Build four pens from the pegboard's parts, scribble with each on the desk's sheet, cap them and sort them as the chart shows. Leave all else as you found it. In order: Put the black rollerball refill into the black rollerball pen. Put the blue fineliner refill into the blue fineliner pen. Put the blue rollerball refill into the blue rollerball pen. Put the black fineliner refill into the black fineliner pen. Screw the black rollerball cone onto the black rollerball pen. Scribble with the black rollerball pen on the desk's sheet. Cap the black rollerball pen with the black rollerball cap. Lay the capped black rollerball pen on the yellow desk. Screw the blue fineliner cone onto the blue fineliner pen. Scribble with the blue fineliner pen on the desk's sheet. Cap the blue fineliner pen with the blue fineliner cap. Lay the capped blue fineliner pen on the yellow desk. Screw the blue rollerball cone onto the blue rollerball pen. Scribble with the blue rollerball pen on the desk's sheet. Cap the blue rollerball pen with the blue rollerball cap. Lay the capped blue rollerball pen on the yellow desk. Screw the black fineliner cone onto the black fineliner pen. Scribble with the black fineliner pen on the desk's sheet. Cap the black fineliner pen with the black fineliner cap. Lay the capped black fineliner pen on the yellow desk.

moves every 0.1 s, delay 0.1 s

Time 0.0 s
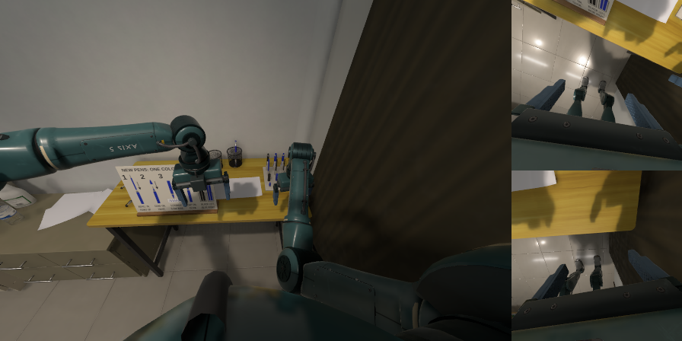C542 R535627351500600500598500518110e523599282 L464599329500600499598500519110e402534289 E488541

hold
E509502
E528507
E545512
E547513
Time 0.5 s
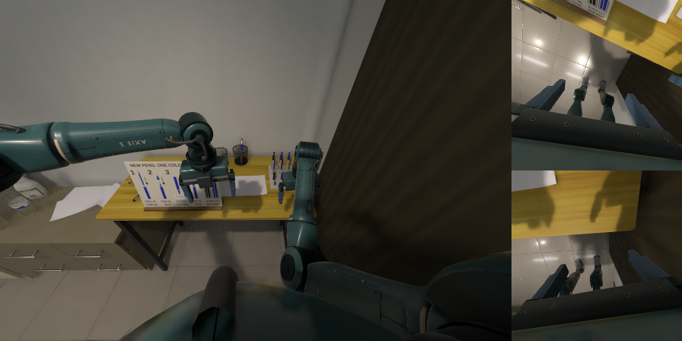C543 R546627348500600500600500509110e528599280 L473599332500600499600500510110e408533297 E494542

hold
hold
hold
hold
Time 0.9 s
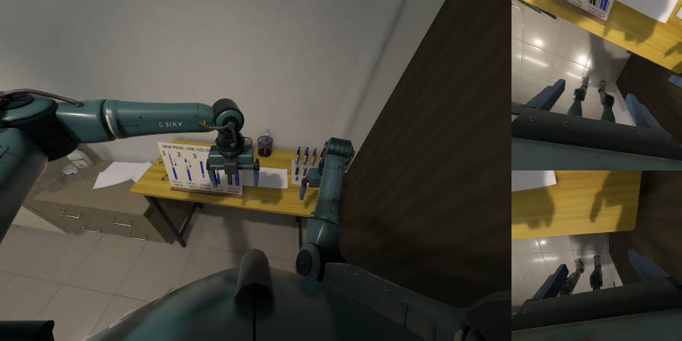C545 R558626343500600500600500499110e533598277 L484598334500600499600500499110e416532307 E500544

hold
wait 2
R501498498502500500460 L499509489493494497460
R503497495504500500460 L497518477486488493460
R504495493506500500460e501508488 L497524465478481490460
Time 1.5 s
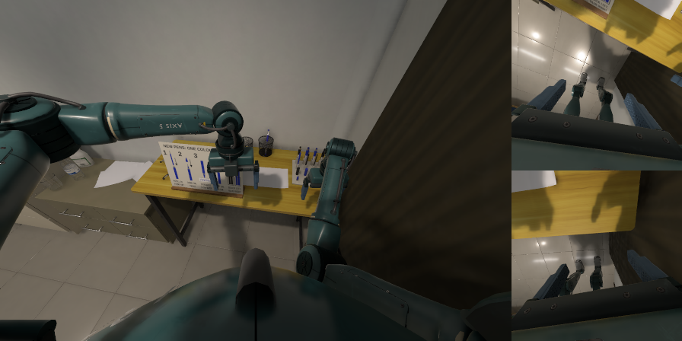C545 R559626342500600502600500498103e533599276 L484600331503600492600498505103e415534307 E500544

R504494492507500500460e497507488 L499525456472475487460
R503496494504500500460 L503520452467469486460
R501499498501500500460 L505513456467468487460
R500500500500500500460 L504505474478480492460
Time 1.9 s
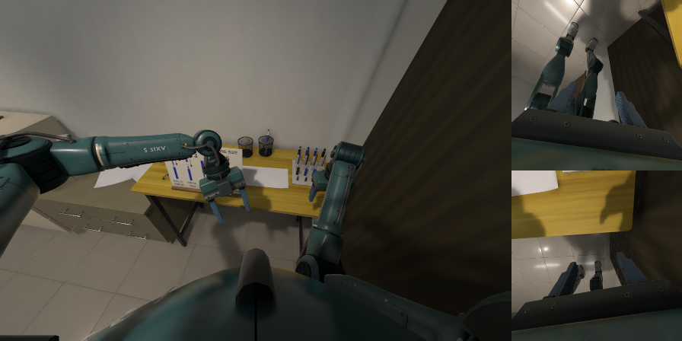C545 R560624339500600510600500498067e532601272 L485610312530586458588491547067e404547302 E500544

R500500500500500500468 L502501491492493497468
L501500499499499500500
hold
hold
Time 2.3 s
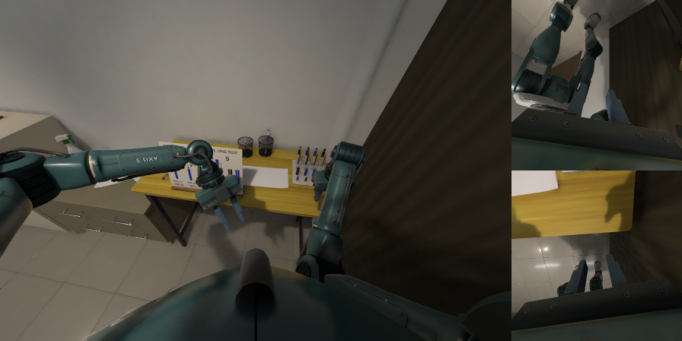C545 R560624339500600510600500498031e532601272 L485610308539578452581495558031e400552298 E500544

L503495493496494496500
L507488486490485491500
L510479482484476487500e472507476
L512470482478469484500e468507469
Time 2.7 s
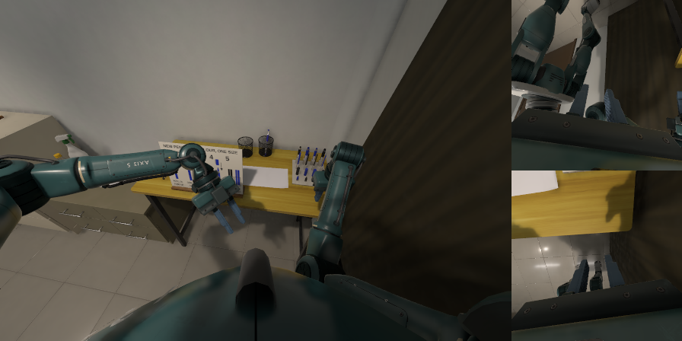C545 R560624339500600510600500498030e532601272 L487607304553569451571495570030e396554295 E500544

L512462488473463484500
L509457496469461484500
L505457506466461486500
L500460515464461487500
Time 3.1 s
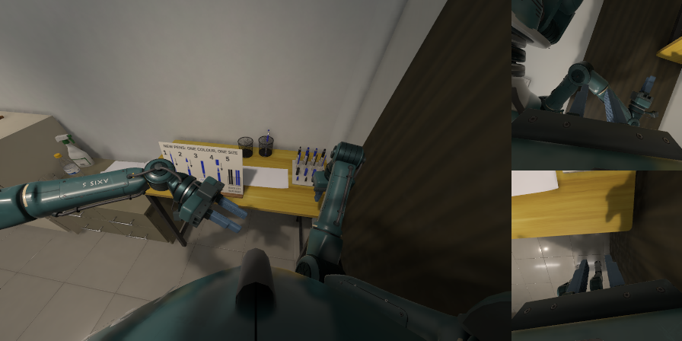C545 R560624339500600510600500498030e532601272 L492588301591532474518526595030e379557277 E500544

L495465523463462488500
L490471528462463489500
L485479531461464489500
L481485533460465489500
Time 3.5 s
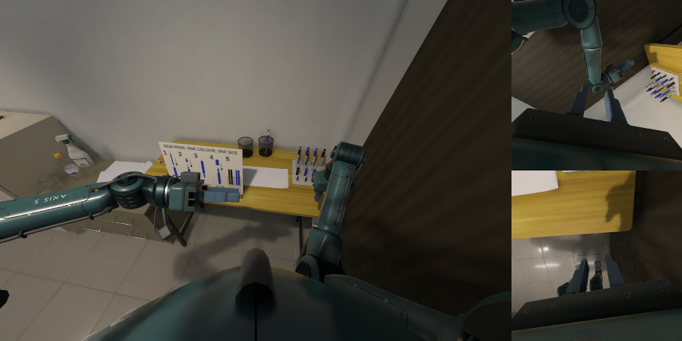C545 R560624339500600510600500498030e532601272 L488576312598515517478574563030e372554265 E500544

L477493533460466488500
L475499532460467488500
L472507529459467488500
L471512526459467487500
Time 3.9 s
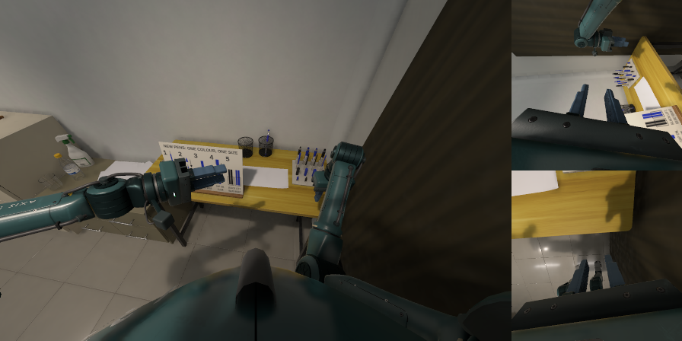C545 R560624339500600510600500498030e532601272 L479574324585519549475597505030e369550260 E500544

L470517521459467487500
L471520516460468487500
L471523511460467486500
L473524506460466486500
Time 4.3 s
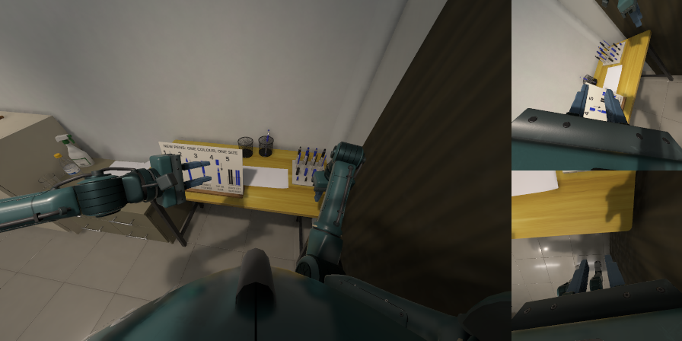C545 R560624339500600510600500498030e532601272 L466582333561543567507581442030e368546260 E500544

L477523501461465488500
L480522496462464489500
L484519491462463490500
L488514487463462491500
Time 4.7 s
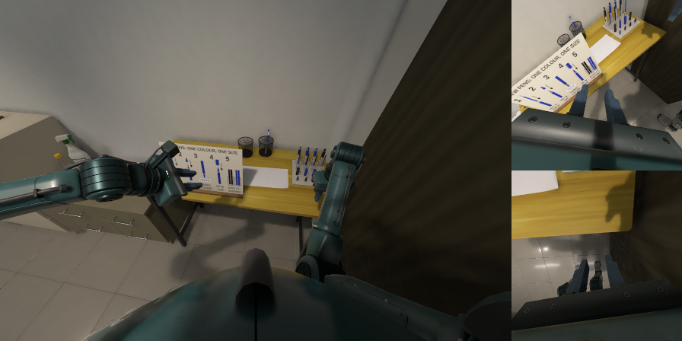C545 R560624339500600510600500498030e532601272 L456592332536573559557533425030e370546264 E500544

L493506483463461494500
L498498480464461497500
L503487478467463501500
L506479479471466505500e527486538
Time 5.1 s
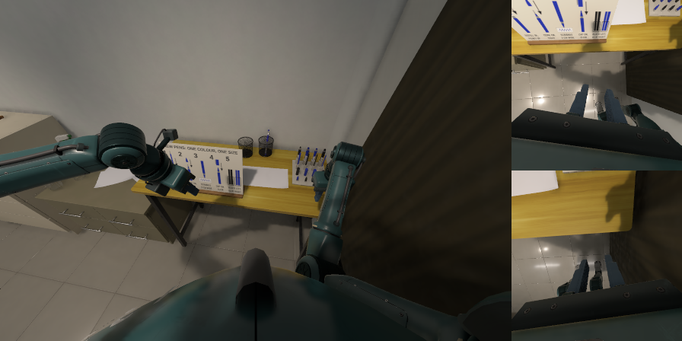C545 R560624339500600510600500498030e532601272 L454593324515595527593496463030e376545276 E500544

L508477482478473507500
L507479487485481507500
L504487493492490504500
hold
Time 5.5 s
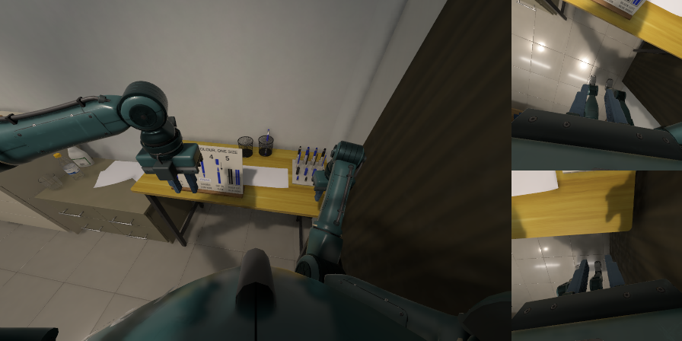C545 R560623339500600510600500498030e532601272 L456583317500600501600500499030e386539289 E500544

L500500500
L500500500500500500500
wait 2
B504503500
B511508499
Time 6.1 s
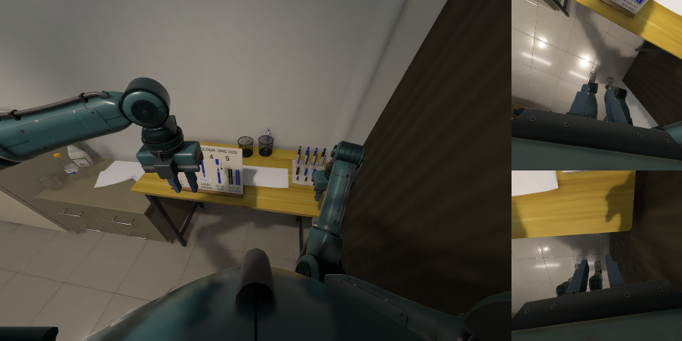C545 R560623339500600510600500498030e532601272 L457583317500600500600500500030e388539290 E500544

B519514497
R499501502 B526519496
B533524496
B539529496
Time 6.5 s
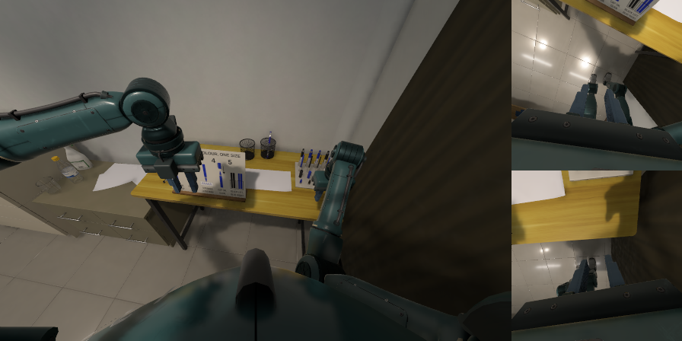C545 R560623339500600510600500498030e532601272 L457583317500600500600500500030e388539290 E500544

B543532495
B546534494
B547535494
B548535494
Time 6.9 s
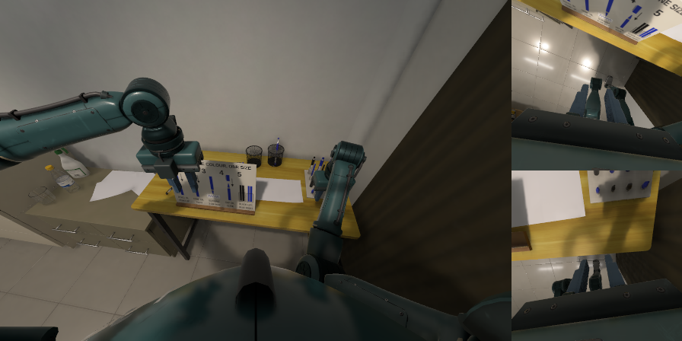C545 R560623339500600510600500498030e532601272 L457583317500600500600500500030e388539290 E500544

B547534494
B546533494
B542531495
B538528496
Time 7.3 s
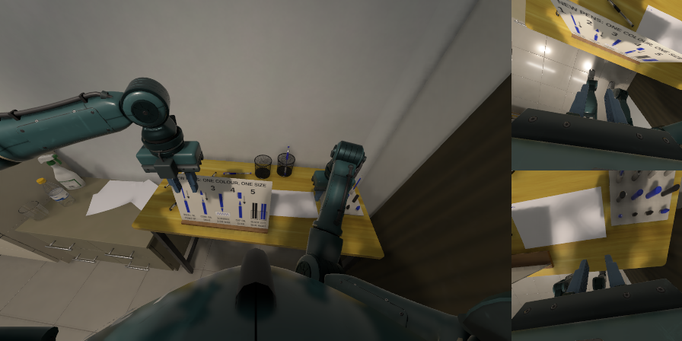C545 R560623339500600510600500498030e531601274 L457583317500600500600500500030e386539292 E500544

B532524496
B526519497
B518514498
B511508498
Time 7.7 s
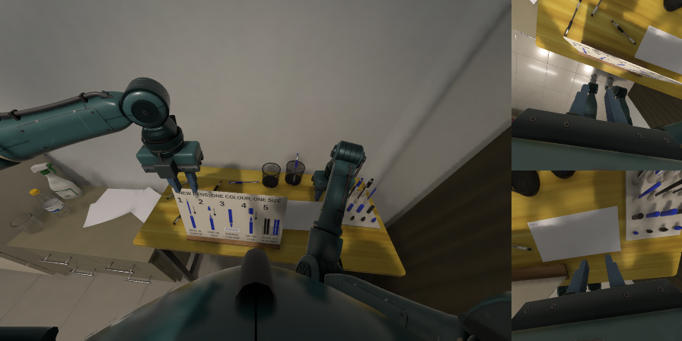C545 R561623339500600510600500498030e533601272 L457583317500600500600500500030e388539290 E500544

hold
hold
hold
L500500500
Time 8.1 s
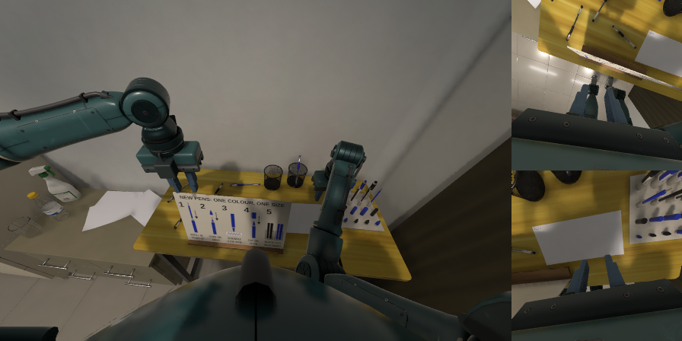C545 R560623339500600510600500498030e532601272 L457583317500600500600500500030e387539290 E500544

hold
hold
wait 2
R500499501
R500495505502501500500
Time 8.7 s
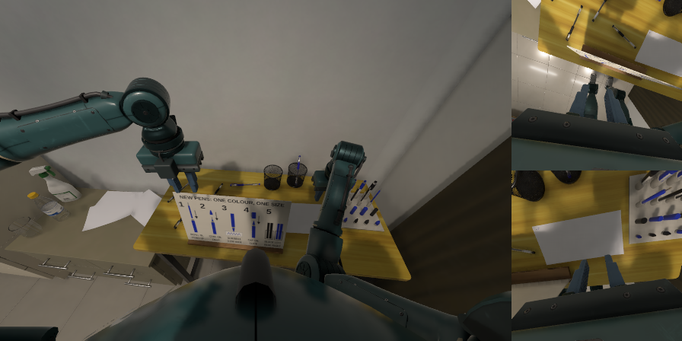C545 R560623339500600510600500498030e532601272 L457583317500600500600500500030e388539290 E500544

R500490510505501500500e507501503
R499483516508502500500e514502505
R499477520510503501500e518501507
R496471524512502502500e521499510
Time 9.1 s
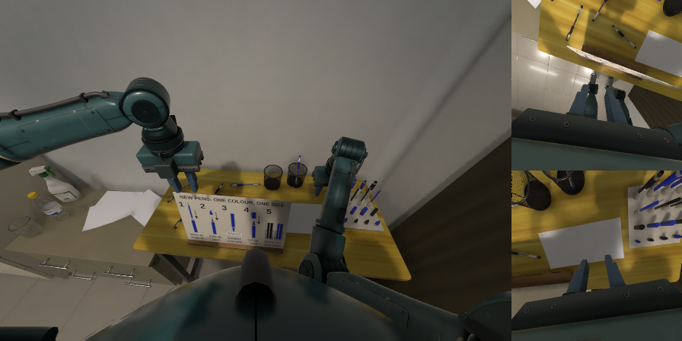C545 R560619343501599516600500496030e535601273 L457583317500600500600500500030e388539290 E500544

R493466525513502502500e525499511
R489462525514501503500e530498512
R484459523514500504500e533496513
R477453521514497504500e535491517
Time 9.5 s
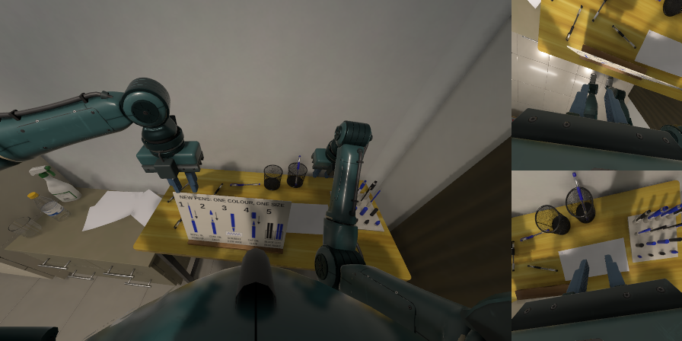C545 R557602355498593538600504494030e550600279 L457583317500600500600500500030e388539290 E500544

R468445518515493504500e536484521
R460439513516489503500e536476524
R456442505514486502500e536471525
R456452495510485501500e537467524
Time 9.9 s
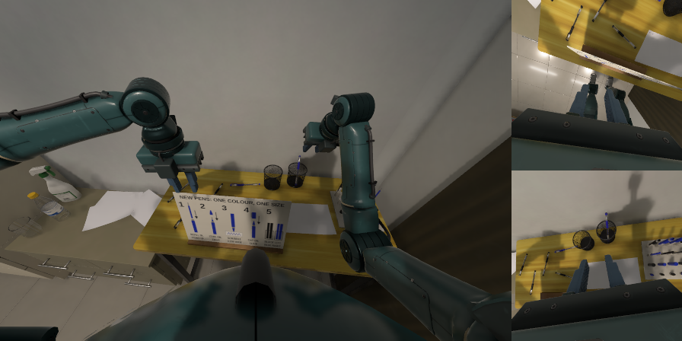C545 R544581362491583555600508505030e561594287 L457583317500600500600500500030e388539290 E500544

R460466486505486499500e538464521
R467480478500488498500e538461517
R476493472495491498500e537460512
R487504468491494497500e536460507
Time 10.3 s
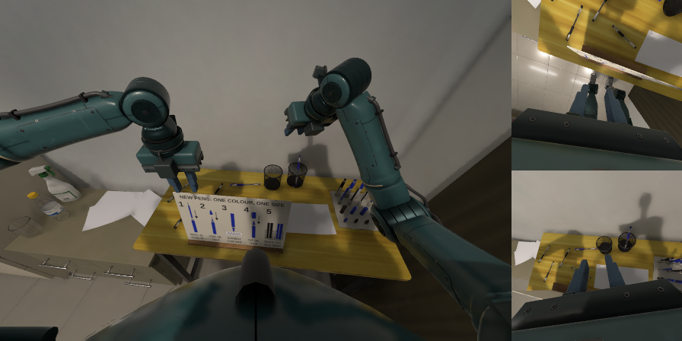C545 R527565357481579559597505525030e578578296 L457583317500600500600500500030e388538290 E500544

R498513466487497495500e535460503
R508519465484500495500e535461498
R516521465483504495500e531463495
R521521465482507495500e529467492
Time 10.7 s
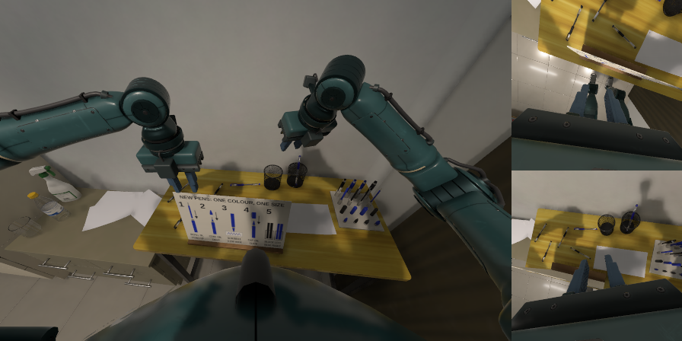C545 R524570343484589543596504528030e593561297 L457583317500600500600500500030e388539290 E500544

R524519466482509495500e526470490
R525516468483511496500e522474489
R524514470485512497500e519479488
R522511473486511497500e518482488
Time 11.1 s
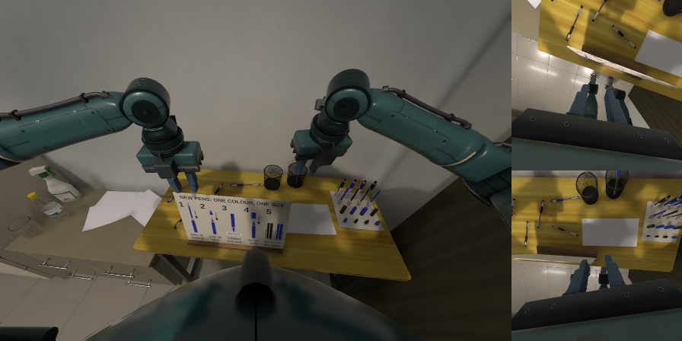C545 R534579328494598520599503514030e604548292 L457583317500600500600500500030e388539290 E500544

R518507478488509498500e513485490
R514505482491508498500e511489491
R510504487493506498500e506492495
R506503493496503499500e503495497
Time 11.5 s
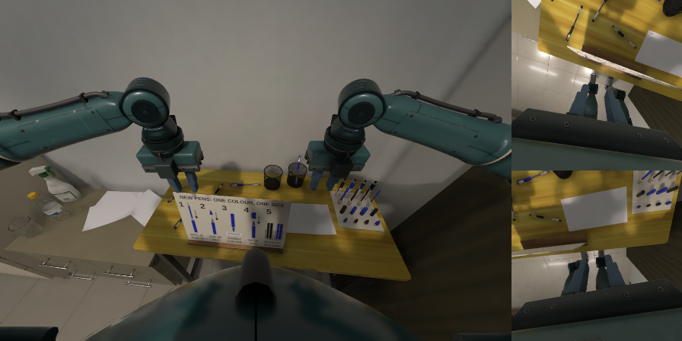C545 R542583318499600504600501499030e610542288 L457583317500600500600500500030e388539290 E500544

R502500498e501499499
hold
hold
hold
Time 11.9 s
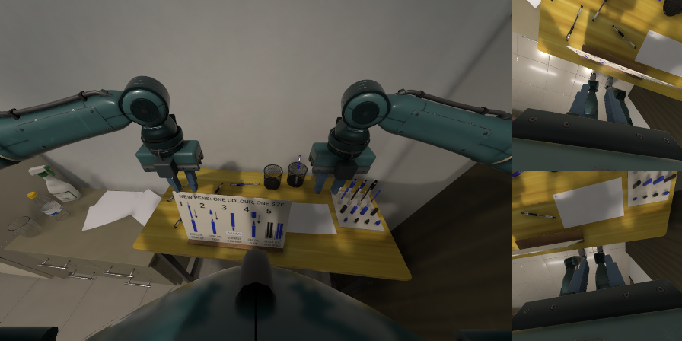C545 R543583316500600500600500497030e611540287 L457582317500600500600500500030e388538290 E500544

hold
B505504500
B515511500
B525520500
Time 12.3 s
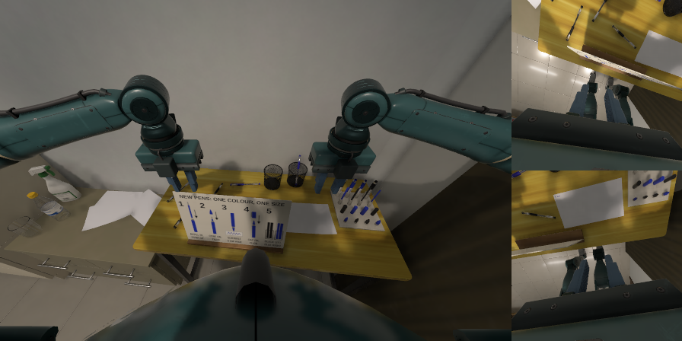C545 R543582316500600500600500497030e611540287 L457582317500600500600500500030e387538291 E500544

R498501503499501500500 B533526500
B537529500
R500500500 B536528500
B531524501
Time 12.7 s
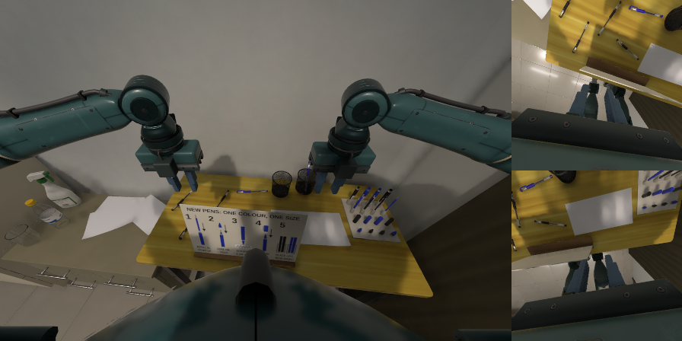C545 R543582316499600500600500496030e611540287 L457582317500600500600500500030e388538290 E500544

B522518501
B511509500
hold
hold
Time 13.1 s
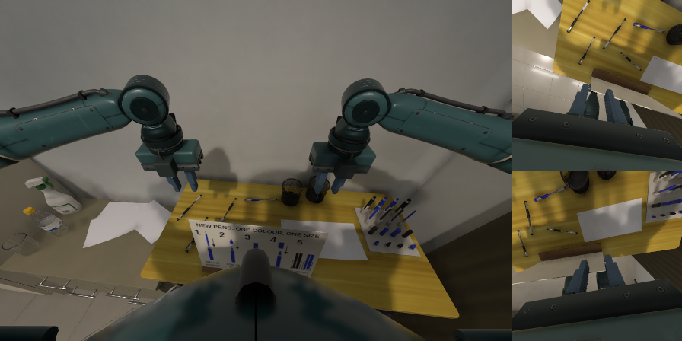C545 R543582315500600499600500496030e612540286 L457582317500600500600500500030e388538290 E500544

hold
hold
hold
hold
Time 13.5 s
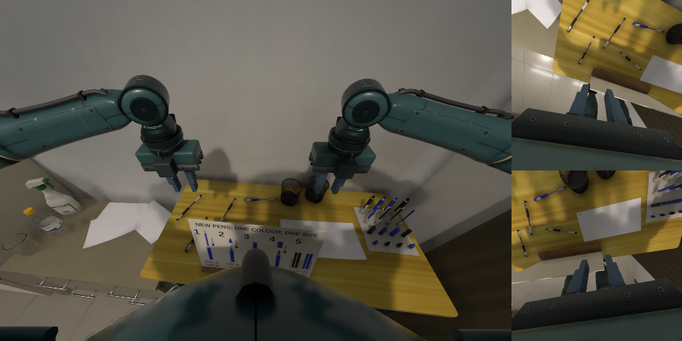C545 R543582316500600500600500496030e611540287 L457582317500600500600500500030e388538290 E500544

R502501500500500500490
R509504502
R519508504
R533514508500501500500
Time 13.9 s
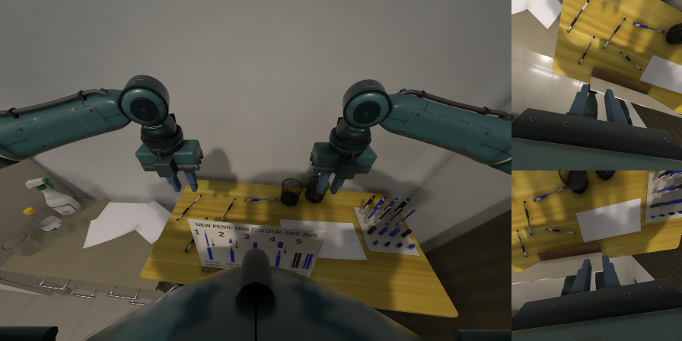C545 R545583316500600500600500496020e612540286 L457582317500600500600500500030e388538290 E500544

R545519510
R552521511500501500500
R554522512500502500500
R555522513
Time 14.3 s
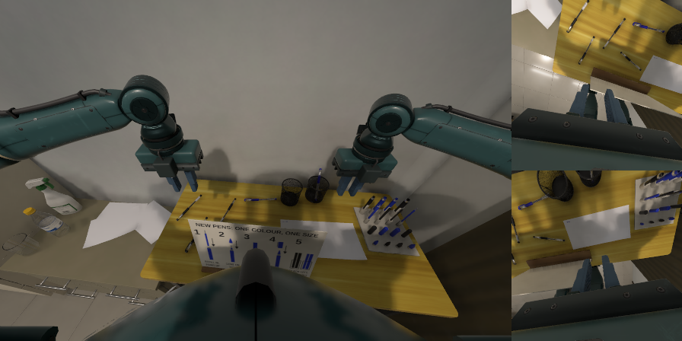C545 R562590320499600500600501495020e621543274 L457582317500600500600500500030e388538290 E500544

R554522512500501500500
R554523512
R554523512501501499500
R555522513501502499500e506498486
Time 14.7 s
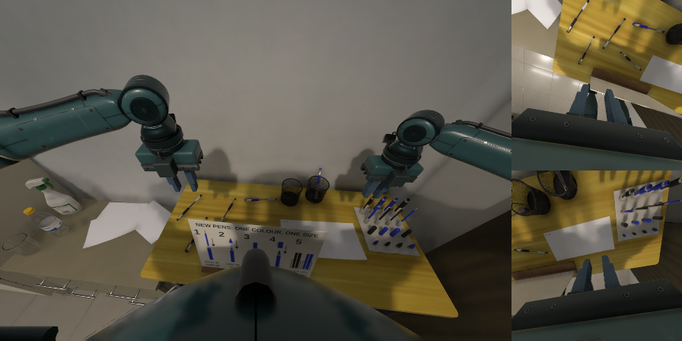C545 R586600325499600499600501493020e627545262 L457582317500600500600500500030e388538290 E500544

R555522513
R554522513500501500500
R554523512500501500500
R553523512
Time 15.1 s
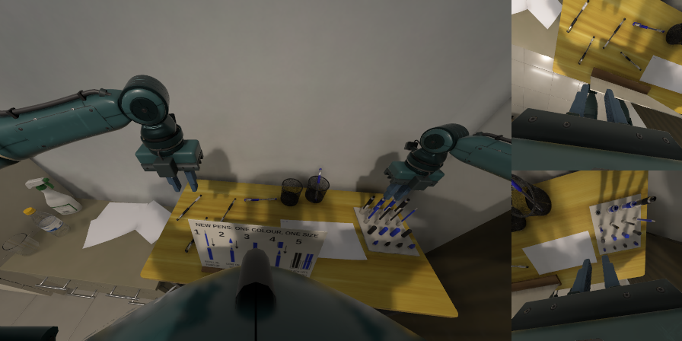C545 R610610330499600499600501491020e629545258 L457582317500600500600500500030e388538290 E500544

R550524512501501499500
R538526510
R525526507500501499500
R512516504
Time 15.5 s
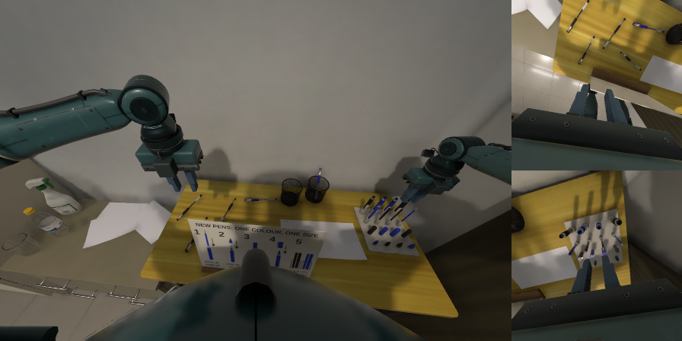C545 R632621334500600500599500489020e627549262 L457582317500600500600500500030e388538290 E500544

R503505502
hold
hold
R498508499501500500500
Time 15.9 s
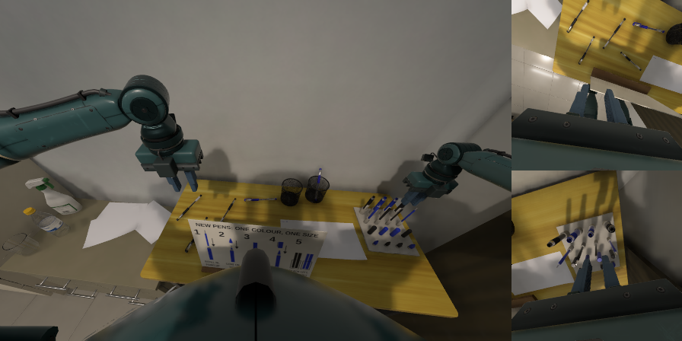C545 R635625335500600500599500489020e626551264 L457582317500600500600500500030e388538290 E500544

R497516497502500501500
R498518498
R499514499
R499508500
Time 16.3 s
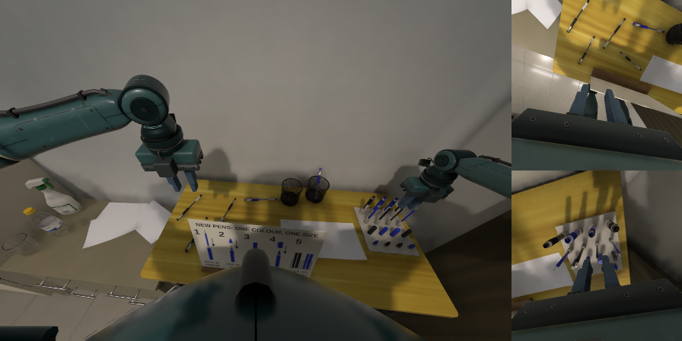C545 R634631335499600501599501489020e626553263 L457582317500600500600500500030e388538290 E500544

hold
hold
R500500501500500500480
hold
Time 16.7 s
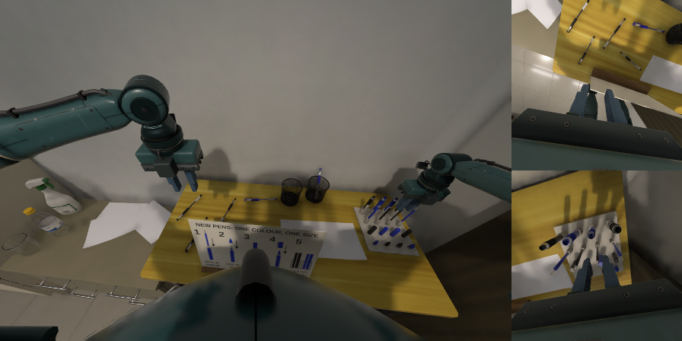C545 R634632335499600501599501489020e626553263 L457582317500600500600500500030e388538290 E500544

R500500500
hold
hold
hold
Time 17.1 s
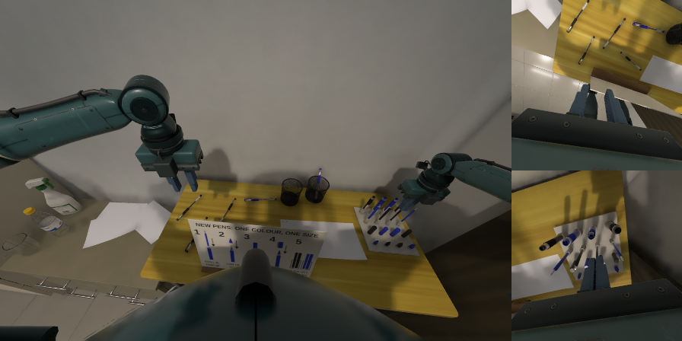C545 R634632335500600501599501489001e625553264 L457582317500600500600500500030e388538290 E500544

R499490500500500500500
R499479500e504490496
R499466500e505486495
R500458500e505485494
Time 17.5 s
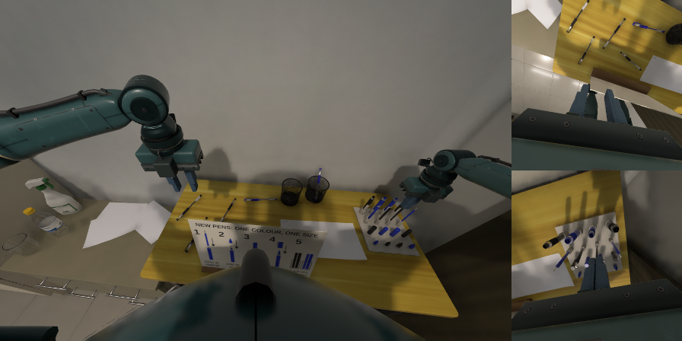C545 R634628335500600502599500489000e626551263 L457582317500600500600500500030e388538290 E500544

R500453500
R500451500
R496451503
R491454506
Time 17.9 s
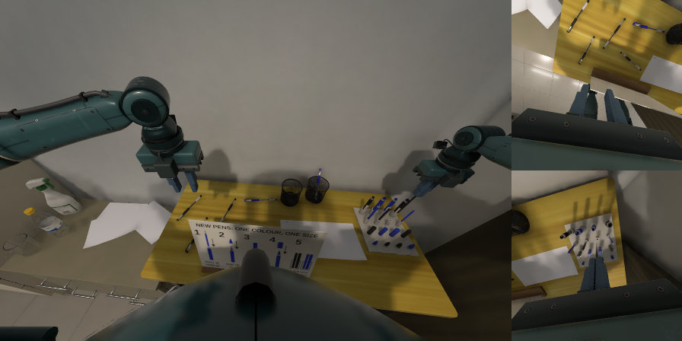C545 R634609335500600502599500489000e628545260 L457583317500600500600500500030e388538290 E500544

R478469515
R466486524
R460500528
R463508526e485501528
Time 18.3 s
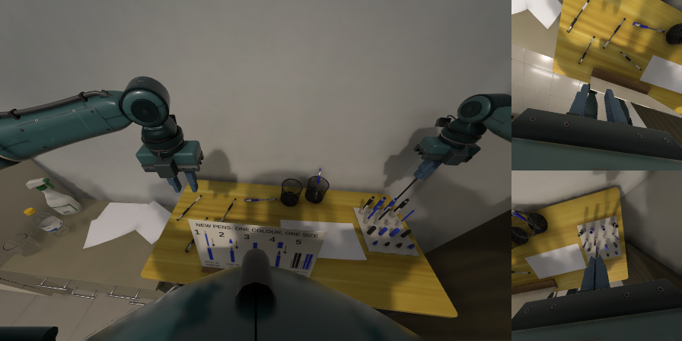C545 R625595341500600502599500489000e626543265 L457583317500600500600500500030e388538290 E500544

R476517516
R490523506
R499517501
R501506500
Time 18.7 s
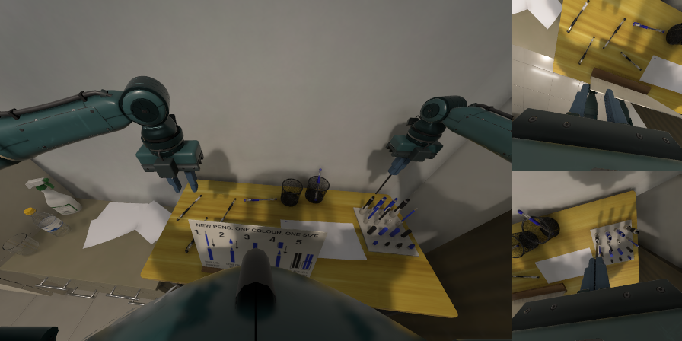C545 R614601348500600501599500489000e622545273 L457582317500600500600500500030e388538290 E500544

hold
hold
R500502500
R501504500
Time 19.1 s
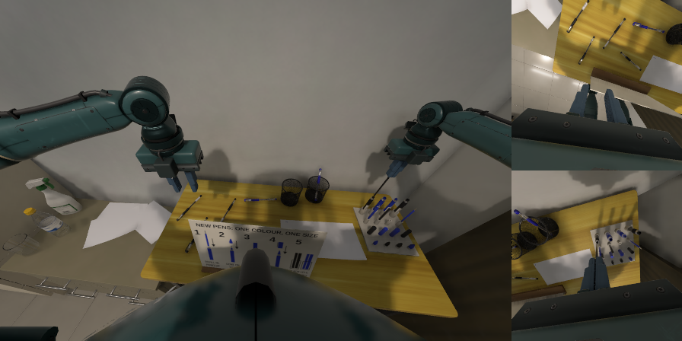C545 R614603348500600501599500489000e622546273 L457582317500600500600500500030e388538290 E500544

R501506500
R500506500
R500504500
hold
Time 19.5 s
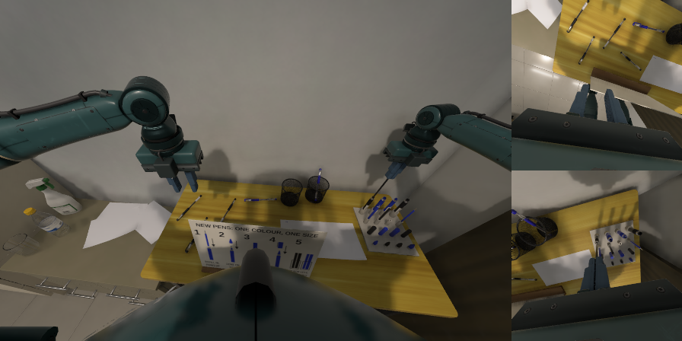C545 R615605348500600501599501489001e622546273 L457582317500600500600500500030e388538290 E500544

hold
hold
R500508500
R500517500
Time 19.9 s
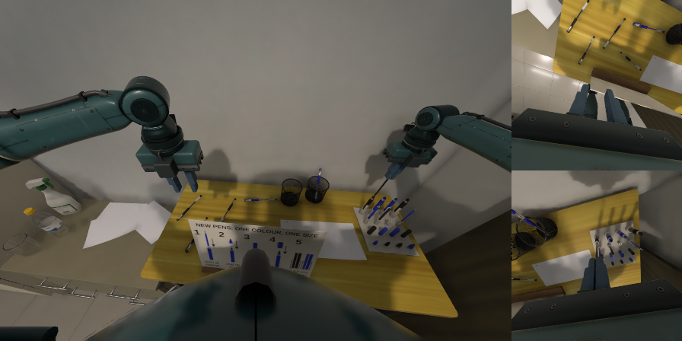C545 R615606349500600502599501489001e622546273 L457582317500600500600500500030e388538290 E500544

R500527500
R500532501
R500535501
R500533500
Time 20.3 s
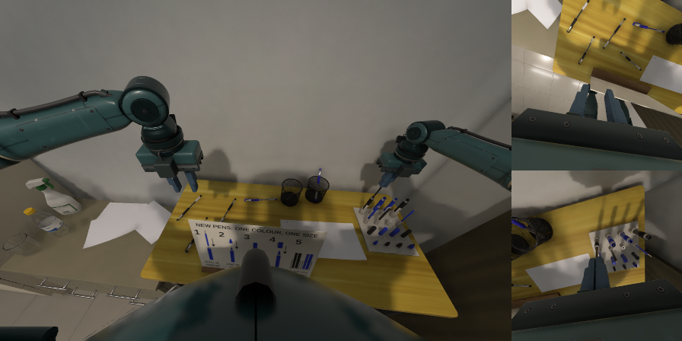C545 R615618349499600501599501489001e620550274 L457582317500600500600500500030e388538290 E500544

R500527500
R500520500
R500515500
R500512500
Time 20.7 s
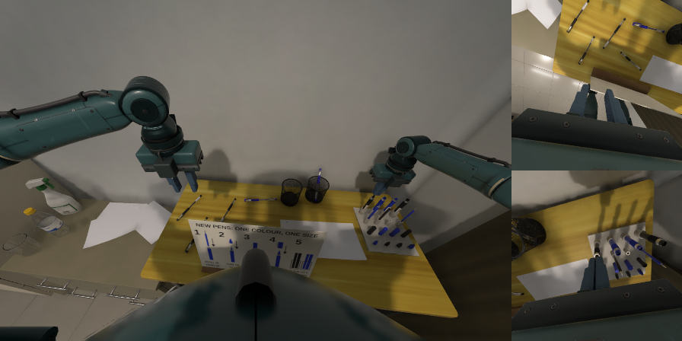C545 R615629349500600501599501489001e618556276 L457582317500600500600500500030e388538290 E500544

R500506500
R500502500
R500499500
R500495500
hold
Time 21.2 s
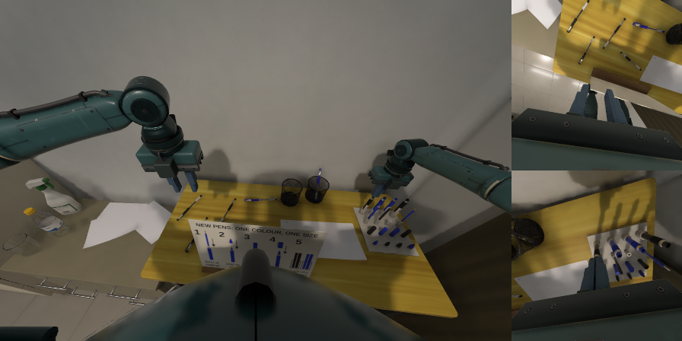C545 R615630349500600501599501489001e618556276 L457582317500600500600500500030e388538290 E500544

hold
hold
hold
R500502500e500498502
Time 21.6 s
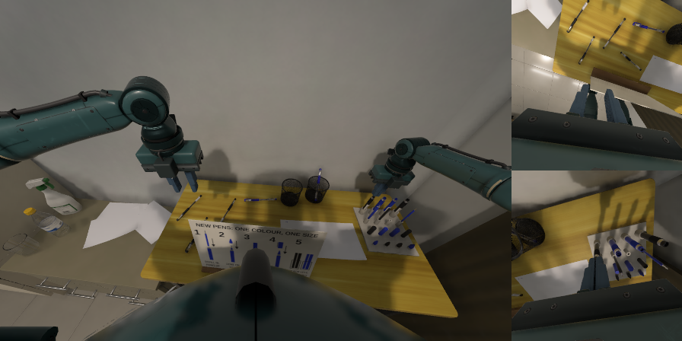C545 R615629349500600501599501489001e618556275 L457582317500600500600500500030e388538290 E500544

R500505500500500500519e500497501
Re500499500
hold
hold
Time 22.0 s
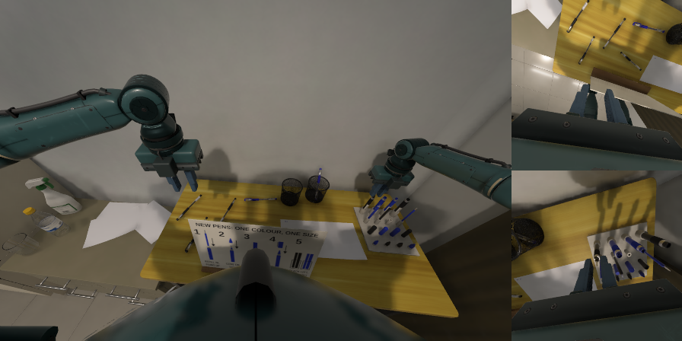C545 R615630349500600501599501489019e618555276 L457582317500600500600500500030e388538290 E500544

hold
hold
R500491500
R500482498
R499484486
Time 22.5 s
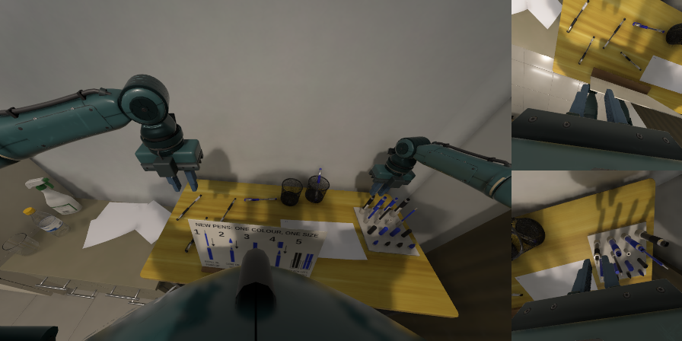C545 R615626348500600501599501489019e619553275 L457582317500600500600500500030e388538290 E500544

R497494474
R497502472500500500500
R497507478
R499506488
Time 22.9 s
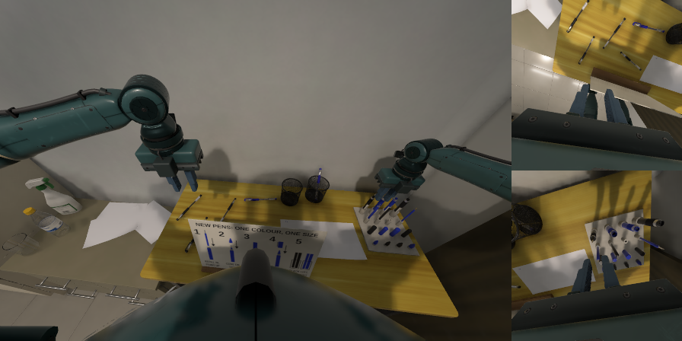C545 R613625339500600502599500489019e624551267 L457582317500600500600500500030e388538290 E500544

R500502496
hold
hold
R500507500
R500513501
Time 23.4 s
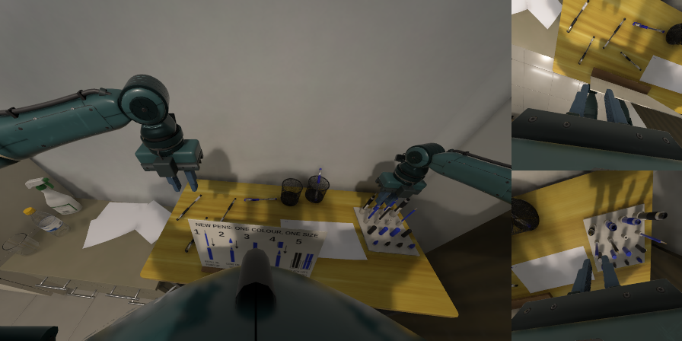C545 R613626337500600502599500489019e625551265 L457582317500600500600500500030e388538290 E500544

R500514500
R500512500
R500507500
hold
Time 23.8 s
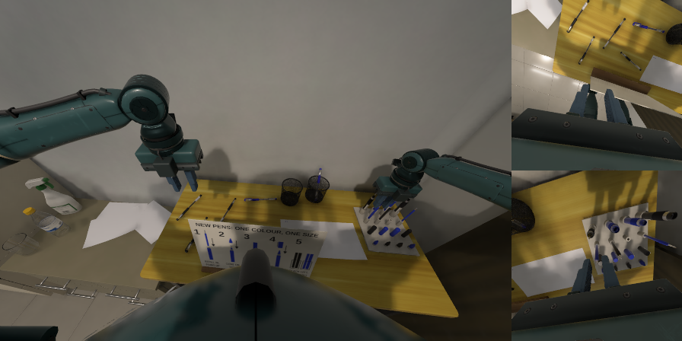C545 R613632337500600501599500489019e624553266 L457582317500600500600500500030e388538290 E500544

hold
R500500500500500500480
hold
hold
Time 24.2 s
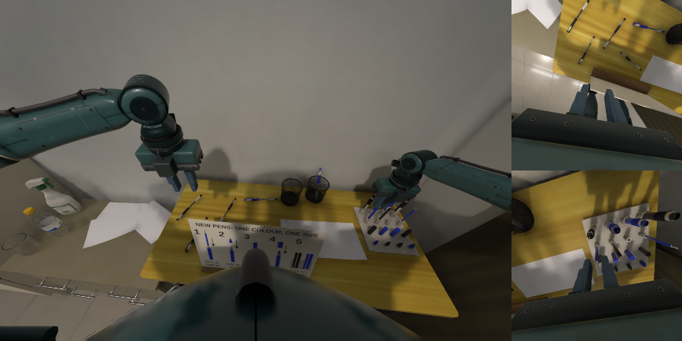C545 R613632337500600502599500489013e624554266 L457582317500600500600500500030e388538290 E500544

hold
hold
hold
R500490500
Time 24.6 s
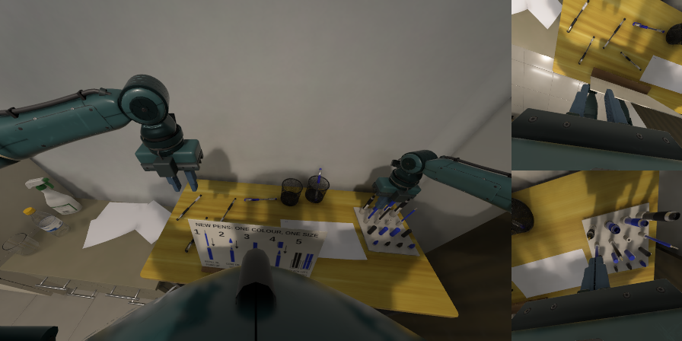C545 R613632337500600502599500489000e624554266 L457582317500600500600500500030e388538290 E500544

R500478500
R500464500
R500455500
R500450500
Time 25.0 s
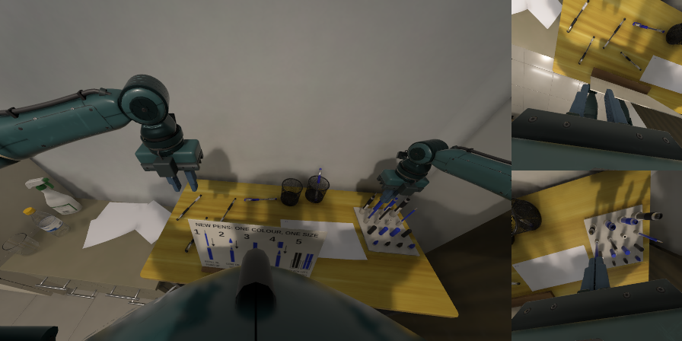C545 R613621337500600502599500489000e626551264 L457582317500600500600500500030e388538290 E500544

R501449501e503484498
R505450505e501484501
R511457511e497488509
R523476521e492495517
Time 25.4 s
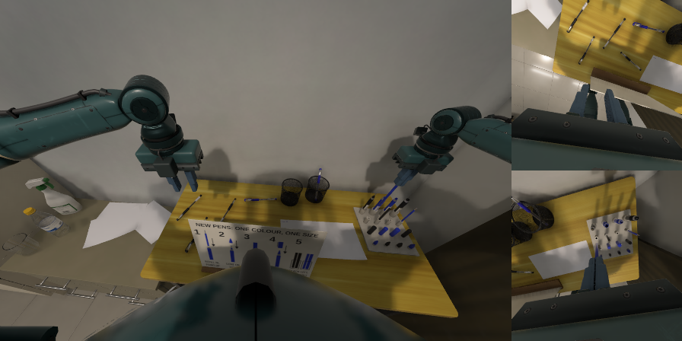C545 R615599339500600502599500489000e627544263 L457582317500600500600500500030e388538290 E500544

R530496527e488499523
R523515519
R510524509
R503518502
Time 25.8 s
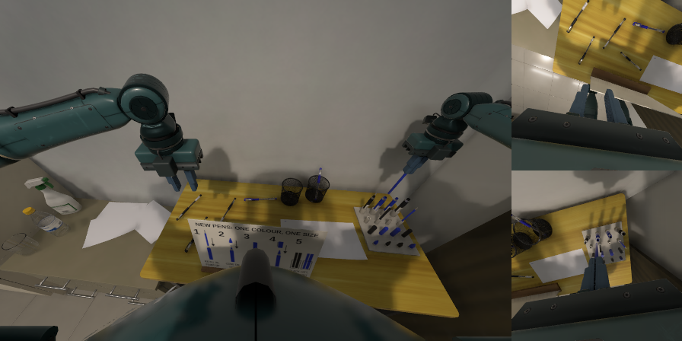C545 R625599347499600501599501489000e623543271 L457582317500600500600500500030e388538290 E500544

R501507500
hold
hold
R501503501
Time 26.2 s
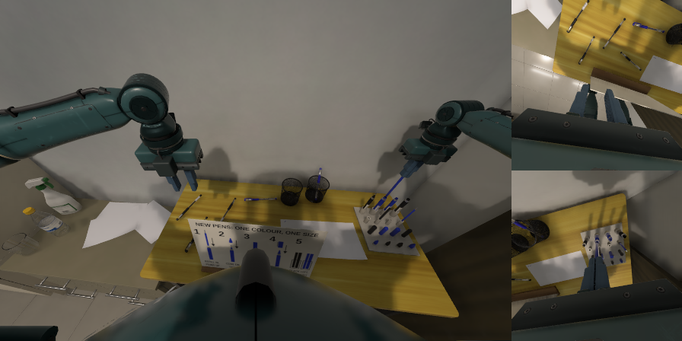C545 R625602347500600502599500489000e623545271 L457582317500600500600500500030e388538290 E500544

R501505501
R501506501
R500506500
R500504500
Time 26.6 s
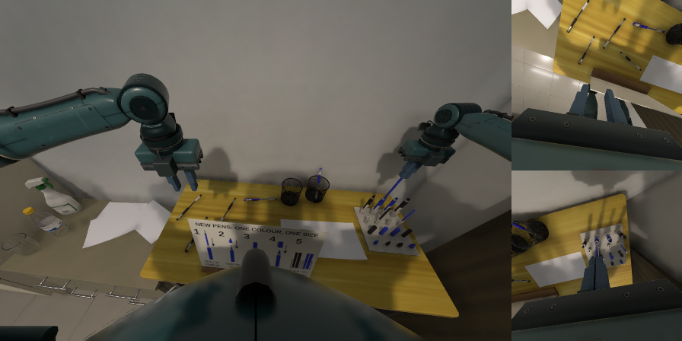C545 R625604348500600502599500489000e622545272 L457582317500600500600500500030e388538290 E500544

hold
hold
R500500500
R500501500
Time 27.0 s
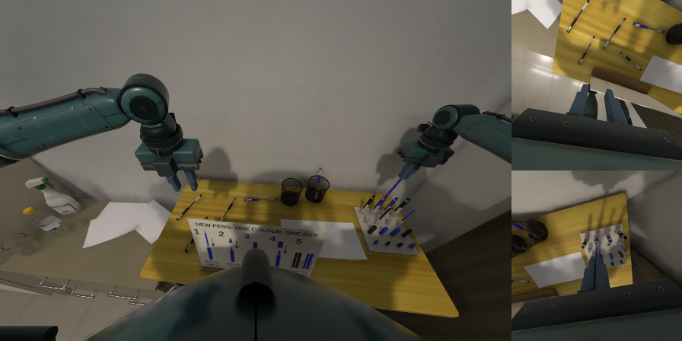C545 R625605348500600501599500489000e622546272 L457582317500600500600500500030e388538290 E500544

R500508500
R500517500
R500526500
R500532500
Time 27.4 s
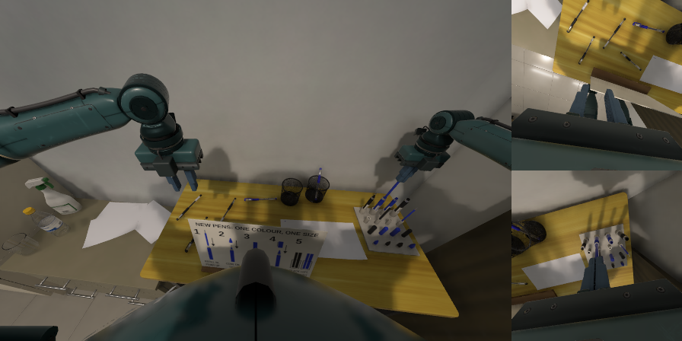C545 R625610348500600502599500489001e622547272 L457582317500600500600500500030e388538290 E500544

R500535500
R500534500
R500527501
R500519501
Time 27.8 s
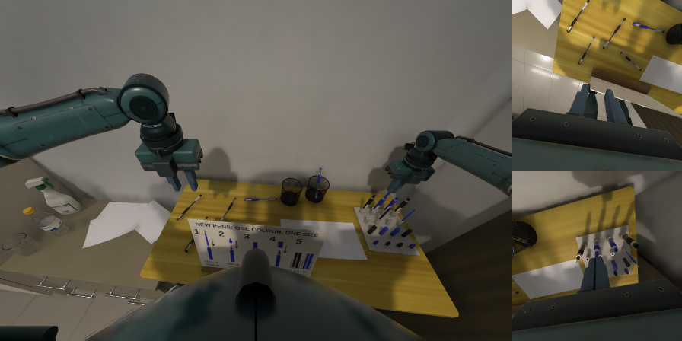C545 R625624348500600501599500489001e620552274 L457582317500600500600500500030e388538290 E500544

R500514500
R500512500
hold
hold
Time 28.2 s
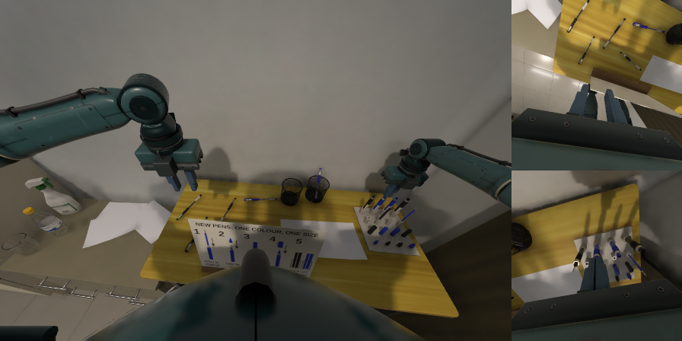C545 R625630348500600501599500489001e619555275 L457582317500600500600500500030e388538290 E500544

R500500500
R500496500
hold
R500497500
hold
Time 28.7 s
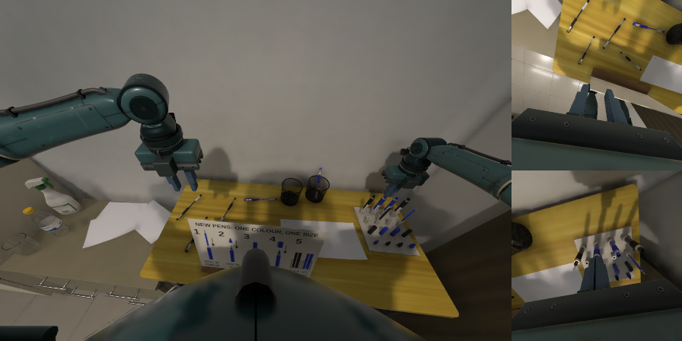C545 R625629348500600501599500489001e619555275 L457582317500600500600500500030e388538290 E500544

hold
R500503500
R500505500500500500519
R500504500
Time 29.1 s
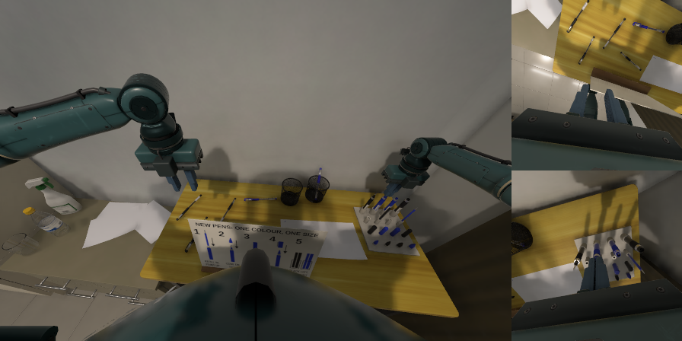C545 R625629348500600501599500489001e619555275 L457582317500600500600500500030e388538290 E500544

hold
hold
hold
hold
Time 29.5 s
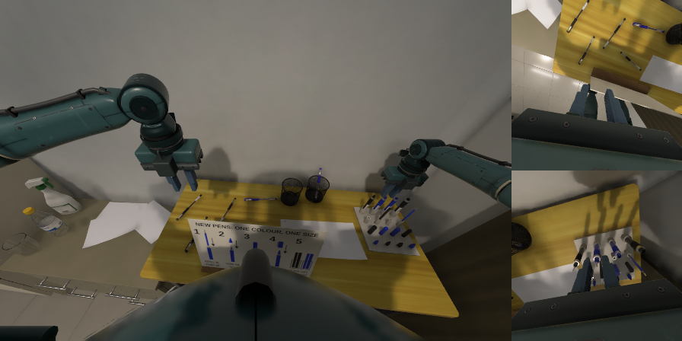C545 R625630348500600501599500489019e619556275 L457582317500600500600500500030e388538290 E500544

R500489500
R503479498e506487495
R514481490
R526491481
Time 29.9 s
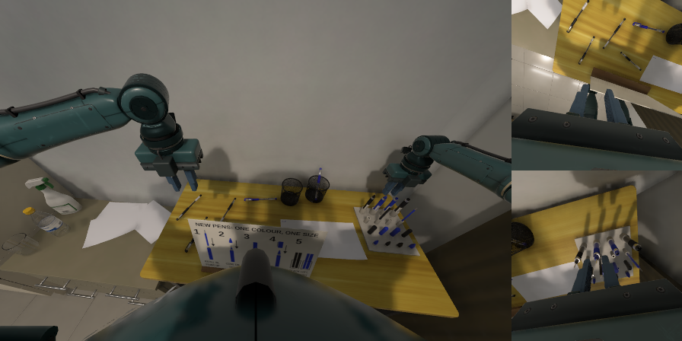C545 R626625347500600502599500489019e620553274 L457582317500600500600500500030e388538290 E500544

R533501476
R534507475
R529508479
R522506484
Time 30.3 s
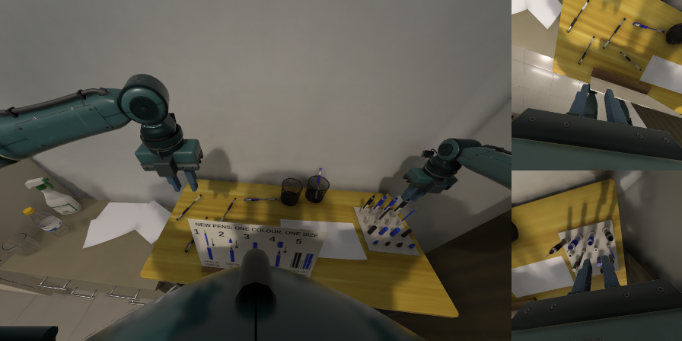C545 R638624338500600502599500489019e625551266 L457582317500600500600500500030e388538290 E500544

R511503492
R504501497
hold
hold
R501507500
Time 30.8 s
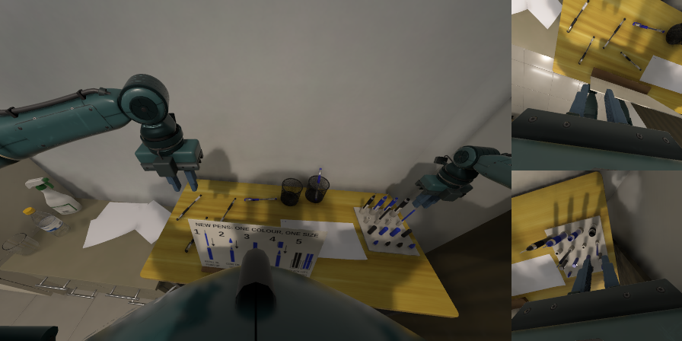C545 R644626333500600502599500489019e626551263 L457582317500600500600500500030e388538290 E500544

R501513500
R500515500
R500512501
R500507501
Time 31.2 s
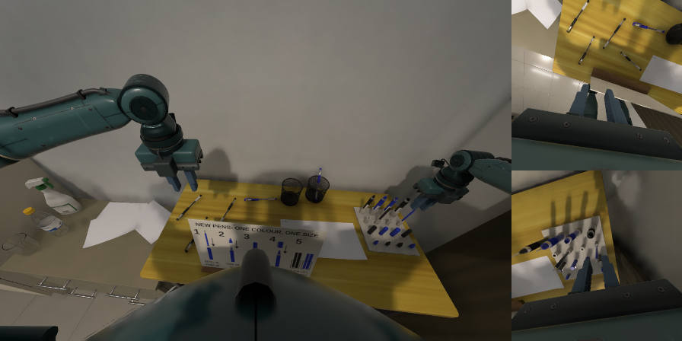C545 R645630333500600501599500489019e625553264 L457582317500600500600500500030e388538290 E500544

hold
hold
R500499499500500500480
hold
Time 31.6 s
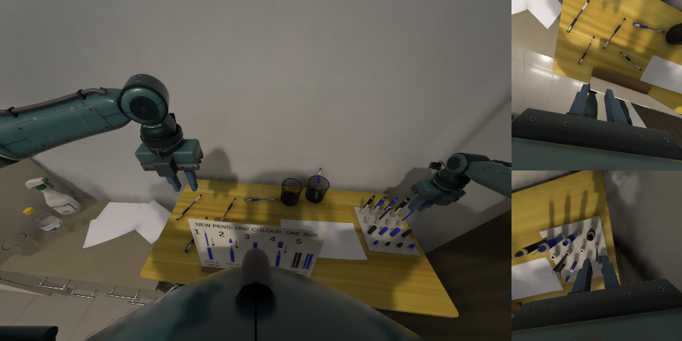C545 R645632334500600501599500489019e625554264 L457582317500600500600500500030e388538290 E500544

R500500500
hold
hold
hold
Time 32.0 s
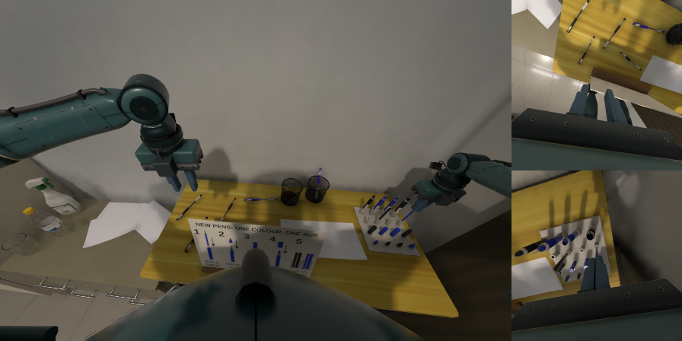C545 R645632334500600501599500489000e625554264 L457582317500600500600500500030e388538290 E500544

R500490500
R500478500
R500465500
R500456500
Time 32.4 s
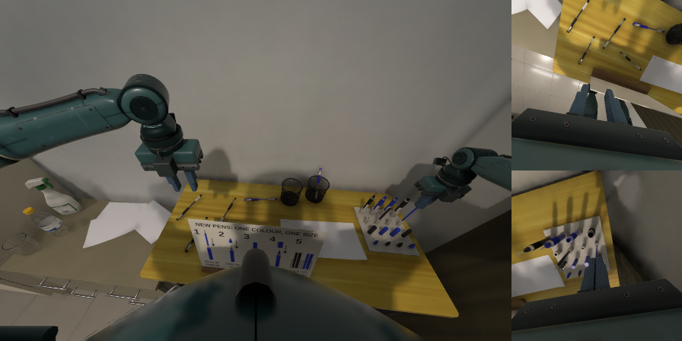C545 R645626333500600501599500489000e626552263 L457582317500600500600500500030e388538290 E500544

R500450500
R499449501e504481497
R496450506e500485502
R491456513e496490510
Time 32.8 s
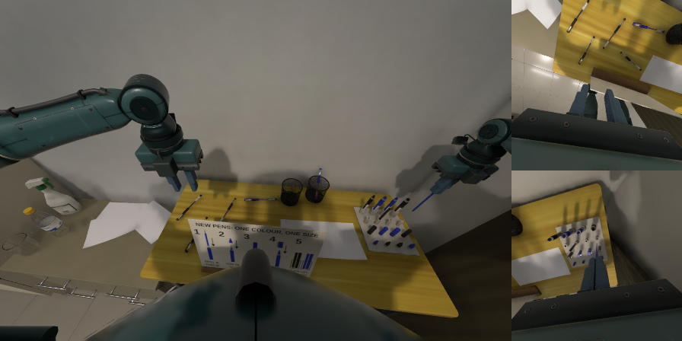C545 R644604334500600502599500489000e628545260 L457582317500600500600500500030e388538290 E500544

R481476525e489497524
R475496533e484502533
R481516524e487506525
R493524511e494506511
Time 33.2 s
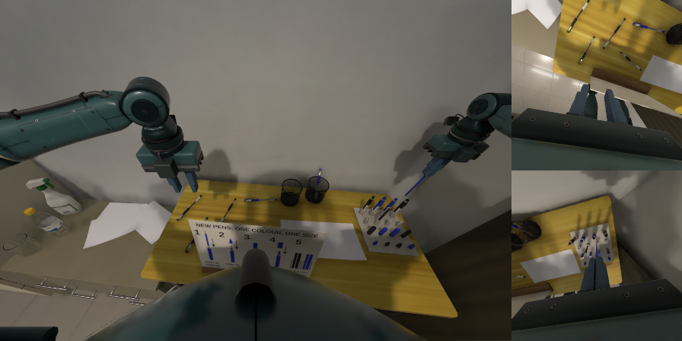C545 R636598345500600501599500489000e623544271 L457583317500600500600500500030e388538290 E500544

R499518502e498506503
Re500503500
hold
hold
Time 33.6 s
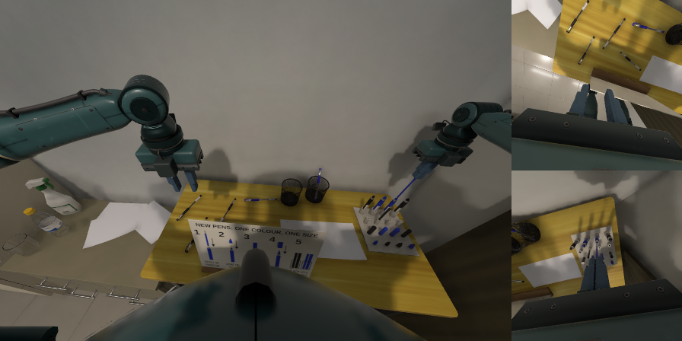C545 R635602346500600501599500489000e623545272 L457582317500600500600500500030e388538290 E500544

R501502500
R501504500
R501506500
R500506500
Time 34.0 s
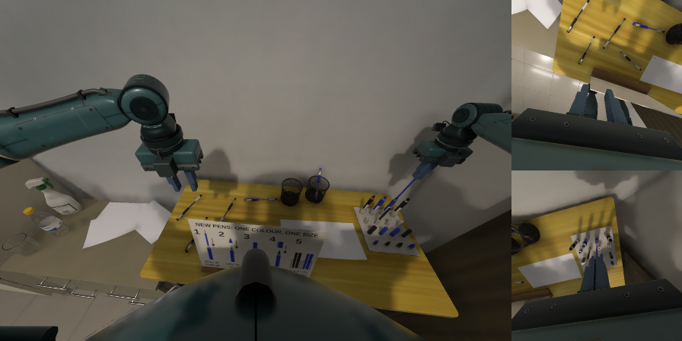C545 R636603346500600502599500489000e623545272 L457582317500600500600500500030e388538290 E500544

R500504500
hold
hold
hold
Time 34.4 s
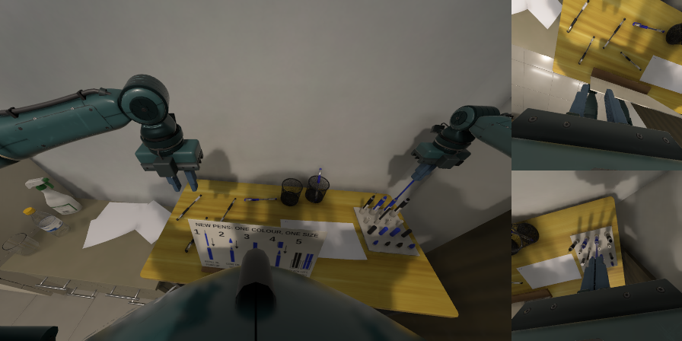C545 R636605346500600501599500489000e622546272 L457582317500600500600500500030e388538290 E500544

R500508500
R500517500
R500527501
R500532501
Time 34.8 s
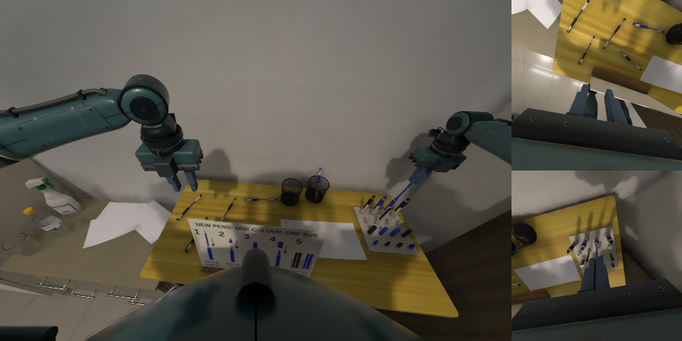C545 R636610346500600501599500489000e622547272 L457582317500600500600500500030e388538290 E500544

R500535500
R500533500
R500527500
R500520500
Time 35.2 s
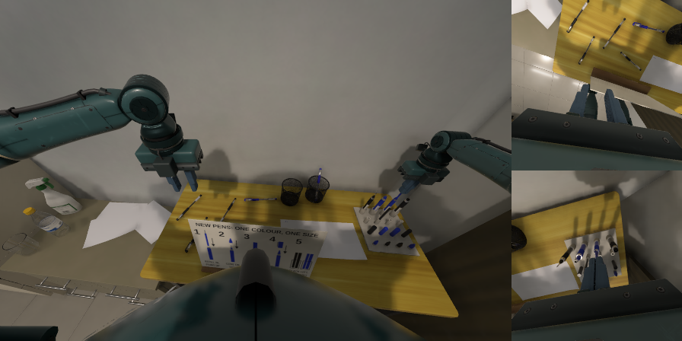C545 R636624346500600501599500489000e620553274 L457582317500600500600500500030e388538290 E500544

R500515500
R500511500
R500506500
hold
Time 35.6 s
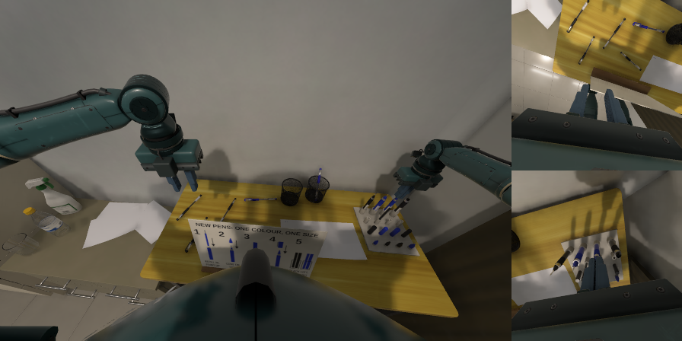C545 R636630346500600501599500489001e618556275 L457582317500600500600500500030e388538290 E500544

R500499501
R500496500
R500496500
hold
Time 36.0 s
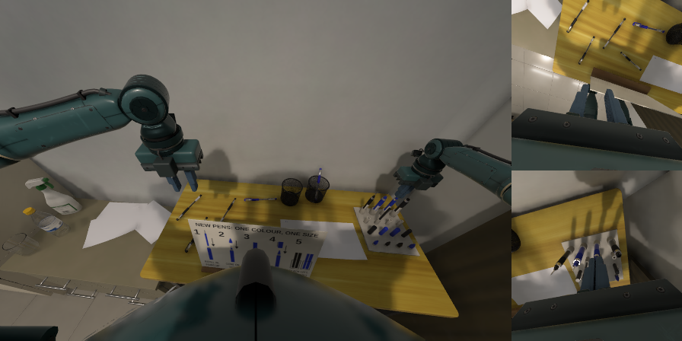C545 R636629346500600501599500489001e619556275 L457582317500600500600500500030e388538290 E500544

hold
hold
R500502500
R500505500500500500519
hold
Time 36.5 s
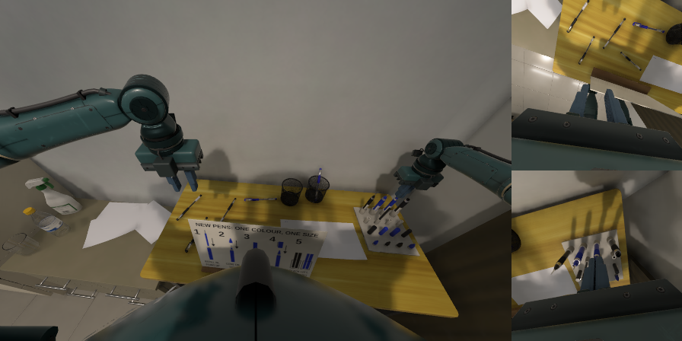C545 R636629346500600501599500489001e619556275 L457582317500600500600500500030e388538290 E500544

R500502500
hold
hold
hold
R500488500
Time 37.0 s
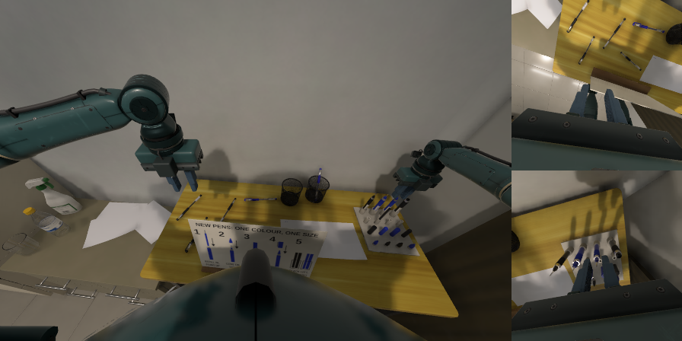C545 R636630346500600501599500489019e618556275 L457582317500600500600500500030e388538290 E500544

R497477498
R486483487e515487481
R474497476
R472506474
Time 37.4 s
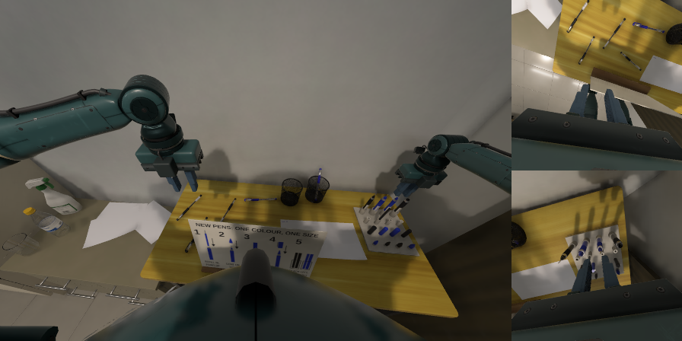C545 R632624343500600502599500489019e622553271 L457582317500600500600500500030e388538290 E500544

R478508480
R487506489
hold
hold
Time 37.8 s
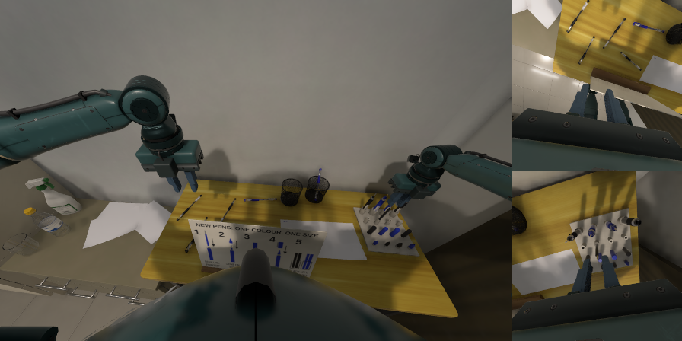C545 R623627336500600502599500489019e626552263 L457582317500600500600500500030e388538290 E500544

hold
R501506500
R501513501
R500515501
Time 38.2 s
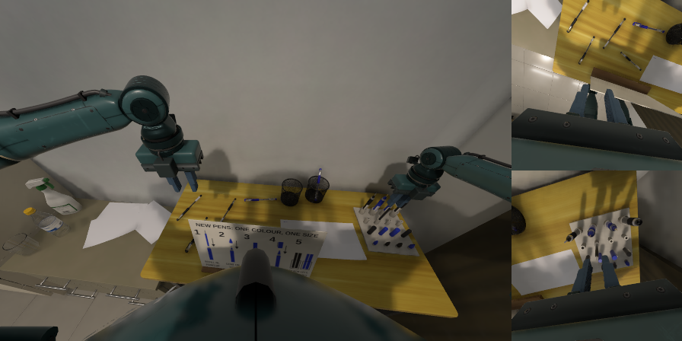C545 R624628336500600501599500489019e626552263 L457582317500600500600500500030e388538290 E500544

R500512500
R500507500
hold
hold
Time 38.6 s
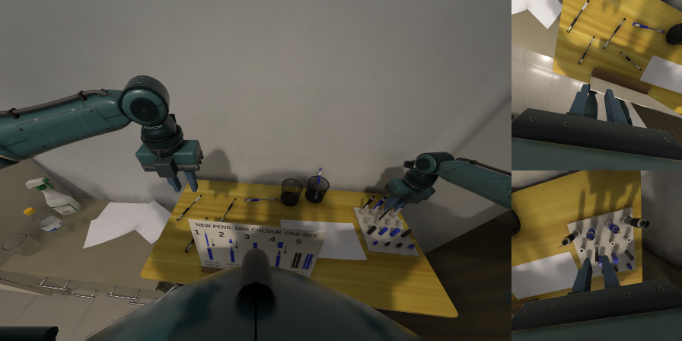C545 R624633336500600501599500489019e625554264 L457582317500600500600500500030e388538290 E500544

R500499500500500500480
hold
hold
hold
hold
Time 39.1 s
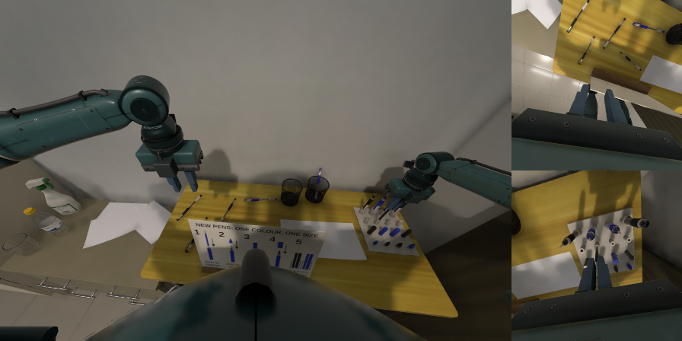C545 R624632336500600501599500489002e625554264 L457582317500600500600500500030e388538290 E500544

hold
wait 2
R500491500
R500479500
R500467500
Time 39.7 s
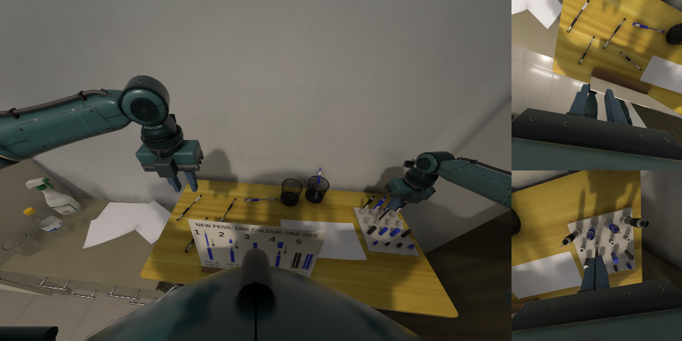C545 R624631336500600501599500489000e625554264 L457582317500600500600500500030e388538290 E500544

R500458500
R500452500
R500451500
R504452502e502485500
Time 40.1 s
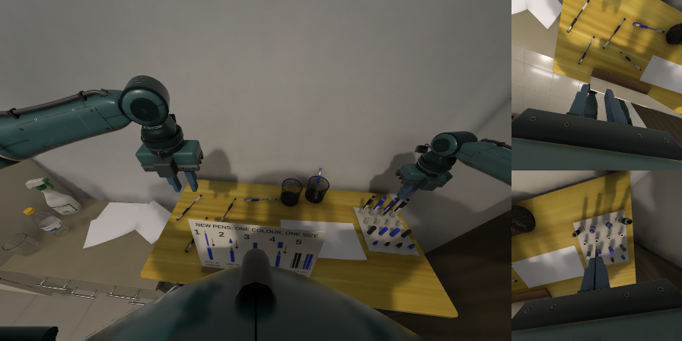C545 R624614336500600502599500489000e627549261 L457582317500600500600500500030e388538290 E500544

R510455505
R524469510
R537486516
R544499519
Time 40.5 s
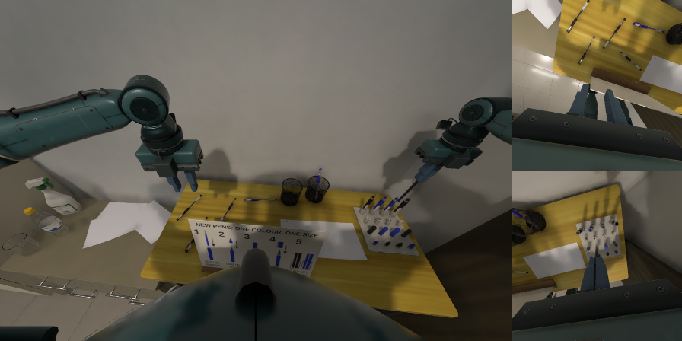C545 R629595338500600502599500489000e628543262 L457582317500600500600500500030e388538290 E500544

R542508518
R527518511
R511524504
R503517501
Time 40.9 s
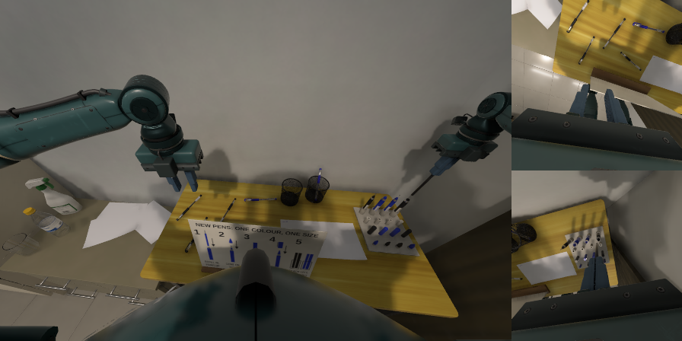C545 R646600345499600501599501489000e622545273 L457582317500600500600500500030e388538290 E500544

hold
R500501500500500499500
hold
hold
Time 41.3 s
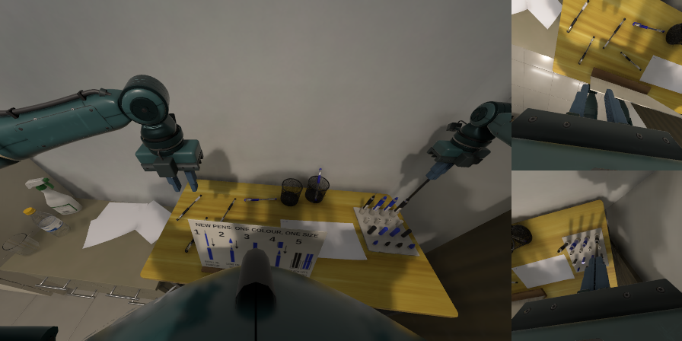C545 R646602345500600501599500489000e622546273 L457582317500600500600500500030e388538290 E500544

R501503501
R501505501
R500506501
R500506500
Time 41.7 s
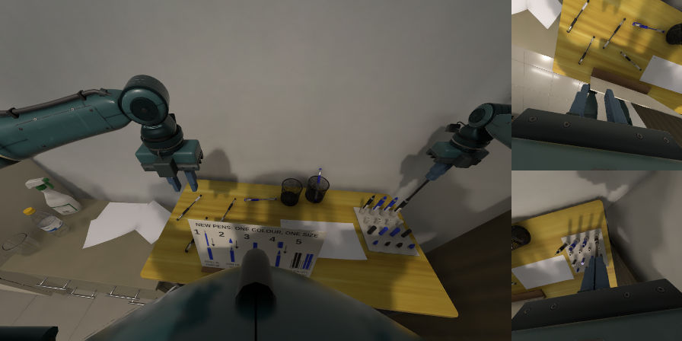C545 R646604345500600501599500489000e621546274 L457582317500600500600500500030e388538290 E500544

R500504500
hold
hold
hold
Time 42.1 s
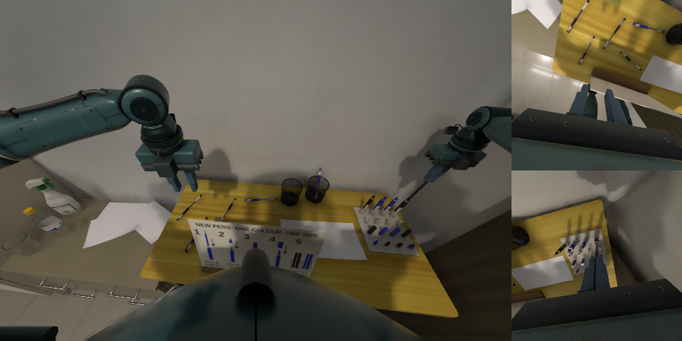C545 R646605345500600501599500489000e621547274 L457582317500600500600500500030e388538290 E500544

R500508500
R500517500
R500527500
R500532500
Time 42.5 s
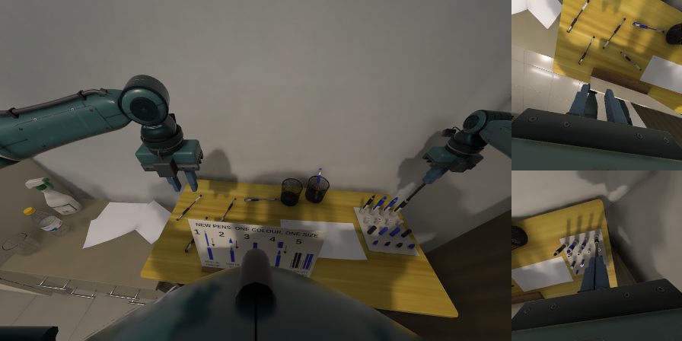C545 R646609345500600501599500489000e621549274 L457582317500600500600500500030e388538290 E500544

R500535500
R501534501
R501527501e492507507
R500520500e495505505
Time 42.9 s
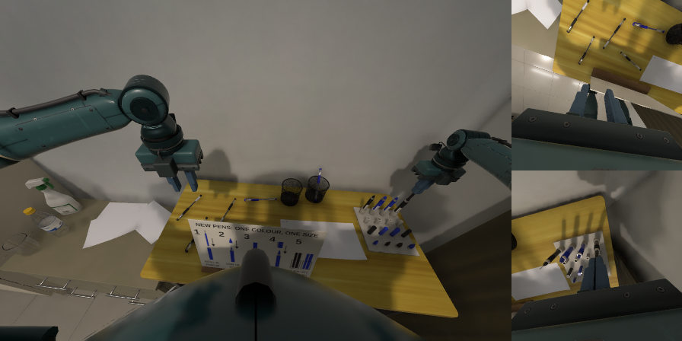C545 R646623345500600501599500489001e618555277 L457582317500600500600500500030e388538290 E500544

R500514500
R500512500
hold
hold
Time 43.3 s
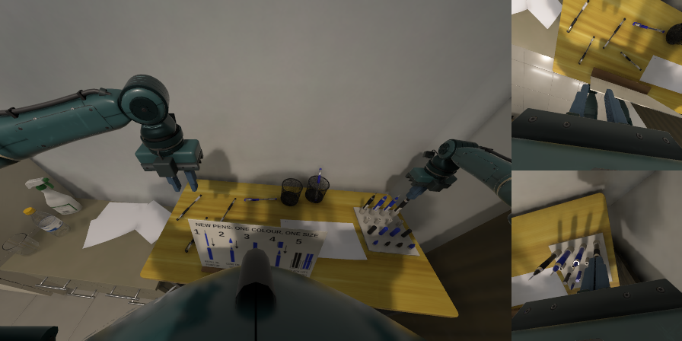C545 R646630345500600501599500489001e615557279 L457582317500600500600500500030e388538290 E500544

R501500500
R500497500
R500496500
hold
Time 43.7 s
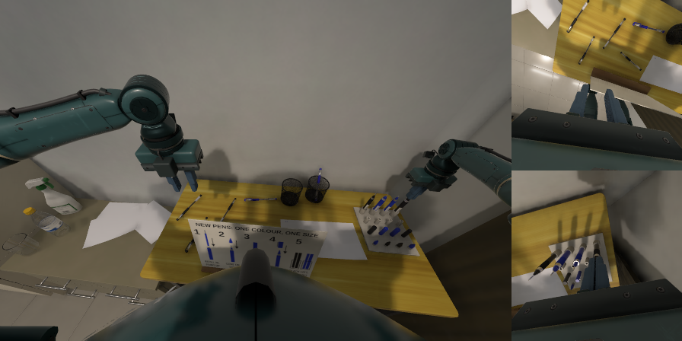C545 R646630345500600501599500489001e616556278 L457582317500600500600500500030e388538290 E500544

hold
hold
R501503500
R501505500500500500519
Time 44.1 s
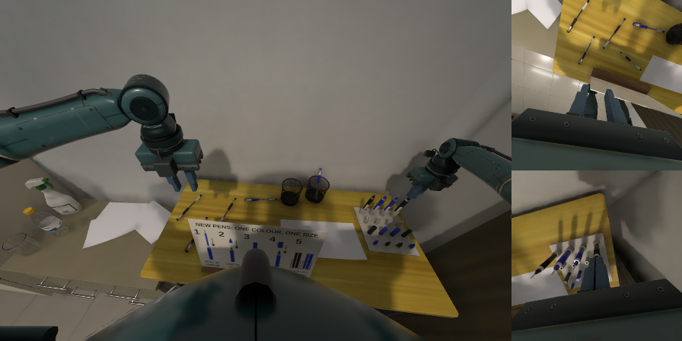C545 R646629345500600501599500489001e616556278 L457582317500600500600500500030e388538290 E500544

R500505500
hold
hold
hold
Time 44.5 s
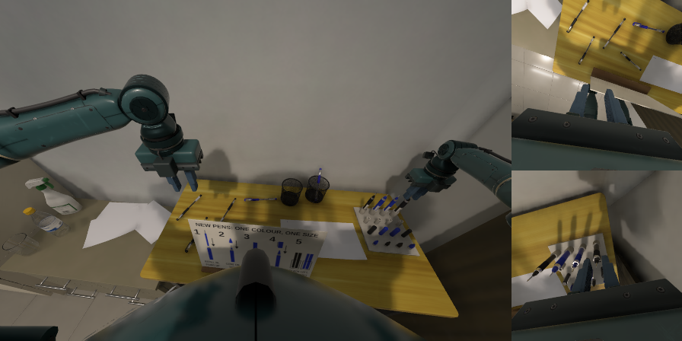C545 R646631345500600501599500489019e615557279 L457582317500600500600500500030e388538290 E500544

hold
R500486499 L503497500500500496500
R497474497500500500506 L507494499500500492500
R489480486 L510491498500500488500
R480495474 L512488497500500485500
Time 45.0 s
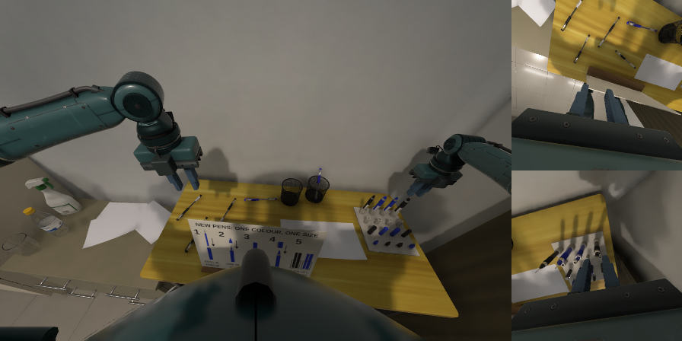C545 R645624344500600501599500489025e618554276 L459580317508600500600492500030e387538289 E500544

R475503466 L515486497500501482515
R471506461500500501500 L518483497500501479500
R468511458 L519481497500500477500
R467515458 L519480497500500476500
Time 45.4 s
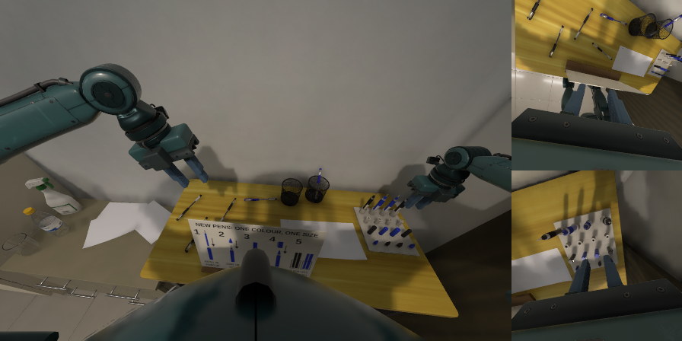C545 R634625329501600502599499489025e628551258 L466573316536593500593464500045e382541284 E500544

R471523462 L519480497500500475500
R477535469 L519480497500500475500
R485541479 L518479497500500476500e491506484
R492538490 L518478497499500476500
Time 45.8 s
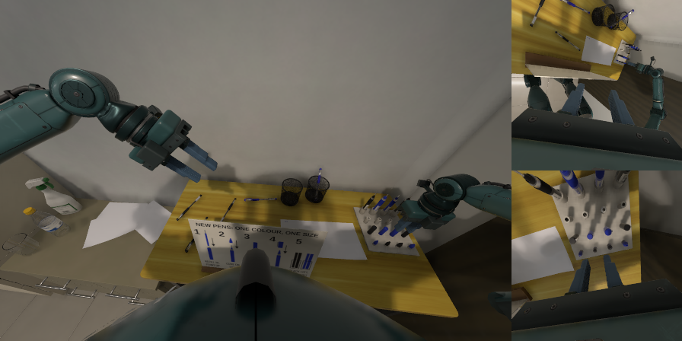C545 R622637315500600501599500489025e632549247 L474565314567574500574433500045e377545277 E500544

R498528497 L518477496497498476500
R499514499 L518477496493496476500
L518476496486494476500
L518476496477491477500
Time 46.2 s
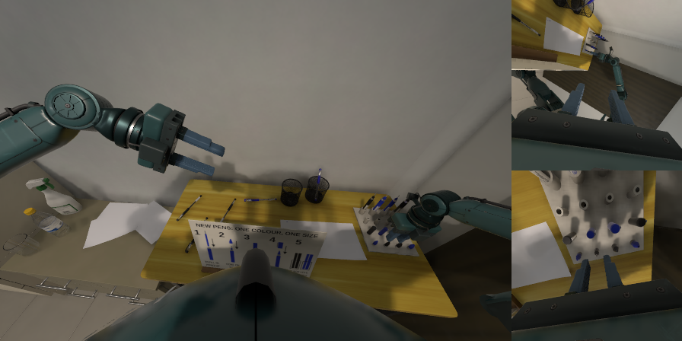C545 R621647313500600501599500489025e630553249 L482555313589546499546412510045e374549272 E500544

L517479497469489480500
L514484498462489484500
L510488498458491487500e500501500
L507491499456493489500e499498500
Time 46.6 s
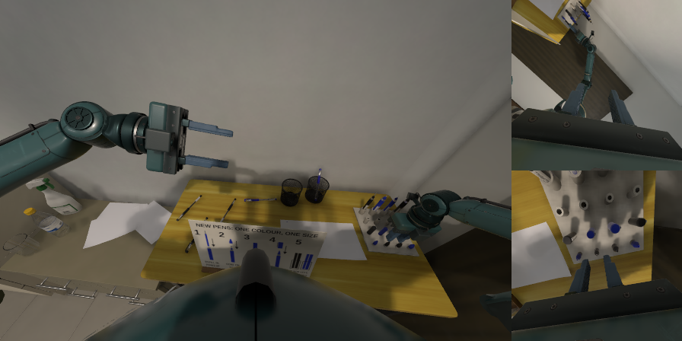C545 R621647313500600501599500489025e630553249 L489546311598517498514426565045e374552271 E500544

L505493499455494492500e500504500
L505495500454495493500e503512501
L505496499454497494500e504517501
L504497499453498494500e506519501
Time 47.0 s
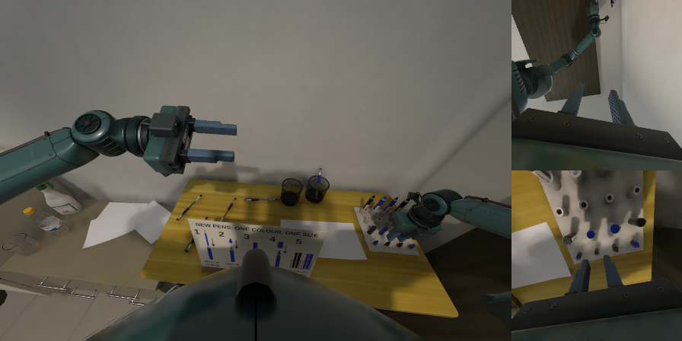C545 R621646313500600501599500489025e630552249 L491543311600507499503475597045e375554271 E500544

L505497500457498496500e505513502
L510496499467499497500e505503507
L511496499479500498500
L507498499490500499500
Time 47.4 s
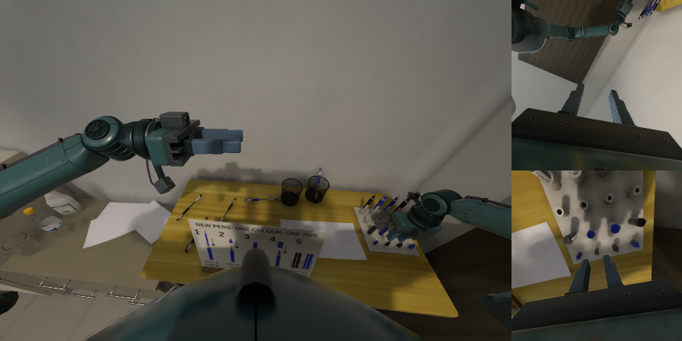C545 R621646313500600501599500489025e631552249 L494542311600501498501531595045e377559273 E500544

hold
hold
hold
R500507500
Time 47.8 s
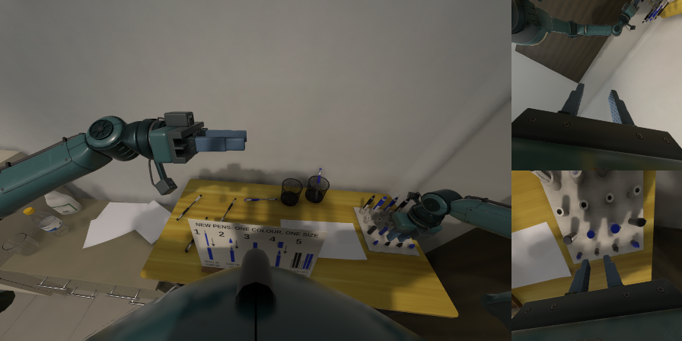C545 R621646313500600501599500489025e631552249 L495542311600500499501536593045e378558274 E500544

R500515501e497505508
R500521501e496506509
R500521501
R500519499
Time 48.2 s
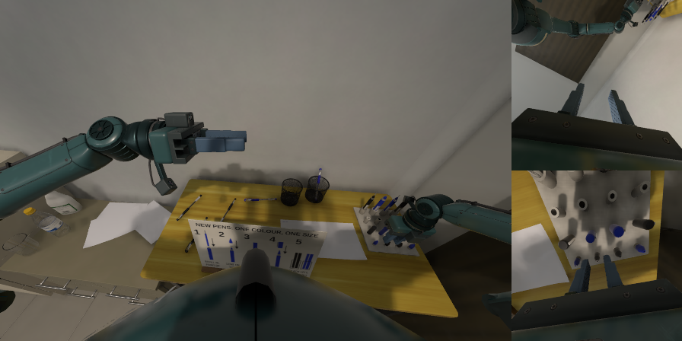C545 R621653313500600501599501489025e629554252 L495542311600500499501536593045e378558274 E500544

R500513500
R500507500
hold
R500500500
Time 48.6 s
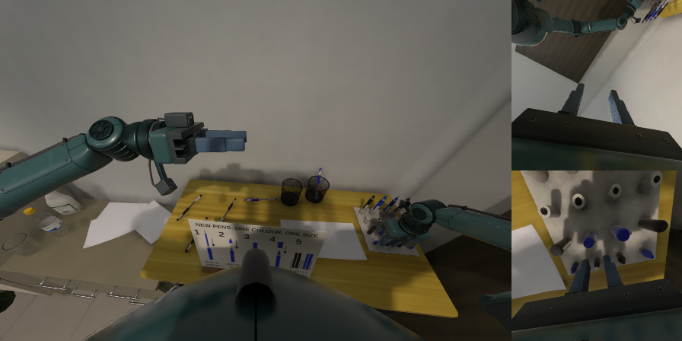C545 R621658313500600501599501489025e628557254 L495542311600500499501536593045e378558274 E500544

R500499500500500500474
hold
R500500500
hold
hold
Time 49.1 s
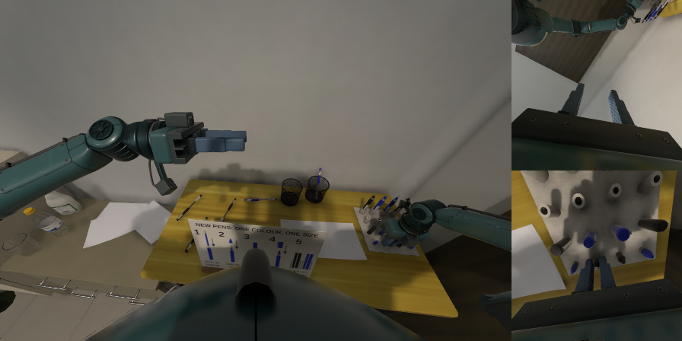C545 R621658313500600501599500489010e628557254 L495542311600500499501536593045e378558274 E500544

hold
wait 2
R500491500500498500500
R500481501500493500500
R500470502500482500500
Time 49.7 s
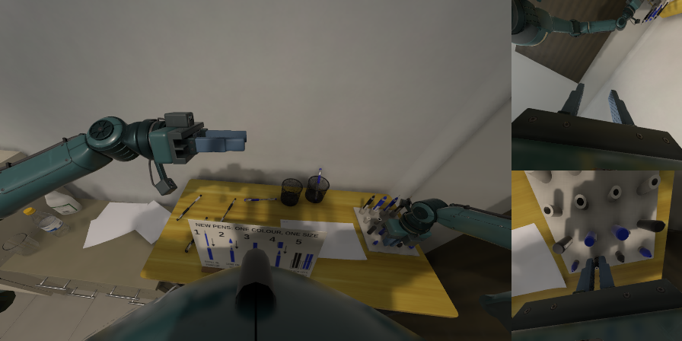C545 R621655313500600501600500492010e628557253 L495542311600500499501536593045e378558274 E500544

R499463505500472500500
R498459512500464500500
R496459521500460500500
R494463529500460500500
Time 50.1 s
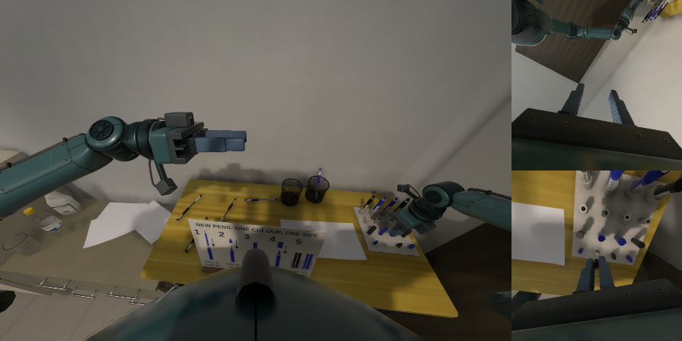C545 R620639317500600502593500536010e631551250 L495542311600500499501536593045e378558274 E500544

R493468534500462500500
R493471537500464500500
R492473539500464499500e488501532
R492481541500462499500e484502536
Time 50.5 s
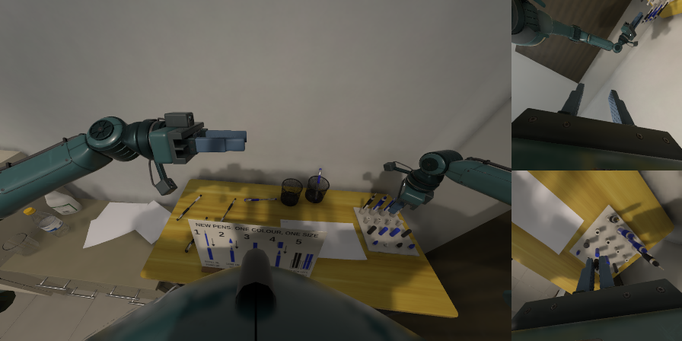C545 R618625332499600502559499580010e628551258 L495542311600500499501536593045e378558274 E500544

R492491541500461499500e481504536
R494504531500466500500
R496512520501473500500
R499510509501485499500
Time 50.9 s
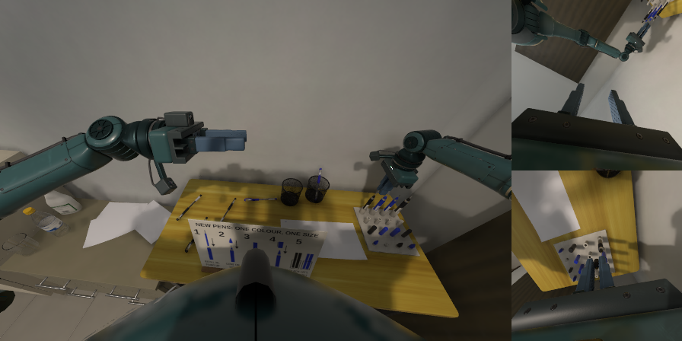C545 R615623347499600500511500599010e621553272 L495541311600500499501536593045e378558274 E500544

L500500500
R500500500
hold
hold
R500502501
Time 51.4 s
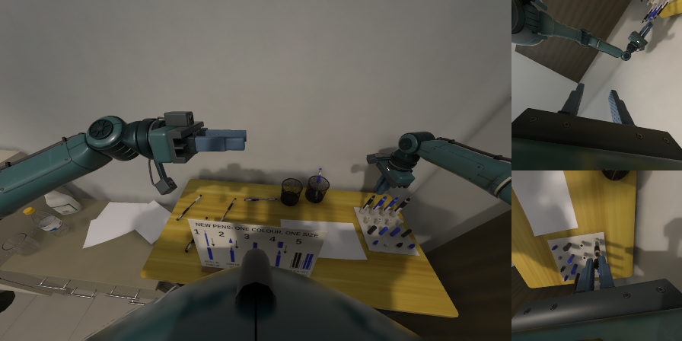C545 R615624348500600501502499600010e619554275 L495541311600500499501536593045e378558274 E500544

R500505501
R499509501
R500512500
R500512500
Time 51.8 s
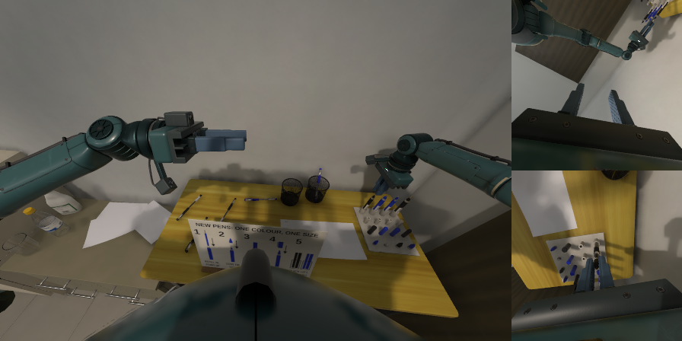C545 R614626349500600501502499600010e619555275 L495542311600500499501536593045e378558274 E500544

R500511500
R500508500
R500506500
R500504500
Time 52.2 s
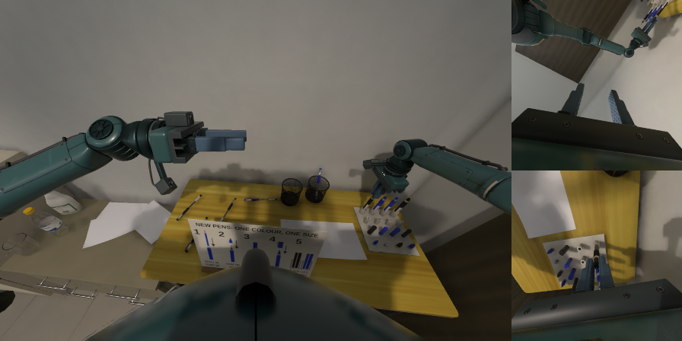C545 R614631349500600501502499600010e618557276 L495542311600500499501536593045e378558274 E500544

R500503500500503500500
R500502500500523500500
R500502500500544501500
R500502500500553501500e500500500
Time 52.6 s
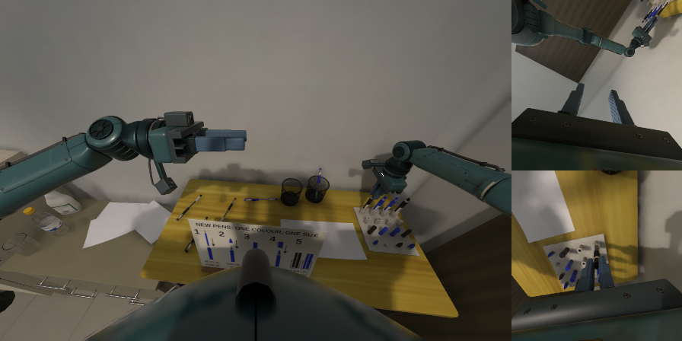C545 R614632349500600501516499599010e617557276 L495541311600500499501536593045e378558274 E500544

R500502500500555500500
R500502500500556500500
R500502500500556500500
R500502500500556500500
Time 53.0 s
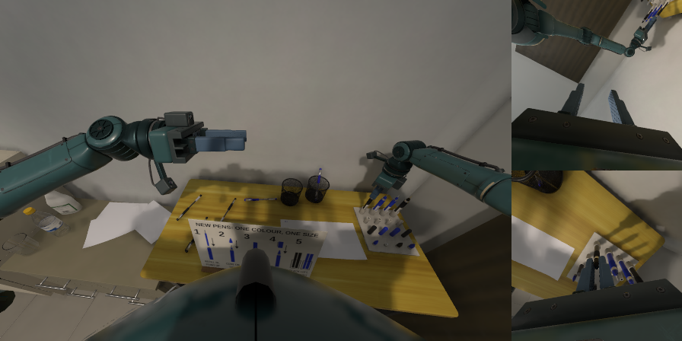C545 R614632349500600501583499556010e617558276 L495542311600500499501536593045e378558274 E500544

R500502500500552501500e500499499
R500502499500533501500
hold
R500502500500502500500
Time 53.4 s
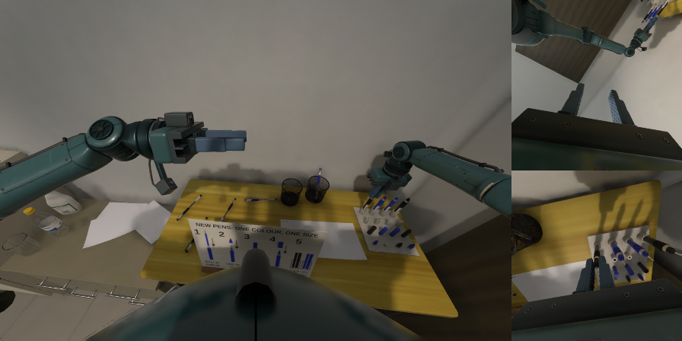C545 R614632349500600501600500491010e617558276 L495542311600500499501536593045e378558274 E500544

hold
R500500500
R500486499
R500468500500499501500
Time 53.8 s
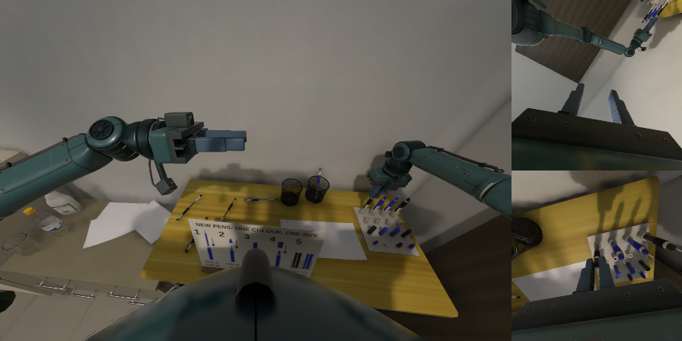C545 R614632349500600501599500490010e617558276 L495542311600500499501536593045e378558274 E500544

R497453501501494505500
R493448502501488511500
R489448504503479517500
R485451505506471522500
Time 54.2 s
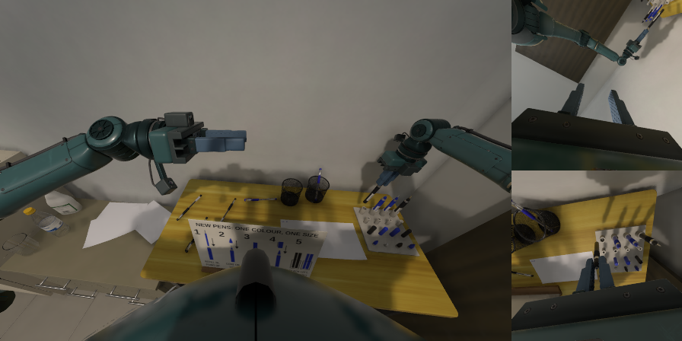C545 R612611349489599502599511503010e620552274 L495542311600500499501536593045e378558274 E500544

R483452506509467525500
R482450506512467525500
R481448506517467525500e495489510
R481448505520468524500e493491511
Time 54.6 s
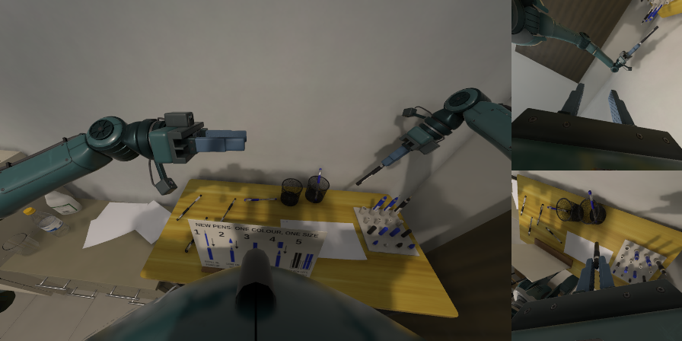C545 R605589352453588504576539552010e620549276 L495542311600500499501536593045e378558274 E500544

R480450502524469524500e494496509
R477453499527470524500
R474456494530472523500
R471460489532475522500
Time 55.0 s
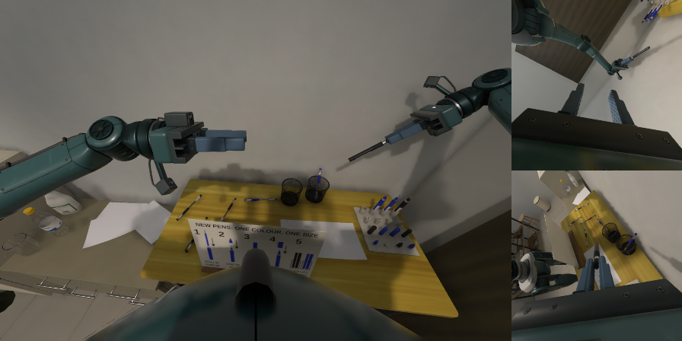C545 R596568352424564504529529591010e617546279 L495542311600500499501536593045e378558274 E500544

R468464484535478521500
R464467480538480521500
R460472475539482520500e513516474
R457477469540485519500
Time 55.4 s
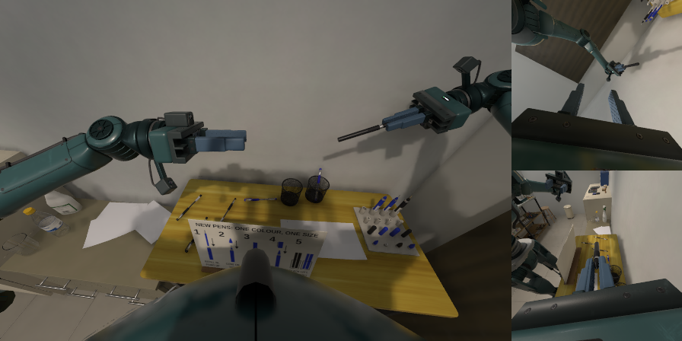C545 R581552345407537504495478598010e621552273 L495542311600500499501536593045e378558274 E500544

R453483464542488517500
R451487460543491515500
R449490458543493513500
R448492458543494511500e499527476
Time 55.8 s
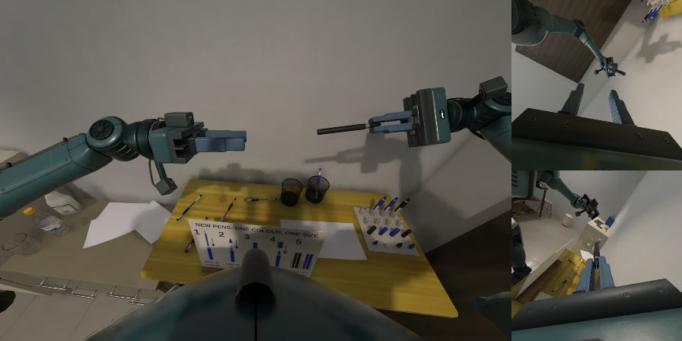C545 R560545329401513503492423564010e626559259 L495542311600500499501536593045e378558274 E500544

R447493459543496509500e486546486
R448494463540498507500e474556496
R453495473528500504500e476541504
R461497485516500502500e484520509
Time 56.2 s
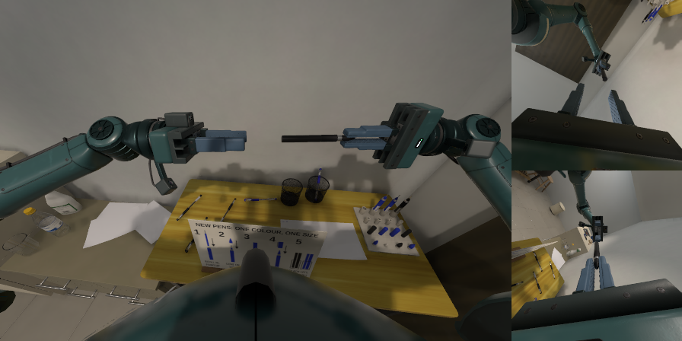C545 R538542313400500501500400508010e621576252 L495542311600500499501536593045e378558274 E500544

R477499494507500500500e492507507
Re498501503
R500501500
hold
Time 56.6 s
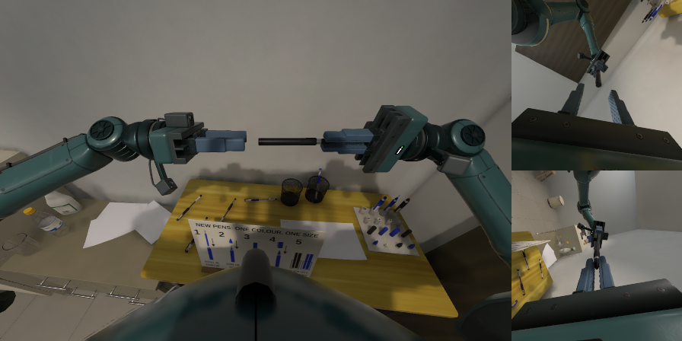C545 R530541310400500502500400498010e617581255 L495542311600500499501536593045e378558274 E500544

hold
L507501501500500500481
L515502502
L522502502
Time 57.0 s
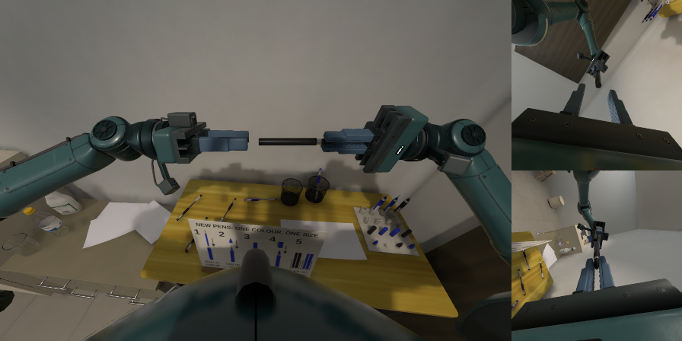C545 R530541310400500502500400498010e617581254 L497542311600500499501536593037e379559275 E500544

L525502501
L523501500
L518500500
L509500500
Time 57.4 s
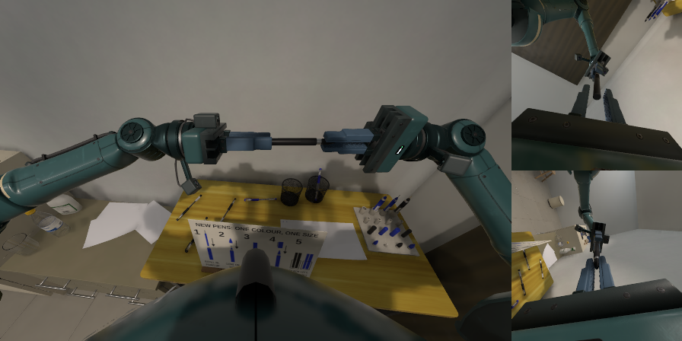C545 R530542310400500502500400498010e617581254 L507543311600500498501536593026e384558283 E500544

hold
hold
L500500500500500500474
hold
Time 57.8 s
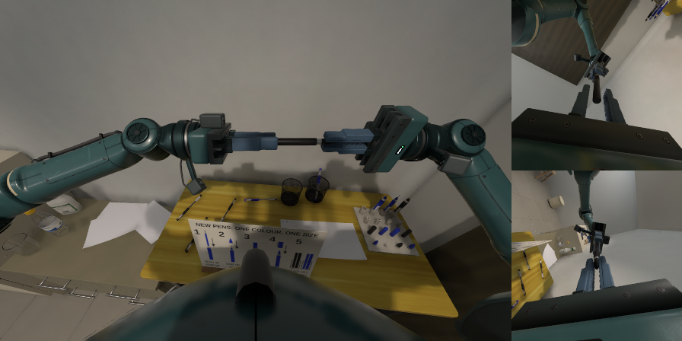C545 R530542310400500502500400498010e617581254 L509543311600500499501536593026e386558285 E500544

hold
hold
hold
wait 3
R500500500477500500500 L500500500523500500500
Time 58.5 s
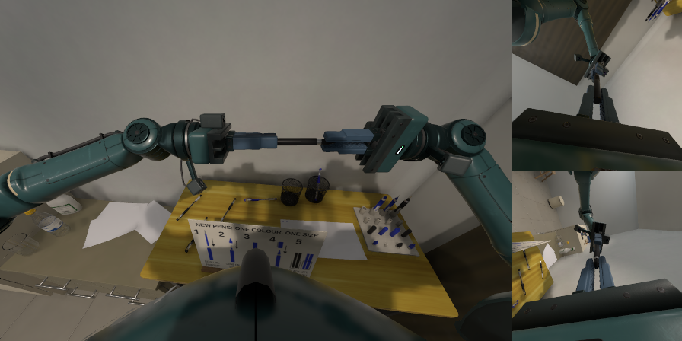C545 R530542310400500502500400498010e617581254 L509543311600500499501536593012e386558285 E500544

R500500500454500500500e515479496 L500500500546500500500
R500500500445500500500 L500500500555500500500
R501500500445500500500 L500500500555500499500
R501500500445500500500e506489498 L500500501555500499500e507518498
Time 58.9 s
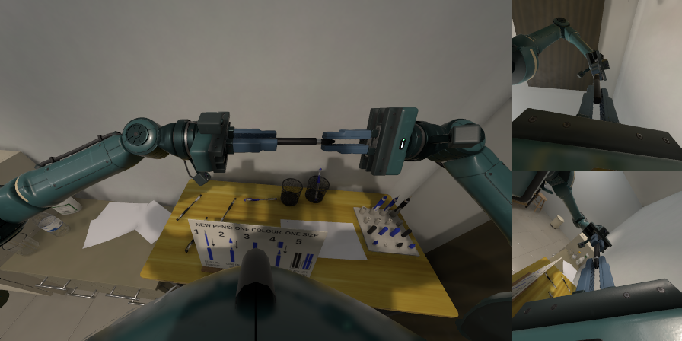C545 R529541310400500502501414551010e622574253 L509542311600501498502482598012e387563284 E500544

R500500500445500499500e501498500 L499499501555500500500
R500500500445499500500e499501501 L499499501555500500500
R500500499445499500500e499501501 L499500501555500499500
R501501499445499499500e501498500 L499500501555499499500
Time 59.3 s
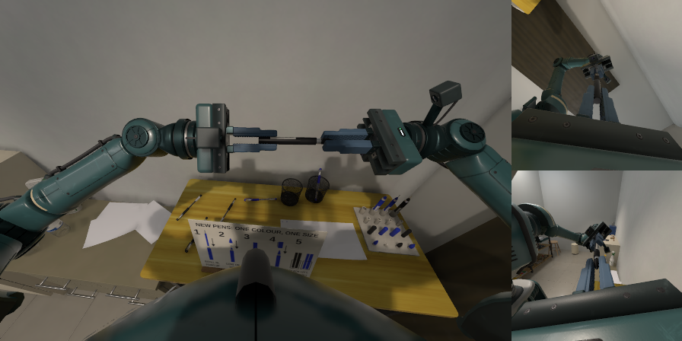C545 R529541310400500502502479598010e623572253 L509543311600501498502415553012e391571284 E500544

R501501499445499499500e501497500 L499499502555499499500
R501500499444499500500e500499500 L499499502555499499500
R501501499444499500500e500501500 L499499502555499499500
R501501499445499499500e499502501 L499499502555499499500
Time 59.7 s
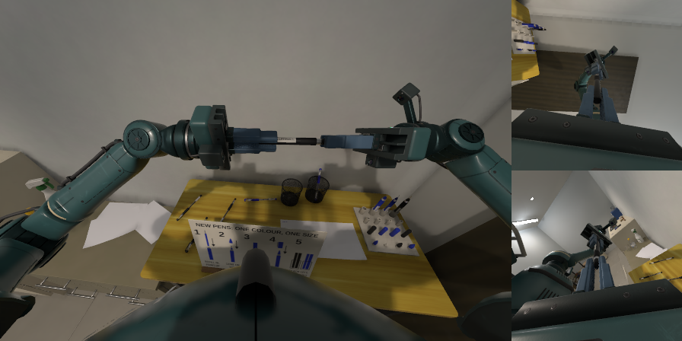C545 R529542310400500502501558582010e623571252 L509543311600501497500403474012e396578282 E500544

R501500499445499499500e500499500 L499498502555499499500
R501500499445499499500e502497499 L498498502555499499500
R501501499445499499500e501499500 L498499502555499499500
R501501499445499500500e500501500 L498499502555499498500
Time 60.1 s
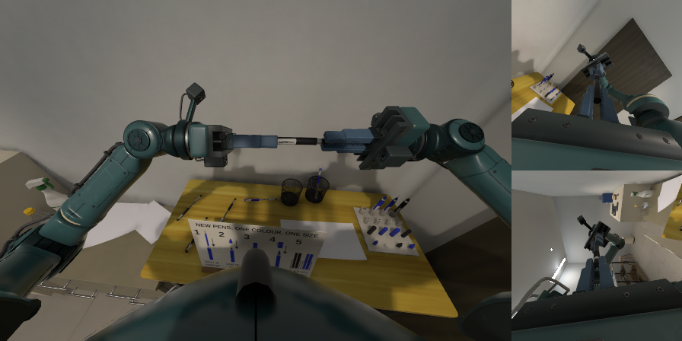C545 R529541310400500502500599512010e623571253 L509543311600502497498454411012e400584282 E500544

R501501499445500500500e500501498 L499498502556499498500
R501501499445500499500e500500499 L499498501556499499500
R501501499445499499500e501498500 L498498501555499499500
R501501500445499500500e501498500 L498499501555499499500
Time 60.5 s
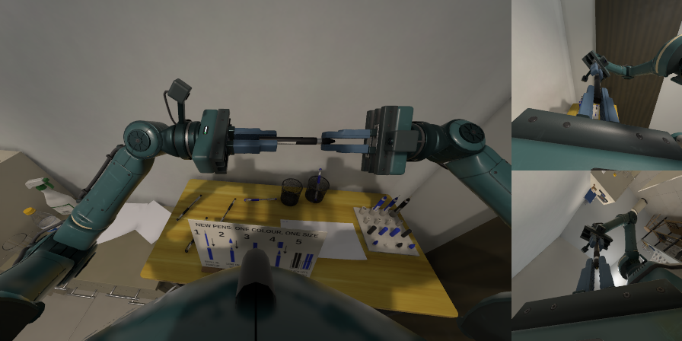C545 R529541310400500502498569428010e623571253 L509543311600502497497544410012e405589281 E500544

R502500500445499500500e500499500 L499498501555499499500
R502500499444500499500e499501500 L499499500556499499500
R502500500444500499500 L498499500556500499500
R501500500445500500500 L498499501555500499500
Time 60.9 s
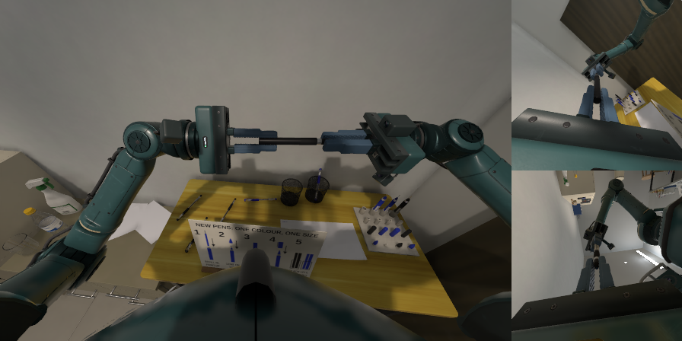C545 R529542310400500502498504400010e623571253 L509543311600501498498593462012e408592280 E500544

R502500500449500500500 L498499501551499499500
R502500500468500500500 L499499500532499500500
R502500500488500500500 L498499500512499500500
hold
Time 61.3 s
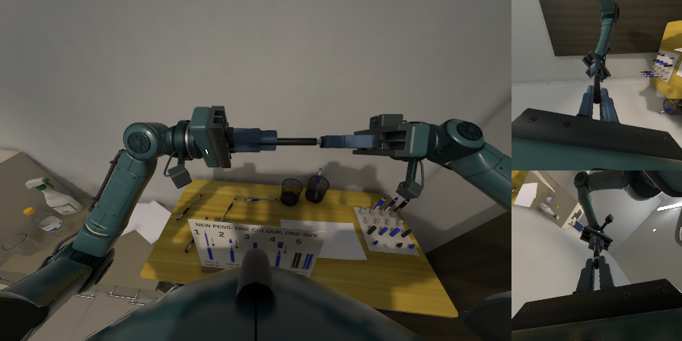C545 R529542310400500502499438421010e627564252 L509543311600501498500595531012e411594279 E500544

hold
R502500500501500500511
hold
hold
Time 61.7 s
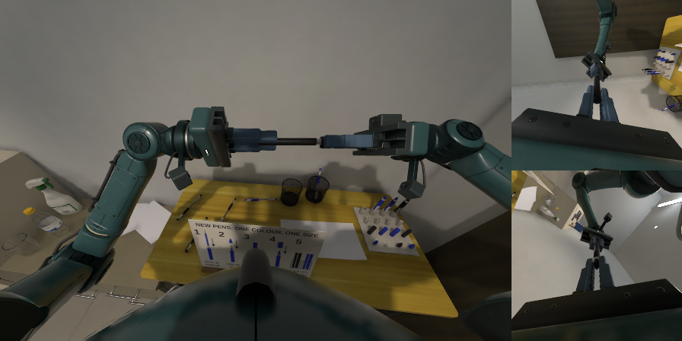C545 R529542310400500502499438422013e627564252 L509543311600501499500595531012e411594279 E500544

hold
R500500500504500500500 L501500500496501500500
R500500500523500500500 L501500500477501500500
R500500500544500500500 L501500500456500500500
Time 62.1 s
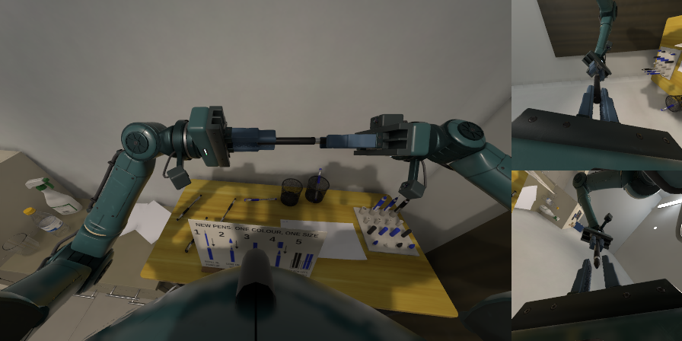C545 R530542310400500502499440420021e627564251 L509543311600501499500596529012e411594279 E500544

R500500500554500500500 L500500499447500500500
R499500500555500500500 L500499499445500500500
R499500500555500500500 L500500500445500500500
R500500500555500500500 L500500500445500500500e490492501
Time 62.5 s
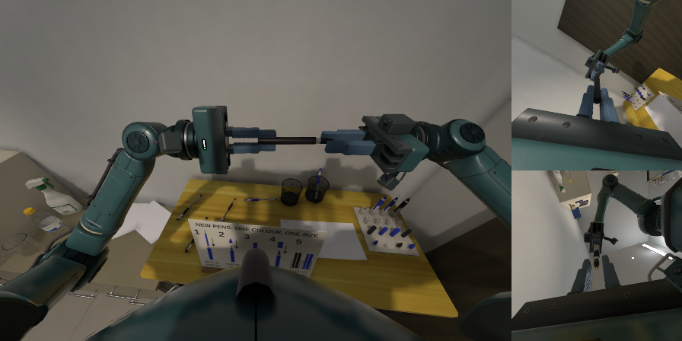C545 R530542310400500502498519402021e620577253 L509543311600501498498586449012e407591280 E500544

R500500500555500500500 L500500500445500500500
R499500500555500500500 L500500500444500500500
R499500500555499500500 L500500500445500500500
R500499500555499500500 L500500500445500500500
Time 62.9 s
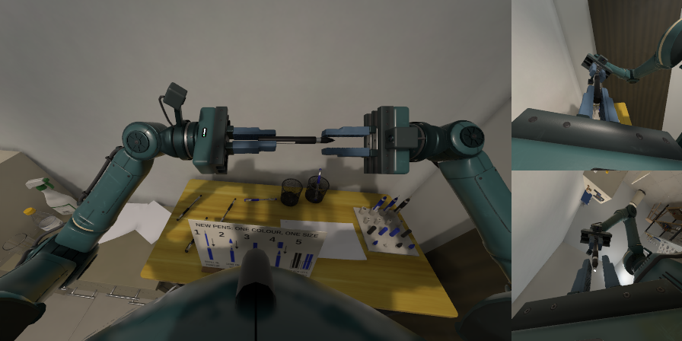C545 R530542310400500502499579439021e614585255 L509543311600501498498530405012e404589280 E500544

R500499500555500500500 L500500500445500500500e488489502
R499500499555500500500 L500500500445500500500
R499500499555500500500 L500500499445500500500
R500500500555500501500 L500500500444500500500
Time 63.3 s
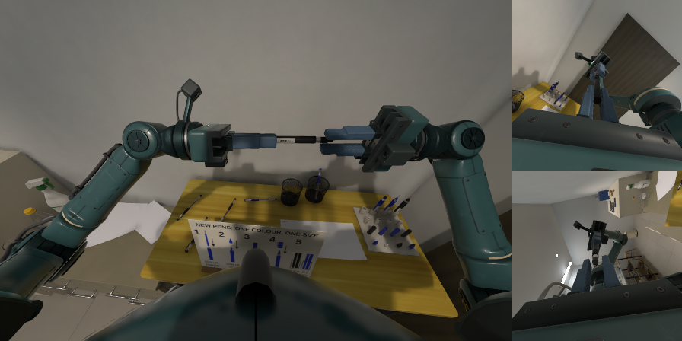C545 R530542310400500502501596528021e601595260 L509543311600501498499442419012e399583281 E500544

R500500500555499501500 L500499500444500500500
R499500500555500500500 L500500500445500500500e488485502
R499500500555500500500 L500500500445500500500
R500500500552500500500 L500500500448500500500
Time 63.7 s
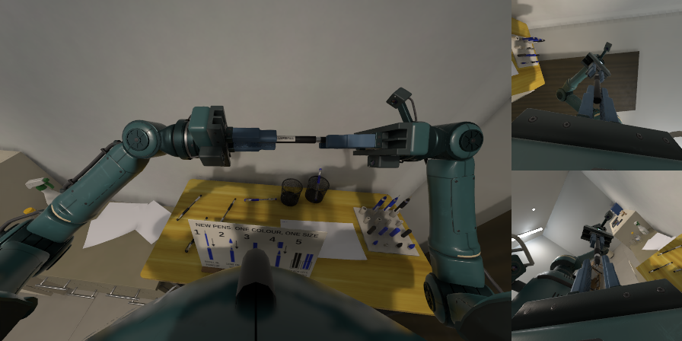C545 R530542310400500502501554584021e594599262 L509543311600501498501402479012e396579282 E500544

R500500500532500500500 L500500500468500500500
R500500500511500500500 L500500500489500500500
hold
R500499500500500500479
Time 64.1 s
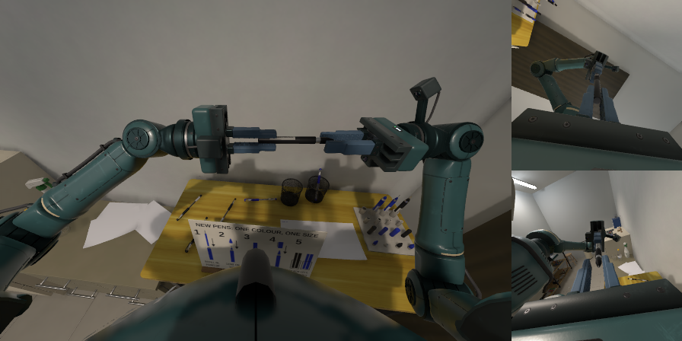C545 R530542310400500502502507600021e588602264 L509543311600501498501404528012e393575283 E500544

hold
hold
hold
R500500499496500500500 L500500501504499500500
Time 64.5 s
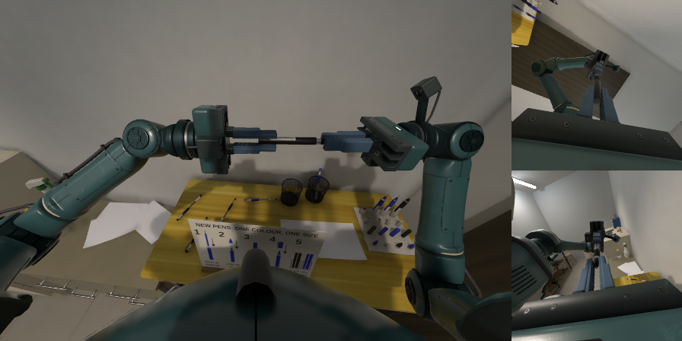C545 R530542311400500502502507600010e588601264 L509543311600501497502404528012e393575283 E500544

R500500499476500500500 L500500501523499500500
R500500499456499500500 L500500501544499499500
R500501499447499500500 L500500501553499499500e508513497
R500501500445500499500 L500500502555498499500
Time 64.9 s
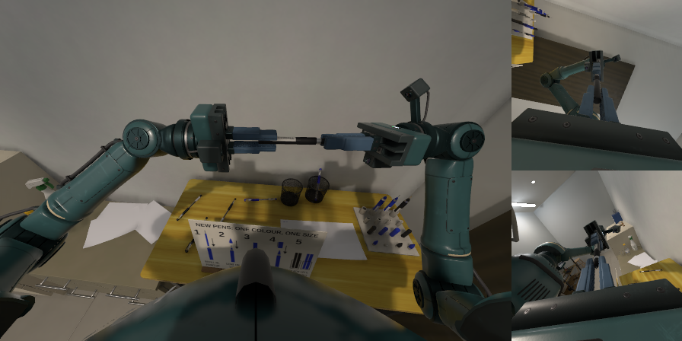C545 R530542310400500502501539592009e592600263 L509543311600501497501400495012e395578282 E500544

R500501499444500499500 L499499501556499499500
R500501499444500499500 L499499501555499499500
R501501500445500499500 L500499502555499499500
R501501500445499499500 L500499501556499499500
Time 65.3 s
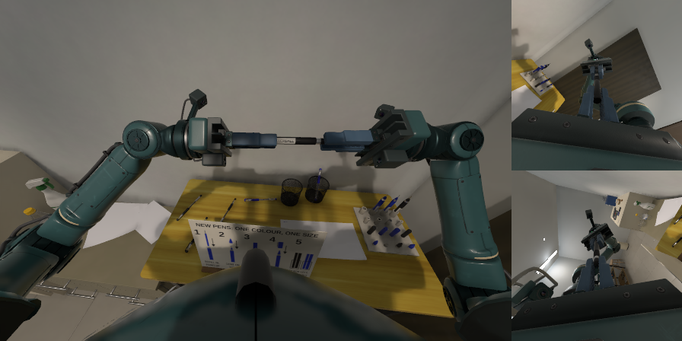C545 R529542310400500502500594533009e602595259 L509543311600501497499436423012e400584281 E500544

R501501500445499499500 L499499501555499499500
R501501499444500499500 L499499501555499499500e507509497
R501501499445500499500 L499499501555500499500
R501502500445500499500 L499499501555500499500
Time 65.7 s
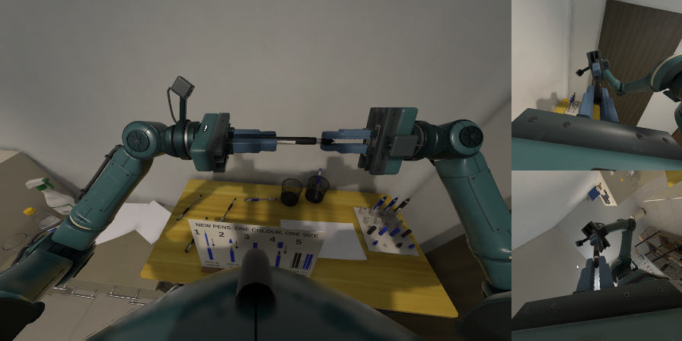C545 R529541310400500502499588452009e612587256 L509543311600502498498514401012e404588281 E500544

R501502500445500499500 L499499501555499499500
R502501500444500499500 L499499501556499498500
R502501499445500499500 L499499500555500498500
R502501500445500499500 L499499501555500499500
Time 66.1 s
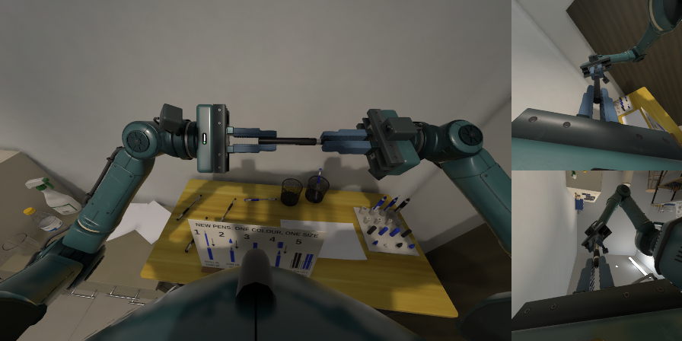C545 R529541310400499502498514401009e622574253 L509543311600501498498588453012e409592280 E500544

R502501500445499499500 L499499501555499499500
R502501500448499499500 L498499501552499499500
R501500500467500499500 L498499500533500499500
L499500500513500500500
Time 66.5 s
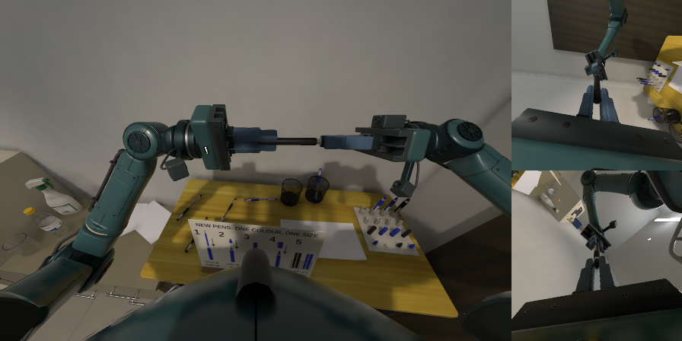C545 R529542310400500501499447415010e626566252 L509543311600501498499598520012e411594279 E500544

R502500500498500500500 L499500500
hold
R502500501500500500520
hold
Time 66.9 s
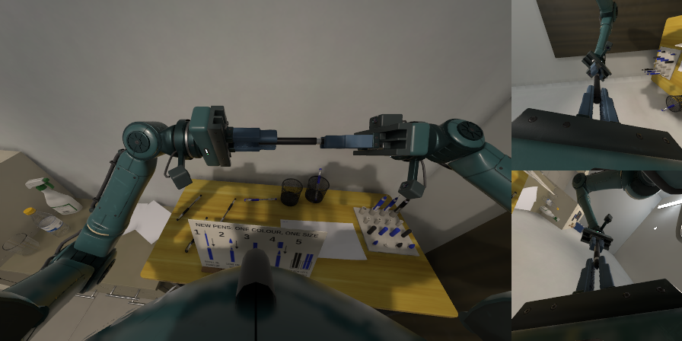C545 R529542310400500501499438421009e626565252 L509543311600501498500595531012e412594279 E500544

hold
R500499500
hold
hold
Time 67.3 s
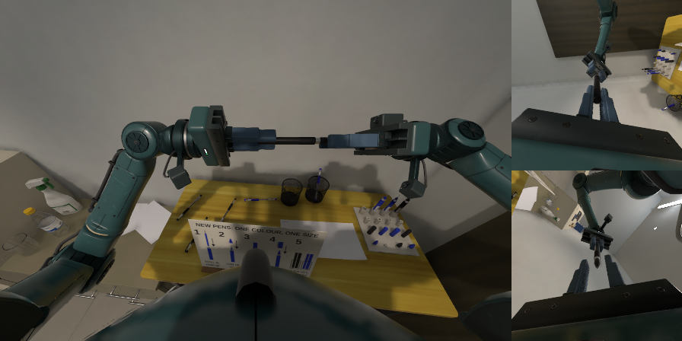C545 R530542310400500501499438421029e626565252 L509543311600501498500595531012e411594279 E500544

hold
hold
R516503500502500500500 L499502501494502502500
R532507501506501498500 L500505502488504505500
R539518502521501491500e504501480 L509507502483506509500
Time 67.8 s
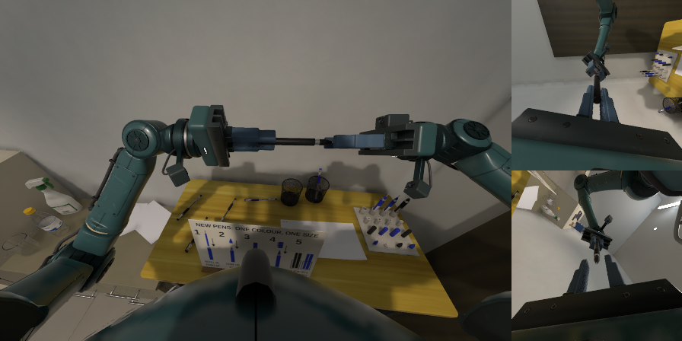C545 R534542310400501502498440420029e627564250 L508543312600503496498597525012e411594279 E500544

R540529504536500485500e498516483 L518509503478507513500
R541537506542498481500e497515485 L523510505476506515500
R542540506543495479500 L523510505477503516500
R544541505543492478500 L523510505478501517500
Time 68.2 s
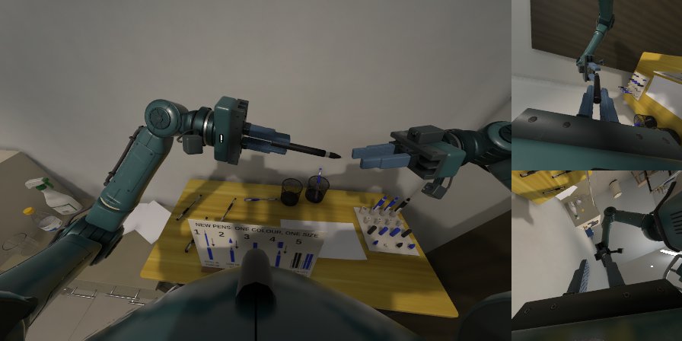C545 R552555312403522507490489401029e628567242 L516547313597519484480598495012e415586289 E500544

R546542506541490477500 L523510505478500518500
R548544507540488475500 L522510505478498519500
R550546507538486473500 L519511505479496519500
R552546506535484471500 L517512504481494519500
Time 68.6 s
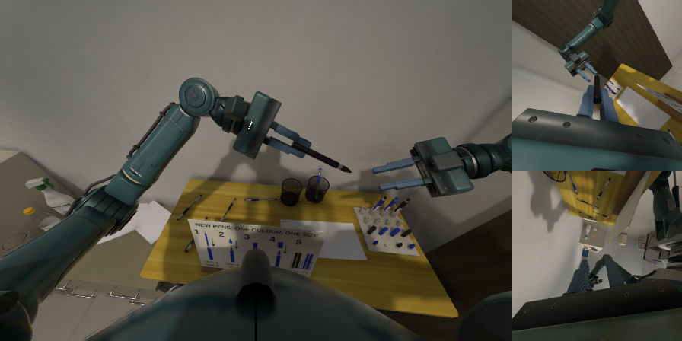C545 R572573315414549515512547413029e627570237 L526552315589539475454581464012e423576299 E500544

R553546506532482470500 L517514504482492520500
R554547507528481470500 L516517505483490521500
R555547507524481470500 L515519506484488521500
R555546507520482469500 L515522506486486520500
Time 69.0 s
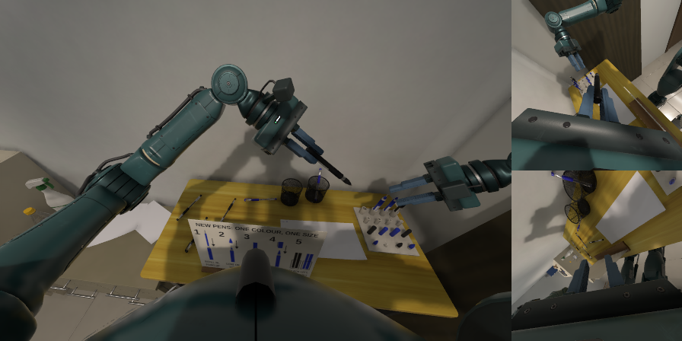C545 R595593318437574523557564448029e626572233 L533559317577558473440551439012e431566306 E500544

R555545507517483469500 L515525505487485520500
R556545507514485470500 L513529505488484520500e517484506
R557545507511487470500 L513532505490482519500
R556545506508490471500e502496497 L512538506492480518500
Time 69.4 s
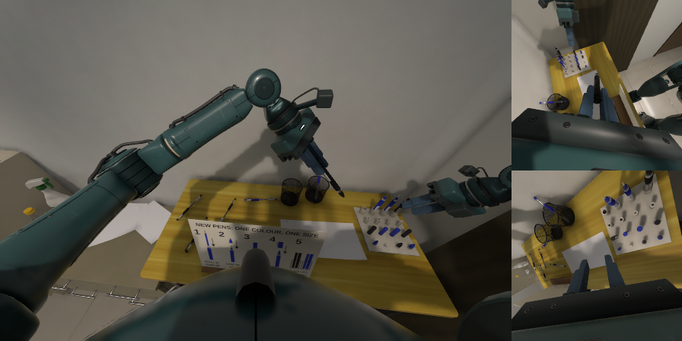C545 R619612320468590531589540479029e626572230 L539570320562575477446520418012e439559309 E500544

R554545506505493472500 L510544506493479518500
R546549505504496477500 L509551505494478517500
R535552504503498483500 L508557505496477515500
R520549502501500490500 L507560505498477513500
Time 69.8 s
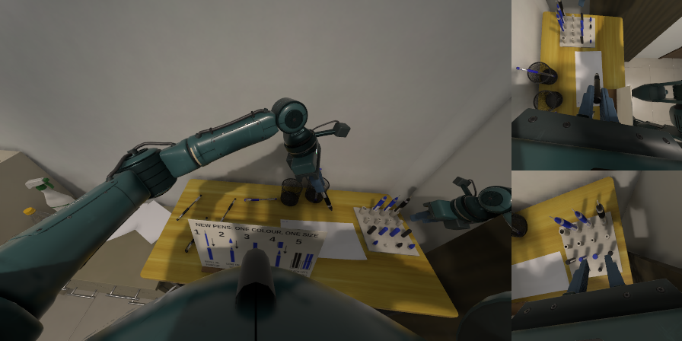C545 R640632323498594535599507489029e626573230 L543591322546588486472500404012e447559309 E500544

R508540501 L507562505499479511500
R501524501 L507563504500485508500
L506560503500490505500
L504551502e509518490
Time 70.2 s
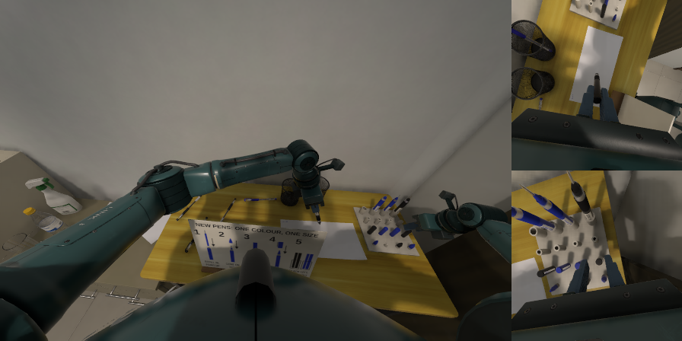C545 R643646323503594535599501489029e622580233 L546618323535594496499497400012e454567305 E500544

L502540501e505513492
L500522500
hold
L500500500
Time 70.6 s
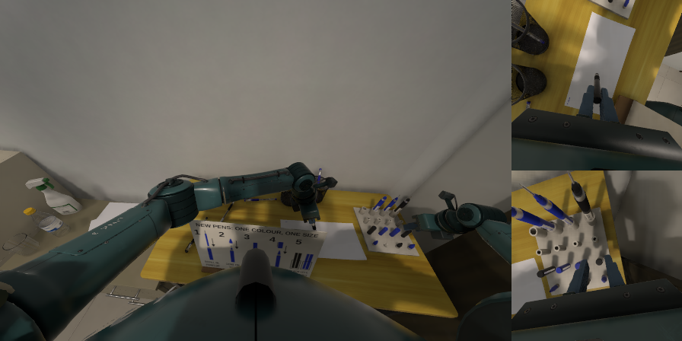C545 R643646323503594535599501489029e622580233 L547632324534594497501497400012e457573302 E500544

hold
R501502500 L500500500
R502509500500500499500 L499505498
R503515500 L499511496
R502517501500500499500 L499514496
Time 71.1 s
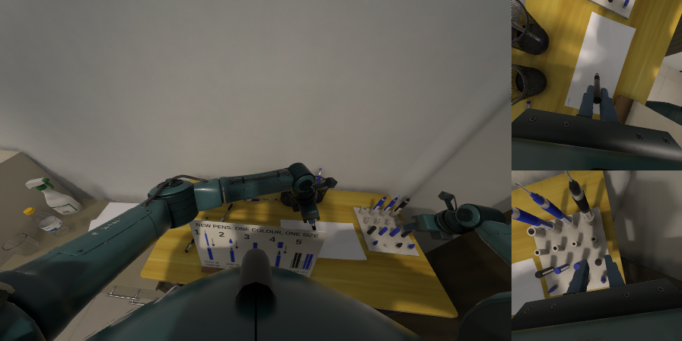C545 R644648323504593535599500489029e621580233 L547633323534594497501497400012e457574301 E500544

R501514501500500499470 L500512498
R500509500 L500509500
L500506500
hold
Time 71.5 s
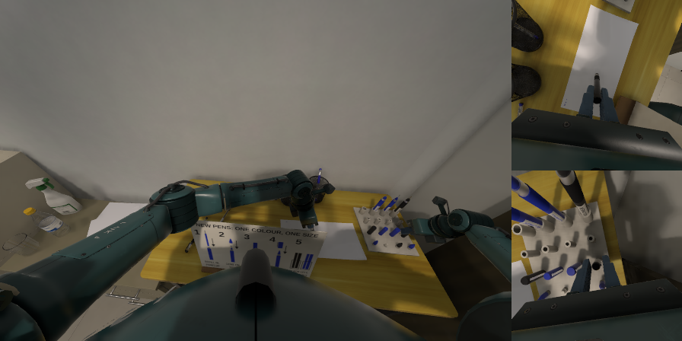C545 R644653323505593535599499488017e619583235 L547638322534594497501497400012e458576300 E500544

L500501499
hold
hold
hold
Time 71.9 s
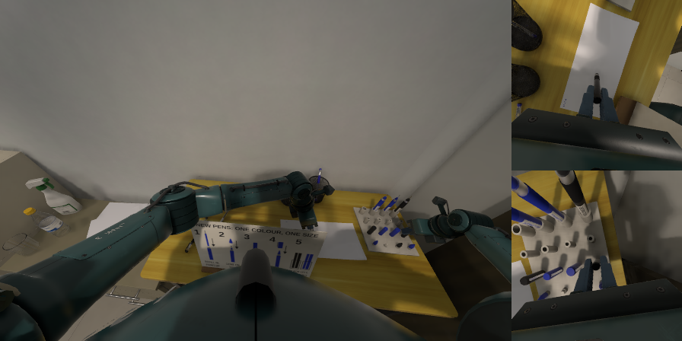C545 R644653323505593535599499488014e619583235 L547639322534594497501497400012e458577300 E500544

hold
L500501501
L500502501
hold
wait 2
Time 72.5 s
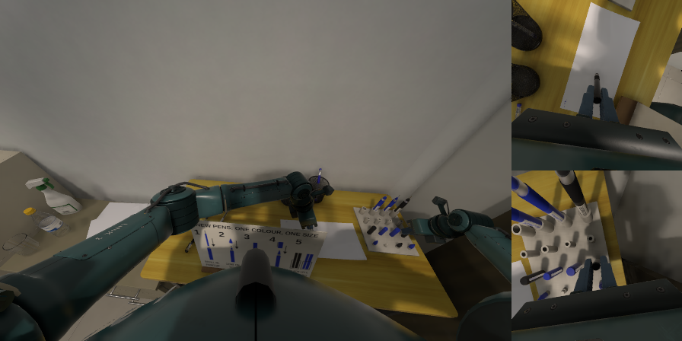C545 R644653323505593535599499488014e619583235 L547640322534594497501497400012e458577300 E500544

L500501500
L500502500
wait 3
L500502500
L498502504
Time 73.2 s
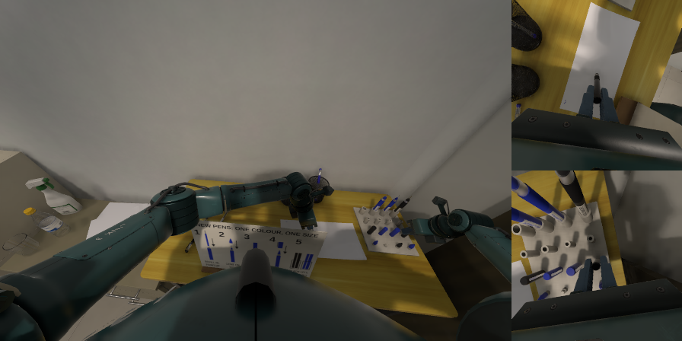C545 R644653323505593535599499488014e619583235 L547640322534594497501497400012e458577300 E500544

L496502506
L494502499500499501500
L493502490
L494502497
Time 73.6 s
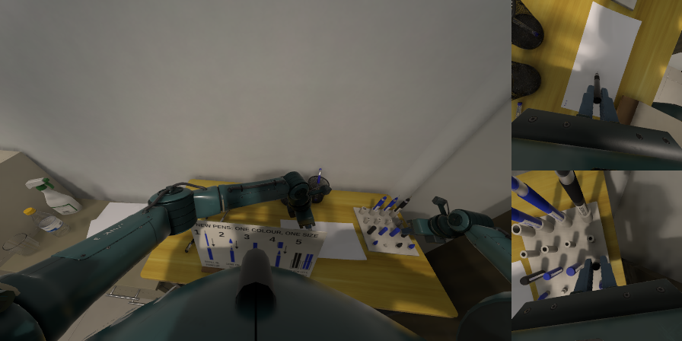C545 R644653323505593535599499488014e619583235 L545640322535594498502497400012e456577300 E500544

L495502509
L494502504
L494502492
L494502498
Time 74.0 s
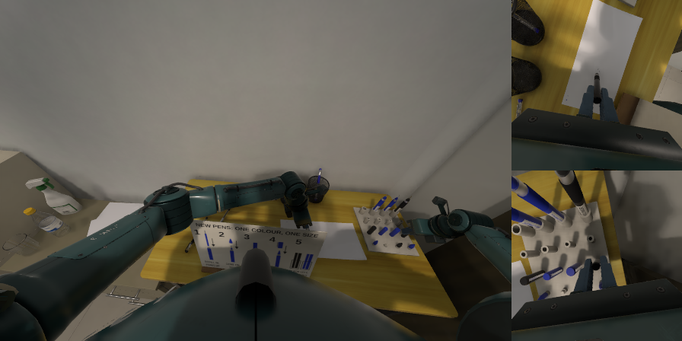C545 R644654323505593535599499488014e619583235 L543640322535594497502497400012e454578300 E500544

L495502509
L494502503
L494502492
L494502498
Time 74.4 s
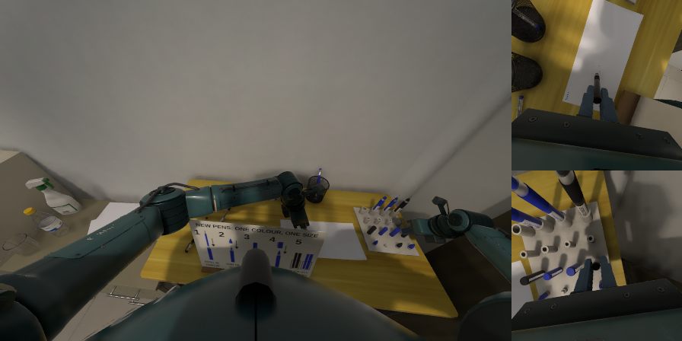C545 R644654323505593535599499488014e619583235 L541640323535594497502497400012e452578300 E500544

L495502510
L494502508
L494502498
hold
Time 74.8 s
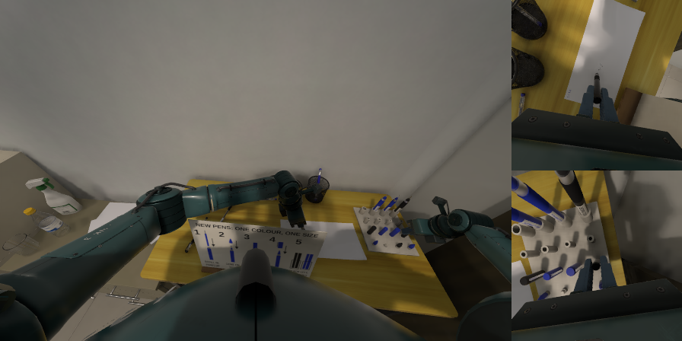C545 R644654323505593535599499488014e619583235 L539640324535594497502496400012e450578300 E500544

L498500498
L498493500e498493505
L498483500
L497472500
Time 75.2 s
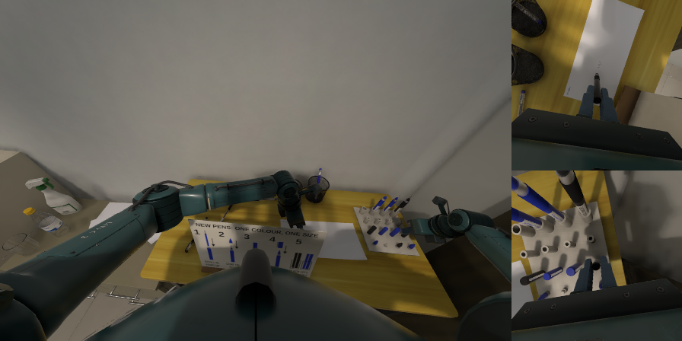C545 R644653323505593535599499489014e619583235 L537638323534594498502497400012e448577301 E500544

L497467500
L497470500
L498477500
L499488500
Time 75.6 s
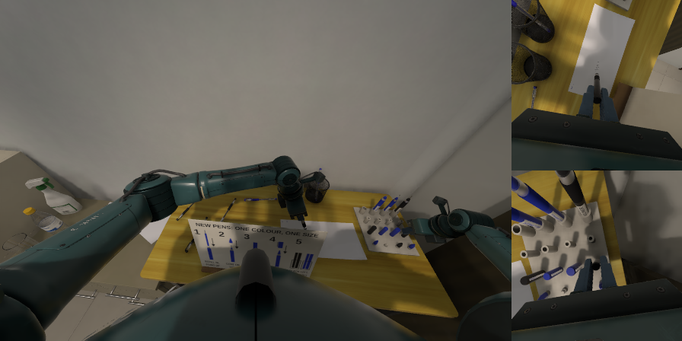C545 R644653323505593535599499489014e619583235 L536625323534594498502497400012e446572304 E500544

L500496500
hold
hold
R500487500500500501500 L500490499496497497500
R500473500 L499478498491494493500
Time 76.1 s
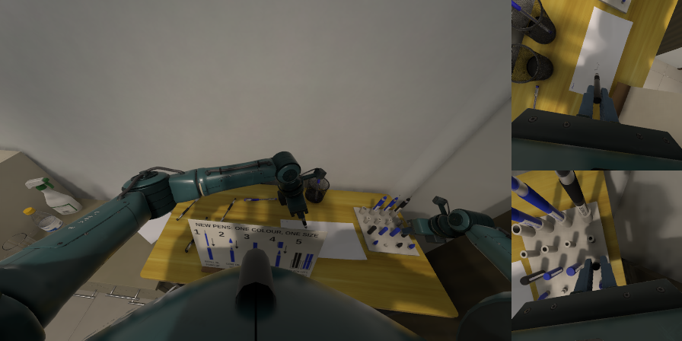C545 R644651323504594535599500488014e620582234 L536621323535593496504494400012e445570305 E500544

R499461500500499503500 L496468496486491490500
R497454499500499505500 L494463494484489489500
R490446498501500508500 L492460494483488488500
R481441497501500511500 L491459494482488487500e476501497
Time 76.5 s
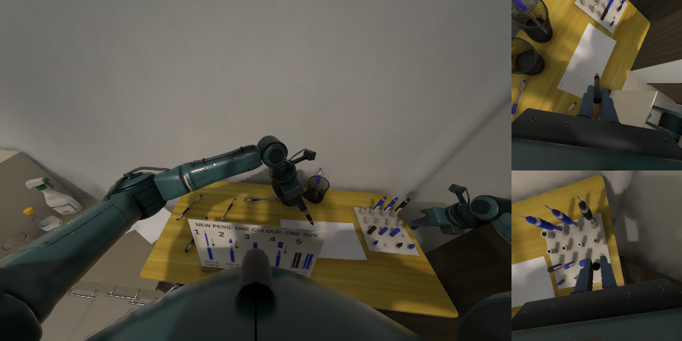C545 R643635323500593536599505489014e624576232 L534608321549586484515474405012e439571305 E500544

R469442495500499514500 L491458494482488487500
R460445494500499516500 L491457494483488487500
R453450492500499518500 L489458494482488487500
R448453491501499519500 L487458494482488487500
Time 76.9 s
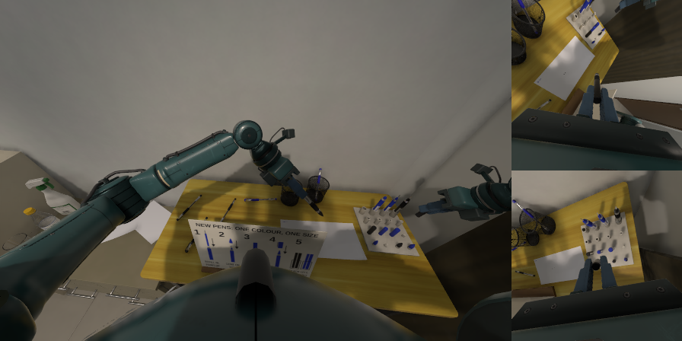C545 R629610321480591537596525490014e627569227 L530590319568569475524447419012e429572303 E500544

R446454491501499521500 L486459494483488487500
R446453491501498523500 L485460494483488488500
R447452491501498525500 L484463494482488488500
R448452491501498526500 L482465494482488487500
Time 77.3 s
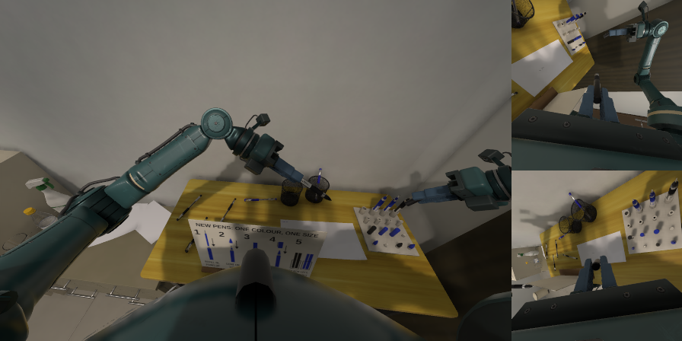C545 R606590317453580538584553493014e626572226 L524572316583548474526423441012e420576299 E500544

R449453491501498527500 L480467494483488487500
R450453492501499527500 L479468494483488487500e474508481
R453454492501499527500 L477470494483488487500
R456456492501498526500 L475470494483488487500
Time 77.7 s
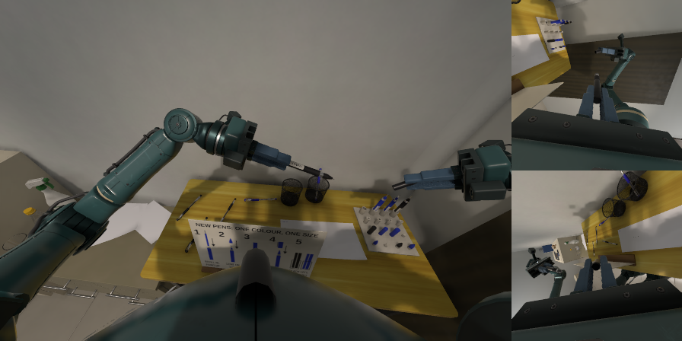C545 R582567313423552538554584496014e622579228 L514556314596523482517406472012e406580289 E500544

R458458493501498527500 L477471493483488487500
R459459493501499527500e487518505 L482472494483489488500
R460460495502499526500e486518505 L496479495487492490500
R460464497502499525500 L508486497492495494500
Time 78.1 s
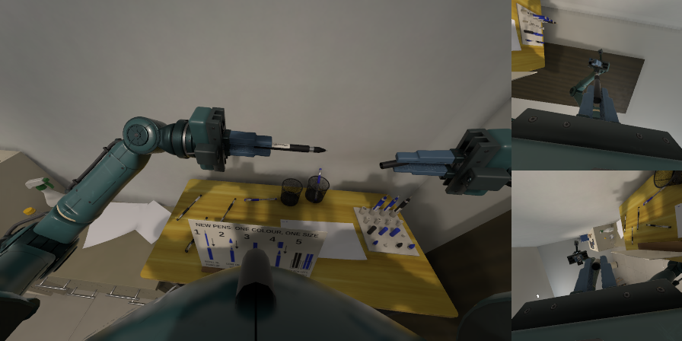C545 R566552310410522537523597498014e618585230 L506545311600505495505400495012e398582282 E500544

R462474501501499518500 L509493499497497497500
R467484504500499510500
R480493504500500505500
hold
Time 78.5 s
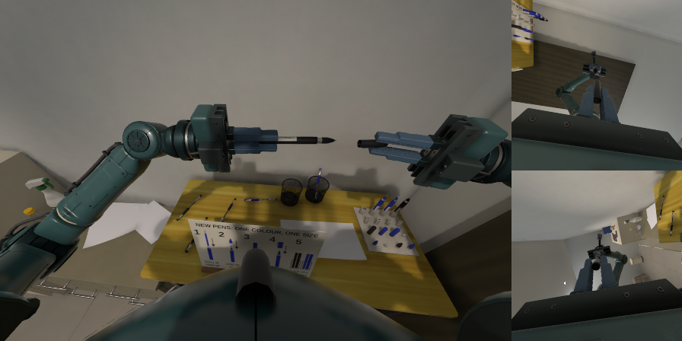C545 R550542310406501535501600500014e614590235 L509543311600501498501400500012e398582282 E500544

hold
hold
hold
hold
R490500502
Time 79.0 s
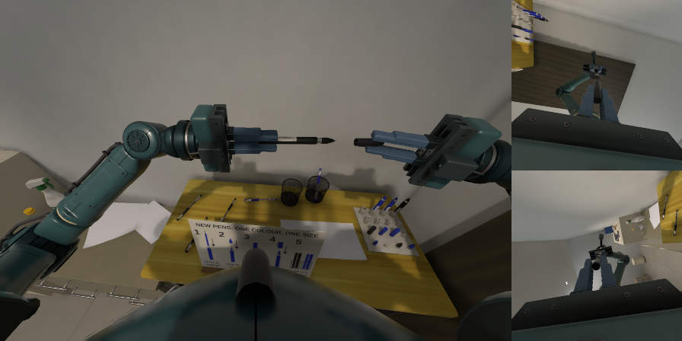C545 R550542311407500536500600500014e614591235 L509543311600501498501400500012e398582282 E500544

R480499503
R477499502 L500500500
R479500500
R480500499
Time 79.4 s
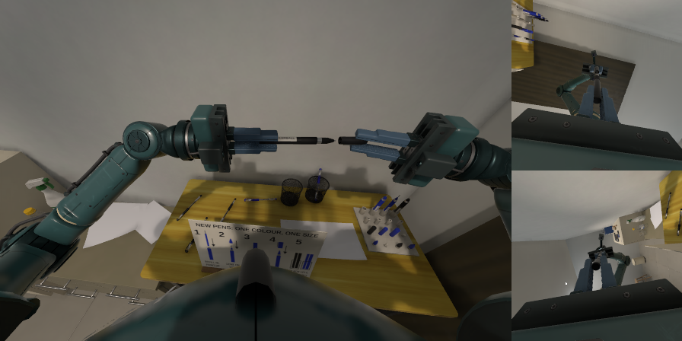C545 R542542312407500535500600500014e614590238 L509543311600501498501400500012e398582282 E500544

R481500500
R483500500
R486501500
R489501500
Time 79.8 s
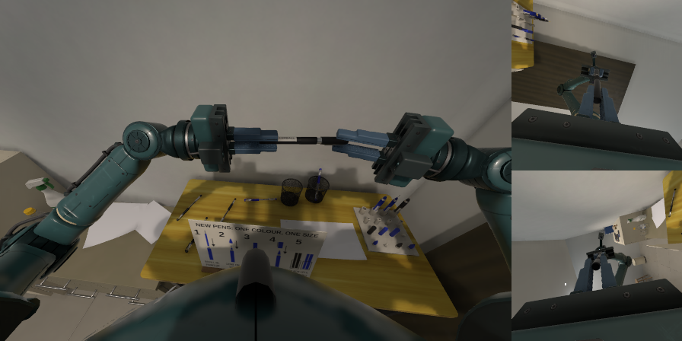C545 R534542312407500536500600500014e615589241 L509543311600501498501400500012e398582282 E500544

R490500500
R488501499500500499500e504494506
R486501499e504494507
Re501497506
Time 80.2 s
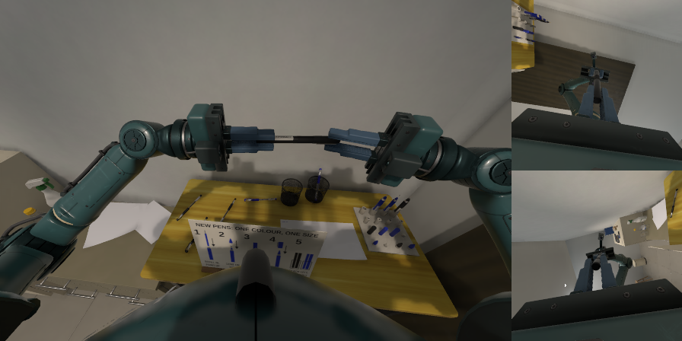C545 R531541312407500537500600500014e615587242 L508542311600501499501400499012e397582281 E500544

hold
hold
R496501498
R501501498
R504501499
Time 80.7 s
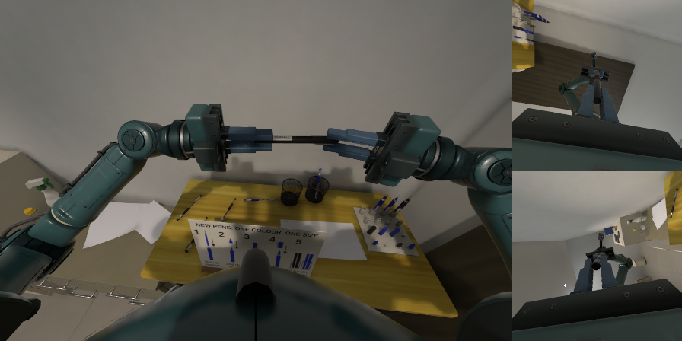C545 R531541312407500536500600500014e616587242 L507543311600501499501400500012e397582281 E500544

R506501499
R504501500
hold
hold
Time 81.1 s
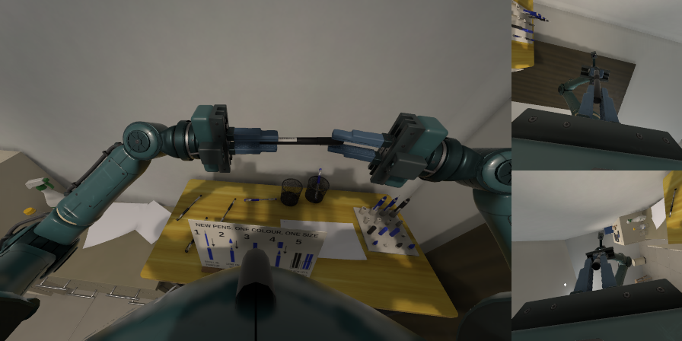C545 R533542312407500536500600500014e615587241 L509543311600501498501400500012e398582282 E500544

hold
R501500500 L499499500500500500518
hold
L500500500
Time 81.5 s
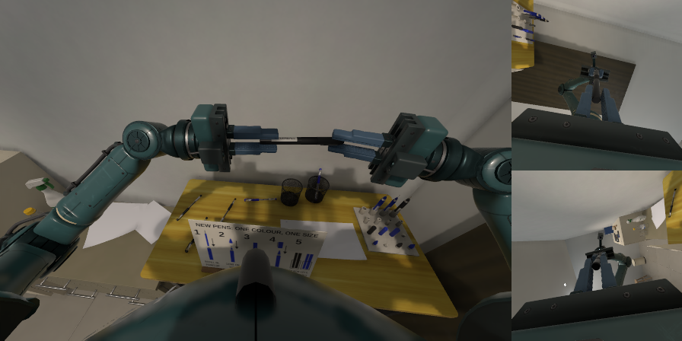C545 R533542312407500536500600500014e615588241 L509543311600501498501400500022e398582282 E500544

hold
hold
hold
R511503504500500498500 L485500500
R521508510500500495500 L471500500497500500500
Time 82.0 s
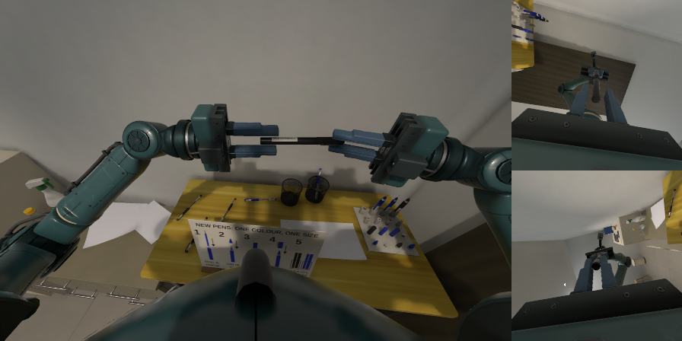C545 R533542312407500536500600500014e616587241 L509543311600501498501400500030e398582282 E500544

R517517520499500488500 L471501500483500500500
R508525530498500481500 L479500500467500500504
R505530536498500477500 L489500501456500500500
R504531536498501476500 L496500500451500499500e486483498
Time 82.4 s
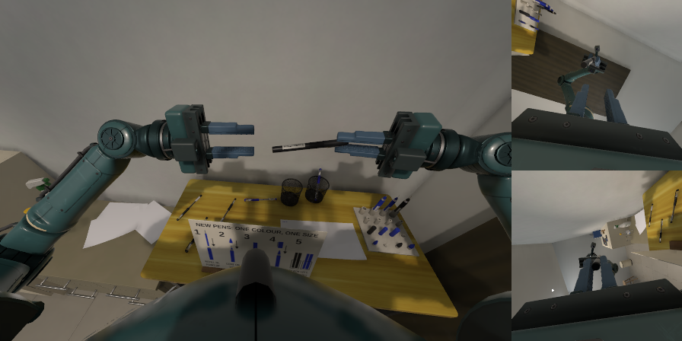C545 R540549320408517535517598498014e619581245 L498543311600501499502403525032e390580275 E500544

R504530536498501476500 L499500500450500499500
R504530536498501476500 L500500500450500500500
R504530537498501476500 L500500500450500500500
R505530537498501476500 L500500500450500500500
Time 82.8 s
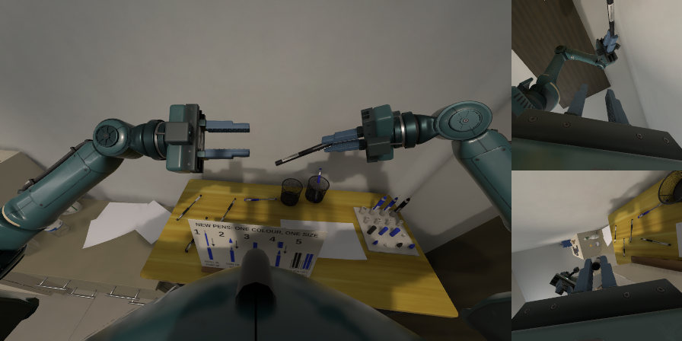C545 R542562336420549535550586495014e620572261 L497542311600501498502445584034e385572275 E500544

R505529536498500476500 L500500500450500500500
R505528535498500476500 L500500500454500500500
R505528536499501476500 L500500500472500500500
R506528536499501476500 L500500500490500500500
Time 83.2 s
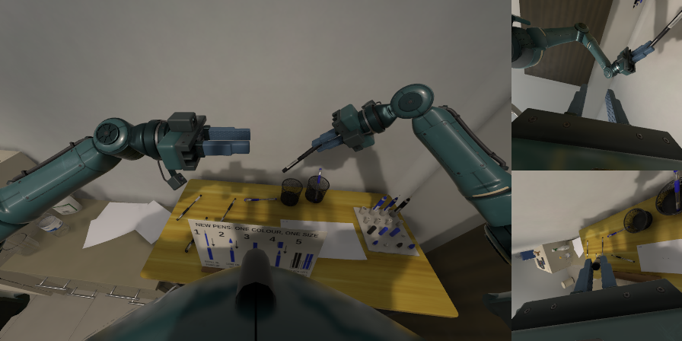C545 R544574352442575532577563492014e612568278 L497543311600500499501516599034e381566275 E500544

R506527536498500476500
R506527536498500476500
R506528534499501477500
R505530530499501478500
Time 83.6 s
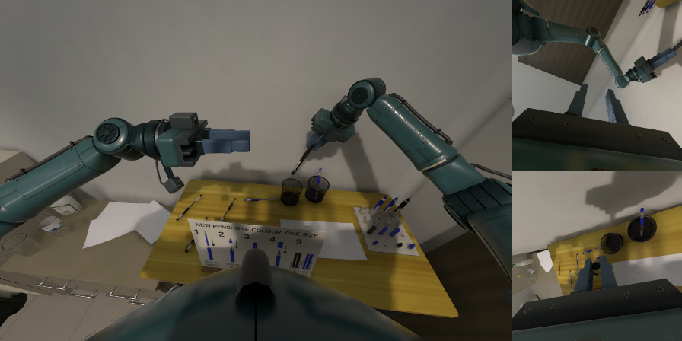C545 R548586367473592529594532489014e599563292 L497542311600500499501525597034e381565275 E500544

R502531521500500485500
R499529512501500493500
R498520504
R498507501500500500500
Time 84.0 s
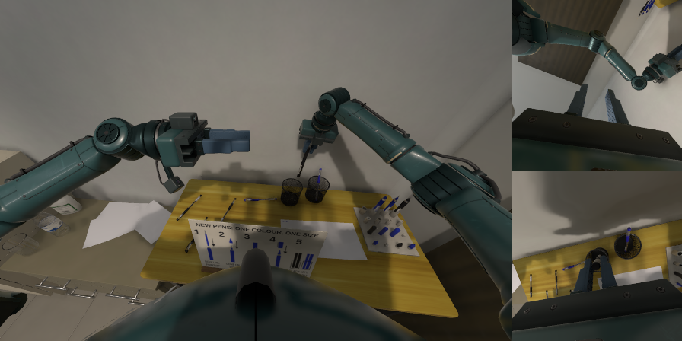C545 R549599377494596528599509488014e590562298 L497543311600500499501524597034e381565275 E500544

hold
hold
hold
R501510497
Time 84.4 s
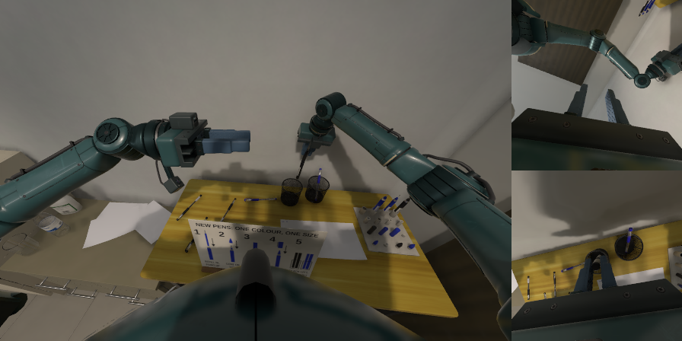C545 R549601377494596528599509488014e589563298 L497543311600500499501524597034e381565275 E500544

R502520495
R500531495
R498536497
R496540497499499501500
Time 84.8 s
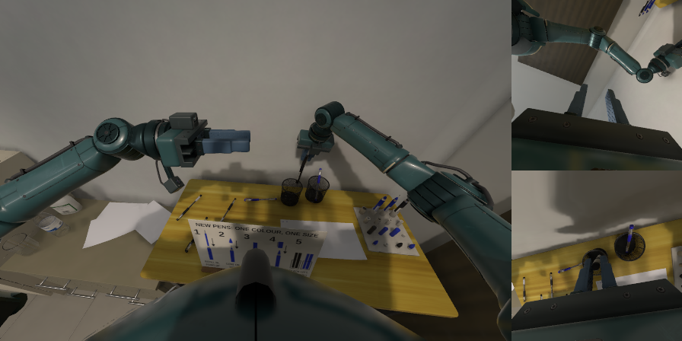C545 R549609376494596528599509488014e590567296 L497542311600500499501524597034e381565275 E500544

R497539498499499502500e497512495
R499534499498500504500
R501526501497500506500
R501519500
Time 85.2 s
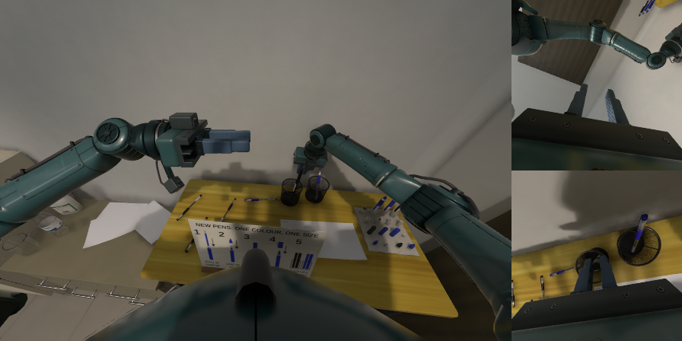C545 R548625375491596526599512488014e588573294 L497543311600500499501524597034e381565275 E500544

R501512500499500501516
R500506500
hold
hold
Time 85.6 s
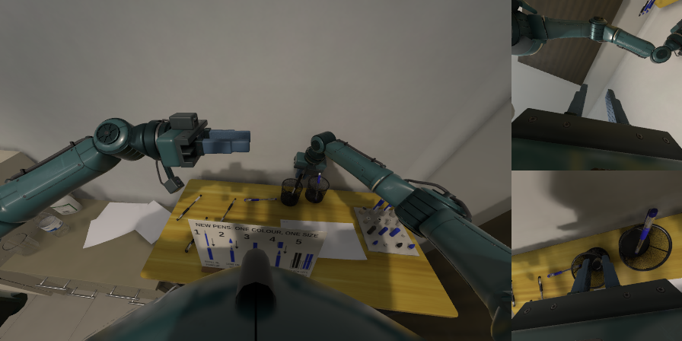C545 R548631375488596524598516488029e586575294 L497543311600500499501524597034e381565275 E500544

hold
hold
R503483502500500500495
R508468503
R524465499499500500500
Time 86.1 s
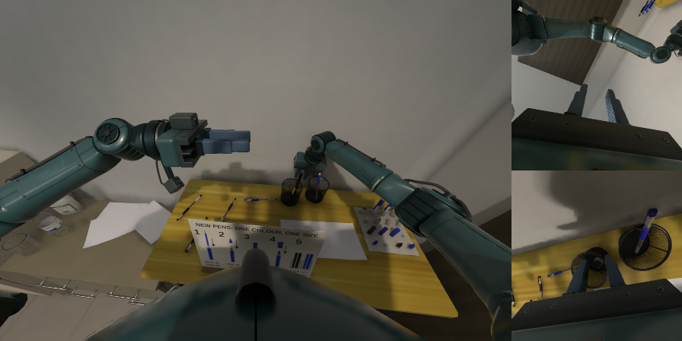C545 R549629375488596524598515488027e587574294 L497543311600500499501524597034e381565275 E500544

R542472492498499499500
R555484487497499499500
R561496484496500498500
R564502482496500498500e532492479
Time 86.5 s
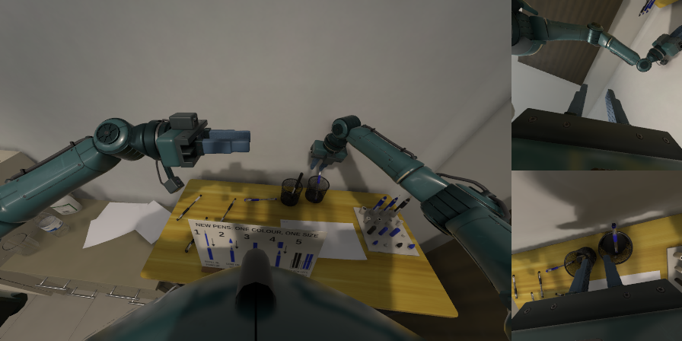C545 R565617373488597522598514489025e597569291 L497543311600500499501524597034e381565275 E500544

R563502481496500498500
R563501480497500498500
R562502478497500498500
R561504475497499498500
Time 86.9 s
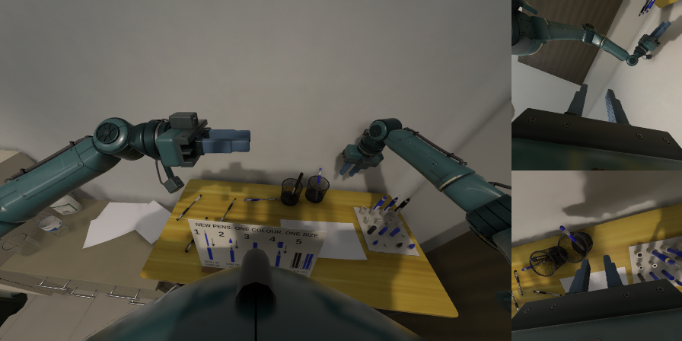C545 R592617364491598517599511488025e610566281 L497542311600500499501524597034e381565275 E500544

R559506471496499498500
R556507466496500498500
R552508460496500497500
R545511453496500497500
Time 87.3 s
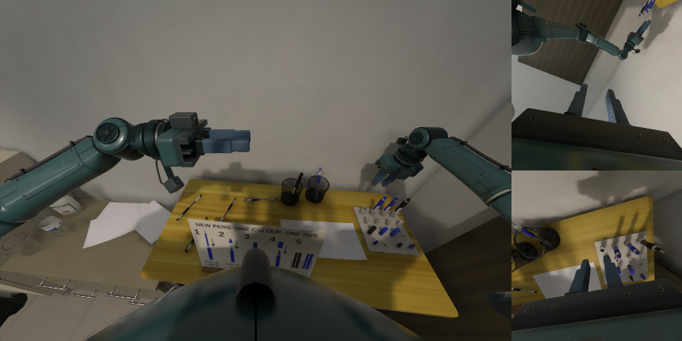C545 R618620351494599511599507489025e619563270 L497542311600500499501524597034e381565275 E500544

R538513448496500498500e522485460
R532515444496500498500e521479458
R527518443496500498500
R522529449497500498500
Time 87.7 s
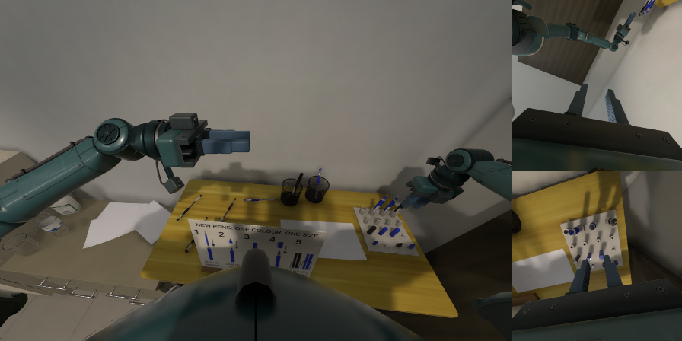C545 R635625329498600506599502489025e629557252 L497543311600500499501524597034e381565275 E500544

R518539459497500498500
R511543475
R504538490
R500523498
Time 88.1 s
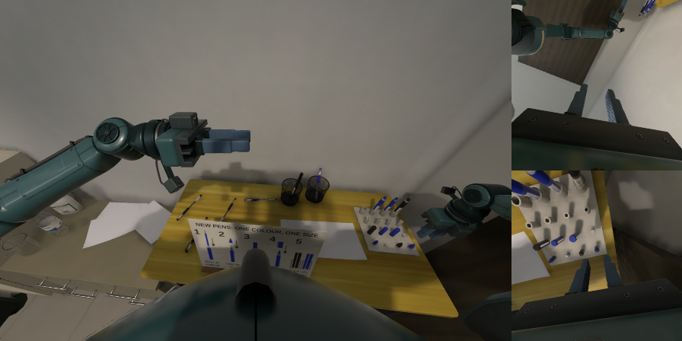C545 R642642311500600502599500489025e631555244 L497542311600500499501524597034e381565275 E500544

hold
hold
hold
R499507501
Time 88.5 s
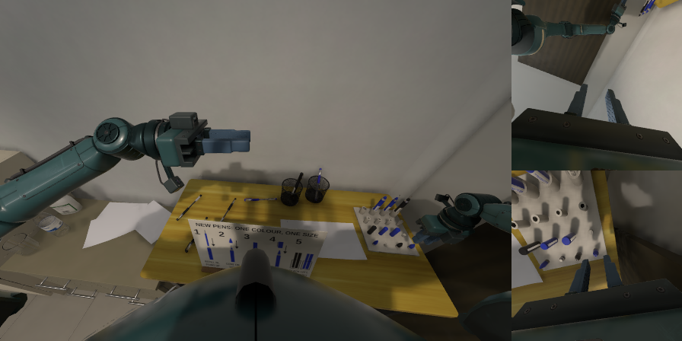C545 R642646311501600502599500489025e631556244 L497542311600500499501524597034e381565275 E500544

R498515501
R498521500500499500500
R500521500
R500518500
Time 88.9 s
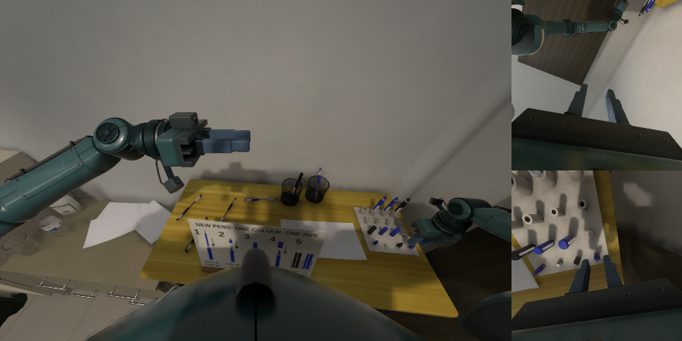C545 R642653311500600502599500489025e629560246 L497542311600500499501524597034e381565275 E500544

R500513500
R499507500
hold
hold
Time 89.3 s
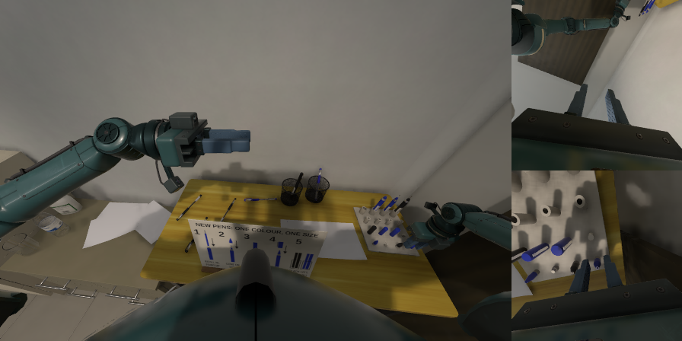C545 R642657311501600502599500489025e628564247 L497542311600500499501524597034e381565275 E500544

R500500500500500500474
hold
hold
R500500500
hold
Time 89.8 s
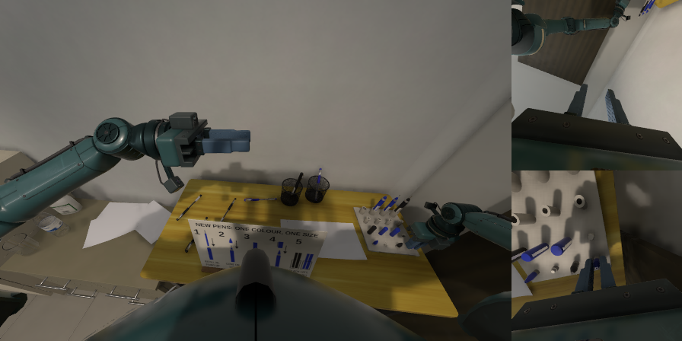C545 R642657311501600502599500489012e628564247 L497542311600500499501524597034e381565275 E500544

hold
R500491500500499500500
R500480501500497500500
R499468503500491500500
R497460506500485500500
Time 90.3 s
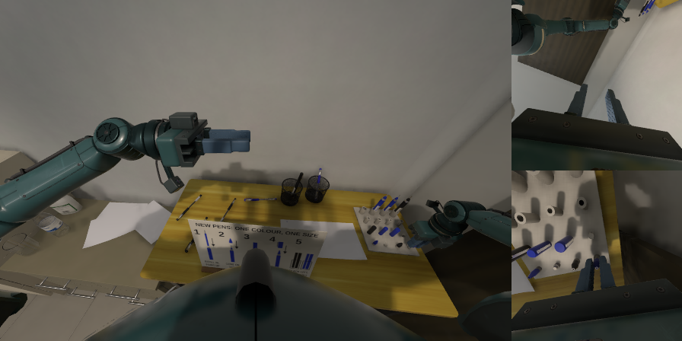C545 R642653311501600502600499491012e629561246 L497542311600500499501524597034e381565275 E500544

R493457514500482501500
R489460522499481501500
R486464530499481500500
R483469535500481500500
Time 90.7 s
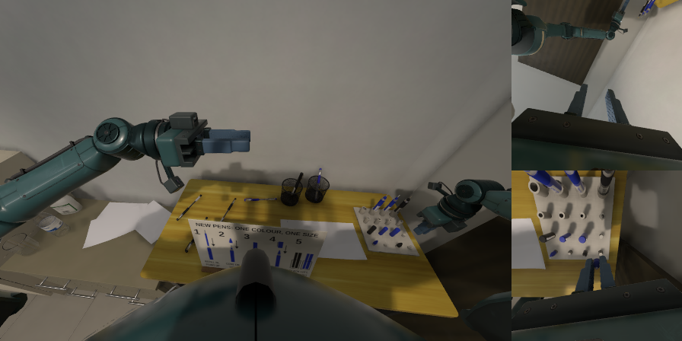C545 R639636317500600502599500517012e631555246 L497542311600500499501524597034e381565275 E500544

R482472538500482500500
R482475539500482500500e487507534
R481483541500482500500e483506538
R481492541500481500500 L500500500
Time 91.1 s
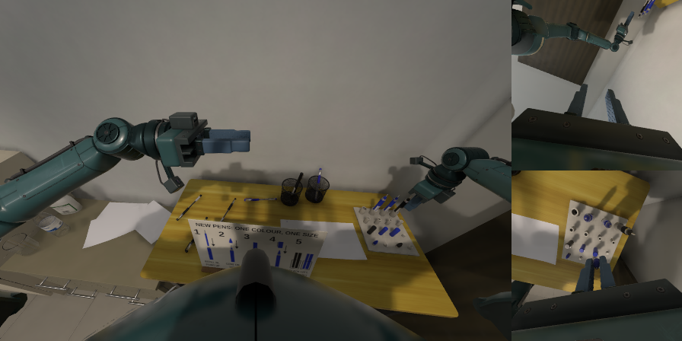C545 R632623333499600501590500544012e626559258 L497542311600500499501524597034e381565275 E500544

R484504532500483499500
R490512520500487499500
R496511509501493500500
hold
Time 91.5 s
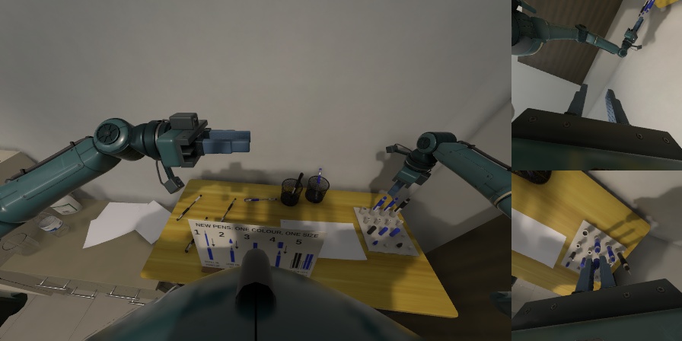C545 R625624346500600500577500564012e618562272 L497543311600500499501524597034e381565275 E500544

R500501500
R500500500500500500500
hold
R500501501
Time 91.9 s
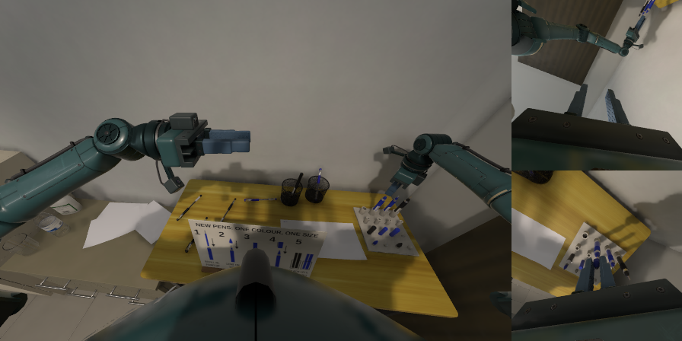C545 R625625347499600501575500566012e618563272 L497543311600500499501524597034e381565275 E500544

R500503501
R500508501
R500512500
R500512500
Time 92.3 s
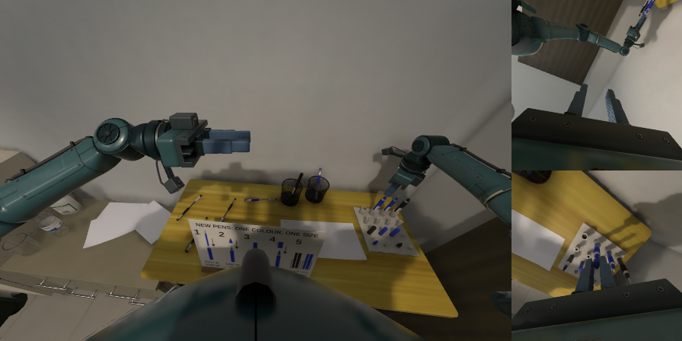C545 R625627348499600501575500566012e617563273 L497543311600500499501524597034e381565275 E500544

R500510500
R500508500
R500506500
R500504500
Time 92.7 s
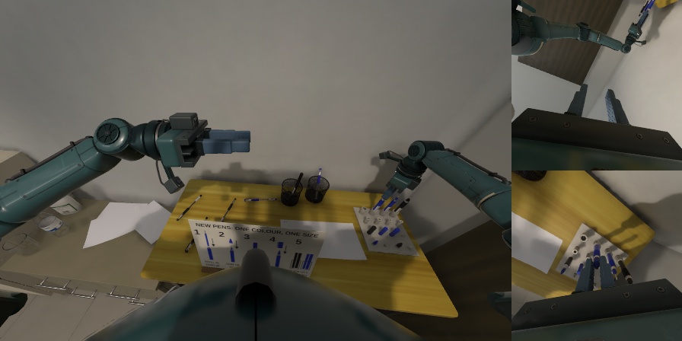C545 R625631348499600501575500566012e616565273 L497543311600500499501524597034e381565275 E500544

R500504500500504500500
R500502500500523500500
R500502500500543500500
R500502500500553500500
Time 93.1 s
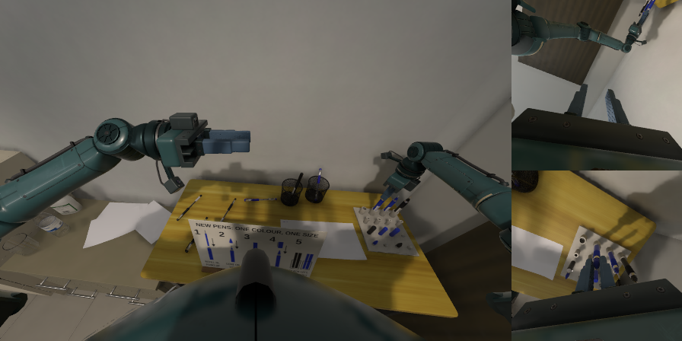C545 R625632348500600502588500547012e616566274 L497543311600500499501524597034e381565275 E500544

R500502500499556500500
R499502500499556501500e499501501
R499502500500556500500
R500502500500556500500
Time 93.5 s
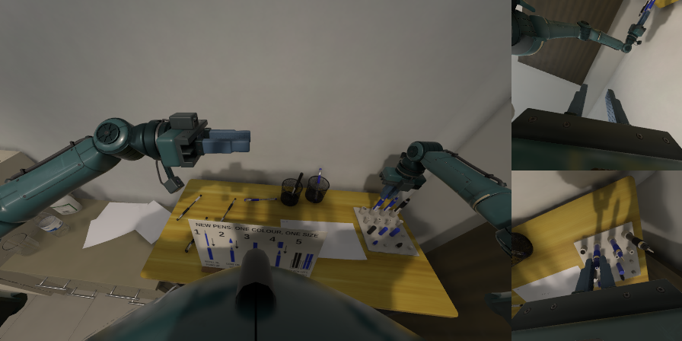C545 R625632348500600501594501467012e615567274 L497542311600500499501524597034e381565275 E500544

R499502500500552501500
R499502500500533501500
R499502500500512500500
hold
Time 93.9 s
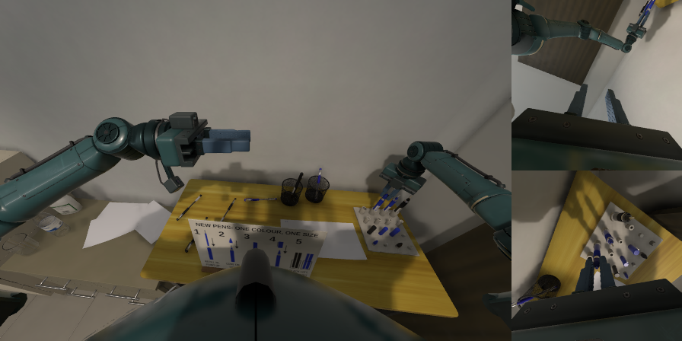C545 R625632348500600501560501420012e615568274 L497542311600500499501524597034e381565275 E500544

hold
R500486500
R499469499500499501500
R493457497501492504500
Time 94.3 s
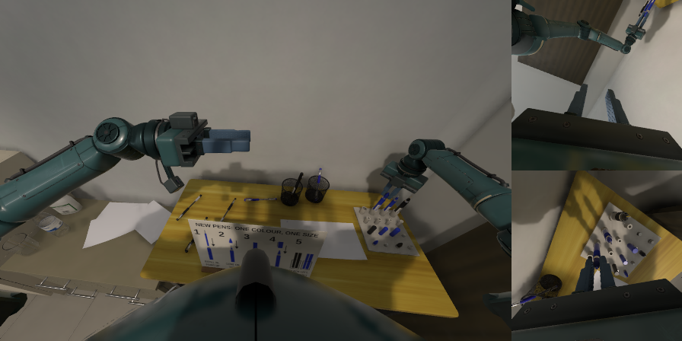C545 R625628348500600501559501420012e615567273 L497542311600500499501524597034e381565275 E500544

R485455494501482507500
R477462490502470511500
R471470488505460515500
R468475486508457516500e510493487
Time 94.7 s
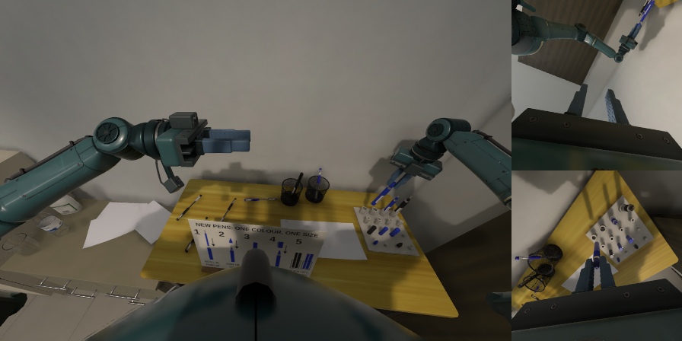C545 R618610344488599503582512444012e620562269 L497542311600500499501524597034e381565275 E500544

R467476486510457516500e509493487
R466475486513457516500
R466475486515457516500
R467474486518459516500
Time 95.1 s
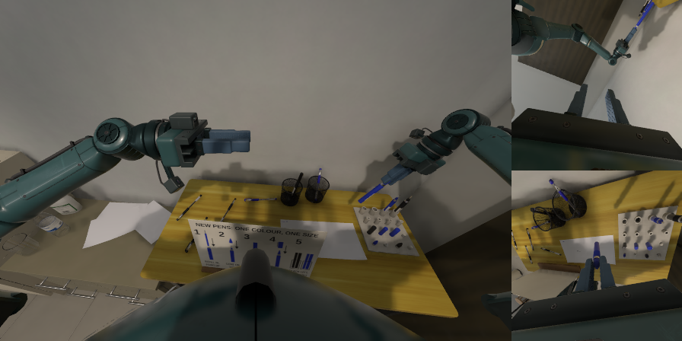C545 R603599339464593504593536508012e624560263 L497543311600500499501524597034e381565275 E500544

R467474487520460516500
R467474487523462516500
R467473486525463516500
R468473486528465516500
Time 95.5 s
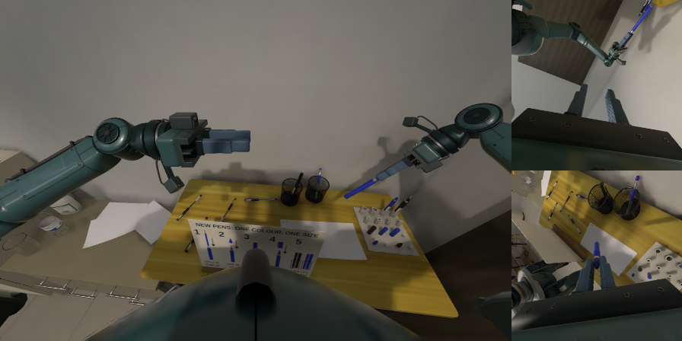C545 R589588333442581504561540568012e626560258 L497542311600500499501524597034e381565275 E500544

R468473486530466516500
R469473486531469515500
R469472487533471515500
R469473487535472516500e500508492
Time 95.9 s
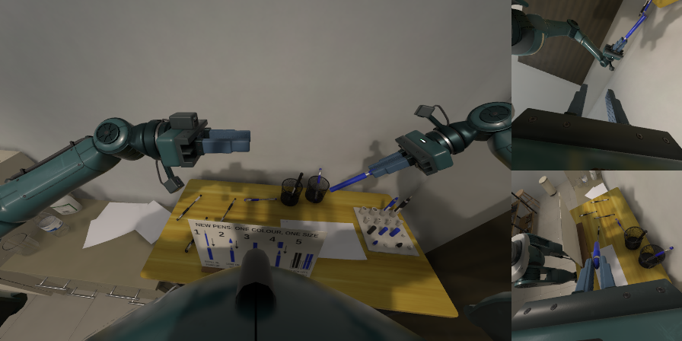C545 R575576327424565504512508599012e627561254 L497542311600500499501524597034e381565275 E500544

R468473486536474516500e498511494
R469472486538477515500
R469471486540479516500
R469472486540482516500
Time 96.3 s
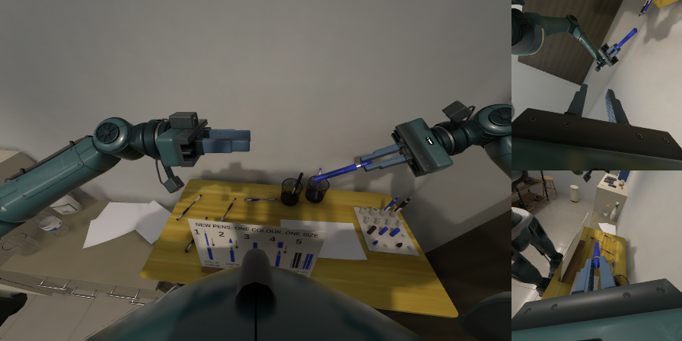C545 R561564321410544504480452586012e626566251 L497542311600500499501524597034e381565275 E500544

R469472487541484516500
R469471487542487516500
R469472486543489516500
R467473486544492516500e470534508
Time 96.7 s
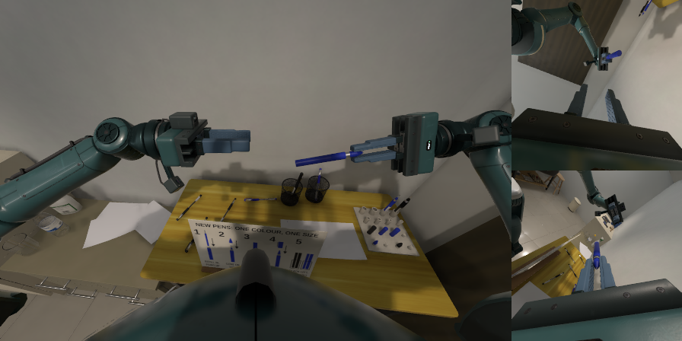C545 R547552315402521503482408535012e619580252 L497542311600500499501524597034e381565275 E500544

R466475488541495515500e468531510
R466481491529497511500e472523512
R469488494516499506500e480513511
R481495497507500503500e490506506
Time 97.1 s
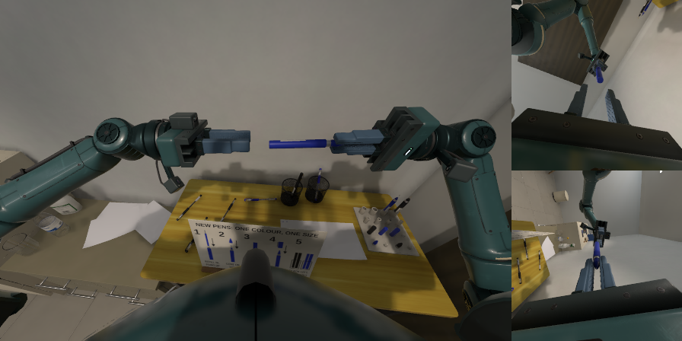C545 R531542310400501502499402481012e604594258 L497543311600500499501524597034e381565275 E500544

R493499499
hold
hold
L505499500500500501500
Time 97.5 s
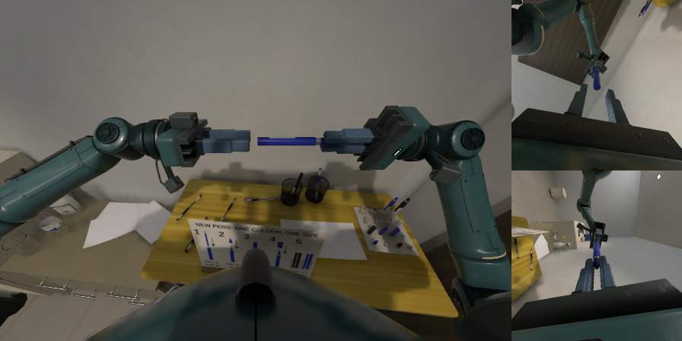C545 R529541310400500502500402480012e603594259 L497542311600500499501524597034e381565275 E500544

L512499501500501502492
R501500500 L517500501
L519500501
L517500500
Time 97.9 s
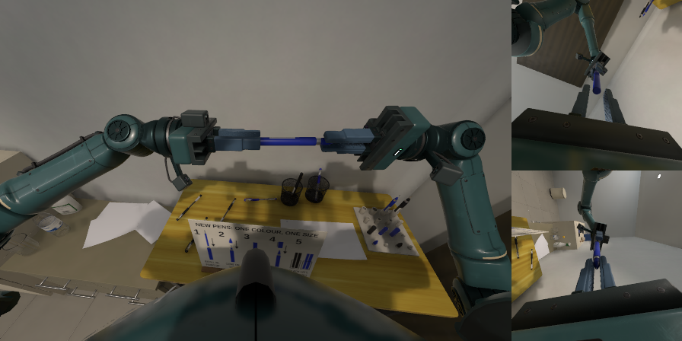C545 R530541310400500502500402480012e603594259 L504542311600502498502524597026e385564281 E500544

L513500499
L507500500
hold
L500500500
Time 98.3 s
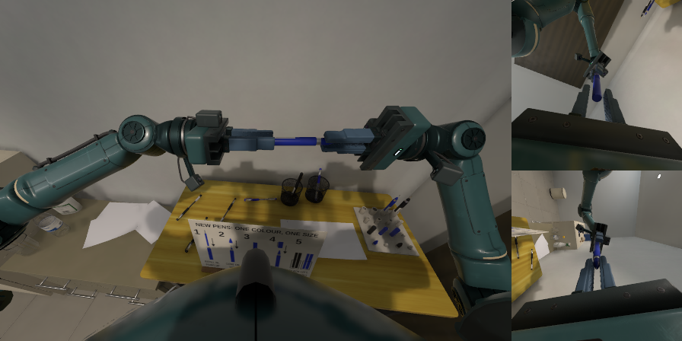C545 R530541310400500502500402480012e603594259 L507542311600502498502524597026e387563284 E500544

L500500500500500500474
hold
hold
hold
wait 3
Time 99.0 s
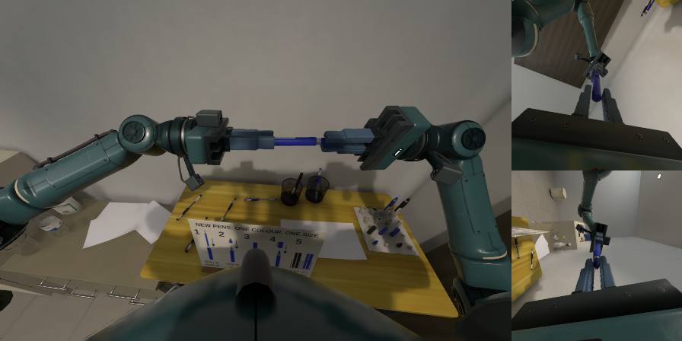C545 R530541310400500502500402480012e603594259 L508542311600502498502524597016e387563284 E500544

hold
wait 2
R500500500477499500500 L500500500523500499500e502505499
R500500500454499500500 L500500500546500499500
R500500500445500500500e523481492 L500500500555501499500
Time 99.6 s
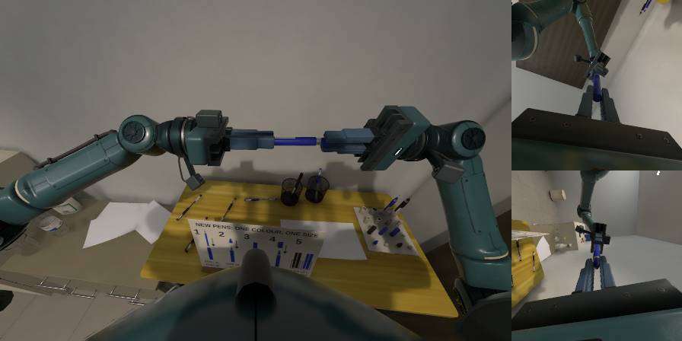C545 R530542310400500501500400493012e605593259 L508542311600502498502511599014e387564284 E500544

R500500500445500499500 L500500501555501499500
R501500500445500499500 L500500501554501499500
R501500499445500500500e522475493 L499500501555500499500
R501501499445499500500 L499500501555500499500
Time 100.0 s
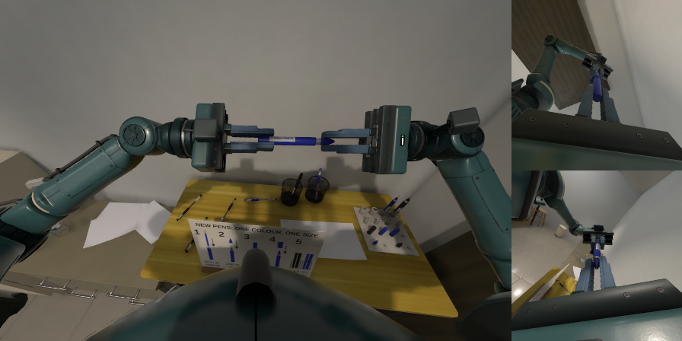C545 R529542310400500502501427569012e614584255 L508542311600502497503435576014e391572283 E500544

R501500499445499499500 L499500501555500499500
R501500499445499499500e517472496 L499499502555500499500e509513498
R501500499445499499500e512480497 L499499502556500499500
R501501499445499499500e504493499 L499499501555500499500
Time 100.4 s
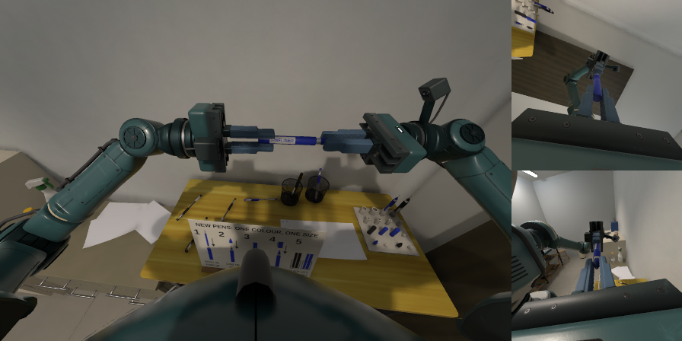C545 R529541310400500502502502600012e622573253 L508543311600502497502400503014e396579282 E500544

R501501499445499500500e500499500 L498499502555500499500
R501501499445499500500e501498500 L498499502556500499500
R501501499445499499500e501498500 L498499502556500499500
R501501499445499499500e500500500 L499499502555499499500
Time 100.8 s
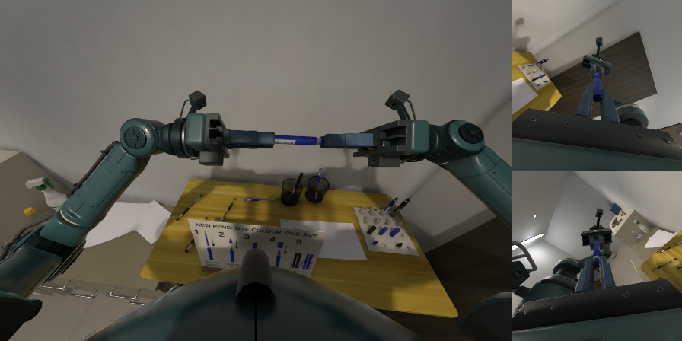C545 R529541310400499502501575567012e623571252 L508543311600503496499430428014e401585281 E500544

R501501499445499499500e500501500 L498498501555499499500
R501501499445499499500e500501500 L498498501555500499500
R502500500445499499500e502497499 L498498502556500499500
R502501500445500499500e502496499 L499499502555500498500
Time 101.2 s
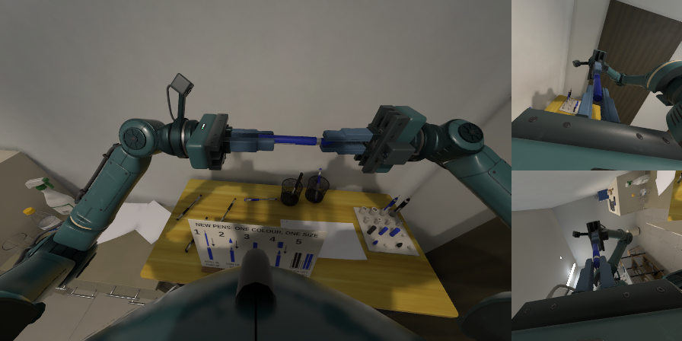C545 R529541310400499502499599490012e623572253 L508543311600503497497506400014e405589281 E500544

R502501500445500499500e501498499 L498499501555499499500
R501501499445500499500e500500499 L498499501555499499500
R501500500445500499500e500500500 L498499501556500499500
R502501500445500499500e501498499 L498499501555500499500
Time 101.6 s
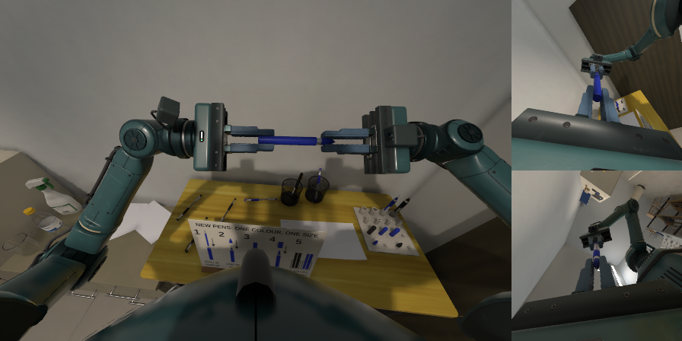C545 R529542310400499502498560420012e623571253 L508543311600502497496577437014e409592280 E500544

R502500500445500499500e502497499 L498499501555500500500
R502500500445500499500e502497499 L498499501556500500500
R502500500448500500500 L498499501552500499500
R502500500467500500500 L498499501532499499500
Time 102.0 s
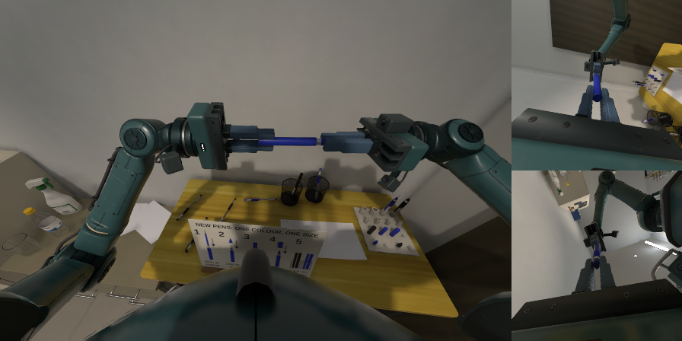C545 R529542310400500501499481402012e624570253 L508542311600502497498599514014e412594279 E500544

L498499501512499500500
hold
L498500501
R502500500501500499510
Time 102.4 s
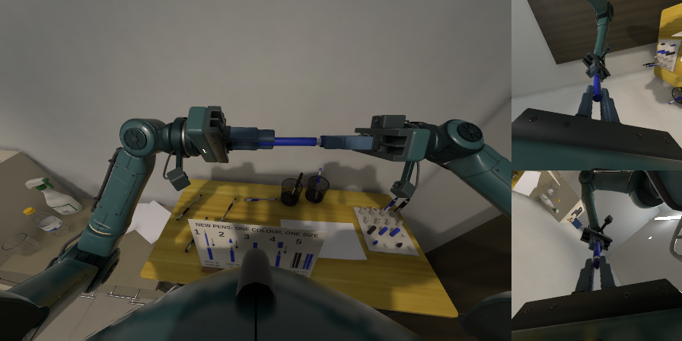C545 R529542310400500501499453412012e625568252 L508542311600502497499590543014e413595279 E500544

R502500500501500499509
hold
hold
R500499500504500500500 L501499499496500500500
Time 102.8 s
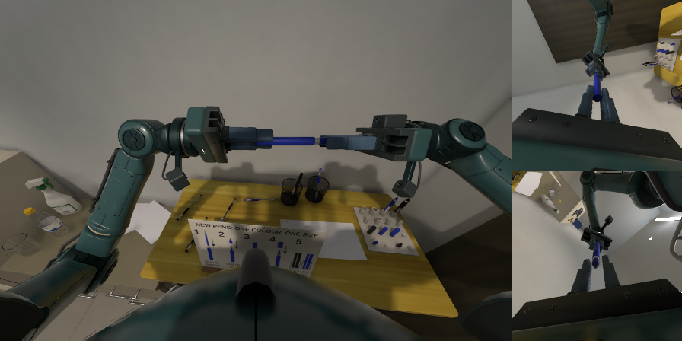C545 R530542310400500502498454411021e625567252 L507543312600502498499590543014e413595279 E500544

R500499500523500500500 L501499499476500500500
R500500500544500500500 L500500500456500500500
R499501500553499501500 L500501500447499500500
R499500500555499501500 L500500500445499500500
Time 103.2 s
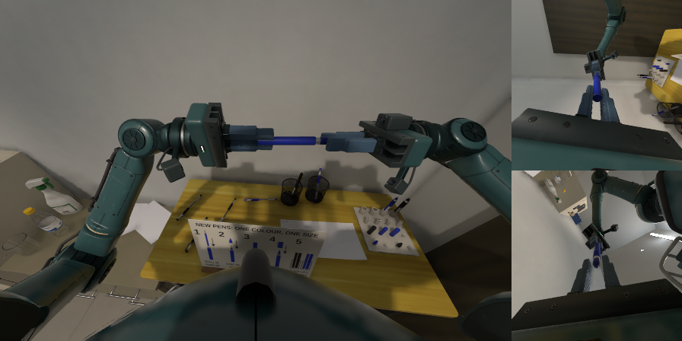C545 R530541310400500502498486401021e623572252 L507542311600502497498600509014e412594279 E500544

R500500500555500500500 L500499500445499500500
R500500500555500500500 L500500500445499500500
R499500499555500500500 L500500500445499500500
R499500500555500500500 L500500500445500500500
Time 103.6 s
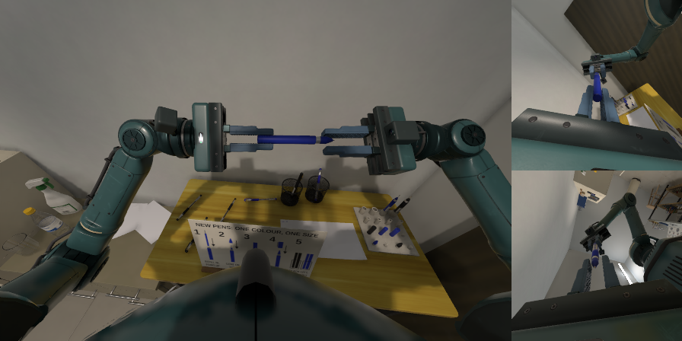C545 R530542310400500501499563423021e615583255 L508542311600502498497575433014e409592280 E500544

R500500500555500500500 L500500500445500500500e489491502
R500500500555499500500 L500500500444499500500
R499500500555499500500 L500499500445499500500
R499499500555500501500 L500499499445500500500
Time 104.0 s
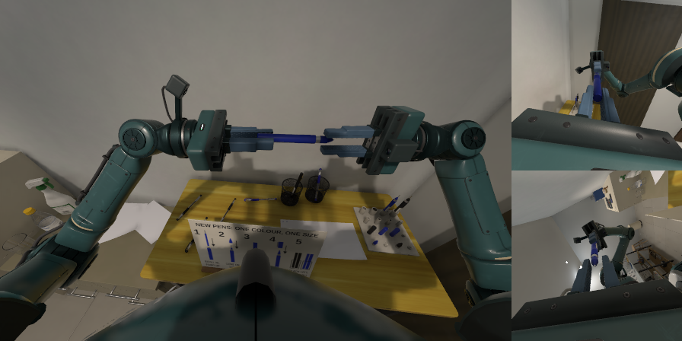C545 R530542310400500501500600494021e605592258 L508542311600502498498501400014e404589280 E500544

R500500500555500501500 L500500500445500500500
R500500499555500500500 L500500500445499500500
R500500500555500500500 L500501500444499501500
R499500500555500500500 L500500500445500500500e488486502
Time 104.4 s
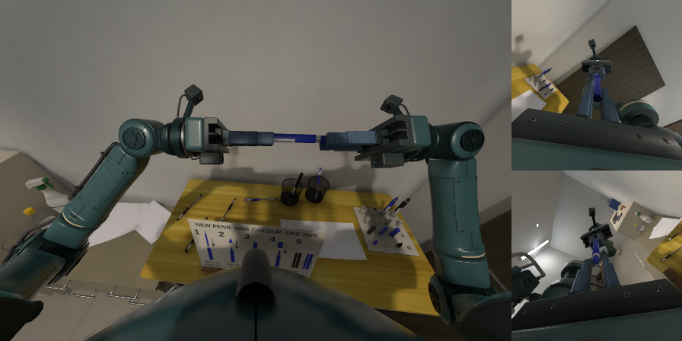C545 R530542310400500502501571570021e595599262 L508542311600502498500427432014e400585281 E500544

R499500500555500500500 L500500500445500500500
R500499500555500500500 L500500500445499500500
R500499500556499500500 L500500499445499501500
R500500500552499500500e479505508 L500500500449499501500
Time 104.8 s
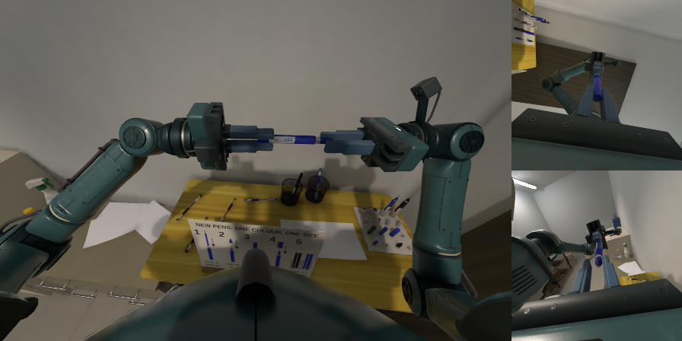C545 R530542310400500502502497600021e586602265 L508542311600502498502400508014e396579282 E500544

R500500500532500500500 L500499500468500500500
L500500500488500500500
R500500499502500500500
R500500500500500500479
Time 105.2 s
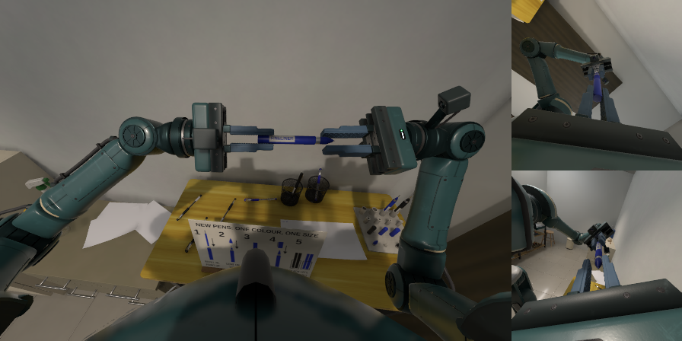C545 R530542310400500502501449586021e580603267 L508542311600502498503416555014e393575283 E500544

hold
hold
hold
R500501499496500500500 L499499501504499499500
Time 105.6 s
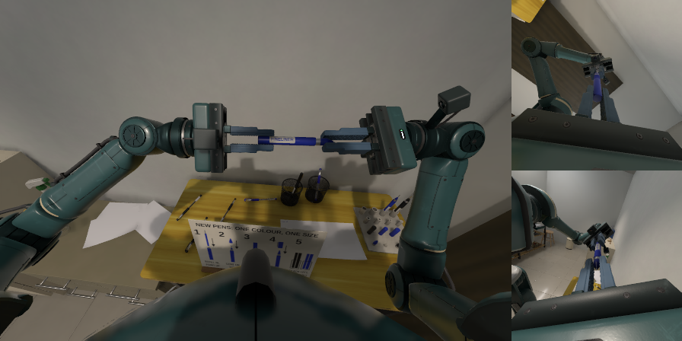C545 R530542310400500502501449586012e580603267 L508543311600503497504416555014e393575283 E500544

R500501499477500500500 L499499501523500499500
R500500499456500500500 L500499501544500499500
R501500499446499499500 L500499501554500498500
R500501499444499499500 L500499501555500498500
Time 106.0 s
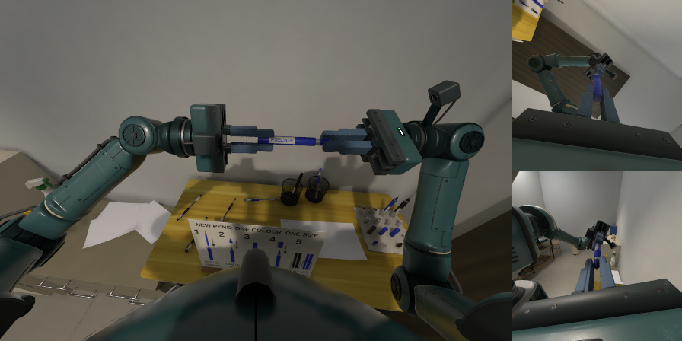C545 R530541310400499502502480598011e584603266 L508543311600503497504403524014e395578282 E500544

R500502499444500499500 L499499502556499498500
R500502499444499499500e520492493 L499499502556499498500e508511497
R501501499444499499500 L499499502556500498500
R501501499443499499500 L499499502556500498500
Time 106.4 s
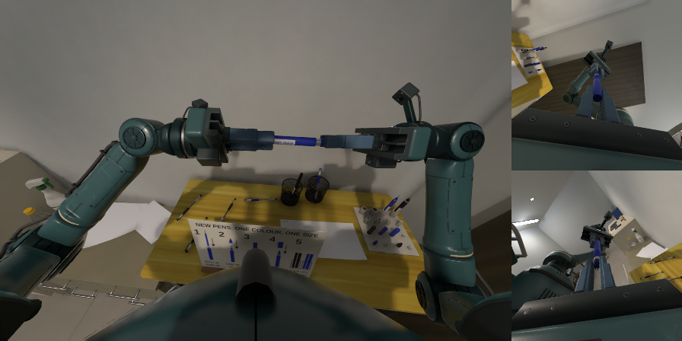C545 R529541310400500502501558581011e593600263 L508543311600503497500416445014e400584281 E500544

R501501499444500499500 L499499502556499498500
R501501500444500499500 L499499502556499499500
R501501500444500499500 L499499502556499499500
R501501500443500499500 L499500503556499499500
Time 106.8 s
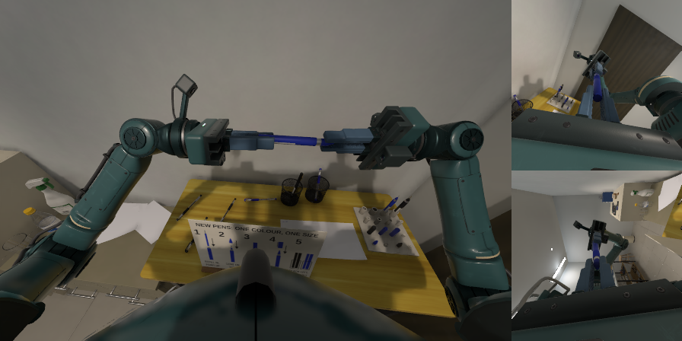C545 R529541310400499501499599512011e602594259 L508542311600502496496485401014e405588281 E500544

R501501499444500498500 L499500502555499499500
R501501499444500498500 L499500502555499499500
R501501499444500499500 L498500502556498499500
R501501499444500499500 L498501502556499499500
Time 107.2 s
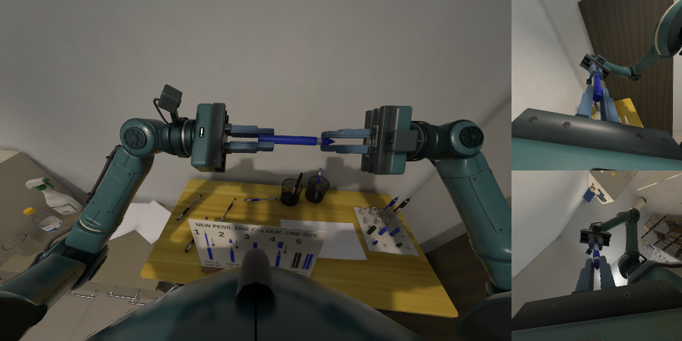C545 R529542310400500502499576435011e612586256 L508542311600502496496562422014e409592280 E500544

R502500500444500499500 L498500502556499499500
R502500500443500499500 L499500502556499500500
R502500500443500500500 L499500501557499500500
R502500500447500500500 L498500501553500499500
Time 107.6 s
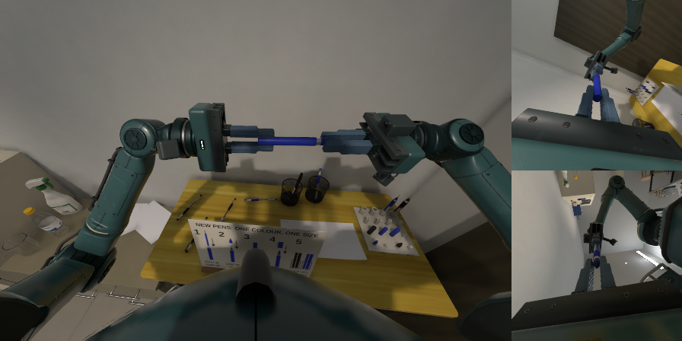C545 R529542310400500501499503400012e621575254 L508543311600502497497600492014e412594279 E500544

R502500500466500500500 L498500501534499499500
R501500500486500500500 L499500501513499499500
R501500500
L498500501501499500500
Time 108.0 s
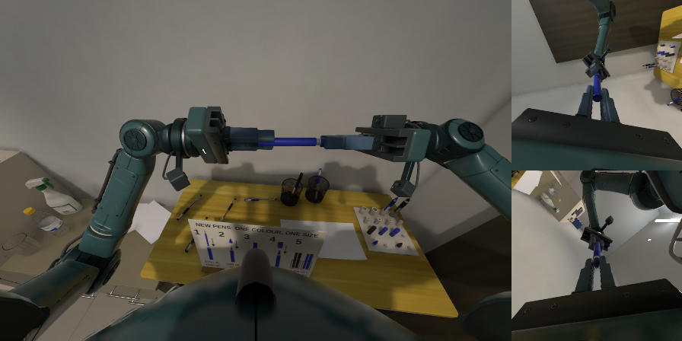C545 R529542310400500501499455411012e624569252 L508543311600502497500591541014e414596279 E500544

R501500500499500500518
hold
hold
hold
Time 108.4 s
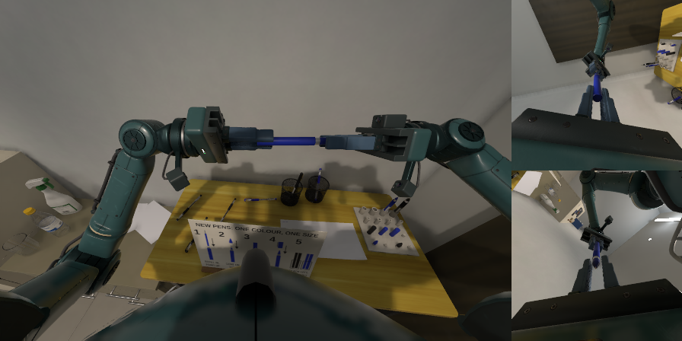C545 R529542310400500501499454411028e625569252 L507543311600502498499591542014e414596279 E500544

hold
hold
R515502500501500500500 L501500502492501502500
R530506501505500498500 L503500504483503504500
R537518503519501492500e503503482 L513501505475504507500
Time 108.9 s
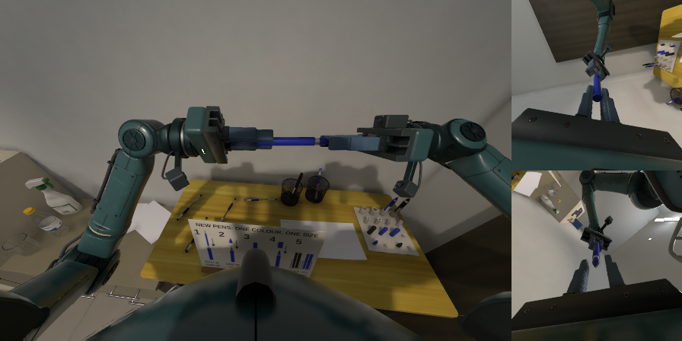C545 R532542310400500501499454411029e625568251 L507543312600503497498593538014e414595279 E500544

R537529505534501485500e500508483 L523502507468504509500
R538537506540499481500 L527502508466502510500
R539539506541496479500 L527502508466501512500
R540541506540493477500 L524503507467500513500
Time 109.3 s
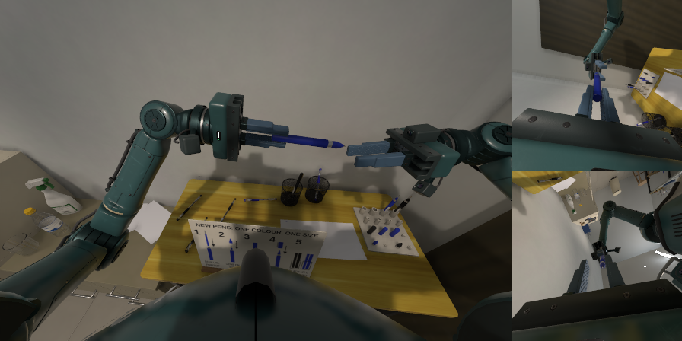C545 R548553312402518506493495400029e626569243 L516543314599513489487599495014e418588289 E500544

R542543507539491476500 L521504506468499514500
R544545508537489475500 L518507505469498515500
R546546507535487473500 L517510505470496516500
R548546508533485471500 L515513505471494517500
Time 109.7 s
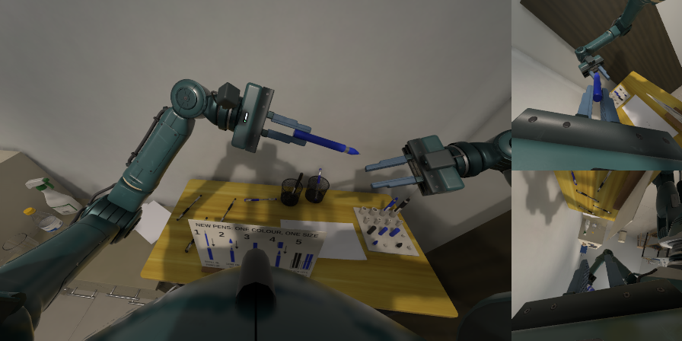C545 R566571315412546513513549414029e626571238 L525545317594526480467580450014e425579298 E500544

R549547508530484470500 L514516504472494518500
R550547508526483470500 L512521504474492519500
R550547508523483470500 L511525504476491519500e507485509
R551546508519484469500 L510530504478489520500
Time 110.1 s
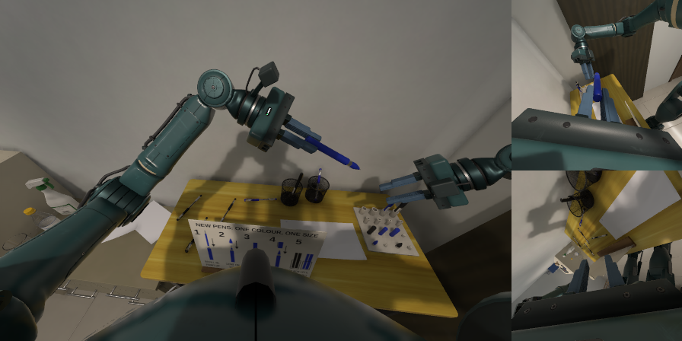C545 R587591318435572522555566449029e626572234 L531553319587543475456542420014e430572303 E500544

R551546508516485469500 L509535504479488520500
R552545507512486470500 L507541503482487520500
R552545507509488470500 L505548503484486521500
R551544508507491471500 L502554503487485522500
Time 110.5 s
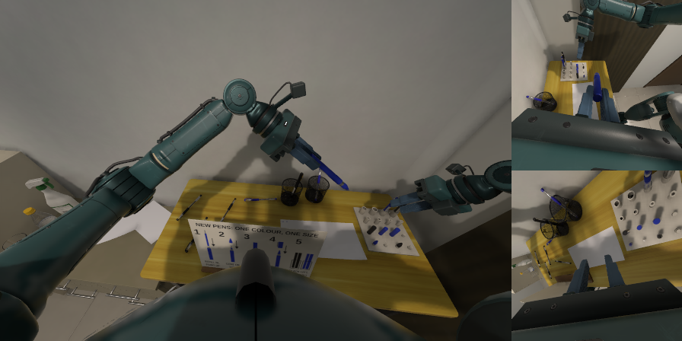C545 R609610321465589529588542479029e626572230 L535568320576559473465502406014e433568305 E500544

R549545507506494473500 L500559502491485521500
R540548505504498478500 L499559503495486520500
R528551504502500485500 L499556503499488519500
R516546503501500492500 L498553503503490518500
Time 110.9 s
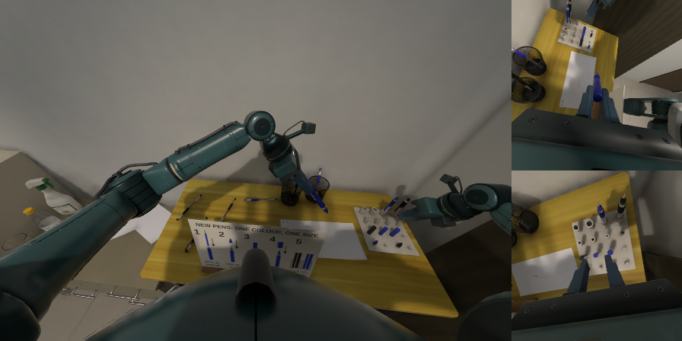C545 R630632324499594535599505489029e624575231 L535595322557580480492481402014e438570305 E500544

R506537501501500497500 L498553503507493516500e510502499
R501521501 L498554503510498514500
L498553503511502512500
R500501500 L499548502508502507500
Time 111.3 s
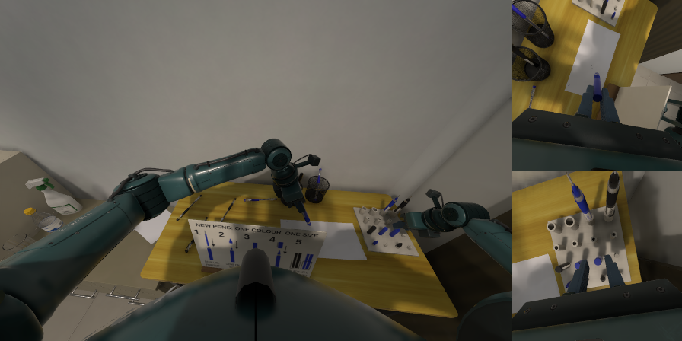C545 R633646324503593535599500489029e622580232 L534619323538592493503492400014e443573304 E500544

L500539501
L499523500
L500507500500500500500
hold
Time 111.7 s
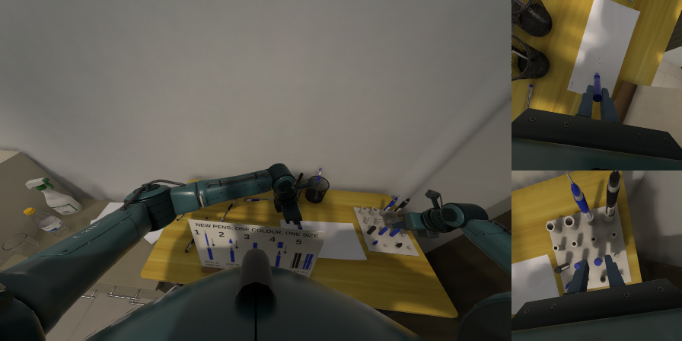C545 R633646324504593535599500489029e622580232 L534633323534594498501497400014e444577301 E500544

hold
hold
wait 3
L500499500
hold
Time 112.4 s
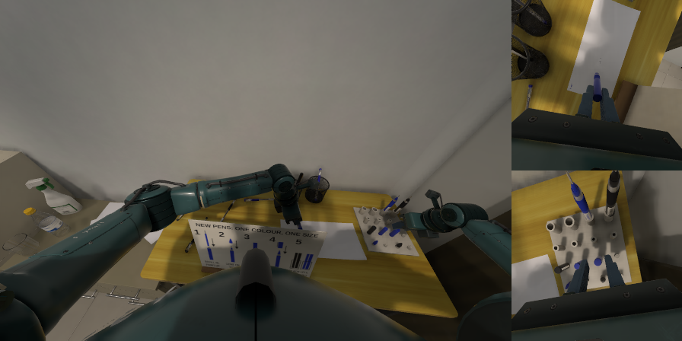C545 R633646324504593535599500489029e622580232 L534633323534594497502497400014e445577301 E500544

hold
hold
R500509500 L499506499
R501517501 L498511499
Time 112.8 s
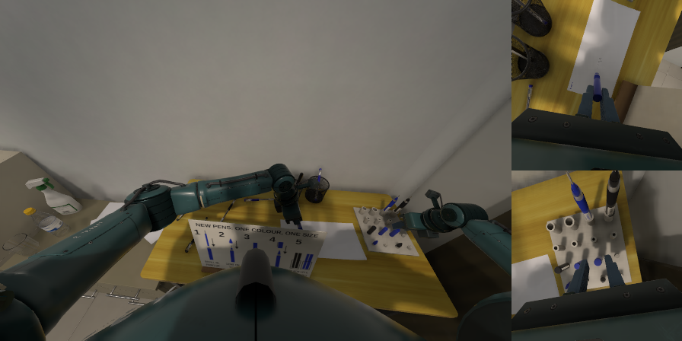C545 R633647324504593535599500489029e621581232 L534634323534594497502497400014e445578301 E500544

R501518501 L498512499
R500514500500500500470 L499510500
R500509500 L500509500
L500507500
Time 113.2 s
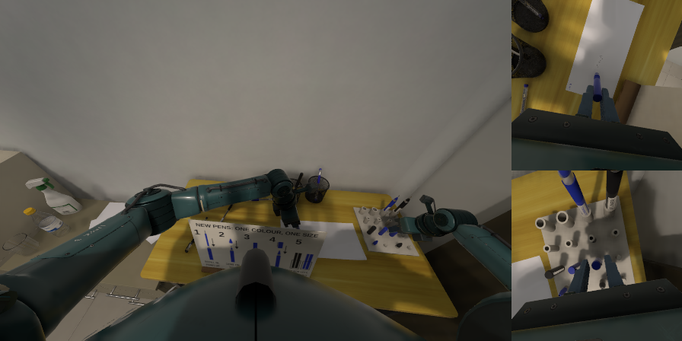C545 R633653324503593535599501489023e619583233 L534638323534594497502497400014e444579300 E500544

L498504504
L496502507
L494501498
L493501490
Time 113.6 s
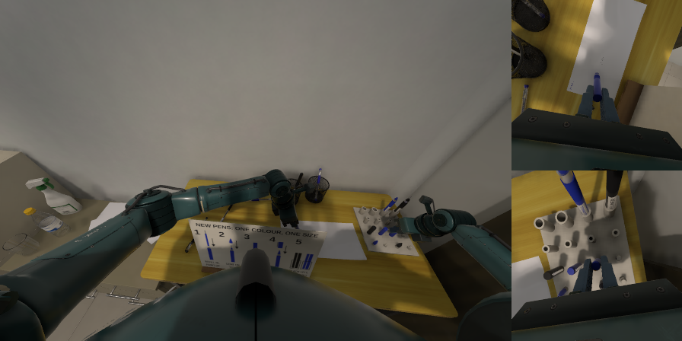C545 R634653325503593536599500489016e619584233 L533639324535594497501497400014e444580300 E500544

L494501498
L495501509
L494501503
L494501492
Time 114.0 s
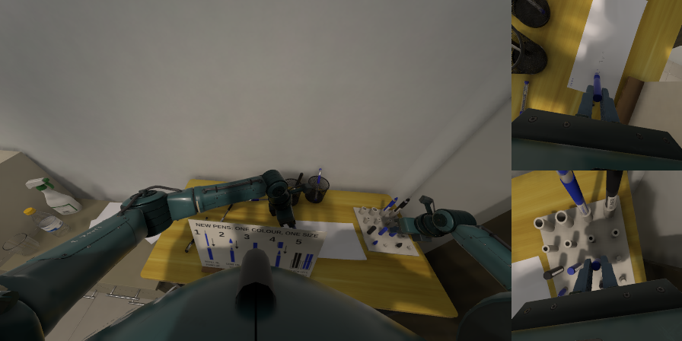C545 R634653324504593535599500489016e619584233 L530639324534594497501497400014e442580300 E500544

L494501498e494498502
L495501509
L495501503
L494501491
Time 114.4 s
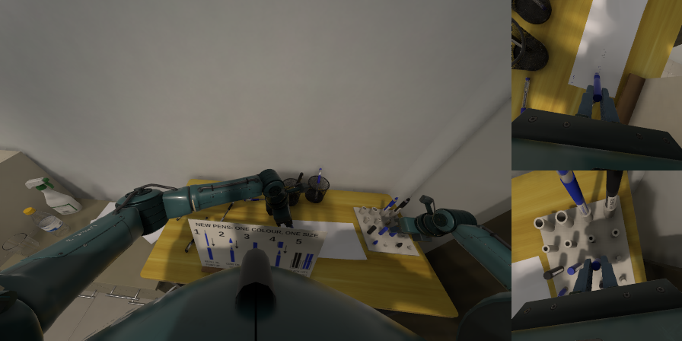C545 R634653324503593535599500489016e619584233 L528639324534594497502497400014e440579300 E500544

L494501498
L495501510
L496501508
L496501498
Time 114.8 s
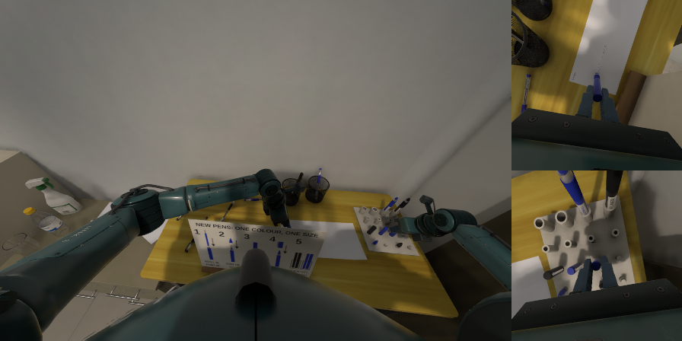C545 R634653324504593535599500489016e619584233 L526639325534594497501496400014e437579300 E500544

L496501495
L498500497
L499493500
L498483500
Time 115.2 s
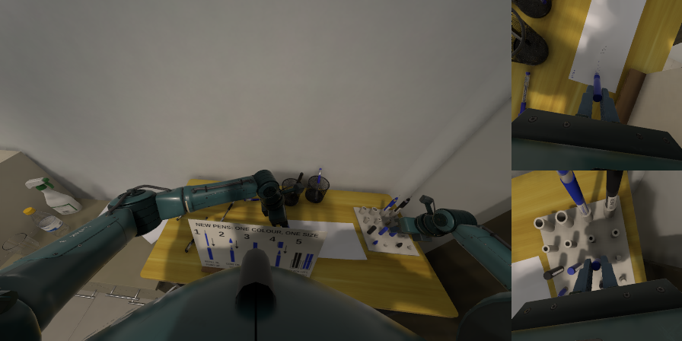C545 R634653324504593535599500489016e619584233 L525638323534594497501497400014e436579300 E500544

L498472501
L497467500
L497469500
L498477500
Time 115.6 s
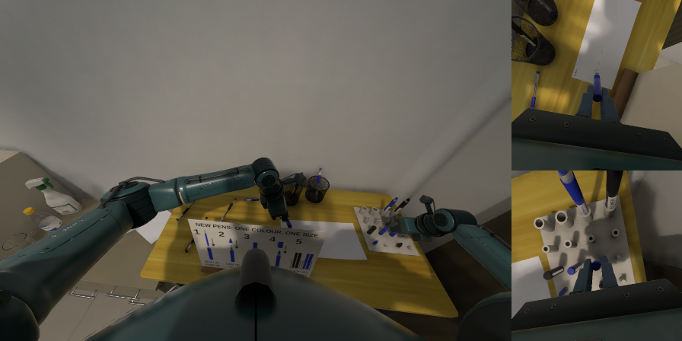C545 R634653324504593535599500489016e619584233 L524626324534594498502497400014e434575302 E500544

L499488500
L500496500
hold
hold
hold
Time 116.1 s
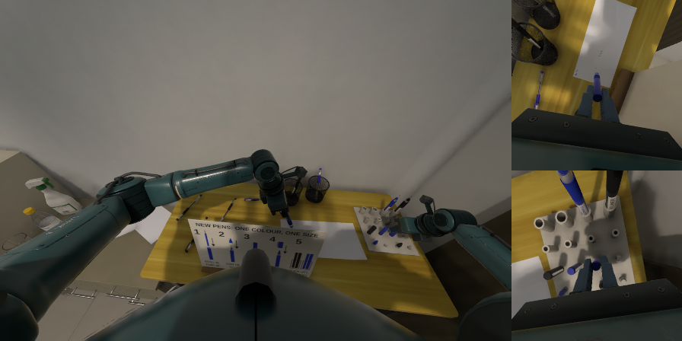C545 R634653324504593535599500489016e619584233 L523622324534594497502497400014e433573303 E500544

hold
L500501500
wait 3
R499488500500500504500 L500489499496497497500
R498474500500499508500 L501477498491493493500e492495501
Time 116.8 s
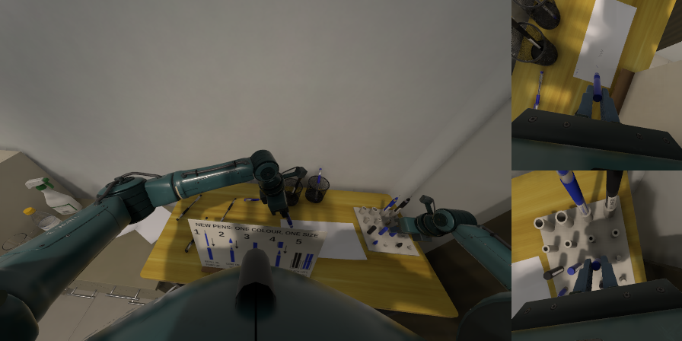C545 R634653324504593535599500489016e619584233 L523622324534594497502497400014e433573303 E500544

R496462500501499512500 L500466497487490490500
R494455500501499516500 L499460496484489488500
R488446499501499520500 L499458495482488487500
R481440497500499522500 L500457496482487487500
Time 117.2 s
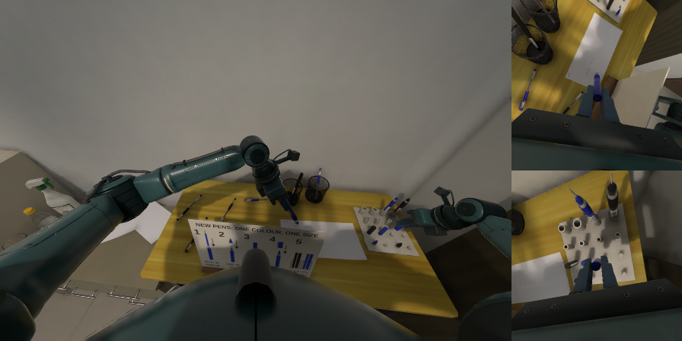C545 R632638324487592537598517490016e623577232 L523609323547587487513478403014e428572303 E500544

R471440495500499523500 L499457496483488488500
R463443493501499524500 L498456497483488488500
R456446491501499524500 L498452496483488487500
R453449490501498523500 L497449496483488487500
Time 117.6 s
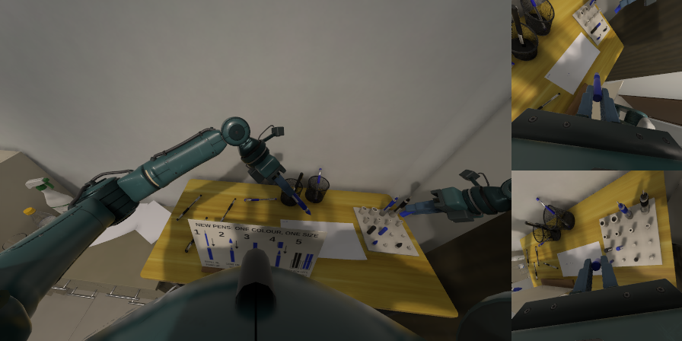C545 R620613322458582538587549492016e625573229 L523589321566572476524450417014e423572302 E500544

R451450490501498523500 L495450495483488487500e486499496
R451450490501499523500 L493453495482487487500
R452449490500499523500 L491457495482487487500
R453448490500498523500e494510499 L489462494483488487500
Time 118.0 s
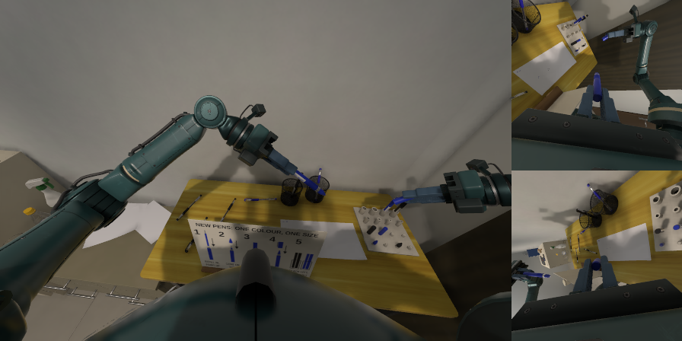C545 R600591318432563538567574495016e623577226 L521568319582551475527426438014e417572300 E500544

R453448490501498523500 L487468494483488487500
R453448490501499522500 L485472493483488487500
R453448490501499523500 L482477492483488487500
R454448490501499523500 L480480491483488487500
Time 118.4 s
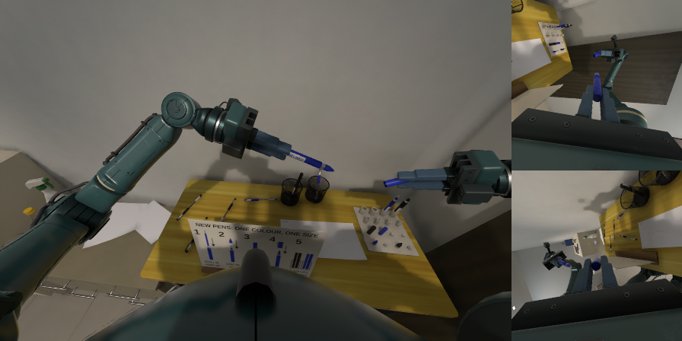C545 R577566313413534537536593498016e619583227 L514552316595526482519407468014e407578291 E500544

R453449491501499522500 L478482489483487487500
R453453493501499521500e493510510 L478483488484488488500
R457465499501500516500 L491487490488491490500
R464480504500500509500 L506491494492495493500
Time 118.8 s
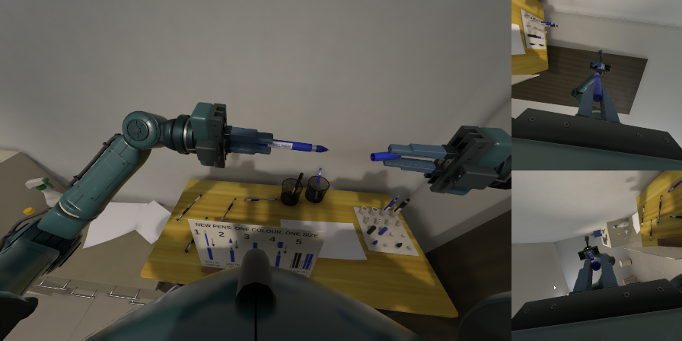C545 R557545310407506535506600500016e617587232 L505544312600506497506400495014e397582281 E500544

R479492505500500504500 L509496497496498497500
R493498503
hold
R500500500
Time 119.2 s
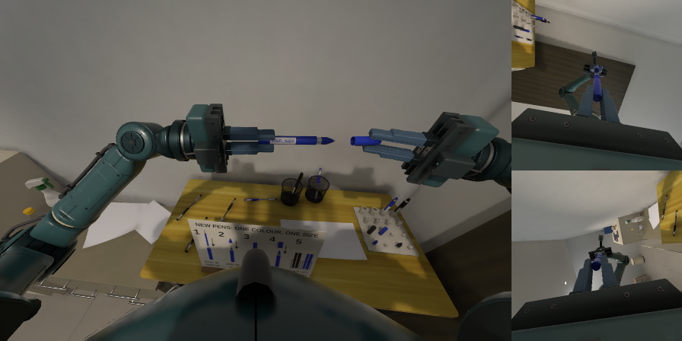C545 R549541311406500535500600500016e617587234 L508542310600502500502400500014e397582281 E500544

R499500500
R492500500500501501500
R485501500500502501500
R481501500
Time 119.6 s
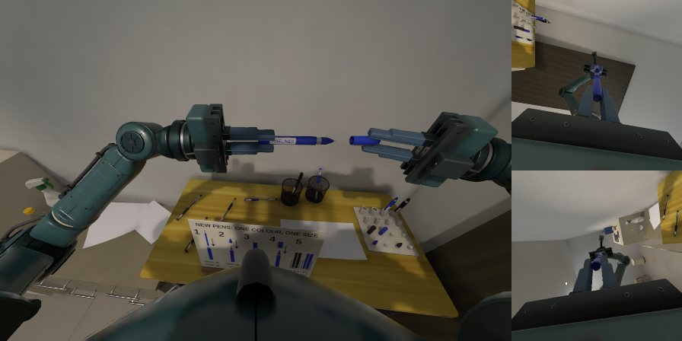C545 R547541311407500536500600500016e617587234 L508542310600502500502400500014e397582281 E500544

R480500500500501500500
R480500500
R480500500
R483500500
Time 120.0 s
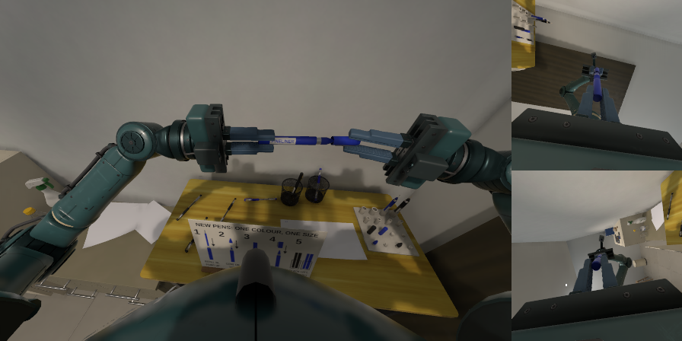C545 R539541311407499537499600500016e617586236 L508542310600502500502400500014e397582281 E500544

R486500500
R489500500
R490500500
R489500499
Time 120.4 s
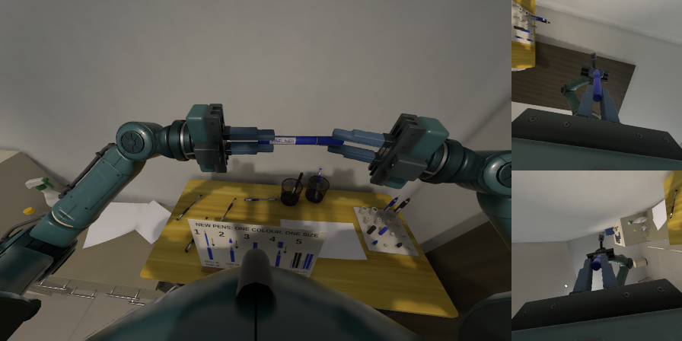C545 R533541312407499538499600500016e618584239 L507542310600502500502400500014e397582281 E500544

R487501499 L503500499
R489501499
hold
hold
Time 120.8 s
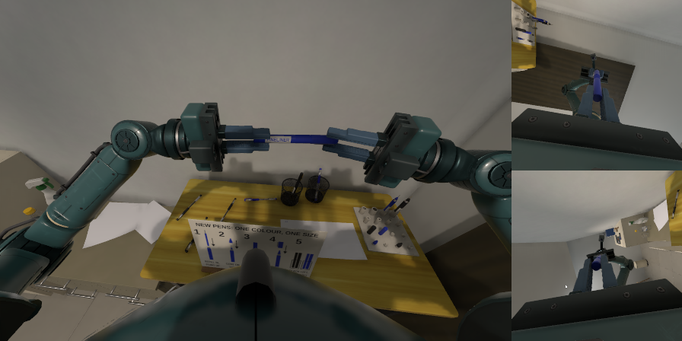C545 R531541312408499538499600500016e619583241 L506542311600502500502400500014e396582280 E500544

R497501498
R502501498
R505501499
R506501499
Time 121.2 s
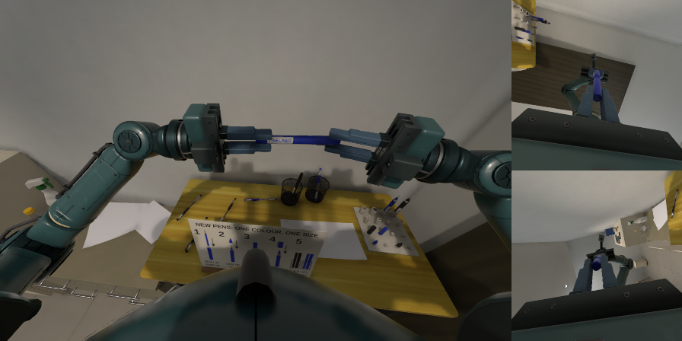C545 R532541311407499538499600500016e619584240 L507542310600502500502400500014e397582280 E500544

R504501500
hold
R502500500
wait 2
L498500500500500500516
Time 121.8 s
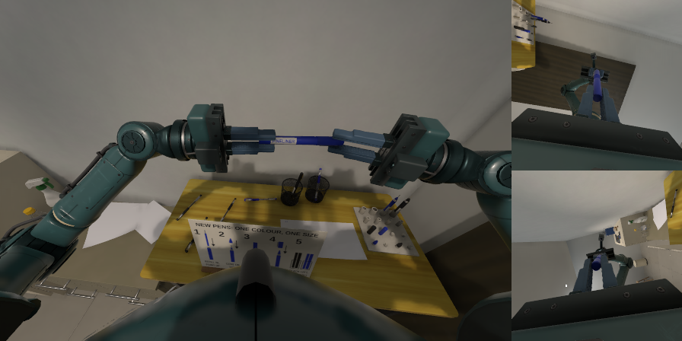C545 R533541311407499537499600500016e618584239 L508542310600502499502400500014e398582281 E500544

hold
L499500500
hold
hold
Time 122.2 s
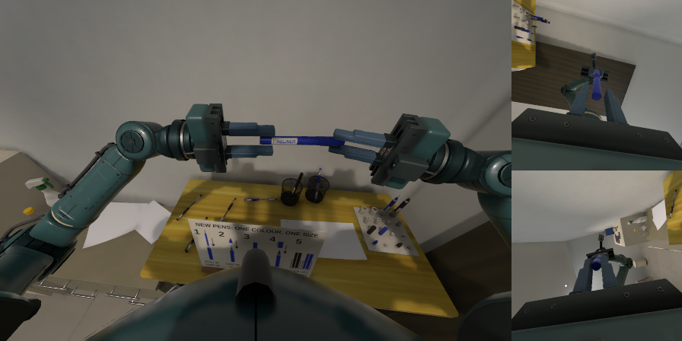C545 R533542311407499538499600500016e618584239 L508542310600502500502400500030e397582281 E500544

hold
R512504504500500497500 L485500500
R522509510500500493500e506492496 L471500501497500500500e480497481
R520518519499501485500 L473500501483500500500e479492483
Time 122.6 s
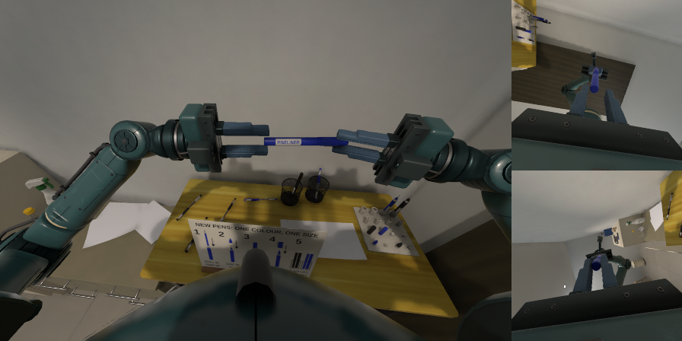C545 R537543313407502538502600500016e618584238 L503542310600502500502400501030e396582279 E500544

R512525528499501478500 L482499502467500499504e483489490
R509529533499501475500 L491500502456500499500
R510530533499502474500 L497500501452500500500
R511530532499503474500 L499500500451500500500
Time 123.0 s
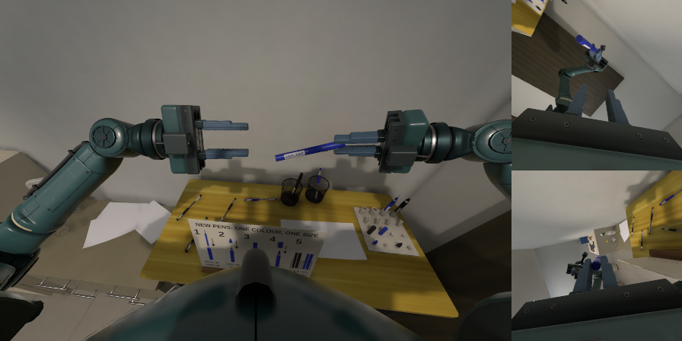C545 R543555326415536538538592498016e626569248 L497542311600502499502418558034e387576274 E500544

R511530532499502474500 L500500499451500500500
R510530533499501474500 L500500500451500500500
R510529533499502474500 L500500500451499500500
R511528532499502474500 L500500500451499500500
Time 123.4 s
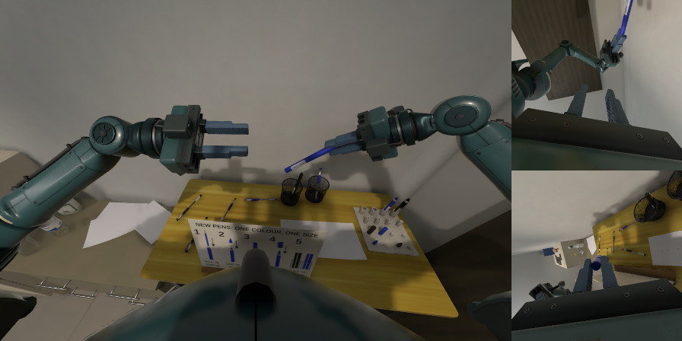C545 R547567339433563539567574495016e623566260 L497542311600502498502470595034e384571275 E500544

R511527532500502474500 L500500500455500500500
R511527532500501474500 L500500500472500500500
R512527532499501474500 L500500500490500500500
R512526532499502474500
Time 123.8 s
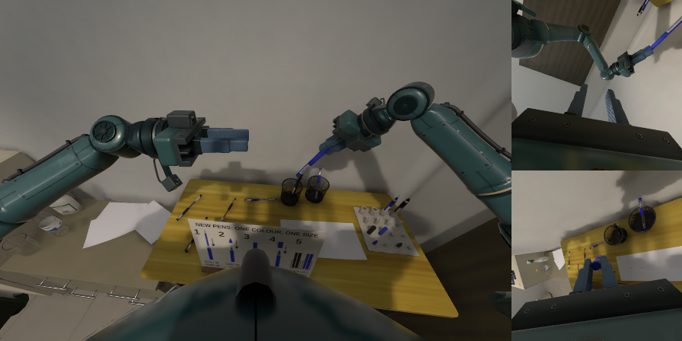C545 R553579353463584539590543492016e615565275 L496542311600502498501522597034e381566275 E500544

R512526532499502474500
R512527531500501474500
R511529528500501476500
R509531521500501483500
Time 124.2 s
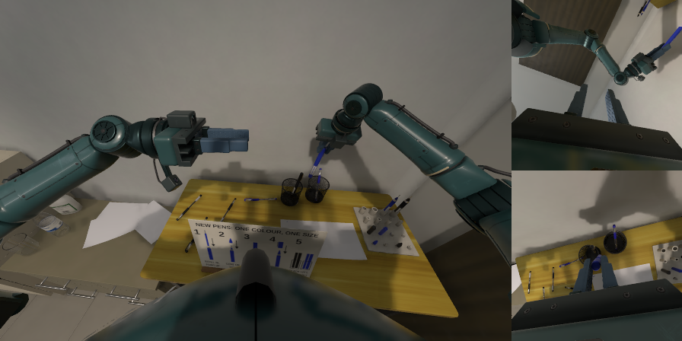C545 R558590367499593538599506489016e604562288 L497542311600502498501522597034e381566275 E500544

R505531513500500491500
R502520505
R500508501
hold
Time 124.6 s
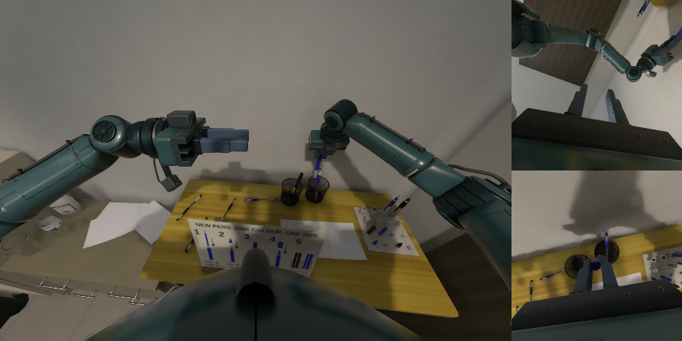C545 R561600371510592537599494488016e599564292 L497542311600502498501522597034e381566275 E500544

hold
R501509499500500500500
R503520498
R503531498
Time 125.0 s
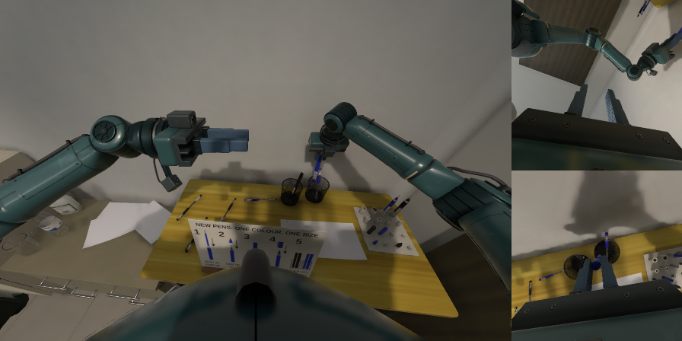C545 R561603371510592537599494489016e599565291 L497542311600502498501522598034e381566275 E500544

R503537500
R502539500501500499500e498512495
R500538500501500497500e496511496
R499532499502500495500
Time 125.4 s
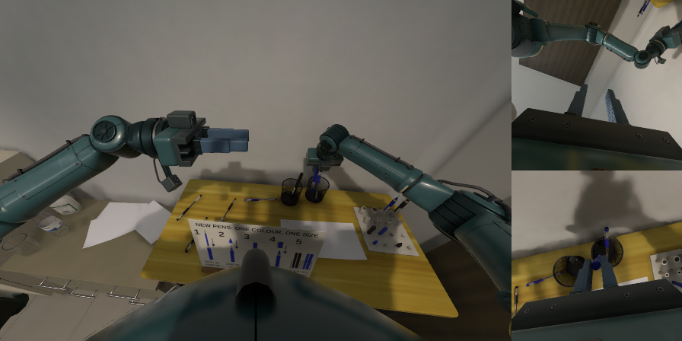C545 R562619371511592538599492488016e599571289 L497542311600502498501522598034e381566275 E500544

R497526499503499494500
R498518499
R499512499500500498516
R500505500
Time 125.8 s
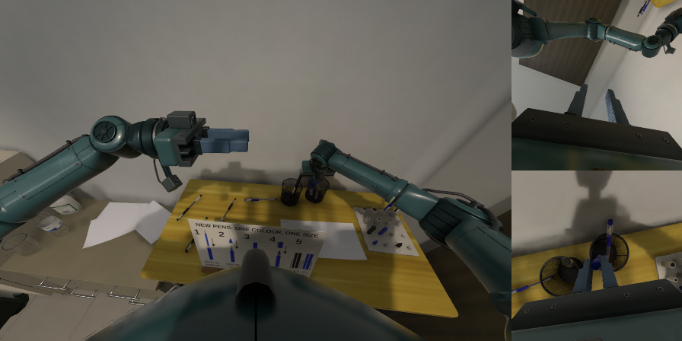C545 R561629371517590540598486489016e596575288 L497542311600502498501522598034e381566275 E500544

R500501500500500500500
hold
hold
hold
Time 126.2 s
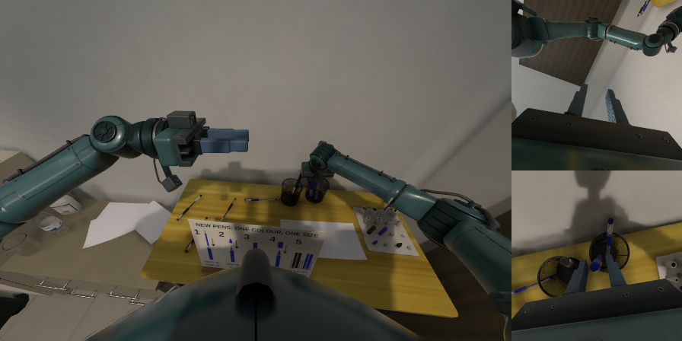C545 R561630371517590540598486489032e595575288 L497542311600502498501522598034e381566275 E500544

R498484500500500500493
R498470496
R508468484497500502500
R522479470494501503500
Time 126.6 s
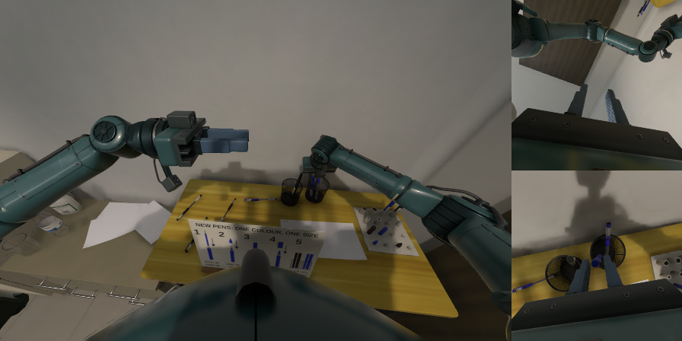C545 R561622369517590540598486489025e597573288 L497542311600502498501522598034e381566275 E500544

R535494461492501504500e537490473
R542507455490500504500e539490466
R545513453489500505500
R545514453489501505500
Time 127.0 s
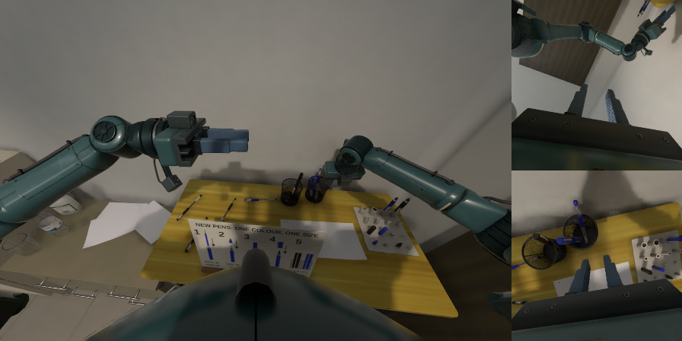C545 R578621349511596527599492490025e615568273 L497542311600502498501522598034e381566275 E500544

R545514453490501505500
R544513452490501505500
R544513453490500504500
R543515455490500504500
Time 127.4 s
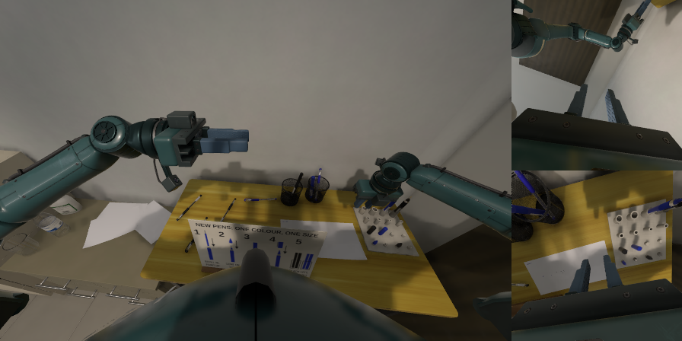C545 R595626331505599514599497489025e625563259 L497542311600502498501522598034e381566275 E500544

R538526460491501504500
R531537467492501503500
R518541480495500502500
R507536493
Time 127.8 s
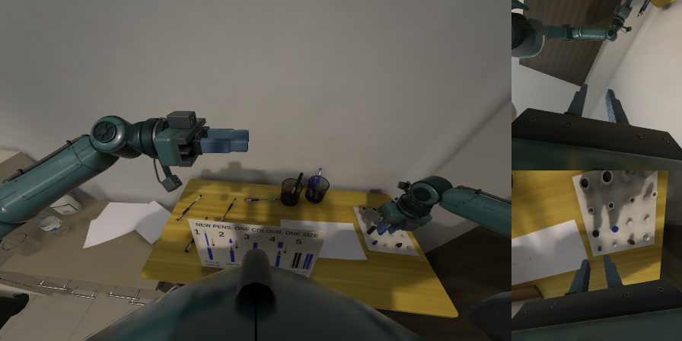C545 R610639315500600502599500489025e630557247 L497542311600502498501522598034e381566275 E500544

R501522498
hold
hold
hold
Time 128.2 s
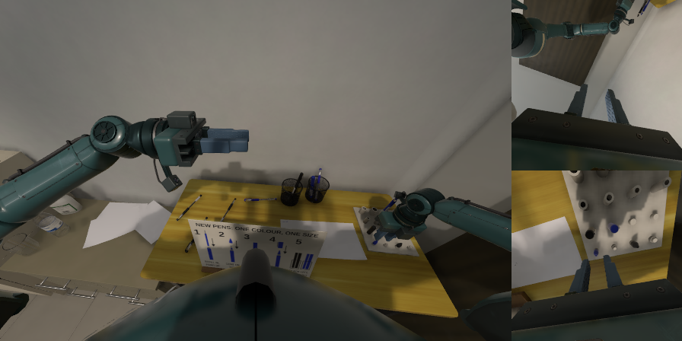C545 R611646314499600501599501489025e629560248 L497542311600502498501522598034e381566275 E500544

R500507502
R499515502
R498520501
R499521501
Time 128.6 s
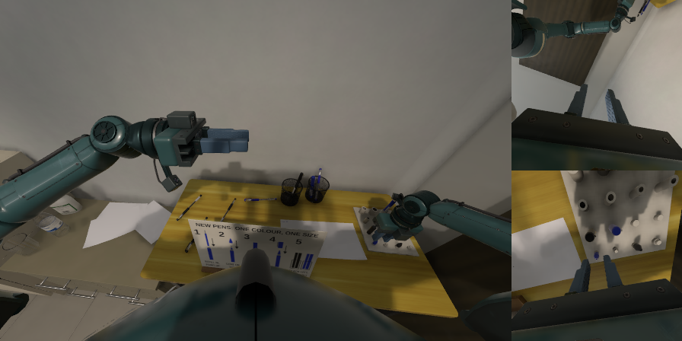C545 R610650315499600501599501489025e628562249 L497542311600502498501522598034e381566275 E500544

R500519500
R500514500e497504504
hold
R500501501
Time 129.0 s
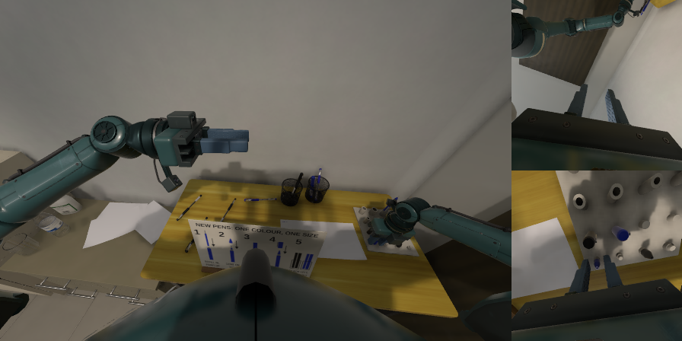C545 R610658315499600501599501489025e626566251 L497542311600502498501522598034e381566275 E500544

R500500500
R500500500500500500474
hold
hold
hold
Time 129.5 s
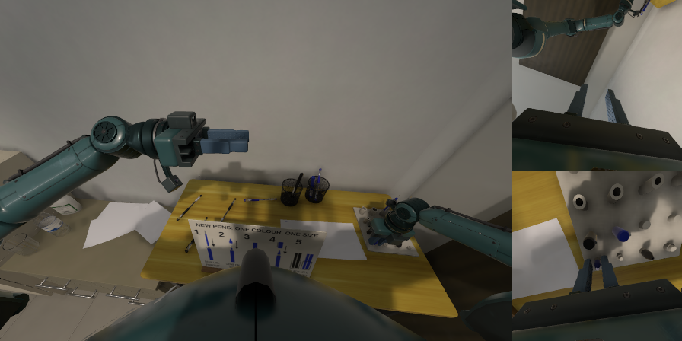C545 R610658315499600501599501489013e626566251 L497542311600502498501522598034e381566275 E500544

hold
hold
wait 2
R500491500500497500500
R500480500500493500500
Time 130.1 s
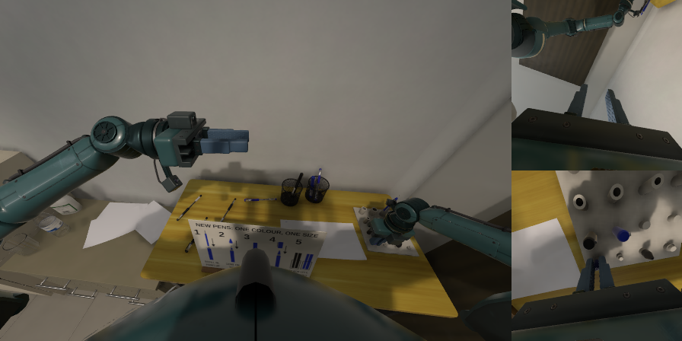C545 R610657315499600501600501491010e626565250 L497542311600502498501522597034e381566275 E500544

R502468502500482500500
R504460505500471500500
R509457513500464500500
R515460520500461500500
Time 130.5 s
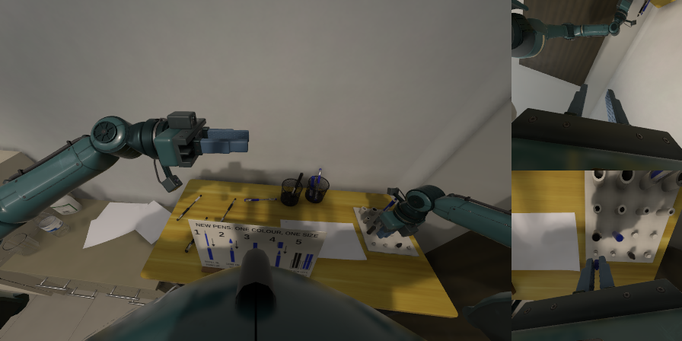C545 R612643317499600502597500522010e629560249 L497542311600502498501522598034e381566275 E500544

R521465526500461500500
R524469530500462499500
R525472533500464499500
R526475534500464499500
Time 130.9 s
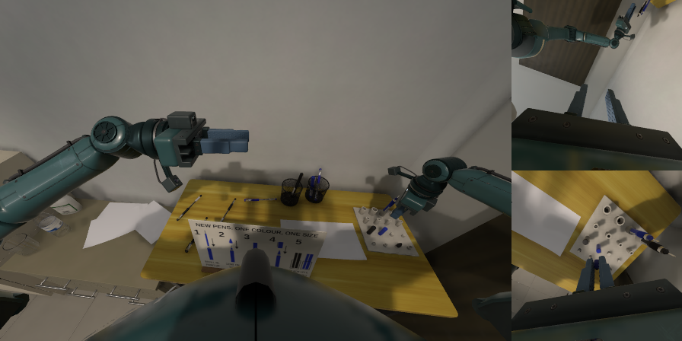C545 R621628328499600502570499572010e628557253 L497542311600502498501522598034e381566275 E500544

R528482535500462499500
R528491535500461499500
R522504528500466499500
R514513518501473499500
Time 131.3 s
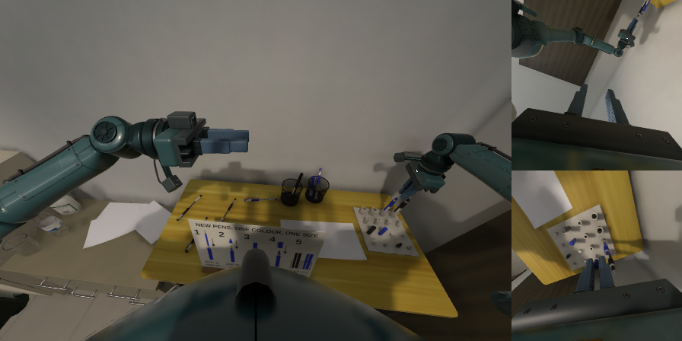C545 R633621343499600501522499598010e622559267 L497542311600502498501522598034e381566275 E500544

R508511509501484499500
hold
hold
hold
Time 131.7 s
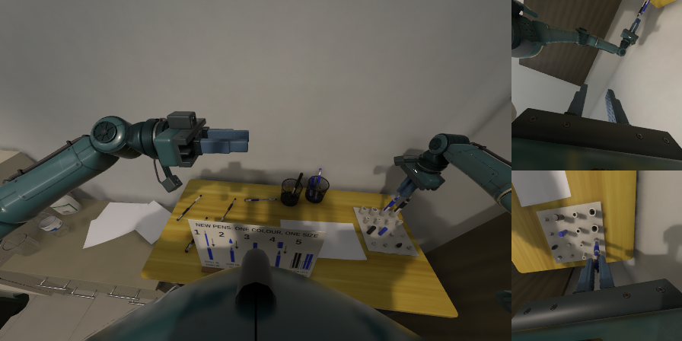C545 R636625346500600501502499600010e618561273 L497542311600502498501522598034e381566275 E500544

R499503500
R498505500
R498509500
R499512500
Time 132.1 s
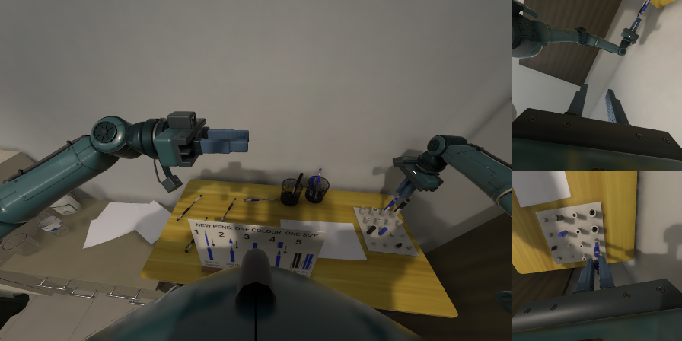C545 R635626346500600501502499600010e618561273 L497542311600502498501522598034e381566275 E500544

R500513500
R501511500
R500508500
R500505500
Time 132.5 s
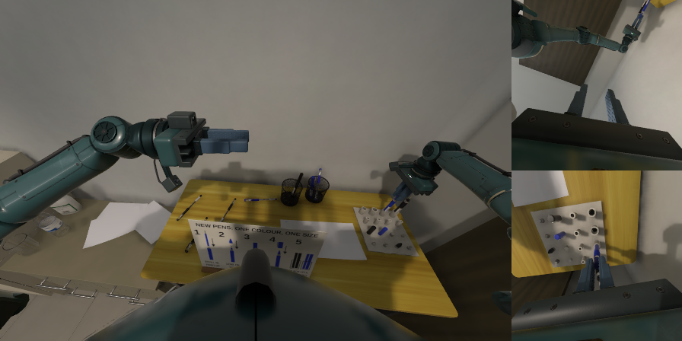C545 R635632346500600501502499600010e617563274 L497542311600502498501522598034e381566275 E500544

R500504500
R500503500500504500500
R500502500500523500500e501498501
R500502500500543500500
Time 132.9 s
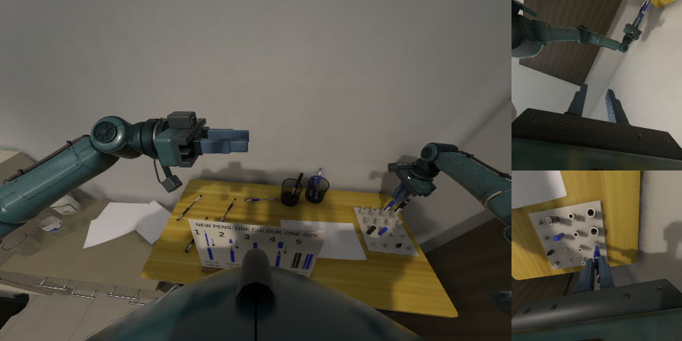C545 R635632346500600501509499600010e616564274 L497542311600502498501522598034e381566275 E500544

R500502500500553500500
R500502500500556500500
R500502500500556500500
R500502499500556500500
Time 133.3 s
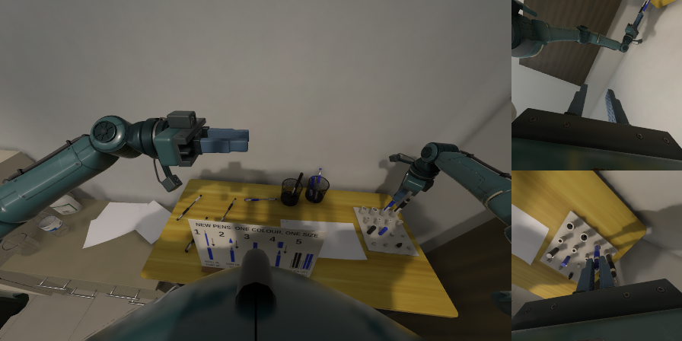C545 R635632346500600502576499564010e617564274 L497542311600502498501522598034e381566275 E500544

R500502499500556501500
R500502499500552501500
R500502500499533500500
R500502500499512500500
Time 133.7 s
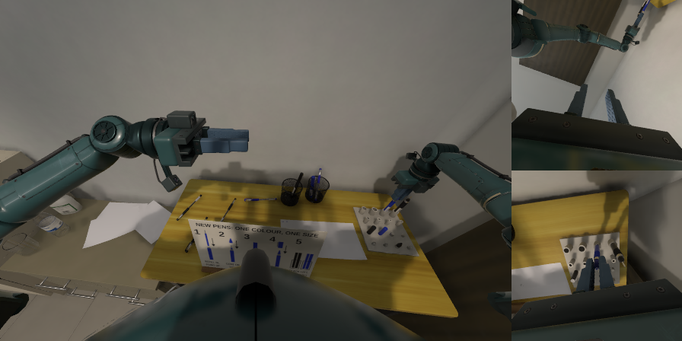C545 R635632346500600502600500494010e616565274 L497542311600502498501522598034e381566275 E500544

hold
hold
R500487499e506491497
R498470498500499501500
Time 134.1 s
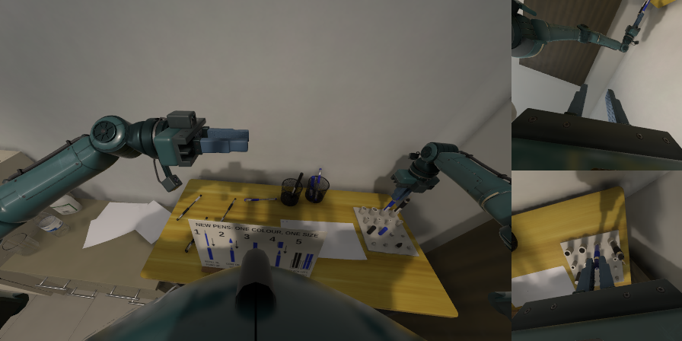C545 R635632346500600501599500489010e616565274 L497542311600502498501522598034e381566275 E500544

R492456496500494504500
R483454493501485508500
R471459490503473513500
R461466486505464517500
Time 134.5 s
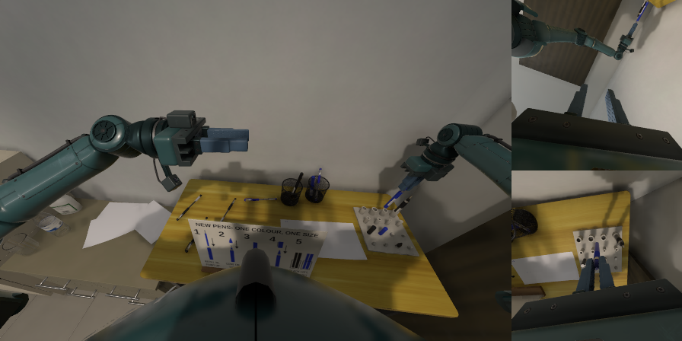C545 R630614344492600503600507505010e621559270 L497542311600502498501522598034e381566275 E500544

R456470484508460519500
R456470484511460520500
R456469484514461520500
R456469484517462520500
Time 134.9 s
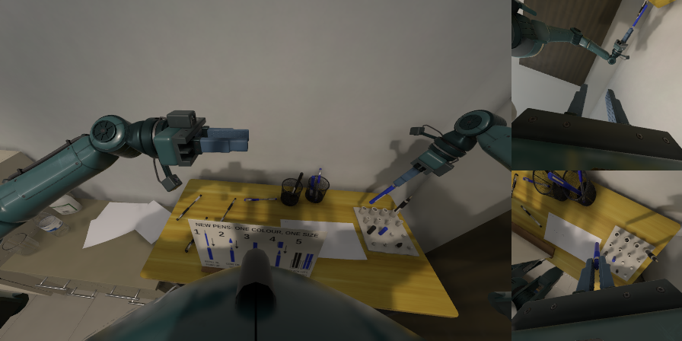C545 R609598337461592504569526567010e626556260 L497542311600502498501522598034e381566275 E500544

R455469484520463519500
R456468485522464519500e506494485
R456467485525466519500e505496487
R457467485527468520500e504499487
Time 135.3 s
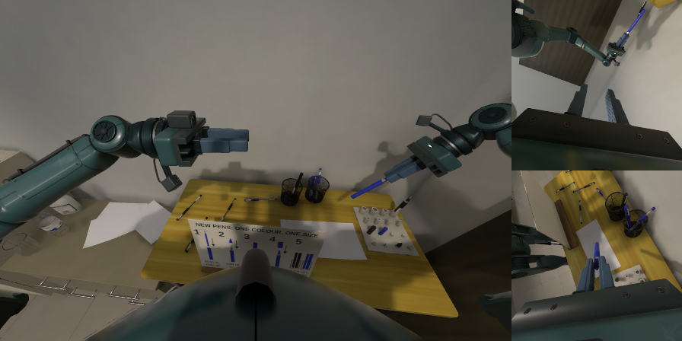C545 R592586331439579504524514596010e628554255 L497542311600502498501522598034e381566275 E500544

R457467484529471520500
R457467484531473520500
R458467484533475519500
R458466485535477519500
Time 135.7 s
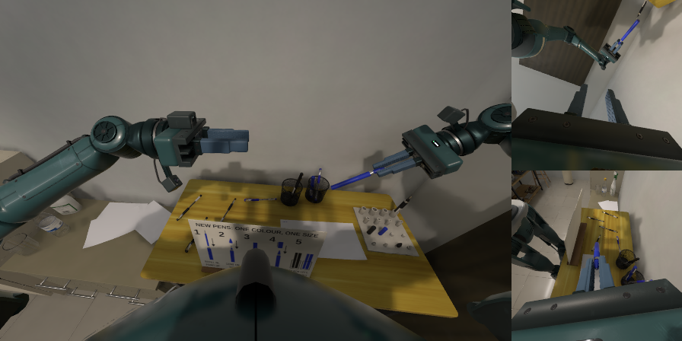C545 R574572324418558504483470594010e630554250 L497542311600502498501522598034e381566275 E500544

R459465485537480520500
R459466485537483520500e500507493
R460466485538486519500e498512496
R459466484539488519500e489535502
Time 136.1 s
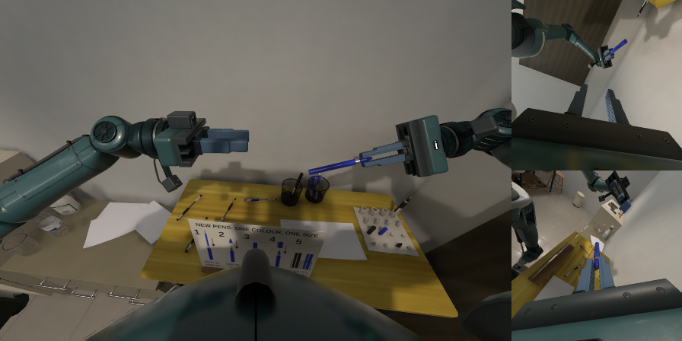C545 R555557317405531503476421556010e630556246 L497542311600502498501522598034e381566275 E500544

R456467484540491520500e474563510
R456469486538494519500e462569518
R459477490527498513500
R465487494514499507500
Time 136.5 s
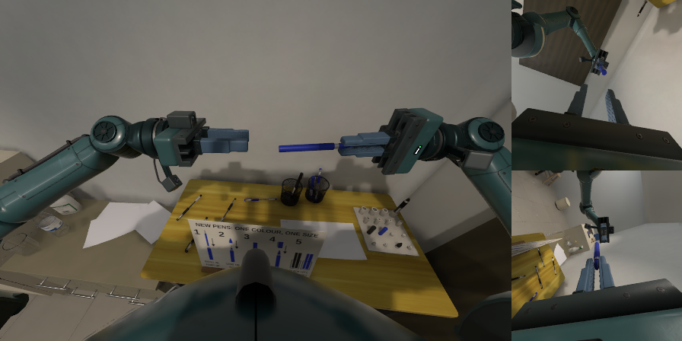C545 R537544311400504501496400501010e620578251 L497542311600502498501522597034e381566275 E500544

R480495497
R494499499501500501500
hold
hold
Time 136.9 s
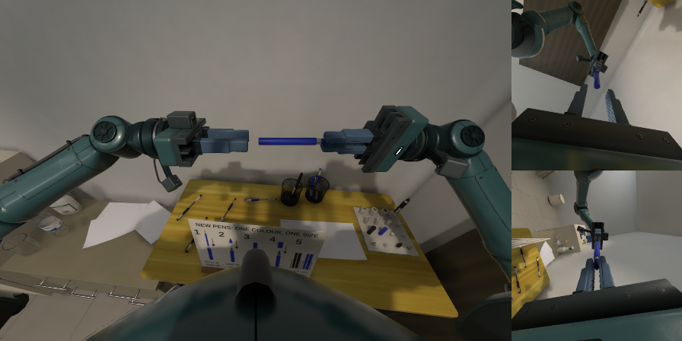C545 R529542310400500501500400493010e615583255 L497542311600502498501522598034e381566275 E500544

hold
L506500501
L513500501500500500492
L519499501
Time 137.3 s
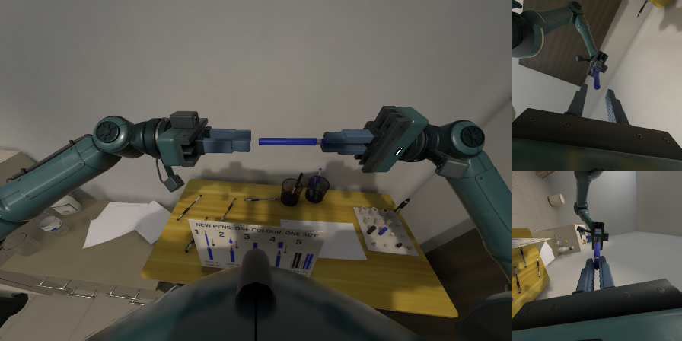C545 R530542310400500501500400493010e615584255 L498542311600502498502522598034e382566276 E500544

L521500501
L519500501e508493515
L514500500e506492511
L507500500e502496505
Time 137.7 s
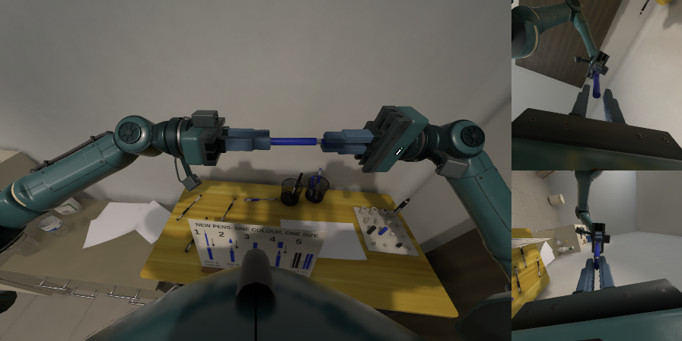C545 R530542310400500501500400493010e615583255 L507542312600502498501522598026e386564282 E500544

Le502499502
hold
L500500500500500501474
hold
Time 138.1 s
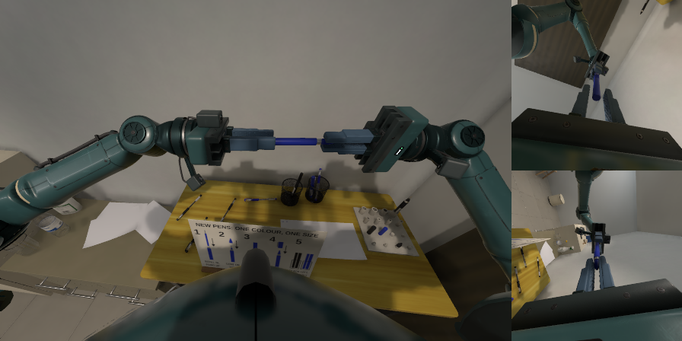C545 R530542310400500501500400493010e615583255 L508542312600502498501522598026e387563284 E500544

hold
hold
hold
hold
R500500500477500500500e509488498 L500500500523500500500
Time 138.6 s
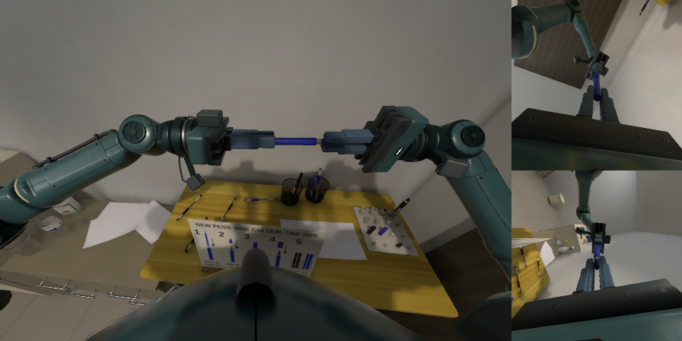C545 R530542310400500502500400493010e615583255 L508542311600503498501522598012e387563284 E500544

R500500500454500500500 L500500500546500499500
R501499500446500500500e519473495 L500500500554501499500
R501500500445500499500 L500500501554501499500
R500500500445500499500e510482498 L500500501555501499500
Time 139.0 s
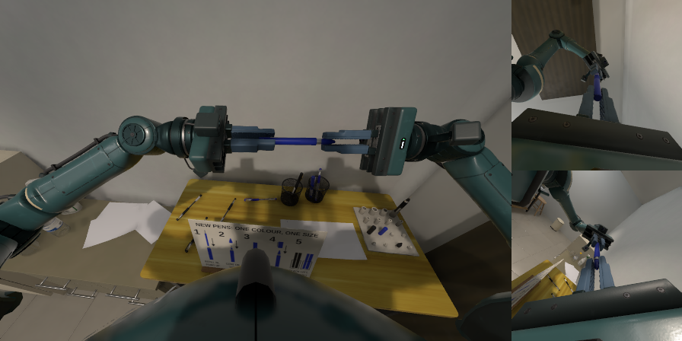C545 R529541310400500502501422563010e622573253 L508542311600503498503450587012e391570283 E500544

R500500500445499500500e503494499 L499499501555500499500
R500501499445499500500e500499500 L499499501555500500500
R501501499445499499500e500501500 L499499502556500500500
R501501499445499499500e499501501 L499499502556500499500
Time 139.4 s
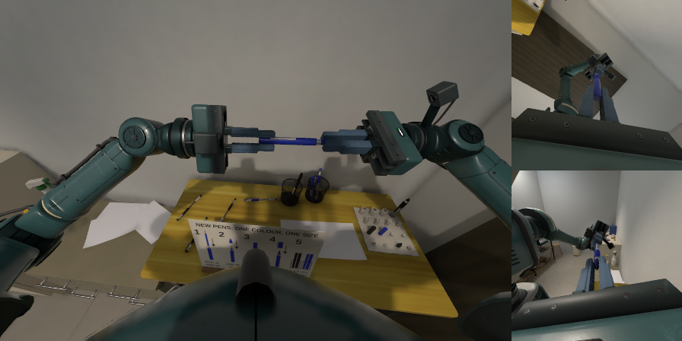C545 R529542310400499502502484599010e623572252 L508543311600503498504405531012e394576283 E500544

R501501499445499499500e501499500 L499499503555500499500
R500501499445499499500e501498500 L499499503555500499500
R500501498445499499500e500500500 L499499503555499499500
R500501498445499500500e499501500 L498498502555499499500
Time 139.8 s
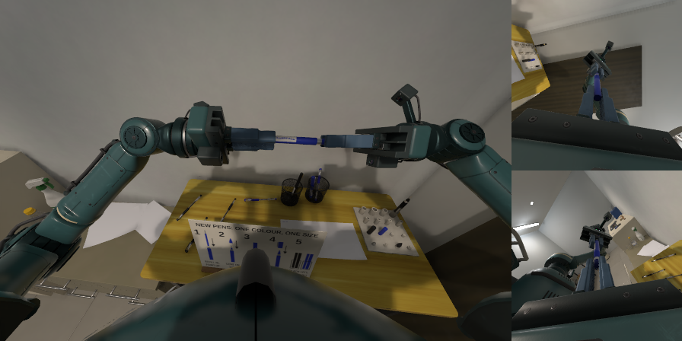C545 R529542311400500502502562579010e623571252 L508543311600503497501413451012e399582282 E500544

R501501498445499500500e499502500 L498498502555499499500
R501501499444499499500e501497501 L499499503555500499500
R501501499445499499500e502496500 L499499503555499499500
R501501499445499499500e501498500 L499499502556499499500
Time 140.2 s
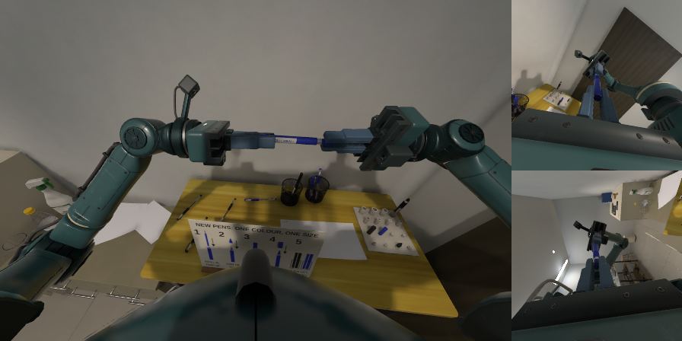C545 R529541310400500502500600507010e623571252 L508543311600503497497477403012e403587281 E500544

R501501499445499499500e500500500 L498499502556499499500
R501501499445499499500e501498500 L498499502555499500500
R501501500445500499500e502497499 L498499502555499500500
R501500500445500499500e502498499 L499499502556499500500
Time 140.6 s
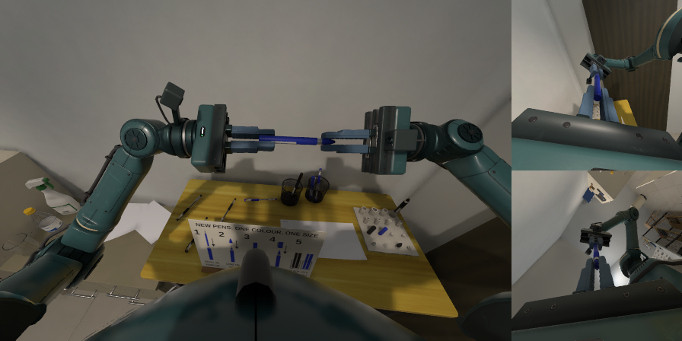C545 R529542310400499501499573431010e623571253 L508542311600502497496556417012e407590280 E500544

R501500499445500499500e501499499 L499499502555499500500
R501500499445500499500e500500499 L499500501555499500500
R501500500445500499500e500500499 L498500501556499500500
R501500500445500500500 L498500501555500500500
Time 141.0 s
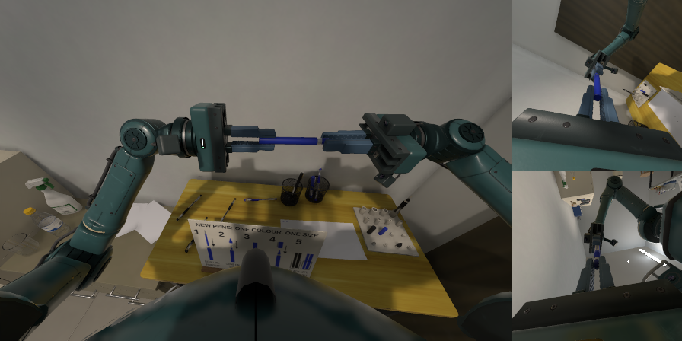C545 R529542310400500502498499400010e624571252 L508542311600502498497599485012e410593280 E500544

R502500500448500500500 L499500501552500500500
R502500500468500500500 L499500501532499500500
R502499500488500500500 L498500501512499500500
L498500501
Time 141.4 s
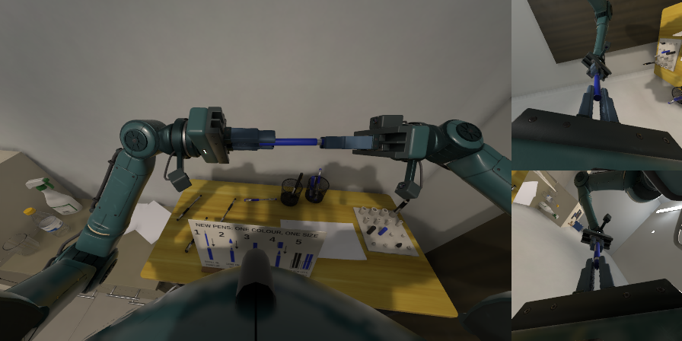C545 R529542310400500501499442418010e626566252 L508543311600502498499590544012e413595279 E500544

hold
R502500500501500500511
hold
hold
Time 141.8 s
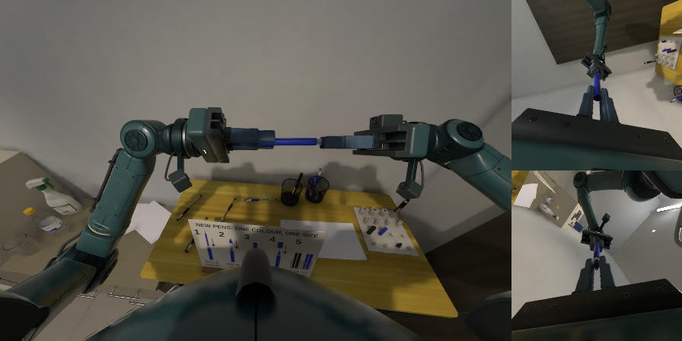C545 R529542310400500501499442419016e626566252 L508543312600502498499590545012e413595279 E500544

hold
R500500501504501500500 L501500499496500500500
R500500501523500500500 L501500500477500500500
R499500500544500500500 L500499500456499500500
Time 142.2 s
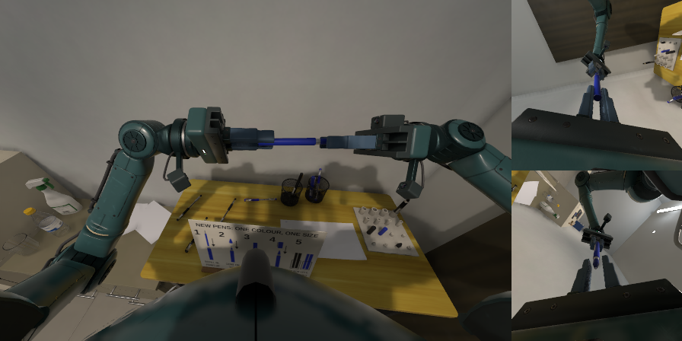C545 R530542310400500502499447415021e626566252 L508543311600502499498592538012e412595279 E500544

R499500500554500500500 L500499500446499500500
R500500499556500500500 L500500499445499499500
R500500499555500500500 L500500500445499499500
R499500500555499500500 L500500500445499500500
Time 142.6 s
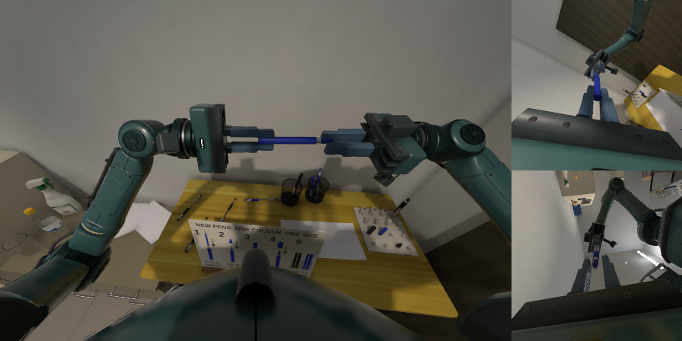C545 R530542310400500502498524403021e621576253 L508543311600502499498592461012e410593279 E500544

R499500500555499500500 L500500500445500500500
R500500500555500500500 L500500500445500499500
R500500500555500501500 L500500500444499500500
R499500500555499501500 L500500500445499500500
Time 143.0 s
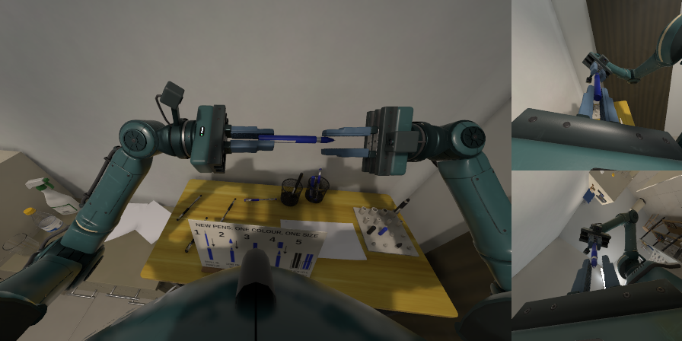C545 R530542310400500502499588452021e612587256 L508543311600502498498534406012e407591280 E500544

R499500500555500500500 L500500500445499500500e489490502
R500499500555500500500 L500500500444499500500
R500500500555500500500 L500500499445499500500
R500500500555500500500 L500500500445499499500
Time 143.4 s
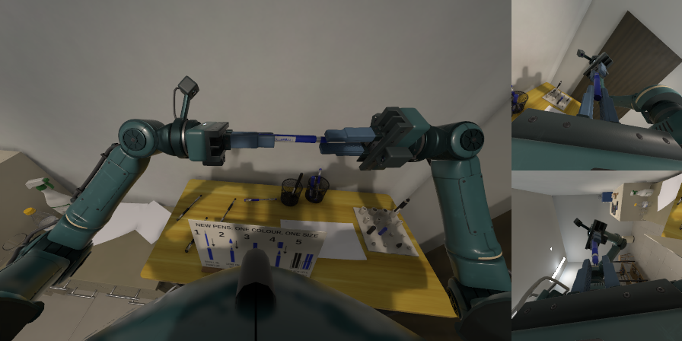C545 R530542310400500502500595532021e602595259 L508543311600503499500453412012e402587281 E500544

R499500500555500500500 L500500500445499499500
R499500500555500500500 L500499500445500500500e489487503
R500500500555499500500 L500500500444500500500
R500499500555499500500 L500500500445499500500
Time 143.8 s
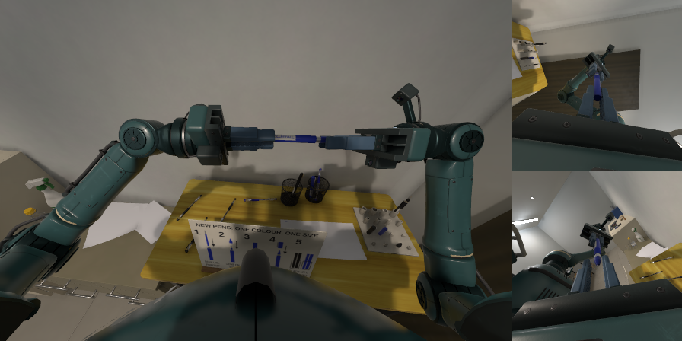C545 R530542310400500502502540592021e592600263 L508542311600502498502403475012e398582282 E500544

R500499500556500501500 L500500499445499500500
R499500499552500501500 L500500499449499500500
R499500500532500500500 L500500500468499500500
R500500500 L500500500488500500500
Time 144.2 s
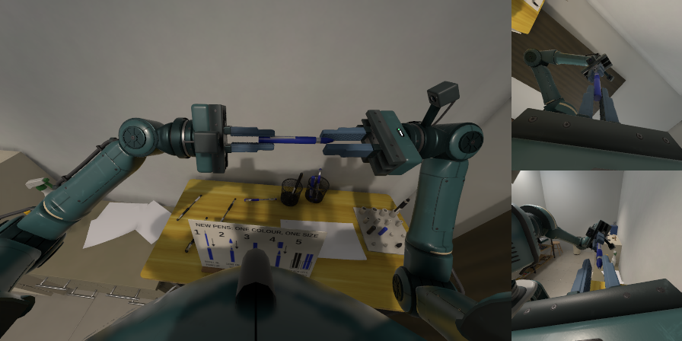C545 R529542310400500501501465594021e583603266 L508543311600503499503413549012e394577282 E500544

hold
R500500500500500500479
R500500500
hold
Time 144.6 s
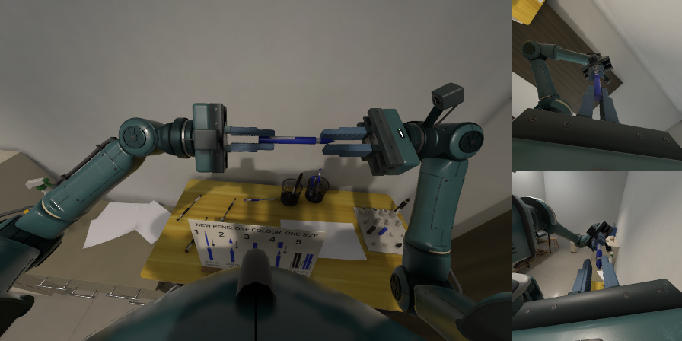C545 R530542310400500501501461592015e583603266 L508543311600503498503415553012e394576282 E500544

hold
R500500499496500500500 L500499502504499499500
R500500499477500500500 L499499502524499499500
R500501499456499499500e514497496 L499499502544499499500
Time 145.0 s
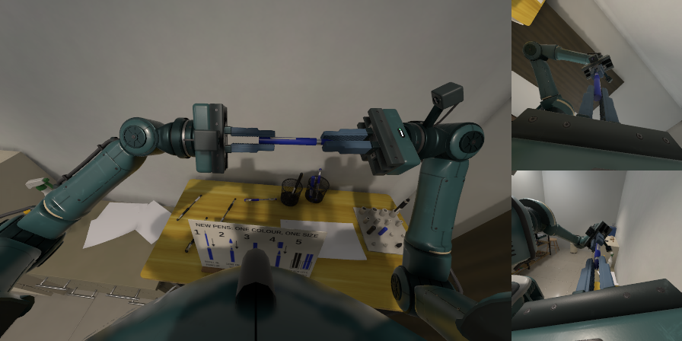C545 R530542310400500502502467594010e583603266 L508543311600503497504412548012e394577283 E500544

R500501499446499499500 L500499502554499499500
R500501499444499499500 L499499503556499499500e508511498
R500501498444499499500 L499499503556500499500
R500501498443499499500 L499499503556500499500
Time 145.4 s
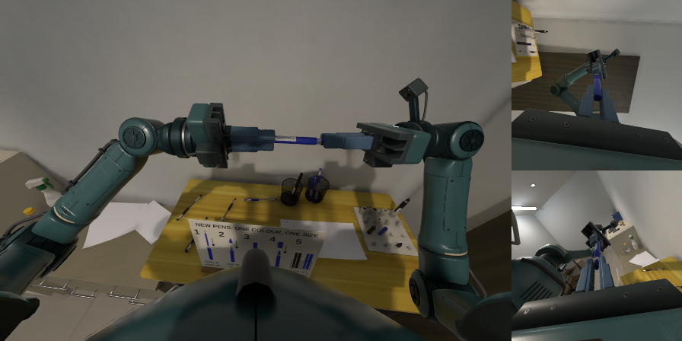C545 R529541311400499502502543590009e590601264 L508543311600503497502404472012e398581282 E500544

R501501498443499499500 L499499503557499499500
R501501499444499499500 L499499503556499499500
R501501499444499499500 L499499503556499499500
R501501499444500499500 L499499503556499499500
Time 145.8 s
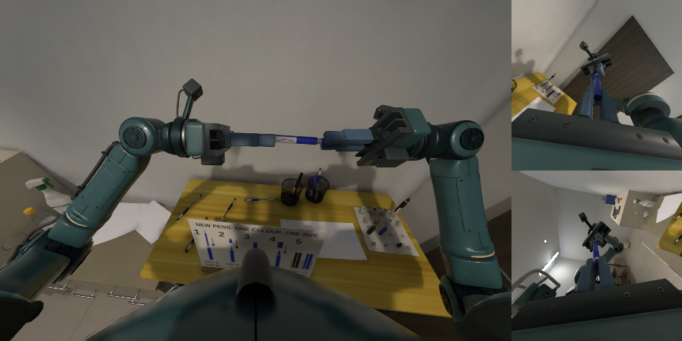C545 R529541311400499502500596529009e600596260 L508542311600503497498456410012e403586281 E500544

R501502499443500499500 L498500502557499499500
R501501498443500499500 L498500502557499499500
R501501499444500499500 L498499502556499499500
R501501499444500499500 L499499503556499500500
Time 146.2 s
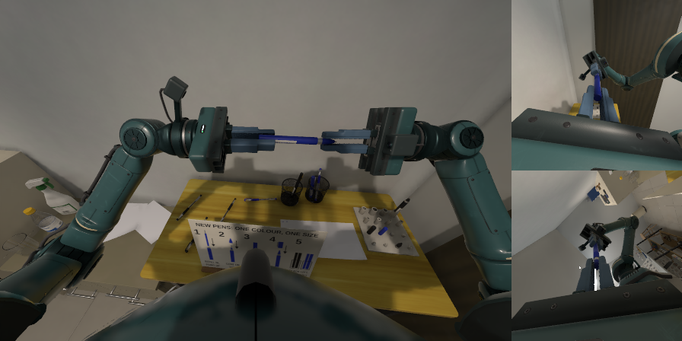C545 R529541310400499502498586449009e610589257 L508542311600502497496537407012e407590280 E500544

R501501500444499499500 L499500503556499500500
R501501499443499499500 L498500502556499499500
R501500500444500499500 L498500502556499499500
R502500500444500499500 L498500502557499500500
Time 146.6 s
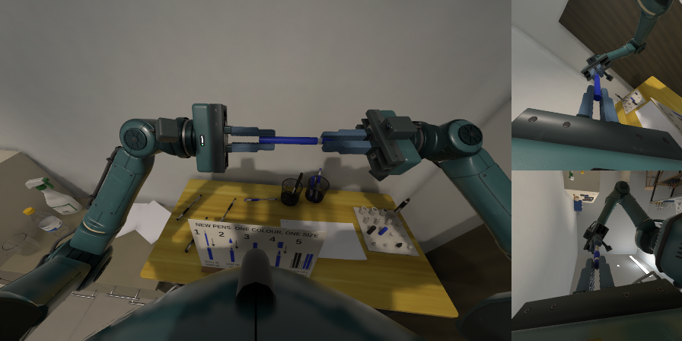C545 R529542310400500501499520402010e618579254 L508542311600502497497593464012e410593280 E500544

R502500500443500499500 L499500502557500500500
R502500500446500500500 L499499502554500500500
R502500500466501500500 L498499501534499500500
R501500500486500500500 L498500501513499499500
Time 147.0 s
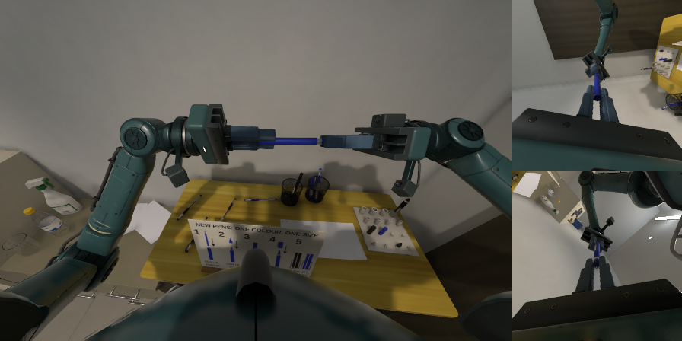C545 R529542310400500501499447415010e625568252 L508542311600503497498592539012e413595280 E500544

R501500500496500500500
L498500501501499500500
hold
hold
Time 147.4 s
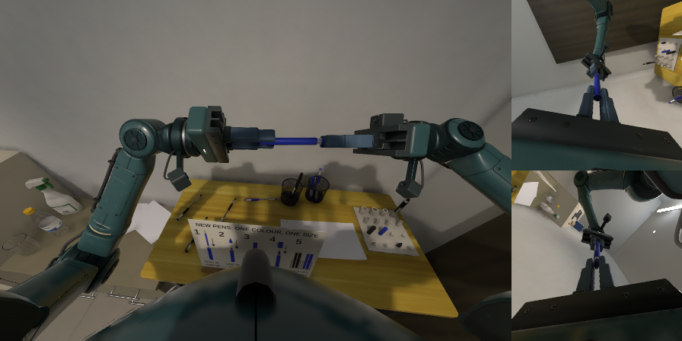C545 R529542310400500501499443418009e625567252 L508542311600502498499590543012e413595279 E500544

R502500500499500500520
hold
L499500501
hold
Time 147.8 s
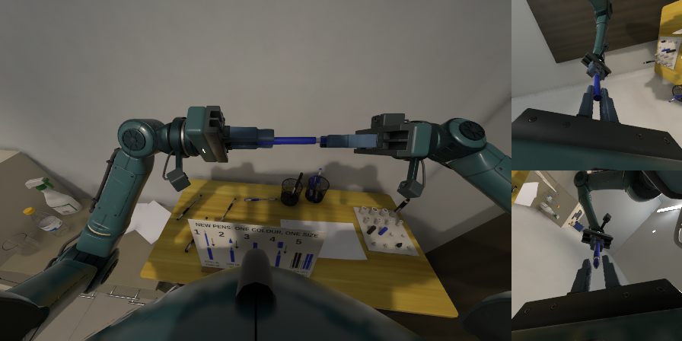C545 R530541310400500501499443418026e626567252 L508542311600502499499590544012e413595279 E500544

hold
hold
R514502500501500500500
R529507501506500498500 L500500500499500500500
R535518503520501492500e505497481 L500502501492501502500
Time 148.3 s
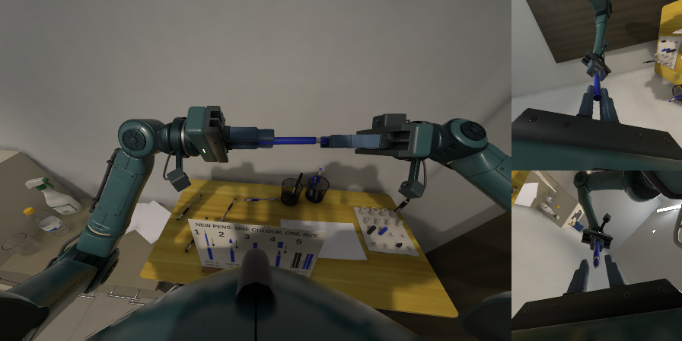C545 R532542310400500501499443418029e626566250 L508542311600502499499590544012e413595279 E500544

R533528504535500485500e501505485 L502504503483503504500
R532535506541498481500e500506488 L511507505475504506500
R533538507542496480500 L521509507469503508500
R535540507541494479500 L526509507466502510500
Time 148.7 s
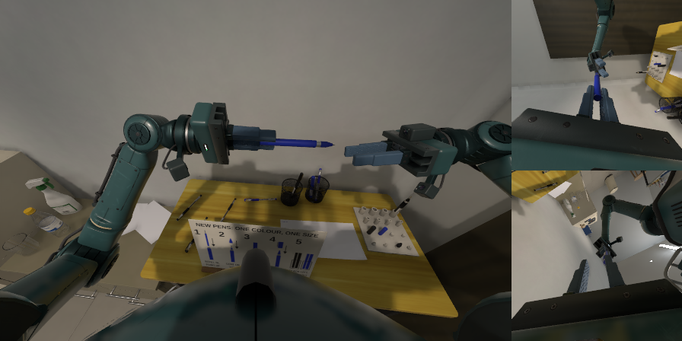C545 R546553312402519505492484402029e628566243 L510544313600507494494597522012e414593282 E500544

R536541507539492477500 L526509507466501512500
R537542507538489475500 L526510507467500513500
R538543508536486474500 L526510507467499514500
R541545508534484473500 L524511507468498515500
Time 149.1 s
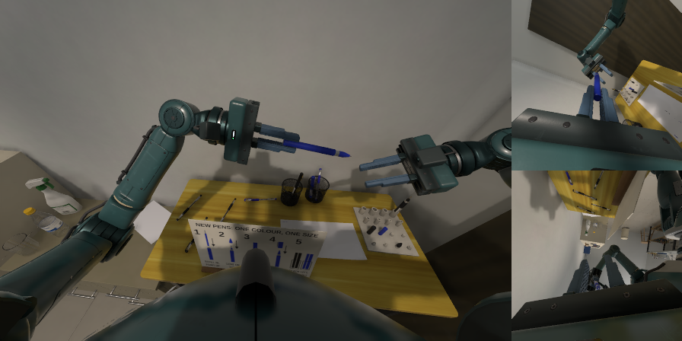C545 R562570315412546514508543410029e628568238 L521548316597520485477593473012e421586292 E500544

R543546508532483471500 L521512506470496516500
R544546508528482470500 L519514506471494517500
R544546508524481469500 L519517506472493517500
R545546508521482469500 L518520506474492518500
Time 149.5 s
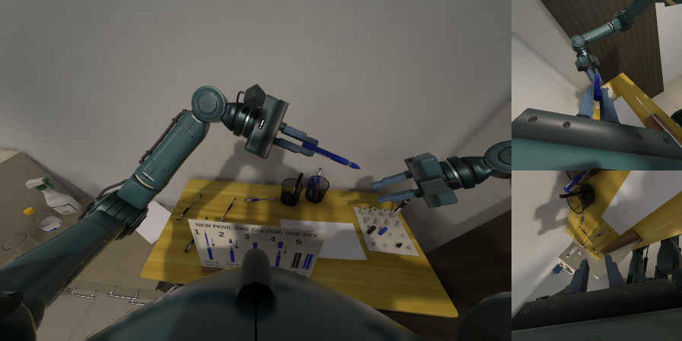C545 R581590318433571522551565444029e627570234 L531554318591535478460563434012e428578300 E500544

R546546509517483469500 L517523505475491519500e514482512
R546545508513485470500 L516527505477489520500
R546544508511487470500 L515531506479488520500
R546544508508490471500 L514535506482487520500
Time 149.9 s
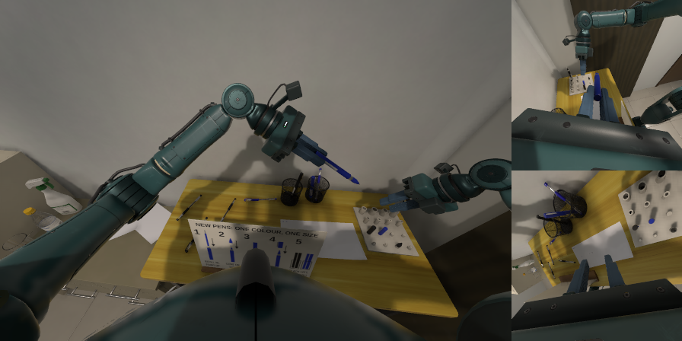C545 R603612322469590530590538480029e628568231 L539566321581553474460517410012e437570305 E500544

R543544508505493473500 L513540505485486521500
R535548507504497478500 L511547505487485521500
R525550505503500485500 L509553505490485521500
R513547502 L506554505494486520500
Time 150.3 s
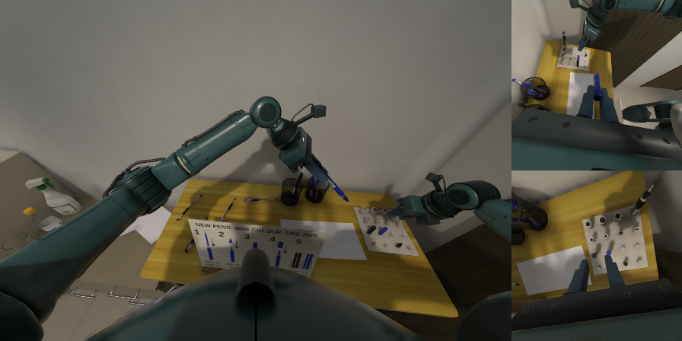C545 R620632325500594535599504490029e626573232 L544585323566571476480486403012e445569306 E500544

R504538501501501498500 L505553505499488519500
R499521501 L504552505503490518500
R498507501 L504551504506493516500
R499500500500500500500 L504551504510498514500e519502496
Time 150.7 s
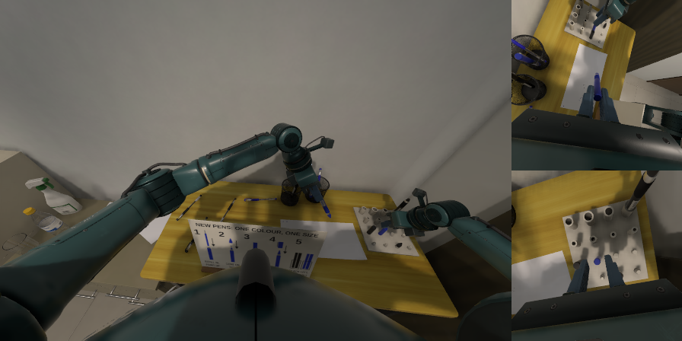C545 R623645325504593535599500489029e623578233 L546605325549586484499482402012e451569305 E500544

R499500500 L503552504512501512500e519504495
L502547504508502507500e514509493
R500500500 L501539502
L500523501
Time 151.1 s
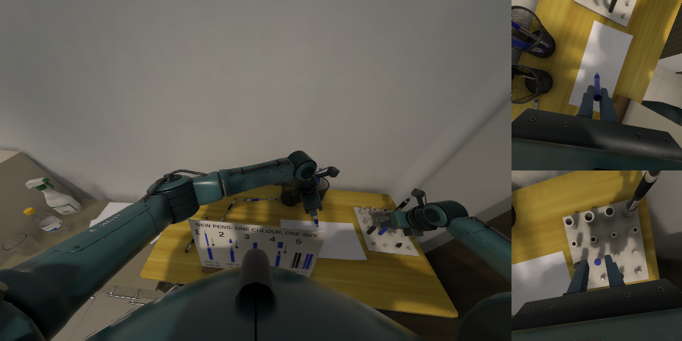C545 R622646326504593535599500489029e623578233 L547627327534594497502496400012e458572302 E500544

hold
hold
hold
R500509501 L500505501
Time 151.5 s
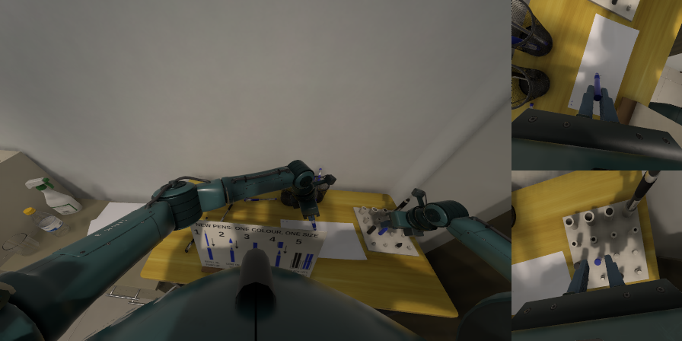C545 R623645325504593535599500489029e623578233 L548633327534594497501496400012e459574301 E500544

R501517501 L501510501
R500519501 L501512501
R500515501500500500470 L500511501
R500509500 L499509500
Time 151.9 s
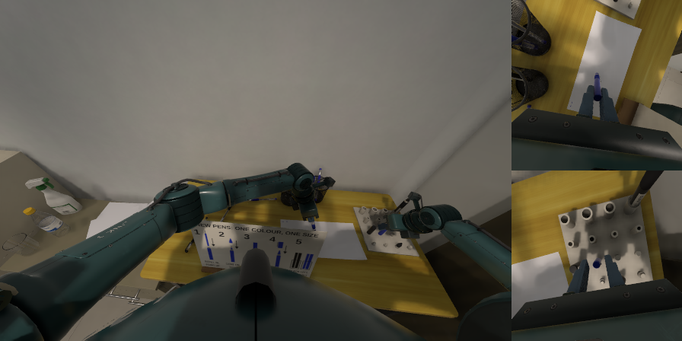C545 R623651326504594535599500489029e621581234 L548636327534594497501496400012e460575300 E500544

L500506500
L498503505
L496502507
L494502498
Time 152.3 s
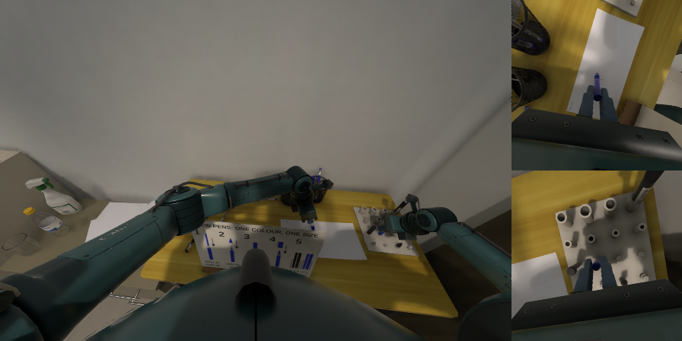C545 R623653326504593535599500489014e620582234 L548639328535594497501496400012e461576299 E500544

L493502489
L493502497
L494502509
L494502504
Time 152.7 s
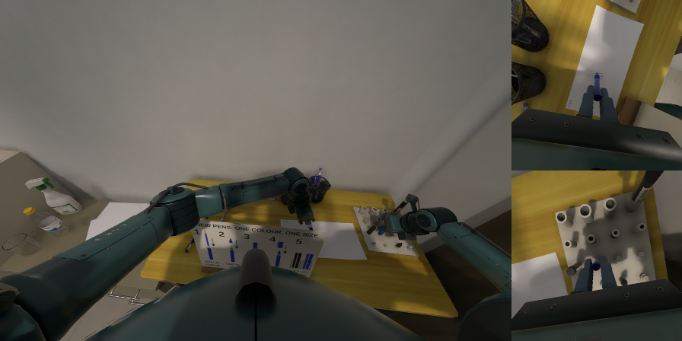C545 R623653326504593535599500489014e620582234 L546639327535593497501497400012e458577300 E500544

L494502492
L493502498
L494502509500500502500
L494502503
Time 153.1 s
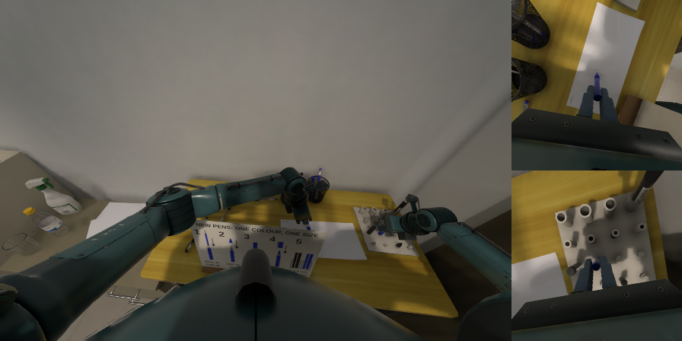C545 R623653326504593535599500489014e620582234 L543639327535593497501497400012e456578300 E500544

L493502491
L493502498
L494502510
L495502508
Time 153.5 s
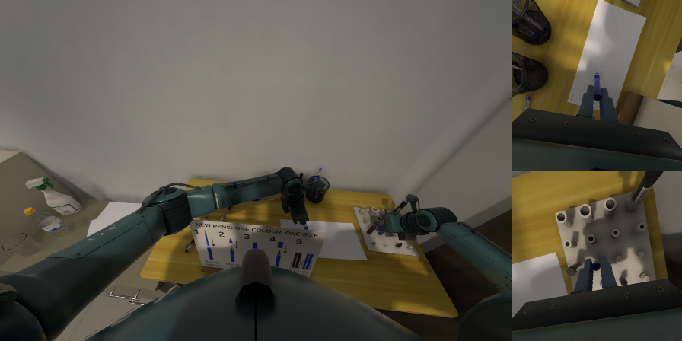C545 R623653326504593535599500489014e620582234 L541639327535594498501497400012e453578300 E500544

L494502498e494498502
L495502495
L497501498
L498493499
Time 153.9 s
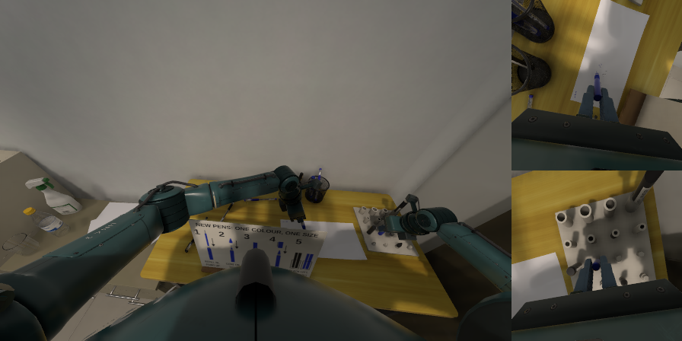C545 R623653326504593535599500489014e620582234 L539639328535594498502497400012e452577301 E500544

L498483500
L498472500
L496467500
L497470500
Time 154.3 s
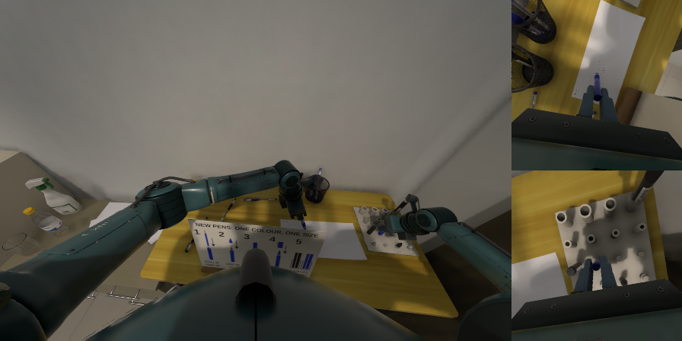C545 R623653326504594535599500489014e620582234 L538632328534594498502497400012e450575302 E500544

L498477500
L499488500
hold
hold
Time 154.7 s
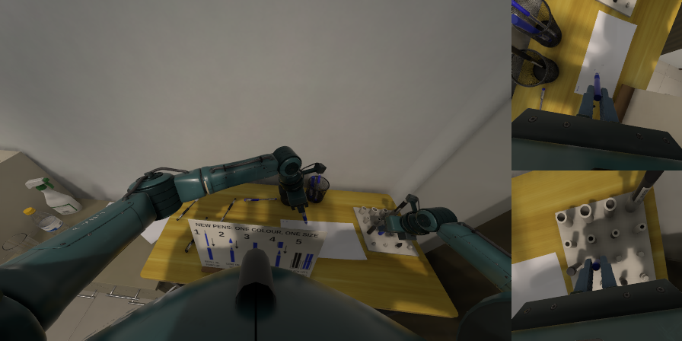C545 R623653326504594535599500489014e620582234 L537622328534594497502497400012e448571304 E500544

hold
R499488500500500504500 L499490499496497496500
R498475500501500509500 L498479497491493493500
R497464500501499512500 L492471493486490490500e480499501
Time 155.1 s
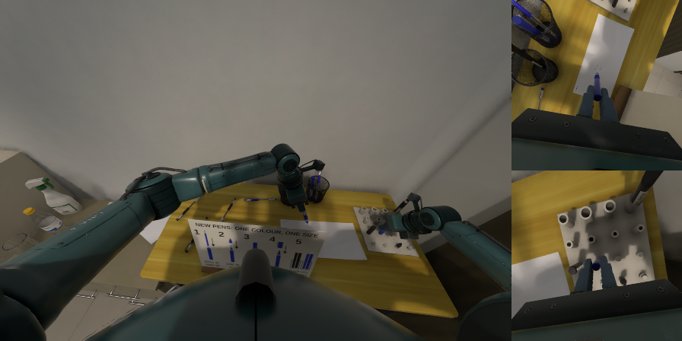C545 R622648326498593536599506489014e622579233 L537618327539592493506490401012e446571304 E500544

R495458500501499515500 L487466490484489489500
R490449499500499519500 L484464490483488488500
R484442498501499522500 L483465489482487487500
R477440495501499523500 L482465489482487487500
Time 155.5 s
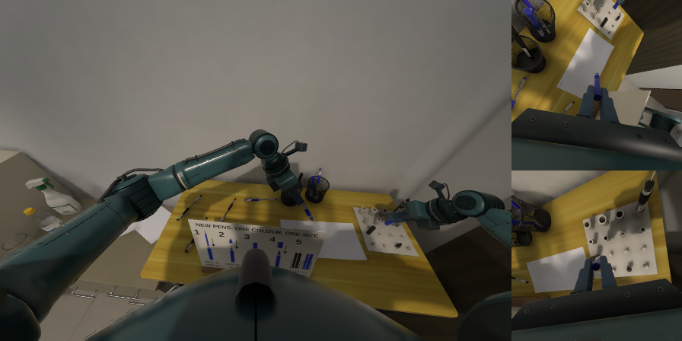C545 R619630325477590537595528490014e625573231 L532605324554582482519467407012e436572304 E500544

R469442493501498524500 L482464489483488487500
R463445491501498524500 L482464490483488487500
R459448489501499523500 L483464490482488487500
R457449489500499523500 L483464491482488487500
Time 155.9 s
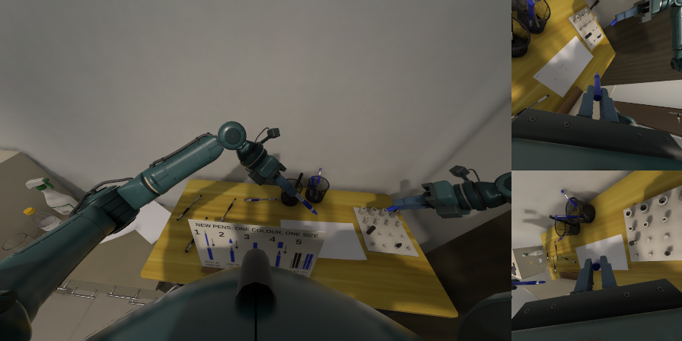C545 R605605322447576538580559494014e627570227 L524589319572564475527441424012e423576299 E500544

R457449489500498523500 L482464491483488487500
R458448489501499523500 L481463492483488487500
R459448489501499523500 L481463492483488487500e474505483
R459447489501499523500 L482463492483488487500
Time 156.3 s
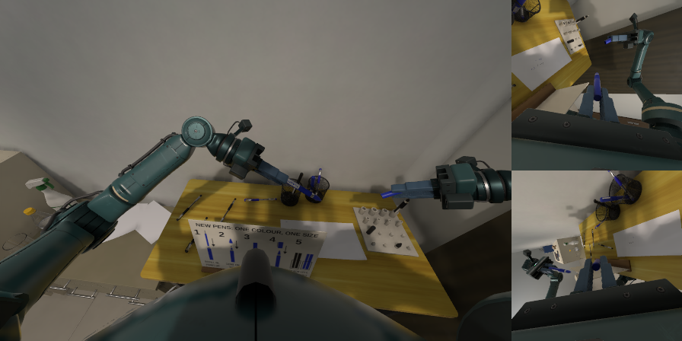C545 R587583317425554538557582496014e624575225 L516573316587542476525419448012e412580293 E500544

R459447489501499523500 L482464492483488487500
R459447488501498523500e493512502 L481463492483488487500
R460447489501498522500 L481463493483487487500
R459449491501499522500 L484464494483487487500
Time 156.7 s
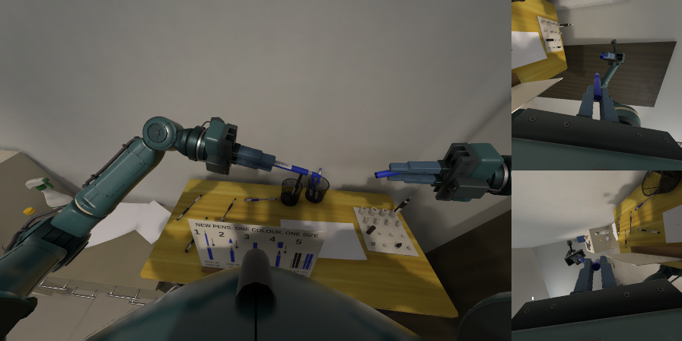C545 R569560312410526536527596498014e621580225 L508556313597520486516405475012e402582285 E500544

R458452493501499521500 L489467494483489488500
R461466498501500515500 L501474496487492491500
R467481503500500508500 L512483498493494494500
R481493504500500504500 L511492499497497497500
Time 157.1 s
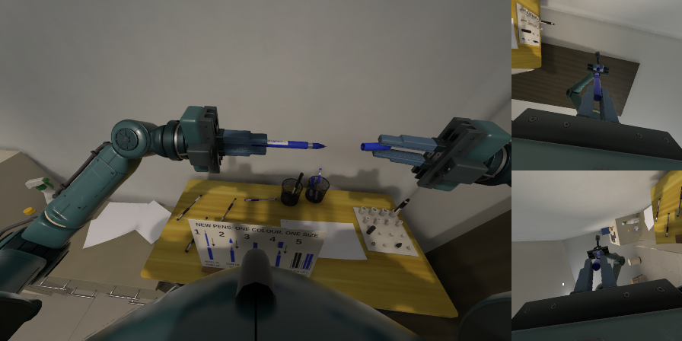C545 R552543310407502535502600500014e619584230 L505544311600504498504400498012e396582280 E500544

R493499503
R499501501
L500500500
R499500501
R492500502500501500500e504495500
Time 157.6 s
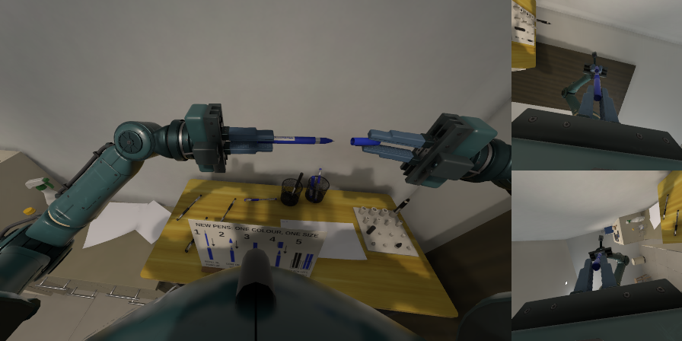C545 R548542311406500535500600500014e619583232 L507542310600502500502400500012e397581281 E500544

R485501502500502500500
R481501501500502500500
R480500500
R479500500
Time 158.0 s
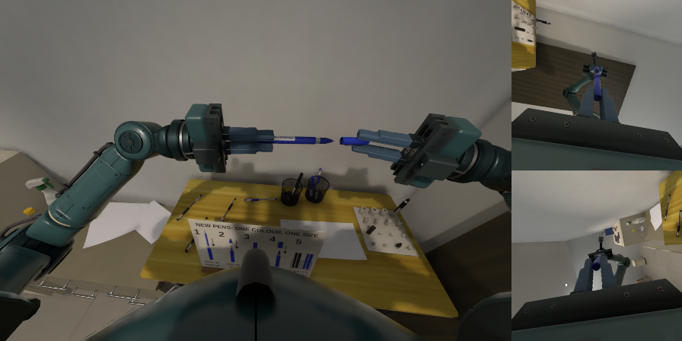C545 R543542312407500537500600500014e621581233 L507542310600502500502400500012e397581281 E500544

R480500500
R483500500
R486500500 L500500499500501499500
R489500500
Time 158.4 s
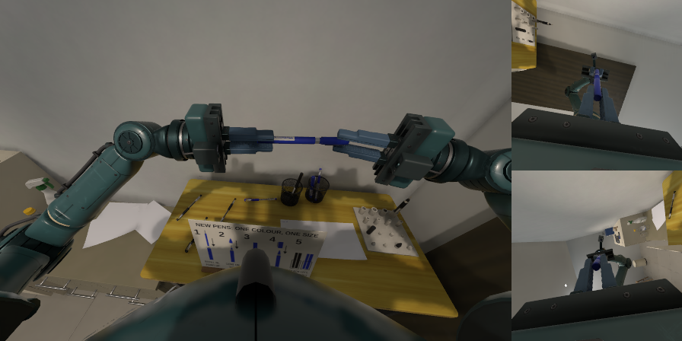C545 R534542312407499537499600500014e622579237 L507542310600503500503400500012e396581281 E500544

R490500500
R489500500500500499500
R487501499
hold
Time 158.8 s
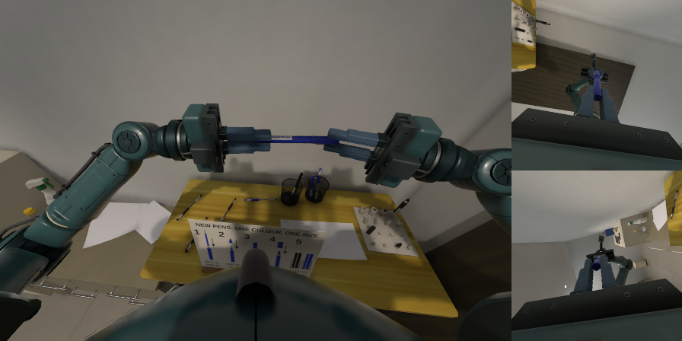C545 R531541312408500538500600500014e623577239 L506542311600502501502400500012e396582280 E500544

hold
hold
R497501498
R502501498
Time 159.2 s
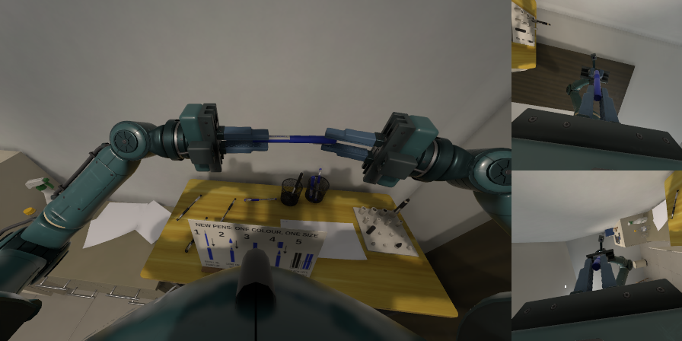C545 R530541312407500538500600500014e623576240 L505542311600502501502400500012e395582279 E500544

R505501499
R507501500 L505500499
hold
hold
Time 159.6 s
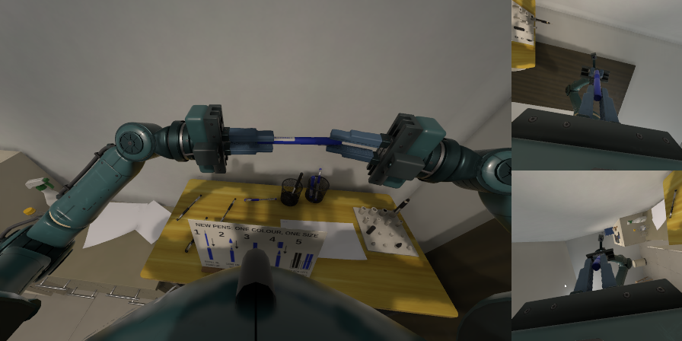C545 R532542312407500537500600500014e623578238 L508543310600502500502400500012e397582280 E500544

hold
L499499500500500500518
hold
hold
R501500500
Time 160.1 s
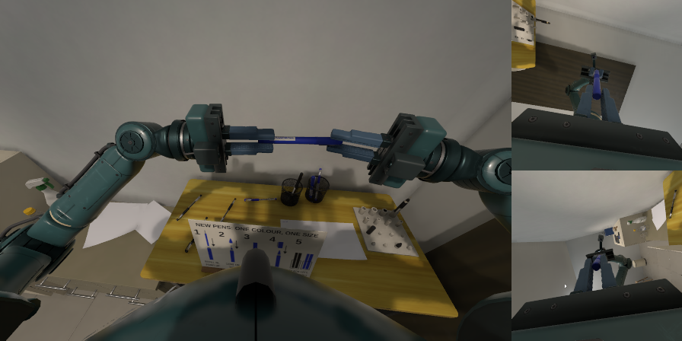C545 R533542312407500537500600500014e623578238 L507542310600502500502400500021e397581281 E500544

hold
hold
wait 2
R513503503500500499500 L485500500
R525508508500500495500 L472500501497500500500
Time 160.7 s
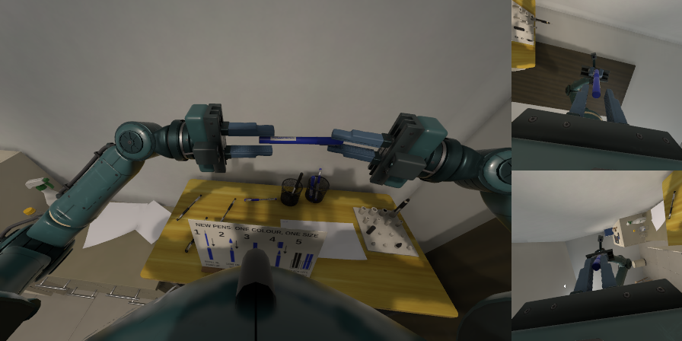C545 R533542312407500538500600500014e623577238 L507542310600502500502400500030e397582281 E500544

R526517518499500487500e509483502 L473500501483500500500
R522525528498501480500 L482500502466501500504
R521529534498501477500 L491500502456501500500
R521530535499502476500 L497500501452500499500e486483499
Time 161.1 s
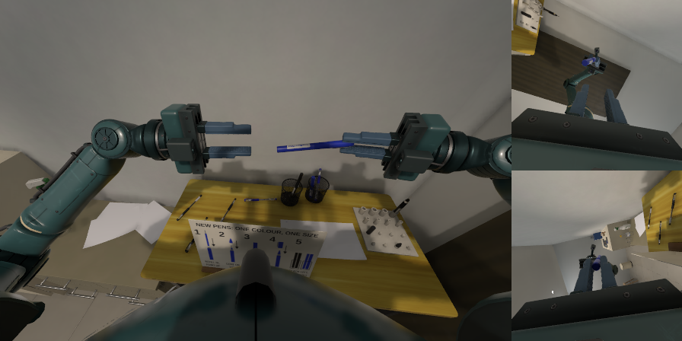C545 R544550321410521538522598498014e627568242 L497542311600502499502406534034e388578274 E500544

R521530534499502475500 L500500500451499500500
R521529533499502475500 L500500499451499500500
R522529534499501476500 L500500499450500500500
R522529534499501476500 L500500500450500500500
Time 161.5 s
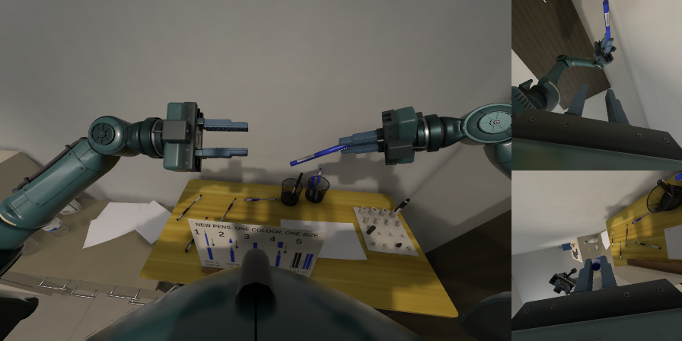C545 R554563336424552539555583496014e626563255 L496542311600502499502453588034e383570275 E500544

R522529533499501476500 L500500501451499500500
R522528533499502476500 L500500500455499500500
R523528534499502476500 L500500499472499500500
R523527534499501475500 L500500500490500500500
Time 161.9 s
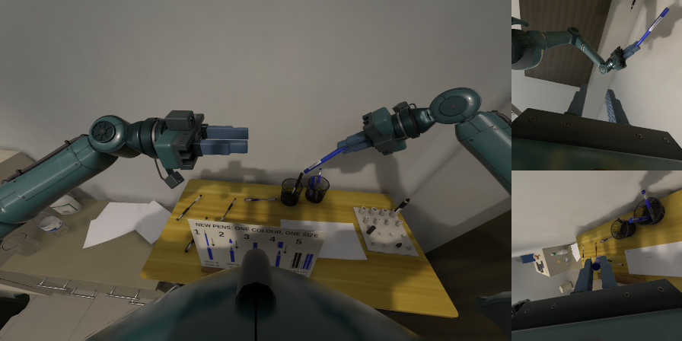C545 R562574349445574538578562493014e622563265 L496542311600502499501514599034e381565275 E500544

R523526533499501475500
R523526533499502476500
R522528532499502476500
R520530529499501477500
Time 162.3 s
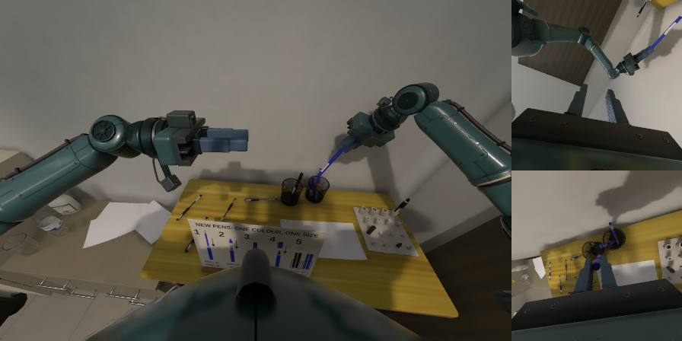C545 R573586363476590537595530490014e614562278 L496542311600502499501523597034e381565275 E500544

R513532521500500484500
R506530512501500493500
R502519505501500498500
R500507501
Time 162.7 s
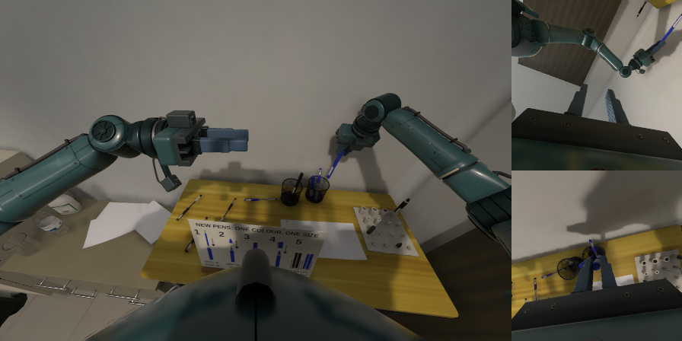C545 R579599372498593536599507488014e608563285 L496542311600502499501523597034e381565275 E500544

R499501500
hold
R499502500
R499510501499500500500
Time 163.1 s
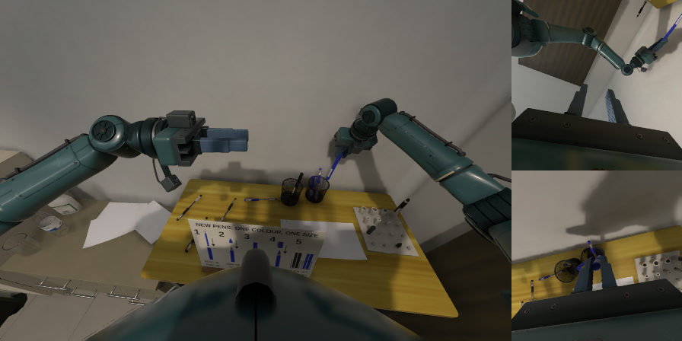C545 R580600373499593536599506488014e607564285 L496542311600502499501523597034e381565275 E500544

R498520501
R497530501 L500500500
R498536500
R499540500500500501500
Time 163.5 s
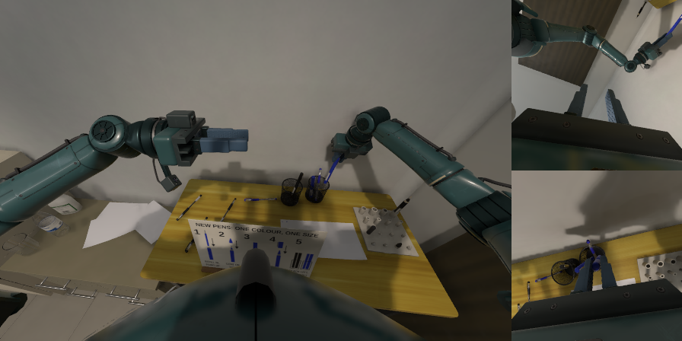C545 R579608373499594535599506488014e606567285 L496542311600502499501523597034e381565275 E500544

R499539500500500503500e497511495
R501533500501500505500
R503525500501500506500
R502518499501500505500
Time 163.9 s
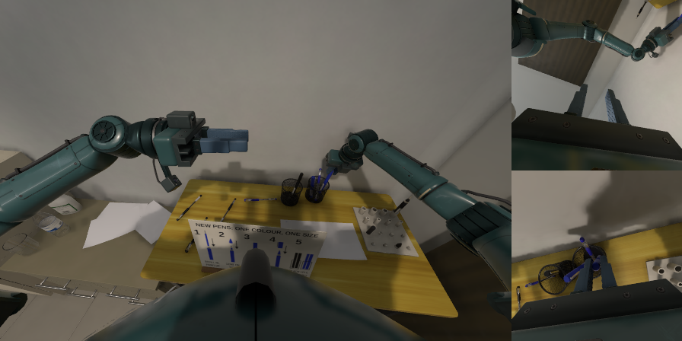C545 R579625373495593535599510488014e604573283 L496542311600502499501523597034e381565275 E500544

R500512500500500502516
R500506500
hold
hold
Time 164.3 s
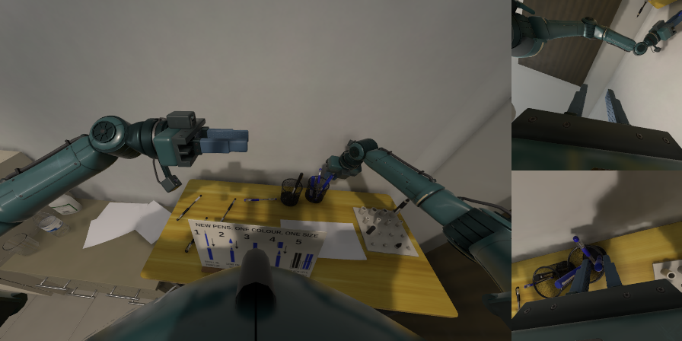C545 R579631373491593536598514488029e604575282 L496542311600502499501523597034e381565275 E500544

hold
hold
R503484500500500500495
R508468497
R519467484498500499500
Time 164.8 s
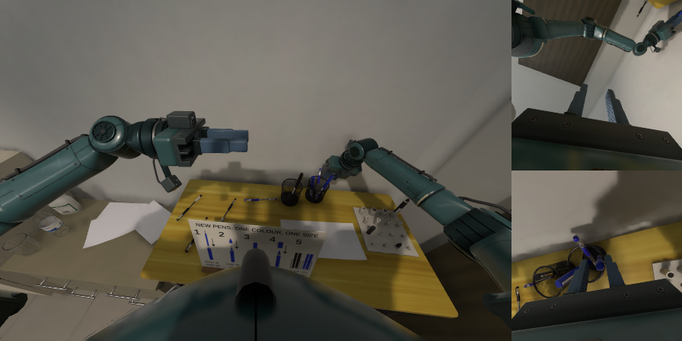C545 R579628373491593536598514488025e604574281 L496542311600502499501523597034e381565275 E500544

R530479469495500499500
R538495458492499498500
R542507452491499498500
R543512449491499498500
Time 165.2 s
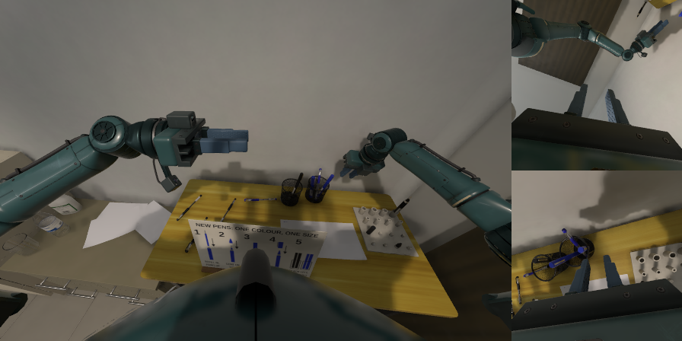C545 R591619362493595530599511488025e615569273 L496542311600502499501523597034e381565275 E500544

R544513448491499498500
R543513449491499498500
R543513449491499497500
R543512449491499497500
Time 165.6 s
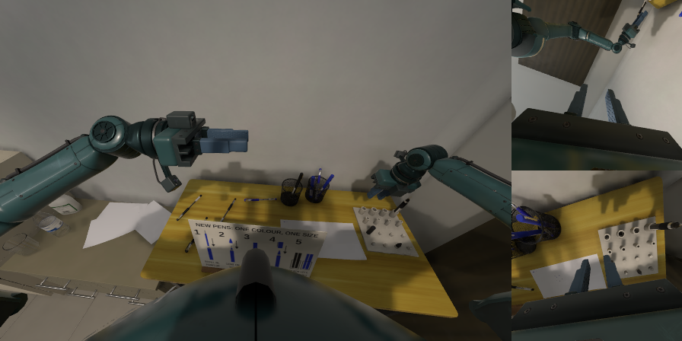C545 R609624339496598517599506488025e626563256 L496542311600502499501523597034e381565275 E500544

R542514450491500498500
R537525456492500498500
R531537463494499498500
R518541478496499499500
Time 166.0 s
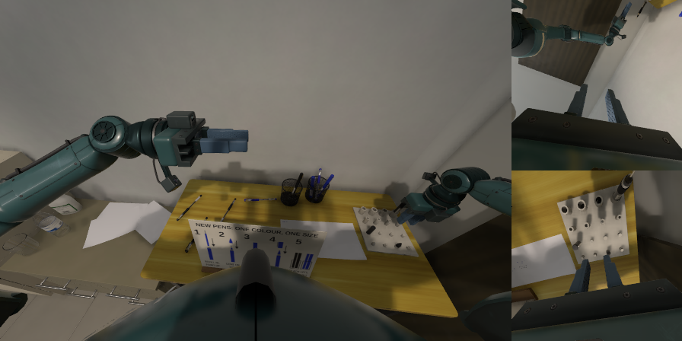C545 R627631318499600505599501489025e631554244 L496542311600502499501523597034e381565275 E500544

R507536492e496513505 L500500500
R501522498e497509506
R500507500
hold
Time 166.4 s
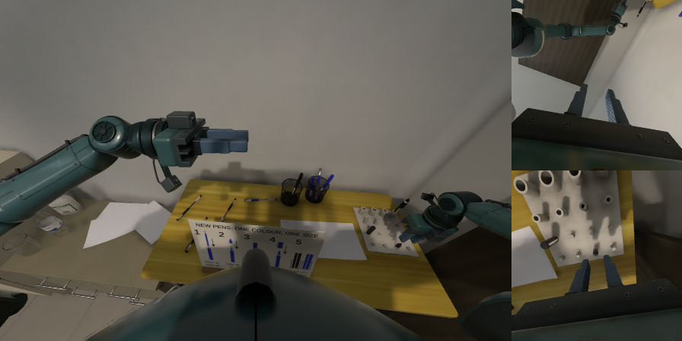C545 R632646312500600501599500489025e630557244 L496542311600502499501523597034e381565275 E500544

hold
R499507501
R498515501
R497521500
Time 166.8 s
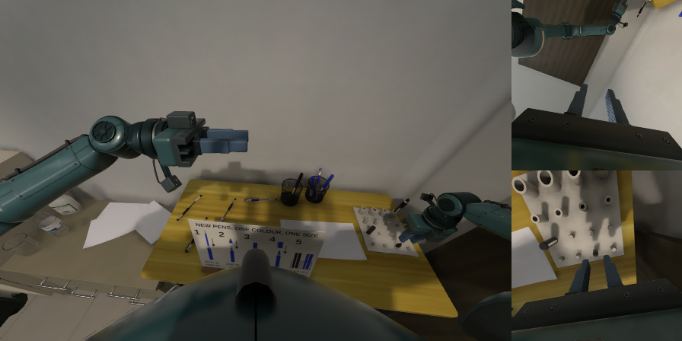C545 R632647312500600502599500489025e630558245 L496542311600502499501523597034e381565275 E500544

R499522500
R499519500
R500513500
R500507500
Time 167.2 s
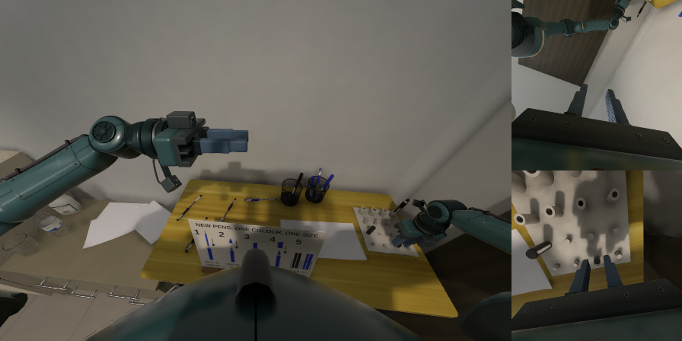C545 R631656312500600501599500489025e628564247 L496542311600502499501523597034e381565275 E500544

hold
hold
R500499500500500500474
hold
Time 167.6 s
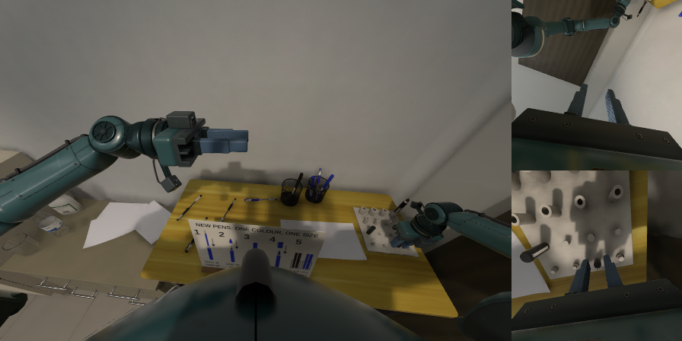C545 R631658312500600501599500489025e627565247 L496542311600502499501523597034e381565275 E500544

R500500500
hold
hold
hold
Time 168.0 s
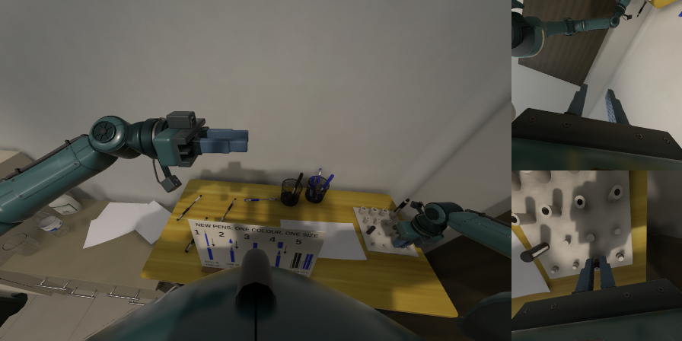C545 R631658312500600502599500489012e627565247 L496542311600502499501523597034e381565275 E500544

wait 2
R500491500
R500481501
R501470502
R502463504
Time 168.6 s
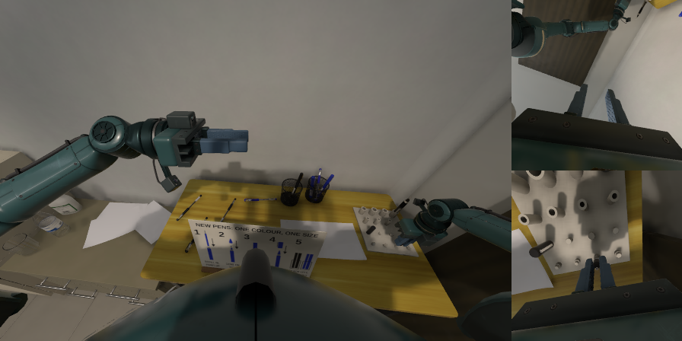C545 R631650313500600502599500489012e629560245 L496542311600502499501523597034e381565275 E500544

R506459512
R509459519
R512463526
R513468531
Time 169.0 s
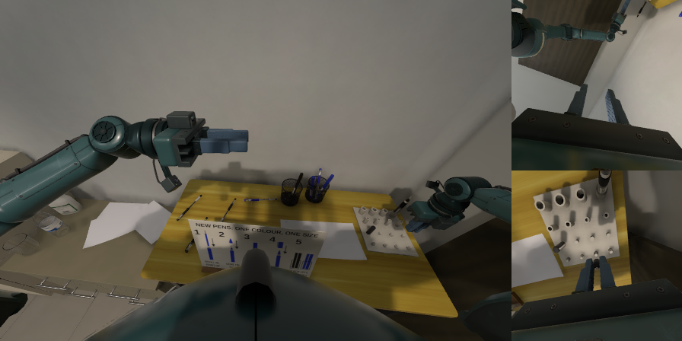C545 R634635318500600502599500489012e630556246 L496542311600502499501523597034e381565275 E500544

R515471534
R516473536
R518481539500501499500
R518491539
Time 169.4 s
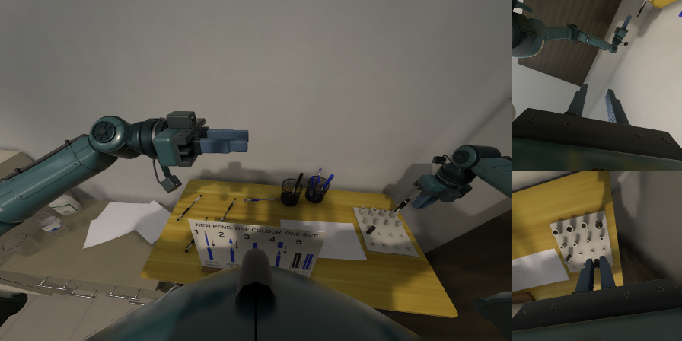C545 R641622333499600501599501489012e626560257 L496542311600502499501523597034e381565275 E500544

R513503531
R508512519
R505511509
hold
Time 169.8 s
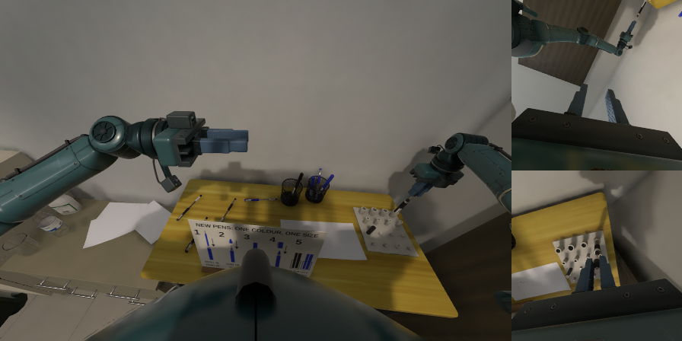C545 R646624344500600501599500488012e617562274 L496542311600502499501523597034e381565275 E500544

hold
hold
hold
R499503499
R499505499
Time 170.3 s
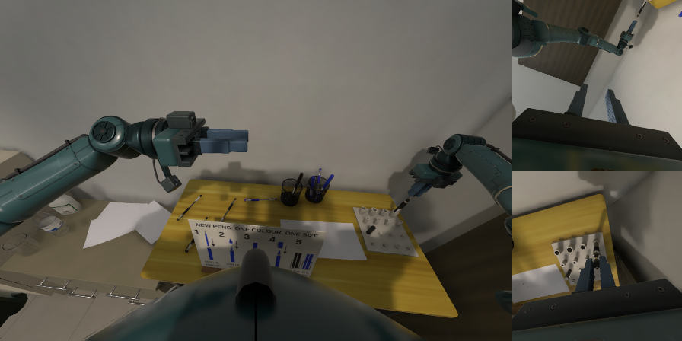C545 R646625345500600501599500488012e616562276 L496542311600502499501523597034e381565275 E500544

R499509500
R499512500
R500512500
R500510500
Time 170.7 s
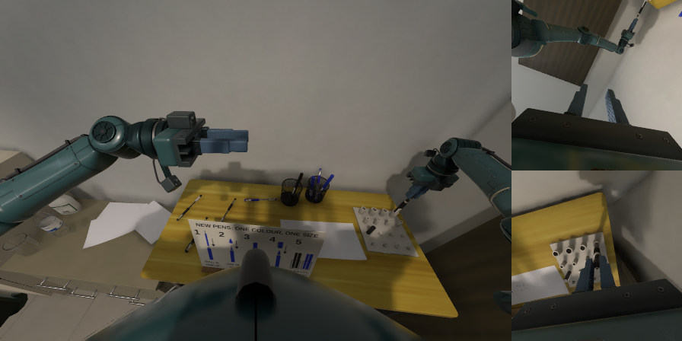C545 R646629344500600501599500488012e615564276 L496542311600502499501523597034e381565275 E500544

R500508500
R500506500
R500504501
R500503500500503500500
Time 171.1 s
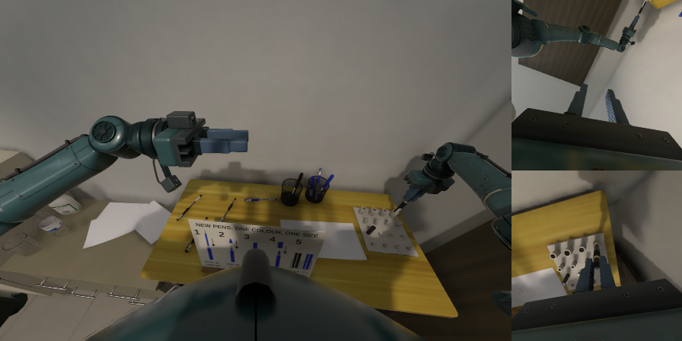C545 R646632345500600501599500488012e614564277 L496542311600502499501523597034e381565275 E500544

R500502500500523500500
R500502500500544500500
R500502500500553500500e501499501
R500502500500555501500
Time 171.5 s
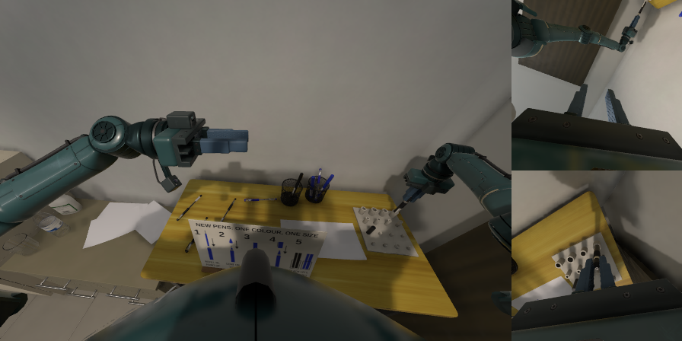C545 R646632345501600501590500457012e613565278 L496542311600502499501523597034e381565275 E500544

R500502500500556501500
R499502500500556500500
R500502500500556500500
R500502500501552500500
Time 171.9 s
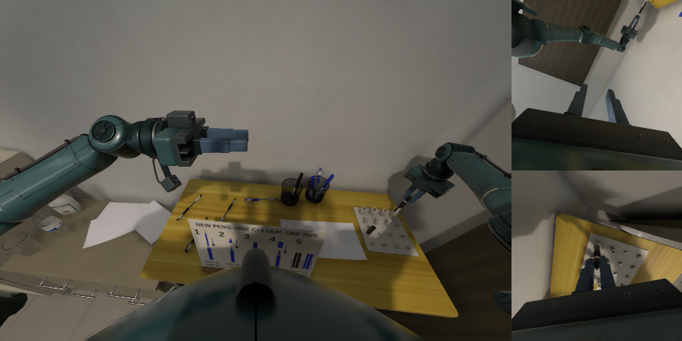C545 R646632345500600501530501405012e613565278 L496542311600502499501523597034e381565275 E500544

R500502500500533500500
hold
hold
hold
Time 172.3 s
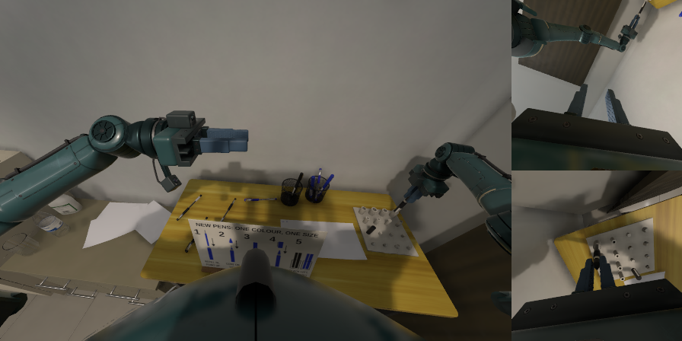C545 R646632345501600501481501402012e613565278 L496542311600502499501523597034e381565275 E500544

R500487499
R499471499501499501500
R495460498501492502500
R490460496500482504500
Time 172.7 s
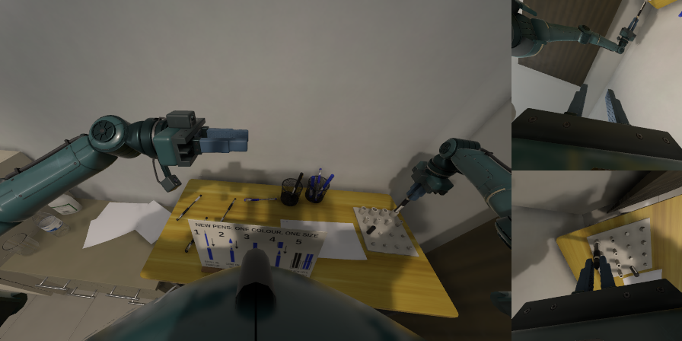C545 R646626344500600501481501402012e615564275 L496542311600502499501523597034e381565275 E500544

R485470495501469506500e511489490
R481481494503459508500e510493490
R479486493504454509500e508495490
R478486493506453509500
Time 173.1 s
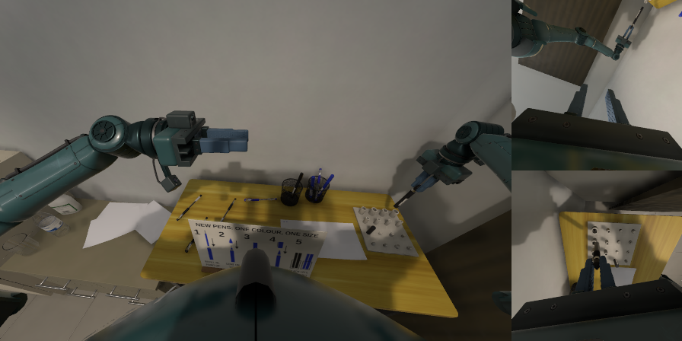C545 R640613343492600502524504403012e620560270 L496542311600502499501523597034e381565275 E500544

R477486493508453509500
R476486493509454509500
R476485493510454509500
R476485492512455509500
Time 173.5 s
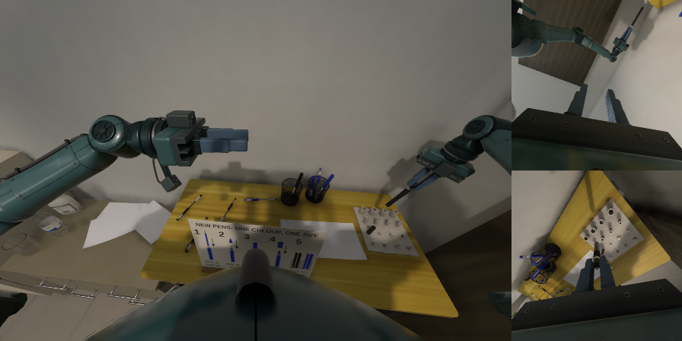C545 R630606340478598503580520443012e623558265 L496542311600502499501523597034e381565275 E500544

R476485492514456510500
R475484492516456510500
R475483492517457509500
R474484492519457509500
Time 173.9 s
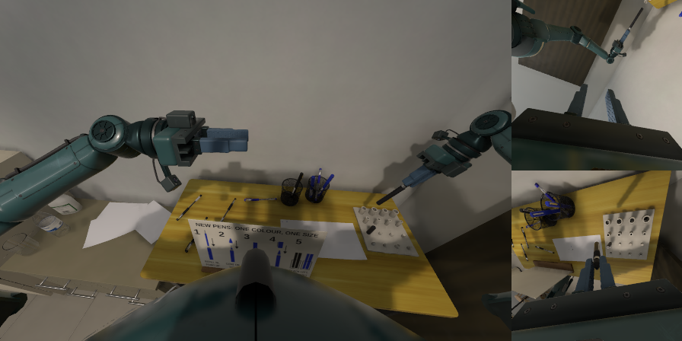C545 R619600336464593504593536510012e625558261 L496542311600502499501523597034e381565275 E500544

R474483492521458510500e504498492
R473482492522460511500e504497491
R472482491524461511500
R472481491525462511500
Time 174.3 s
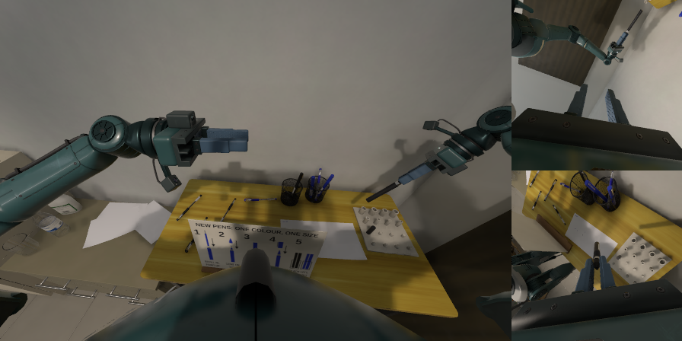C545 R606591332447585504555531577012e627557256 L496542311600502499501523597034e381565275 E500544

R471480491527463511500
R470480490529464511500
R470479490530466512500
R469478490531468512500
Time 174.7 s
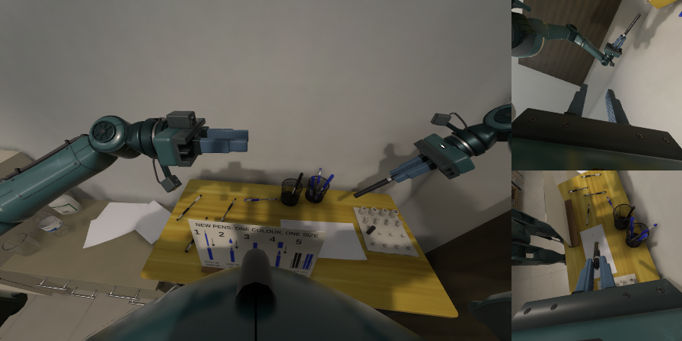C545 R594584329435576504508502600012e628558253 L496542311600502499501523597034e381565275 E500544

R467477490533470513500
R466476489534471514500e500507492
R464474488535473514500e499509493
R462473487536476515500e497514494
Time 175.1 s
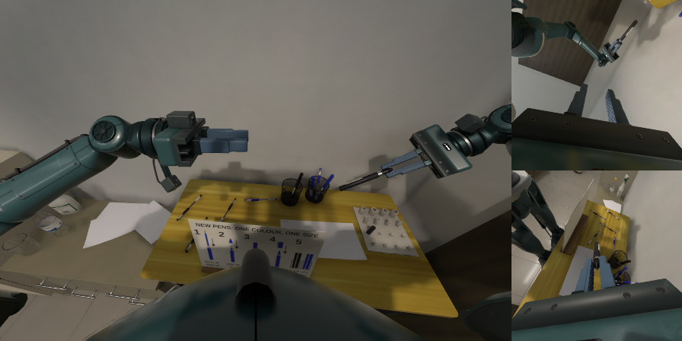C545 R580574324420560504468453582012e628561250 L496542311600502499501523597034e381565275 E500544

R460471487537479517500
R457468486538481518500
R453465484537485520500
R450463483535488521500
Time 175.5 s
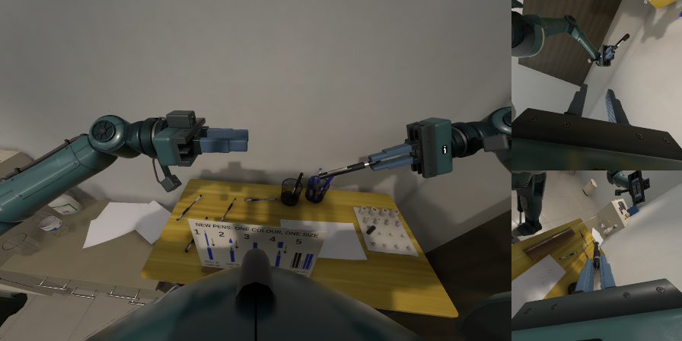C545 R562561319408538504464412531012e625569249 L496542311600502499501523597034e381565275 E500544

R448463483528493522500e475536509
R447465484520496521500e474531511
R453475489511498515500e478522513
R462485494505499508500
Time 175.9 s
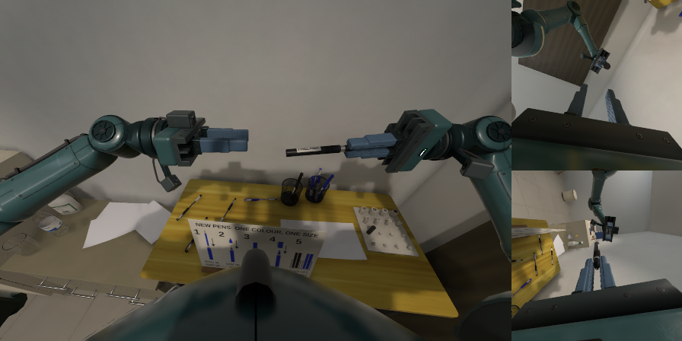C545 R540545312400507502492401486012e615584253 L496542311600502499501523597034e381565275 E500544

R478494498
hold
hold
hold
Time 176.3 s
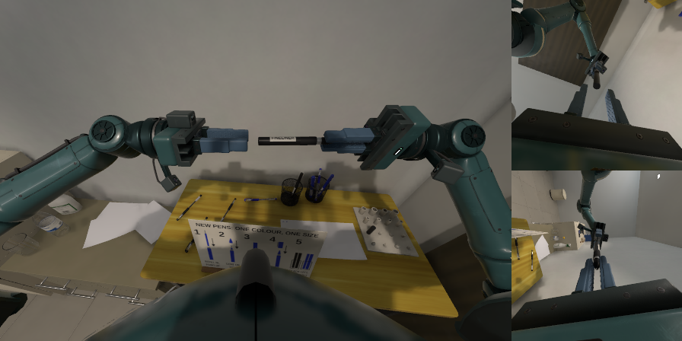C545 R529541310400500501500402481012e611588257 L496542311600502499501523597034e381565275 E500544

R500501500
hold
L504500500
L510501501500500499500
L517501501500500499492
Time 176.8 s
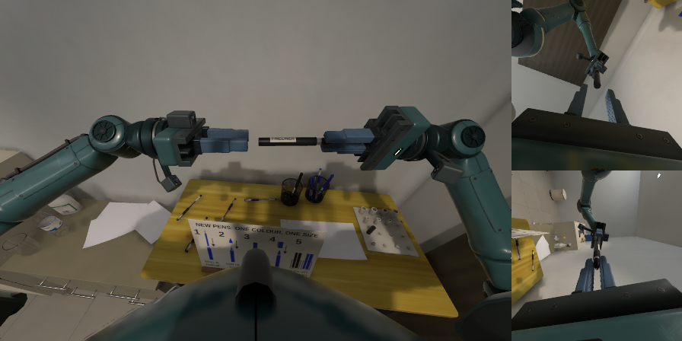C545 R530541310400500501499402481012e611588257 L498542311600502499501523597034e382565276 E500544

L522500500
L522500500
L519500500
L512500500
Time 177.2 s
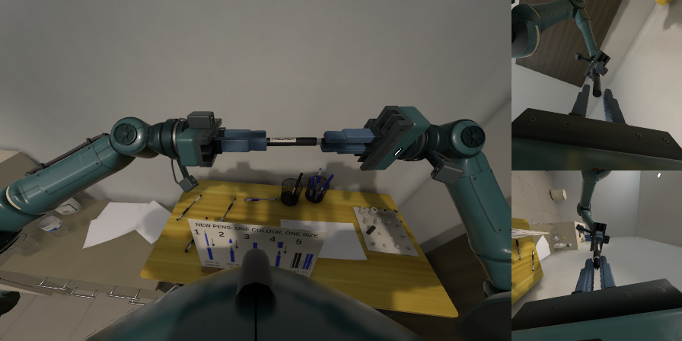C545 R530542310400500501499402482012e611588257 L505542311600501498501523597026e386565282 E500544

hold
hold
hold
L500500500500500500474
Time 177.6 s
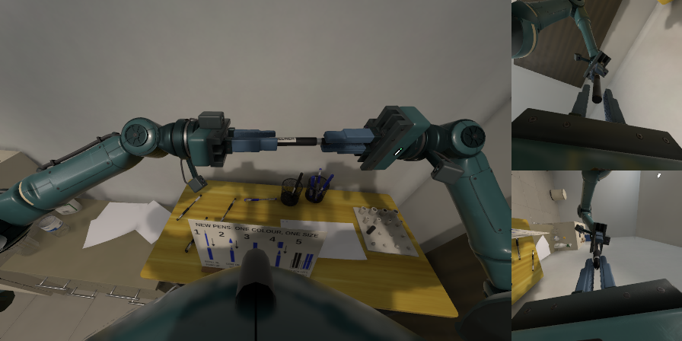C545 R530542310400500501499402482012e611588257 L509542311600501499501523597026e388564284 E500544

hold
hold
hold
hold
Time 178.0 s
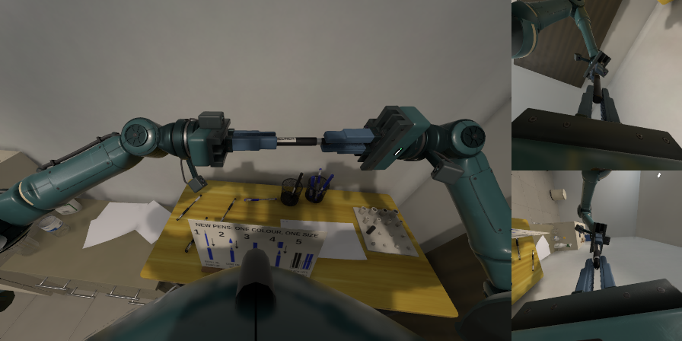C545 R530542310400500501499402482012e611588257 L509542311600501499501523597014e388564284 E500544

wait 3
R500500500477500500500 L500500501523500500500
R500500501454500500500e518481494 L500500501546500500500
R500500500445500500500 L500500501555500499500
R500500500445500499500e521474493 L500500500555500499500e508518497
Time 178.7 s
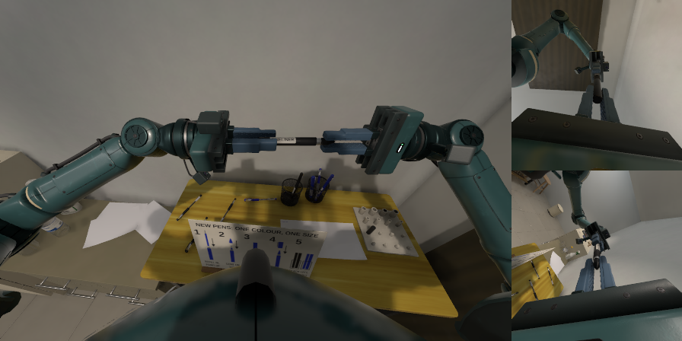C545 R529542310400500501501406535012e616582255 L509543311600502498502469595014e390570283 E500544

R500500499445500499500 L500500500555500499500
R501500499445500499500e517474495 L500500501555500499500
R501501499445500500500e511482497 L500500501555499499500
R501501500445499500500e504493499 L499499502555499499500
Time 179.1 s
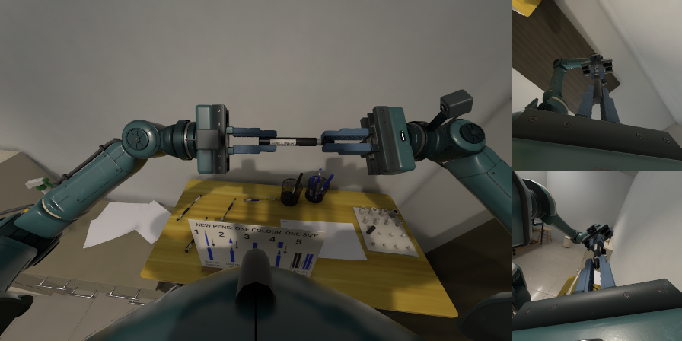C545 R529541310400500502502453588012e622573253 L509543311600501498502414551014e393575283 E500544

R500501499445499500500e499500501 L499498502556499500500
R500500499445499499500e499501501 L499498502556499499500
R500501498444499499500e499501501 L499499502555499499500
R501501499445499499500e501499500 L499498502555499499500
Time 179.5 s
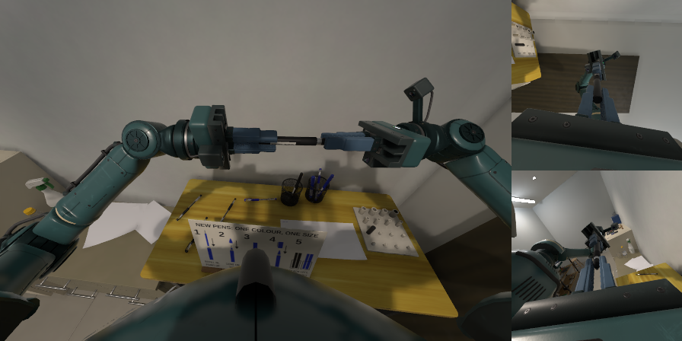C545 R529541311400500502502533594012e623572252 L509543311600502498501404471014e398582282 E500544

R501501499445499500500e501499499 L499498502556499499500
R501501499445499499500e500500500 L499498503555499499500
R500502498445499499500e499501501 L498498502555499499500
R500502499445499499500e499501501 L498499502555499499500
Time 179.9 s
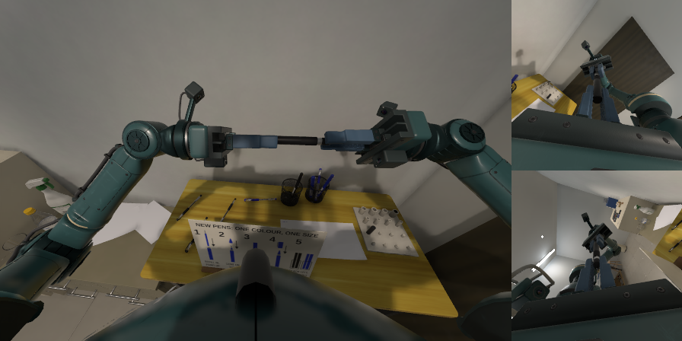C545 R529541311400500502501592538012e623571252 L509543311600502497499457410014e402586281 E500544

R501501499445499499500e501498500 L499499502555499499500
R501501499445499499500e502497500 L499498502555499499500
R501501499445499500500e501499500 L499498502555499499500
R501501499445499500500e500500500 L498498502555499499500
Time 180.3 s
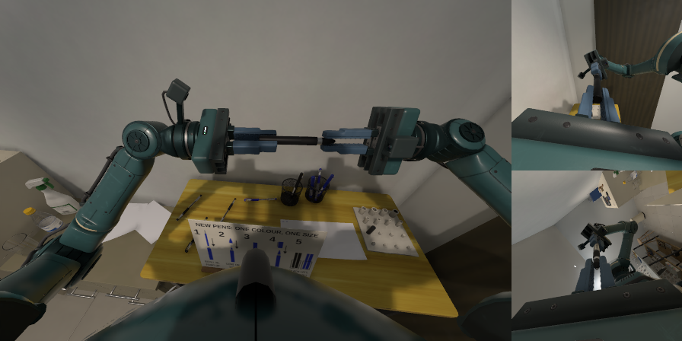C545 R529541310400500502499591458012e624571253 L509543311600502498497537407014e406590280 E500544

R501501499445499499500e501498499 L498499502556499499500
R501501499445499499500e501497499 L498499501556499499500
R501500500445500499500e501499499 L499499501555499499500
R502500500445500499500e500500500 L499499501555499500500
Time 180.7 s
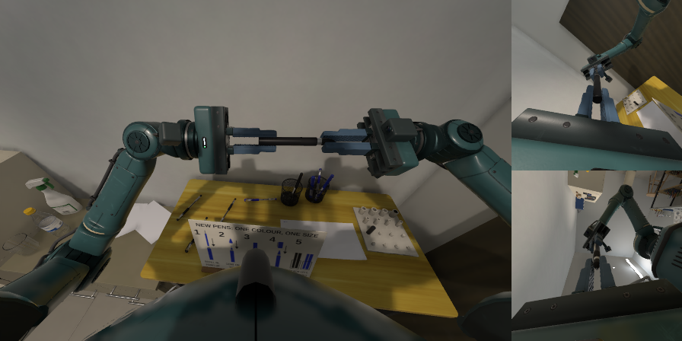C545 R529542310400500502498520402012e624570253 L509543311600501498498597475014e411594279 E500544

R502500500446500499500 L499499501555499500500
R502500500449500500500 L498499501552499500500
R501500500468500500500 L498500501533499500500
hold
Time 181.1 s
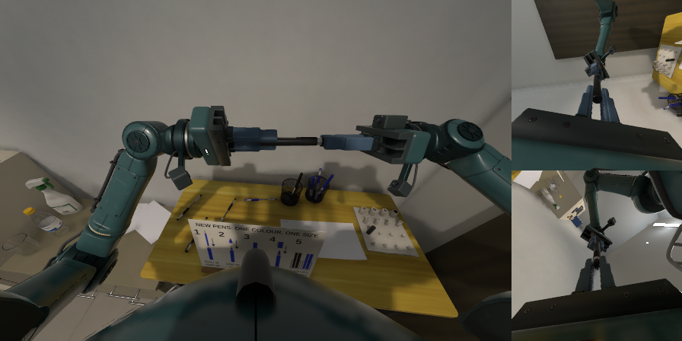C545 R529542310400500502499453412012e626566252 L509543311600501498500591543014e413595279 E500544

R502500500
R502500500500500500500
hold
hold
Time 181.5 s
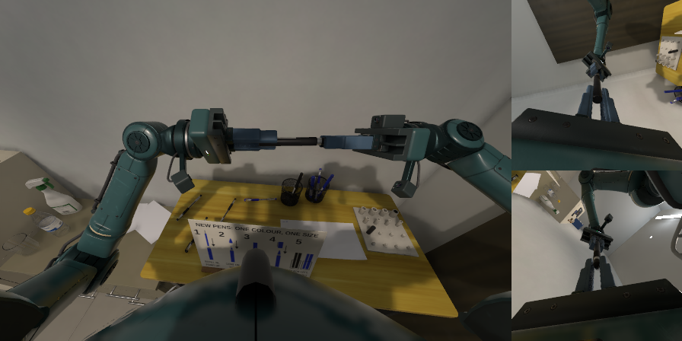C545 R529542310400500502499451413012e626565252 L509543311600501498500590544014e413595279 E500544

R502499500501500500510
R502499500501500500509
hold
L500500499500500500500
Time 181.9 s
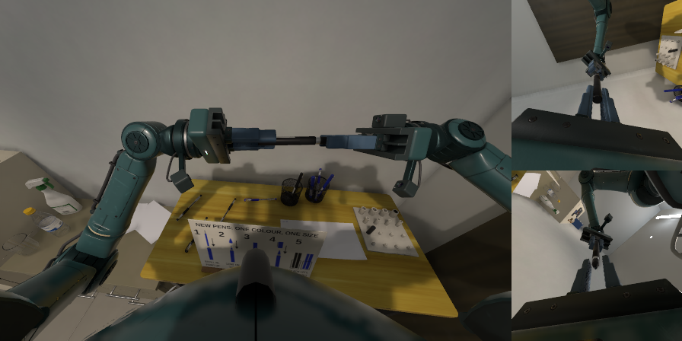C545 R530542310400500502499452412021e626565252 L508543312600501499499590544014e413595279 E500544

R500500500504500500500 L500500499496500500500
R499500500524500500500e493515502 L500500499477500500500
R499500499544499500500e484532505 L500500500456500499500
R499500499553500500500 L501500500447500499500
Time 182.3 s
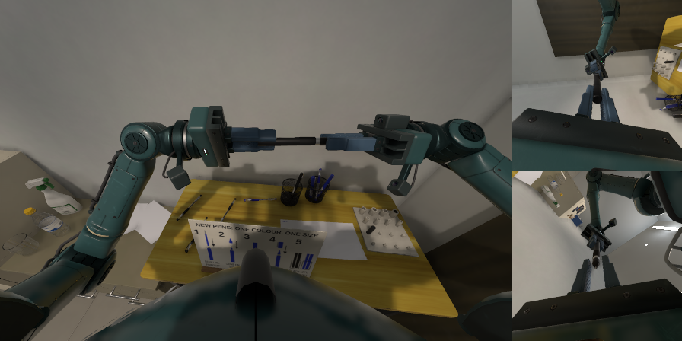C545 R529542310400500501499474403021e625568252 L508543311600501499499598522014e412595279 E500544

R500501501555500500500 L501500500445500499500
R500500500556500500500 L500499499445500500500
R500500500555500500500 L500499500445500500500
R499500500555500500500 L500500500445500499500e490493502
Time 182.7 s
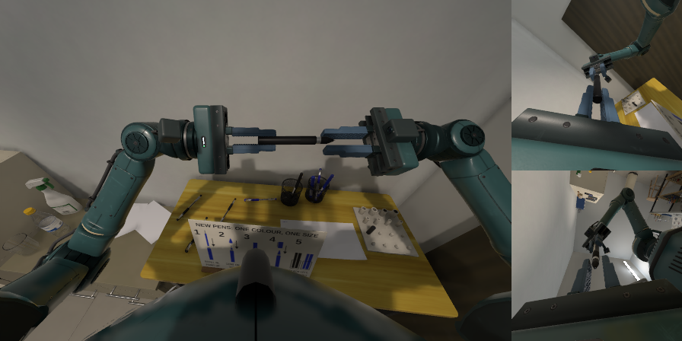C545 R530542310400500502499562422021e615584255 L509542311600501499499576435014e409592279 E500544

R499500500555499500500 L500501500444500499500
R499500499555499500500 L499500500444500500500
R500500500555500500500 L500499500445500500500
R500500500555500501500 L500500500445500499500
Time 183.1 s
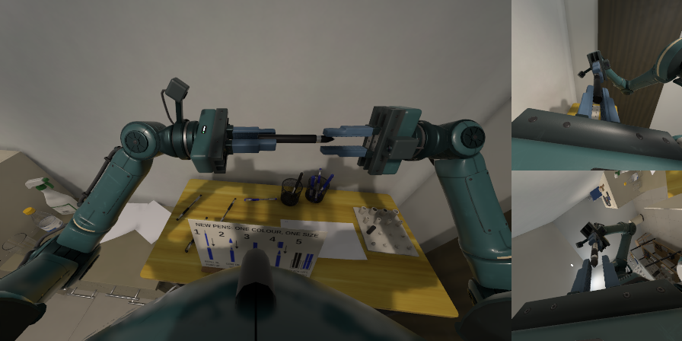C545 R530541310400500502500599483021e607591258 L508542311600501499499513401014e405590280 E500544

R500500500555499500500e482511506 L500500500445500499500
R499500500555500500500 L500500500445500500500
R499499500555500500500 L500500500445500500500
R500500499555500500500 L500500500444500499500
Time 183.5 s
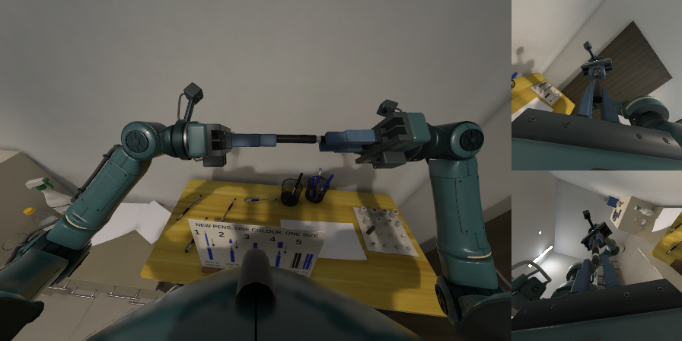C545 R529542310400500502501579561021e598597261 L509543311600501499500436423014e402586281 E500544

R500500500555500500500 L500500500444500499500e489488502
R500500500555499500500 L500500499445500500500
R500499500555499500500 L500500499445500500500
R499499500556500501500 L500500500445500500500
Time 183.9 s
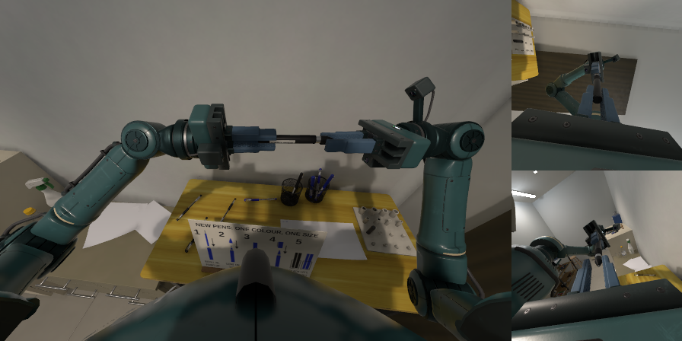C545 R530542310400500501501509600021e589601264 L509543311600501499501400496014e397581282 E500544

R499500500552500501500 L500500500449500500500
R500500499532500500500 L500500500468500500500
R500500500511500500500 L500500500488500500500
R500500500502500500500 L500500500498500500500
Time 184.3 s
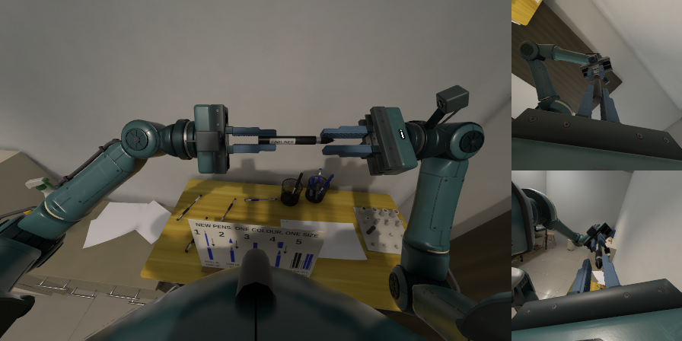C545 R530542310400500502501451587021e582603266 L509543311600501499502415553014e394577282 E500544

R500500500500500500479
R500500500
hold
hold
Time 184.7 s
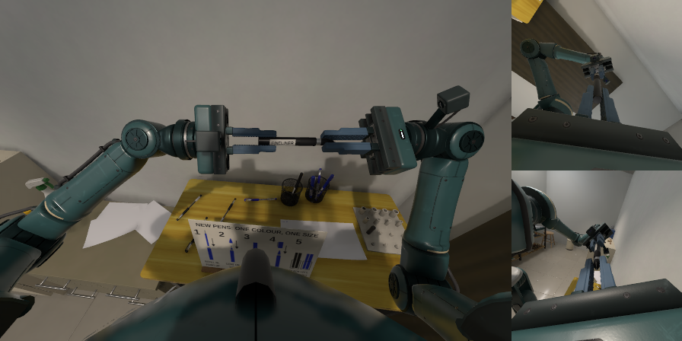C545 R530541310400500502502451587012e582603267 L509543311600502498503415553014e394577282 E500544

R500501499496500500500 L500499502504499499500
R500501499477500499500 L500499501523499499500
R500501499456499499500 L500499501544499499500
R500501499446499499500 L500499502554499499500e508512497
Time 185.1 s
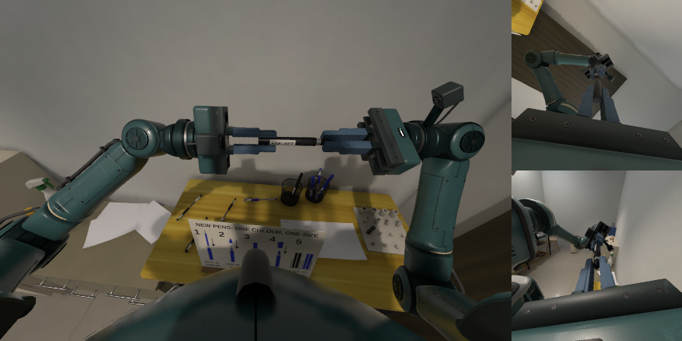C545 R530541310400500502502472596011e583603266 L509543311600502497503406533014e395578282 E500544

R500501499444500499500 L500499502556499499500
R500501499444500499500e520493493 L500499502556499498500
R500501498443499499500 L499499502556499498500
R500502499443499499500 L499498503557498499500
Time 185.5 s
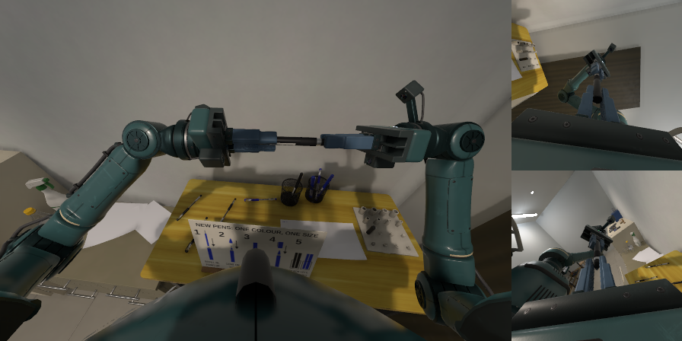C545 R530541311400499502502551586011e592600263 L509543311600502497500412453014e399583282 E500544

R500502499444499499500 L499498503557498499500
R501501498444499499500 L499499502556498499500
R501501499443499499500 L499499502556499499500
R501501499443499499500 L499499503556499499500
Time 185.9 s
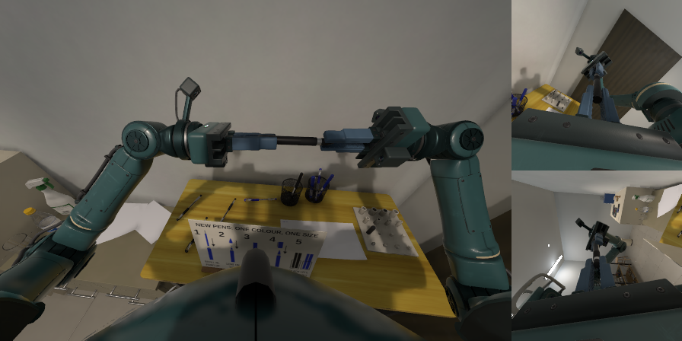C545 R529541310400500502500598520011e601595260 L509543311600501497498475403014e404588281 E500544

R501501499444500499500 L499499503556498499500
R501501499444500499500 L499500502556498499500
R501501499444500499500 L499500502557498500500
R501501499444500499500 L499500502556498500500
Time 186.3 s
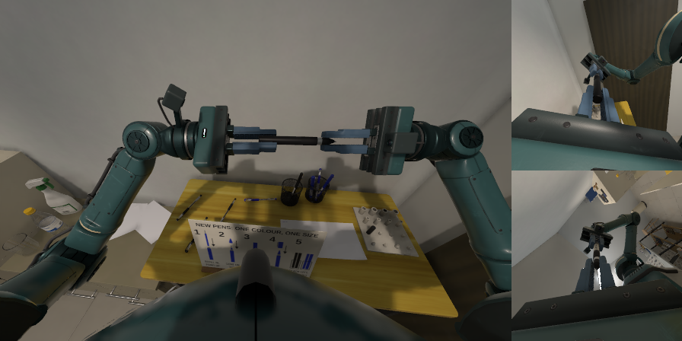C545 R529541310400499502498581441011e611587256 L509543311600501497497555417014e408592280 E500544

R501501499444500499500 L499500502556498500500
R501500499444500499500 L499500502556498500500
R501500500443500499500 L498500502557499500500
R502501500443500500500 L498500501557499500500
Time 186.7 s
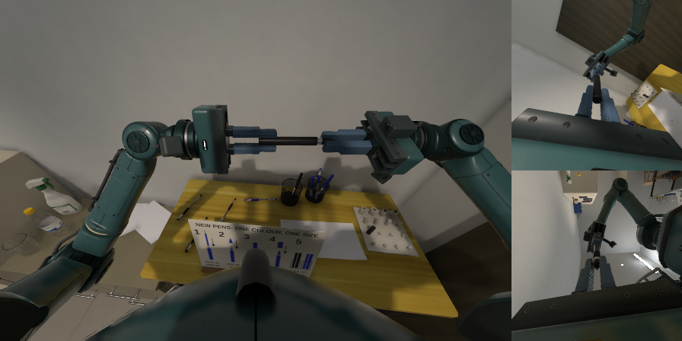C545 R529542310400500502498512401012e620577254 L509543311600501498498599484014e411594279 E500544

R502500500447500500500 L499500500553499500500
R502500500466500500500 L499500500533500500500
R502500501487500500500 L499500500513500500500
hold
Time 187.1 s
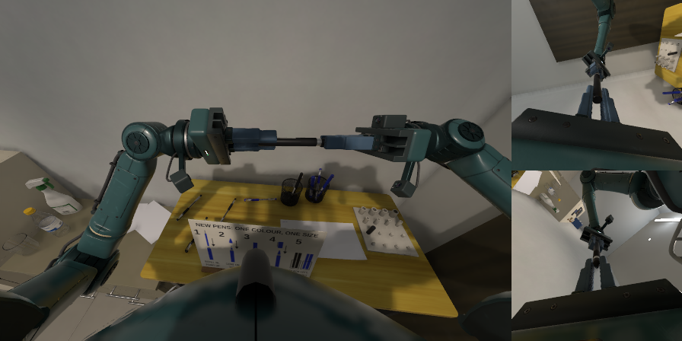C545 R529542310400500501499454411012e625568252 L509543311600501499500591542014e413595279 E500544

hold
R501500500498500500518
hold
L499500500
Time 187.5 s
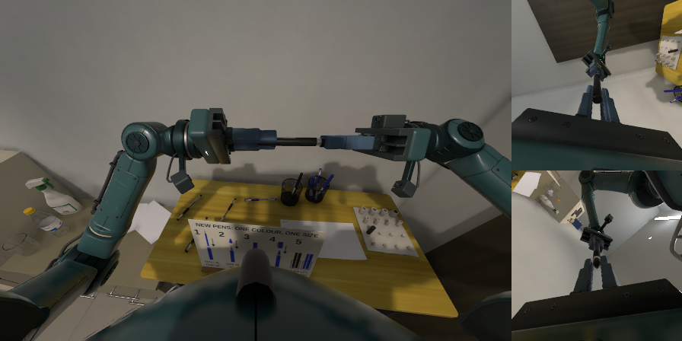C545 R529542310400500501499452412019e625568252 L509543311600501499499590544014e413595279 E500544

hold
hold
hold
R515502501502500499500
R529507501506501498500e506497482 L500500500499500500500
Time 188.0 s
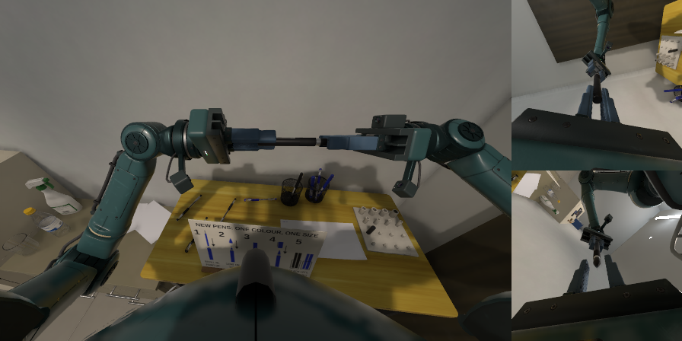C545 R532542310400501501499453412029e626567251 L509543311600501499500590544014e413595278 E500544

R533518503519501492500e503503483 L501500502492501502500
R530529505533500485500 L502500506483503504500
R528536507540498481500 L511501510474504506500
R529540508541496479500 L521502511468504508500
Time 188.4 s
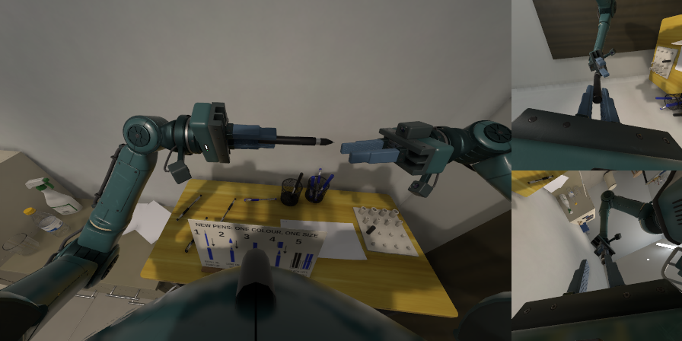C545 R544551312401515505493486401029e627567245 L509543313600505496497596527014e413594281 E500544

R531541508540494478500 L527502512466503510500
R533541508538492477500 L527502512466502512500
R533543508537489475500 L524503511467501513500
R534544508535487473500 L521504510468499514500
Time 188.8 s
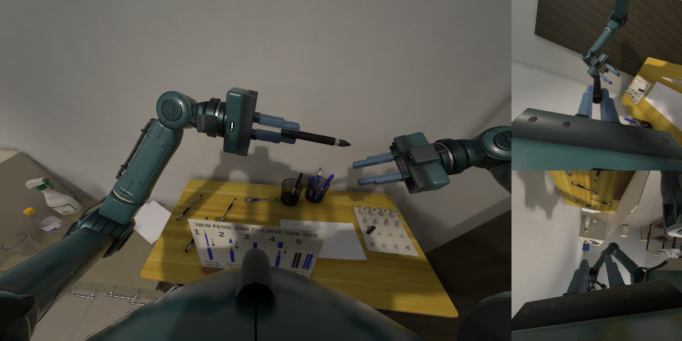C545 R559571316413547514513549414029e627568239 L522544319597519485478593472014e422583295 E500544

R536545508532485472500 L519506509469497515500
R538546508529484471500 L517509508469496516500e511477517
R539546509526483471500 L515513508470495517500
R539545509523483470500 L514515508472494517500
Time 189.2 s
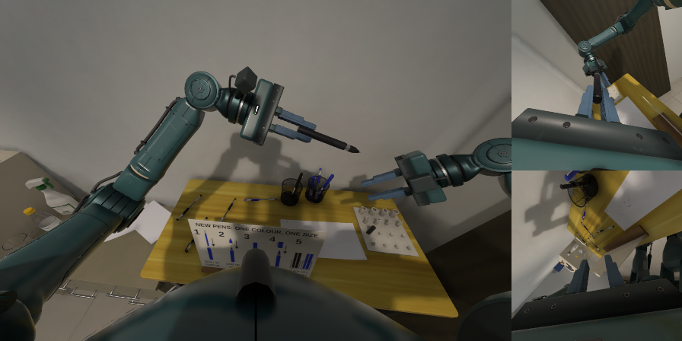C545 R576591319435573522555565449029e628568236 L529548322592534478461563433014e428573302 E500544

R539545509519483470500 L513519507474492518500
R540545509515485470500 L512524506475491519500
R540544508512487470500 L510529506477490520500
R540543508509489471500 L509534506479489521500
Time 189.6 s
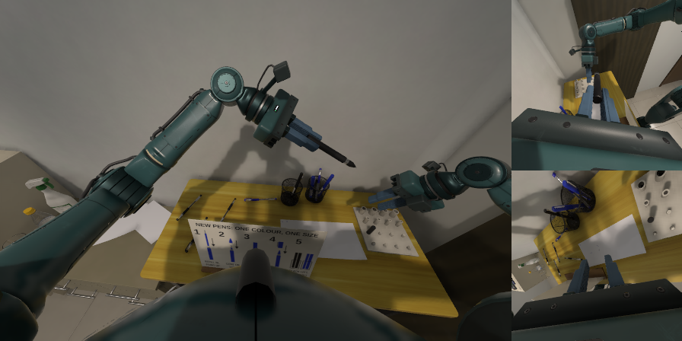C545 R593610323466589530589541479029e628566234 L535558325583550473458522412014e433567306 E500544

R539543508507491472500 L508541506482487521500
R537544508505494474500 L506547505485486521500
R529547506504498480500 L503554504488485521500
R521550505503500486500 L501559503490485521500e507501500
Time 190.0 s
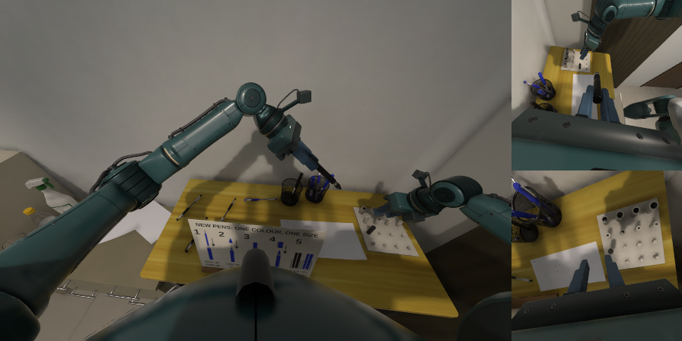C545 R608627326495594534599509489029e628567234 L537575327571566475473492404014e437566307 E500544

R511546502501501493500 L499560502494486521500
R504537501 L498557503499488520500
R500521501 L498555503503490518500
R499507500 L498554503506493516500
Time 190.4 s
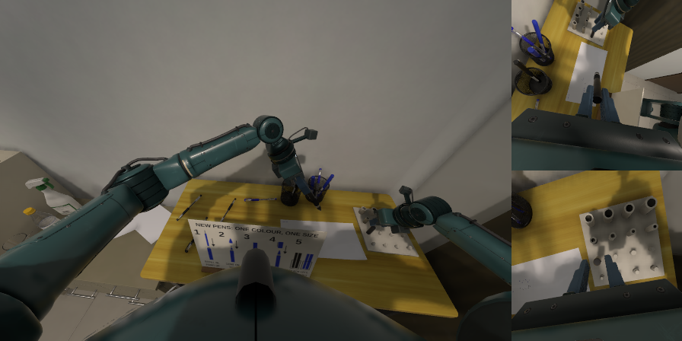C545 R612645327504593535599500489029e623578235 L536604328549586484499482402014e442568306 E500544

L498555503510498514500
L498554503512502512500
L499549502508502507500
L500540501e506511494
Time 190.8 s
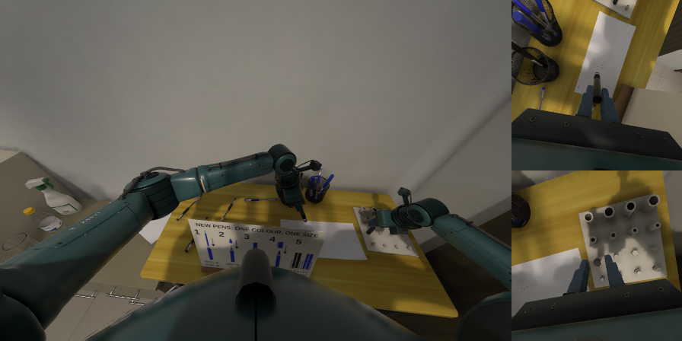C545 R612646327504593536599501489029e623578235 L536625329535594496502496400014e446571305 E500544

L500523500
hold
hold
hold
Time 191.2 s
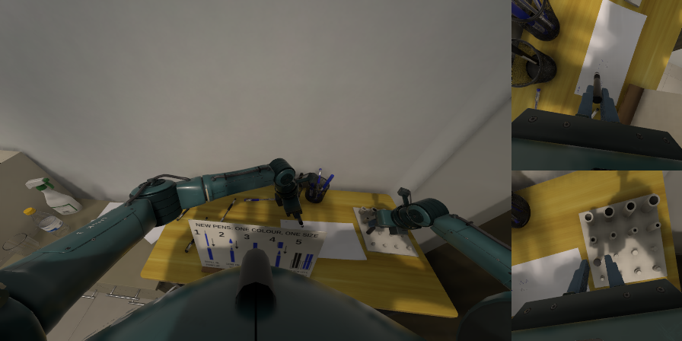C545 R612646327503593535599501489029e623578235 L536633329534594497501497400014e448574303 E500544

hold
hold
hold
L500499501
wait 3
R500509500 L497506499
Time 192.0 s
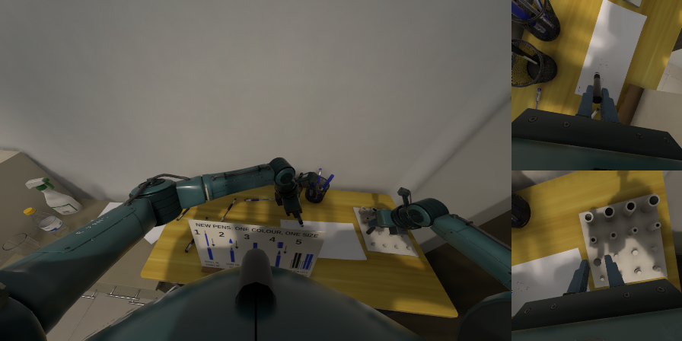C545 R612646327503593536599501489029e623578235 L536633330534594497502497400014e448574303 E500544

R500517500 L494511499
R500518500 L495514499
R500514500500500499470 L498513500
R500508500 L499511500
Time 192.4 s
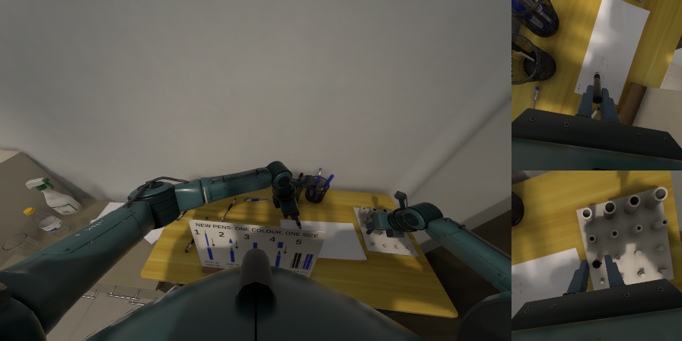C545 R612651327503593535599501488029e621581235 L534637329534594497501497400014e447576302 E500544

L499508501
L498504504
L497501506
R500501500 L495501498
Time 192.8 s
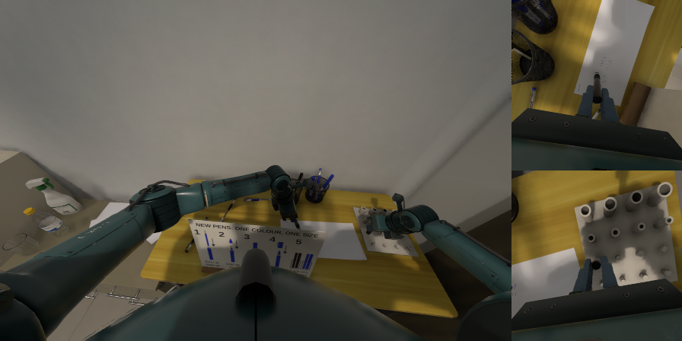C545 R612653327504593535599500488016e620582236 L533640330535594497501497400014e447577301 E500544

L493501490
L494501497
L495501509
L495501503
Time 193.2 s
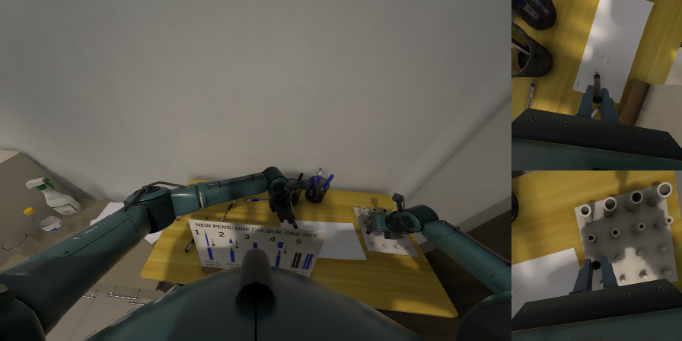C545 R612653327504593536599500488016e620582236 L531640329535594497501497400014e444578301 E500544

L494501492
L495501498
L496501510500500501500
L495501503
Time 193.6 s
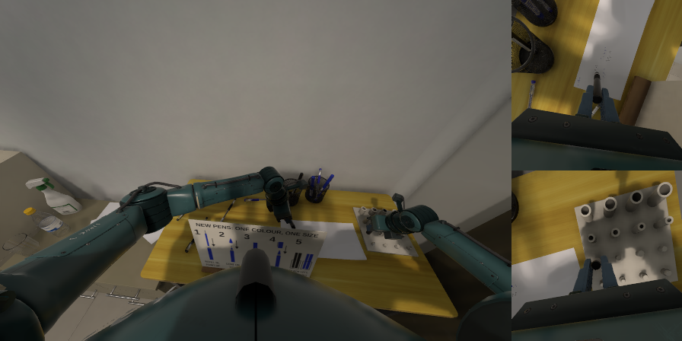C545 R612653327504593536599500488016e620582236 L529640329535594497501497400014e442578301 E500544

L494501491
L494501498
L495501511
L496501508
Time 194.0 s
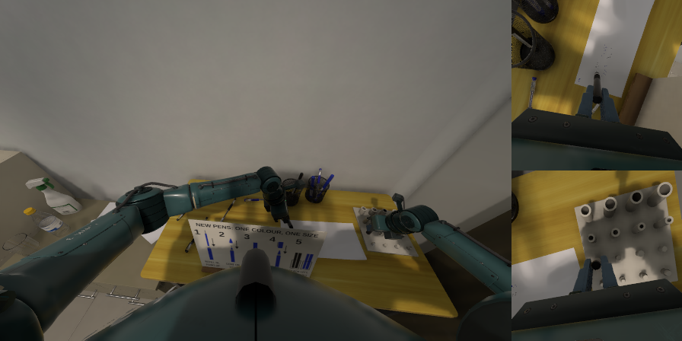C545 R612653327504593536599500488016e620582236 L527640329535594498502497400014e440578301 E500544

L496501497
L497501494
L498500498
L499492500
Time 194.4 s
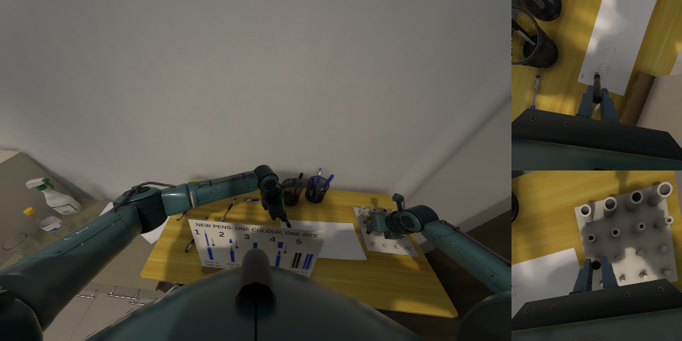C545 R612653327504593536599500488016e620582236 L525640330534594498502497400014e439578301 E500544

L498483501e495490506
L498472500
L497467500
L497469500
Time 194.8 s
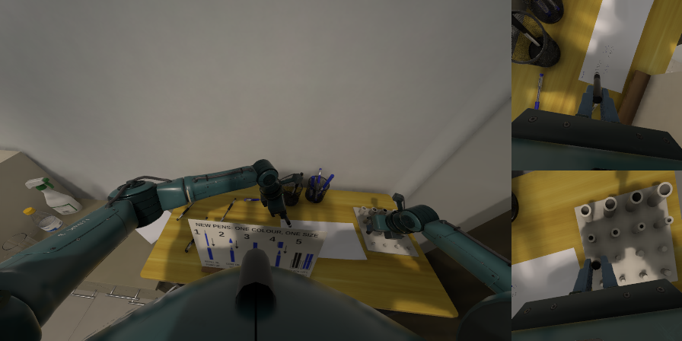C545 R612653327504593535599500488016e620582236 L524633330534594498502497400014e437574303 E500544

L498478500
L499488500
hold
hold
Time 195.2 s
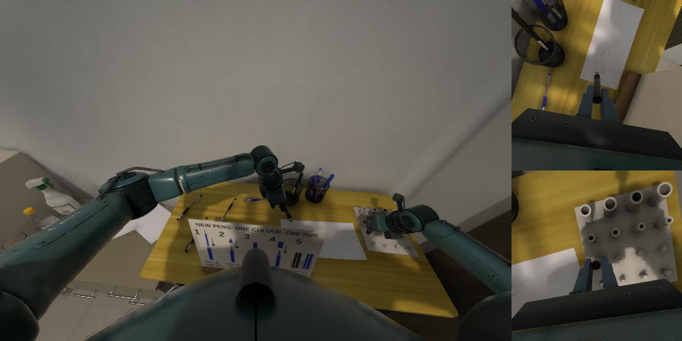C545 R612653327504593536599500488016e620582236 L523623330534594498502497400014e435570305 E500544

hold
hold
hold
L501501500
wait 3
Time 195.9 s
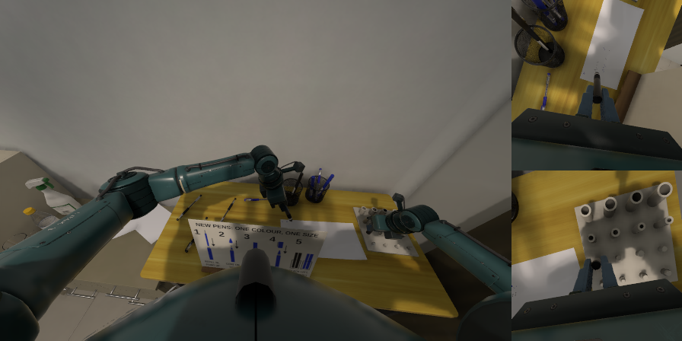C545 R612653327504593536599500488016e620582236 L523623330534594497502497400014e435571305 E500544

R499488500500499505500 L500490498496497497500
R498474500500499510500 L499480497491493493500
R496461501501500514500 L496471494486490490500
R494453500501499518500 L493467491484489489500
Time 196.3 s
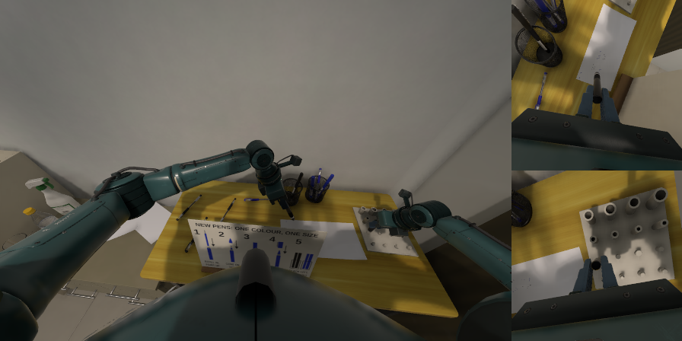C545 R611645327495593536599510489016e622578235 L523617329541591492508487401014e433571304 E500544

R489444499501499522500 L491464489483488488500
R483438497501499524500 L490464488482488487500e475502493
R475436493501498526500e505487488 L489464488482488487500
R468437491501498526500 L489463488482488487500
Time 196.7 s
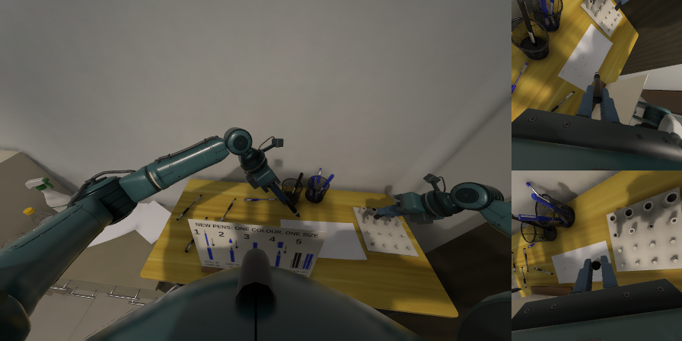C545 R605621326465586537591541491016e628567231 L519602324559578479521460411014e423572302 E500544

R463440489501499526500 L490463489482488487500
R460441487501499526500 L490463490483488488500
R460442486501498526500 L490463490483488488500
R460442487501498525500 L490463490483488487500
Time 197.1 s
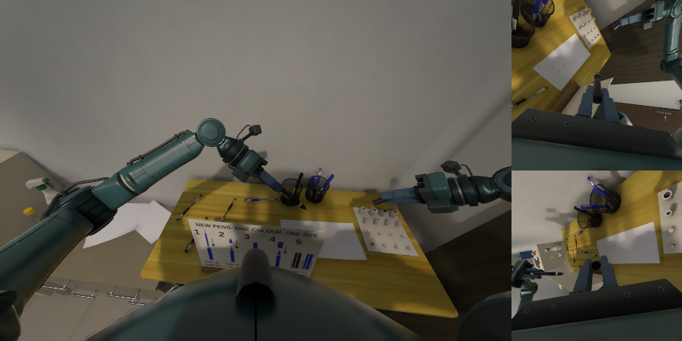C545 R589595321435566538570572494016e627569226 L515585320576559473527434429014e413574297 E500544

R460441487501498525500 L489463490482488487500
R460440487501498525500e493514498 L488463491482488487500
R461440487501499526500e493513500 L488463491483488487500
R462440487501499526500 L489463491483488487500
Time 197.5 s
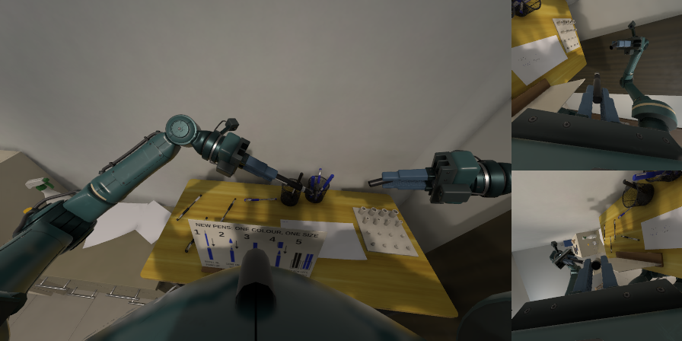C545 R572569315415538537540592498016e624575224 L510569316590537476523414455014e404577291 E500544

R461441488501499525500 L489462491482488487500e480501483
R460445490501498523500 L489461492482488487500
R462461497501499517500 L491464493483489487500
R467477503500500510500 L496467494484489488500
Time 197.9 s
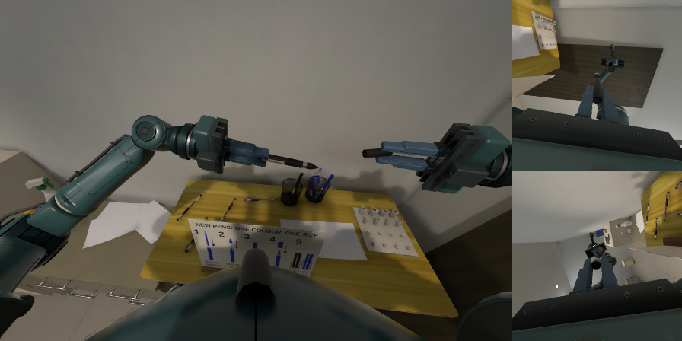C545 R555546310407506535507600500016e622580227 L505552312598514487512402483014e396577283 E500544

R480490504500500505500 L507475495488491491500
L516483496493495494500
L513492498497498497500
hold
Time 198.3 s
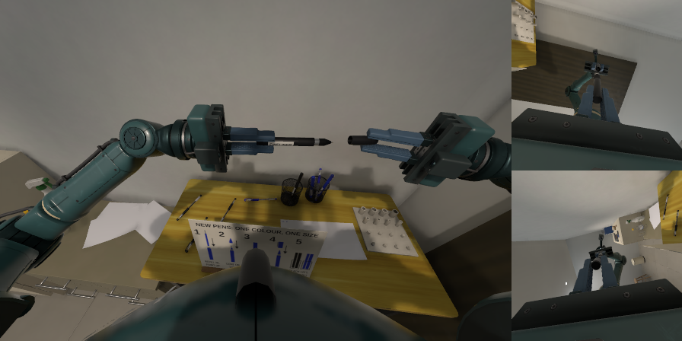C545 R548542311406500535500600500016e622580231 L509543310600502497502400500014e394576282 E500544

R499500500
hold
hold
hold
R494500499500501500500
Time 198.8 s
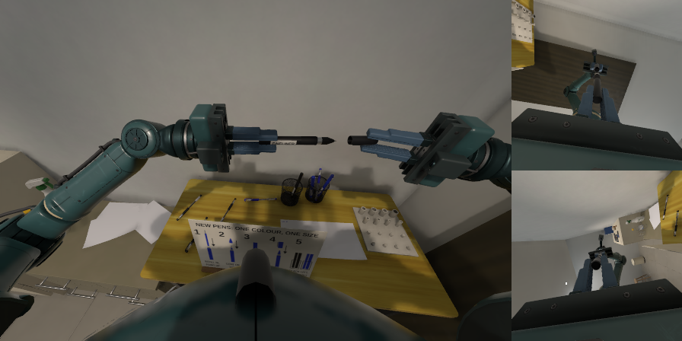C545 R548542312406500535500600500016e622580231 L509542310600501497501400500014e394576283 E500544

R488500498
R484500498500501499500e505492502
R482500500e506489505
R480500500e505490508
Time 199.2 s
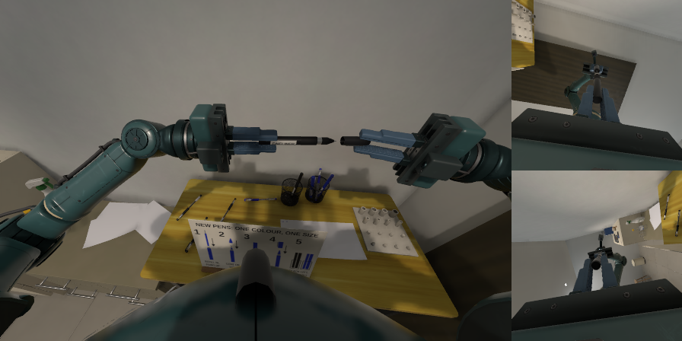C545 R544542311407501536501600500016e623578232 L509543310600501497501400500014e394576283 E500544

R480500500e505491509
R482500500
R486500500
R489500500
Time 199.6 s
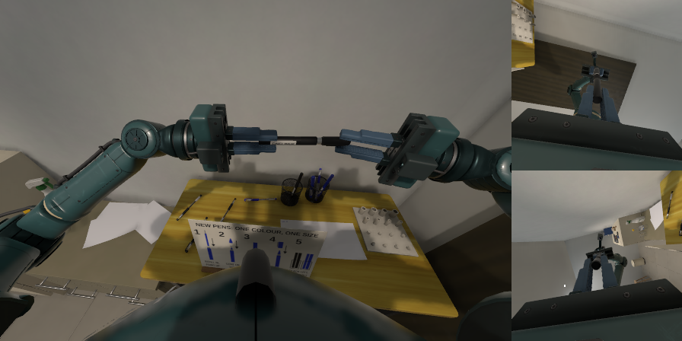C545 R535542311407501537501600500016e625574235 L509543310600501497501400500014e394576283 E500544

R490500500
R489501499
R487501498
R489501498
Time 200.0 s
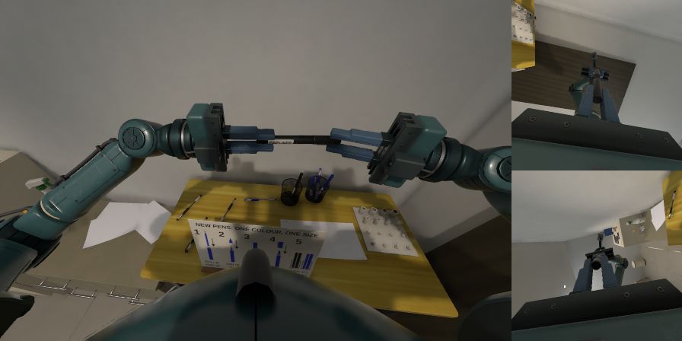C545 R532541312407501537501600500016e626572238 L507542311600502498502400499014e393576282 E500544

hold
hold
R497501498
R502501498
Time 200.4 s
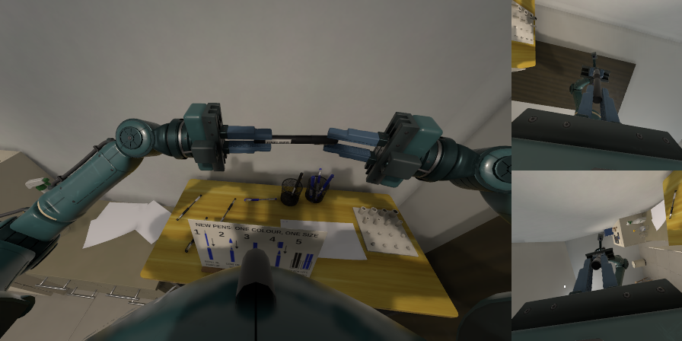C545 R531541312407501537501600500016e626571238 L507542311600502498502400499014e393576281 E500544

R505501498
R507500499
R505500500
hold
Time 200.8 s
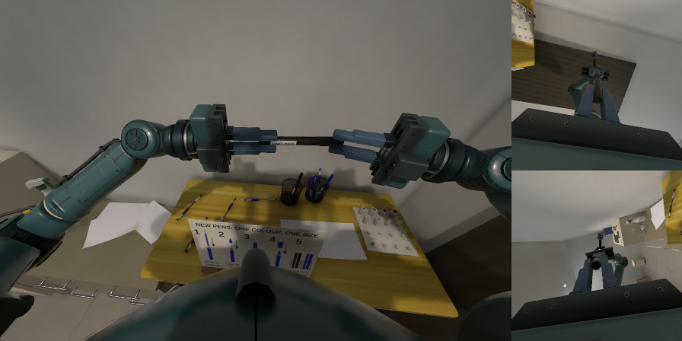C545 R533542311407501536501600500016e625573237 L509543310600501497501400500014e394576283 E500544

hold
L499500500500500500516
hold
hold
hold
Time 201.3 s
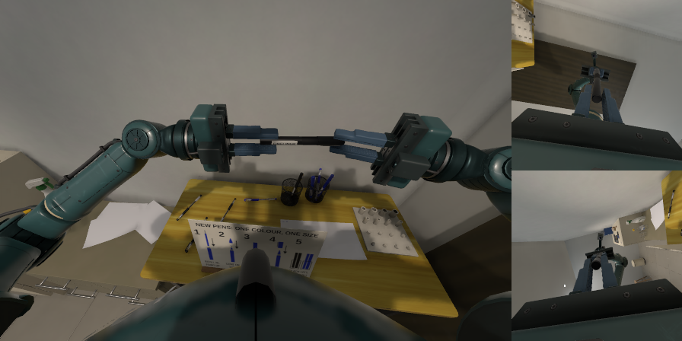C545 R534542311407501537501600500016e625573236 L509543310600501497501400500029e394576283 E500544

hold
hold
R511504503500500498500 L491500500
R519509508500501494500 L482499500
R513518515500501486500e511476504 L475494500
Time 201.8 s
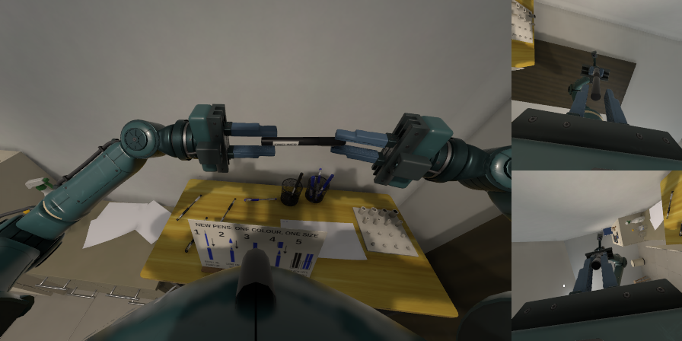C545 R536542312407502537502600500016e625574236 L507543310600501497501400500030e393576282 E500544

R504526522500502478500e517456516 L472490500
R500529524500503476500e510465524 L475489500
R499529524500503476500e500488530 L481489499
R500529525499503475500e492500538 L490493499
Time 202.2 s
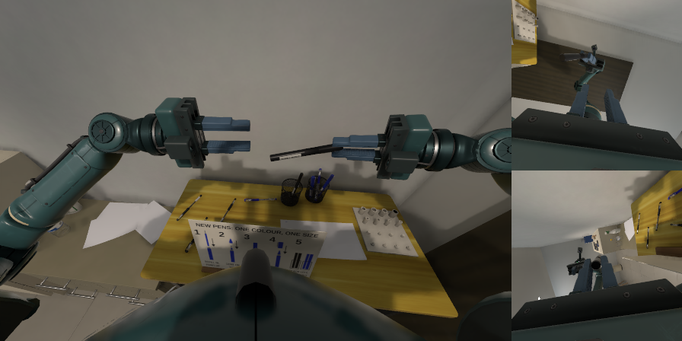C545 R539552320412527539529596500016e630562241 L496539311600501498501400500030e387575276 E500544

R500529526499503475500
R499529526500502475500
R499529526500502475500
R500528526500503475500
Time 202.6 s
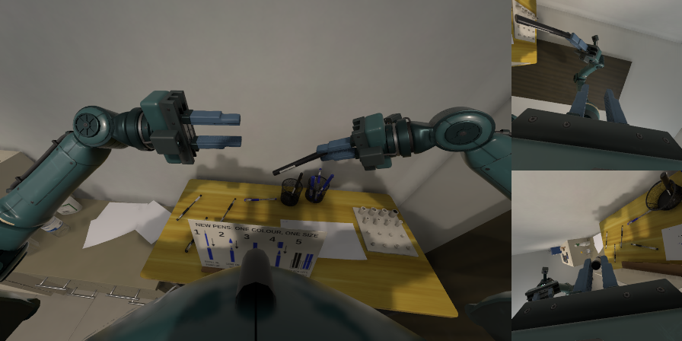C545 R539565331429557541561579497016e625564258 L494537310600501497501400500030e386574275 E500544

R501527526501503475500
R502527525501502475500
R502527525500502475500
R501526525500503476500
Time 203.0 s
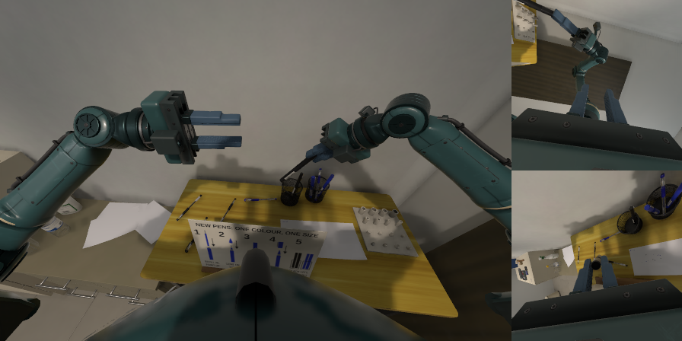C545 R539579344460581544588547493016e613565278 L494537310600501497501400500030e386574275 E500544

R501526525500503476500
R502527524500502475500
R503528522500502476500
R501530517501501483500
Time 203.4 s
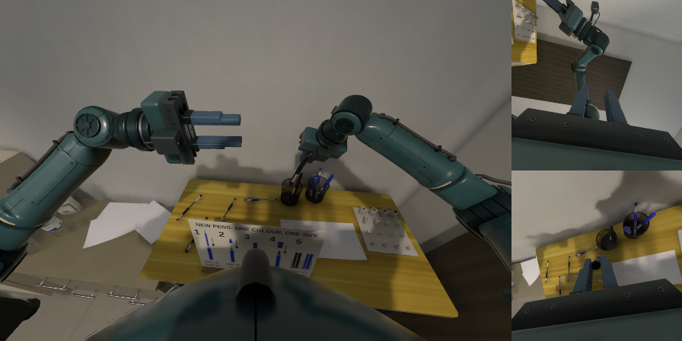C545 R540589354490589544598516490016e603564288 L494537310600501497501400500030e386574275 E500544

R500531512501501492500
R500521506500500498500
hold
hold
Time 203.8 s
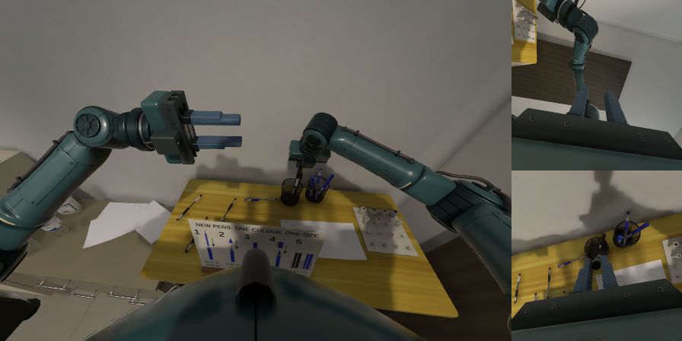C545 R541600359505590544599500488016e597567292 L494537310600501497501400500030e386574275 E500544

hold
hold
R500510501
R500521503
R500531504
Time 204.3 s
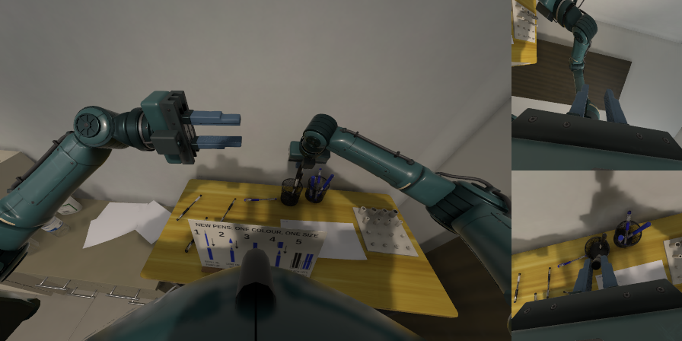C545 R541602359505590544599500488016e597568292 L494537310600501497501400500030e386574275 E500544

R500536503501500500500e500511494
R500539502502500500500
R500538501503500501500
R499532499505500501500
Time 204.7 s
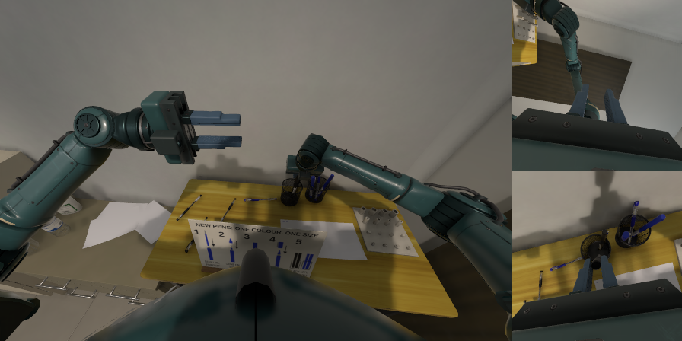C545 R541617361505589545599500488016e596573289 L494537310600501497501400500030e386574275 E500544

R500525498507500500500
R500518498505500500500
R501512499502500500516
R501506500
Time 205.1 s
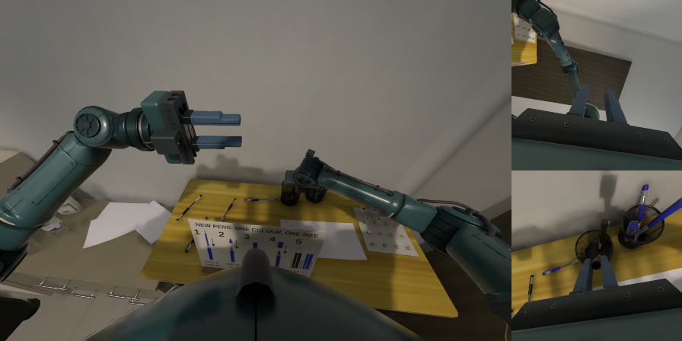C545 R540629360505586551599502488016e596579285 L494537310600501497501400500030e386574275 E500544

hold
R499500500
hold
hold
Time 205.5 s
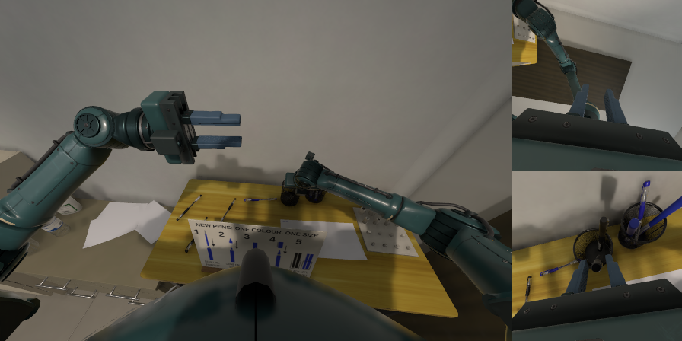C545 R541630360505586552599502488032e596579285 L494537310600501497501400500030e386574275 E500544

hold
R500490498
R500480497
R501470495
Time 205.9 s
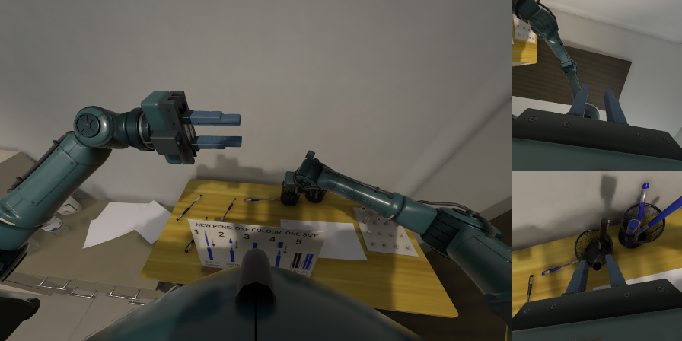C545 R540627360505586552599502488032e596579285 L494537310600501497501400500030e386574275 E500544

R501464494e508485504
R501461494e507483506
R500461495e505484506
R500467496
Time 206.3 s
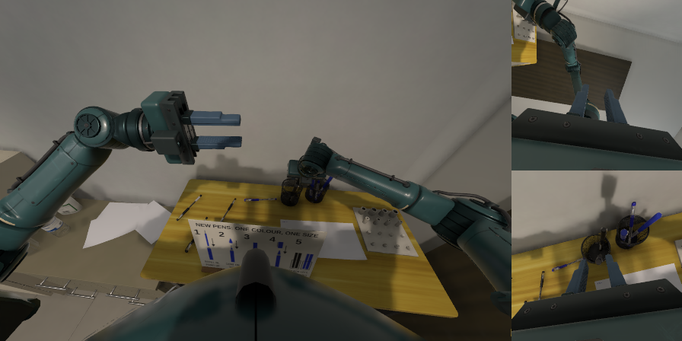C545 R541612357505585552599502488032e599573287 L494537310600501497501400500030e386574275 E500544

R500475498
R500488499
R500496500
hold
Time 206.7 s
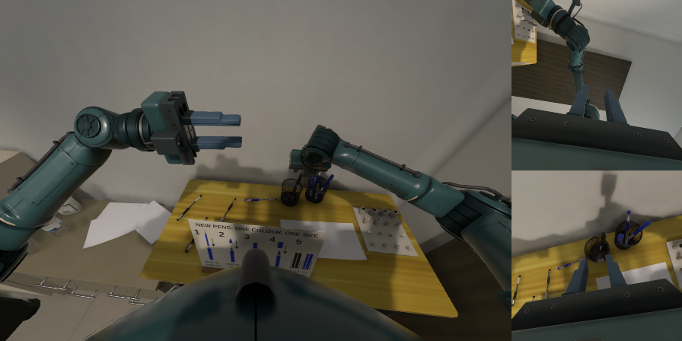C545 R541603356505586552599502488032e600569288 L494538310600501497501400500030e386574275 E500544

hold
hold
hold
hold
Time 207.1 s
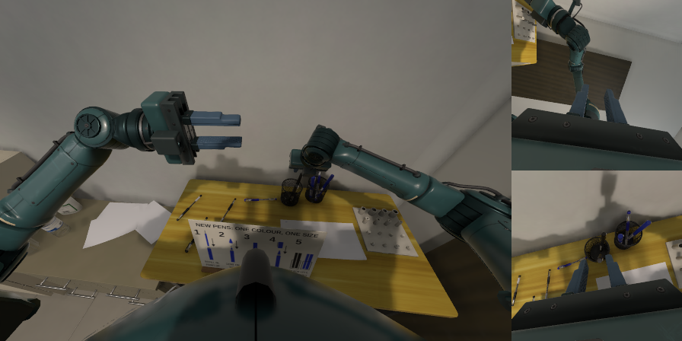C545 R541603356505586552599502488032e600569288 L494538310600501497501400500030e386574275 E500544

hold
hold
hold
hold
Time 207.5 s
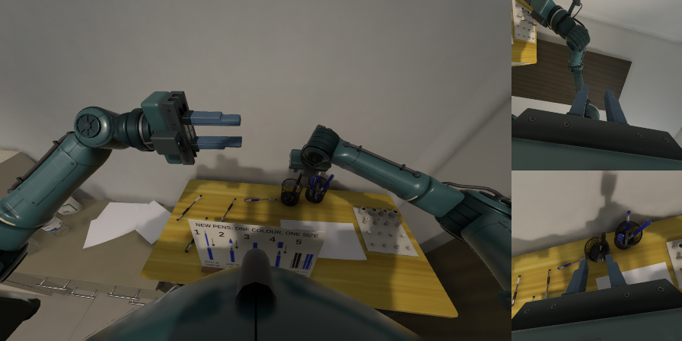C545 R541603356505586552599502488032e600569288 L494538310600501497501400500030e386574275 E500544

done
